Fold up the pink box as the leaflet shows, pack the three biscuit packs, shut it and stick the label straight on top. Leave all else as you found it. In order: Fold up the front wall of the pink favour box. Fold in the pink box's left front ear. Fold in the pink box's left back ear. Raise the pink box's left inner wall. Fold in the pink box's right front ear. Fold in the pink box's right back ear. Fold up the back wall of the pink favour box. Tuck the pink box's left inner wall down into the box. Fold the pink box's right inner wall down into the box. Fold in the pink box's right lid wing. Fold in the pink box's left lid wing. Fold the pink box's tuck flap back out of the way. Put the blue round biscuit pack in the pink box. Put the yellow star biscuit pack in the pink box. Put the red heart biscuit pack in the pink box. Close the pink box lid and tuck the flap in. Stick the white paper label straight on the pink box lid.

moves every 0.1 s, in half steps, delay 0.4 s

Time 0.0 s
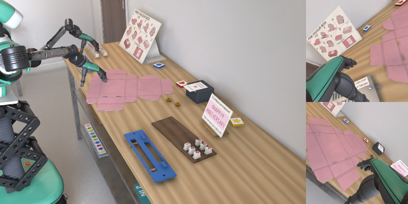C530 R422703658501600500584499554096t515488623i521606624m504606625r487607622l472604602e366633569 L397708776501600500416500446096t515512623i521394624m504394625r487393622l472396602e309712763

hold
R498492499e502510494 L500490500
R498476499e506518485 L498474499e502480487
R498460499501500498500e509518480 L498460499501500498500e501466478
R498460499e512512484 L498460499e497460476
R498474499e513512492 L498474499500500500500e499470480
R502494501499500502500e512516496 L500496500499500502500e502490484
Le501502491
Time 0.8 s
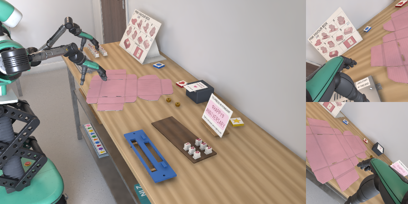C530 R422698658501600500584499554096t515488623i521606624m504606625r487607622l472604602e367636567 L397703776501600500416501446096t515512623i521394624m504394625r487393622l472396602e309708761

hold
hold
hold
B500501499
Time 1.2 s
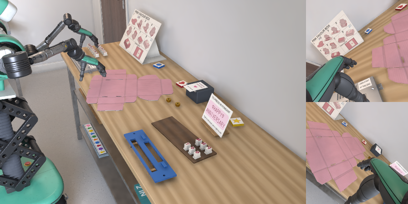C530 R422695658501600500584499554096t515488623i521606624m504606625r487607622l472604602e369638566 L397700775500600500416500446096t515512623i521394624m504394625r487393622l472396602e309704757

L500498500 B503505492
B509512480
B516522465
B522530452
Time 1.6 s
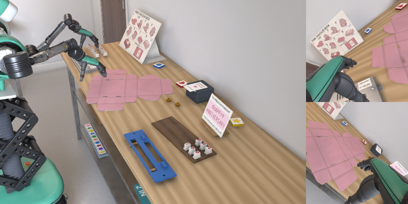C530 R422695658501600500584499554096t515488623i521606624m504606625r487607622l472604602e369638566 L397700776501600500416500446096t515512623i521394624m504394625r487393622l472396602e309704757

B528537441
B532541433
B534544427
B535544425
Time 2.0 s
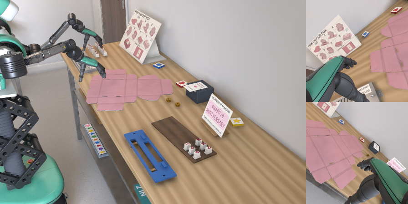C530 R421695655501600501588499548096t515488623i521606624m504606625r487607622l472604602e363638567 L405699775501600500412501452096t515512623i521394624m504394625r487393622l472396602e315704762

B535543427
B532541431
B528537438
B523531449
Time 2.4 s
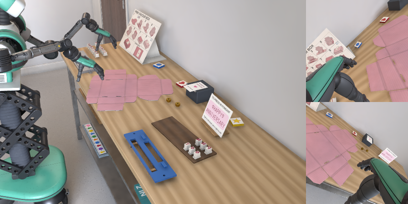C530 R419695652501600500597499526096t515488623i521606624m504606625r487607622l472604602e341638580 L431700771501600500404500474096t515512623i521394624m504394625r487393622l472396602e342704780

B518524462
B511516475
hold
hold
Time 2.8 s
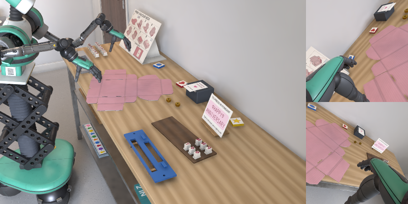C530 R417695649501600500600499509096t515488623i521606624m504606625r487607622l472604602e329638589 L449700765500600500400500490096t515512623i521394624m504394625r487393622l472396602e360704787

hold
hold
hold
hold
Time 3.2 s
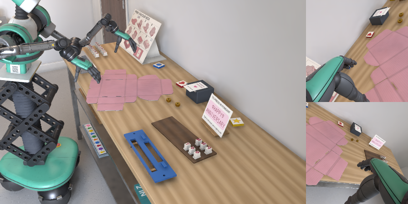C530 R417695648501600500600499503096t515488623i521606624m504606625r487607622l472604602e323638595 L455700762500600499400500496096t515512623i521394624m504394625r487393622l472396602e370704790

hold
hold
hold
Lm500501500
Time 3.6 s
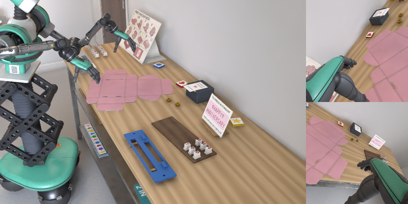C530 R416695648501600500600499503096t515488623i521606624m504606625r487607622l472604602e323638595 L455700762500600500400500496096t515512623i521394624m504394625r487393622l472396602e370704790

Li498500500m500515500r500508501l500501501
Li496500500m500547485r500538496l502520507
Li495500500m501555465r502563471l505552499
Lm502543453r502555450l507563472
Li498500500m502519463r502528451l505543452
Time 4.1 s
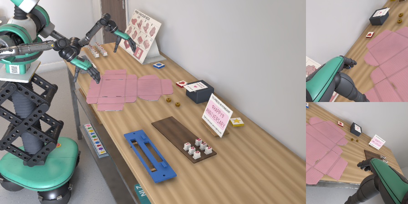C530 R416695647501600500600499503096t515488623i521606624m504606625r487607622l472604602e323638595 L455700761500600500400500496096t515512623i521394624m504394625r487393622l472396602e370704790

Lr501506472
Ll500500481
Lr500499497
Rm500499500 Lr500500498l501500498
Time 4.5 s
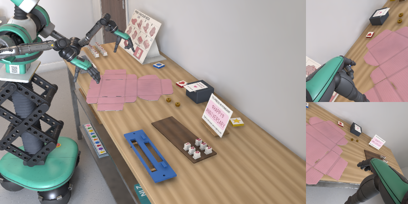C530 R416695648501600500600499503096t515488623i521606624m504606625r487607622l472604602e323638595 L455700761500600500400500496072t515512623i516396624m505453586r489459585l478456591e370704790

Ri498500500m500485500r500492501l500499501
Ri496500500m500453485r500462496l502480507 Lr500500499
Ri495500500m501444465r502437471l505448498
Rm502457453r502445450l507437471
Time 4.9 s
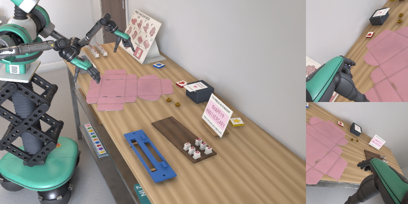C530 R416695648501600500600499503096t515488623i521606624m504606625r487607622l472604602e323638595 L455700761500600500400500496072t515512623i516395624m506457575r490460567l478461561e370704790

Ri498500500m502481463r502472451l505457452
Rr501495472
Rl500500481
Rr500501497
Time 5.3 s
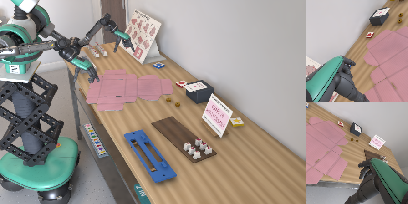C530 R416695648501600500600499503074t515488623i516605624m505549593r489545596l476554601e323638595 L455700761500600500400500496072t515512623i516395624m506457575r490460566l479461560e370704790

R498500520500496500500r500500498 L490500493501508498500e495502511
R497498559501490498500l501500499 L474502484504524498500e488504531
R496500585501484498500 L461506475504536498500e483508534
R493504596501482496500e581676514 L459510471504540498500
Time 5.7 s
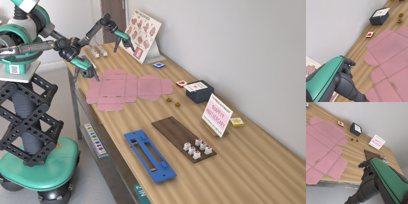C530 R416695648501600500600499503072t515488623i516605624m506543575r490540568l478539561e323638595 L455700761500600500400500496072t515512623i516395624m506457575r490460566l479461560e370704790

R493508603501482496500e588652538 L463512466504544498500
R491514613501480496500 L466518466504546498500
R488524617501478496500 L468522465505548496500
R484536616501476496500 L474530464505550496500
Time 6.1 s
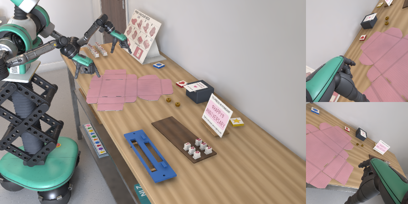C530 R415695661502600501599498512072t515488623i516605624m506543575r490540566l479539560e331654594 L449701758502600502401502515072t515512623i516394624m506457575r490460566l479461560e368705795

R483544610503476495500 L481532462504550498500
R482554605503476495500 L487538459504550498500
R480562601503478495500 L493542461505550496500
R479568595503478495500 L499546460505550496500
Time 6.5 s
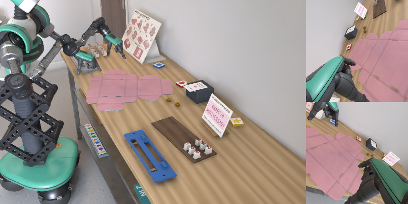C530 R414699684505600501596495526072t515488623i516605624m506543575r490540566l479539560e349681604 L442705750506600505412503548072t515512623i516394624m506457575r490460566l479461560e363708798

R478576590502478497500 L506552460505548496500
R477584584502480497500 L513556460503548495500
R477588577503480495500 L519560459503550495500
R483564552502486497500 L515544472502536497500
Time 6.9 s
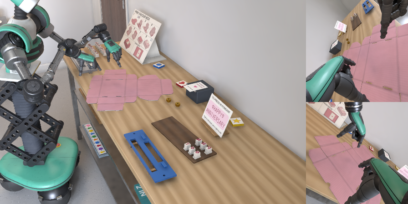C530 R410711707508600504590491542072t515488623i516605624m506543575r490540566l479539560e358694617 L440714742511599506436502577072t515512623i516394624m506457575r490460566l479461560e362709799

R492528521501494498500 L506518487
hold
L497498500500500500500
hold
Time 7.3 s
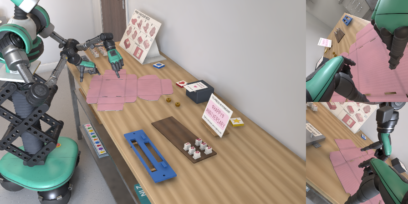C530 R405729725510599506582488556072t515488623i516605624m506543575r490540566l479539560e358706628 L443726733516599505469500595072t515512623i516394624m506457575r490460566l479461560e365708795

R501500498 L500500500
hold
R501500498
hold
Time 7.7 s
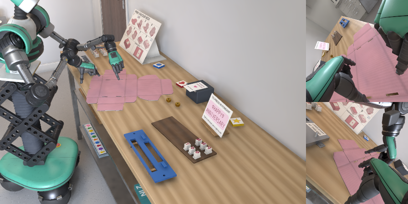C530 R405730726510599507582488556072t515488623i516605624m506543575r490540566l479539560e357706628 L443727732516599505470500595072t515512623i516394624m506457575r490460566l479461560e365708795

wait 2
Le504494512
Re505494496 Le511480530
Le513470541
R502498501 Le514464542
Le511474530
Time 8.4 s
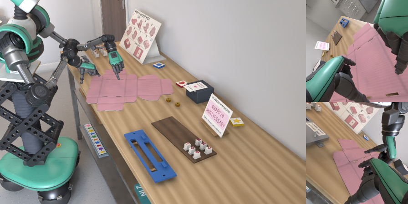C530 R405730726510599507582488556072t515488623i516605624m506543575r490540566l479539560e357706628 L444727732516599505470500595072t515512623i516394624m506457575r490460566l479461560e365708795

hold
L500500500
hold
hold
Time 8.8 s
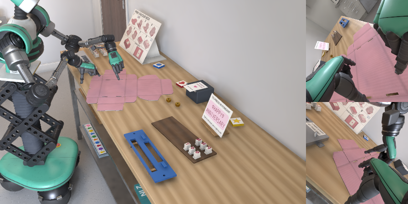C530 R405730726510599507582488556072t515488623i516605624m506543575r490540566l479539560e358705628 L443727732516599505470500595072t515512623i516394624m506457575r490460566l479461560e367702802

L500504500
R498504499t500506501i499495501 L506534495500502500500
R498508499t500511501i500489501 L511560491500504500500
R498510499t500511501i500489501 L509546494
R500508500t500511499i500488496 L504516498
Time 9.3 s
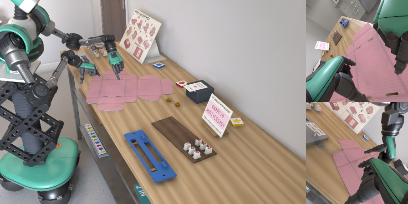C530 R405730726510599507582488556072t515488623i516605624m506543575r490540566l479539560e358705628 L444727732516599505470500595072t515512623i516394624m506457575r490460566l479461560e368701804

R499508502500502500500t500511494i500487488
R497508500t500512487i501486483
R497508500t501513488i500493494
R498508499t500511497i500492500m500500497r500500498l500501498
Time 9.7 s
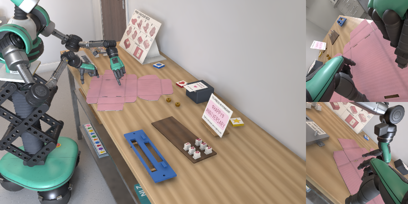C530 R405732725510599507582488556057t515497624i515595625m506543575r490540566l479539560e358706628 L445735731516599505471500596072t515512623i516394624m506457575r490460566l479461560e367703801

R500510500t500501495i500499496m500500499r500500499l500501500
R500510500t499502497i500498498
R497508500500502500500t500508494i501493497m500500498r500500498l500500499
R497508500t500499497i500502499m500500501r500500501l500499500
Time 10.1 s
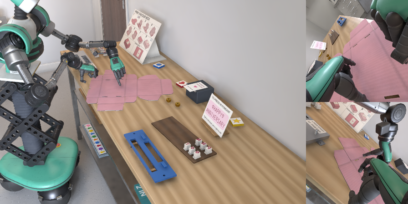C530 R405733726510599507582488556034t516513614i516579611m506543575r490540566l479539560e357706628 L445736731516599505471500596072t515512623i516394624m506457575r490460566l479461560e367703801

R499508502t500502500i500497497m500500499r500500499l500500499
R500510500t501496498i500504498m500500502r500500502l500500501
R500520500t500497499i500503499r500500501
R498532499
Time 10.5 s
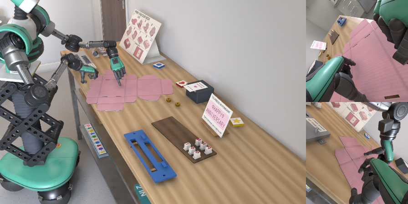C530 R405735726510599507583488555026t515518610i516575611m506543573r490540565l479539559e356707628 L445736731516599505471500596072t515512623i516394624m506457575r490460566l479461560e367703801

R498530499
R500520500
R500510500
Rl501500500
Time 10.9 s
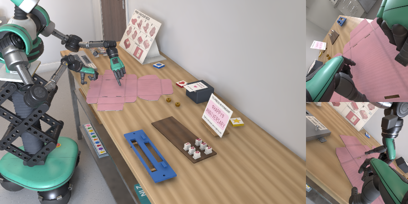C530 R405739726510599506583488555028t516517607i516577608m506543574r490540566l478539559e354708628 L445736731516599505471500596072t515512623i516394624m506457575r490460566l479461560e367703801

hold
R500504500
Rt501499500 L500502500
L502516501
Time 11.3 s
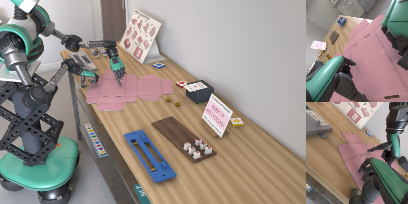C530 R404743726510599507583488555030t515516607i516578608m506543574r490540566l478539559e353708628 L445735731516599505471500596072t515512623i516394624m506457575r490460566l479461560e367703801

L504530501
L506536499
L506536499
Rt502499500 L503538502
L503540502t500496501
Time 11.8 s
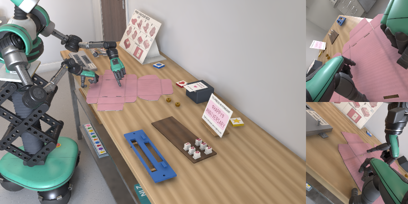C530 R404743726510599506583488555030t515516607i516578608m506543574r490540566l479539559e353708628 L445738731516599505471500596072t515512623i516394624m506457575r490460566l479461560e367703801

L504542505i500498499
L504542505t501494502
Rt501499500 Lt502492503i501497499
Lt502491503
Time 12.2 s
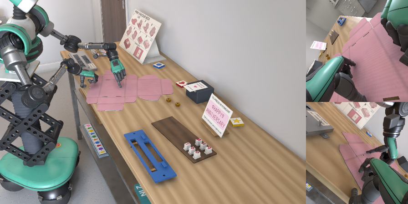C530 R404743726510599506583488555030t516516607i516578608m506543574r490540566l479539559e353708628 L446739730518598503472502596074t514516622i515396624m506457575r490460566l479461560e366704800

Lt502490503
Lt502489504
Rt500498500 Lt502488504i502501501
L504542505t503487504i503501501
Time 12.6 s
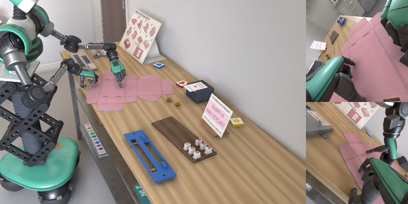C530 R404743726510599506583488555030t516516607i516578608m506543574r490540566l479539559e353708628 L446739730518598504471502596077t514517621i514393623m506457575r490460566l479461560e367704800

R510504500 Lt503487504
R522506501 Lt503486505i503502501
R532508500t500499500 Lt503485505
R534508500 Li503503501
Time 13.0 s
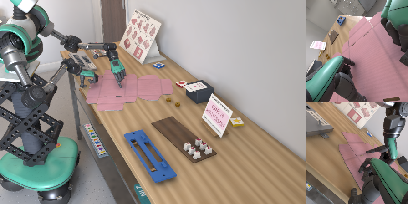C530 R404743726510599506583488555030t516516607i516578608m506543574r490540566l479539559e353708628 L446739730518598504471501596077t514516621i514393623m506457575r490460566l479461560e367704800

R530506499t499500500 Lt503485505
L502544504t503484505i503504502
R511502498 Lt503483505i503505502
R510494497
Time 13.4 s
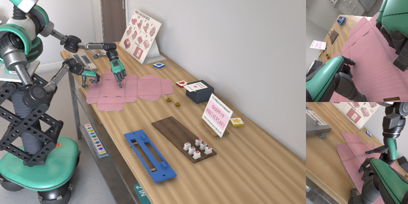C530 R407742726510599506583488555031t517515607i516578608m506543574r490540566l479539559e355708629 L446739730518598504471501596076t514516622i514392623m506457575r490460566l479461560e367704800

R510484500t498501500 Lt503483505i503506502
R510472500t498502499 Lt504482505
R514466500 Li504507502
R520468499 Lt504481505i503509503
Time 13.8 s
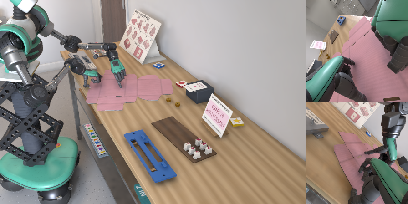C530 R409742726510599506583488555031t517514607i516578608m506543574r490540566l479539559e356708629 L446739730518598504471501596075t514515622i515392623m506457575r490460566l479461560e367704800

R524468500t501500500 Lt504480505i503511503
R529468501e524484505 Li503513504
R520474499 Lt504479505i503515505
R487488494 Lt504478505i503517505
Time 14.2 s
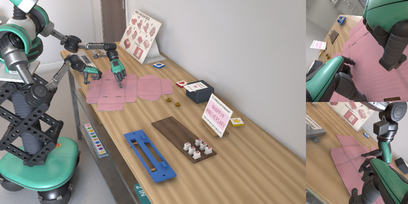C530 R410736726511599506583488555030t515516607i516578608m506543574r490540566l479539559e357707629 L446739730518598504471501596076t515515622i515392622m506457575r490460566l479461560e367704800

R459504485
R458528473502500497500 Lt503476505
R473546461505500493500
R492556455505500496500 Lt503475506i502516504
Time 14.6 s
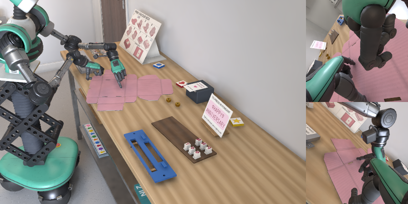C530 R412730725510599507583488555030t516516607i516578608m506543574r490540566l479539559e361704629 L446739730518598504471501596076t515516622i516393623m506457575r490460566l479461560e367704800

R513552448503502502500 Lt503474506
R545532434501512513500 Lt504473506
R563510425500520524500
R562490436501522533500e526464484 Lt504473506
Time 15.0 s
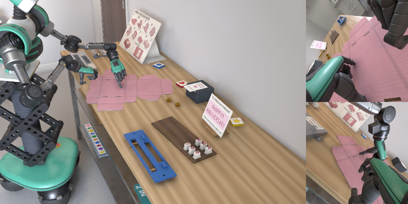C530 R404736719514599509582484555030t516516607i516578608m506543574r490540566l479539559e353704622 L446739730518598504471501596076t515516622i516393623m506457575r490460566l479461560e367704800

R549480452501522537500
R542476459499524539500
R538482463499522543500
R536492474496518551500 Lt504473505
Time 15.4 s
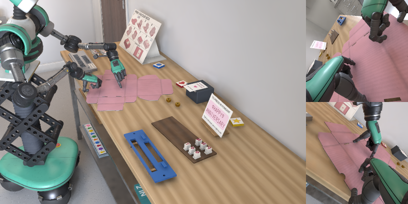C530 R413740704500600509590496544030t516516607i516578608m506543574r490540566l479539559e350697614 L446739730518598504471501596075t515515622i515393623m506457575r490460566l479461560e367704800

R530502485494514557500 L501544506
R527506490493512559500
R521504491495510553500 Lt505473505
R515502496495504531500
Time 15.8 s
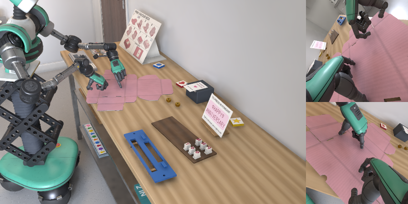C530 R419736697475596511593520531030t516516607i516578608m506543574r490540566l479539559e356694615 L446739730518598504471501596074t515514622i515393623m506457575r490460566l479461560e367704800

R508504499497500510500
hold
hold
Lt504474505
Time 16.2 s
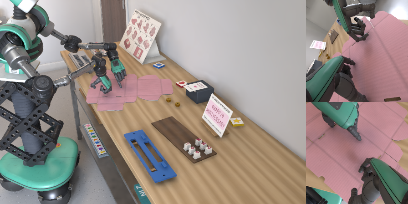C530 R421735695440579510579557522030t516516607i516578608m506543574r490540566l479539559e369694627 L446739730518598504471501596074t515514622i515393623m506457575r490460566l479461560e367704800

Lt504475505
R509506501
Lt504476505
R509506501 Lt504477505
hold
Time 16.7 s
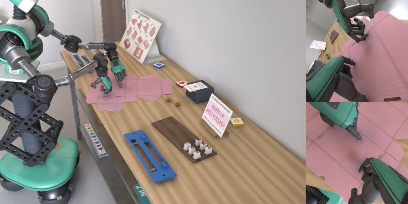C530 R421736694440579510579557522030t516516607i516578608m506543574r490540566l479539559e369694627 L446739730518598505471501596074t515514622i515393623m506457575r490460566l479461560e367704800

Lt504478505
hold
hold
Lt503479505
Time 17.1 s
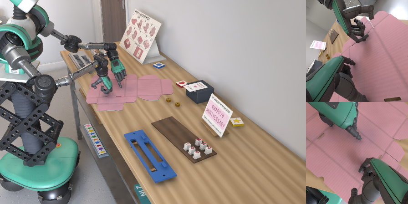C530 R422736695440579510579557522030t516516607i516578608m506543574r490540566l479539559e369694627 L446739730518598504471501596074t515514622i515393623m506457575r490460566l479461560e367704800

hold
hold
hold
hold
hold
Lt504480505
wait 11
R487498494502498477500
R470494486505494452500
R460494484506492443500 Lt503480505
R463496486506492443500
R468500490506492443500
R471504492506490443500
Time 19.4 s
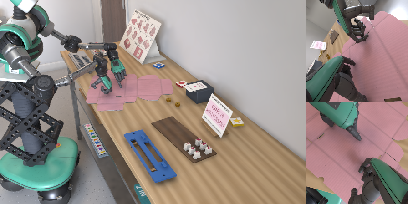C530 R421736694445583510583552523030t516516607i516578608m506543574r490540566l479539559e367694625 L447739730518598504471501596075t515515622i516394623m506457575r490460566l479461560e367704800

R474508491506490443500
R477514494508492444500
R482518494507492446500 Lt504481505
R485520497504492449500
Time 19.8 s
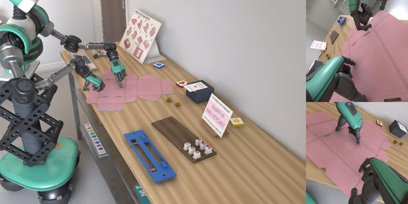C530 R414735691485598511595511529030t516516607i516578608m506543574r490540566l479539559e349690608 L446739730518598504471501596074t515515622i515394623m506457575r490460566l479461560e367704800

R496534499503494465500
R507552500
R525544503 Lt504480505
R537522509
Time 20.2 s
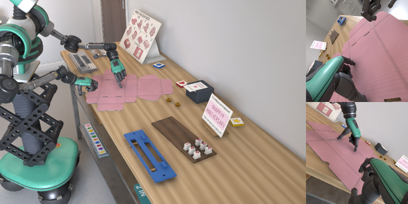C530 R409737690530594516587466536030t516516607i516578608m506543574r490540566l479539559e330684600 L446739730518598504471501596074t515515622i515394623m506457575r490460566l479461560e367704800

R533502509
R518492503
R512490501497500508500
R515492503493500517500 Lt504479505
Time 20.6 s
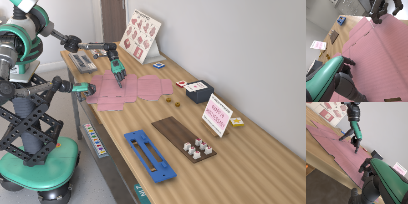C530 R409744690540590518582456537030t516516607i516578608m506543574r490540566l479539559e328689602 L446739730518598504471502596074t515515622i515394623m506457575r490460566l479461560e367704800

R521490505492502529500
R524486507495504538500t499501499
R530480509496506547500
R536474511496506554500t499504498
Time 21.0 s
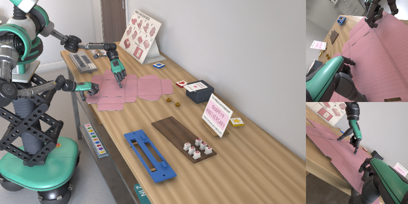C530 R413742691538591517583458538030t516515607i516578608m506543574r490540566l479539559e331690603 L446739730518598504471501596074t515514622i515393623m506457575r490460566l479461560e367704800

R540476513497508557500t499504498
R541480515497510557500t499504498
R541488512495510558500
R536496508494510560500t501504498
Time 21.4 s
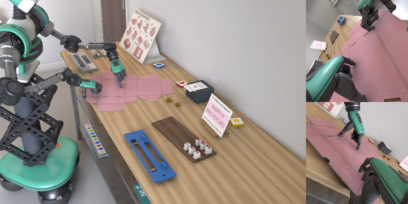C530 R415740692514598513591482536033t516513608i516578608m506543574r490540566l479539559e341690605 L446739730518598504471501596074t515514622i515394623m506457575r490460566l479461560e367704800

R533502506493512561500t502504498 L500546507t505479505i504515504
R529504504493512561500
R522504503494508543500t502503498
Rt502502498
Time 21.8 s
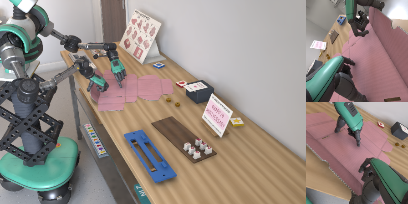C530 R420736694470595511592526529031t514515608i516578608m506543574r490540566l479539559e360693618 L446739730518598504471501596074t515514622i514393623m506457575r490460566l479461560e367704800

Li504515504
R509502501499500502500t502500499
Rt502499499
hold
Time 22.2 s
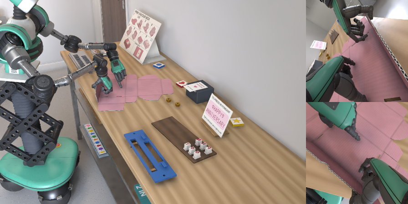C530 R423736694441580511580556522028t515517607i516578608m506543574r490540566l479539559e369693626 L447739730518598504471501596074t515514622i515393623m506457575r490460566l479461560e367704800

Rt502498500
hold
Rt501498500
Lt504479505
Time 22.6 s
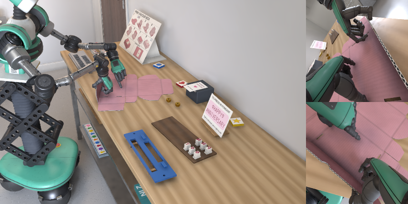C530 R423736694440579510579557522028t516518606i516578608m506543574r490540566l479539559e370693627 L447739730518598504471501596074t515514622i515393623m506457575r490460566l479461560e367704800

Rt500499499 Li504515504
hold
hold
hold
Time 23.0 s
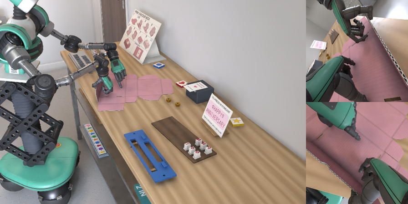C530 R423736694440579510579557522030t517516607i516578608m506543574r490540566l479539559e370693627 L447739730518598504471501596074t515514622i515393623m506457575r490460566l479461560e367704800

Rt500499499
Li505515504
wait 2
Rt500500499
L497546508502502504500
hold
R507502500
hold
Rt500500499 Lt503479505
hold
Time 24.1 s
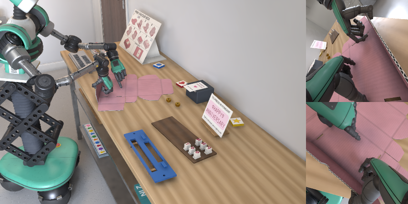C530 R423736694440579510579557522030t516515607i516578608m506543574r490540566l479539559e370693627 L447739730518598504470501596074t515514622i515393623m506457575r490460566l479461560e367704800

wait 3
R507504500t500500499
R506518499
R504532498499498502500
R505536496 L498546506i504516505
R504536498t498501499
Ri499502500
R502536497t497503498 L501548506
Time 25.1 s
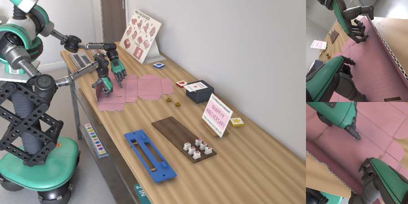C530 R422737694440580510579557523031t517515607i516577608m506543574r490540566l479539559e369694627 L447739730518598505470501595074t515513623i515393623m506457575r490460566l479461560e367704800

Lt505480505
Rt496504498i499503501
Ri499504501 Lt506480505
Rt496504498 Lt506481505
L510506500500500503500t504484504i503512504
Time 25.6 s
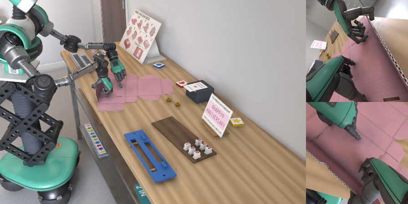C530 R423738694442581510580555523031t518514607i516576607m506543574r490540566l479539559e369694627 L446739730519598505470501595073t514513623i515393623m506457575r490460566l479461560e367704800

R505536496 L504488505494498505500t502486502i501511503
Ri499506502 L495470514487496505500t501487500i499511501
R496532495i498510503 L485440521483492503500i498507499
Ri497513504 L481416523480490501500t499495494
Rt499499500i498515504 L475414529477488501500t499495492i499507491
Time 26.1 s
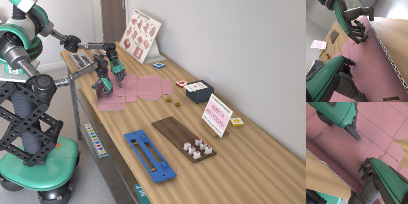C530 R423738694442581510581555522026t515517606i517574606m506543574r490540566l479539559e369694627 L446738730518598505470501595060t516504625i517400626m506457575r490460566l479461560e367704800

R496534495t499498500i498515504 L468424534476486503500i500510485
R496536495i497516503 L464454533477484501500t500498494i500504492
Rt499498500i497518504 L460482528480482498500t500496492i500502493
R496536495499500512500t500499500i497519503 L458496524481482496500t500491497i500505500m500500499r500500499l500500499
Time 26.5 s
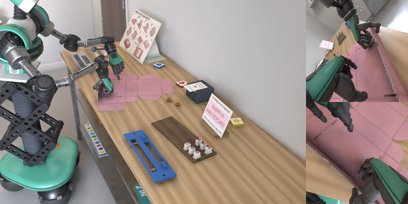C530 R424738694443582510581554523024t515518606i517572606m506543574r490540566l479539559e369694627 L442724735517598493464513592045t515493622i515410626m506457575r490460566l479461560e362703809

Rt500499500i497520503 L458498524481482496500t500498497i500501498r501500500
Ri497521503 L460500525483482496500t500496499i500503500
Ri497522503 L460500525483484496500t500492497i501508498m500500497r500499498l500499498
Ri497522502 L460500525481484496500t500501500i500499500m500500501r499500500l500500501
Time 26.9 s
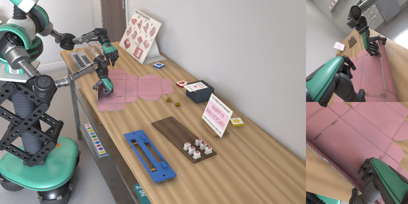C530 R424738694444582510581553523027t515516607i517572607m506543574r490540566l479539559e368694627 L433714741520596479453528584036t515489613i515418614m506457575r490460566l479461560e349706818

Ri497523501 L461504524482484497500t500498500i500502499m500500499r499500499l500500499
R498538496i497524501 L476530517490488497500t500505500i500495500m500500502r500500501l500500501
Ri497524501 L495560511t500499499i500501499m500500499r500500499l500500499
Ri497524501 L504580508t501495498i501505498m500500497r500500497l501500497
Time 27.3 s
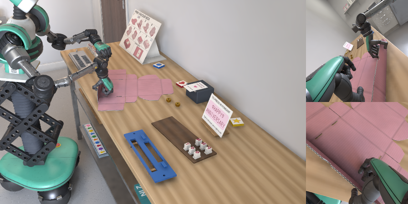C530 R423738694444582511582553523028t516515607i516573608m506543574r490540566l479539559e368694626 L423713746528591470445541573025t515481611i516425612m506456572r490459565l479461558e332708825

L505580506t500503498i500498498m500500501r500500501l501500501
Ri497525500 L507554505t500504499
R501536496t500500499 Li499494500r500500502l500500502
Ri497526500 Lr500500501l500500501
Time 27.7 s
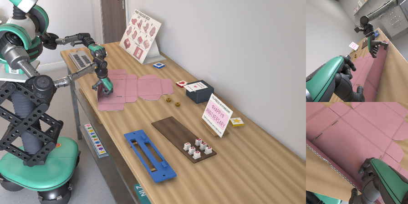C530 R423738694444582511582552523029t516515607i516575608m506543574r490540566l479539559e368694626 L417718749532588465441547565029t515484611i515422612m506457573r490460565l478461559e322708827

hold
Ri497526500
Rt499499500
Ri497526500 L508506499
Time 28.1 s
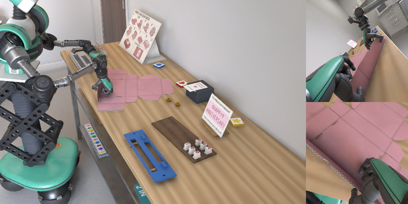C530 R423738694444582511582552523029t516516607i516575608m506543574r490540566l479539559e368694626 L417728750532588465441547566032t515486609i515420610m506457574r490460566l479461559e319709827

Ri497527500 L513508499
L516508499
Ri497527499
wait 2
Ri497527499 L547500499499508502500t500499499i500501500
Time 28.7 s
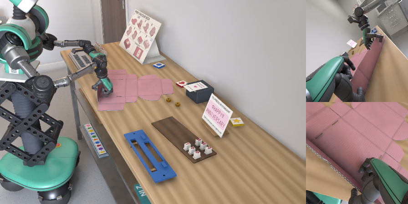C530 R423738694444582511582552524030t516515607i516576608m506543574r490540566l479539559e368694626 L418729750532588466441547566033t515486609i515420611m506457574r490460566l479461560e319709827

Rt499501499 L583496493499516502500t500497499i500504499m500500499r500500499l500500499e583508476
L589496475500522503500t501498498i501502497m500499500r499500500l501500500
Ri497524500 L571500455500526503500t500497500i500502500m500500499r500500499l500500499
Ri497523500 L548500436499532502500t500494500i500504500m500500497r500500497l500499498
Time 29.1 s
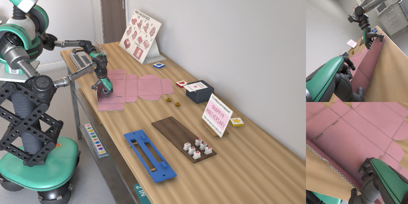C530 R423738694444582511582552524030t516515607i516577608m506543574r490540566l479539559e368694626 L419729750532588465441547566033t515486609i515420611m506457574r490460566l479461560e320709826

R501536496 L527502424499536502500t499499499i500499499m500500501r501500500l500500501
Ri497522501 L504504419498540506500m500500501r500500501l500500501
Ri498521501 L481502423497544510500
Rt499499500 L460502439497546515500t501501499
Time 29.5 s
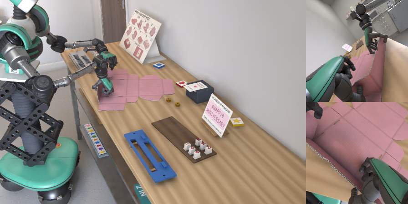C530 R423738694445583511582551524031t516516607i516580607m506543574r490540566l479539559e368694626 L434727741523588459456547577030t516484608i516423610m506456573r490460565l479461559e342711817

Ri498520501 L451502458497544515500
Ri498519502 L466504478496528509500
Ri498518502 L495504497498506503500
L533508519501482496500t504501499
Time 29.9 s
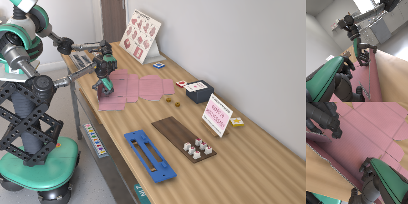C530 R423738694445583511582552524031t516516607i516580608m506543574r490540566l479539559e368694626 L431727727506589454477546586030t515484607i516422608m506456574r490460566l478461560e352711809

Ri498517502 L566508545504464488500
Ri498517502 L563504574504460488500t503501500
Ri498516501 L548498591504466491500t501501500
Ri498516501 L566496586514474498500t499500500
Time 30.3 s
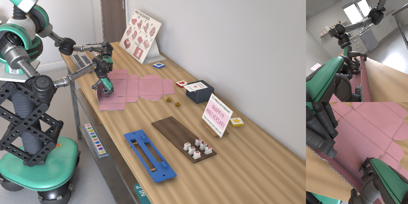C530 R423738694445583511583551523032t516515607i516580608m506543574r490540566l479539559e368694626 L425726723496588452488547588030t513484607i516421608m506456574r490460566l478461560e356710806

Rt498501499 L596498573528482505500
L613512566536484508500
Ri498515501 L612532563539482511500
R496536495 L600556559539482511500
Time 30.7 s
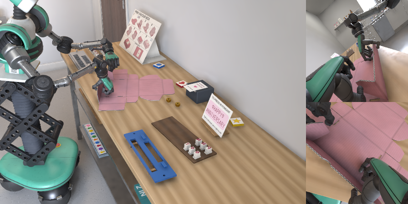C530 R424738694445583511582551524031t516515607i516579609m506543574r490540566l479539559e368694626 L436726739515589457469545584031t517485607i516421608m506456574r490460566l478461560e350710813

Ri498515501 L586572551537484509500
L554568531525490506500
Rt500500499i498514502 L523550509
Rt500500499i498514502 L506536499503498500500
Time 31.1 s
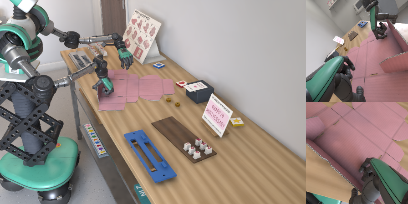C530 R424738694445583511582552524030t515516607i516579609m506543574r490540566l479539559e368694626 L458730754513598483457521587030t516484607i516421608m506456574r490460566l478461560e364700810

Rt500500499 L504526498
Rt500499500i498514501 L506516499
hold
Ri498513501
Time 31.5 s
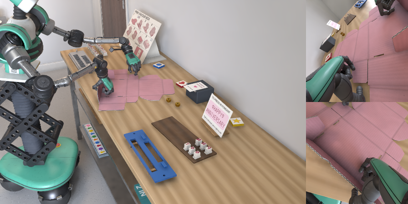C530 R424738694445583511582552524030t515516607i516579608m506543574r490540566l479539559e368694626 L466742760510599497451507587030t516484607i516421608m506456574r490460566l478461560e372696803

hold
R496538495 L507512497
L515512489499502502500
Ri498513502 L522514479
L520512475
L511512478500502500500t500501500
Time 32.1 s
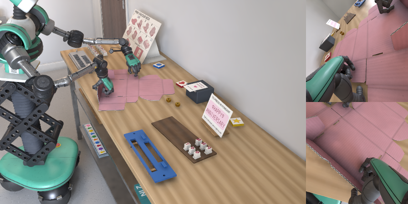C530 R424738694445583511582552524031t516515607i516578608m506543574r490540566l479539559e368694626 L466742760510599498450507586030t516484607i516421608m506456574r490460566l478461560e372696803

Ri498512502 L506512482
L505510486t501499500
L505500489t502498500
L507488490t502497499
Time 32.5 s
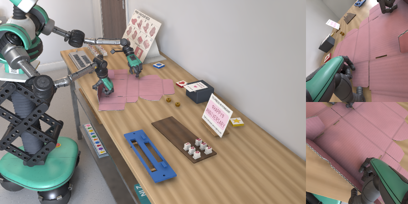C530 R424738694445583511582552524031t516515607i516578608m506543574r490540566l479539559e368694626 L469742757510599498451507587032t515486607i516421608m506456574r490460566l478461560e375694799

L508468486
Rt499501500 L506452477499500502500t503496498
L506450460t503496498
L507458456
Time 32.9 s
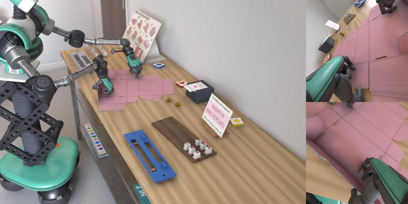C530 R424738694445583511582552523030t516515607i516577608m506543574r490540566l479539559e368694626 L469742757510599498452507587033t514487608i516421608m506456574r490460566l478461560e375694799

L507484497496500499500t504496498
L507518549492500497500
L507558556489500495500t501500500
Ri498513502 L505582528489502495500t498502501
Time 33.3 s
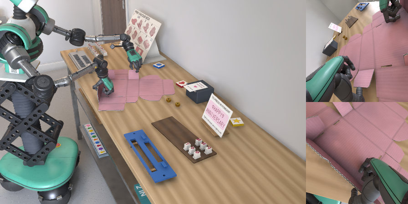C530 R424738694445583511582552523030t516516607i516577608m506543574r490540566l479539559e368694626 L469730752511599498452507587031t515485607i516421608m506456574r490460566l478461560e377691799

L506562482492502497500t498503501
L506516450498500499500e503504485
Rt499500499 L506472436504498498500
L508448434511498495500
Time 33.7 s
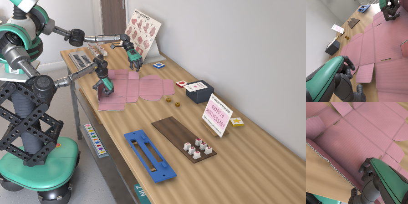C530 R424738694445583511582552523030t516516607i516577608m506543574r490540566l479539559e368694626 L470739760514599491453515587029t517483606i516421608m506456574r490460566l478461560e373695801

L508456427515498493500
L507478421516498492500
L502508421513498492500
L499530428509498491500
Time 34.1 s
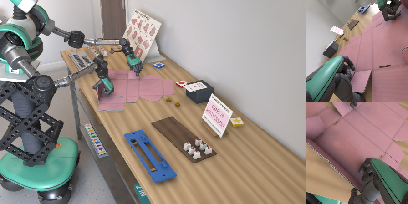C530 R424738694445583511582552524030t516516607i516577608m506543574r490540566l479539559e368694626 L470735748517598493453514587031t516485607i516421608m506456574r490460566l478461560e375695799

L501550447t501499500
Rt498499500 L503560468501500498500
L505544486
L504516498
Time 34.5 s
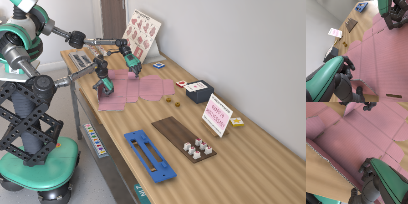C530 R424738694445583511582552523030t516516607i516577608m506543574r490540566l479539559e368694626 L470733735522597502452509587032t514486608i516421608m506456575r490460566l478461560e376694794

L505488511
L506458529t503500500
L512452563497500508500
Rt499501499 L507470583493502517500t501500500
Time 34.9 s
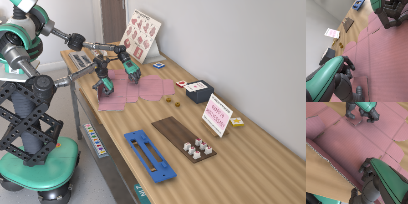C530 R424738694445583511582552523031t515515607i516578608m506543574r490540566l479539559e368694626 L470740729524597503452509587030t514484607i516421608m506456574r490460566l478461560e376697789

L482470566492516519500t499501500
L455460536491530516500
Rt500500499 L435462525491534513500
L430476533494530513500
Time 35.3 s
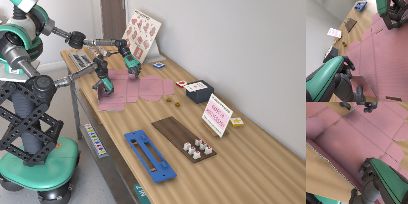C530 R424738694445583511582552523031t515515607i516577608m506543574r490540566l479539559e368694626 L470732740519598501452508587030t517484607i516421608m506456574r490460566l478461560e376694795

L439494565495514511500e461508565
L455508598497498508500
L462524613495488507500
Rt499500500 L467538609495484507500
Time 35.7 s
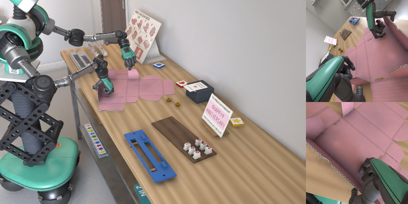C530 R424738694445583511582552523029t516516607i516577608m506543574r490540566l479539559e368694626 L458724746510599493469510595031t516485607i516421608m506456574r490460566l478461560e374693802

L470562597498484506500
L478578580498484506500
L489570546
L501550516499496502500
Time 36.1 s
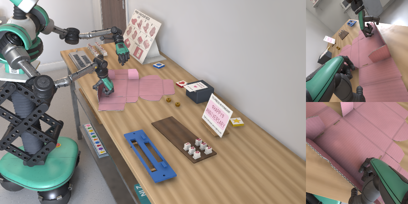C530 R424738694445583511582552523029t516516607i516577608m506543574r490540566l479539559e368694626 L447726767507599490467512593031t516485607i516421608m506456574r490460566l478461560e363696817

Rt499500500 L504534498
L504524498
L506514499
Ri499514501 L506512499
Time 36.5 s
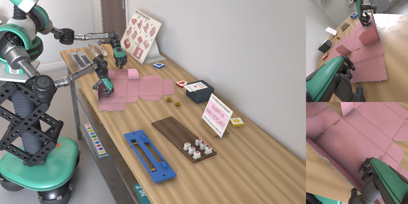C530 R424738694445583511582552523030t516516607i516577608m506543574r490540566l479539559e368694626 L442739781505599489458512590031t516485607i516421608m506456574r490460566l478461560e352699824

hold
hold
Ri498513502 L509512484
L512512469499502502500
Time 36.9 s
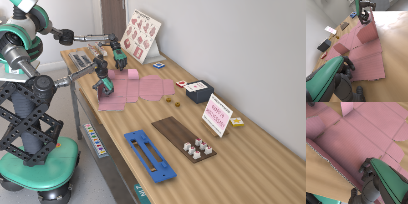C530 R424738694445583511582552524030t516515607i516578607m506543574r490540566l479539559e368694626 L443742780506599489458512590030t516484607i516421608m506456574r490460566l478461560e352700823

L512512466
L509512474
L504510483t501500500
L505508486
Ri498513503 L505500489
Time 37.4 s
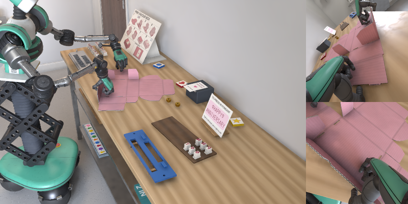C530 R424738694445583511582552523030t516515607i516578607m506543574r490540566l479539559e368694626 L443742777505599489458512590031t515485607i516421608m506456574r490460566l478461560e353700822

L505486486t503497500
L506468482t503497499
L506454475t504496498
Rt498501499 L507450463t504495497
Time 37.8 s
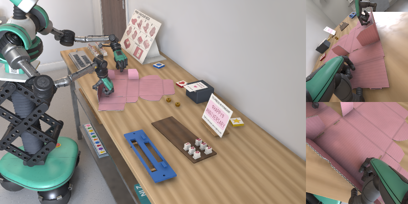C530 R424738694445583511582552523030t516515607i516578607m506543574r490540566l479539559e368694626 L443742776505599489458512590033t514487608i516421608m506456574r490460566l478461560e353701821

L507454459t504494497
L508480496t504494497
Rt499500500 L508514540t503495498
L508558550t500500499
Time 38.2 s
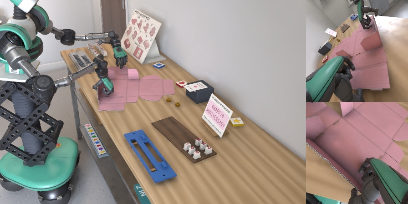C530 R424738694445583511582552523030t516515607i516577608m506543574r490540566l479539559e368694626 L444734774505599489458512590033t514487609i516421608m506456574r490460566l478461560e354699822

L506586526t498503501
L504566491496500499500
L505518465491500496500
Rt500500499 L506474460489500495500e494502501
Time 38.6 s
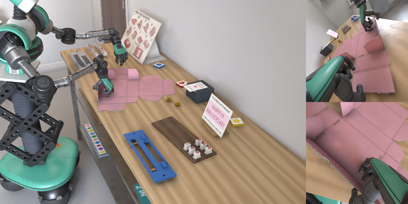C530 R424738694445583511582552523030t515516607i516578608m506543574r490540566l479539559e368694626 L444734777505599488459513590027t518481606i516421608m506456574r490460566l478461560e354698823

L505448465487500494500e497494508
Rt500500499 L505436465486500495500
Rt499500500 L505436459485500494500
L506436453485500494500
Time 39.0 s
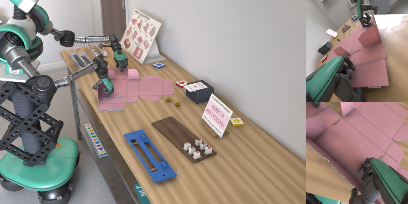C530 R424738694445583511582552523030t515516607i516578608m506543574r490540566l479539559e368694626 L444741774507598484459518589030t516484607i516421608m506456574r490460566l478461560e353702821

Rt499499500 L507436449486498495500
L508438430488496496500
L509442408491494496500
L510460399494492498500
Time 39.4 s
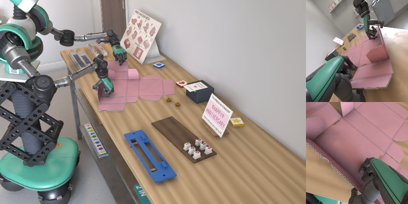C530 R424738694445583511582552523030t516516607i516577608m506543574r490540566l479539559e368694626 L444725764513595473460530587030t516484607i516421608m506456574r490460566l478461560e353701821

L510480414497490500500
L509502494500490500500
L509522577500490500500t501500500
Rt499501500i498513502 L508536599503488502500
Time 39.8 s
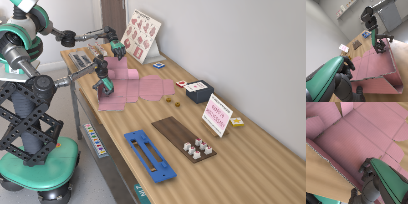C530 R424738694445583511582552523030t516515607i516578608m506543574r490540566l479539559e368694626 L445712747517593467458537583031t515485607i516421608m506456574r490460566l478461560e357701817

L507540576505490506500
L508540557507492507500
L507534552510490507500
L499496536513482509500
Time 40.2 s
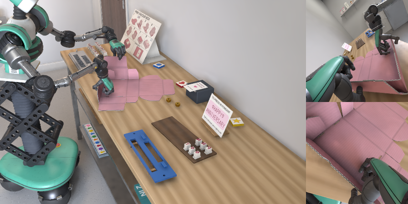C530 R424738694445583511582552524030t516515607i516577608m506543574r490540566l479539559e368694626 L445713753519593468453537580030t516484607i516421608m506456574r490460566l478461560e355702819

Rt500500499 L491454516515474513500
L485436490515474513500
Ri499513501 L482442473512478511500
L492466477508486506500
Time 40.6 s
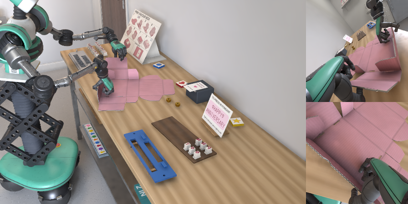C530 R424738694445583511582552524030t516516607i516577608m506543574r490540566l479539559e368694626 L445719765517595475445530578031t516485607i516421608m506456574r490460566l478461560e350701823

L501490491
Ri498513502
hold
hold
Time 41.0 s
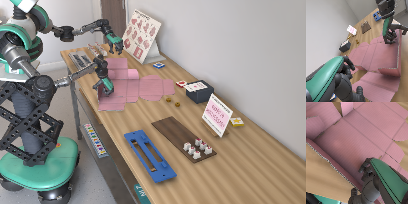C530 R424738694445583511582552524030t517516607i516577608m506543574r490540566l479539559e368694626 L441707763513598487430519569031t516485607i516421608m506456574r490460566l478461560e352695827

Rt498500500
hold
Ri498514503 L505504496
hold
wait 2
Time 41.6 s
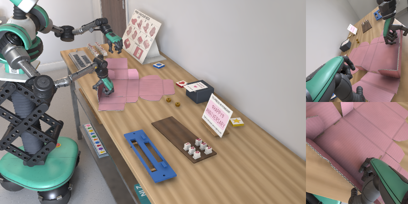C530 R424738694445583511582552524030t516516607i516577607m506543574r490540566l479539559e368694626 L440706763513598488429518569031t516485607i516421608m506456574r490460566l478461560e353695827

L489506470507492522500
L471506440514482542500
L466510427520476548500
L467518430521476547500
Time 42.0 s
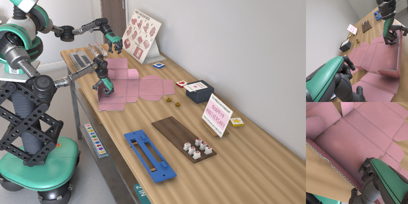C530 R424738694445583511582552523030t516515607i516578608m506543574r490540566l479539559e368694626 L440706763513598488430518569031t516485607i516421608m506456574r490460566l478461560e353695827

L468526435518476547500
L468532438518478547500
L471540440518478547500
L473550444518478544500e535490444
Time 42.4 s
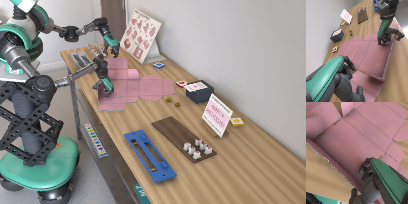C530 R424738694445583511582552523030t516515607i516578608m506543574r490540566l479539559e368694626 L432708751486599498420490559031t516485607i516421608m506456574r490460566l478461560e362693820

L483570458512486528500e517496473
Rt500501499 L494586474e497514490
L504590483e487526494
L513576492
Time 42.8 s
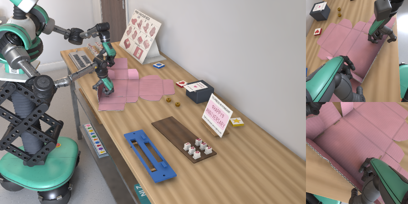C530 R424738694445583511582552523030t515515607i516578608m506543574r490540566l479539559e368694626 L423714739454588505421456542031t516485607i516421608m506456574r490460566l478461560e373693806

Ri498513502 L512548496
hold
Rt499499500
hold
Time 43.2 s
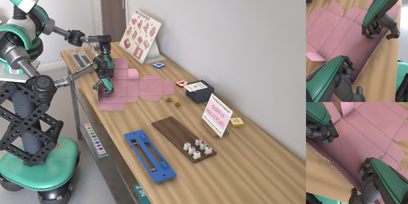C530 R424738694445583511582552523029t516516607i516578608m506543574r490540566l479539559e368694626 L421732733446584506423448537031t516485607i516421608m506456574r490460566l478461560e373696801

hold
hold
hold
hold
hold
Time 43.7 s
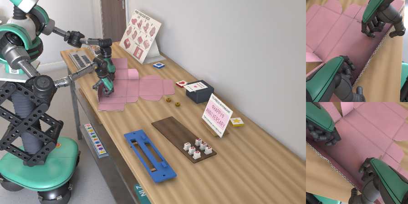C530 R424738694445583511582552524030t516516607i516578608m506543574r490540566l479539559e368694626 L421734733447584506423448537031t516485607i516421608m506456574r490460566l478461560e373696801

L507510500
L509524501
L512534501
L512538501
Rt499500500 L510538503
hold
R495540497 L505534503t499499500i499493502
Ri499511502 Li499492502
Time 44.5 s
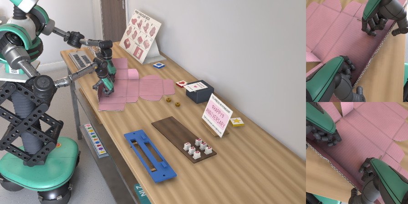C530 R424738694445583511582552524030t516516607i516578608m506543574r490540566l479539559e368694626 L423738733447585506422449537029t516485607i516425607m506456574r490460566l478461560e372697801

R495542497t501500500 Li499490503
Ri499511503 Li498489503
Li498488503
Lt499499499i498487502
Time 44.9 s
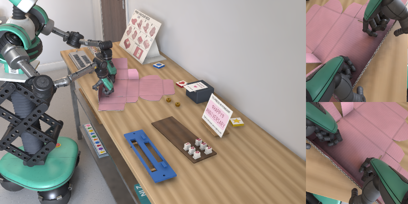C530 R424738694445583511582551524030t515516607i516579608m506543574r490540566l479539559e368694626 L423738733449586506421451537028t516485607i517428606m506456574r490460566l478461560e372697801

L505536503i498486502
R496524495t500497503i498514505
R497496493 Li498485502
R499482492498494506500t499498502i498512504 Li497484502
R504484488503482482500 L504534505i497483502
R503490485508474464500i500496500 Li497482502
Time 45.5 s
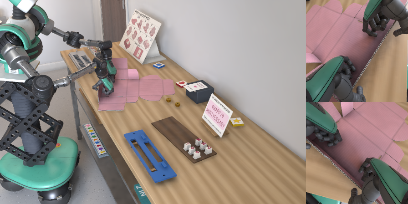C530 R424738694446583511583551524031t516516607i516579608m506543574r490540566l479539559e368694626 L423738733449586505421451537028t516484607i517427607m506456574r490460566l478461560e372697801

R500494486510472458500i501490498 L499532504i497482502
R499492484510472455500i501490497 Lt499500500i497481501
R499492484510472455500i501493498 L502532504
R499494484514472456500 Li497481501
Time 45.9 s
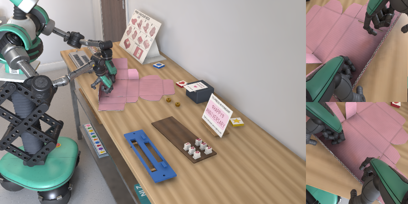C530 R423734692452587507584544531040t515513610i514592613m506543574r490540566l479539559e367693623 L424738733449586506421451537028t516484607i516426607m506456574r490460566l478461560e372697801

R501494481520474455500
R502496477525476454500 Lt498500500i497481501
R500496476527476455500
R501498478523478460500
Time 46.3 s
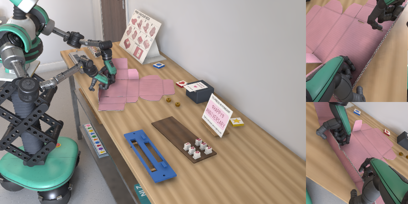C530 R423732689482598507585512552034t515513610i515581611m506544574r490540566l479539559e356691612 L423738733450586505421451537029t516484607i516424607m506456574r490460566l478461560e372697801

R503500482519484469500
R503502485517488476500
R505502486513488478500
R506502487510492483500
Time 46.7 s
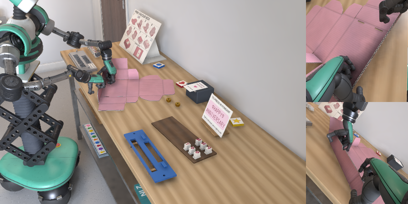C530 R422730685513597523571475566034t515513610i515580611m506543574r490540566l479539559e341682601 L423738733450586505421452537030t516485607i516423607m506456574r490460566l478461560e372697801

Lt499499500i497482502
R508506499501498498500
R509504501
hold
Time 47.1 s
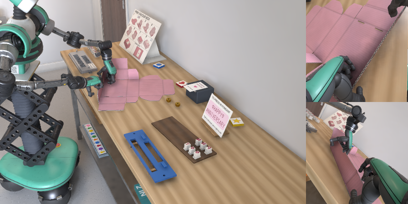C530 R422728682529589536557454568034t515513610i515580611m506543574r490540566l479539559e334674597 L423738733450586505421452537030t515485607i516423607m506456574r490460566l478461560e372697801

hold
R546506501500492503500t500501501i500499500 Lt500500499
R584504506500484503500t500505500i500495499m500500499r500500499l500500499
R589502527500478503500t500501500i500499500m500501500r500501500l500499500
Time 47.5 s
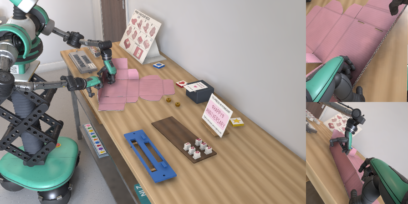C530 R422728682530588536556453568034t515513610i515580611m506543574r490540566l479539559e334675597 L423738733450587505421452538030t515484607i516422608m506456574r490460566l478461560e372697801

R570504547500474500500t500506499i500496499m500500498r500500499l500500499e570560557
R544502566500468500500t500510498i501493498m500500497r500500497l500500497 Lt499500500
R522502577500464500500t500509499r500500497l501500497
R498502579501460506500t500504499i500498499m500500497r500500497l501501497 Li498483500
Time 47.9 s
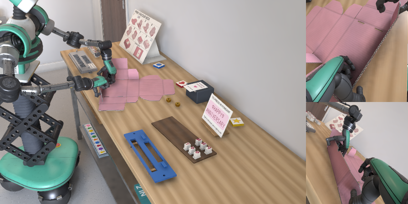C530 R434728684525588539549453573031t516514610i516577610m506544574r490540566l479539559e342688604 L423738733450587505420452537030t516484607i516422608m506456574r490460566l478461560e372697802

R478502573502456511500t500494498i499507499m500500503r500500502l500500502
R458500556502454514500t500492498r500500502
R448502539502456514500t501493498l500499503 Li498484501
R466504520503472510500t502496498r500500502
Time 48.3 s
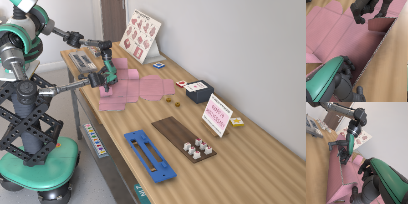C530 R438728698516588544532453583021t515522609i517571609m506544571r490540563l479539557e353695614 L423738733450587505420452537030t516484607i516422608m506456574r490460566l478461560e372697801

R495504504502494504500
R536506481498518496500
R567506457496538488500t504498498e484490474
R567504427498540486500e472484460 Lt498500500
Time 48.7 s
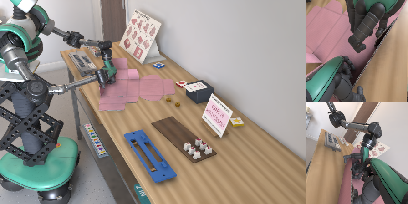C530 R428727709493588547508454588032t514514607i516578608m506544574r490540565l479539559e361698622 L423738733450587505420452537030t516485607i516422608m506456574r490460566l478461560e372697801

R553502412497532490500t501499499e467480460
R572498416485526497500t499500500
R599498430473520503500t499501500 Lt498499500
R613510441465516507500 Li498485501
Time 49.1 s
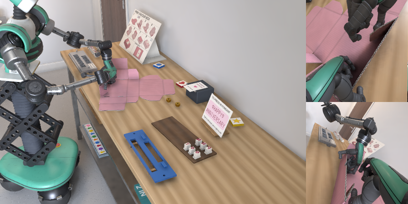C530 R435728703505589546519454587032t517515607i516579608m506544574r490540566l479539559e360697621 L423738733451587505420452537030t517485607i516422608m506456574r490460566l478461560e372697801

R614532443461518509500t499501500
R605556445460518508500
R589572450463516508500
R555566471475512504500
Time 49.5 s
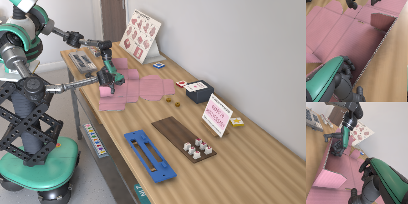C530 R451727686514594533533465588031t516515607i516579608m506544574r490540566l479539559e361692618 L423738733450587505420452537031t516485607i516422608m506456574r490460566l478461560e371697801

R524550490
R508538499 Lt500499499
R504528501 Li498485501
R504518501499500502500
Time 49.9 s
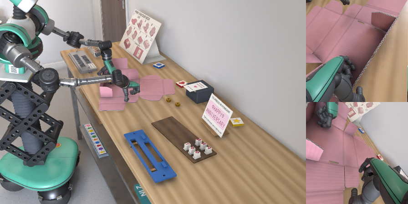C530 R470738674509599506545490589030t516516607i516579608m506544574r490540566l479539559e376687630 L423738733450587505420452537030t515485607i516422608m506456574r490460566l478461560e371697801

hold
hold
R511514515t501499500
R514516529500498500500 Lt498501500
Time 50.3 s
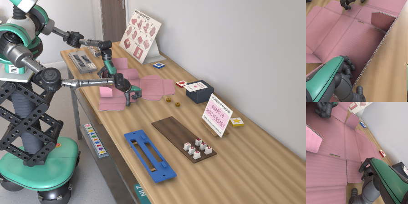C530 R471743674510599504546492588030t515516607i516579608m506544574r490540566l479539559e377688633 L423738733450587505420452537029t516484607i516422608m506456574r490460566l478461560e372697801

R510516534 Li498486501
R506516526
R504514518
R505512513t503501500
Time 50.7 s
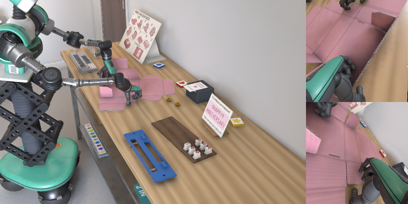C530 R471743675510599503546493589030t515516607i516579608m506544574r490540566l479539559e378688634 L423738733450587505420452537029t516484607i516422608m506456574r490460566l478461560e372697801

R506504512
R505490511t504502499e501492491
R506470516t505503499e504486488
R504454525t506504498
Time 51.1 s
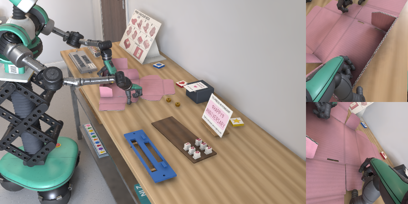C530 R472743678510599502545493589032t513514607i516579608m506544574r490540566l479539559e379688636 L423738733450587505420452537030t516485607i516422608m506456574r490460566l478461560e372697801

R503452541 L501532506502500511500
R505458545503500502500
R508486503506500502500t507504498
R511522454508500499500 Lt499499500
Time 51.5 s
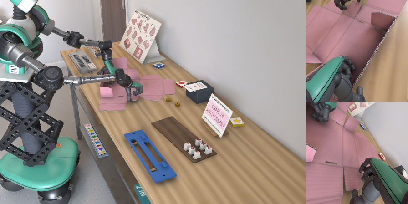C530 R472737679510599502545493589033t513514608i516579608m506544574r490540566l479539559e379685634 L424738733450587505420452537030t516485607i516423608m506456574r490460566l478461560e372697801

R509560445511500495500
R507582473511500495500t498498501 L501534506
R506560516507500497500t496497501
R505518548 Li498485502
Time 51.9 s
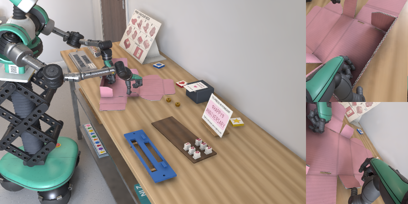C530 R472732679511599506545490589028t520518606i516579608m506544574r490540566l479539559e379684633 L424738733450587504420452537030t516485607i516422608m506456574r490460566l478461560e372697801

R505474562495500497500 Lt500500499
R504452567489500495500e507480493
R505456572486502492500
R504480577486502492500
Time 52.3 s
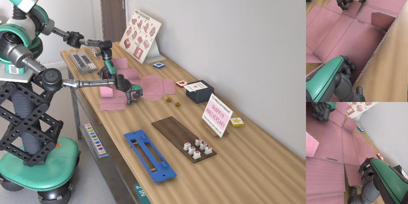C530 R473742679514598511544484588030t517516607i516579608m506544574r490540566l479539559e378689635 L424738733450587505420452537030t516484607i516422608m506456574r490460566l478461560e371697801

R500508579489502492500
R498532572491502491500t500501500
R499552553 Lt498500500
R502562531
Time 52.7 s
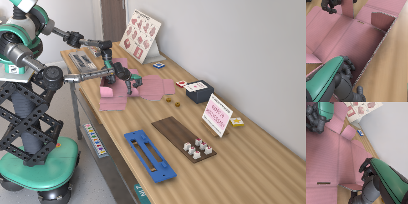C530 R472733693519598503544489589031t516515607i516579608m506544574r490540566l479539559e379686635 L424738733450587505420452537030t517484607i516422608m506456574r490460566l478461560e372697801

R506544512500502500500
R506518502t501500500
R506490487t502500500
R509460470
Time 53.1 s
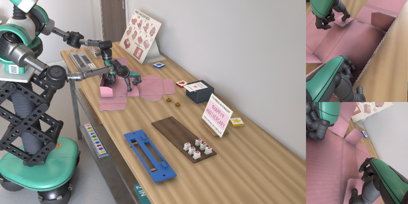C530 R471740706523597497545492589030t515516607i516579608m506544574r490540566l479539559e381689642 L424738733450587505420452537030t516484607i516422608m506456574r490460566l478461560e372697801

R515454437504498508500 Li498486501
R514472419507498515500 Lt498500499
R507466439508498516500t500499500e500474476
R495448472505500513500
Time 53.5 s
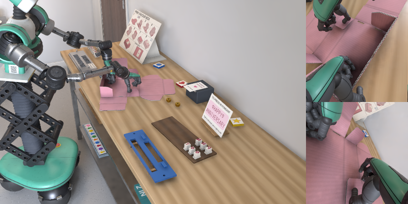C530 R471738705524597497545492589030t516516607i516579608m506544574r490540566l479539559e381689641 L424738733450587504420452537030t516485607i516422608m506456574r490460566l478461560e372697801

R490438490504500512500t499499500
R481442492506498512500
R457468482520494514500
R429496469533490516500
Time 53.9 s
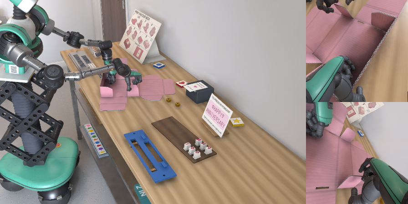C530 R471728692515599502545491589030t517516607i516579608m506544574r490540566l479539559e380685635 L424738733450587505420452537030t516484607i516423608m506456574r490460566l478461560e372697801

R412512462540488516500
R409512462543488516500 Li498485501
R411512463542488517500e423522443
R418510466540490516500 Lt499500500
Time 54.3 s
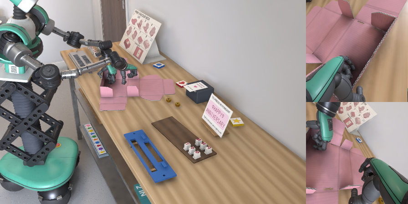C530 R460718689506599515542484589031t516515607i516579608m506544574r490540566l479539559e375683625 L424738733450587505420452537030t516484607i516423608m506456574r490460566l478461560e372697801

R451508480526494511500
hold
hold
hold
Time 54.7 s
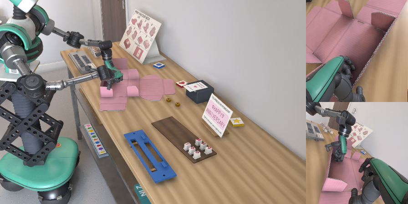C530 R442719683495591540538464585031t516515607i516579608m506544574r490540566l479539559e362688615 L424738733450587505420452537030t516484607i516423608m506456574r490460566l478461560e372697801

hold
hold
R506506499
R506508499
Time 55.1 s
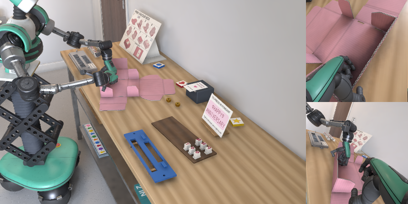C530 R437719682492588547538459583031t516515607i516579608m506544574r490540566l479539559e356689612 L424738733450587505420452537030t516485607i516423608m506456574r490460566l478461560e372697801

hold
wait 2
Rt504502501i500503501m500500501
Rt527515504i500518506m499499515r500499505l500500502
Rt547536497i504542503m498529546r498509535l500501515
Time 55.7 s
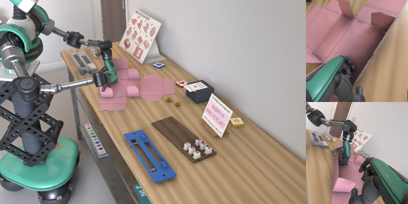C530 R436719681492588547538459583031t516515607i516579608m506544574r490540566l479539559e356689612 L424738733450587505420452537030t516485607i516423608m506456574r490460566l478461560e372697801

Rt549555483i506551495m497581544r493552554l493523541
Rt527564469i508544485m499602515r492596531l483565537 Li498484501
Rt499557467i508523487m500579487r494596497l478581510
Rt485536479i506509492l486561487
Rt486518489i503504495m501511490l496523487
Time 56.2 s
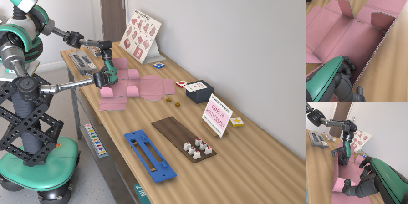C530 R436719681492588547538459583029t552536610i517608614m505553607r490540587l479538568e356689612 L424738733450587505420452537030t516485607i516423608m506456574r490460566l478461560e372697801

Rt491506499i501503497m500507493r500505495l501508493
R527504507500504510500t495502501l501504496
R565506519498510528500t497501501
R591508530495516541500 Lt499499500
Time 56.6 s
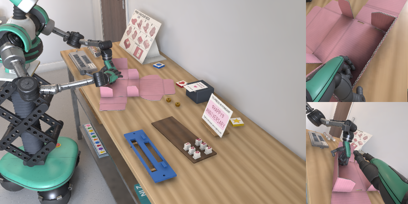C530 R437719681492588547538459583029t562600575i526641599m504647608r482642601l459618590e356689612 L424738733450587505420452537030t516485607i516423608m506456574r490460566l478461560e372697801

R595514536495520548500t499501500
R582522536493524551500
R569530534493524551500
R552538530495524553500t498501500
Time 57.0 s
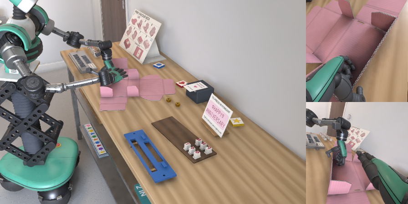C530 R444719684483586547547465581030t556604575i527644597m504653602r482645598l460622586e362690616 L424738733450587505420452537030t516485607i516422608m506456574r490460566l478461560e372697801

R535550527493526554500t501500500
R521546519494520543500
Li499485501
R509510501 Lt500500499
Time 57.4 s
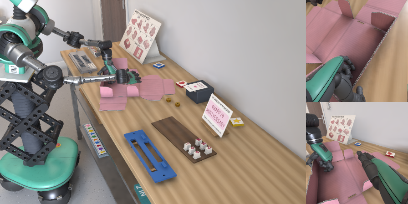C530 R459724692457575550570493571029t555604574i527644597m504653602r482645598l460623585e383684640 L424738733450587505420452537030t516484607i516422608m506456574r490460566l478461560e372697801

hold
R508506499499500502500t499500500 Lt499500499
hold
hold
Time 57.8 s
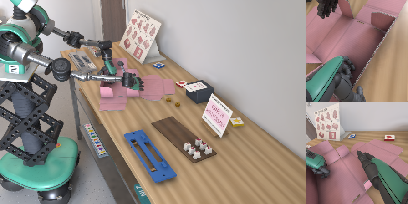C530 R460729695448567552576508565030t556604574i527644597m504653602r482645598l460623585e387682649 L424738733450587505420452537030t516484607i516422608m506456574r490460566l478461560e372697801

hold
R490504493497494505500
R475504487494488505500 Lt498501499
R470506486500488493500
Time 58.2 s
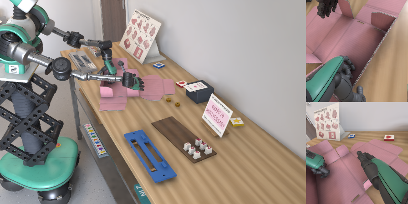C530 R460729695448567552576509565030t555604574i527644597m504653602r482645598l460623585e387681649 L424738733450587505420452537030t517484607i516422608m506456574r490460566l478461560e372697801

R473508490510492475500e453534425
R473510493514494466500r500499500e445536422
R473512493515492464500r500499500e447536440
R473516493518490464500r500501499 Lt498501500
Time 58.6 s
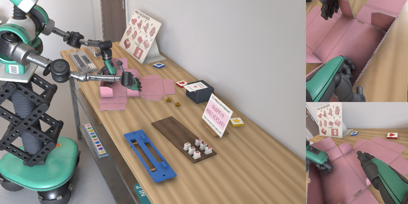C530 R456729693444568547572511568030t555604574i527644597m504653602r482645598l460623585e386682646 L424738733450587505420452537030t516484607i516422608m506456574r490460566l478461560e372697801

R473520490523488465500r500500499
R473526490524486463500r501500500l502498503
R474528491524484463500r500499501
R477532491521478463500l502497504 Lt498499499
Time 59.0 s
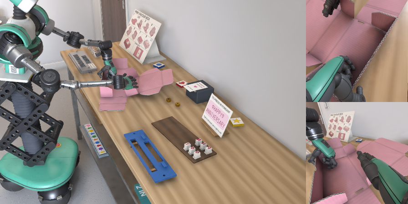C530 R451729691461576552568486572030t555604574i527644597m504653602r482644598l459625582e376689632 L424738733450587505420452537030t516484607i516423608m506456574r490460566l478461560e372697801

R481536489517472466500
R484538488514470466500l502496505 Li498485502
R484540488513470465500
R480544483506462467500l502496505
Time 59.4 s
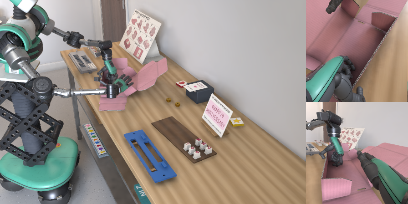C530 R445732690477576561551456574030t555604574i527643597m504653602r483645597l459626581e367696628 L424738733450587505420452537031t516485607i516423608m506456574r490460566l478461560e372697801

R474546481498456472500
R472544488496466485500l501495507 Lt499500500
R477538494498482496500l500494507
R488528496
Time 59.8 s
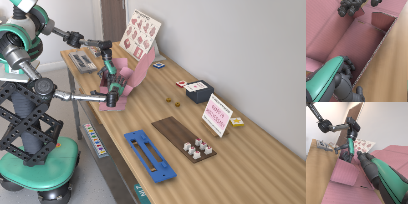C530 R441738686485576564513438577030t555604574i527643597m504653602r482645597l461625582e369699634 L424738733450587505420452537030t515484607i516422608m506456574r490460566l478461560e372697801

R498520499497498505500l498495506
Rl497496504
Rt503498502 Lt499499499
Rt504498502l496496504
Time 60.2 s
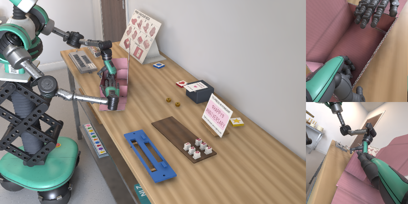C530 R435743684483578561494438578029t553605573i527643597m504653602r482645597l463623585e371699636 L424738733450587505420452537030t515485607i516422608m506456574r490460566l478461560e372697801

R506520502l496497503
R506526502t504498503 Lt499500500
R505530503t505497503 Li499486501
R505530503t505496503l496496504
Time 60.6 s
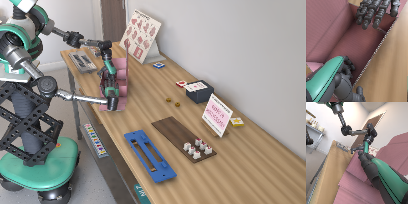C530 R435743684482578560493438578028t552606573i527643597m504653602r482645597l462622587e371699635 L424738733451587505420453537030t516484607i516422608m506456574r490460566l478461560e371697801

R506530502t505496503 Li499487501
Rl496496504
R504530501t503497504l495496504 Li499488501
R506530502t502496505
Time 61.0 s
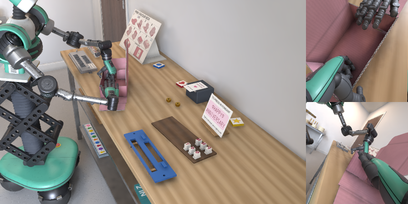C530 R435743684483578561493437578027t553606572i527643597m504653602r482645597l461623585e371699636 L423738733451587504420453537031t516484607i516421608m506456574r490460566l478461560e371697801

Rl495494505
Rt505495505
Rt503495506l495494506 Li499489502
Rt505495506l495494505
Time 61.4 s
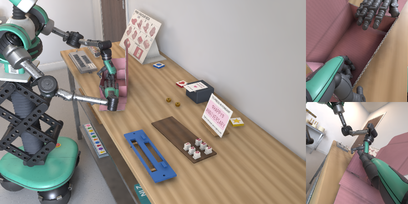C530 R435744684483577561492437578028t555606572i527643597m504653602r482645597l461625583e371699636 L423738733451587504420453537031t516485607i516421608m506456574r490460566l478461560e371697801

R506530502t503495507 Lt498500500
L502522504t498503502i498486504
Rl495496504 L502486501i498486505
R506532502 L501452498504500512500t498503502
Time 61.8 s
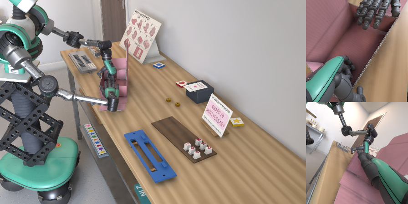C530 R435744684483577561492437577029t556605572i527643597m504653602r482645597l460624584e372699637 L423738733451587504420453537031t516485607i516421608m506456574r490460566l478461560e371697801

Rt502495506l496496504 L500434493t499501501i499493502
Rt501497503l495494506 L500428497497496500500t500499501i501507499
Rt499499502i500497504l495494507 L507420510487484481500t501499500i501511498
Ri501496505 L519414528478474462500i501510498
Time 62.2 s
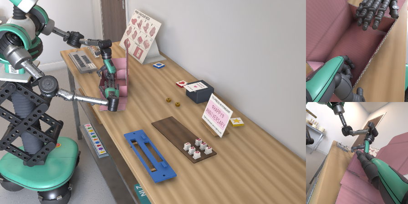C530 R435744684483577561492437577032t559602576i527645595m504653602r482645597l460624583e372699637 L423735733449586505421450536039t515487609i514410612m506456574r490460566l478461560e372697801

R500526503t498501500i501495506l495493508 L528418550474470454500
Rt497501500l496491509 L529434555475472460500i500502499
R502528501t496502499i501495506l495492509 L521468537485484477500
Rt496503498i501495506l495492508 L512494511
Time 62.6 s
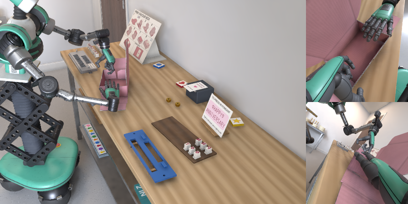C530 R436744684484578561491437577036t560599580i526646593m504653602r482645597l460625582e371699636 L423718734456590496414460533036t515487610i515416611m506456574r490460566l478461560e373694804

Rt498503498l495491508
Rt496504498i501494506l495492508
Rt495504498i501494506l495491508
Rt496504496i501495506
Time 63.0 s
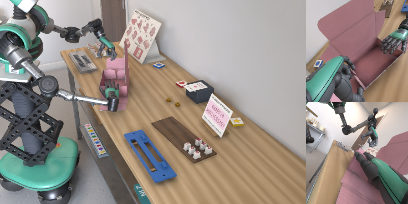C530 R435744684484578561491437577035t559599579i526645595m504653602r482645597l460624584e371699637 L428707742481596478404486522034t515487609i515419610m506456574r490460566l478461560e364694817

L506506499
Rt498503496i502496505l494492507
Rt497502498i502494507 L507506500
Rt495502499
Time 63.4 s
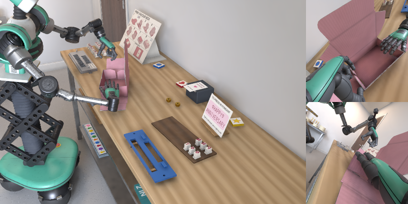C530 R436744684485578561490437577031t557602577i526643597m504653602r482645597l461622586e371699637 L428707742481596478404486522034t515487609i515419610m506456574r490460566l478461560e364694817

Rl494493506
hold
Lt500501502i500499503m500500502
Rt496501501l493494506 Lt501505508i501492510m499499515r500501508l501501502
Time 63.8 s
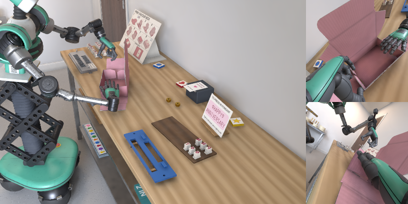C530 R436744684484577561490437577029t556604573i527644596m504653602r482645597l461622586e371699637 L428707742481596478404486523034t515487609i515419610m506456574r490460566l478461560e364694817

Ri502494507 Lt501514514i502483514m498481539r499498529l502504516
Rl493494506 Lt500521512i505481511m498451547r497470552l499486542
Rt497501501l494493507 Lt498518506i505487504m499442534r498444548l493451545
Lt501511500m500462514r498437526l492436527
Rt498501500 Lt500505499i502496499m500481500l493450503
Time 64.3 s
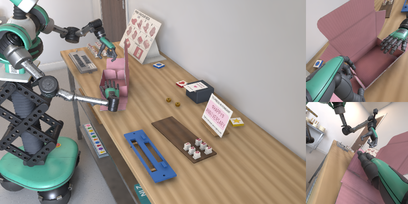C530 R436744684484577561491437577029t555605574i526644596m504653602r482645597l460624585e371699637 L428707742481596478404486523039t516490614i515414617m506457583r490461570l479462561e364694817

R499532502t496501500l493493506 Lm500491499r500481498l499478494
Ll500491496
Rt497501500i502494506l493492507 L504504501t500499500i500505501m500503500r500500499l501502501
R499530502t498501500l493493506 L510500514498498499500t500493501i500512501m500511500r500507499l500509504
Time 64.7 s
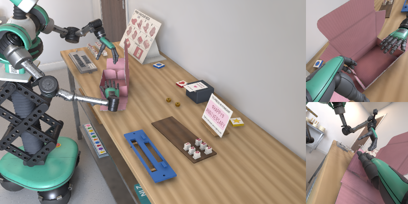C530 R436744684485577562490437577029t555604574i527644597m504653602r482645597l460624584e371699637 L428707742481596478404486523095t516510624i520397625m504402626r487404624l472411609e364694817

Rl494492507 L515496530497498498500t500488501i500512501m500513500r500511500l500507503
Rt498501500l494493505 L517494542497498498500t499485501i500512500m500513500r500512500l500508503
R502530501t497501500l494492506 L518496544497496498500t499487500i500512500m500512500r500512500l500510502
Rl495493504 L519498543496496495500t500487500i500512500m500512500r500512500l500514501
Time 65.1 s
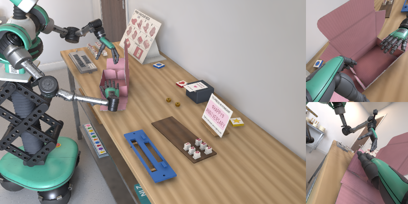C530 R436744684485577562490437577029t555604575i527642598m504653602r482645597l460623585e371699637 L428707742481596478404486522096t516511623i521397625m504397625r487395622l472400605e364694817

Ri501497503l495494504 L519498543496498495500t500487500i500512500m500512500r500512500l500514500
Rt498501499l495495503 L519498543498498496500t500487500i500512500m500512500r500512500l500511500
Ri501496504l495496502 L519500543495498497500t500489500i500512500m500512500r500512500l500511500
Ri501497504l496496502 L516500543495498497500t500491500i500512500m500512500r500512500l500506500e477490525
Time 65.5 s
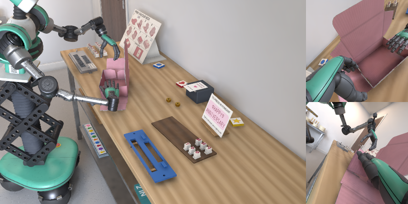C530 R436744684485577561490437577029t556604575i528641599m504653602r482645597l459623586e371699636 L431705752485596474403490520062t515493624i521416625m504416625r487412622l472416610e359693823

Rt498500501i500497504l496497502 L518502544496496495500t500491500i500505500m500505500r500512500l500505500e477488525
R499526502l496498501 L519504543496496495500t500492500i500505500m500505500r500505500l500503500
R499526502l497494506 L519506543495496494500t501495499i500504499m500502500r500504500
R499526502t497500501l497493508 L517510542495496494500t500501500i500501500m500501500
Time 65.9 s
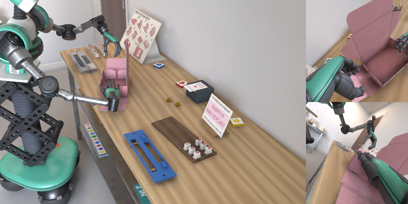C530 R436744684484577561491437577029t555604573i527642597m504653602r482645597l459622584e371699637 L434705760488595472402493519037t515480624i521429625m504429625r487425622l472429609e356692827

Ri501495506 L517512542495496494500t500498500i500502500
R499528502t497500502i501495506 L518518540495496494500t501489497i500505499m500503499
Rl497494507 L518522540496496492500t500498500i500501500m500501500
Ri502494507l497494507 L519526536494496491500i500499500
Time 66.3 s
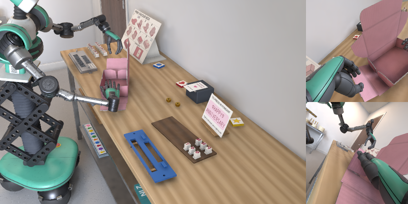C530 R436744684483577561492437577030t555604574i526644596m504653602r482645597l459623582e372699637 L437705769493595468401499517022t515472624i521435625m504435625r487433622l472433609e351690832

L518530533493496493500
Rt498500501l497494506 L513532519496496495500
Ri502494507l496492508 L509530504498498499500
Ri502493507 L506528495
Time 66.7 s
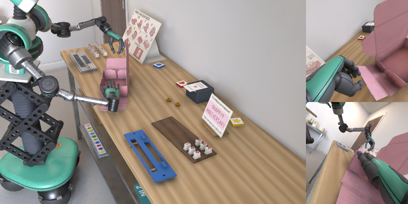C530 R436744684484577561491437577030t554604574i526645595m504653602r482645597l460623584e372699637 L440708778500593465401505514015t516467623i521438625m504436625r487434622l472433609e345690835

Ri502493508l496493507 L505530493
Rl496492508 L505530493
Rt498501501 L505530493
Rl495493507 L506530495
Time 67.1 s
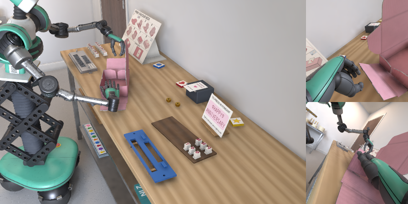C530 R436744684484577562491437577030t554604575i526644596m504653602r482645597l460623585e372699637 L442715781503592462401509512020t515471624i521436625m504436625r487434622l472433609e341692835

Rt498501500i503494507 L505530496
R499530502t499501500l495494506 L505520496
Ri503493508
R499530502t500500499l495494506 L506504499
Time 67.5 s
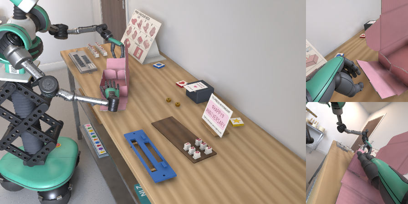C530 R436744684484577562491437577030t554604575i526644596m504653602r482645597l461622586e372699637 L442721780503592462401509512020t515471624i521436625m504436625r487434622l472433609e340694834

R499530502t499501499i502491509l494494505
Rt500501499i501491509l494493506 L504502498
R499530502l494494505 L504494473501500498500
Rl494493506 L505484442501500496500
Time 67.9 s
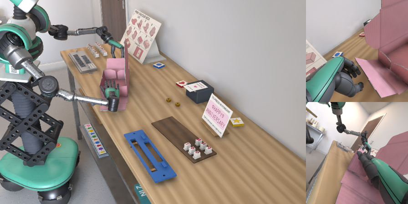C530 R436744684484577562491437577030t555604575i527645595m504653602r482645597l461623585e371699637 L442723779503592462401508512020t515471624i521436625m504436625r487434622l472433609e340695834

Rt500500499 L504478422498500489500
Rt499500500i501495505 L501480420498502479500
Ri501496505l494494505 L496490423504510473500
L493498431511522471500
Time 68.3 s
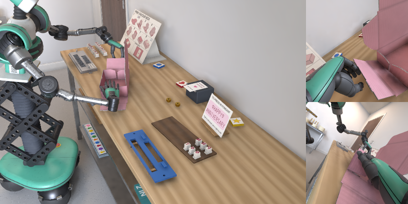C530 R436744684484577561491437577028t555604574i527642598m504653602r482645597l460623585e371699637 L442722776504592462401510512020t515471624i521436625m504436625r487434622l472433609e340695833

Rt498500501i501496505 L497502446516528474500
Ri500494506 L502504462518528481500
L506504470519528484500
L507504473520530485500
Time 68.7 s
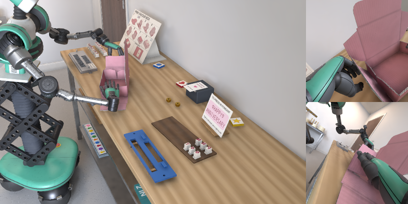C530 R435744684484577561491437577029t555604574i527644596m504653602r482645597l460622586e371699637 L441717758519591464406528520020t515471624i521436625m504436625r487434622l472433609e342701828

L507506476524534480500i501499501
L508508479527538475500
L509508484530540472500i501498501
Rl495494506 L508510481529542474500
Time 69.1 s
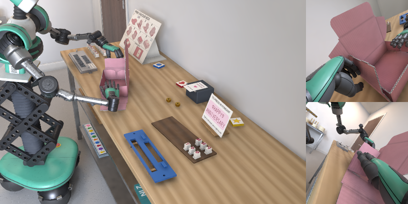C530 R435744684484577561491437577029t555604574i527642598m504653602r482645597l460622585e371699637 L441718752525593471415535540020t515471624i521436625m504436625r487434622l472433609e344700828

R502526501i501497505 L508512481528542478500i501495501
Rl496494506 L509516484526542484500
R502528501 L509518487524542487500i501493501
L509520487523542489500i501492502
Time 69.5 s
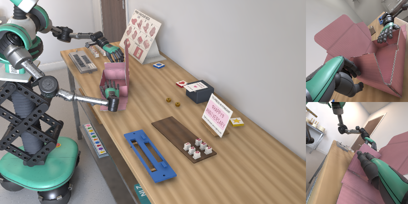C530 R435744684484577561491437577029t555604574i527642598m504653602r482645597l459623585e371699637 L443718748538591483442538572019t515471624i521439625m504436625r487434622l472433609e349696829

Ri500492509 L508522489527536490500i501491502
Ri501491509 L507524490533528489500i501491502
Ri501491510 L506524492533522489500i501493502
Rt498501499i502493507 L506524495532520486500
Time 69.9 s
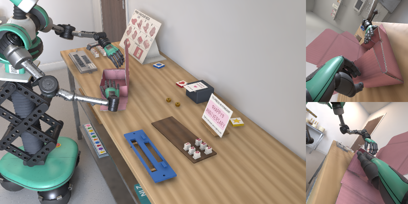C530 R436744684484577561491437577031t555604575i527646594m504653602r482645597l460622586e372699637 L444719746545589487471528592019t515471624i521439624m504436625r487434622l472433609e354692828

R497530500i502490510l496495505 L508530499529514479500
Ri503494506 L512538501525510471500i500502500
R496530502i503490509 L518546503513508468500i500504499
R498530503t498501500i504495504l497495505 L525550506502508467500i500505499
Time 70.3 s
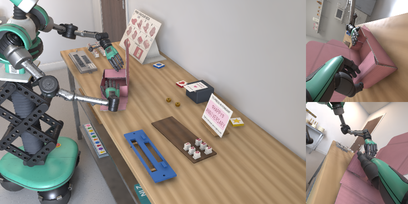C530 R436743684484577562492437577030t554604575i525644597m504653602r482645597l460622586e372699637 L444722744551586497488511599023t515471624i521430626m504436625r487434622l472433609e358691826

Rt497501500i505495503l497495504 L527548507499504474500i500506499
L524540505498500482500i500506499
R499528502t496501500i504496502 L518526503500500490500i500506499
R499522502t496501501i503499499l496494506
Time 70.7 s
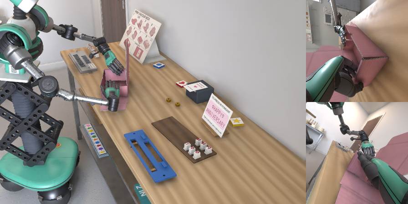C530 R436743684483577562492437577029t553604574i525642599m504653602r482645597l460623586e371699637 L447728744568573503497499600023t515471624i521430627m504436625r487434622l472433609e357693825

R499524502l496495505 Li499506498
R500524503i501501499
R502524504t498500501i500502498l497495506 Li499506498
R502526504t499499501i499503498l497493508 Li500504499r500501500
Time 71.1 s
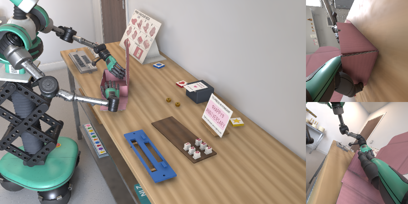C530 R435744684483578561492437577026t552605573i529639600m504653602r482645597l460623584e371699636 L451734744577564501499500600022t515471624i522433626m504435625r487434622l472433609e354696825

R500526503 Lt500496499m500501500r500505500l501505500
Rt501499501i499501499l496492509 L505506506t501492498i500506499m500502499
R500528503i499500501l496491509 Lt501491498
Rt500499501i498499502l496490510 Lt501491498i500508498m500503499l500501500
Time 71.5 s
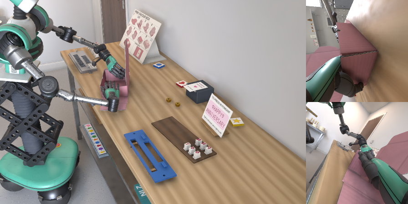C530 R436745684484578561491437577027t551606574i529642596m504653602r482645597l460626581e371699637 L451734744577564501499500600022t515471624i520433625m504435625r487435622l472433609e354696825

Rl495490511 L509506504t502482494i500513496m500505498
Ri498497504l495491509 L510504503t503472489i500519494m500509497
Rt501499501i499496505l495490510 L512504504t503472488
Rt503499500i499496505l496490511 L513504502499500502500i499519494r500501500
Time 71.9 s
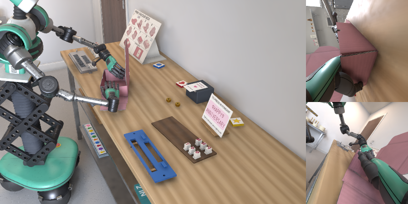C530 R436745684485578561491437577029t552605574i528645594m504653602r482645597l461624583e371699637 L451734744577564501499500600020t515469624i521432626m504436625r487439622l473438609e354696825

Rt503500500i499496505l495489510 L512502501i499520494l500501500
R499532502t503499499l495490509
R499530502t500501500i500497504l495490509 L510500500m501509497
Rt501500500l496491508 L509498501
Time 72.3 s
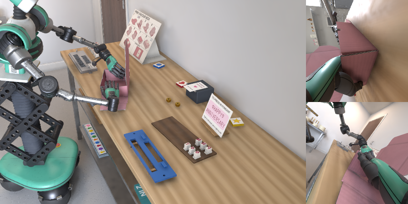C530 R436744685486578562490437577029t552604575i526643597m504653602r482645597l460624584e371699637 L451734744577564500499500600017t516467623i521433625m504436625r487439622l473438609e355696824

Rt500501500
Rt501500500 L507500500t502476490i499518494m500508497
Ri501495506 Lt502473488i499520493m500509496
Rt501500500
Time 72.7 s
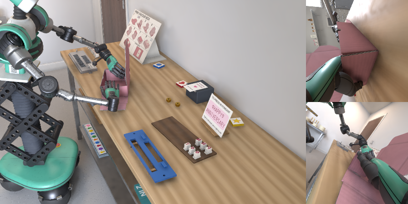C530 R436744685485578561490437577030t554604575i526645596m504653602r482645597l460622586e371699637 L452734744577564500500500600017t516467623i521433626m505437625r487440622l473439609e355696825

hold
Rt499500499i501494506 L507500500
R500528500t497501500l497492507 L507496500
Rt496502500 L506494499
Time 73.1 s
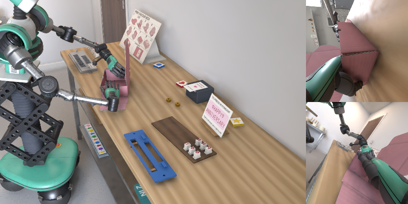C530 R436744685485577561491437577030t556604575i526645595m504653602r482645597l460621586e371699637 L452733744577564500499500600017t516467623i521433625m505437625r487440622l473439609e355696825

Rt499500500i500496505 L506496499t502475489i499517494m500508497r501505498
R499528502t499500500i500496505l497492508 L506498499t502477491i499515495m500507498
Rt500499500i500496505 Lt501482494i499511497m500505499
Rt499500500l497492507 Lt501479492i499513496m500505498
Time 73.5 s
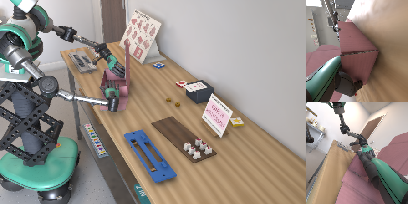C530 R436744684485578561491437577029t556604574i527642598m504653602r482645597l460621586e371699637 L452732745577564500499500600014t516466623i521435625m505438624r487440622l473439609e355695825

Ri500496505l497494506 Lt502476490i500514495m500506497
R499528502 L506504499
R498514499t498501500i500496505 L506508499t502479492i500512496m500505498
R497498498i501494506 L506512499t501481493r500503499
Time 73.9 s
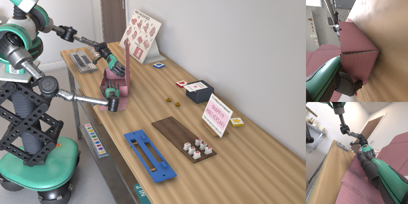C530 R436744684485577562491437577030t556603574i527643597m504653602r482645597l460621587e371699637 L452731745577564501499500600013t515466623i521437625m504438625r488441621l473439609e356695825

R498484499t500501500i501494506 L503514500t501483494i499510497m500504499
R500468497494502508500t501500500i500494505 L501514498t500489496i499507498m500502499r500502499
R495446489482506502500i500502497l499497503 L498514499t500491497i499506498m500501500
R486430478467512494500i500505495l502503497e456474420 L497514500t500489497
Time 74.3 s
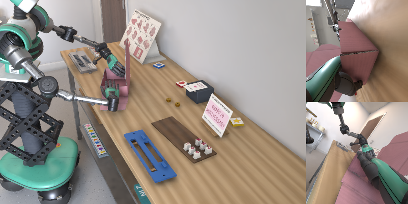C530 R436743684484578561492438578030t555604574i526643598m504653602r482645597l460621587e371699636 L452732745577564501499500600012t516466623i522437625m504439624r488441621l473439609e356695825

R482430463458516490500i500506494l503506494 L497520500t501487496i500507498m500502500r500501500
R483438448455516488500l503506493 L499526502502500501500t501485495i500508498m500503499
R489448433455516488500l501504496 L499532502
R497460422456516489500l500502498 L499538502t503483494i500509498m500504499l500502500
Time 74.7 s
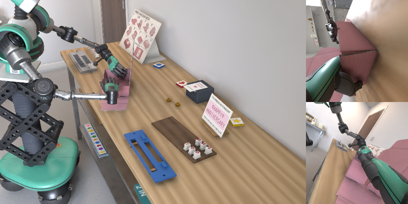C530 R435735682484583553496446584027t555604574i527639601m504653602r482645597l457616592e367699630 L453734744577564500499501600013t515466623i521437625m504439624r488442621l473439609e355696824

R501478440470512494500 L499542502
R504492473488504496500 L499544502l500501500
R505502496 L499546502
L498546503
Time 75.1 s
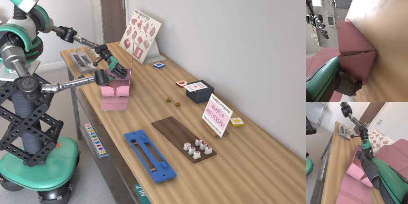C530 R432723668498597523503477597029t555604574i527643597m504653602r482645597l460623585e358689613 L453734744577564500499501600013t514466623i521438625m504439624r488441621l473439609e355696824

L498546503
hold
hold
hold
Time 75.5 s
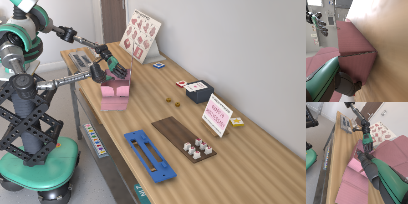C530 R432721662502599514506486599029t555604574i527643597m504653602r482645597l460623585e355684608 L453735744576565500499501600013t512467623i521438625m504439624r488442621l472440609e356696824

hold
R504500501
hold
R504500501
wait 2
L500532503
L500520503t506474490i500513495m501506498r500503499
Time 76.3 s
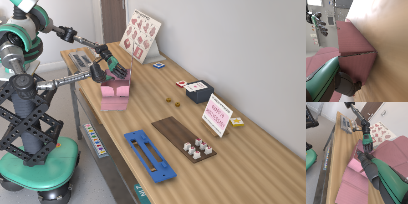C530 R431720663502599514506486599029t555604574i527643597m504653602r482645597l460623585e354684608 L453735744576566500499501600013t512467623i521438625m504439624r488441621l472440609e356696824

L500508503t506472488i500515494m501507497
L499498502t506471488i499516494m501508497l500501500
L500496500
Lr501504499
Li500514495m500508497l500501500
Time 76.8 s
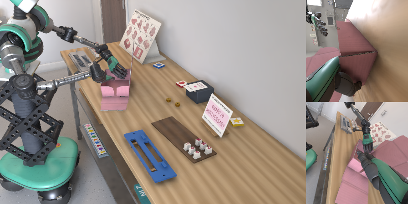C530 R432720663501599514506486599029t555604574i527643597m504653602r482645597l460623585e354684608 L453735744575566500499501600013t512466623i521438625m504439625r488441621l472440609e356696824

hold
hold
Lt504474488r500505498l500501500
hold
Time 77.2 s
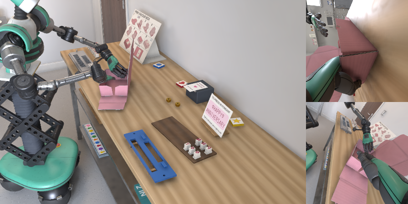C530 R432720663501599514506486599029t555604574i527643597m504653602r482645597l460623585e354684608 L453734744576565501499500600006t513462623i520441624m505441624r487442621l472441609e356696824

hold
hold
L499500502
L497498500
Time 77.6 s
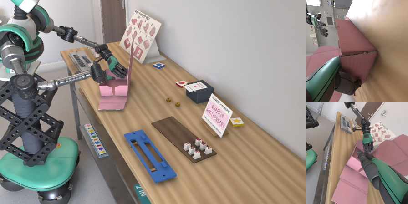C530 R432720663501599514506486599029t555604574i527643597m504653602r482645597l460623585e354684608 L453734744576565501499500600006t513462623i522442624m505441624r488442621l472442609e356696824

L493496500
hold
Lt504474488i499513495m500508497l501502499
R500500500
hold
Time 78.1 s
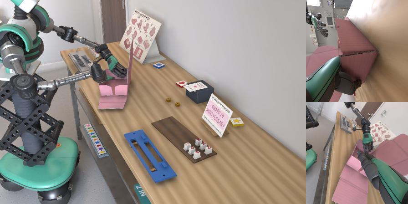C530 R432721663501599514506486599029t555604574i527643597m504653602r482645597l460623585e354684608 L452734744576565501499500600004t513461623i522442624m505442624r488442621l472442609e355696825

Lt503475489i498511496
L502502501t503478491i498510497m500506498l500500501
L502504501498502499500t503480492i499509497
Lt503481493i500508497r501503499
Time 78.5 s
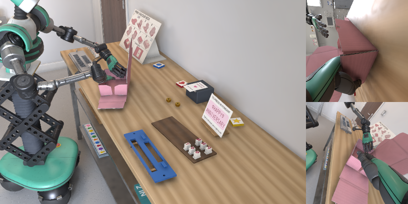C530 R432721663501599514506486599029t555604574i527643597m504653602r482645597l460623585e355684608 L452734744576565501499500600004t513462623i522443624m504443624r488443621l473443609e355696825

Lt502482493m500505498l500502499
Lt502486495i500506498m500504498
Lt501488496i500504499r500502499
Lt501485495i499506498
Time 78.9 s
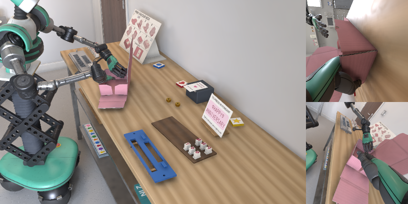C530 R432720663501599514506486599029t555604574i527643597m504653602r482645597l460623585e355684608 L452734744576564500500500600004t513462623i521443625m504443625r488443621l473443610e355695825

L500508500t502483494m501505498r500503499l501500500
L500514500
L497518500500498497500t502482493i500508497m500506497
L497522500
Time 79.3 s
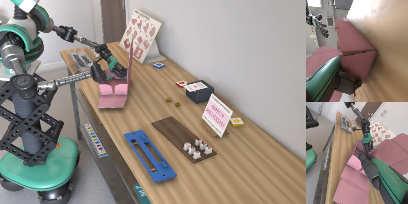C530 R432721663501599514506486599029t555604574i527643597m504653602r482645597l460623585e355684608 L452734744576565500500500600005t513462623i521442625m504442625r488443621l472444609e355695825

L499530502t502483493
L498534503t505482493i499509497m501505498r500501500
L498536503
L498538503
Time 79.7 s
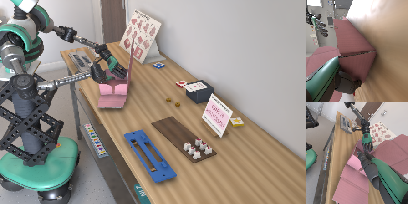C530 R432720663501599514506486599029t555604574i527643597m504653602r482645597l460623585e355684608 L452735744576565501499501600004t512462623i521443625m504442625r488443621l473443609e355696824

L498540503
L498542503
hold
L499542504
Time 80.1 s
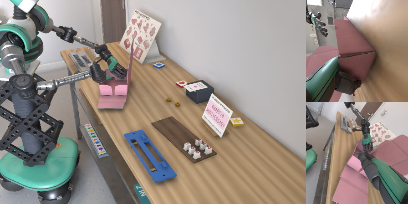C530 R432720662501599514506486599029t555604574i527643597m504653602r482645597l460623585e355684608 L452735744576565501498501600004t512462623i520443625m504443625r488442621l473443609e355696824

hold
hold
Rt501500500
Rt512490505i497495506m500490509r500498503
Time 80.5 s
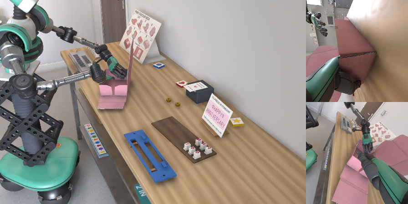C530 R432720662501599514506486599029t555604574i527643597m504653602r482645597l460623585e355684608 L452735744575566501498501600004t511462623i520443625m504443625r488442622l473443609e355696824

Rt523465522i493484515m499450524r501475518l501490509
Rt512435540i490475521m500406506r504423517l507455519
Rt476413546i491468521m502405467r507401481l516423499
Rt446416531m503440453r507425451l516429469
Rt450444512m502481467r504469451l506459460
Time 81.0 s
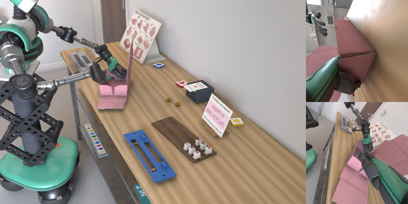C530 R432720662501599514506486599030t562599577i526641600m504648607r482644599l460623585e355684608 L452735744575566501498501600004t511462623i520443625m504443625r488442622l473443609e356696824

Rt467470499l505490473
Rm500499494l504500490
R507504500499502502500t492502500i500497501m500500495l502501495 L499540504t504487496i500506498m500504499
R521508495499508502500t496511500i500492501 L500534503502504494500t501496499i500502500m500501500r500501500
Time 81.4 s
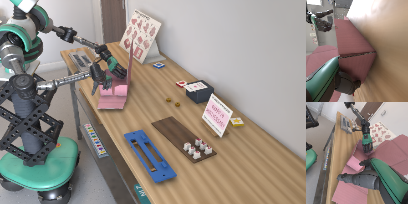C530 R432720662501599514506486599045t551518624i516609622m505546588r489545590l472549590e355684608 L452735744575566501498501600004t511462623i520443625m504443625r488442622l473443609e356696824

R533512489499512502500t498512501i500488501 L503528502502506494500t500501500i500499500m500499500r500499500l500499500
R536516487499516502500t499510499i500490500 L506522502502506494500t500501500i500498500m500498500r500498500l500498500
R535520485500516500500t500509494 L507516500500506493500t500501500i500497500m500497500r500497500l500497500
R530522485498518499500t500511486i500493491 L508508499t501501500i500497500m500497500r500497500l500497500
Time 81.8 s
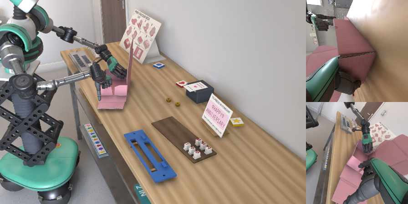C530 R432721662501599514507486599066t517492624i515603625m506543575r490540566l478539561e355684608 L452735744575566501498501600005t511463623i520443625m504443625r488442622l473443609e356696824

R528524485497518500500t500511484i500489484 L506496499501504496500t501505500i500493500m500494500r500493500l500492500
R525528486499518502500t500507491i500491489 L489460495503502510500t503513499i500488500m500489500r500491500l500489500
R521530488500518500500t500506500i501492496m500500499r500500499l500500499 L471426489503496527500t504514500i500489501m500489501r500490500l500490501
R514532488498520499500t500501497i500500497m500500501r499500500l500499500 L464416489496486537500t503509500m500492500r500492500l500490500
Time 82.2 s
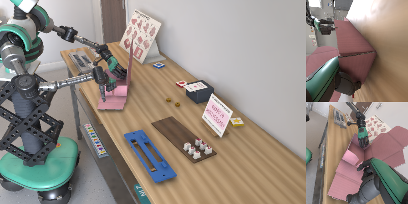C530 R438723659502599513517486598047t515505623i515590626m506544574r490540566l479539560e356685610 L452735743575566499501500600010t510466624i520441625m504441625r488441622l473442609e357695824

R509534487498520499500t500502499i500498499m501500500r500500499 L467428491489480539500i501497500
R505536489500518500500t500507497i501493497m500500498r500501498l501500498e487500494 L473436490485476541500
R504538491499516502500t500499498i500501496m500501500r500500501l501500500 L474444484487478542500r500499500
R502538494t500502499i500499499m500500499r500500501l500501499 L472462456493482541500i500499500e542482469
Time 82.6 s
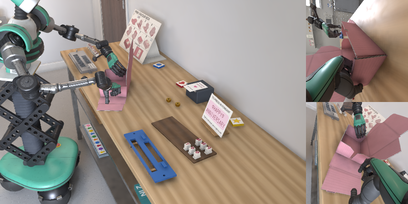C530 R444729657503599512530487594030t516516610i516579613m506544574r490540566l479539560e356686610 L450728742568573500501498600031t513477624i520431625m504431625r488432622l473431609e359692825

R498536499t501506497i501495495m500500498r500500498l500501498 L474482433497484539500
R498528499t500497500i500502499m500500501r500500501l500500501 L477504429500484542500
R500518500t500495500r500500501l500500501 L485530442499486539500
R500508500m500500502 L498572472501492523500
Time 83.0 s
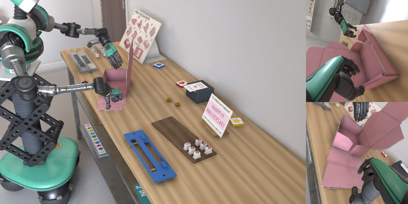C530 R445738654504599511544488589025t516519608i516575609m506544573r490540565l479539559e354688610 L441713739540592502483505598037t515480624i521428625m504427625r488427622l473425609e366686821

L506604495500498507500
Ri500501500 L508600506
Rt500498500 L507574505
Rt500498500 L504538501
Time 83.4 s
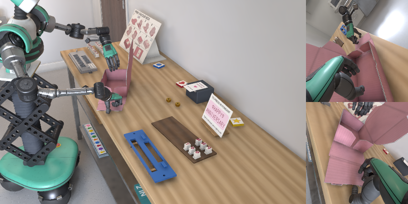C530 R445743654504599511544488589026t516519607i516576607m506544574r490540566l479539559e354689611 L436715727515599504473500596038t515480624i521427625m504427625r488427622l473425609e373687811

hold
hold
R500502500
hold
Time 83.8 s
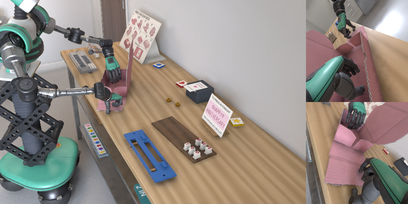C530 R445743654504599511543489589030t516516607i516578608m506544574r490540566l478539559e354689611 L438735726511599504472499596038t515480624i521427625m504427625r488426622l473425609e371694808

L500504500
L499516502
L500528503
L500534503500500503500
L500540507
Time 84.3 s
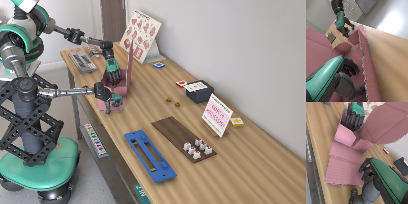C530 R445743654504599511544489589030t516516607i516578608m506544574r490540566l478539559e354689611 L438736726512599504472499596038t515480624i521427625m504427625r488426622l473425609e371694808

L499540509t501499500i500497501
R504502501500502500500 Lt501494500i500499501m500501500
Rt501500500 Lt502490499i500502501m500502500
R504502501500500500500 Lt502487499i500503501
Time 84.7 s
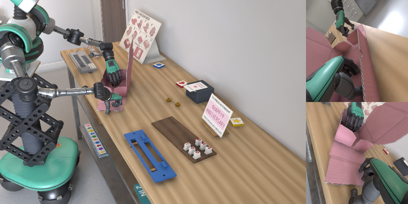C530 R445743654504599511543489589031t516515607i516578608m506544574r490540566l478539559e354689611 L438738726512599503472501596037t514480624i521429624m504427625r488426622l473425609e370695808

Rt501501500 Lt502488499m500502500
Rt500501500 Lt502491499
Lt502496500i500501501m499500500
Lt501499500m500499500
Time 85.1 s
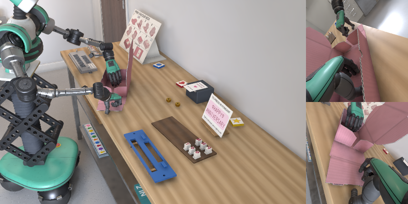C530 R445743654505599511544488589031t516515607i516578608m506544574r490540566l478539559e354689611 L438738726512599503472501596036t514479624i520429624m504429625r488426622l473425609e370695808

R504504501 Lt501502500i501499501m500498500
R504506501 Li501498501
R504510501 Lt501503501
hold
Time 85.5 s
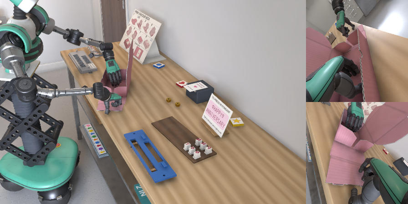C530 R445743654505599511544488589030t516516607i516578608m506544574r490540566l478539559e354689611 L438738726512599502472501596029t514474623i520430624m504429625r488426622l473425609e370695808

R504510501 Lt501504501m500499500
hold
Rt499499500 Li500498501
R503510502
R501510513502502501500
R499510522503504500500
R501510526 L500540510
R502508521500500500500
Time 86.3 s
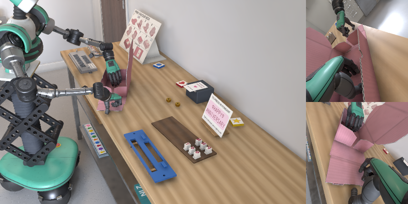C530 R445743654505599510544489589030t516516607i516578608m506544574r490540566l478539559e354689611 L438738726512599502472501596030t514474623i520430624m504427625r488426622l473425609e370695808

R503508517t502500500
R504506512
R504496512
R504482512t504502499
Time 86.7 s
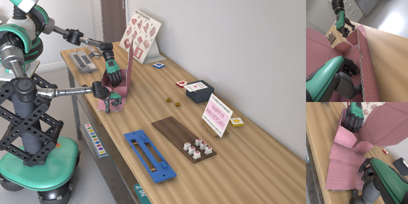C530 R444743657506599510546488588032t514514607i516578608m506544574r490540566l478539559e353690611 L438738725512599502472501596031t514475623i520430624m504427625r488426622l473425609e370695808

R504464518t505503499
R503452527t506504498
R504448540t506505498
R505456538
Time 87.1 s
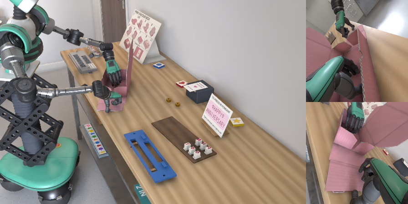C530 R444742657506599510545489588033t513513608i516578608m506544574r490540566l478539559e353690610 L438738725512599503472501596031t514475623i520431624m504427625r488426622l473425609e370695808

R504484498t506505498
R504520456
R506562450t499500500
R505584476t497498501
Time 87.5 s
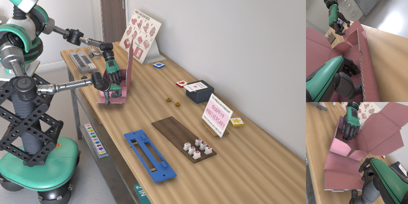C530 R445731661506599510545488589031t514515607i516578608m506544574r490540566l478539559e354687609 L438738725512599503472501596031t514476623i520432624m504427625r488426622l473425609e370695808

R504560512506500499500t497497501
R506512536511500495500e497510505
R507468539512500494500t499499500e496496495 Lt501503501
R505444535512500494500e494490491
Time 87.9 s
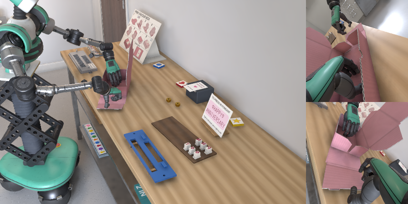C530 R445738655506599511545488588028t519518606i516578608m506544574r490540566l478539559e353687609 L438738726512599502472501596031t514475623i520430624m504427625r488426622l473425609e370695808

R506434536515500493500e494490491
R505436541515500493500
R506436546515500493500
R507434552515502493500
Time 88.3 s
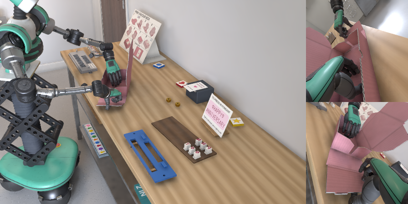C530 R445736662510598519544479587031t516516607i516578608m506544574r490540566l478539559e352690610 L438738726512599502472501596031t514475623i520431624m504427625r488426622l473425609e370695808

R509438573512504496500
R510444593510508497500
R510460603506510499500
R510480579501510498500
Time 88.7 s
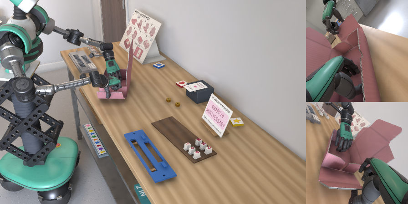C530 R446721672516594529543467584031t516515607i516578608m506544574r490540566l478539559e352688609 L438738725512599502472501596031t514475623i520431624m504427625r488426622l473425609e370695808

R508504496500510500500
R504522419502510501500m500499500
R502534404498510503500e458480465
R504538425494508505500e473482476
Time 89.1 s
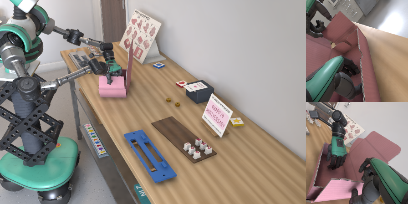C530 R447711689519593532547463580031t515515607i516578608m506544574r490540566l478539559e356689612 L438738726512599502472501596031t514475623i520431624m504427625r488426622l473425609e370695808

R506540443493508507500
R503532451490512507500
R497490466487520511500
R489450487485526514500
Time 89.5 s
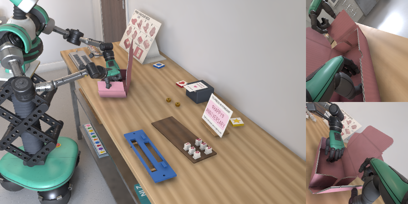C530 R447716674520594529553465577030t516516607i516578608m506543574r490540566l478539559e351686607 L438738725512599503472501596031t514475623i520431624m504427625r488426622l473425609e370695808

R482434514485526514500
R482444529487520511500
R491470520493512507500
hold
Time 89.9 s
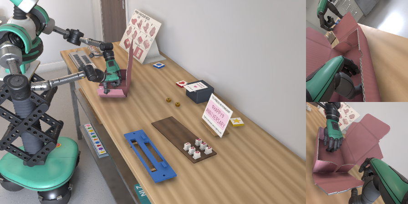C530 R446717667517596520563473573030t516516607i516578608m506543574r490540566l478539559e348683604 L438738725512599503472501596031t514475623i520431624m504427625r488426622l473425609e370695808

hold
hold
hold
Rt501498504i500504506m500500505r500500501
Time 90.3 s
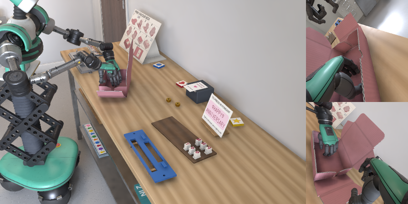C530 R442707670513598511574483565030t516516607i516578608m506543574r490540566l478539559e350677603 L438738726512599502472501596031t514475623i520431624m504427625r488426622l473425609e370695808

Rt502491513i501513515m499505523r500499515l501497507
Rt499481516i502524515m498528543r498510540l501501528
Rt500477512i504521510m498551545r496544553l497527547
Rt500482504i504510503m499557527r496559540l493557539
Rt500490500m500534508r498554517l493559517
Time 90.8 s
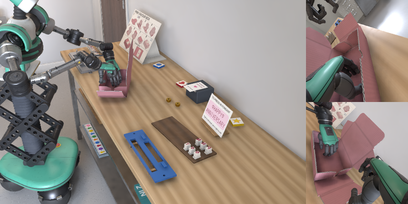C530 R442707670513598511574483565031t516515608i516579609m506543575r490540566l478539559e350677603 L438738726512599502472501596031t514475623i520431624m504427625r488426622l473425609e370695808

Rt498496499i502502500m500518500r502525501l495541496
Rr501513498l500513495
Rm500505500r501507498l500508496
R504500498502502501500t500505501i500492501m500494499r500499499l501495502
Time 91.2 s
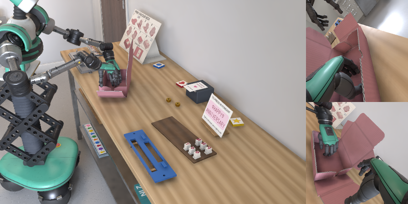C530 R442707670513598511574483566089t517492624i519604624m504588626r486575621l476562607e350677603 L438738726512599502472501596031t514475623i520431624m504427625r488426622l473425609e370695808

R499496492505510503500t500511501i500486501m500489499r500490500l500494503
R496494485507516507500t500512501i500485501m500489500r500488500l500494503
R497496480509518509500t500513500i500488500m500488500r500488500l500494503
R498498479511516508500t500512500i500488500m500488500r500488500l500492503
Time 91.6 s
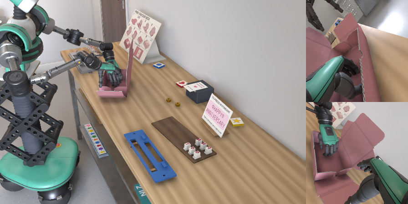C530 R442707670513598511573483566096t515488623i521606624m504606626r487605622l472601604e350677603 L438738726512599502472501596031t514475623i520431624m504427625r488426622l473425609e370695808

R498498479511516508500t500512500i500488500m500488500r500488500l500492502
R499500480509518509500t500513500i500488500m500488500r500488500l500489501
R501502481509518509500t500511500i500488500m500488500r500488500l500488500
R503506482509518509500t500510500i500488500m500488500r500488500l500489500
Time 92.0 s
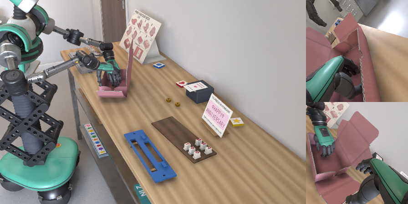C530 R440705667511598516581482556072t515503624i521588625m504591625r488591622l472594608e345674600 L438738726512599502472501596031t514475623i520431624m504427625r488426622l473425609e370695808

R504508481510518507500t500509500i500494500m500488500r500488500l500489500
R505508479510518507500t500509500i500494500m500495500r500495500l500490500
R505510479509518509500t500508500m500495500r500495500l500496500
R507512480509518509500t500503500m500497500l500496500
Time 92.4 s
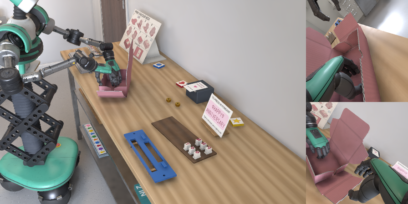C530 R439705663508597521588483545045t515516624i521575626m504578625r488578622l472581609e343671598 L438738726512599502472501596031t514475623i520431624m504427625r488426622l473425609e370695808

R508514481510518507500i500498500m500499500
R510518483510518507500t500506498i500496499m500498499
R511518481509516509500t500501500i500499500m500499500
R511522481509516509500t500505499i500498499m500498500
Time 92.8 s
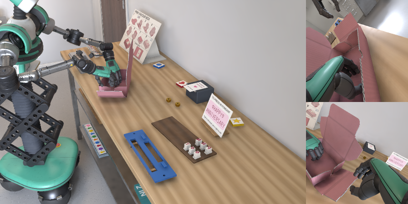C530 R438706659506596527594485532026t515526624i521566626m504568625r488568622l472569609e340669597 L438738726512599502472501596031t514475623i520431624m504427625r488426622l473425609e370695808

R511524481510518507500t500498501i500502501m500500501
R510524485508516506500i500502500
R508526496
R507528505t500499500
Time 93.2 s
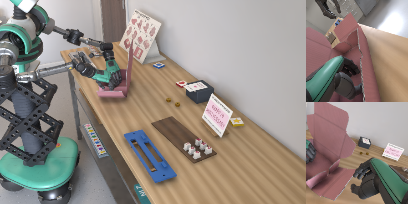C530 R439709655505594534598488518018t515530624i521563625m504565625r488565622l472567609e338667596 L438738726512599502472501596031t514475623i520431624m504427625r488426622l473425609e370695808

R505530506
R505530506
R504530505
R505530503
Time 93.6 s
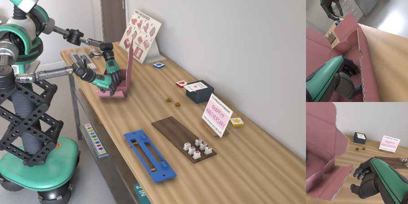C530 R440713652505592538599491508021t515529624i521564625m504565626r488565622l472567609e337668596 L438738726512599502472501596031t514475623i520431624m504427625r488426622l473425609e370695808

R507528505
R507524505
R505514503
R503506502
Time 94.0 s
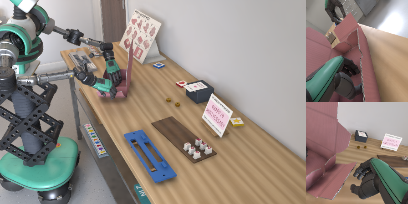C530 R440719653505592538599491508021t515529624i521565625m504565626r488565622l472567609e338670597 L438738726512599502472501596031t514475623i520431624m504427625r488426622l473425609e370695808

hold
hold
R509492536500502500500
R514480574500502497500
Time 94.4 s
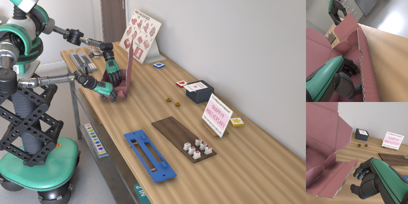C530 R441723654505592538599491508021t515529624i521565625m504565626r488565622l472567609e338672597 L438738726512599502472501596031t514475623i520431624m504427625r488426622l473425609e370695808

R512476590499500487500
R507480586501498478500
R499490573495488472500
R494502557486478471500
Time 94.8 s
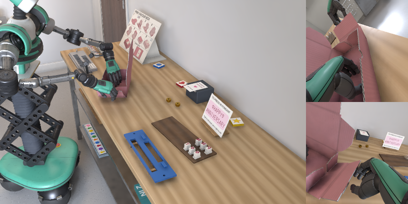C530 R442721661507592538599490507021t515529624i521565625m504565626r488565622l472567609e341676599 L438738725512599503472501596031t514475623i520431624m504427625r488426622l473425609e370695808

R497508542480472476500
R504506532481470482500e515500506
R508504530480470486500
R510504527479470485500
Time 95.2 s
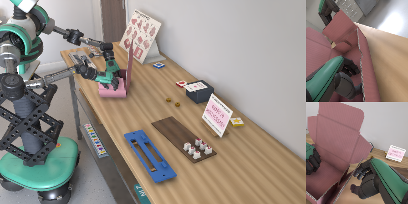C530 R442718675519591536596474513021t515529624i521565625m504565626r488565622l472567609e343681601 L438738726512599502472501596031t514475623i520431624m504427625r488426622l473425609e370695808

R510504524475466480500i500500501
R509506519471462475500
R507508517470460474500
R509510519470458474500i501503501
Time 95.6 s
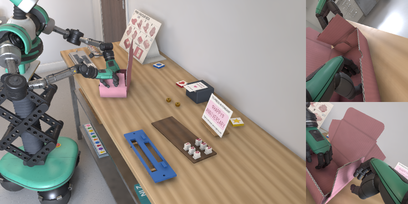C530 R442718682525593527586465538021t515529624i521564625m504565626r488565622l472567609e345682603 L438738726512599503472501596031t514475623i520431624m504427625r488426622l473425609e370695808

R509514519472458480500i501504501
R508518516475458487500i501506501
R510520514475458490500i502508502
R511520513475460490500i502509502
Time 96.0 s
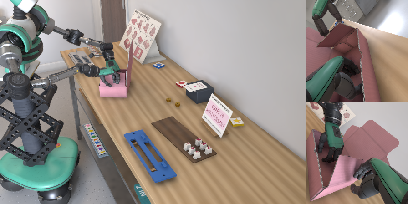C530 R443718685537591515564462567019t515529624i520561625m504565626r488565622l472567609e349681604 L438738725512599503472501596031t514475623i520431624m504427625r488426622l473425609e370695808

R509522511473466490500
R506524509468474490500i501509502
R505526506466478488500
R505526503466482488500
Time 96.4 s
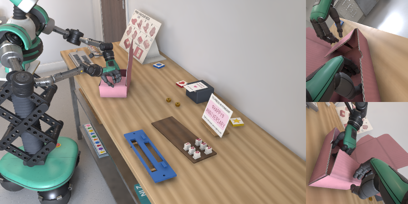C530 R445720687544589511536471589019t515529624i521560624m504565626r488565622l472567609e353679605 L438738726512599503472501596031t514475623i520431624m504427625r488426622l473425609e370695808

R507532500469486481500i500501500
R512540496475490470500i500498499
R521548495487494466500i500496499
R526550494500494468500i500495499
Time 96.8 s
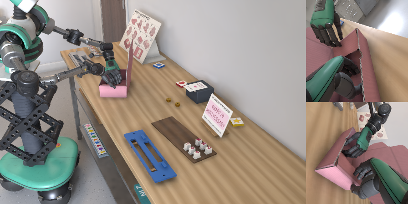C530 R446724689552585498514493599024t515529624i522570627m504565626r488565622l472567609e359680609 L438738726512599502472501596031t514475623i520431624m504427625r488426622l473425609e370695808

R526546494503496475500i500495499
R523538495500498483500i499494499m500500499
R515524496
R509514494i499494499m500499499
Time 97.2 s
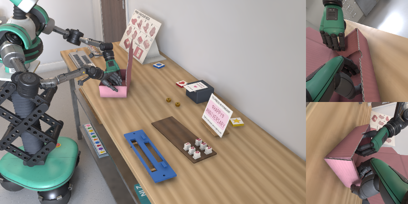C530 R449729689569572493508502600024t515529624i522570626m504565626r488565622l472567609e358683609 L438738726512599502472501596031t514474623i520430624m504427625r488426622l473425609e370695808

Ri500493500m500499500
hold
Rt500502500i500497499m500501500r500497500l500496500
R507508493t500504500i500499499m500501500r500495500l500494500
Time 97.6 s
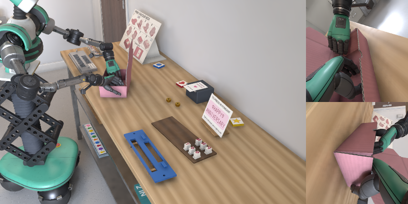C530 R452734689576564496506500600023t515529624i521568626m504565625r488565622l472567609e356686610 L438738726512599502472501596031t514474623i520430624m504427625r488426622l473425609e370695808

R506506492t500504500r500495500 Lt501504501
R505504493t500504500r500495500l501494500
R503504495t500505499i500494499m500498500r500500499l501501500
R504502498t502516495i500487497m500494498r500500499
Rt503527488i500481494m500491496
R504500498t503528487i500480493m500491496r501496499
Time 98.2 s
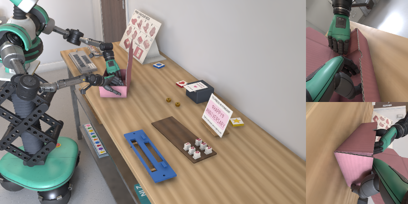C530 R451734689576564496506500600022t515531624i521569626m504566625r487561622l472562609e356686610 L438738726512599502472501596031t514475623i520431624m504427625r488426622l473425609e370695808

R504500498500502500500t503529487i499479493m501490497l500499500
Lt501503501
Rt503527488
Ri500484495m500493497r500497499
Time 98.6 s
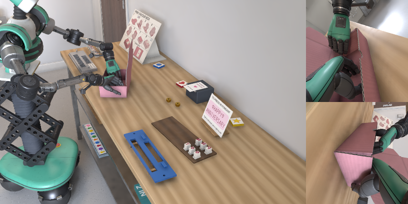C530 R451734689576564495506500600018t515534624i521568626m504565625r487561621l473563609e356686610 L438738726512599502472501596031t514475623i520431624m504427625r488426622l473425609e370695808

hold
Rt502527488i500486496m500493498r500496499l500499500
R502498504
R502494504
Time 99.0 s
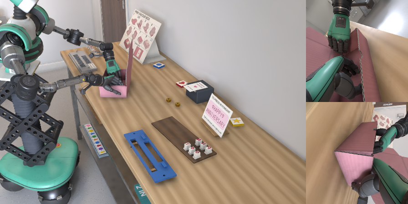C530 R452734688577564495507500600010t516537623i520562624m504561624r488560621l473562609e355686610 L438738725512599503472501596031t514475623i520431624m504427625r488426622l473425609e370695808

R502492504502500501500r500496499l500499500
R501488506t502527488i500489496m500493498r500495498l500497500
R503486507 Lt501502501
Rt502527487i500488496
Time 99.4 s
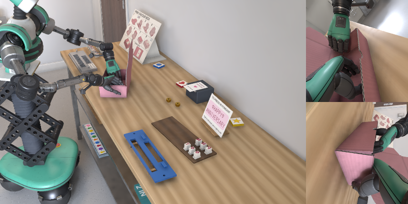C530 R452734688576564494507501600006t516538623i521560624m504560624r488559621l473561609e355686610 L438738725512599503472501596031t514475623i520431624m504427625r488426622l473425609e370695808

Rm501493497l500498499
Rl500498499
hold
R503492507t500525488i498490496
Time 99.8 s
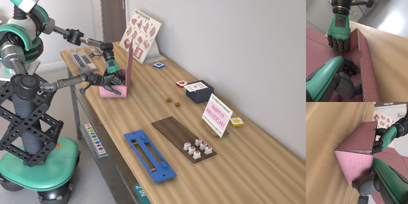C530 R451734688576565494507501600004t516539623i522558625m504558625r487558621l473559610e356686610 L438738725511599503472501596031t514475623i520431624m504427625r488426622l473425609e370695808

R503502507t500523490i498491497m499494498l501499500 Lt501503501
R503512507t499521491i499493497m499495498r501496499
R502522504t500520492m500496498
R502530504t501519492i500494498r501497499
R504536505i500495498
R503542502t503519492i500493497r500499500l500499500 L500542510
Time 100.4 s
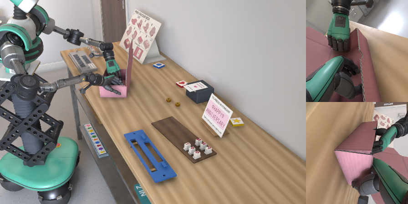C530 R452734688576565494507501600004t516539624i521558625m505558625r487558621l472558609e356686610 L438738725511599503472501596031t514475623i520431624m504427625r488426622l473425609e370695808

R504542501t504519493m500497499
R504542501
R504544501
Rt506519493i499495498r500498499
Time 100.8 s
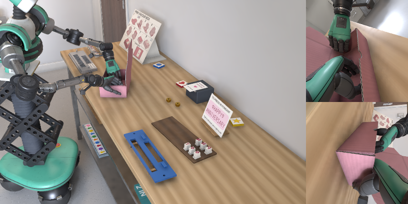C530 R451735688576564495507500600005t512537623i521557624m504558624r488558621l473558609e355687610 L438738726512599503472501596031t514475623i520431624m504427625r488426622l473425609e370695808

R504544501m500498499
hold
Rr500499500
hold
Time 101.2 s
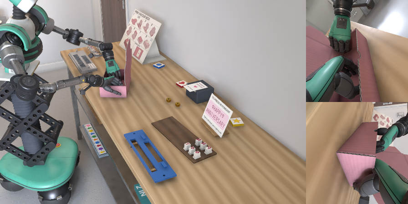C530 R451736688576565495508499600005t511537623i521556624m504557624r488558621l472558609e356687610 L438738726512599503472501596031t514475623i520430624m504427625r488426622l473425609e370695808

R506540499t504513496i500497499
R507536500t501503499i500499500m500499500r500499500
R507530500t500499500i500501500m500501500r500501500l500501500
R507524500t501499500i500502500m500502500r500502500l500502500
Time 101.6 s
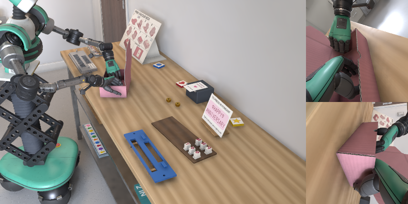C530 R451736688575566495508499600005t510537623i520556623m504557624r487558621l472558609e356687611 L438738726512599503472501596031t514475623i520430624m504427625r488426622l473425609e370695808

R506518499t501499500i500503500m500503500r500503500l500503500
R507512497t501499500i500503500m500503500r500503500l500504500 L500542510
R503498500497502498500t502493500i500508501m500507501r500508500l500508500
R488460506496504512500t504486500i500514502m500512501r500513500l500514500
R474426513499508526500t504488500i501512501m500511501r500510500
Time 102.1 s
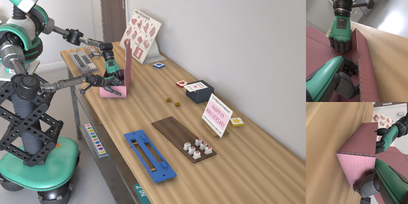C530 R451736689574567495507499600009t509534624i520557623m504558624r487558621l472558609e356686610 L438738726512599503472501596031t514475623i520431624m504427625r488426622l473425609e370695808

R471422514506514536500i501507501r500507500l500509500
R475436514514520542500t502498500m500503500e520472499
R479440512519524543500i500501500
R481448506520526541500m500501500
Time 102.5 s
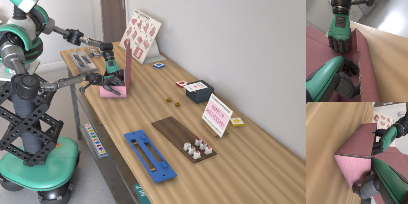C530 R449733689571570494508501600023t511527624i520565625m504565625r487566621l472567610e356685610 L438738726512599503472501596031t514475623i520431624m504427625r488426622l473425609e370695808

R480466491524534535500
R480484476528540527500
R479494468530542524500
R479494471531544525500
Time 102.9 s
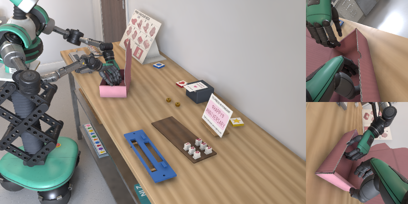C530 R441716692545589493524495597037t515520624i521572625m504573625r487573621l472576610e361678609 L438738726512599503472501596031t514475623i520431624m504427625r488426622l473425609e370695808

R479492471530544526500
R481492472529544525500
R480492473529542525500
R480490473530542526500
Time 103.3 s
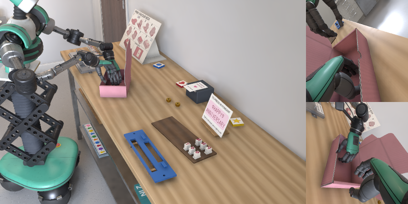C530 R435712688528596501549485586038t515520624i521573625m504573625r487573621l472576610e355676605 L438738725512599503472501596031t514475623i520431624m504427625r488426622l473425609e370695808

R480490473531544525500
R482492477527538521500
R491496489515522513500
hold
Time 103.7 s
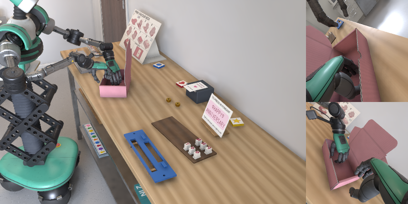C530 R429710682513598517576479561038t515520624i521573625m504573625r487573621l472576610e346671599 L438738725512599503472501596031t514475623i520431624m504427625r488426622l473425609e370695808

hold
R507504500
hold
R511504498503506502500
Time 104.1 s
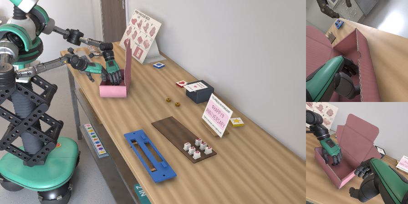C530 R424707678506594533591482536038t515520624i521573625m504573625r487573621l472576610e338664596 L438738725512599503472501596031t514475623i520431624m504427625r488426622l473425609e370695808

R530510489515524503500
R547514482525540506500
R555516478530546506500
R557514479530548506500
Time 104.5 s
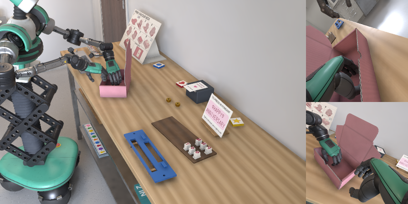C530 R425707678506594533592482536038t515520624i521573625m504573625r487573621l472576610e338664596 L438738725512599503472501596031t514475623i520431624m504427625r488426622l473425609e370695808

R557514479530550506500
R557512482530550506500
R560512481530548506500
R566514483525542506500
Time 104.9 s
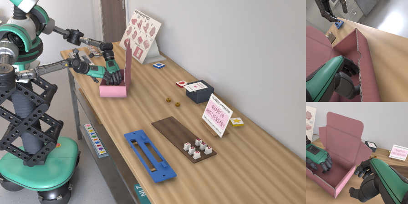C530 R434709675514587547598482505038t515520624i521573625m504573625r487573621l472576610e339667596 L438738725512599503472501596031t514475623i520431624m504427625r488426622l473425609e370695808

R587518491515526503500e547550534
R595520508
R561516541
R514512556
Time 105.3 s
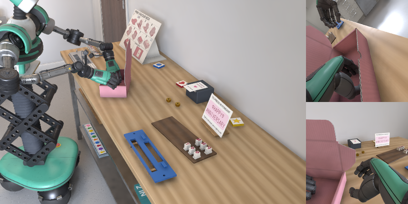C530 R444711671527578557595488471038t515520624i521573625m504573625r487573621l472576610e341673598 L438738725512599503472501596031t514475623i520431624m504427625r488426622l473425609e370695808

R478504538
R458502517
R447500512 L499540512
R446500521499498502500
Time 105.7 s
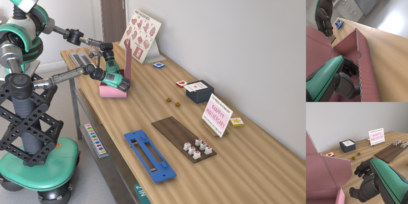C530 R460714675532574559591492460038t515520624i521573625m504573625r487573621l472576610e353685608 L438738725512599503472501596031t514475623i520431624m504427625r488426622l473425609e370695808

R456496538494496498500
R470494552485490494500i501494500
R491500565470482486500i501493500e531522525
R513506568461478479500e545528537
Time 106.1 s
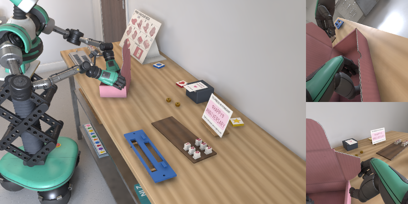C530 R451714679533574558591491460039t515520624i521576625m504573625r487573621l472576610e349684605 L438738726512599503472501596031t514475623i520431624m504427625r488426622l473425609e370695808

R529514562457478477500i501494499e548530544
R542518552460480474500
R559520534467486477500
R564518521477490484500i501502500
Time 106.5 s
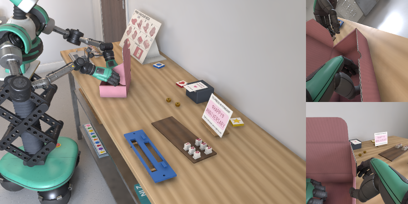C530 R444713688534579551593482467039t515520624i521575626m504573625r487573621l472576610e350686607 L438738726512599503472501596031t514475623i520431624m504427625r488426622l473425609e370695808

R551514511489494492500i500503501 L499540509
R523510506i500503501
R480500508i499503501m500506502
R447492512m500507502
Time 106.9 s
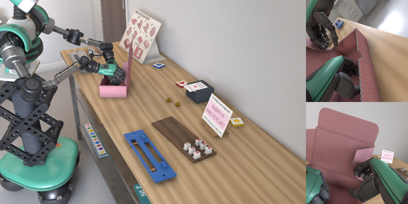C530 R454716698544584532590458488035t515520624i521569625m504571625r487573621l472576610e360693618 L438738726512599503472501596031t514475623i520431624m504427625r488426622l473425609e370695808

R434486514e479494478
R426482514m501504501e479490475
R410472510m501500500e472486470
R409468504m500499499e470484469
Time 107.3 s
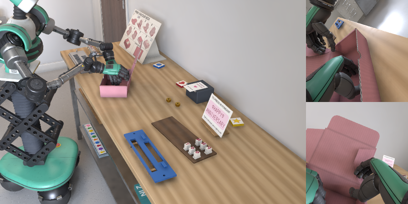C530 R454716699546584530589455491037t515520624i521572626m504572625r487573621l472576610e359694617 L438738726512599503472501596031t514475623i520431624m504427625r488426622l473425609e370695808

R444480499m500498499
R483496500
Rm500499500
hold
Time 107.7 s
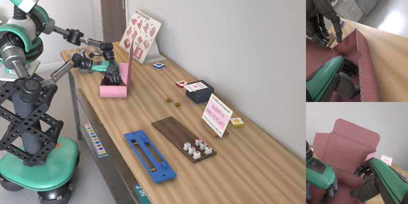C530 R439711702546584530589455491039t515520624i521573626m504576626r487573621l472576610e355692613 L438738726512599503472501596031t514475623i520431624m504427625r488426622l473425609e370695808

hold
R504504501494486508500 L496484509t501504501
R506506499488472516500 L493432507502496504500t501505501i501496501m500499500r500499500l500499500
R503504500487466518500 L495402504489476505500t500504501i501497501m500498501r500498500l500498500
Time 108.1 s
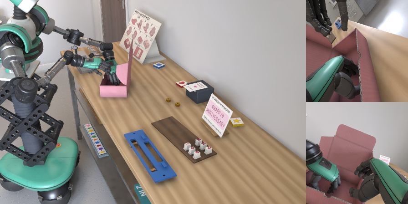C530 R431708702546584530589455491038t515520624i521573626m504574625r487573621l472576610e353691611 L438738726512599503472501596031t514475623i520431624m504427625r488426622l473425609e370695808

R498502499489464519500 L490412507479456509500m500498500
R497502500489464519500 L485432514474444513500t500502500i500498500
R499504502487466518500 L484448518471440514500i500499500l500499500
R499506502486466520500 L485462521470438515500
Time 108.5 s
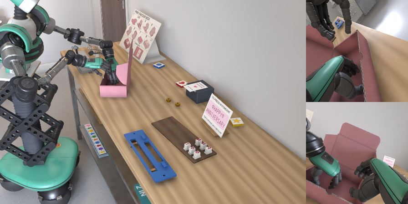C530 R431710702535589530592462505038t515520624i521573626m504573625r487573621l472576610e354685608 L437729726510599503469500595037t515479624i521428625m504427625r488426622l472424609e371692811

R502506504486464517500 L483472527470440515500
R507508510480454508500 L489480544470446515500
R514514518473444496500 L496488561470452515500
R518516523470438491500 L499492570471456514500
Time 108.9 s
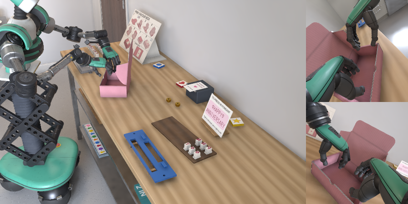C530 R430711702515595528592476532038t515520624i521573626m504573625r487573621l472576610e357679607 L434715729503599485433513573041t515481624i521425625m504425625r488425622l472423609e364693818

R518516523469436488500 L501494572471458514500e443490545
R519516521469436488500 L502492570471458514500
R518520520471442489500 L507494569471458514500
R512536511481464492500 L532502569473456510500
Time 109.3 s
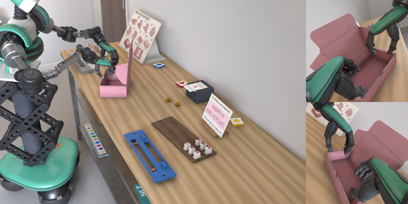C530 R432713704504599514575488565038t515520624i521573626m504573625r487573621l472576610e365678613 L432711739502593464409517538041t515481624i521425625m504425625r488425622l472422609e352695827

R507554500e503510510 L561510566475456504500
R505564496500498500500 L585512546476456503500
R506564495 L591510523479460502500
R505566496 L561506507489474502500
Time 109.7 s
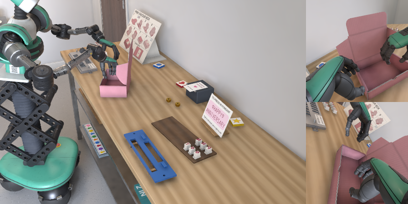C530 R436717708509599495539501592038t515520624i521573626m504573625r487573621l472576610e374678621 L434709753508584446401513505041t515481624i521425625m504425625r488425622l472422609e342693834

R505562496 L524502500
R501538498 L503498500501498498500
L498498499
R500500500
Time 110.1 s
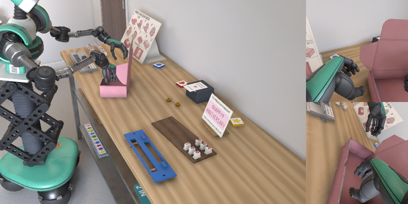C530 R437728707509599494537502593038t515520624i521573626m504573625r487573621l472576610e373681622 L449711761522575438403509476041t515481624i521425626m504425625r488425622l472422609e344698829

hold
hold
hold
R497498500
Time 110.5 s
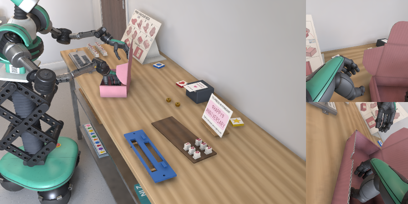C530 R438737707509599495537502593038t515520624i521573626m504573625r487573621l472576610e372684623 L453711762525574438405509472041t515481624i521425626m504425625r488425622l472422609e346700827

R496496499
R496496499
hold
hold
R500502500
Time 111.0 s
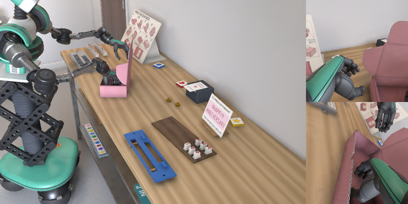C530 R438737707509599495537502593038t515520624i521573626m504573625r487573621l472576610e372684623 L453711761525574438404509472041t515481624i521425626m504425625r488425622l472422609e346700827

R498514499
R498526499498500499500
R500534497
R499544494
R499544492496502502500
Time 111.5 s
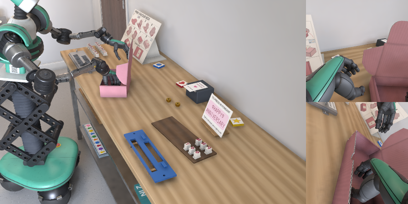C530 R437737707509599495537502593038t515520624i521573626m504573625r487573621l472576610e372684622 L453711761525574438404509472041t515481624i521425626m504425625r488425622l472422609e346700827

R500542490t500501501i501504501
R500540490495500504500t501502501i501502501m500499500
Rt501506500i500499501m500498500
Rt501507499i500498500
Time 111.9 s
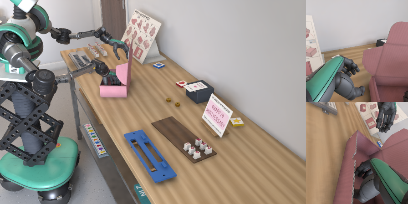C530 R438738707512599496537499593037t515520624i520570625m504573625r487573621l472576610e371685623 L452710761525574438405509472041t515481624i521425626m504425625r488425622l472422609e346699827

Rt501506499i500499500
Rt501505500i500500501
Rt501504500i500500501
Rm500501500 Lt500498500i500502500m500502500r500502500l500502500
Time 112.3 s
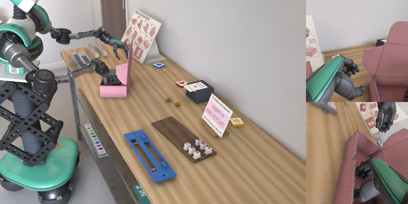C530 R438738707512599496537500593036t515520624i521570624m504571625r487573621l472576610e371685623 L452710761525574438404509472041t515481624i521425626m504425625r488425622l472422609e346700827

Rt501503500i500501501 L510500503t500496500m500501500
Rt501502500 L519500504t500499500
L556510498t500496500i500502500m500501500
Rt501501500i501502501 L586524485t500501500i500501500
L567522461
Rt501502500 L523512443i500499500
Rt500503500i500502501 L484504457
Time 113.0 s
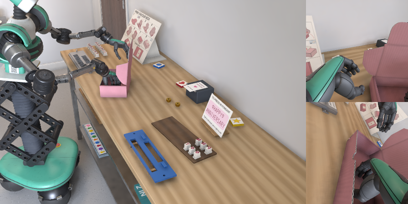C530 R438738707512599496537500593036t515520624i520570625m504572625r487573621l472576610e371685623 L453710762525574438405509472037t515479624i521427625m504426625r488426622l472424609e347699827

Rt500504500i500501501 L463500483
Rt500504500 L449496496e466502530
L444494489
L450492474504504498500
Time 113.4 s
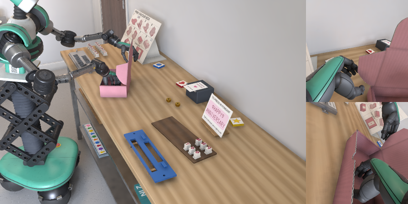C530 R438738707512599496537500593036t515520624i521570624m504572625r487573621l472576610e371685623 L464713754525574438404509472037t515480624i521427625m504427625r488426622l472424609e355702817

L461490458511508495500i500506499
L480494442522514486500
Rt500504500 L499504433533520477500i501508499
L518512434540524472500i501507499
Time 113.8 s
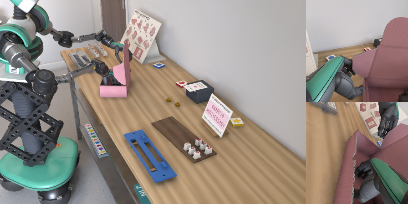C530 R438738707512599496537500593036t515520624i521570624m504572625r487573621l472576610e371686622 L452712752526574438405509471040t515480624i521422626m504427625r488426622l472424609e349703822

Rt500503500 L532518442539522469500i501507499
L550522454532516472500
L560526467523512477500i501499500
L551522480512506486500i501497501
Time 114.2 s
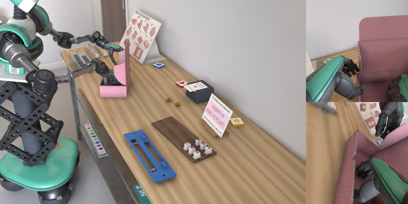C530 R438738707512599496537500593036t515520624i521570624m504572625r487573621l472576610e371685623 L448711743529580448404522481039t515480624i520425625m504427625r488426622l472424609e351704819

L531514490i500496501m500498501
L492500494m500496502
L457490494i499498500m500494502e482500522
L439482496
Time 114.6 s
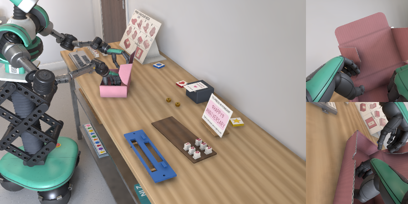C530 R438738707512599496537500593036t515520624i521570624m504572625r487573621l472576610e371686623 L457715734540584464410543501034t515480624i521432624m504429624r488426622l472424609e358705812

L431478497i500499500
L417468503m501498500
L407458507m500501499
L435468505
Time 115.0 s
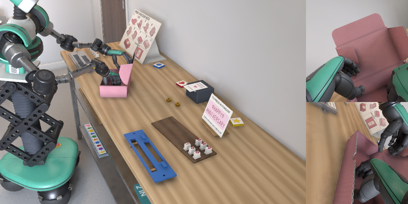C530 R438738707512599496538500593036t515520624i521570624m504572625r487573621l472576610e371686623 L453714732543583465411546502037t515480624i521428625m504427626r488427622l472424609e355706813

L478488504
L502502501m500501500
hold
hold
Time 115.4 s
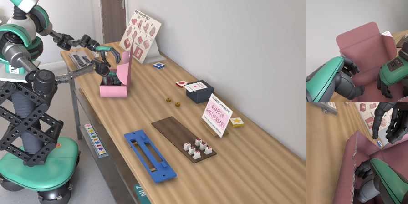C530 R438738707512599496538500593036t515520624i521570625m504572625r487573621l472576610e371686623 L435706733543583465411546502038t515480624i521427625m504426625r488427622l472424609e348706819

hold
L507502500
L510504500
hold
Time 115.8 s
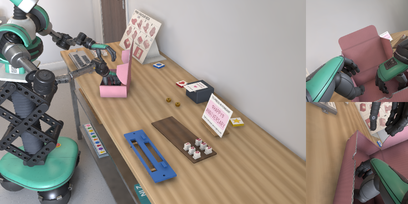C530 R438738707512599496537500593036t515520624i521570625m504572625r487573621l472576610e371686622 L433706733542583465411546502038t515480624i521427625m504427625r488427622l472424609e348706819

hold
L507496497503500500500t500501500i500499500m500499500r500499500l500499500
L516462492517492490500t500506500i500493500m500493500r500493500l500494500e537492479
L528426485531484480500t500512500i500488500m500488500r500488500l500488500
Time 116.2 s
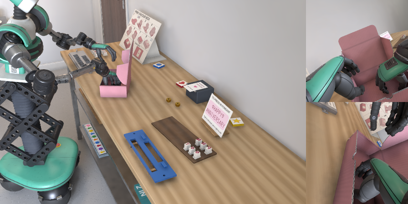C530 R438738707512599496538500593036t515520624i521570625m504572625r487573621l472576610e371686623 L434706733542584465411546502038t515480624i521427625m504427625r488427622l472424609e348706819

L550408482532484479500t500516500i500484500m500484500r500485500l501487500
L569410483524488483500t500518500i500483500m500483500r500483500l501487498
L579414485519490487500t501515501i500482500m500482500r500483500l500488496
L577422488517492490500t501516499i500484499m500483500r500486500l500489495e567450454
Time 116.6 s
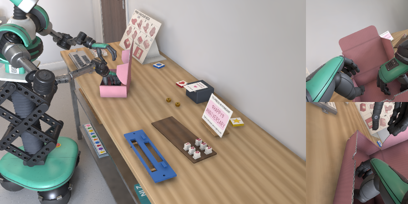C530 R438738707512599496538500593036t515520624i521570624m504572625r487573621l472576610e371686622 L435702733545584470412548502041t515481624i521425625m504425625r488425622l472423609e351706817

L552452493510494493500t500511499m500489500
Lr500493500l499493496
L507504500500500500500
hold
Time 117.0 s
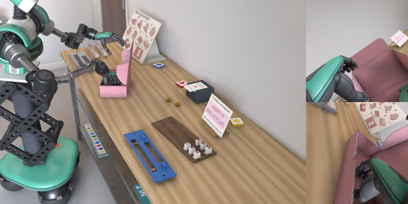C530 R438738707512599496538500593036t515520624i521570625m504572625r487573621l472576610e371685623 L447682730559581491419559504082t515501625i521404626m504405625r487405622l473406607e368699805

hold
hold
hold
hold
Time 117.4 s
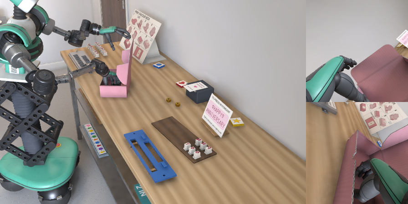C530 R438738707512599496537500593036t515520624i521570625m504572625r487573621l472576610e371685623 L453676730561579496421561505096t515512623i521395625m504394626r487394622l473399604e374695801

L508506499
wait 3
L546510498500500497500
L584520496
L601524496500500497500
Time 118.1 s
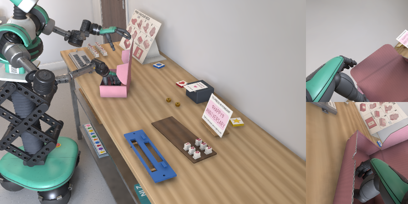C530 R438738707512599496537500593036t515520624i521570625m504572625r487573621l472576610e371685623 L453676730561579496421561505096t515512623i521395625m504394626r487393622l472399604e373695801

L599528499499500494500e516488477
L584548499499500494500e508498481
L560570498499500494500e496514485
L511558498498500489500e478530504
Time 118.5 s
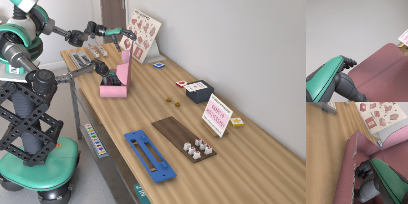C530 R438738707512599496538500593036t515520624i521570625m504572625r487573621l472576610e371685623 L464678729562578496422562505096t515512623i521395625m504394626r487393622l472399604e375694799

L467534501500500483500e464538523
L450538504500500483500e456544530
L458552504500500483500e455544525
L476574503500498486500i500505502e457542516
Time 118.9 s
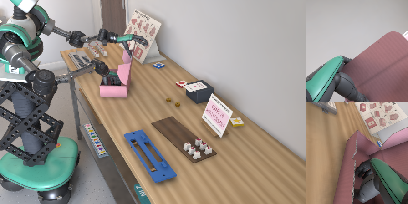C530 R438738707512599496537500593036t515520624i521570625m504572625r487573621l472576610e371685623 L477687729567574495426567504096t514513623i521394624m504394625r487393622l472399604e375695795

R500542493 L496598502503498490500i500508503
R502544494i501500500 L513620502504498491500i500512505
R512508501500500503500 L520504499499500504500i500516506l500498499e506496499
Li500506502l500498499
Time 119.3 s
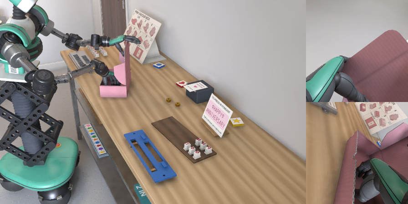C530 R437738707512599496538499593036t514521624i520571625m504572625r487573621l472576610e371686623 L467687729577564494436577503096t515512623i521387621m504394625r487393622l472399604e370701800

L500452497i500501500
Li500496499
L497500500501500498500i500496499
Rt500499500 Li500497499
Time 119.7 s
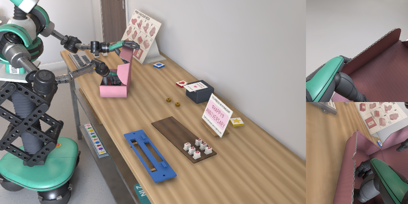C530 R439738707512599496538499592036t516521624i521571625m504572625r487573621l472576610e371685622 L468687729578562493438578502096t515512623i521399626m504393625r487393622l472397603e368702801

L505516503503498502500
Ri500501501 L504532508505496506500
L500546507505496503500
Rt500501500 L493556503502498494500
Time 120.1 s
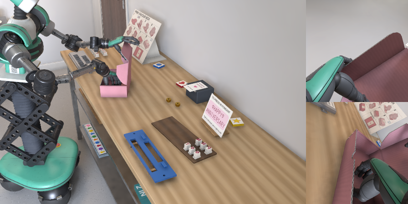C530 R439738707512599496538499593035t515522624i521571625m504572625r487573621l472576610e371685622 L467688729578562493438579502096t515512623i521395624m504393625r487393622l472395602e368702801

Rt500500501 L499562502501500488500
L509564501499500487500i500496499e478520497
L512552501500500490500
L507538500
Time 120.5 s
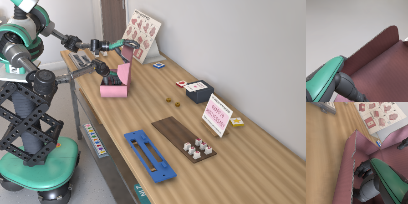C530 R439738707512599496538499593035t515521624i521571625m504572625r487573621l472576610e371685622 L467694730577563497437578503096t515512623i521397625m504393625r487393622l472395602e366704800

Rt500499500 L500506500i499509504
L493472500i499513505r500502500l500503502
L490444500i499514505
L487430501i500508503e517480510
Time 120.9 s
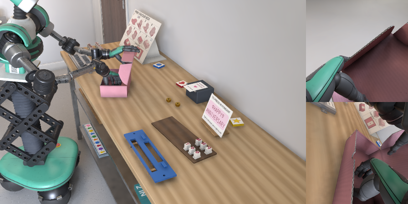C530 R438738707512599496538499593035t515522624i521571625m504572625r487573621l472576610e371685622 L468702730583555496445583503096t515512623i522384620m504393625r487392622l472394601e362707800

L473432500499500504500i500499500
L457440502501500508500l500499500
L447444502502500511500i500497499
L444448502501500513500
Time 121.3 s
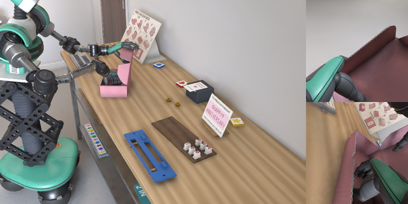C530 R439738707512599496538499593035t515522624i521571625m504572625r487573621l472576610e371685622 L466694730582557496444582503096t515512623i521397625m504393625r487394622l472396603e363707801

L460464501
L484486501
hold
hold
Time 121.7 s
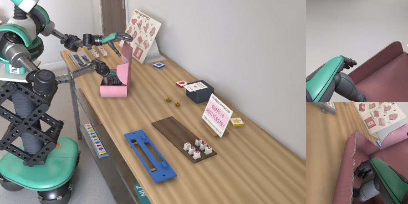C530 R439738707512599496538499593035t515522624i521571625m504572625r487573621l472576610e371685622 L457681731579562497439579504096t515512623i521395624m504393625r487394622l472397603e365703803

hold
hold
L500500500
L497498500
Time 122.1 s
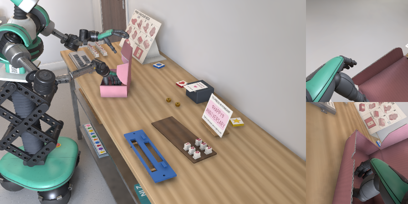C530 R439738707512599496538499593035t515522624i521571625m504572625r487573621l472576610e371685622 L453678731577563497437577504096t515512623i521395624m504393625r487394622l472397603e365703804

hold
L500498500
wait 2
R498470499500504500500i500502500 L486484530504520515500t500498501i500502501m500502500r500502500l500502501e493470554
R494432501503508500500t500499500m500501500r500501500 L470466560508538527500t500493501i500508501m500508500r500508500l500504502e482440605
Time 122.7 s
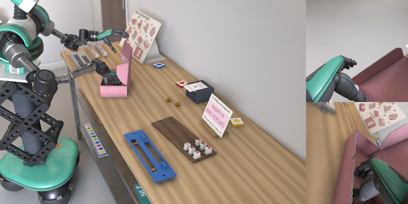C530 R439738707512599496538499593035t515522624i521571625m504572625r487573621l472576610e371685622 L452678731577563497437577504096t515512623i521395624m504393625r487394622l472397603e365703804

R490406503504510498500t500498500i500503500m500502500r500502500l500501500 L457454575508546530500t500492501m500501500r500506500l500502501
R483408503506512499500t500497500i500503500m500503500l500502500 L454456575508548533500t500490502i500505501m500504500r500506500l500502501
R480410501507516497500r500502500 L455456571508548533500t500499501i501500500r500502500l499502501
R473414496508520499500 L463458569507540532500t500499500i500503500m500504500r500505500
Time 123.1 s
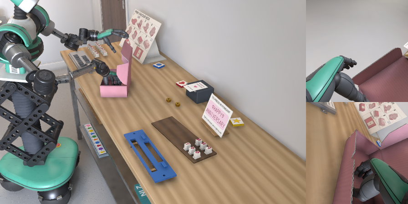C530 R439734707512599496540498592036t515521624i521572625m504572625r487573621l472576610e371683621 L451676734572569491432573511096t515511623i521396625m504395625r487395622l473399604e364697814

R461428479510530500500 L489470581502502531500m500505500
R452440464513540499500 L517488593502462531500m500505500
R447446457514544500500 L531500598502442531500t500498500m500504500
R449450459514542500500 L536502602504436530500t500490501i500505500
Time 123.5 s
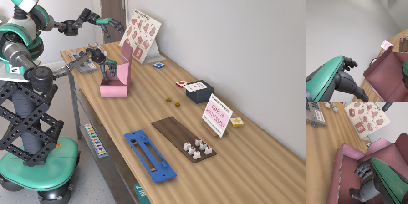C530 R435714708514599500549494587041t515519624i521575625m504575625r487576621l472578610e370678617 L440668749549584476426554540087t515503625i521402626m504399625r488402622l473404607e356679834

R469470475509528501500 L537502603504434530500t500498500i501500500
R490490493 L537502603505434531500t500494501i500503501m500502500
L539504604505434531500t500503499i500497500m500501500
L537504597505438528500e539466476
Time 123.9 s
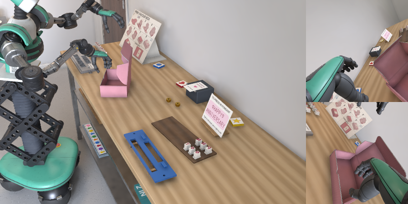C530 R425701700515599506571485568042t515519624i521575625m504575625r487576621l472578610e359672606 L443666769534593487408536519082t515502625i521406626m504405625r488405622l472406607e358673835

L522500559503460517500i500498499
R498500499 L507498522
Lt500501500
hold
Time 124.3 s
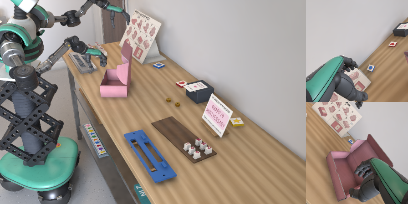C530 R422698699516599507577484562042t515519624i521575625m504575625r487576621l472578610e358672605 L450666791515599501404514474076t515498625i521407626m504406625r487405622l472406607e365668831

hold
L500502500502500501500
L500500500
R500500500
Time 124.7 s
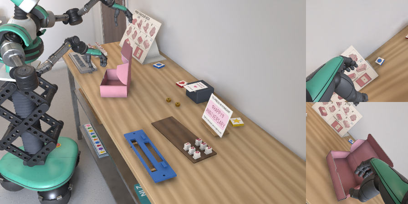C530 R422698698515599507577484562042t515519624i521575625m504575625r487576621l472578610e358672605 L452666796510599503408510463079t515500624i521406625m504406625r487405622l472406607e367666830

hold
hold
B501499496
B503497484
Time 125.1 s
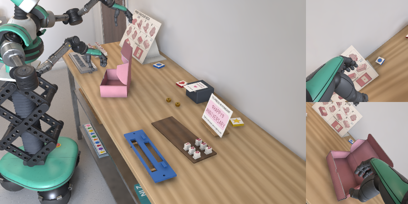C530 R422699698515599507577484562042t515519624i521575625m504575625r487576621l472578610e358672605 L452666797509600504408510463080t515501624i521406625m504406625r487405622l472406607e367666830

B505494468
B507492453
B509490441
B511488434
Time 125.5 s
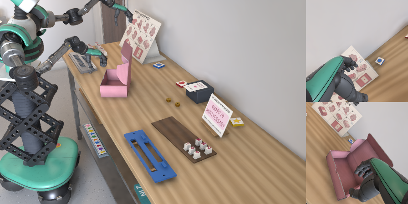C530 R422698697515599507577484561042t515519624i521575625m504575625r487576621l472578610e358672605 L453666795509599504407510464080t515501624i521406625m504406625r487405622l472406607e367666829

B511487431
B510488434
B509490441
B507492453
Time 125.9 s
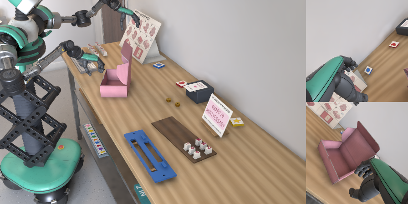C530 R421699677516599504586484549042t515519624i521575625m504575625r487576621l472578610e345672596 L465667769510600502403510478080t515501624i521406625m504406625r487405622l472406607e384666818

B505494468
B503497484
hold
hold
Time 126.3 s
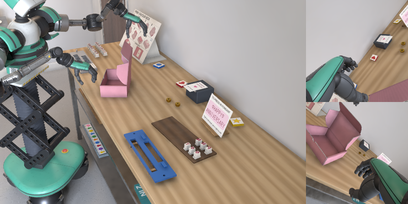C530 R415699651517599501593484532042t515519624i521575625m504575625r487576621l472578610e325672586 L476666733510600501401510497080t515501624i521406625m504406625r487405622l472406607e405666796

hold
hold
hold
hold
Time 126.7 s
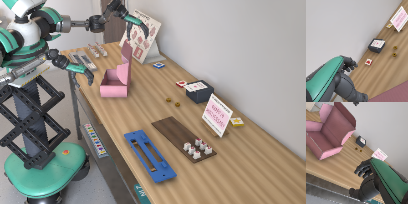C530 R413699646517599501595484528042t515519624i521575625m504575625r487576621l472578610e318672584 L477667725510600500400510501080t515501624i521406625m504406625r487405622l472406607e411666788

hold
hold
L522500545499492502500
L544502590499482502500
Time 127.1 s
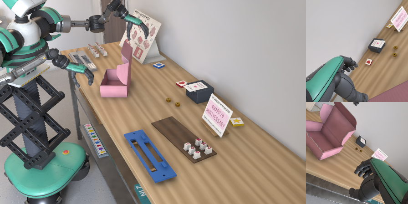C530 R413699646517599501595484528042t515519624i521575625m504575625r487576621l472578610e318672584 L477666725510600500401510501080t515501624i521406625m504406625r487405622l472406607e411666788

L554508610499478502500
L554514610497478500500
L553520609496476502500
L552524606498474503500
L550534602499472502500e490496517
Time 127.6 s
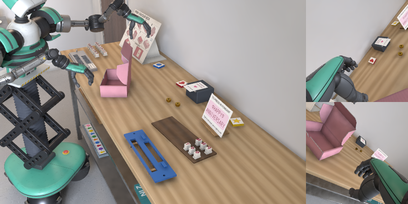C530 R413699646517599501595484528042t515519624i521575625m504575625r487576621l472578610e318672584 L482667734509600500401509495080t515501624i521406625m504406625r487405622l472406607e409666791

L549544601499472502500e492496514
L546556594499470502500
L543566587499468502500
L536582577498466503500
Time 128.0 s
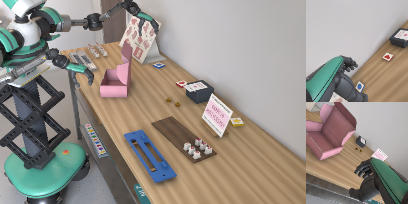C530 R413699646517599501595484528042t515519624i521575625m504575625r487576621l472578610e318672584 L495672760506600499403506475080t515501624i521406625m504406625r487405622l472406607e406666798

L531592566498466503500
L526604550499468502500
L519612538499470502500
L511618525499478502500
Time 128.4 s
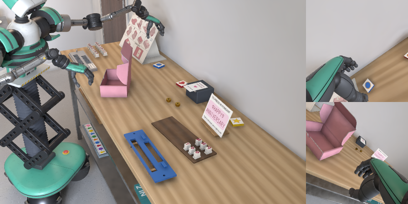C530 R413699646517599501595484528042t515519624i521575625m504575625r487576621l472578610e318672584 L503683778505600499410504456080t515501624i521406625m504406625r487405622l472406607e405667798

L505610513500488500500
L502570504
L500524500
hold
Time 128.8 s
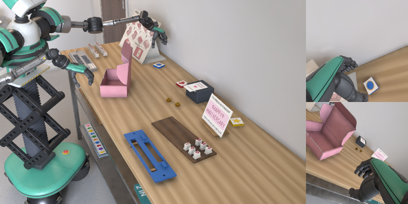C530 R413699646517599501595484528042t515519624i521575625m504575625r487576621l472578610e318672584 L509704790502600498423500436080t515501624i521406625m504406625r487405622l472406607e406672794

hold
hold
hold
hold
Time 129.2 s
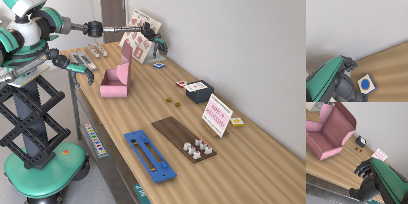C530 R413699646517599500595484528042t515519624i521575625m504575625r487576621l472578610e318672584 L510720792502600497426500432080t515501624i521406625m504406625r487405622l472406607e406677792

L497498500
hold
hold
L500498500
hold
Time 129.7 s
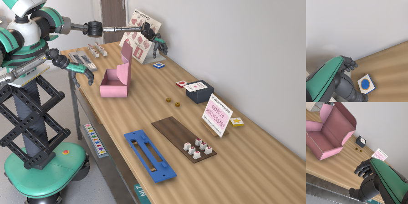C530 R413699646517599501595484528042t515519624i521575625m504575625r487576621l472578610e318672584 L510719792502600498426500433080t515501624i521406625m504406625r487405622l472406607e406677793

L502522501498496499500
L502566504498492499500e501514488
L502586504
L500572503
L500550500
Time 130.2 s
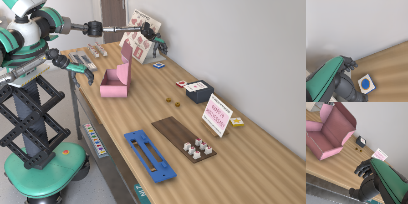C530 R413699646517599501595484528042t515519624i521575625m504575625r487576621l472578610e318672584 L510721792503600497427500432080t515501624i521406625m504406625r487405622l472406607e406677792

L500536500
L500524500
hold
hold
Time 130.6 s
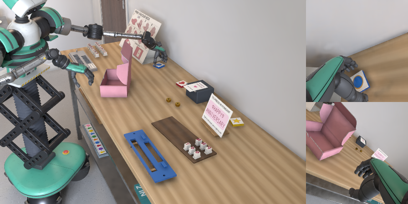C530 R413699646517599501595484528042t515519624i521575625m504575625r487576621l472578610e318672584 L510736792503600497429500430080t515501624i521406625m504406625r487405622l472406607e406681789

Lm501499500
hold
Lt500494500i500506500m501506501r500506500l500506502
Lt500489500i500512500m500512501r500511500l500511502
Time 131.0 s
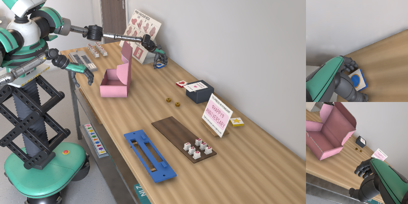C530 R412699646517599501595484528042t515519624i521575625m504575625r487576621l472578610e318672584 L510739792503600498429501430080t515501624i521406625m504406625r487405622l472406607e406682788

Lt500488500i500513500m500513501r500512500l500512501
L498504499t500489500i500512500m500512500r500512500l500509500
Lt500490500i500505500m500512500r500505500l500502499
L498504499499498502500t500497500i500505500m500505500r500505500l500503500
Lt500502500i500499500m500505500r500499500
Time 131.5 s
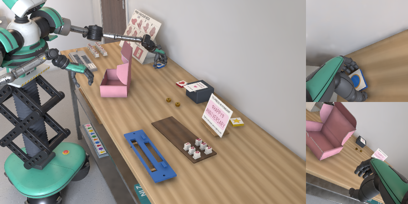C530 R412699646517599501595484528042t515519624i521575625m504575625r487576621l472578610e318672584 L511739792504600498429501430067t515494624i521414625m504410625r488413622l473415610e406682788

Lt500499500i500501500m500501500r500501500l500504500
Lt501493500i500503500l500502500
Lt501488499i500506500m500503500
Lt501486499i500507500r500502500
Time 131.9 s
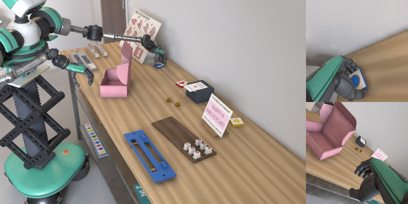C530 R412699646517599501595484528042t515519624i521575625m504575625r487576621l472578610e318672584 L511738792503600498429501429053t515489625i521421625m504420625r487421622l473421609e407682788

Li500508499m500505499l500501500
Lt500487499i500509499m500506500l500502500
Lm500506499r500503500
Ll500502500
hold
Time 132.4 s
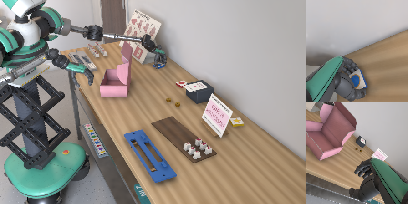C530 R412699646517599501595484528042t515519624i521575625m504575625r487576621l472578610e318672584 L511739792503600497429500429051t515487625i521421626m504421625r487421622l473424609e407682788

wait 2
R502462472502508494500 L497480500
R506424443504516488500 L497448500
R505406430505518486500 L498404503
R505408430505518486500 L492380501500504500500
R506412433505518486500 L474384489502518494500e473470562
R506416436505518486500 L453404474504532488500e447476588
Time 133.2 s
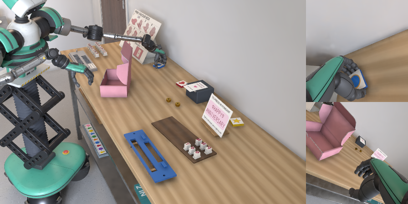C530 R413696644518598501595482526042t515519624i521575625m504575625r487576621l472578610e317671583 L510738792503600497429500429050t515487625i521422626m504422625r487422622l473426609e406681788

R506414436505518486500 L437414465505542486500e435472591
R505414437505518486500 L431410459506546485500t499486498m500504500e434460583
R502440455501512491500 L431406456506546485500e432448575
R501476481 L431408456504546483500
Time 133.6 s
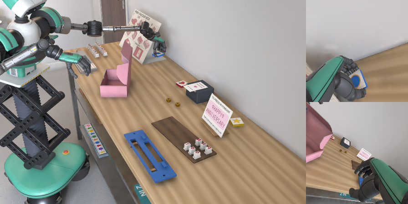C530 R415676629528596501595472512042t515519624i521575625m504575625r487576621l472578610e309664582 L508715791505600498426502433050t515487625i521422626m504422625r487422622l473426609e404676797

L433408460504548483500
L433408460505548486500
L433406460505546486500
L433406460504546483500
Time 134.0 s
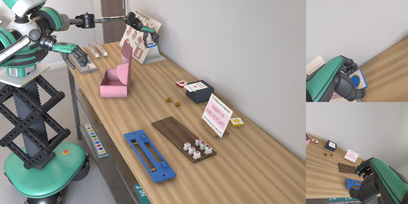C530 R416659616537593500593463500042t515519624i521575625m504575625r487576621l472578610e306659581 L493694782518598500408517464050t515487624i521422626m504422625r487422622l473426609e386664818

R498500499501500498500 L433408460504548483500
L435408461504546483500
R500500500 L454436475503532490500
L483472490
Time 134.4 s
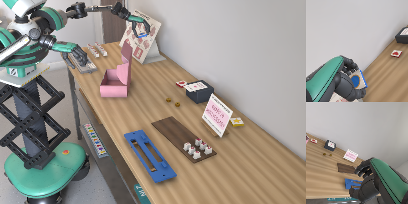C530 R416659616537593500593463500042t515519624i521575625m504575625r487576621l472578610e306659581 L479674774529596496404529497050t515487624i521422626m504422625r487422622l473426609e372648826

hold
hold
L500500500498500499500
hold
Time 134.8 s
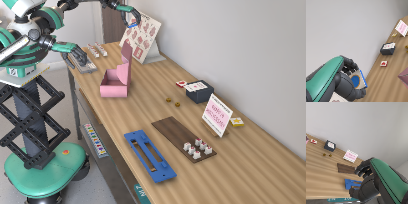C530 R416659616538593500593462500042t515519624i521575625m504575625r487576621l472578610e306659581 L468659767537593492410537522050t515487624i521422626m504422625r487422622l473426609e362640828

hold
R497498500
hold
hold
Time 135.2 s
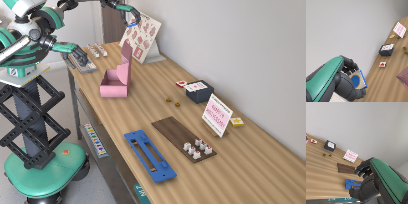C530 R416659616538593500593462500042t515519624i521575625m504575625r487576621l472578610e306659581 L468659767536593490410538523050t515487624i521422626m504422625r487422622l473426609e362640828

hold
hold
B499502507
B497507523
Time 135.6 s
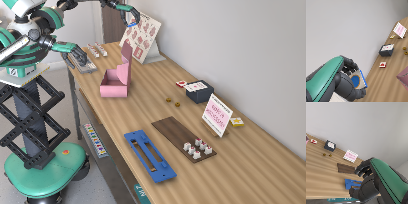C530 R416659616538593500593462500042t515519624i521575625m504575625r487576621l472578610e306659581 L468659767537593490410538523050t515487624i521422626m504422625r487422622l473426609e362640828

B494512541
B492516554
B491518562
B491518563
B491516557
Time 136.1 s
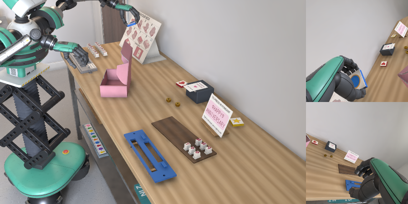C530 R420660622538593502593462504042t515519624i521575625m504575625r487576621l472578610e314659584 L465659774537593492410538519050t515487624i521422626m504422625r487422622l473426609e354640834

R499500494 B493513545
B496508529
hold
hold
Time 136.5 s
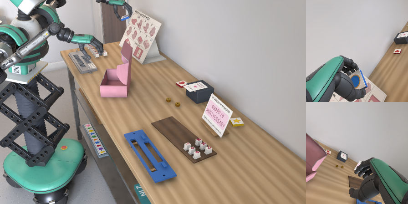C530 R432659652537593508590463521042t515519624i521575625m504575625r487576621l472578610e335659594 L450659810538593498408538503050t515487624i521422626m504422625r487422622l473426609e330640847

hold
hold
hold
L480500452499502502500
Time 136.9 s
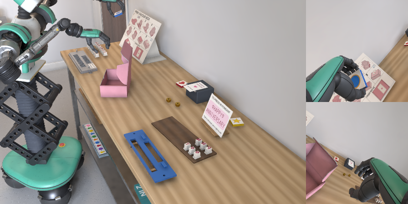C530 R436659664536593511589462527042t515519624i521575625m504575625r487576621l472578610e341659598 L441659823538592501408538496050t515487624i521422626m504422625r487422622l473426609e322640850

L465502397499502504500
L461504372501502506500
L462508370501504506500
L464514374499506504500
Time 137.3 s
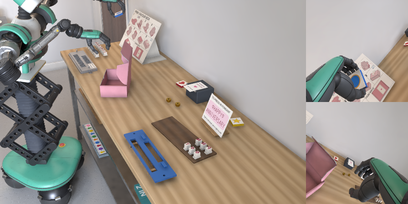C530 R436659663536593511589462527042t515519624i521575625m504575625r487576621l472578610e341659597 L442659822538592501408538496050t515487624i521422626m504422625r487422622l473426609e323640850

L465518380498504506500e630612482
L468522379498504506500
L472526374500506507500
L474536374500506507500
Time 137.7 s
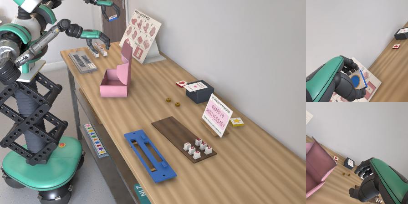C530 R436659662536593511589462527042t515519624i521575625m504575625r487576621l472578610e341659597 L433660794535594500406535499050t515487624i521422626m504422625r487422622l473426609e337650851

L478544376500506507500
L483554382500506507500t501486499i499508499m501504499r501503499
L490564390500506507500
L500578400499506509500e550534430
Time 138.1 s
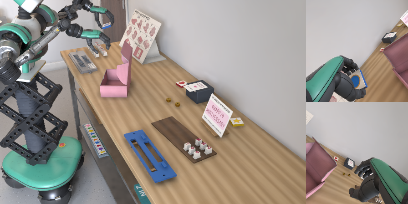C530 R436659663536593511589462527042t515519624i521575625m504575625r487576621l472578610e341659597 L426666769531595498405531501050t515487624i521422626m504422625r487422622l473426609e366670839

L510590409499506509500e530536440
L521600426499506509500e511542456
L527610441499508509500e498544472
L538618461498508506500e486542485
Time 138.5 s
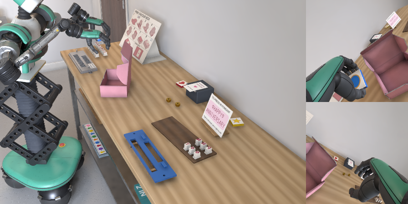C530 R436659663536593511589462527042t515519624i521575625m504575625r487576621l472578610e341659597 L423676747527596497404527504050t515487625i521422626m504422625r488422622l473426609e379677825

L542612476498506506500e483536496
L529570491e487520501
L511526498
hold
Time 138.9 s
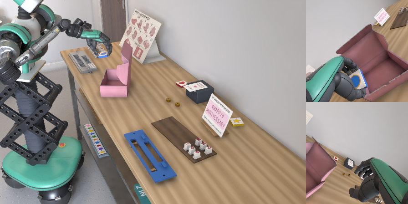C530 R436659663536593511589462527042t515519624i521575625m504575625r487576621l472578610e341659597 L427697730520598496402520509050t515488625i520422626m504422625r488422621l473426609e383685814

hold
hold
hold
L518516503501500506500
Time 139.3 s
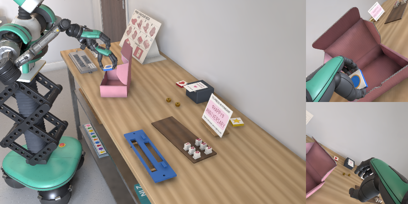C530 R436659663536593511589462527042t515519624i521575625m504575625r487576621l472578610e341659597 L433712726517598495402517511050t515488625i520422626m504422625r488422621l473426609e381690813

L534534504501498513500
L541542505500498514500
L539546503501498513500
L535558503502498514500
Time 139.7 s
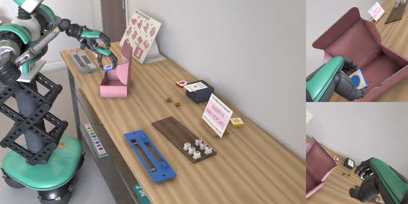C530 R436659663536593511589462527042t515519624i521575625m504575625r487576621l472578610e341659597 L434714726516599495402516511050t515488625i520422626m504422625r488422621l473426609e381690813

L526570501501500516500
L517566504502500511500t499486498r500501500e496510492
L508552506e494508501
L502532504
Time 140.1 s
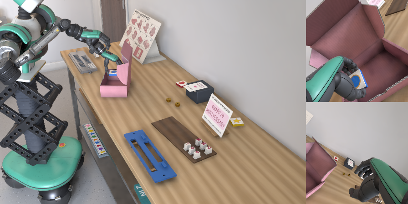C530 R436659663536593511589462527042t515519624i521575625m504575625r487576621l472578610e341659597 L441723727506600496401507510050t515488625i520422626m504422625r488422621l473426609e382691811

L499522502
L500510500
L500506500
hold
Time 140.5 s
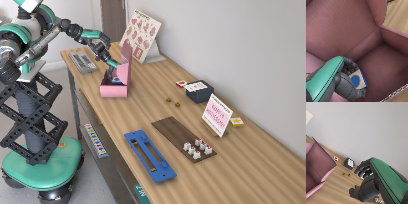C530 R436659663536593511589462527042t515519624i521575625m504575625r487576621l472578610e341659597 L444736728499600497400500510050t515487624i520422626m504422625r488422622l473426609e381694809

hold
Lt500493500i500504500m500502500r500501500
Lt500501500i500500501m500501500r500501500
Li500499500m500499500r500499500l500499500
Lt500501500i500498500m500498500r500498500l500498500
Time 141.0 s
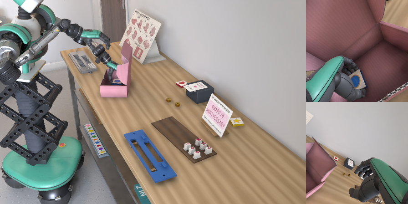C530 R436659663536593511589462527042t515519624i521575625m504575625r487576621l472578610e341659597 L444738728500600497400500510051t515488625i521422626m504422625r488422622l473426609e381695809

Lt500501500i500497500m500497500r500497500l500497500
Lt500502500i500497500m500497500r500496500l500496500
Lt500505499i500491499m500492500r500493500l500489500
Lt500503500i500491499m500492500l500488500
Lt500501500i500491499m500492500
L500500500i500499500m500494500
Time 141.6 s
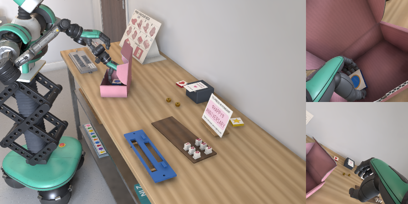C530 R436659663536593511589462527042t515519624i521575625m504575625r487576621l472578610e341659597 L444738728500600497400500510055t515491625i521420626m504420625r488419622l473424609e381695809

Li500502500m500495501
hold
L500482497
L500454493
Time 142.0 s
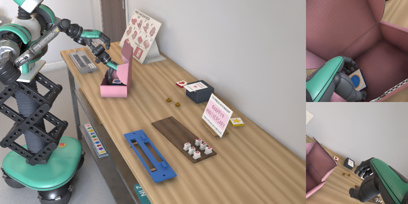C530 R436659663536593511589462527042t515519624i521575625m504575625r487576621l472578610e341659597 L444738728500600497400500510066t515494624i521411625m504413624r488413622l473411609e381695809

L497422490500500497500m500502500
L487400491499500492500m500504500
L470404494498500486500e510474510
L451434497499500484500e499482519
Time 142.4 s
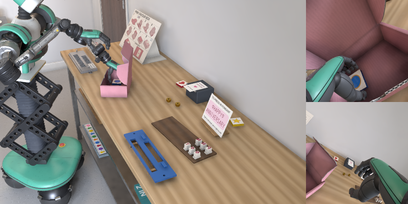C530 R436659663536593511589462527042t515519624i521575625m504575625r487576621l472578610e341659597 L444735727500600497400500510066t515493624i521413625m504410625r488413622l473411609e381694809

L438458498499500484500
L434468500499500484500
L450454504500506493500
L478428514504512505500
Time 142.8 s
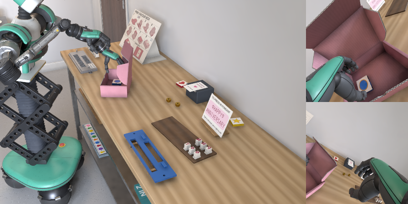C530 R436659663536593511589462527042t515519624i521575625m504575625r487576621l472578610e341659597 L440716726507600495401508510065t515493624i521413625m504413626r488413622l473411609e384690809

L499408519505518513500
L506402519506520516500
L506402519507520515500e526446499
L503400520507520515500
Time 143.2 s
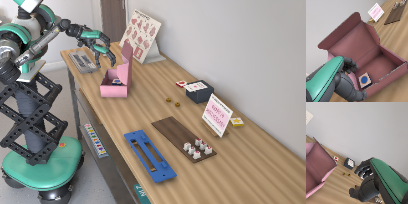C530 R436659663536593511589462527042t515519624i521575625m504575625r487576621l472578610e341659597 L428704727514599495402515514065t515493624i521413625m504413626r488413622l473411609e383687813

L503422517505516513500
L501462508
hold
L500500500
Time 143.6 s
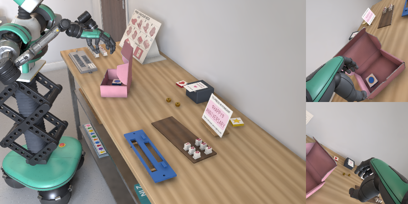C530 R436659663536593511589462527042t515519624i521575625m504575625r487576621l472578610e341659597 L429684731503600499404503528065t515493624i521413625m504413626r488413622l473411609e388676813

hold
B500499500
B499497502
B498495505
B498492508
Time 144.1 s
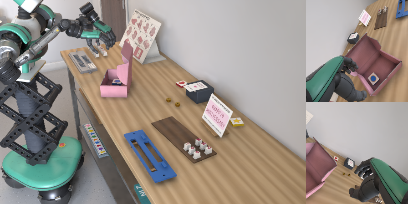C530 R436659663536593511589462527042t515519624i521575625m504575625r487576621l472578610e341659597 L429679732500600500405500532065t515493624i521413625m504413626r488413622l473411609e389674812

B497489510
B496486512
B495484515
B494482518
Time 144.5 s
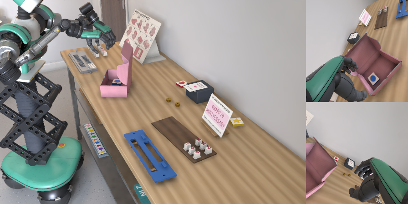C530 R436659663536593511588462528042t515519624i521575625m504575625r487576621l472578610e341659596 L428679732500600500405500531065t515493624i521413625m504413626r488413622l473411609e387674811

B493479520
B492476522
B492473524
B492471527
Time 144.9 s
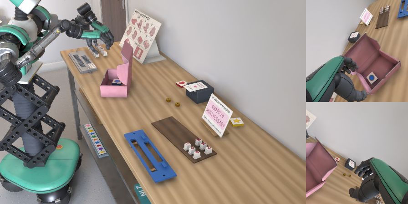C530 R436659661535593513587462532042t515519624i521575625m504575625r487576621l472578610e345659591 L425679730500600500404500526065t515493624i521413625m504413626r488413622l473411609e381674808

B491469529
B490467531
B489465533
B489462535
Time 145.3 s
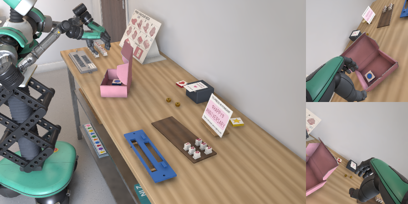C530 R436659660534593515585462537042t515519624i521575625m504575625r487576621l472578610e348659585 L421679728500600500402500520065t515493624i521413625m504413626r488413622l473411609e373674804

B488460537
B488458539
B487456540
B487455542
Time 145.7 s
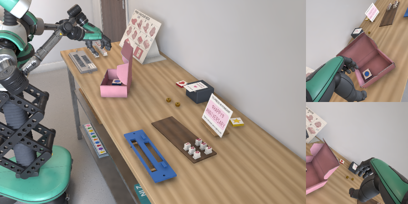C530 R437659658533593518581462545042t515519624i521575625m504575625r487576621l472578610e356659575 L415679724500600500401500511065t515493624i521413625m504413626r488413622l473411609e361674795

B487453543
B487452545
B486450546
B485449547
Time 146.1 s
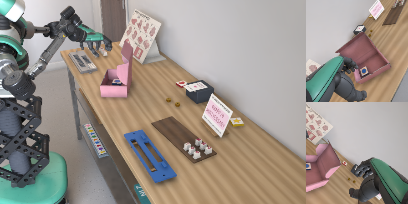C530 R438659654530593522575462554042t515519624i521575625m504575625r487576621l472578610e367659563 L409679718500600500400500499065t515493624i521413625m504413626r488413622l473411609e347674782

B485448548
B485447549
B485446550
B485445551
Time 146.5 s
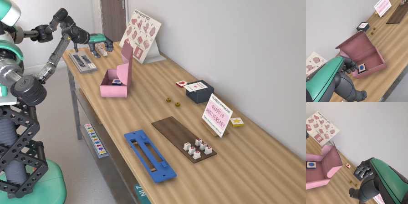C530 R440659651527593526566462565042t515519624i521575625m504575625r487576621l472578610e386659549 L401679709500600500401500484065t515493624i521413625m504413626r488413622l473411609e329674762

B485445551
B485445551
B484444552
B484444552
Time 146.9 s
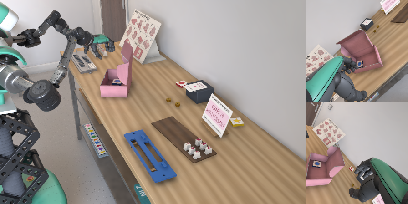C530 R441659648523593530557462573042t515519624i521575625m504575625r487576621l472578610e399659541 L396679701500600500404500471065t515493624i521413625m504413626r488413622l473411609e319674746

B484444552
B485444552
L502500501500502500500 B485444552
B485444551
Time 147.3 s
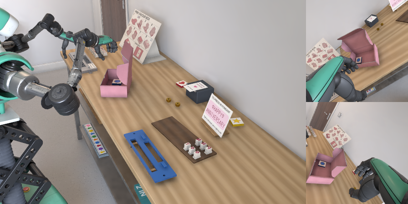C530 R444659646518593533545462581042t515519624i521575625m504575625r487576621l472578610e419659533 L391679691500600500410500457065t515493624i521413625m504413626r488413622l473411609e308674723

L502500501500500500500 B484445550
B484446550
B485447549
B486447549
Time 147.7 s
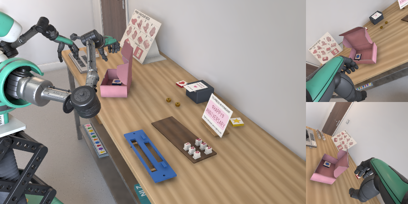C530 R447659643513593535532462587042t515519624i521575625m504575625r487576621l472578610e440659528 L388679680500600500417500444065t515493624i521413625m504413626r488413622l473411609e300674699

B486449548
B486450546
B486451545
B486452544
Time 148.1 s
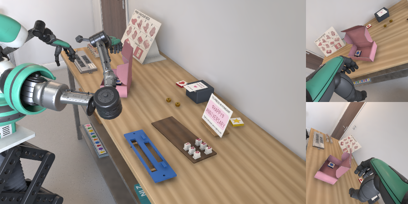C530 R451659641507593537517462591042t515519624i521575625m504575625r487576621l472578610e465659526 L386679667500600500428500431065t515493624i521413625m504413626r488413622l473411609e297674668

B486454543
B487456541
B488458539
B488460537
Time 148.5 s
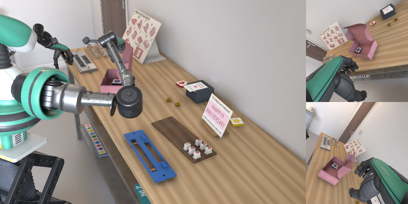C530 R454659640502593538506462592042t515519624i521575625m504575625r487576621l472578610e480659527 L387679658500600500437500423065t515493624i521413625m504413626r488413622l473411609e298674652

B489462536
B489464534
B490466532
B490468529
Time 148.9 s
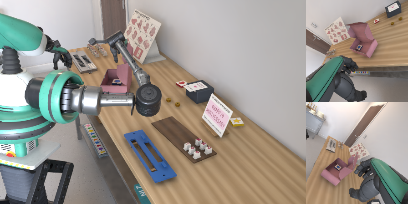C530 R457659639498593538495462592042t515519624i521575625m504575625r487576621l472578610e496659531 L388679649500600500446500416065t515493624i521413625m504413626r488413622l473411609e300674631

B491470527
B492473525
B493475523
L497500500 B493478521
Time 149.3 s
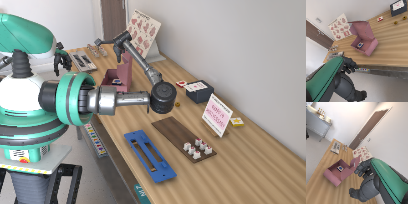C530 R460659639494593537485462591042t515519624i521575625m504575625r487576621l472578610e513659536 L390679641500600500456500410065t515493624i521413625m504413626r488413622l473411609e306674612

B494480519
B495483516
B495486513
B496489511
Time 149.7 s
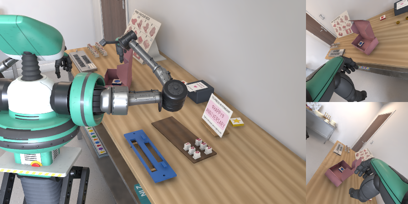C530 R462659639491593536478462590042t515519624i521575625m504575625r487576621l472578610e522659540 L392679636500600500462500407065t515493624i521413625m504413626r488413622l473411609e310674601

B497491508
B498493506
hold
hold
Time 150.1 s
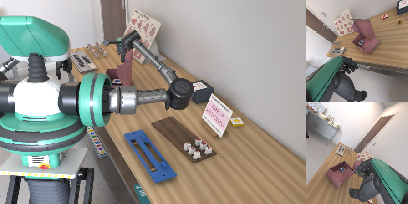C530 R463659639489593536475462589042t515519624i521575625m504575625r487576621l472578610e527659543 L393679633500600500466500406065t515493624i521413625m504413626r488413622l473411609e312674594

hold
hold
hold
hold
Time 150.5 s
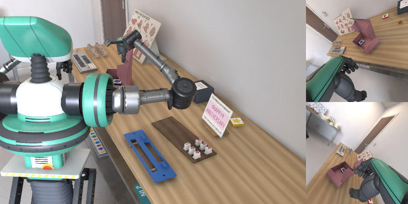C530 R463659639489593536474462589042t515519624i521575625m504575625r487576621l472578610e528659543 L394679632500600500467500406065t515493624i521413625m504413626r488413622l473411609e313674593

hold
R499510502e499516504 L500510500e506520502
R499528502e499542512 L499528502e513546506
R500546503497500500500e498562516 L500546503497500500500e516568512
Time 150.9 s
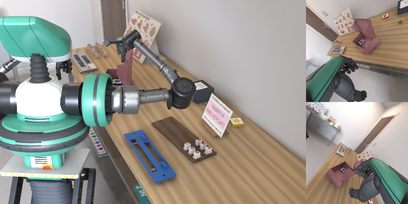C530 R463659639489593536474462589042t515519624i521575625m504575625r487576621l472578610e528659543 L393679633500600500467500406065t515493624i521413625m504413626r488413622l473411609e313674593

R501554506e500566514 L502554504e516576512
R500552503e500560510 L500552503e514572512
R498544499e502556511 L500544500e512566514
R500538497e501556513 L500538497e514562518
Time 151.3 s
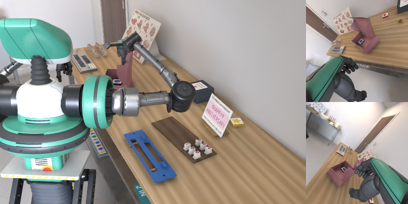C530 R463664639489593536474463589042t515519624i521575625m504575625r487576621l472578610e528663544 L393683633500600500467500406065t515493624i521413625m504413626r488413622l473411609e314678593

R500536497e500558514 L500536497e516562519
R500530497501500498500e499560519 L500530497e519560521
R500512497e497550522 L500512497502500501500e522544521
R501498496e497526515 L500498497e515520513
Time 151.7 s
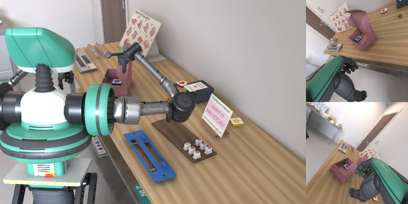C530 R463676640489593535474463589042t515519624i521575625m504575625r487576621l472578610e528679547 L393695633500600499467499406065t515493624i521413625m504413626r488413622l473411609e318697597

R500494497502500501500
R500498497
hold
hold
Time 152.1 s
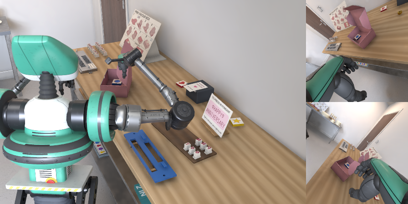C530 R463680639489593536474463589042t515519624i521575625m504575625r487576621l472578610e528688550 L393699633500600500467500405065t515493624i521413625m504413626r488413622l473411609e321706600

R520502497498500499500t500495500i500505500m500505500r500505500l500505500
R540500492t500489500i500511500m500511500r500510500l500511500
R550498489498502499500t500484500i500515500m500515500r500515500l500515498
R548498488497502498500t500485500i500514500m500514500r500514500l500512497
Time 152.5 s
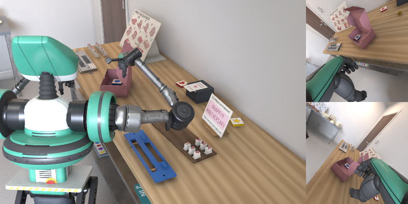C530 R463679639489593536474462589042t515519624i521575625m504575625r487576621l472578610e528689550 L393699632500600500467500405065t515493624i521413625m504413626r488413622l473411609e322706600

R546500491498500496500m500509500e507394411
R563500488496500495500e492364391
R594498481496502495500
R618496476495504497500
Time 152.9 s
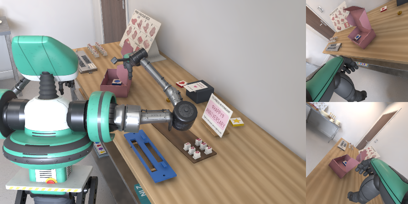C530 R471679637490593535474463589066t515506625i521588626m504588625r487588621l472591609e530684542 L393699632500600500467500406065t515493624i521413625m504413626r488413622l473411609e322706601

R629498474495506497500l500502499
R629502474495504494500
R626504474494502491500
R626506474493504490500
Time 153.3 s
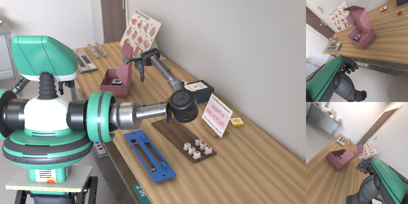C530 R491679633494594532473467591080t514499624i521594626m504594625r487594621l472594608e527658518 L393699632500600500467500405065t515493624i521413625m504413626r488413622l473411609e322706600

R626508474491504491500
R626510474491504491500
R625512476493504490500
R625516476491504489500
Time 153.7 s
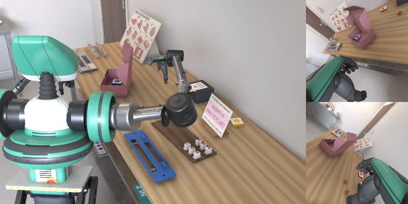C530 R515679628499596529474471592080t514499624i521594626m504594625r487594621l473593608e526658511 L393699633500600500467500406065t515493624i521413625m504413626r488413622l473411609e322707600

R623520475491504489500
R622524476489506487500
R622530476490506486500
R618540479489506485500
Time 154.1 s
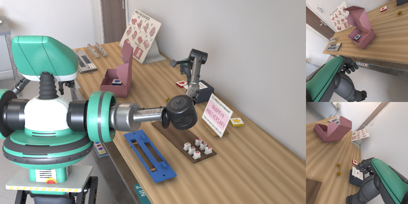C530 R543682622506597524476478595080t514499624i521594626m504594625r487594621l473593608e526660510 L393699633500600500467500406065t515493624i521413625m504413626r488413622l473411609e322706600

R613552479486508482500
R597570481486508482500
R576592486487508484500
R547582492490506486500
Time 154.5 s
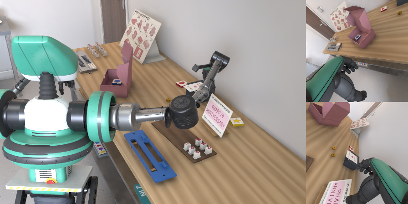C530 R569688617514598516478487597080t515499624i521594626m504594625r487594621l473593608e528663516 L393699633500600500467500406065t515493624i521413625m504413626r488413622l473411609e322706600

R520542497
R503510500
hold
hold
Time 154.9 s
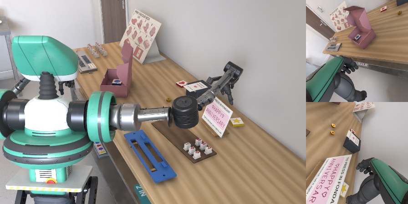C530 R589704612525597506482499598080t514499624i521594626m504594625r487594621l473593608e530668523 L393699633500600500467500406065t515493624i521413625m504413626r488413622l473411609e322706600

hold
hold
R498500503
hold
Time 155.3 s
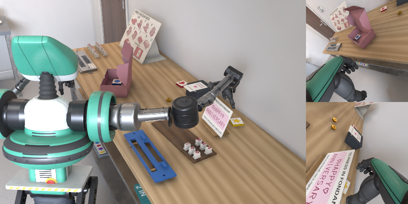C530 R590707612528596505483500598080t515499624i521594626m504594625r487594621l473593608e530668524 L393699633500600500467500406065t515493624i521413625m504413626r488413622l473411609e322706600

hold
hold
R511530505
R522560513
R529576518500500503500
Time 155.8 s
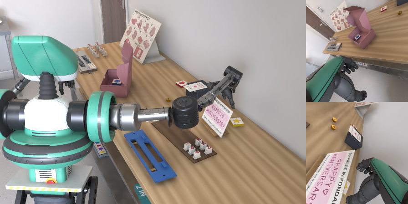C530 R590707613528596505483500598080t515499624i521594626m504594625r487594621l473593608e530668524 L393699633500600500467500406065t515493624i521413625m504413626r488413622l473411609e322706600

R529574518
R530572516500498500500
R528570515500498500500
R522562511
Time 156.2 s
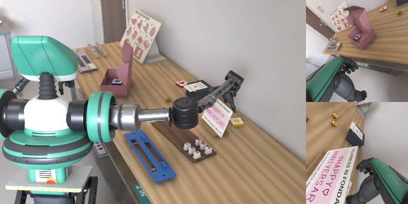C530 R594718615527596505482500598080t515499624i521594626m504594625r487594621l473593608e531673529 L393699633500600500467500405065t515493624i521413625m504413626r488413622l473411609e322706600

R515552506
R509540501
R506528499
R503514500
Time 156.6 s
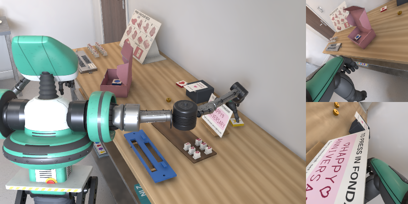C530 R599733618525597505481500598080t515499624i521594626m504594625r487594621l473593608e531682540 L393699633500600500467500405065t515493624i521413625m504413626r488413622l473411609e322706600

hold
hold
hold
Rt500505500i500495500m500495500r500494500l500494501
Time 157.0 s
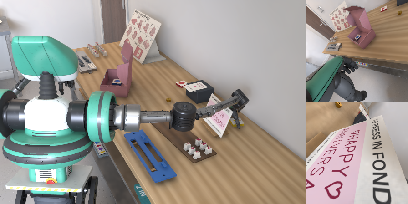C530 R601739618526597505482499598080t515499624i521594625m504594625r487594621l473593608e530684543 L393699633500600500467500405065t515493624i521413625m504413626r488413622l473411609e322706600

Rt500511500i500489500m500489500r500488500l500488501
Rt500511500i500488500m500488500r500487500l500488501
Rt500511500i501488500m500488500r500488500
Rt500510500i501488500m500495500r500495500l499499499
Rt500503500i501490500m500495500r500495500l499498500
Rt500497500i500495500m500500499
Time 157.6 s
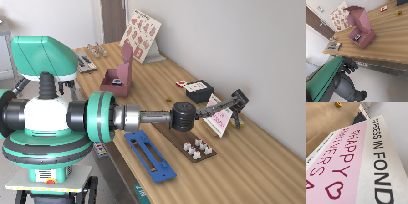C530 R601739619526596506481499598072t515504625i520592625m504589625r487589621l473586610e530685543 L393699633500600500467500405065t515493624i521413625m504413626r488413622l473411609e322706600

Rt500501500i500499500m500499500
Rt501508499i500498500m500499499
Rt501513499i500495500m500497500
Rt501513498i500493499m500495499
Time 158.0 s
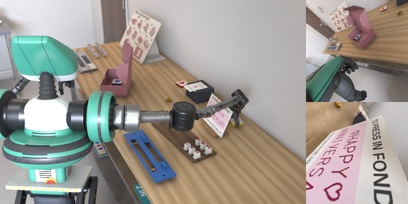C530 R601739619526596506482499598053t515513625i521582625m504581626r487578621l472579609e530685543 L393699633500600500467500405065t515493624i521413625m504413626r488413622l473411609e322706600

Rt500512499i500491499m500493499r500498500l500499500
Ri500490499m500492499l500498500
Rr500498500
hold
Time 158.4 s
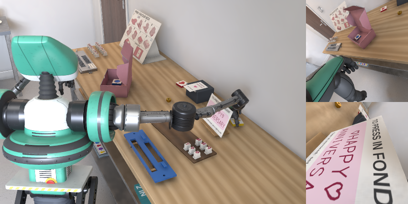C530 R601739619526596506482499598052t515514624i521582625m504581625r487576621l472578610e530685543 L393699633500600500467500406065t515493624i521413625m504413626r488413622l473411609e322706600

Rm500494499
hold
hold
R498494496
R495482497
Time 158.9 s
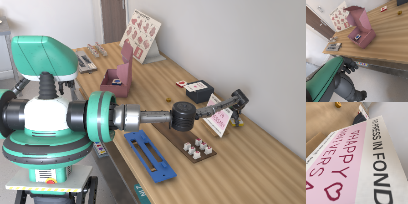C530 R601739619526596506482499598051t515514624i521580625m504579626r487574621l472576610e530685543 L393699633500600500467500405065t515493624i521413625m504413626r488413622l473411609e322706600

R491458499
R487436498
R482412497
R480394498
R477386498t499513499i500493500
R475386497
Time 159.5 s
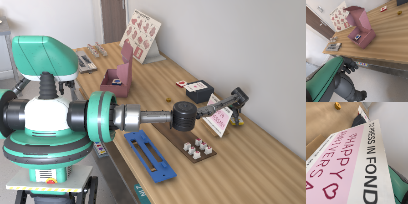C530 R600735618526596505482500598050t515514625i521580625m504579625r487574621l472576610e531682540 L394699633500600500467500406065t515493624i521413625m504413626r488413622l473411609e322706600

R472388495
R460392494
R427420502500496503500
R393454512499492504500
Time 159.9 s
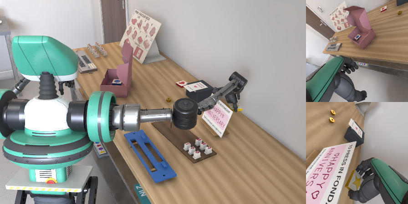C530 R596714618526596505482500598050t515514625i521580625m504579625r487574621l472576610e531677535 L393699633500600500467500406065t515493624i521413625m504413626r488413622l473411609e322706600

R377480525499490504500t501513498i500493499
R373490537501492506500
R374496543
R374498546500496503500
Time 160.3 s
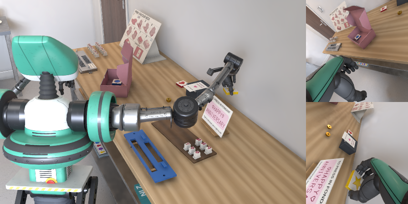C530 R583691618525597506480499598050t514514625i521579626m504579626r487574621l472576610e531671528 L393699633500600500467500406065t515493624i521413625m504413626r488413622l473411609e322706600

R376500547502496504500
R376500547502496504500
R378500548500496503500
R378500548500496503500
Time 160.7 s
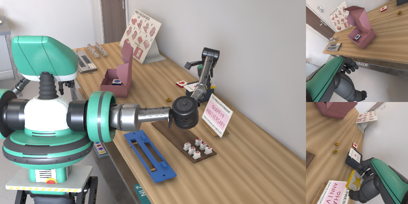C530 R560689625523597507476499597050t514514624i521579625m504579626r487574621l472576610e530669524 L393699633500600500467500405065t515493624i521413625m504413626r488413622l473411609e322706600

R379500549500496503500e498542575
R379500549500496503500e490540586
R378500551e482536595
R380502552500496503500e474534595
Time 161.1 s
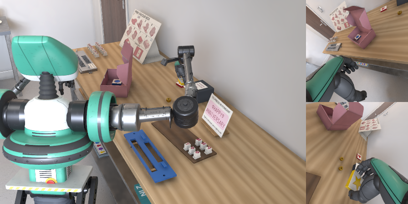C530 R530689636522597508473498596050t514514624i521579625m504579626r487574621l472576610e531675534 L393699633500600500467500405065t515493624i521413625m504413626r488413622l473411609e322706600

R380502552t502513498e466526596
R381504550e457518599
R381502550500498500500e450514595
R380504552502496501500e442508592
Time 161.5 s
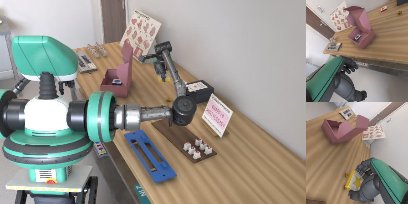C530 R507689646520598509472497596050t514514624i521579625m504579626r487574621l472576610e529681548 L393699633500600500467500405065t515493624i521413625m504413626r488413622l473411609e322706600

R380502552
R388504548502498501500
R429502528
hold
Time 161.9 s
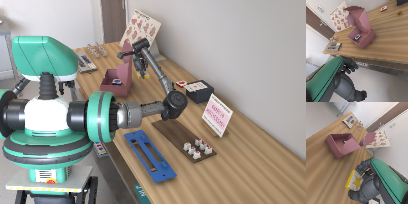C530 R481690657519598509470497595050t515514624i521580625m504579626r487574621l472576610e520685569 L393699633500600500467500405065t515493624i521413625m504413626r488413622l473411609e322707601

R501498498
hold
hold
R500500500 B500501497
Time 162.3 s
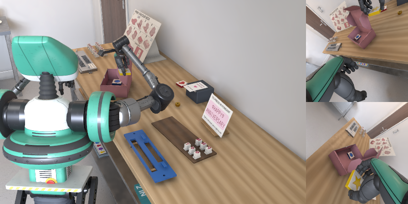C530 R459690667518598509468497595050t515514624i521580625m504579625r487574621l472576610e508686585 L393699633500600500467500405065t515493624i521413625m504413626r488413622l473411609e322707601

B501502491
B501503484
B501503478
B502504472
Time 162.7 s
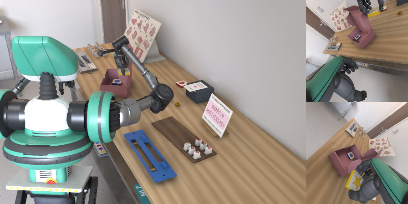C530 R459690666518598510468496595050t515514624i521580625m504579626r487574621l472576610e508686584 L393699633500600500467500406065t515493624i521413625m504413626r488413622l473411609e322707601

B502505466
B503507460
B503508454
B503508448
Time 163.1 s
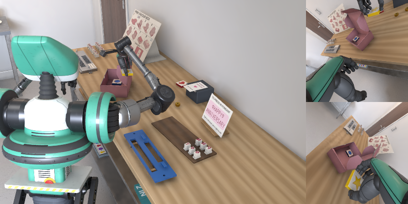C530 R465690664519598509472496596050t515514624i521580625m504579625r487574621l472576610e510686580 L397699633500600500463500407065t515493624i521413625m504413626r488413622l473411609e325707604

B503509443
B504510439
B505511434
B505511430
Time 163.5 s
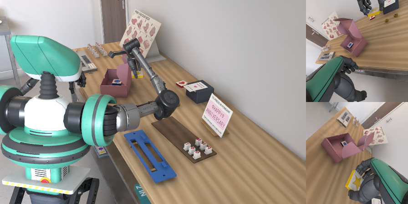C530 R479690657519598507484496599050t515514624i521580625m504579626r487574621l472576610e514686569 L408699634500600500453500412065t515493624i521413625m504413626r488413622l473411609e333707614

Rt500513498i499493499 B505511427
B505512424
B506513420
B506513418
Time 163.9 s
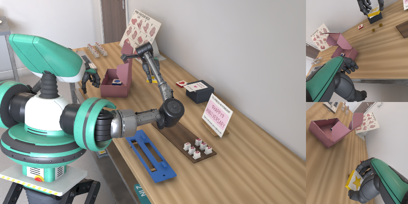C530 R499690643520598503502496600050t515514624i521580625m504579626r487574621l472576610e518686549 L426699633500600500438500422065t515493624i521413625m504413626r488413622l473411609e348707627

B506513416
B506513415
B506514414
B506514414
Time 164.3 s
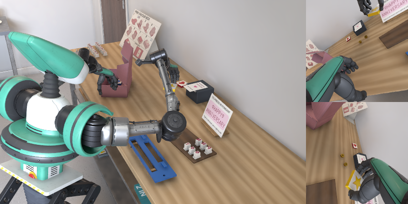C530 R521690620521598499524496597050t515514624i520580625m504579625r487574621l472576610e518686525 L447699627500600500422500438065t515493624i521413625m504413626r488413622l473411609e370707639

B506514414
Rt499512499m501494498 B506513414
B506513415
B506513417
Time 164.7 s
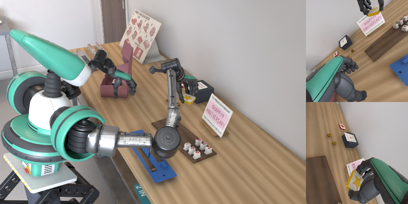C530 R540690586519598493551496586050t515514624i520580625m504579625r487574621l472576610e508686492 L471699614499600500407499463065t515493624i521413625m504413626r488413622l473411609e403707647

B506513419
B505512422
B505512425
Rt501513499 B505511428
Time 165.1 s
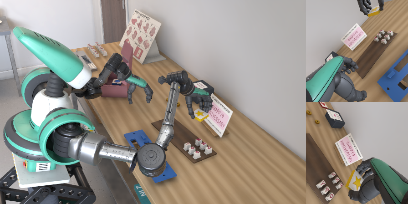C530 R547690556517598489569496573050t514514624i520579625m504579625r487574621l472576610e498686475 L486699598499600500401499484065t515493624i521413625m504413626r488413622l473411609e424707646

B505511432
B504510436
B504510441
L498498499498500499500 B503509446
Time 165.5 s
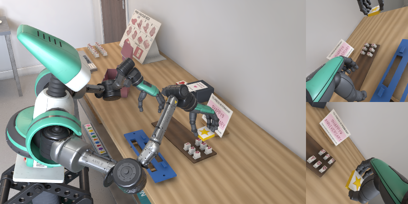C530 R548690524514598485584496555050t514514624i520579625m504579625r487574621l472576610e481686456 L498699579499600500400499508065t515493624i521413625m504413626r488413622l473411609e449707640

B503508451
B503506456
B503506462
L500500500 B502505469
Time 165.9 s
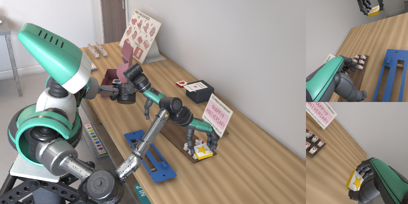C530 R542690495511598482593496536050t514514624i520579625m504579625r487574621l472576610e460686442 L505699560500600500404500529065t515493624i521413625m504413626r488413622l473411609e472707629

B501504475
B501503481
B501502487
B500501494
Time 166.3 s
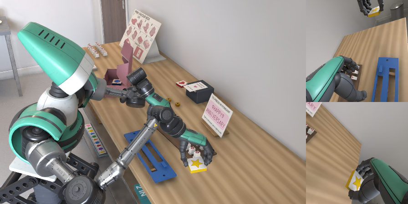C530 R536690480509598481597496525050t514514624i520579625m504579625r487574621l472576610e451686438 L507699548500600500408500539065t515493624i521413625m504413626r488413622l473411609e480707622

Rt502513499i500494500
hold
hold
hold
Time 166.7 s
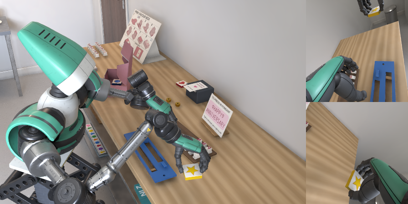C530 R532690473507598481598496519050t514514624i520579625m504579625r487574621l472576610e444686436 L507699543500600500411500545065t515493624i521413625m504413626r488413622l473411609e485707618

L511500554500494500500t500501500i500499501m500499500r500499500l500499500e486476571
L522500611500490500500t500506500i500493501m500493500r500493500l500494498e463454638
L524498639500486500500t500507500i500493500m500492500r500492500l500494498e439460648
L522498638500486500500e423478622
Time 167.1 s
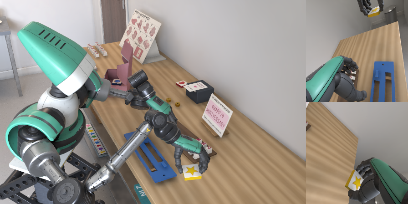C530 R532690473507598481598496519050t515514625i520580626m504579625r487574621l472576610e444686436 L507699543500600500411500545065t515493624i521413625m504413626r488413622l473411609e485707618

L524498632500486500500e412480609
L523502629502486501500
Rt499513498i500493499 L523502627502486501500
L522502621500486500500
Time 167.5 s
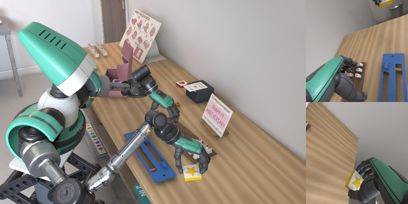C530 R532690473507598481598496519050t515514625i520580626m504579625r487574621l472576610e444686436 L511699561500600500408500539074t515497624i521408626m504408626r488408622l473407608e478701640

L519500604500488500500e408448557
L516498585501492498500e448500522
L514500574502492501500e478550499
L516506580502490501500
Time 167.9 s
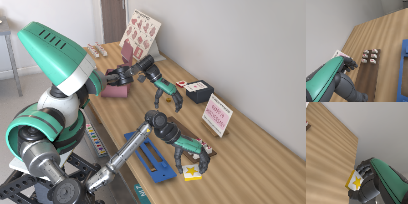C530 R532690473507598481598496519050t515514625i521579625m504579625r487574621l472576610e444686436 L517699592500600499404500529079t515500624i521406625m504406626r488405622l473405607e452690666

L520504603500486500500
L521506623502484501500
L521506633502482501500
L524508635502482501500
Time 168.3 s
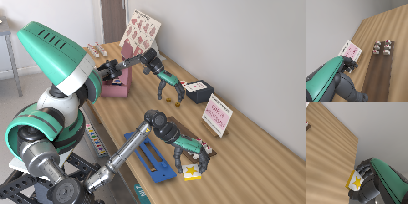C530 R532691473507598481598496519050t514514624i521579625m505579625r487574621l472576610e444686436 L520699610500600499403500522079t515500624i521406625m504406626r488405622l473405607e444696668

L524510635502480501500
Rt502513498m500495499 L525510633503480500500
L525510633503478500500
L524512635502476501500
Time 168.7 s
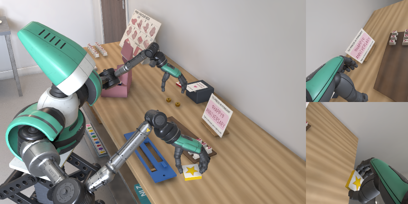C530 R532690473508598481598496519050t514514624i521579625m505579625r487574621l472576610e444686436 L525700636500600499401500511079t515500624i521406625m504405626r488405622l473405607e440705666

L523516634502476501500
L524518632503474500500
L524520632503472500500
L523524629502470501500
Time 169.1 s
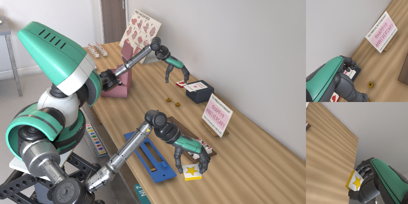C530 R532690473507598481598496519050t515514624i521579625m504579625r487574621l472576610e444686436 L530702661500600499400500498079t515500624i521406625m504405626r488405622l473405607e440705666

L521528618502468501500
Rt500513499 L522530607503466500500
L520542600503464500500
L515562596501460498500
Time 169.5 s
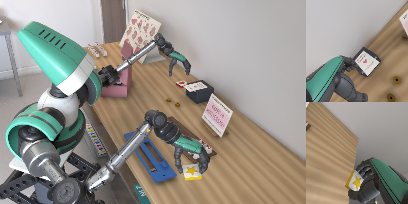C530 R532690473507598481598496519050t515514624i521579625m504579625r487574621l472576610e444686436 L535705689500600499402500480079t515500624i521406625m504405626r488405622l473405607e441699668

L511560574501466498500
L510534534
hold
hold
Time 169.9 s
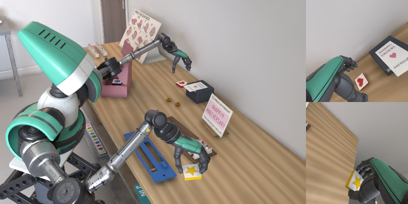C530 R532690473508598481598496519050t515514624i521579625m504579625r487574621l472576610e444686436 L540713715499600500411499454079t515500624i521406625m504405626r488405622l473405607e447688668

hold
hold
hold
L501502498
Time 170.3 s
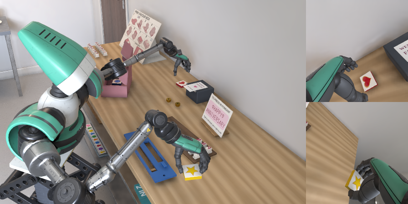C530 R532690473507598481598496519050t515514624i521579625m504579625r487574621l472576610e444686436 L541720723500600499417500445079t515500624i521406625m504405626r488405622l473405607e451689667

hold
hold
hold
L510542500
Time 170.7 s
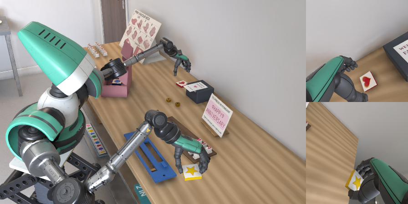C530 R532690473507598481598496519050t515514624i521579625m504579625r487574621l472576610e444686436 L542720722500600500417500445079t515500624i521406625m504405626r488405622l473405607e451689667

L520582497500502500500
L517586497
L506562499
L500542500
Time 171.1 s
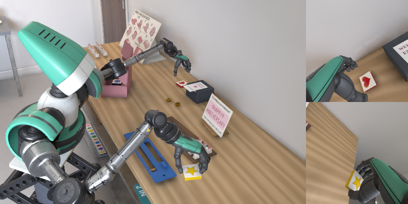C530 R532690473507598481598496519050t515514624i521579625m504579625r487574621l472576610e444686436 L542720722500600500417500445079t515500624i521406625m504405626r488405622l473405607e451689667

Rt499513498i501493499 L498530499
hold
L500506500
L500506500
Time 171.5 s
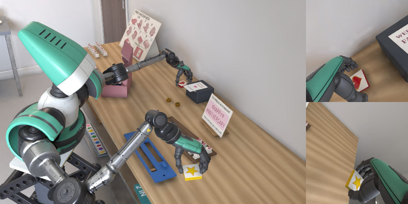C530 R532690473507598481598496519050t515514624i521579625m504579625r487574621l472576610e444686436 L545738722500600500416500445079t515500624i521406625m504405626r488405622l473405607e453695664

hold
hold
Lt500497500i500503500m500503500r500503500l500501501
Lt500492500i500509500m500509500r500508500l500506502
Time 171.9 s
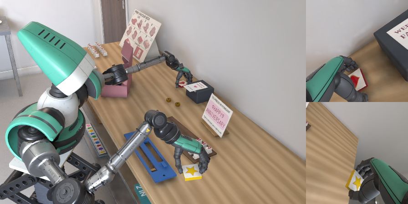C530 R532690473508598481598496519050t514514624i522579625m505579625r487574621l472576610e444686436 L545739722501600500416501445079t515500624i521406625m504406625r488405622l473405607e453696664

Rt502513499i499494500 L497504500t500488500i500513500m500512500r500512500l500511502
Lt500488500i500513500m500512500r500512500l500513501
Lt500488500i500511500m500512500r500512500
L500504500t500490500i500505500m500505500r500505500l499503499
Lt500501500i500505500m500505500r500505500l499502500
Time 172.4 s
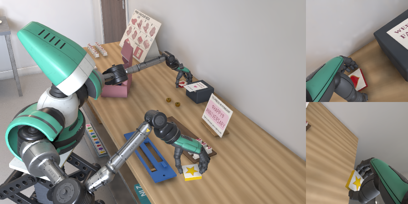C530 R532690473507598481598496519050t514514624i522579625m505579625r487574621l472576610e444686436 L545739722501600500416501445072t515497624i521412625m504409625r488410622l473410609e453696664

Lt500498500i500501500m500499500r500501500l500503500
Lt501493500i500504500m500501500
Lt501486499i500506500m500501500r500501500l500502500
Lm500503500
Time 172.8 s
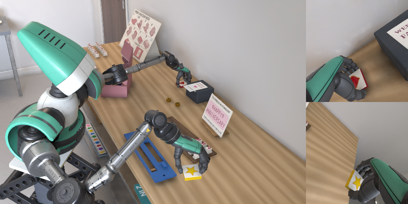C530 R532690473507598481598496519050t515514624i521580625m504579625r487574621l472576610e444686436 L545739722500600500416500445053t515489624i521421625m504421625r488421622l473420609e453696664

Lt500486498i500508499m500505499l500502500
Li500509499m500506499l500503500
Lr500503499
Li500509499
hold
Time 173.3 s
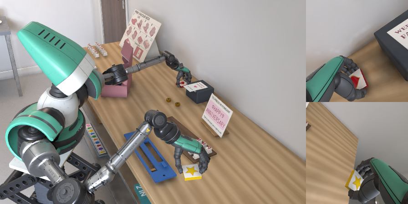C530 R532690473507598481598496519050t515514624i521580626m504579625r487574621l472576610e444686436 L545739722501600500416501445050t516487624i521421625m504421625r488421622l473425609e453696664

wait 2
L498480499
L498448499
L500404500t499486499
L497384498500502500500
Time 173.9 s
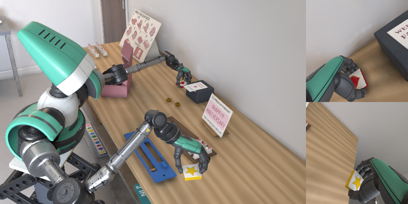C530 R532690473507598481598496519050t515514624i521580625m504579625r487574621l472576610e444686436 L545739722501600500416501445050t516487624i521422625m504422625r487422621l473426609e453696664

L488406486500506500500
L480446473501510498500e454478526
L477470467500512497500e442482530
L479470463500514497500e454496519
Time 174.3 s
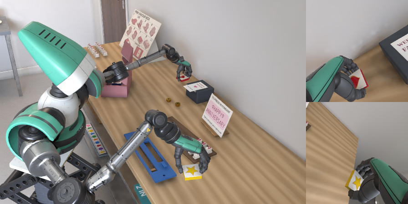C530 R532690473507598481598496519050t515514624i521580626m504579625r487574621l472576610e444686436 L545725722500600500416500446050t515487624i521422625m504422625r487422621l473426609e454692664

L480470456500516497500e474528506
L474460437498522496500e482558494
L464450420499526494500
L459448402499530494500
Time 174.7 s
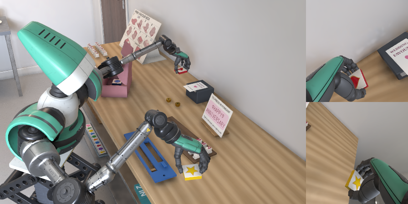C530 R532690473507598481598496519050t515514624i521580625m504579625r487574621l472576610e444686436 L541713717502600501412502452050t515487625i521422625m504422625r487422621l473426609e446687669

L463452390499532494500
L470458380499532494500
L478466376499530494500
L484472374498530496500
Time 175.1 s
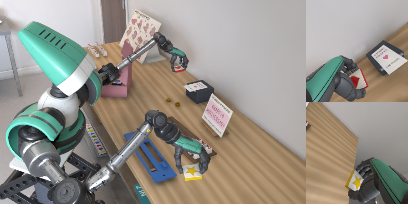C530 R532690473507598481598496519050t515514624i521580626m504579625r487574621l472576610e444686436 L535704702506600501406506467050t515487625i521422625m504422625r487422621l473426609e442697668

L488476371498528496500
L492482369499528494500e503510495
Rt499513498i500493499m499494499r501499500 L496488367499526494500e511510491
L501492368498526496500e519506491
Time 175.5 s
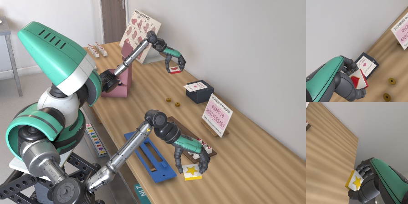C530 R532690473507598481598496519050t515514624i521580625m504579625r487574621l472576610e444686436 L529696677511599500401510488050t515487625i521422625m504422625r487422621l473426609e439706666

L503494367496526495500
L506500367498524496500
L509500367498522496500
L511502368499522494500
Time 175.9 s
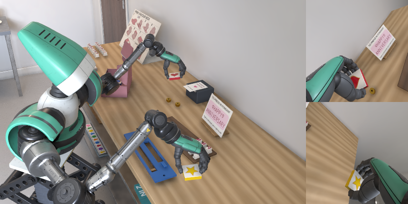C530 R532690473508598481598496519050t514514624i521579625m504579625r488574621l472576610e444686436 L527692646514599498402514510050t515487625i521422625m504422625r487422621l473426609e441709664

Rt501513499m500495499 L512506369497522493500t498486498r501501500
L514508370496520495500e543462494
L515510371498520496500e561482477
L513508406498514496500e550500474
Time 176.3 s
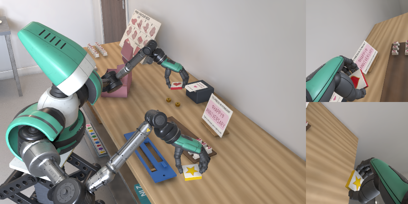C530 R532690473507598481598496519050t514514624i521579625m504579625r488574622l472576610e444686436 L529692622516599496404517524050t515487625i521422625m504422625r487422621l473426609e444706664

L507502456t501486498i500507499
hold
L500498500498502499500
hold
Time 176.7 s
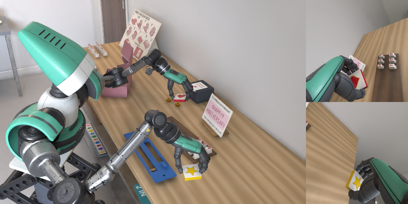C530 R532690473507598481598496519050t514514624i521579625m504579625r488574621l472576610e444686436 L532694594519598493410520538050t513488624i521423625m504422625r488421621l473426609e456700661

hold
hold
R497492500e500498503 L498492499e498494499
R497476500e500492510 L497478500498500499500e496480499
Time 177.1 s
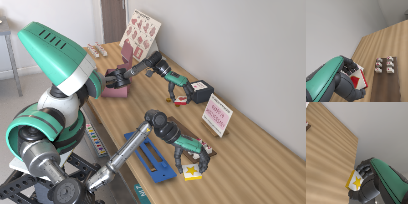C530 R532690473508598481598496519050t514514624i521579625m504579625r488574621l472576610e444686436 L532694593519598492410521539050t514488624i521423625m504422625r488421621l473426609e456700661

R497460500500500497500e498478516 L496462502t502486499r499502500e491464499
R496450502e497468518 L496452502e492454497
R497442500t502513498m501495499r499500500e499460519 L497444500501500498500e497450493
R499450502e499462519 L498448499e499454492
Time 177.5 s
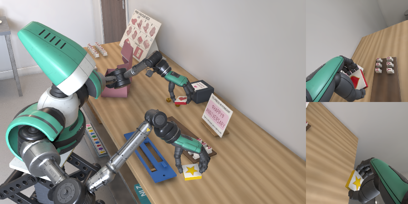C530 R532689473507598481598496519050t514514624i521579625m504579625r488574621l472576610e444686436 L532693593519598492410521539050t514488624i521423625m504422625r488421621l473426609e456700661

R500456500e494462515 L500456500e495456494
R500460500e492460514 L500458500e493456495
R500458500e494460513 L500460500e493456495
R500462500e494462513 L500462500e493460495
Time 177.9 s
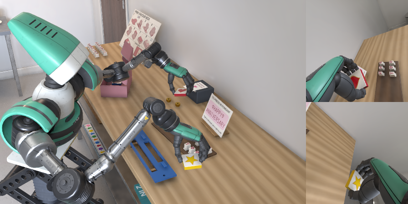C530 R531677473509598481598495519050t515514624i521579625m504579625r488573622l472576610e444680440 L531682593520598492410522539050t515487624i521422625m504422625r487422622l473426609e455691660

R501464498e494464513 L500462500e495460494
R503460500e495462514 L501460498e496458495
R502462501e497464515 L500462500e496460495
R500468500e497470515 L502466501e495464494
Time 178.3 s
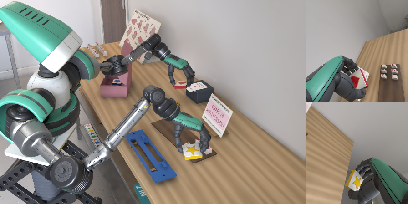C530 R531669473508598481598495519050t516514624i521580625m504579625r487573622l472576610e443671443 L531673593520598492410522539050t515487624i521422625m504422625r487422622l473426609e454681659

R500476500e494474515 L502476501500500503500e492466494
R501488498e496486512 L501488498e492478497
R501498498499500502500e501498508 L501498498
Lt499486498r501502500
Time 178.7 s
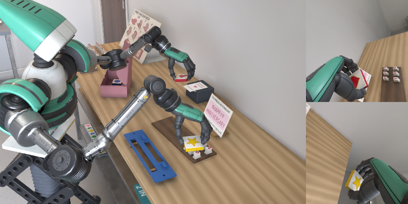C530 R532661473508598481598495519050t516514624i521580625m504579625r487573622l472576610e442663446 L532665593520598492410522539050t515487624i521422625m504422625r487422622l473426609e453673658

R502498501500500500500
hold
hold
Rt500513499 B499501500
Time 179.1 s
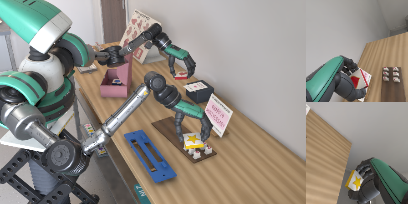C530 R532659473507598480598497519050t516514624i521580625m504579625r487573622l472576610e442660449 L532663593519598492410520539050t515487624i521422625m504422625r487422622l473426609e452668657

B498503500
L499498502 B496506501
B494510502
B492513502
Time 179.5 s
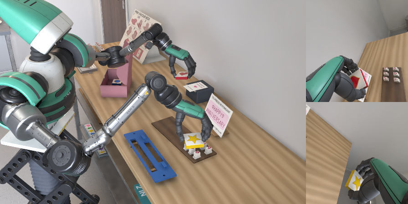C530 R532659473508598480598496519050t516514624i521580625m504579625r487573622l472576610e442660449 L532663593519598492410520539050t514487624i521423625m504422625r488422622l473426609e452668657

B491516502
B489519503
B487522504
B485525504
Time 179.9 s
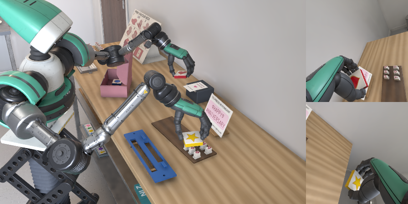C530 R531659477508598481598496519050t515514625i521579625m504579625r487573622l472576610e441660451 L531663596519598492410520539050t514487624i521423625m504422625r488422622l473426609e451668660

B483527504
B482530504
B480533505
B479535505
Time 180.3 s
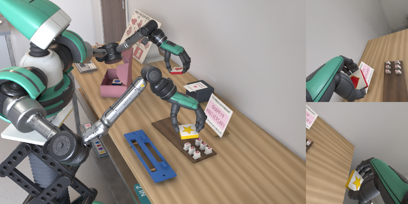C530 R528659489508598481598496520050t515514625i521579625m504579625r487573622l472576610e438660464 L526663609519598492410520538050t514487624i521423625m504422625r488422622l473426609e445668672

B478537506
B477539506
B475541506
Lt501486499 B474542506
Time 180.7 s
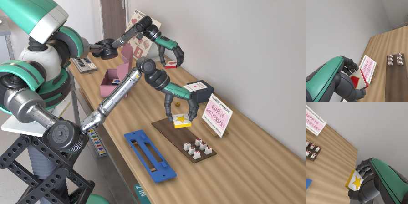C530 R524659504508598481598496521050t515514625i521579625m504579625r487573622l472576610e435660475 L521663624519598493409520536050t514487624i521423625m504422625r488422622l473426609e440668684

B473544507
B473545507
B472546507
B472547507
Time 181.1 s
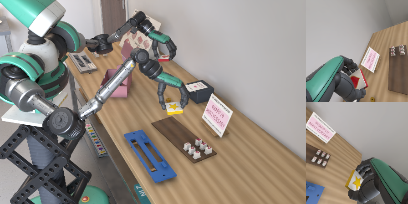C530 R518659525508598481597496523050t515514625i521579625m504579625r487573622l472576610e430660494 L513663645519598493409520535050t514487624i521423625m504422625r488422622l473426609e431668703

B471548507
B471548507
B471548508
B471548508
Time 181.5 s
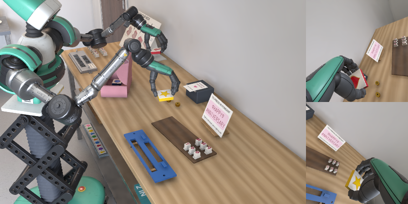C530 R510659552509598481597496525050t515514625i521579625m504579625r487573622l472576610e421660522 L502663672519598493408520533050t515488624i521422625m504422625r488422622l473426609e418668730

B471548507
B471547507
B472546507
B472546507
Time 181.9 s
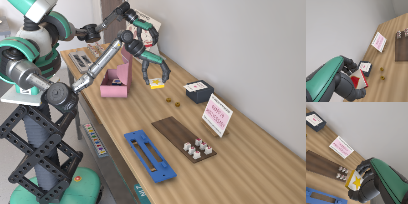C530 R502659575509598481596496527050t515514625i521579625m504579625r487573622l472576610e416660539 L492663694520598494407521531050t515488624i521422625m504422625r488422622l473426609e408668748

B473545507
B474543507
B475541506
B476540506
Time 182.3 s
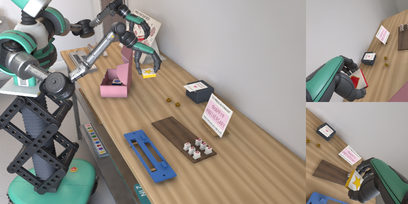C530 R492659602510598481595496529050t515514625i521579625m504579625r487573622l472576610e406660568 L479663721520598494406521529050t515488624i521422625m504422625r488422622l473426609e393668776

B477538506
B478536506
B479534505
B481532505
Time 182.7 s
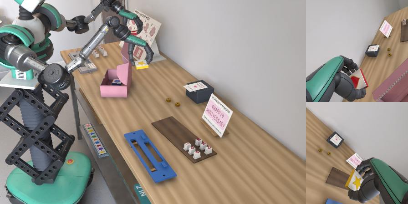C530 R485659621510598481595496531050t515514625i521579625m504579625r487573622l472576610e400660583 L470663740520598494406521527050t515488624i521422625m504422625r488422622l473426609e384668791

B483529504
B484526504
B486523504
B488521503
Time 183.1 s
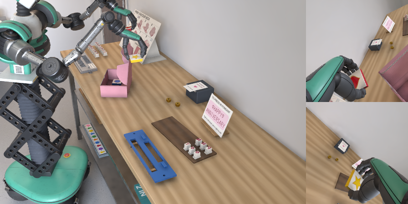C530 R477659642510598482594496533050t515514625i521579625m504579625r487573622l472576610e392660604 L459663760520598495405521525050t515488624i521422625m504422625r488422622l473426609e371668812

B489518502
B491515502
B493511502
Rt499513498 B495508501
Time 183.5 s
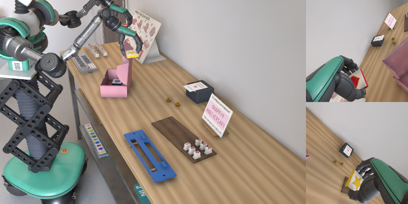C530 R473659653511598482594496534050t515514625i521579625m504579625r487573622l472576610e388660613 L454663771520598495405521524050t515488624i521422625m504422625r488422622l473426609e366668820

B497505501
hold
hold
hold
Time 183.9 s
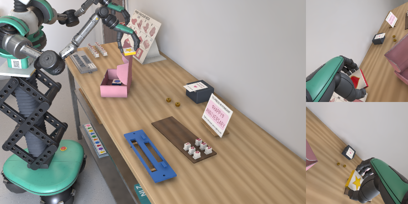C530 R469659660511598482594496534050t515514625i521579625m504579625r487573622l472576610e385660620 L450663778520598495405521524050t515488624i521422625m504422625r488422622l473426609e362668828

hold
hold
R494502505
R465526524498504499500
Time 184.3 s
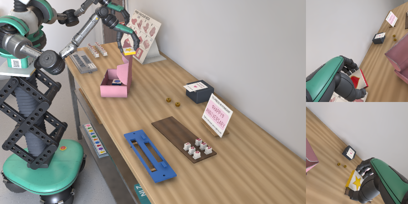C530 R469659660511598482594496534050t514514624i521579625m504579625r487574622l472576610e384660622 L450663779520598495405520524050t515488624i521422625m504422625r488422622l473426609e361668829

R435550547500506497500t501513499
R420562561500508497500
R419564563500508497500
R420566564498508499500
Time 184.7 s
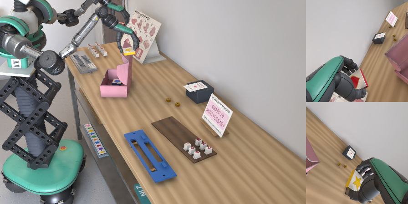C530 R468659661511598482594496534050t514514624i521579625m504579625r487574622l472576610e384660622 L450663779520598495405520524050t515488624i521422625m504422625r488422622l473426609e361668829

R422568565498510499500
R425568564500510497500
R428570564500510497500
R432572565500512497500
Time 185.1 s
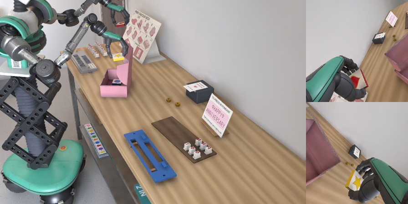C530 R452673674513597481596493529050t514514625i521579625m504579625r487574622l472576610e379670619 L450663779520598495405520524050t515488624i521422625m504422625r488422622l473426609e361668829

R437576568498514496500
R447582571498518496500
R464584568497520493500e501536554
R503582558497524490500e507526559
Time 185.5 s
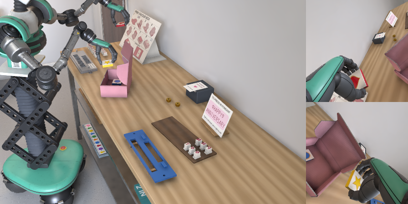C530 R436688688514597479597491521050t514514625i521579625m504579625r487574622l472576610e375680622 L450663779520598495405520524050t515488624i521422625m504422625r488422622l473426609e361668829

R539574545497526490500t502513498i499493499
R536546525499518494500 Lt499486498r500502500
R514516508
hold
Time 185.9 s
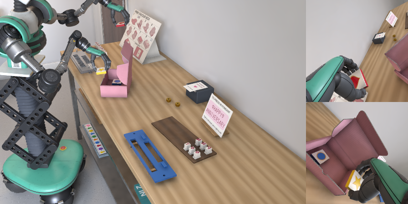C530 R427705702515596475599486508050t514514625i521579625m504579625r487574622l472576610e374689632 L450663779520598495405520524050t515488624i521422625m504422625r488422622l473426609e361668829

hold
hold
R518516496501500506500
R534532490499500512500
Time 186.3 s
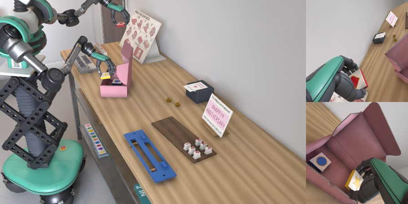C530 R433713707516595473598483497050t516514624i521580625m504579625r487574622l472576610e375691641 L450663779520598495405520524050t514488624i521423625m504422625r488422622l473426609e361668829

R541540487500500514500
R540542489501500513500
R533556492501500516500t500512499
R525570493501500516500
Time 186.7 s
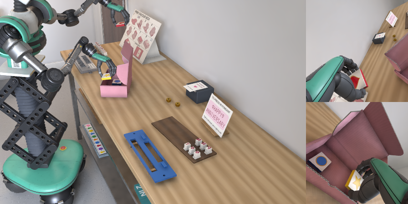C530 R435716706513595473599486497050t516514624i521580625m504579625r487574622l472576610e375691640 L450663779520598495405521524050t514488624i521423625m504422625r488422622l473426609e361668829

R515566493500500510500
R507552493e492506497
R502534494e495502494
R501520496
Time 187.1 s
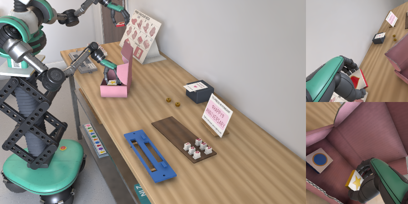C530 R443729704500596473600499497050t515514624i521579625m504579625r487574622l472576610e375692643 L450663779520598495405520524050t514488624i521423625m504422625r488422622l473426609e361668829

R500510500
R499506502 Lt501486499
hold
hold
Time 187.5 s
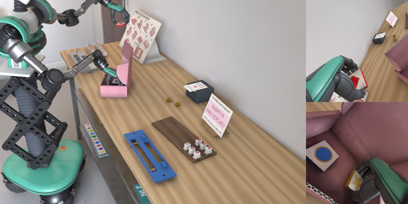C530 R444737702499596473600500497050t515514624i521579625m504579625r487574622l472576610e374693643 L450663779520598495405520524050t514488624i521423625m504422625r488422622l473426609e361668829

Rt499513499i501493500
hold
Rt499510499i501495500m500496499
Rt501503500i500498500m500499500
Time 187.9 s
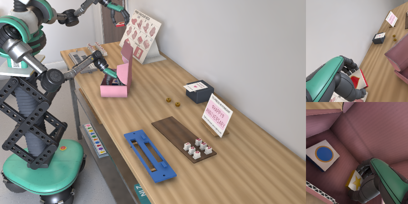C530 R444738703500596473600499497050t515514624i520579625m504579625r487574621l472576610e374693643 L450663779520598495405521524050t515488624i521423625m504422625r488422622l473426609e361668829

R498502499t501499500i499501500m500501500r500501500l500501500
R498500499t501499500i499502500m500501500r500502500l500502500
R500494500t500499500i500502500m500502500r500503500l500503500
R500470503t500498500i500503500m500503500r500503500l500503500
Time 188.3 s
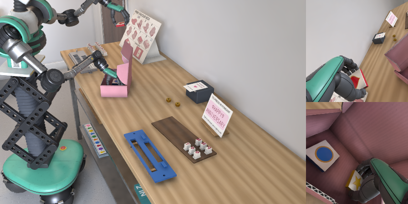C530 R444738703500596473600499497051t514513625i521579625m504579625r487574621l472576610e374693643 L450663779520598495405521524050t515488624i521423625m504422625r488422622l473426609e361668829

R500440510t500494500i500505500m500506500r500507500l500507500
R492410514501500496500t500495500i500505500r500511500l500510500
R481398513501500488500t500497500i501503500r500509500
R463418511499500484500e508488489
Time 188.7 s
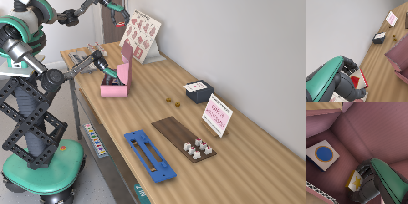C530 R444735703499596473600500497056t515511625i520582625m504581625r487576622l472578610e375693643 L450663779520598495405520524050t515488624i521423625m504422625r488422622l473426609e361668829

R445450508499500484500t500501500 L495504494
R435466508499500484500l501500500 L476524461
R437468499499498487500 L456546427500498500500
R456470454505490496500 L446558410
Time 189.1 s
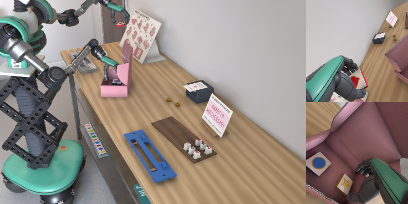C530 R441718705505596474600494497065t515506625i521586625m504586625r487586622l472588610e377690643 L450663779520598495405520524050t515488624i521423625m504422625r488422622l473426609e361668829

R476472407513482506500l500501500e455486384 L446560407502498501500
R487474380518476513500e436470359 L447560406500498503500
R488474376517474514500e419454359 L451562404500496503500
R486474378517474514500e407438368 L454564406
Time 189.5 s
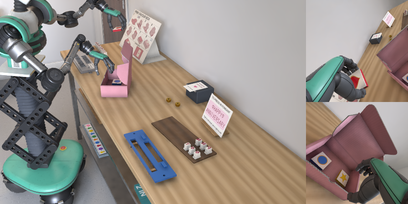C530 R429710706516595474599484499064t515507625i521586625m504586625r487587622l473589609e375691640 L444669769520598495405521523050t515488624i521423625m504422625r488422622l473426609e359670829

R487472380516476512500e399416379 L457564408500498500500
R487474380516476512500 L462568409499496502500
R488472389516478512500 L468568406499496502500
R494482429511488508500 L481574406500496503500
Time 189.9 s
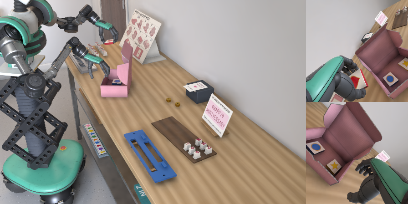C530 R426705681511599488598491515064t515507625i521586625m504586625r487587622l473588609e362685613 L433683749519598496404519521050t515488624i521423625m504422625r488422622l473426609e361678823

R499492474505496503500 L498576410502494501500
R501500498 L531576426502494501500
L555566446500494503500
L544540470499496502500
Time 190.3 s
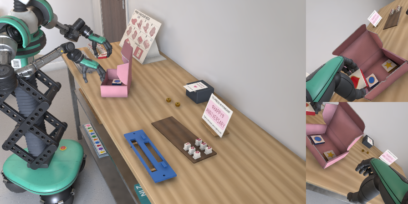C530 R423699657504600501595496531064t515507625i521586625m504586625r487587622l473588609e338661589 L425699726518598496403518517050t515488624i521423625m504422625r488422622l473426609e366692807

R500500500 L519512491
hold
hold
hold
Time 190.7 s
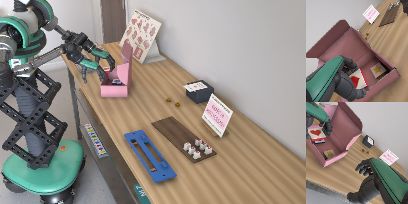C530 R423699657503600501595496531064t515507625i521586625m504586625r487587622l473588609e338661589 L432712714516599498402517514050t515488624i521423625m504422625r488422622l473426609e369696796

hold
hold
hold
hold
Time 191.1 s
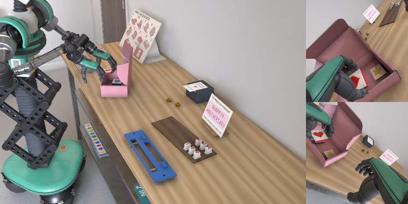C530 R423699657503600501595496531064t515507625i521586625m504586625r487587622l473588609e338661589 L433713714517599498402517513050t515488624i521423625m504422625r488422622l473426609e370697794

L534532497502496511500
L565568492504494522500e525494464
L560584491503496524500e522496466
L538582495502500518500
L516568499500500510500
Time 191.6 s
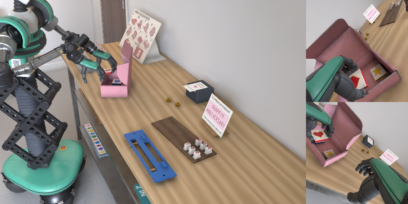C530 R423699657503600501595497531064t515507625i521586625m504586625r487587622l473588609e338661589 L433713714517599497402517513050t515488624i521423625m504422625r488422622l473426609e370697794

L504550501
L500534500
L501522498
L501512498
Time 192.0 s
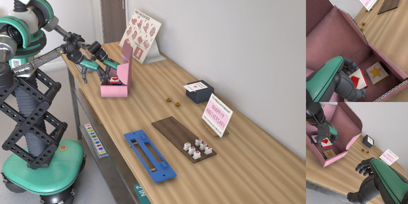C530 R423699657503600501595497531064t515507625i521586625m504586625r487587622l473588609e338661589 L444729713501600500401501511050t515488624i521423625m504422625r488422622l473426609e373696788

L500506500
hold
hold
R523530506490474503500t500494500i500506500m500506500r500506500l500506498 Lt500493500i500504500m500502500r500501500
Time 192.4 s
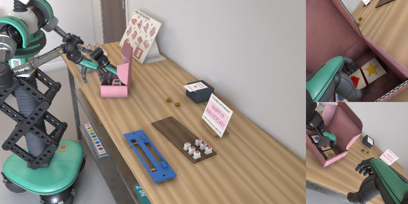C530 R423699657503600501595496531064t515507625i521586625m504586625r487587622l473588609e338661589 L444737713500600500401500511050t515488624i521423625m504422625r488422622l473426609e372698786

R548560512480448508500t500490500i500510500m500510500r500510500l500508497 Lt500501500i500501500m500501500r500501500
R560572518476436510500l500508497 L500504500500502503500i500499500m500499500r500499500l500499500
R562568520477438508500 L500500500t500501500i500498500m500498500r500498500l500498500
R574552506486452502500i500501500 L499474502t500501500i500497500m500497500r500497500l500497500
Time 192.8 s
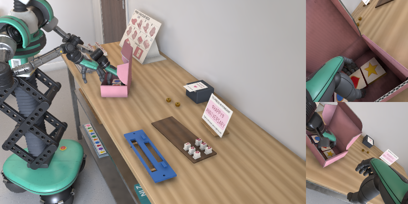C530 R424701657502600499593498538066t515507625i521587625m504587625r487588622l473589609e340663590 L444738713501600500401501511050t515488625i521422625m504422625r488422622l473426609e372698786

R589536489493468495500 L497442500500500500500t500502500i500496500m500496500r500496500l500496500
R595528484499474492500 L493408500499500494500t500504500i500493500m500493500r500492500l501492500
R597528491499472492500 L480396501498500489500t500502500r500494500l500490500e516482516
R598528503497466490500 L462416502499500484500
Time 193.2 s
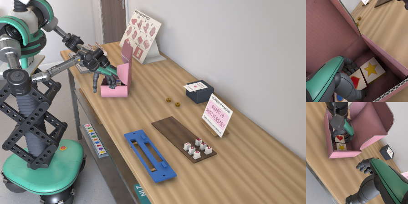C530 R436715660499599485571512570084t515498625i521596625m504596625r487596622l473597606e352674598 L444737713499600500401499512055t515491625i521421625m504421625r488421622l473425609e372698787

R594528520496462488500 L445448505499500484500m500499500
R578526546496458488500 L435464505499500484500
R558520561496458488500 L437460506499502484500
R532510545497472490500 L449434510497504480500
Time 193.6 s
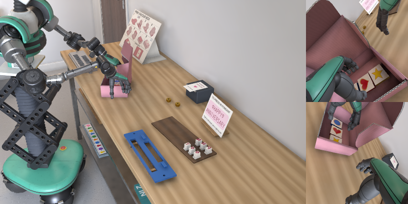C530 R459722658507598483551511585084t515497625i521596625m504596625r487596622l472597606e369678613 L440717713507600499401507512064t515493625i521414625m504414625r488414622l473414609e374695790

R511502515 L466402517496506475500
L482384519496506470500e512472528
L494382518496508470500e519466526
L516386516495508469500e522468521
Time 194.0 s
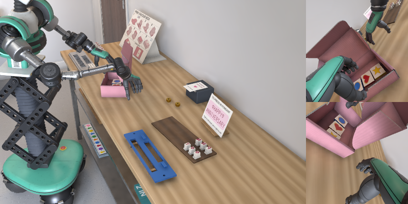C530 R472726668518597485528510595084t515497625i521596625m504596625r487596622l472597606e379677625 L429709714518598498402518512064t515493625i521414625m504414625r488413622l473413609e370696794

L534392514496508470500e524468515
L556398511497506480500e537464497
L576410503499502494500e548460478
L599442489501496506500e556462456
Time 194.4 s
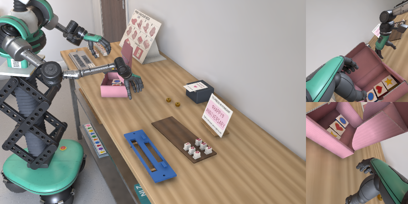C530 R472726668519597485527510596084t515497625i521596625m504596625r487596622l472597606e380677628 L428682718541591492411542516064t515493625i521414625m504414625r488413622l473413609e373690801

L615470479501492513500e553462442
L622496476502490518500e550462437
L619512477502490521500
L604546481503486527500
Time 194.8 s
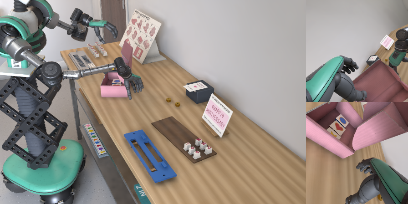C530 R472726668519597484527510596084t515497625i521596625m504596625r487596622l472597606e380677627 L440664719548587490415549518064t515493625i521414625m504414625r488413622l473413609e380684799

L581568486505484528500
L545554492504490518500
L514522498501496506500
hold
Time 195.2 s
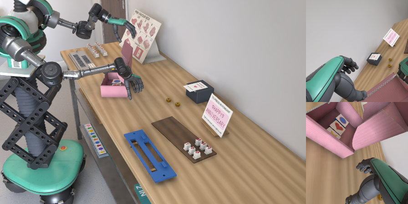C530 R472727668519597484527510596084t515497625i521596625m504596625r487596622l472597606e380677627 L468666714532595496406532511064t515493625i521414625m504414625r488413622l473413609e392674782

hold
hold
hold
hold
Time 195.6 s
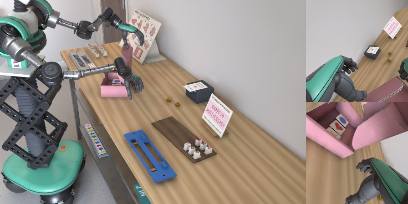C530 R472727668519597484527510596084t515497625i521596625m504596625r487596622l472597606e380677627 L473673713524597498403524507064t515493625i521414625m504414625r488413622l473413609e394672777

R500500500 L498502499
hold
hold
hold
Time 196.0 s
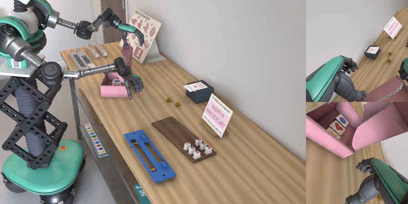C530 R472727668519597484527510596084t515497625i521596625m504596625r487596622l472597606e380677627 L473673713524597498403524507064t515493625i521414625m504414625r488413622l473413609e393673777

R500500507503498502500 L493502500500500503500t500495500i500505500m500506500r500505500l500506500
R500500517504498505500 L486504502t500489500i500511500m500511500r500511500l500512500
R500498524504498505500 L483506503499500504500t500489500i500512500m500512500r500512500
R500496527504498505500 L482506504499500504500t500490500i500506500m500505500r500505500l500505500
R500498524505498503500 L482508504501500506500t500497500i500505500m500504500r500504500l500502500
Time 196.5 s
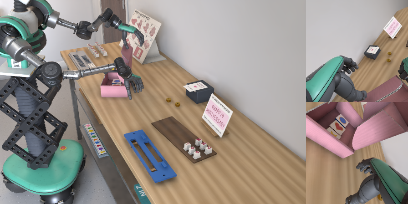C530 R472727668519597485527510596084t515497625i521596625m504596625r487596622l472597606e380677628 L473674713524597499403524507064t515493625i521414625m504414625r488413622l473413609e393673777

R501500523505498503500 L480508503501500506500t500497500
R501500523504498505500 L482508502501500506500t500496499i500504500m500503500
R500498524504498505500 L483506503501498506500t501487498i500508499m500505499
R501498523504498505500 L482506504t501500500i501500500m500501500
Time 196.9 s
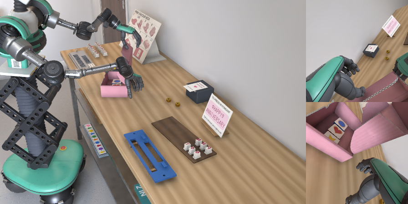C530 R472727673516598488525508597084t515497625i521596625m504596625r487596622l472597606e382677631 L470675714521598498403521507042t515482625i521425625m504425625r488425622l473424609e393674778

R501498523505498503500 L482508504499500504500t500503500i500498500m500499500
R500498524505498503500 L483508503499500504500t499507501
R499500529505496503500 L476510503500500507500t499505501
R495500555512490501500 L449530503502500518500t499504501
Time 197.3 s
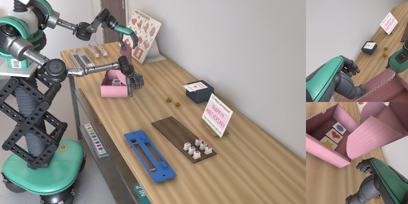C530 R472727679512599491523506597084t515497625i521596625m504596625r487596622l472597606e385676636 L465677714517599499402517506028t515473624i521431625m504429625r488427622l473425609e392676779

R490500583516484499500 L425550506502500531500e486522510
R480502591510484503500 L430562505502500536500t499503500
R475500580504488505500 L455562505503500534500
R481500548501494506500 L482550502502500521500
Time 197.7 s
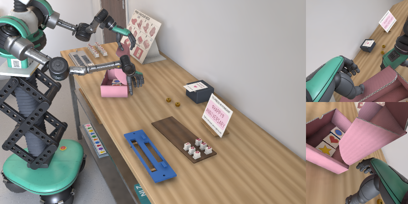C530 R472727685510599496520502598084t515497625i521596625m504596625r487596622l472597606e386676641 L460679715512599499401512506035t515478624i521428625m504427625r488427622l473425609e390678780

L503536500t499500500
R500500500 L513528499500500493500t499498500
L516524499500502486500t499495500
L512518501499502487500t500493500
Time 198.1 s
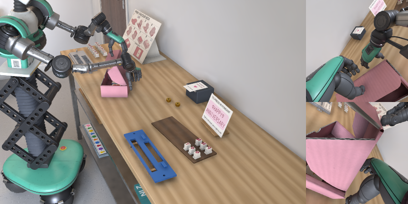C530 R468727703508600503510496599084t515497625i521596625m504596625r487596622l472597606e388676648 L447691716489599500401489506039t515482625i521428625m504427625r488427622l473425609e388682780

Lt500491499
Lt501490499
Lt501489499
Lt501489499
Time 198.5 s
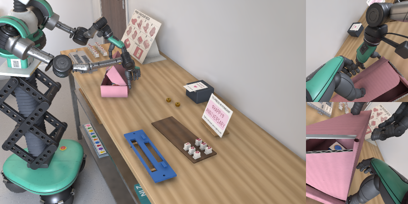C530 R468727703507600503510496599084t515497625i521596625m504596625r487596622l472597606e388676648 L448695716492600501401492507043t514486625i521428625m504427625r488427622l473425609e386684781

hold
Rt501501499 Lt501490499
hold
hold
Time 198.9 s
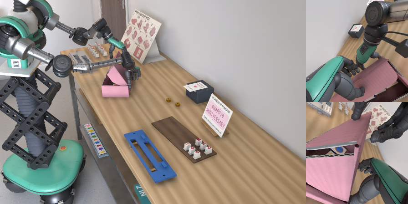C530 R468727703507600503510496599084t514497625i521596625m504596625r487596622l472597606e388676648 L449696716494600500400494507040t514483624i521428625m504427625r488427622l473425609e386685782

Lt502493500
Rt501499500
hold
Lt502495500
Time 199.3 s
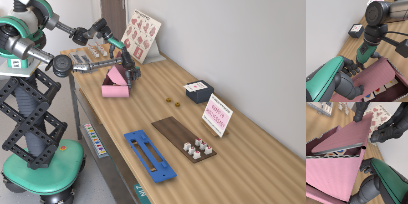C530 R468727703507600503510496599082t515499624i521596625m504596625r487596622l472597606e388676648 L449696716494600500400494507035t514478624i521428625m504427625r488427622l473425609e386685782

hold
Rt501499501 L503506500501498496500t502496499
L486524500499498474500
L464542499497500449500t502496499
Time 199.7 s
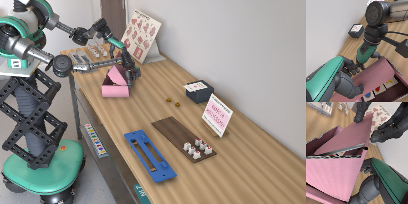C530 R468727703507600503510496599083t515498624i521596625m504596625r487596622l472597606e388676648 L449696716494600500400494507034t515477625i521428625m504427625r488427622l473425609e386685782

L453548501497500442500t501497500
L456546500497500446500t501498500
Ri500499500 L463546501496502450500t501499500m500501500
Rt500505501i500497501m500498500 L470548501496502453500t501499500e442522544
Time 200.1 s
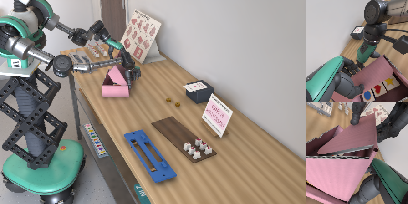C530 R468727703507600503510496599084t515497625i521596625m504596625r487596622l472597606e388676648 L446700716512599500401512506034t515476624i521427625m504427625r488427622l473425609e380690788

Rt500509501i500495501m500497500 L474548501497500456500t501500500i501501500e450518533
Rt500508501 L480544501497500459500
L486540500498502464500
Rt500501500i500499500 L488534499499502470500t500499500
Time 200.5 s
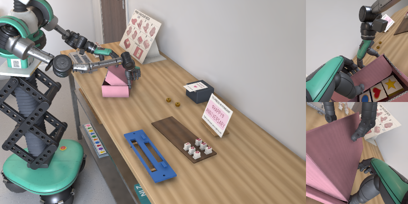C530 R468727703507600503510496599084t515497625i521596625m504596625r487596622l472597606e388676648 L440708716543590497410543506035t516477624i521427625m504427625r488427622l473425609e370696796

Rt500499500i501500500m500501500 L494522498498502482500
Rt500497499i501501500 L500510497499500492500t500499500i500502500
Rt501496499i501502500m500502500
Li499502500m500502500
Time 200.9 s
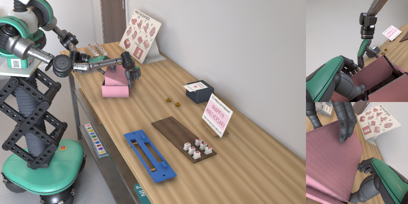C530 R468727704507600503510496599074t515504626i520592626m504593625r487596622l472597606e388676648 L436716717568573496427568505036t516478624i522427625m504427625r488427622l473425609e359700802

Rt501497500 L503498500500502500500t500501500i499499500m500499500r500498500l500497500
Rt500498500 L507492497501502516500t500502500i499498499m500498500r500497500
L510488497502500531500i500497499m500497499l500497500
Ri500501500 L510486497503500544500m500498500e533488489
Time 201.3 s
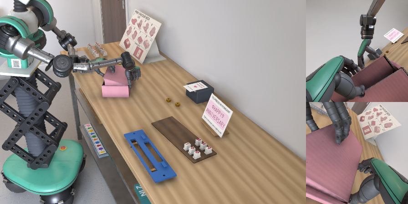C530 R468727703507600503510496599078t515501625i521594626m504595625r487596622l472597606e388676648 L436718716570571496429570504037t515479624i522427626m504427625r488427622l473425609e358701802

L507488497503500551500i500499500e540484485
Rt500501500 L506488499504500557500i500500501
Ri501499500 L504492498504502557500i500499501m500500501r500501500l500501500
L506496499503502554500t500492499i500501500m500502500r500505500l500504500
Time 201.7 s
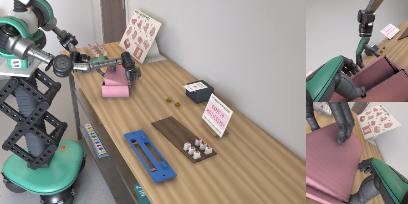C530 R468727703507600503510496599080t515500625i521595626m504595625r487596622l472597606e388676648 L436717716554584497416554505045t515484624i521424625m504424625r488424622l473422609e361699800

L506498499503500551500t500491499i500503500
L504504498503500544500t500491499m500503499
Rt501499500i500501500 L501510498502500536500t501490498i500504499m500504499l500502500
L500514500501500526500t500492499i500504499r500501500
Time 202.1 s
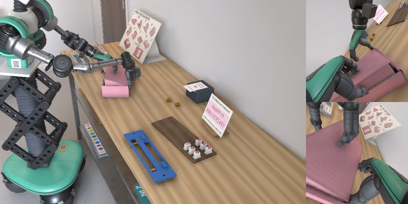C530 R468727703507600503510496599079t515500625i521594626m504595625r487596622l472597606e388676648 L435716716517598499402517507045t515484624i521424626m504422626r488425622l473423609e370696794

L500514500501500516500t500498500i500503500r500499500l500498500
Rt500499500 L500514500t499508502i500497501m500499501r500495500l500495500
L497514500t500508501i501497501
L497514500i501496500
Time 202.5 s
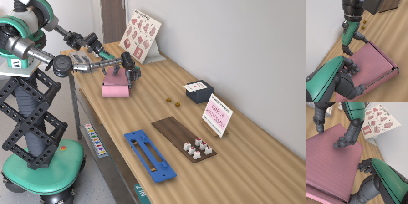C530 R468727703507600503510496599080t515500625i521595626m504595625r487596622l472597606e388676648 L435717716492600500401492507035t516475623i521426625m504425625r488429622l473426609e374695789

Rt500501500i501499500 L500512500t500502500
Rt500502500 Li500496500
Lm500499500
hold
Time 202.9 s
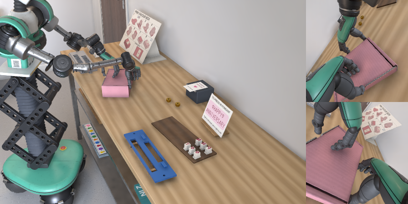C530 R468727703507600503510496599081t515499625i520595626m504595625r487596622l472597606e388676648 L434720716488599501401488507041t515482624i521426625m504425625r488424622l473422609e374695788

Rt501500500 Li501495501
R501498498t500499500i500501500 L500504500
R510478493t500498500 L496478499i501494502m500498501e510490503
R520454482 L492446501500502500500
R512436469499512494500t500498500i500501500m500501500e500484458 L480426518498504486500i499500500m500500501
R496432458499524492500e480502422 L463428538496508470500i499503499m500501500
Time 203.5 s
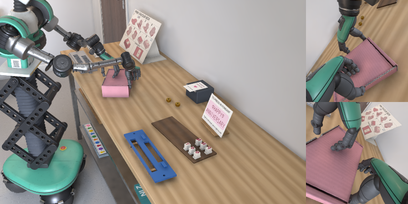C530 R468727703507600503510496599079t515501625i521594626m504595625r487596622l472597606e388676648 L435720716488599501401488507042t515482625i521426625m504425625r488424622l473422609e374696788

R482430453499530492500e473508414 L454432548497512463500i500504499
R478432452497532493500 L455438554497512463500
R450452442500542497500 L474460575i500501500
R417474431505554503500 L495486600
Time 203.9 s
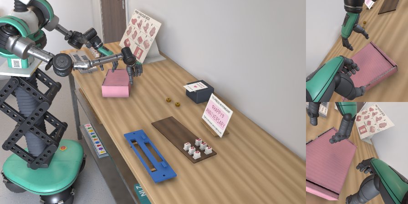C530 R470715697510599502518496598083t514498625i521596626m504596625r487596622l472597606e387674640 L431707720499600499400499510044t515482625i521422626m504424626r488424622l473422609e374693794

R395486423507560507500 L506498612501500506500
R391486422507562510500 L507500615501500508500
R391486422507562510500 L505498617501498508500
R391488422506562509500 L505500617501498508500e432414579
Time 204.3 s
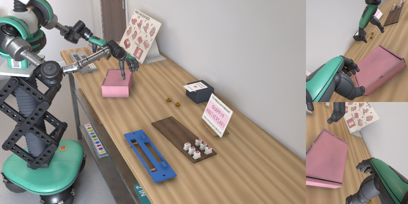C530 R462705687514599498543496590083t515498625i521596626m504596625r487597622l472597606e380675626 L425699733515599497402516515043t515482625i521424625m504424626r488424622l473422609e366691808

R392488421506562509500 L507500615501498508500
R397488424506558509500 L507498615503498507500
R432492451504538508500 L504498601501498506500
R474498481 L504498581501500506500
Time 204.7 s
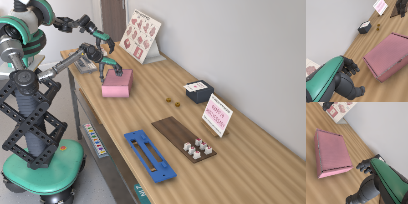C530 R439702670508600499579494561083t515498625i521596626m504596625r487597622l472597606e358676603 L427699757510599498402510515043t515482625i521424626m504424626r488424622l473422609e352680827

L507500569501500506500e485330504
L508498550e490392493
L504496525e490462497
Le498494499
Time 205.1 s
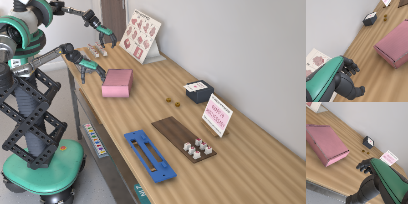C530 R421699658504600501595495532083t515498625i521596626m504596625r487597622l472597606e337662589 L427699780505600499401505514043t515482625i521424626m504424626r488424622l473422609e338654840

hold
hold
hold
hold
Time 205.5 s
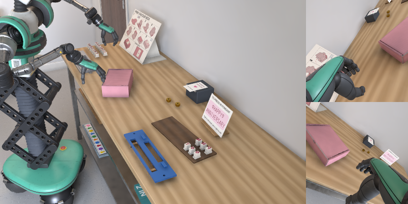C530 R422700657503600501595496531083t515498625i521596626m504596625r487597622l472597606e337662589 L429698788503600499401503514043t515482625i521424626m504424626r488424622l473422609e336630841

L500498500
hold
L499498502
hold
hold
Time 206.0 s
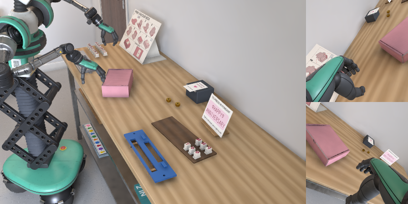C530 R422700658503600501595496532083t515498625i521596626m504596625r487597622l472597606e337662589 L428698788503600499401503514043t515482625i521424626m504424626r488424622l473422609e335630841

B500499501
B502493506
B505482515
B509470524
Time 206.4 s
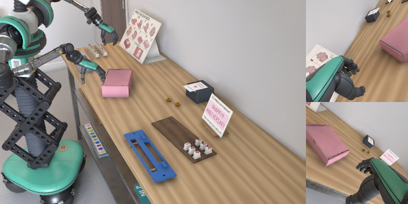C530 R422700658503600501595496532083t515498625i521596626m504596625r487597622l472597606e337662589 L428698788503600499401503514043t515482625i521424626m504424626r488424622l473422609e335630841

B512460532
B515452540
B517445546
B519441550
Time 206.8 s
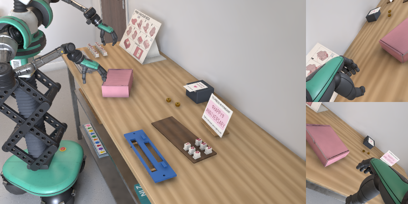C530 R425699656504600501593496535083t515498625i521596626m504596625r487597622l472597606e344662583 L426699787504600499401504510043t515482625i521424626m504424626r488424622l473422609e332630834

B520438553
B521437554
B521437552
B519441549
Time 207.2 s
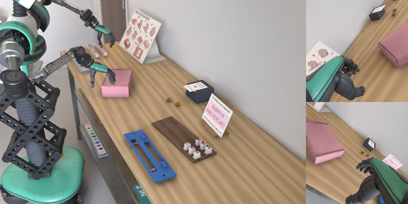C530 R437700648503600502589496546083t515498625i521596626m504596625r487597622l472597606e361662570 L424698778504600500400504499043t515482625i521424626m504424626r488424622l473422609e325630819

B517446546
B515453540
B512462532
B508472524
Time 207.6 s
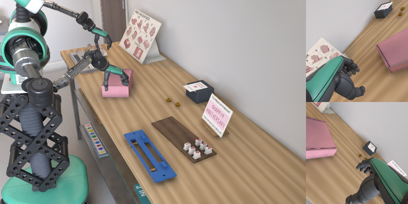C530 R455700641503600502581496559083t515498625i521596626m504596625r487597622l472597606e391662552 L421698767503600501401503483043t515482625i521424626m504424626r488424622l473422609e317630792

B505482515
hold
hold
hold
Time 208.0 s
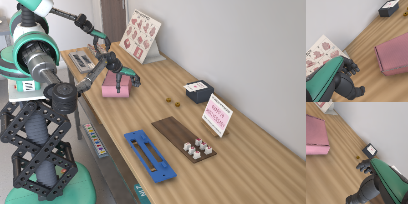C530 R468700637502600503574496568083t515498625i521596626m504596625r487597622l472597606e417662541 L421698759503600501404503472043t515482625i521424626m504424626r488424622l473422609e314630771

hold
hold
hold
hold
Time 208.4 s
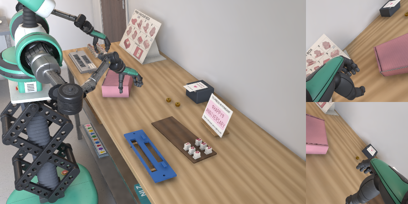C530 R470700638503600502572496569083t515498625i521596626m504596625r487597622l472597606e422662539 L420698759503600501404503471043t515482625i521424626m504424626r488424622l473422609e314630767

hold
R504498505501502498500t500499500i500501500m500499500r500499500
R537502521506510487500t500504500i500496500m500494500r500494500l500495502
R573504539515518476500t500510500i500490500m500488500r500488500l500490503
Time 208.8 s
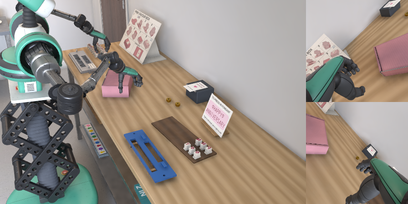C530 R470700637502600503572496569083t515498625i521596626m504596625r487597622l472597606e422662539 L420698758503600501404503471043t515482625i521424626m504424626r488424622l473422609e314630767

R589506551519522469500m500488500r500488500l500490503
R592504553519524467500t500509500i500491500m500488500r500488500l500491501
R592504553519526467500t500509500i500490500m500488500r500488500l500489500
R589504554519526467500t500509500i500490500m500488500r500488500l500488500
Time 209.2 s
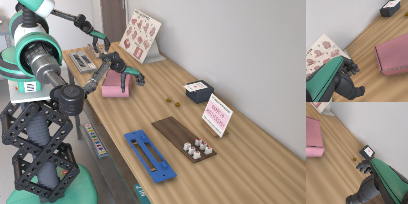C530 R475700640509599506575490565079t515500625i521594626m504593625r487593622l473595607e423664541 L420698758503600501404503471043t515482625i521424626m504424626r488424622l473422609e314630766

R589506554519524467500t500509500i500490500m500488500r500488500l500488500
R592506553519524467500t500509500i500488500m500495500r500495500l500495500
R594508554519524467500t500510500i500493500m500496500r500496500l500495500e505552589
R589510551518524468500t500504500i500494500e503542593
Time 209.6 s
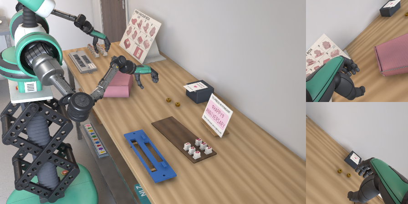C530 R496701652532593515580464548052t515512625i521581626m504577625r487577622l473580609e427679553 L420698758503600501404503471043t515482625i521424626m504424626r488424622l473422609e314630766

R573530539513516475500t500505500e496534575
R557552526507506480500t501505499i500496499m500498500e491526555
R556560518504500483500t500503500i500499500m500499500e492520549
R557550516506500485500e497512552
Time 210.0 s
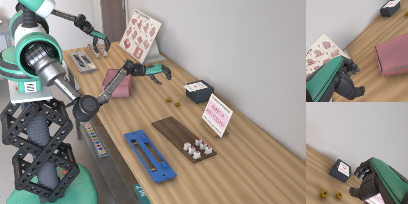C530 R516702663555581519576441528031t515523625i521569626m504569625r487569622l472571609e429692571 L420698758503600501404503471043t515482625i521424626m504424626r488424622l473422609e314630766

R536530511m500501500
R511512505501500496500
hold
hold
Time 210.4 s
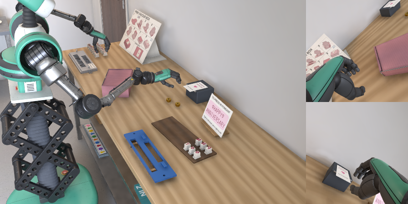C530 R531713669568571521568429521025t515527625i521567626m504567625r487568622l472570609e428698587 L420698758503600501404503471043t515482625i521424626m504424626r488424622l473422609e314630766

R501498498
hold
R497500508500498500500
R489500522500496500500
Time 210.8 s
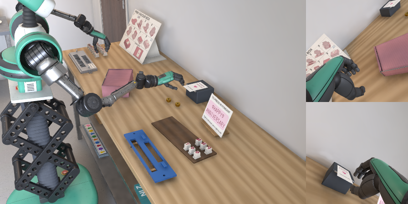C530 R533714670569569521566428520026t515526625i521567626m504568625r487568622l472570609e428698589 L420698758503600501404503471043t515482625i521424626m504424626r488424622l473422609e314630766

R488498524500496500500
R494498513
hold
R500500500
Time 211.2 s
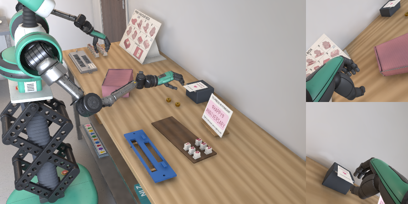C530 R532714671569569522566428521026t515526625i521567626m504568625r487568622l472570609e428698589 L420698758503600501404503471043t515482625i521424626m504424626r488424622l473422609e314630766

hold
R506506502503500492500
R515518503508500479500
R519534504510500473500e483516537
R519542508511500471500e505498535
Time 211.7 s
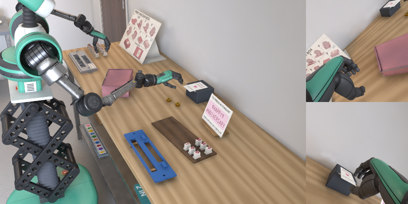C530 R531714674568569523566428522026t515526625i521567626m504568625r487568622l472570609e428698591 L420698758503600501404503471043t515482625i521424626m504424626r488424622l473422609e314630766

R524530512509498477500
R529516511505498486500
R532506510
R526502511
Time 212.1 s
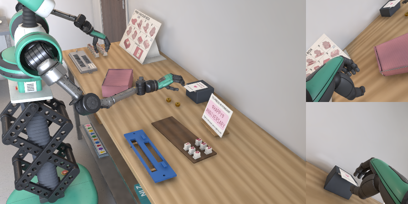C530 R535719674578558526555418518026t515526625i521567626m504568625r487568622l472570609e425701596 L420698758503600501404503471043t515482625i521424626m504424626r488424622l473422609e314630766

R520498507
R512498504
R507500500
hold
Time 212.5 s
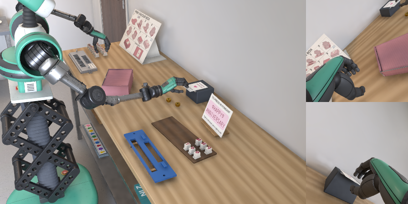C530 R541722677582549528547413516026t515526625i521567626m504568625r487568622l472570609e430696603 L420698758503600501404503471043t515482625i521424626m504424626r488424622l473422609e314630766

hold
hold
hold
R500498500
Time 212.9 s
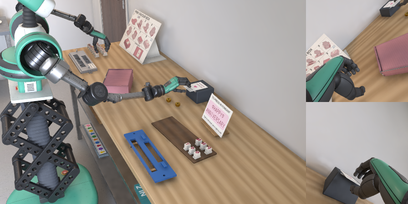C530 R543722678582550528547413516026t515526625i521567626m504568625r487568622l472570609e432693606 L420698758503600501404503471043t515482625i521424626m504424626r488424622l473422609e314630766

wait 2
R497500500
hold
R500500500
Rt500505500i500495500m500497500r500497500l500497500
Rt500507500i500493500m500495500r500495500l500495500
Ri500493500m500495500r500495500l500495500
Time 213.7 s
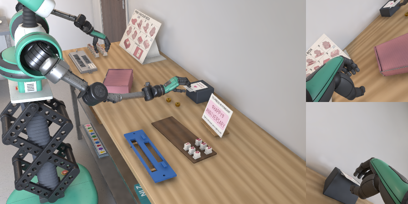C530 R543722678582550528547413516026t515526625i521567626m504568625r487568622l472570609e432693606 L420698758503600501404503471043t515482625i521424626m504424626r488424622l473422609e314630766

Rt500507499i500492499m500495499r500495500l500495500
R500498500t500506500i500493500m500495500r500495500l500495500
Rt500506500i500493500m500495500r500495500l500495500
Rt500505500i500494500m500496500r500495500l500495500
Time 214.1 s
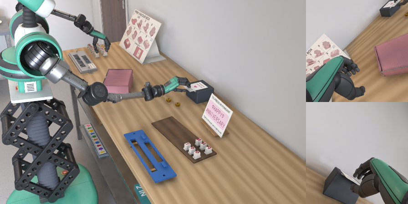C530 R543722678582550528547413516017t515531625i521562626m504564626r487564622l472566609e432693607 L420698758503600501404503471043t515482625i521424626m504424626r488424622l473422609e314630766

Rt500506500m500495500r500495500l500495500
R501500498499500502500t500502499m500495500r500495500l500495500
Rm500495500r500495500l500495500
R503500500t500504499i500495499m499500500r500495500l500495500
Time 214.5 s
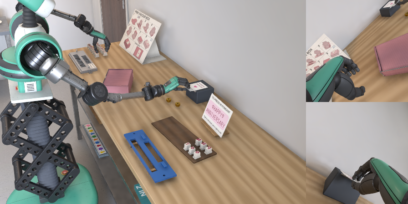C530 R543722678582550528547413516004t515538625i521554626m504558625r487558622l472560609e432693607 L420698758503600501404503471043t515482625i521424626m504424626r488424622l473422609e314630766

Rt501510497i500493498m500500499r501494500l501494500
Rt501517495i500491497m500499499
Rt502520493i499491496m500498498r500497500
Rm500498499r500497498
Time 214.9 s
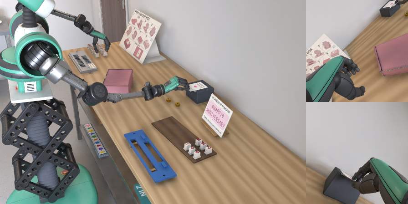C530 R543722678582550528548414516000t515538625i521552626m504553625r487552622l472553609e433693607 L420698758503600501404503471043t515482625i521424626m504424626r488424622l473422609e314630766

Ri499490496r501496498
R501492498t502518494r501495498
R500482500r501496498
R500470500
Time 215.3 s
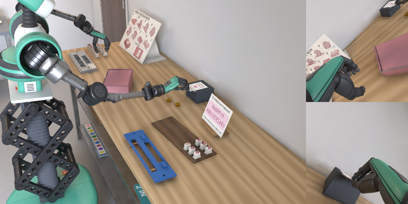C530 R543722678582550528547414516000t515539625i521551626m504552624r487550623l473549609e433693607 L420698758503600501404503471043t515482625i521424626m504424626r488424622l473422609e314630766

R496458499
R489442502t501515494i497489496m500497499
R485432507
R482428514
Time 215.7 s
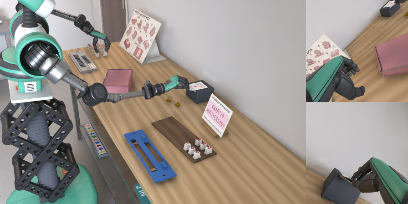C530 R544719678582550528548414516000t515541625i523552626m504553624r487548622l473549609e432694606 L420698758503600501404503471043t515482625i521424626m504424626r488424622l473422609e314630766

R477430523
R465436529
R456444530
R468466521
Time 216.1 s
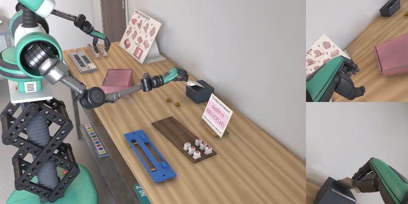C530 R541705679582551528548414516000t514541625i521551626m504554625r488547621l473549609e430697602 L420698758503600501404503471043t515482625i521424626m504424626r488424622l473422609e314630766

hold
Rm501495497
hold
hold
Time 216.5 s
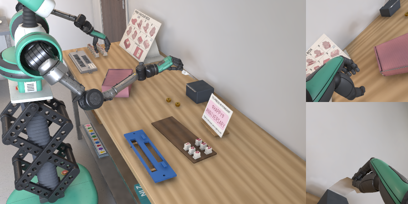C530 R534694685582550528548414516000t514541625i521551626m504554625r488546621l473549609e428698602 L420698758503600501404503471043t515482625i521424626m504424626r488424622l473422609e314630766

hold
hold
R501498498
hold
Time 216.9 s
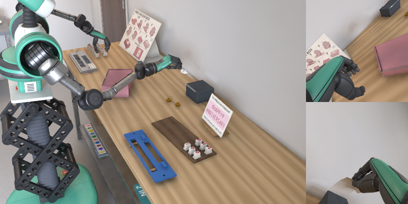C530 R533694685582551528548414516000t514541625i521551626m505553624r488546621l473549609e427699603 L420698758503600501404503471043t515482625i521424626m504424626r488424622l473422609e314630766

R500498500
hold
hold
R455490498498506499500
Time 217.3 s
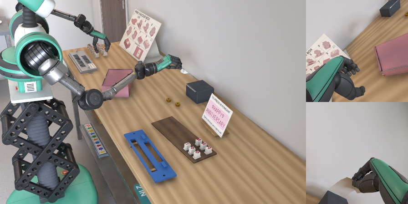C530 R534694685582550528548414516000t514541625i521551626m505553624r488546621l473549609e427699603 L420698758503600501404503471043t515482625i521424626m504424626r488424622l473422609e314630766

R410484495495512497500t503515495i500491497
R385488492494512498500e448538473
R381494491498508499500e446536469
R381498491498504499500e443534469
R384500491498504499500e440530474
R383500493e440526477
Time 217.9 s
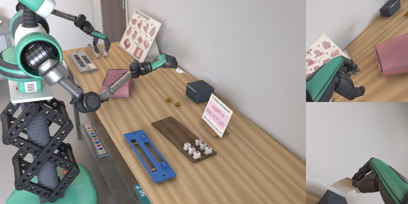C530 R525692684583550523548413515000t515541625i521551626m505553624r488546621l473549609e423702600 L420698758503600501404503471043t515482625i521424626m504424626r488424622l473422609e314630766

R381500491499504502500e440522477
R381500491
R381500491498502499500
R381502491498502499500
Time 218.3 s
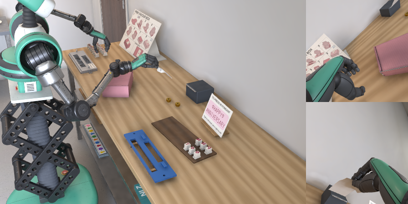C530 R500691682585550519547413515000t515541625i522551626m505553624r488546621l473549609e411709594 L420698758503600501404503471043t515482625i521424626m504424626r488424622l473422609e314630766

R391500491
R430498495500502500500
hold
R497500500
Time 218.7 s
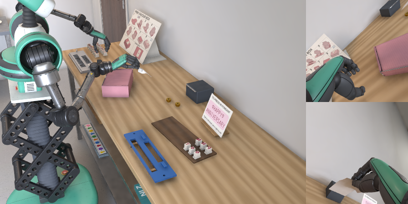C530 R471691680585550517548413515000t515541625i522551626m505553624r488546621l473549609e395714588 L420698758503600501404503471043t515482625i521424626m504424626r488424622l473422609e314630767

hold
hold
Rt504515494i498490496
R498500499
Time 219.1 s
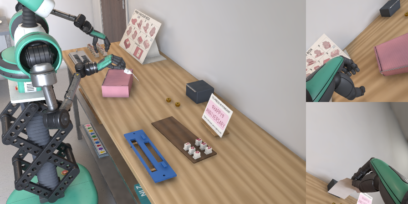C530 R459691679585550516548413514000t515541625i522551626m505553624r488546621l473549609e390715587 L420698758503600501404503471043t515482625i521424626m504424626r488424622l473422609e314630766

R497502500
hold
R500500500i499493497
hold
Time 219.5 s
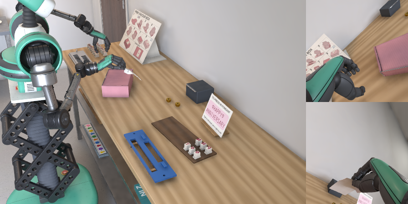C530 R459691679585550516548413514000t515541625i522551626m505553624r488546621l473549609e390715587 L420698758503600501404503471043t515482625i521424626m504424626r488424622l473422609e314630766

hold
B500502498
B498508491
B496517481
B494526472
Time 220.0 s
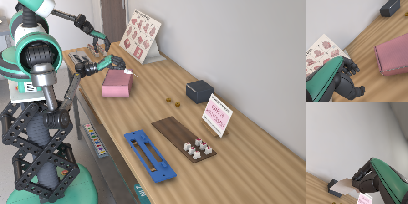C530 R459691679585550516548413514000t515540625i522549625m505553624r488546621l473549609e390715587 L420698758503600501404503471043t515482625i521424626m504424626r488424622l473422609e314630766

B493533465
B492539459
B492543454
B492545451
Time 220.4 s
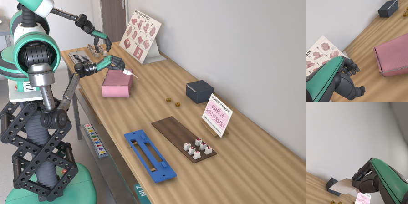C530 R458691678586550513549413512000t515540625i522549625m505553624r488546621l473549609e386715589 L422698759503600501403503474043t515482625i521424626m504424626r488424622l473422609e315630770

B491544451
B491542454
B492539458
Rm500495497 B494533464
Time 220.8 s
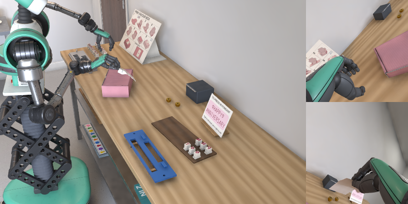C530 R452691680587550502549413506000t515540625i522549625m505553624r488546621l473549609e370715599 L426698764503600500401503487043t515482625i521424626m504424626r488424622l473422609e321630787

B495526471
B496517480
B498509490
hold
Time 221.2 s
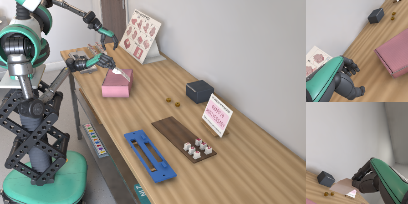C530 R445691682586550490550413500000t515540625i522549625m505553624r488546621l473549609e354715612 L431698768503600500400503500043t515482625i521424626m504424626r488424622l473422609e331630805

hold
hold
hold
hold
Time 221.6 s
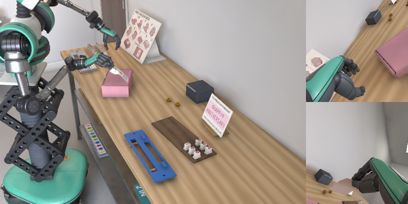C530 R444691682586550486550413497000t515540625i522549625m504553624r488546620l473549609e347715619 L434698770503600499400503505043t515482625i521424626m504424626r488424622l473422609e337630813

R499502529 L511504491500516500500t500496500i500504500m500505500r500505500l500504500
R501504554500502500500 L524506480501530498500t500495500i500505500m500506500r500506500l500505500
R503506568 L528510481501536498500t500495500i500505500m500506500r500506500l500505500e512648501
R503508583497502500500 L534512480502542501500t500495500i500505500m500505500r500505500l500505500e526656487
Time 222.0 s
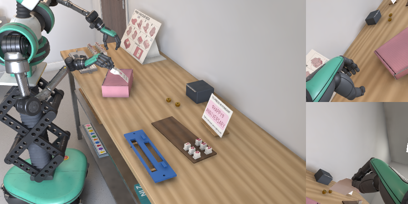C530 R444691682586550486550413497000t515540625i522549625m504553624r488546620l473549609e347715619 L434698769503600500400503505043t515482625i521424626m504424626r488424622l473422609e337630813

R500512600497504500500e530494585 L542514469503554500500t500498500i500501500m500501500e550634472
R500522608497506500500e553484581 L548514460504562498500t500491498i500505499m500503499
R500538603497508500500e571474570 L548516460501564498500t500498500i500502500m500501500
R502536570497506500500e557476548 L549516462501564498500t500495499i500504499m500502499
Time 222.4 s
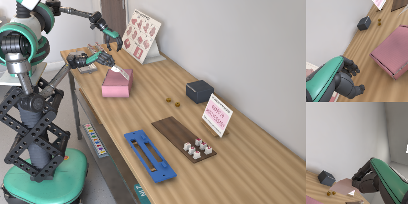C530 R444693696585550484550413497000t515540625i522549625m504553624r488546620l473549609e350715632 L440700766503600500405503530031t515477625i521430626m504431626r488430622l473427609e340656813

R502518531e527488521 L548516463502564497500t500502501i500499500m500499500
L547514462502564497500i500499500
L545514461504564498500m500499500
L534510473502546497500t500501500
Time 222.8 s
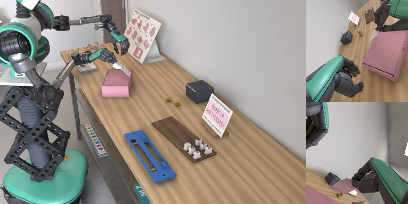C530 R444698715585549479549413496000t515540625i522549625m504553624r488546620l473549609e360712645 L449703758504600499424503565023t515472624i521433625m504433625r488432622l473430609e351671807

L516504487501522498500
hold
hold
hold
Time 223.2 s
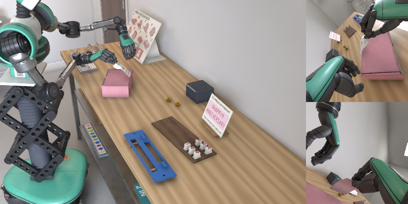C530 R444699717584549479550413496000t515540625i522549625m504553624r488546620l473549609e363711647 L459706750505600499461502592026t515473625i521433625m504432625r488432622l473430609e370677795

hold
hold
R502500497
hold
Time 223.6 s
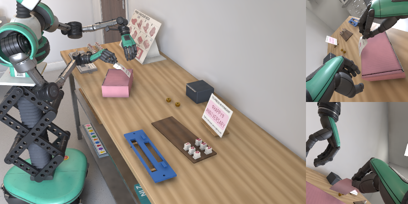C530 R444699717584549479550413497000t515540625i522549625m504553624r488546620l473549609e363711647 L460707750505600500466502594026t515474624i521433625m504432625r488432622l473430609e374678793

hold
R497500500503502500500
R487500505511506498500e506496509 L502498497
R477504508520510497500e512492514 L505498493
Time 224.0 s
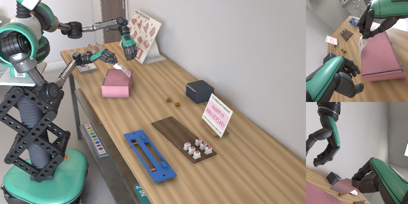C530 R445700716584549479550413497000t515540625i522549625m504553624r488546620l473549609e363711647 L460707750505600500466502594026t515474624i521433625m504432625r488432622l473430609e373678793

R483514507516508499500e517492507
R493524503e522492496 L502500497
R496530499501500498500e524494490 L502504497
R490530500499500494500t505517494m500494497e521494491 L503506492
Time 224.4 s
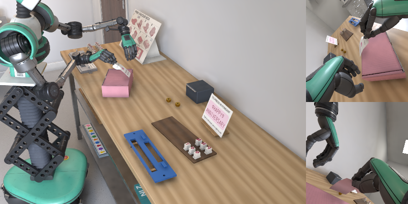C530 R443700717584550479549413490000t515540625i522549625m504553624r488546620l473549609e364710648 L460706749505600500466502594026t515474624i521433625m504432625r488432622l473430609e374678793

R484528501499500494500e515496496 L503508485
R486524500499502494500e511496498 L502508477
R487526501501502496500e513494499 L502510467
R489528502501500496500e517492500 L501512457
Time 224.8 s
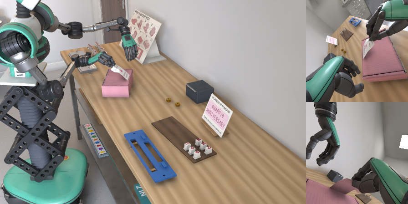C530 R441705718585549480547413485000t515540625i522549625m504553624r488546620l473549609e368709648 L461707748505600500466502594026t515474624i521433625m504432625r488432622l473430609e374678792

R490528500499500494500e516492502 L500514441
R492528497e508496503 L495516430
R494528498500502497500 L492516425
R497526500499500494500 L490514424
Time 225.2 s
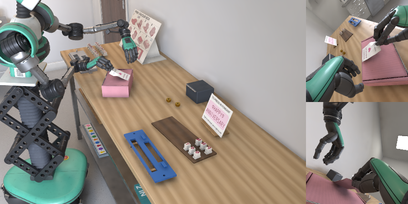C530 R437712718587545479542411485000t515540625i522549625m504552624r488546620l473549609e372707647 L461709741505600500466502594026t515474624i521433625m504432625r488432622l473430609e376680789

R497518500 L490512431
R500508500500500500500 L492512443
L494508467
hold
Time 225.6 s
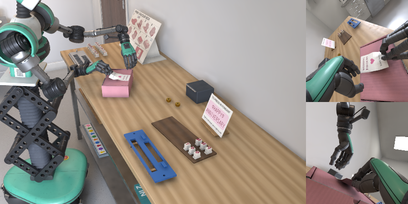C530 R436717718588542478539409485000t516540625i522549625m504552623r488547621l473549609e373707648 L460713728505600500466502594026t515474624i521433625m504432625r488432622l473430609e378682786

hold
hold
hold
R494498498500496500500
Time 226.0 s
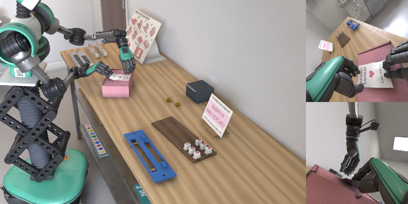C530 R436718718589541478539409485000t516540625i522549625m504552623r488547621l473549609e372707648 L459715718505600500466502594026t515474624i521433625m504432625r488432622l473430609e380685781

R488498496500494500500
R485498494500494500500
R486496495500494500500
R491496499500494500500t503517494m500496498r501498499
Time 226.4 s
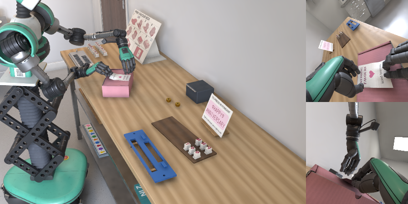C530 R436718718589541479539409485000t516540625i522549625m504552623r488547621l473549609e372707648 L459715718505600500466502594026t515474624i521433625m504432625r488432622l473430609e379685781

R496498499
hold
hold
L484500533
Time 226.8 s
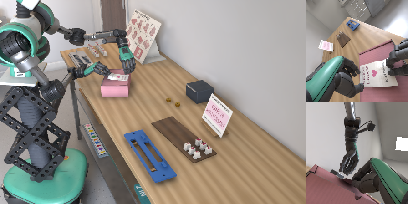C530 R433718717590541483540409488000t516540625i522549625m504552623r488547621l473549609e372708644 L459715718505600500466502594026t515474624i521433625m504432625r488432622l473430609e379685781

L469502564500502500500
L461514575502504501500
L464526565500504503500
L478530538
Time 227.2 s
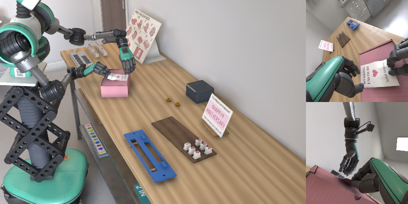C530 R433718717590541484540409488000t516540625i522549625m504552623r488547621l473549609e372708644 L458715719505600499466502594026t515474624i521433625m504432625r488432622l473430609e379685781

L494528513
L500516500
hold
hold
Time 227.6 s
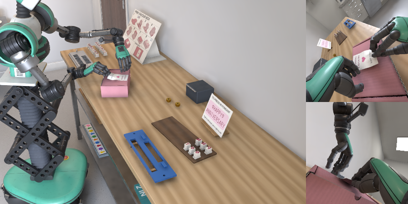C530 R433718717590541483540409488000t516540625i522549625m504552623r488547621l473549609e372708644 L451719733504600500468502595026t515474624i521433625m504432625r488432622l473430609e370684790

L500508500
hold
R503496500
R503490500
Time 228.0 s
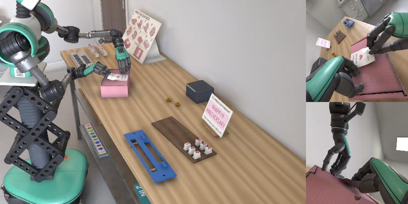C530 R433718717590541484539409488000t516540625i522549625m504552623r488547621l473549609e372708644 L451720734504600500468501595026t515474624i521433625m504432625r488432622l473430609e369684791

R503488500
R503488500
R503488500
R502488501t502517494r499502501
R500488500
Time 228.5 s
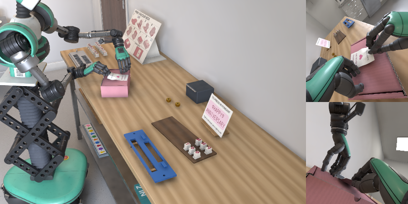C530 R433717717590541484539409488000t516540625i522549625m504552623r488546621l473549609e372708643 L451720734504600500468501595026t515474624i521433625m504432625r488432622l473430609e369684791

R500488500
R503492500
hold
Li501500501
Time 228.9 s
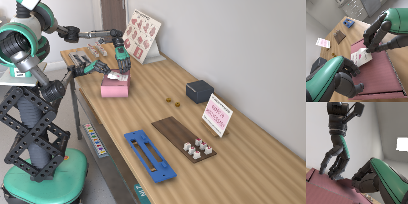C530 R434714717590541483540409488000t515540625i522549625m504552623r488546620l473549609e373708643 L451720734504600500468501595026t515474624i521433625m504432625r488432622l473430609e369684791

hold
hold
R498498499
R494496498500498500500
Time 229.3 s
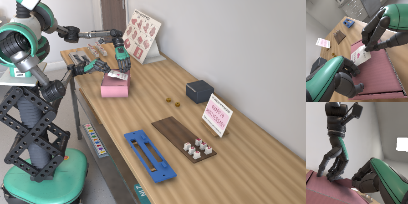C530 R434713717590541484540409488000t515540625i522549625m504552623r488547621l473549609e373708643 L451720734504600500468501595026t515474624i521433625m504432625r488432622l473430609e369684791

R492494497500496500500 Lt499499500
R492494497500494500500
R492494497500494500500 Li500499500
R492494497500494500500
R494494498
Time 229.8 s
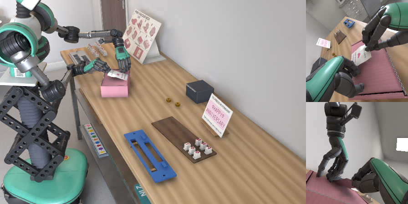C530 R434712717590541484540409488000t515540625i522549625m504552623r488547621l473549609e373708642 L451720734504600499468502595026t515474624i521433626m504432625r488432622l473430609e369684791

Lt499499500
Li500499500
hold
Rm501497499r500499500 Lt499499500
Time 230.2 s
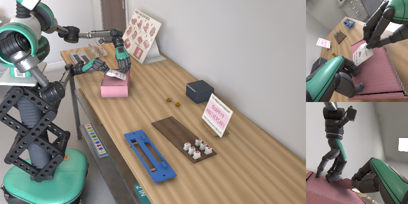C530 R432711716590541488540409490000t515540625i522549625m504552623r488547621l473549609e373708639 L451720734504600500468502595026t515474624i521433626m504432625r488432622l473430609e369684791

R500506500
R498516499 Lt499499500
R497524500
R497526500
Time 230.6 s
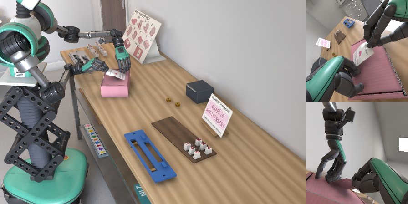C530 R431711716590541488540409490000t515540625i522549625m504552623r488547621l473549609e373708639 L451720734504600500468502595026t515474624i521433625m504432625r488432622l473430609e369684791

R497518500
hold
hold
hold
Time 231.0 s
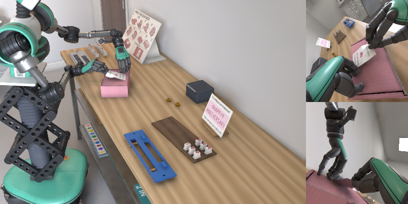C530 R431714716590541488540409490000t515540625i522549625m504552624r488547621l473549609e372709639 L451720734504600500468502595026t515474624i521433625m504432625r488432622l473430609e369684791

hold
hold
R502500501
hold
hold
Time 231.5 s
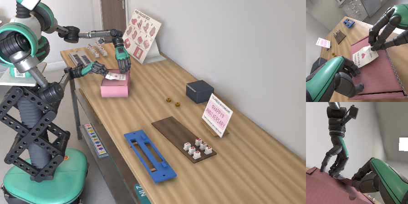C530 R430716716590541488540409490000t515540625i522550625m504552624r488547621l473549609e372709639 L451720734504600500468501595026t515474624i521433625m504432625r488432622l473430609e369684791

R502502501
R504508501 L497508500
R507514497500502500500 L497504500
L497492500
R503504500 L501478496i500500499
Rt503517494r501498499 L511476474501496498500t501501500
L521484449500492497500i500501500
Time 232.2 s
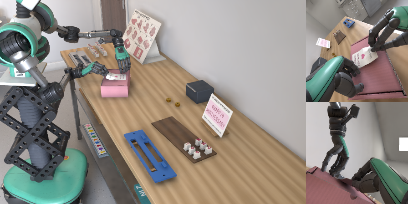C530 R431717716590541488540409490000t515540625i522550625m504552624r487547621l473549609e371709640 L450720734504600500468501595025t514473624i521432626m504432625r488432622l473430609e368684791

L527488438500492497500i500500501
L524490441498492499500
L517492463498494499500
hold
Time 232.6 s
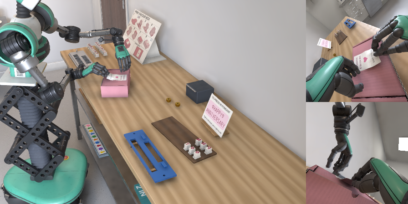C530 R431718716590541487540409489000t515540625i522550625m504552624r488547621l473549609e371709640 L452717730504600500466501594025t514473624i521432625m504432625r488432622l473430609e370684791

hold
hold
hold
L498514479
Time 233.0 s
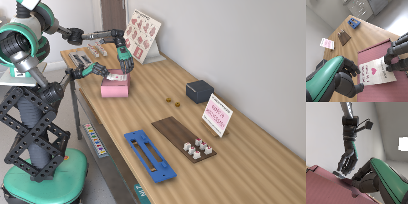C530 R431718716590541487540409489000t515540625i522550625m504552624r488548621l473549609e371709640 L456715721505600500462502592026t515474624i521432626m504432625r488432622l473430609e376685784

L495524459502500501500
L494526464506500502500
L496520482508500503500
L499516494506500502500
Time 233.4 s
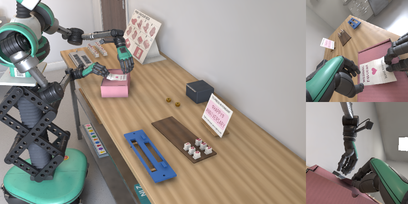C530 R431718716590541487540409489000t515540625i522550625m504552624r488548621l473549609e371709640 L456715721506600500461503592026t515474624i521432626m504432625r488432622l473430609e376685784

L498514499
L498514503492500497500
L495512507485502494500
Rt502517494i499493498r500497498 L491502506493506500500i500497500
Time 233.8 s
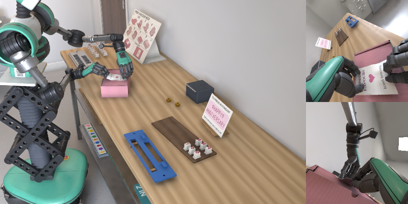C530 R431718716590541487540409489000t515540625i522550625m504552624r488547621l473549609e371709640 L455720714504600503461499592026t515474624i521433625m504432625r488432622l473430609e377687781

L487492501505512506500i500499500
L481488499507522510500
L474492499502528511500
Ri498490496 L474504501497524508500i500501500
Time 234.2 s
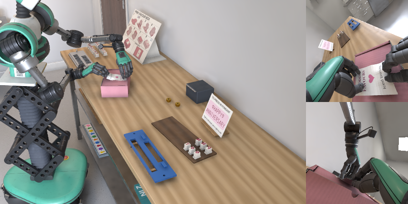C530 R431718716590541487540409489000t515540625i522550625m504552624r488548621l473549609e371709640 L455720715507600497462505592024t514472624i521433626m504432625r488432622l473430609e375688782

L480514503493514503500
L490518503
L494522501
Ri499492497r502495498 L497522498508500503500
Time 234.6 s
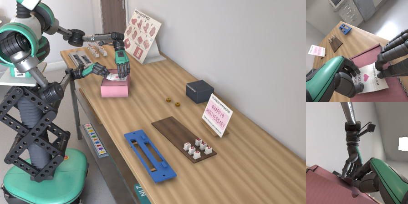C530 R432718716590541487540409489000t515541625i522552626m504552624r487547621l473549609e371709640 L450719714500600499479501598026t515473624i521432626m504432625r488432622l473430609e378687781

L498522496514500505500t502502501
Ri500494498m500499499 L500520497509500504500
Lm500499501
Lt503501501i500497501
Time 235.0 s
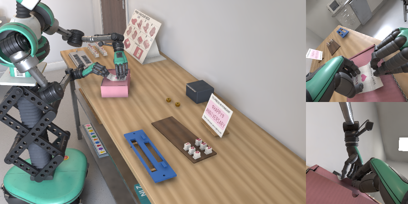C530 R431718716590541487540409490000t516540625i521550625m504551624r487549621l473549609e371709640 L448720715500600499482501598024t513472624i521433625m504433625r488432622l473430609e377687782

Lm500498502
Rt500513495i499495498r500496498
R501496498t500505499i500498500m500499500r500499499 Lt504501500i500496501m500497502
R501494498t500499500i500501500m500501500r500501500
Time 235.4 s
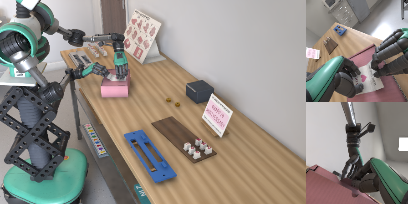C530 R431718716590541487540409490000t516540625i521550626m504551623r488549622l473549609e371709640 L448720714499600503482497598024t514474625i521435625m504434624r488432622l473430609e379686781

R500492500t500499500i500501500m500502500r500502500l500502500
R500492500t500498500i500504501m500503500r500503500l500503500 Lt503501500i500495501
Rt500499499i500506501m500503500r500503500l500504500 Lm500496502
Rt499497499i500510501m500506501r500507500l500506500 Li500494501
Rt498494498i500513500m500510501r500507499l500513500 Lt501500500
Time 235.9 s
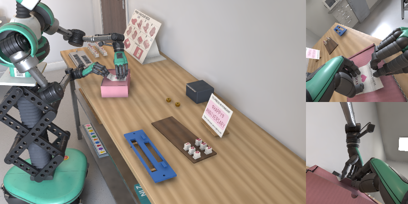C530 R432717716590541487540409490000t517538626i521550625m504551623r488549621l473549609e371709640 L448720714499600503482497598025t516474624i521435625m504434625r488432622l473430609e379686781

Rt498495498r500508500 Lm499495503
Rm500504501r500507500 Li500493502
Rt498500498 Lt500500501
R496496502t498502498 L499520502m500495503
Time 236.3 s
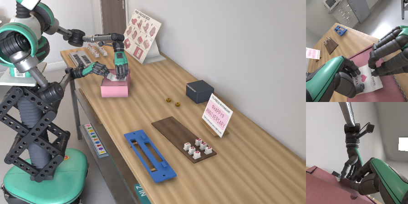C530 R432717716590541487540409489011t516531625i521556626m504558624r488556621l473557609e372709640 L448720714499600502482498598025t517474624i521434625m504434624r488432622l473430609e378687781

Lt499500500i501492502m500494503
Rt498504499
Rt500502501
Lt499500500
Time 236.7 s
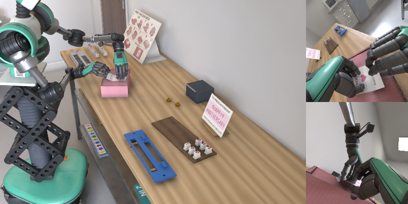C530 R432717716590541487540409489021t516527624i521563626m504563625r488562621l473565609e372709640 L448720714499600502482498598025t517474625i521434625m504434625r488432622l473430609e378687781

Li501492501
Rt501501501 Li501491501m500494503
R504502501
R507502500
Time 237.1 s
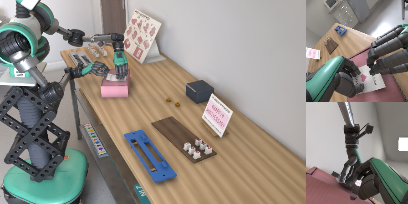C530 R431716716590541487540409489017t514530624i521563626m504563625r488563621l473565609e371709640 L448720714499600502482498598025t516474625i521434625m504433625r488432622l473430609e378687781

Rt502500501 Lm500493503
hold
Lt499500499
Rt503500500 Li500494502
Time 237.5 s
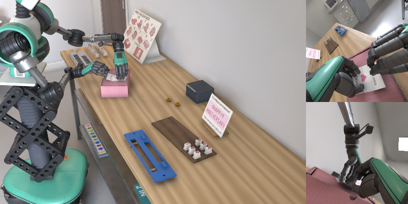C530 R431716716590541487540409489017t514531624i521563626m504563625r488563621l473565609e371709640 L448720714499600502482498598026t516474625i521432625m504433625r488432622l473430609e378687781

Lt499500500
R504502498
R500502500 Li500494501m500493503
R494500501
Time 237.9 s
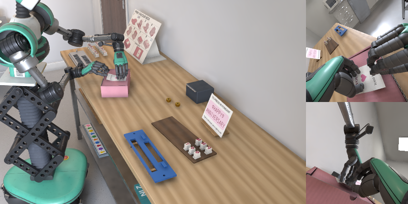C530 R431716716590541487540409489017t514531625i521563626m504563625r488563621l473565609e371709640 L448720715499600502482498598026t515474624i521432625m504433625r488432622l473430609e378687781

R489500502e502498501 Li500494501
R492500501t499500500
hold
Li500495501
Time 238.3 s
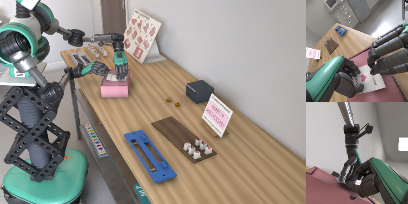C530 R430716716590541487540409489017t516531625i521563626m504563625r488563621l473565609e371709640 L448720714499600502482498598026t515474624i521432626m504433625r488432622l473430609e378687781

R503502500
hold
hold
Lm500492503
R500500500
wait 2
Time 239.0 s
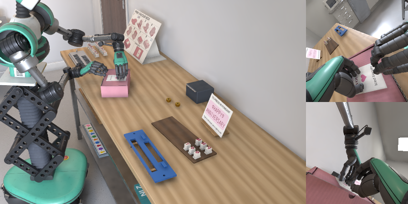C530 R429716717590541487540409489017t516531625i521563626m504563625r488563621l473565609e371709640 L448720714499600502482498598026t515474624i521432626m504433625r488432622l473430609e378686781

Li500496500
hold
R498502499 L497520500502500501500
R488502499 L498516503494500501500
R469502502e471514499 L498512503492500501500t501500500
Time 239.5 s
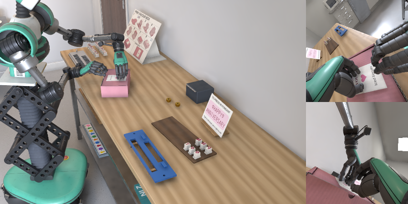C530 R428716717590541487540409489017t516531625i521563626m504563625r488563621l473565609e371709640 L448720714499600502482498598026t515474624i521432626m504433625r488432622l473430609e378686781

R442496505e447522502 L499508502499498502500i500500501
R431484493e439522489 L498502499505500503500i500503500
R450464460e462514456 L497492498505500503500i500504500
R474452430e468512428 L485486497503494500500
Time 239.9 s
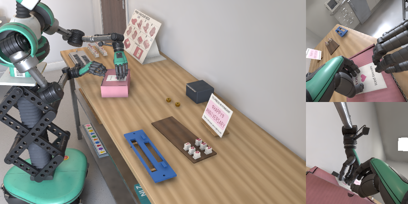C530 R425716717590541487540409489017t516531625i521563626m504563625r488563621l473565609e369710640 L448720715500600498482502598028t515473624i521429626m504432625r488432622l473430609e377687782

R483448417498500499500e472508419 L464488499502478494500m500501500
R484456430 L448494500501468491500m500506498
R489474463 L448502500503474492500m500507497
L463512501505484496500
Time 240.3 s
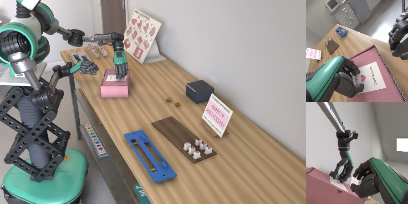C530 R415711712590541488540409489017t516531625i521563626m504562625r488563621l473565609e361713636 L448719715499600500481500598030t515474624i521431626m504426628r488432622l473430609e377687782

L481522499504492501500
L494520498
L497512500497500498500e489496509
L497512505491502496500i500499500
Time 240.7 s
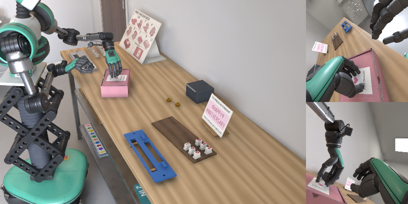C530 R412704700590541487540409490017t516531625i521563626m504562625r488563621l473565609e357714623 L437719715504600503462499593026t515474624i521432626m504432625r488432622l473430609e367688790

L495510507486502495500
L497504505488500496500
L499492502496500499500t500501500
L498486499503500502500
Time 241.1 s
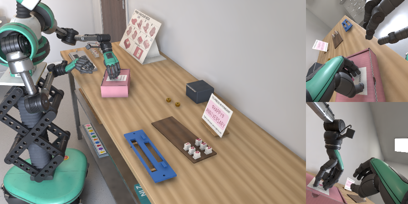C530 R412704700590541487540409490017t516531625i521563626m504562625r488563621l473565609e357714623 L437721715506600502461501592025t515474624i521434625m504432625r488432622l473430609e365688790

R501500498 L498486499
hold
hold
hold
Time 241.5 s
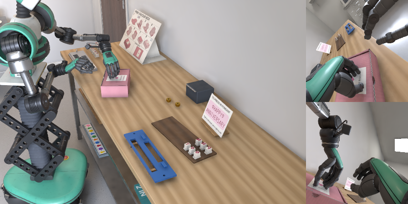C530 R412704700590541487540409490017t516531625i521563626m504562625r488563621l473565609e357714623 L436720715507600496461507592026t515473624i521433625m504432625r488432622l473430609e362687793

hold
hold
R498500499
hold
hold
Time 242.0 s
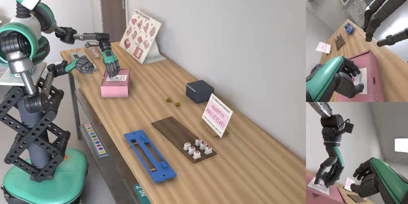C530 R412704700590541487540409490017t516531625i521563626m504562625r488563621l473565609e357714623 L436718715507600497461505592026t515474624i521433625m504432625r488432622l473430609e363687793

hold
R497492493t499496500i500503500m500504501r500504500l500505500 L495458531496488499500t500505500i500495500m500495500r500495500l500495500
R498486486t499491500i500509500m500510501r500510500l500509500 L487418567491476499500t500511500i500489500m500490500r500490500l500490500
R497484483t500486499i500514500m500514500r500514500l500513500 L477412591490472497500t500515500i500485500m500485500r500489500l500485500
R499486484t500483500i500517500m500517500r500512501l500516500 L472430598491474499500t500518500i500483500m500484500r500484500l500484499
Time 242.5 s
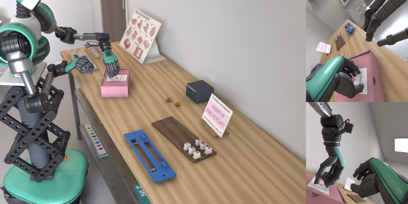C530 R412704700590541487540409490017t516531625i521563626m504562625r488563621l473565609e357714623 L436718715507600497461505592026t515474624i521433625m504432625r488432622l473430609e363687793

R499488487t500482500i500518500m500518500r500517500l500517499 L476454579493482500500t500514500i500486500m500486500r500486500l500488499
R501492491t500485500i500514500m500514500r500515500l500514499 L483474552497490500500i500492500r500489499
R500496493 L488486538499492502500l500497499
R499496494 L491488537497492500500
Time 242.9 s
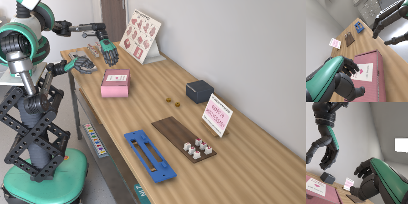C530 R412701697590541487540409490038t515520625i521574626m504574626r488574621l473575610e357714621 L433704729509599492447512584050t515485624i521420626m504421625r488422622l473417609e354678802

R499494494l500501500 L489488536497492500500r500499500e467434518
R499494494m500501500 L487486535498494499500e467466508
R500492493 L485486546498494499500e453536494
R499492492 L478486565496490499500
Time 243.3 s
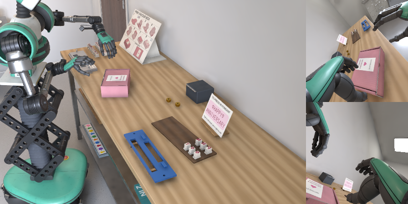C530 R412700695590541487540409490071t515504625i521590626m504590626r488590622l473592608e357713619 L429698741510599490440514579072t515497624i521410626m504410625r488409621l473408608e343664811

R500490490 L475486580496486499500
R499492492 L479488561497490500500e458560473
L489496529
hold
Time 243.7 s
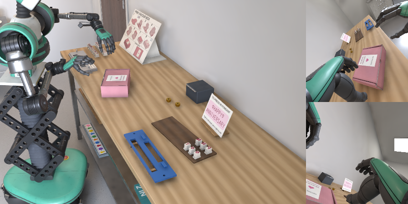C530 R412699694590541487540409490073t515503624i521590626m504591626r488591622l473593608e357713617 L426695750512599489436516575072t515497624i521410626m504409625r488409621l473410609e335659812

L503500500502500501500
hold
hold
hold
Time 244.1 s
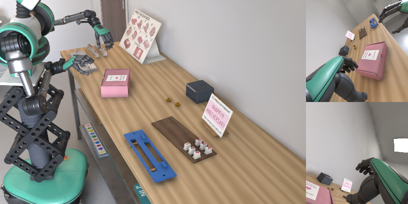C530 R411697693590541487540409490073t515503624i521590626m504591626r488591622l473593608e357713616 L423694760513598487432518571072t515497624i521410626m504409625r488409621l473410609e325673807

hold
hold
hold
hold
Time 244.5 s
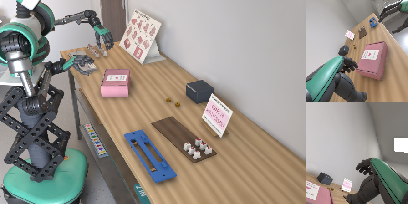C530 R411697693590541487540409490073t515503624i521590626m504591626r488591622l473593608e357713616 L423694760512598488432518571072t515497624i521410626m504409625r488409621l473410609e325672807

hold
hold
hold
hold
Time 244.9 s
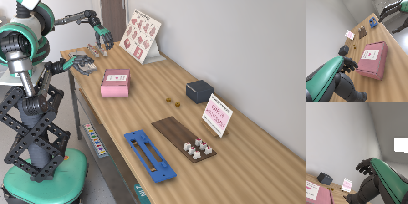C530 R411697693590541487540409490073t515503624i521590626m504591626r488591622l473593608e357713616 L423694760512598488432517571072t515497624i521410626m504409625r488409621l473410609e325672807

hold
hold
hold
hold
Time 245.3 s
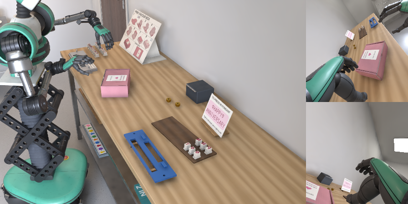C530 R411697693590541487540409490073t515503624i521590626m504591626r488591622l473593608e357713616 L423694760512598488432517571072t515497624i521410626m504409625r488409621l473410609e325672807

done
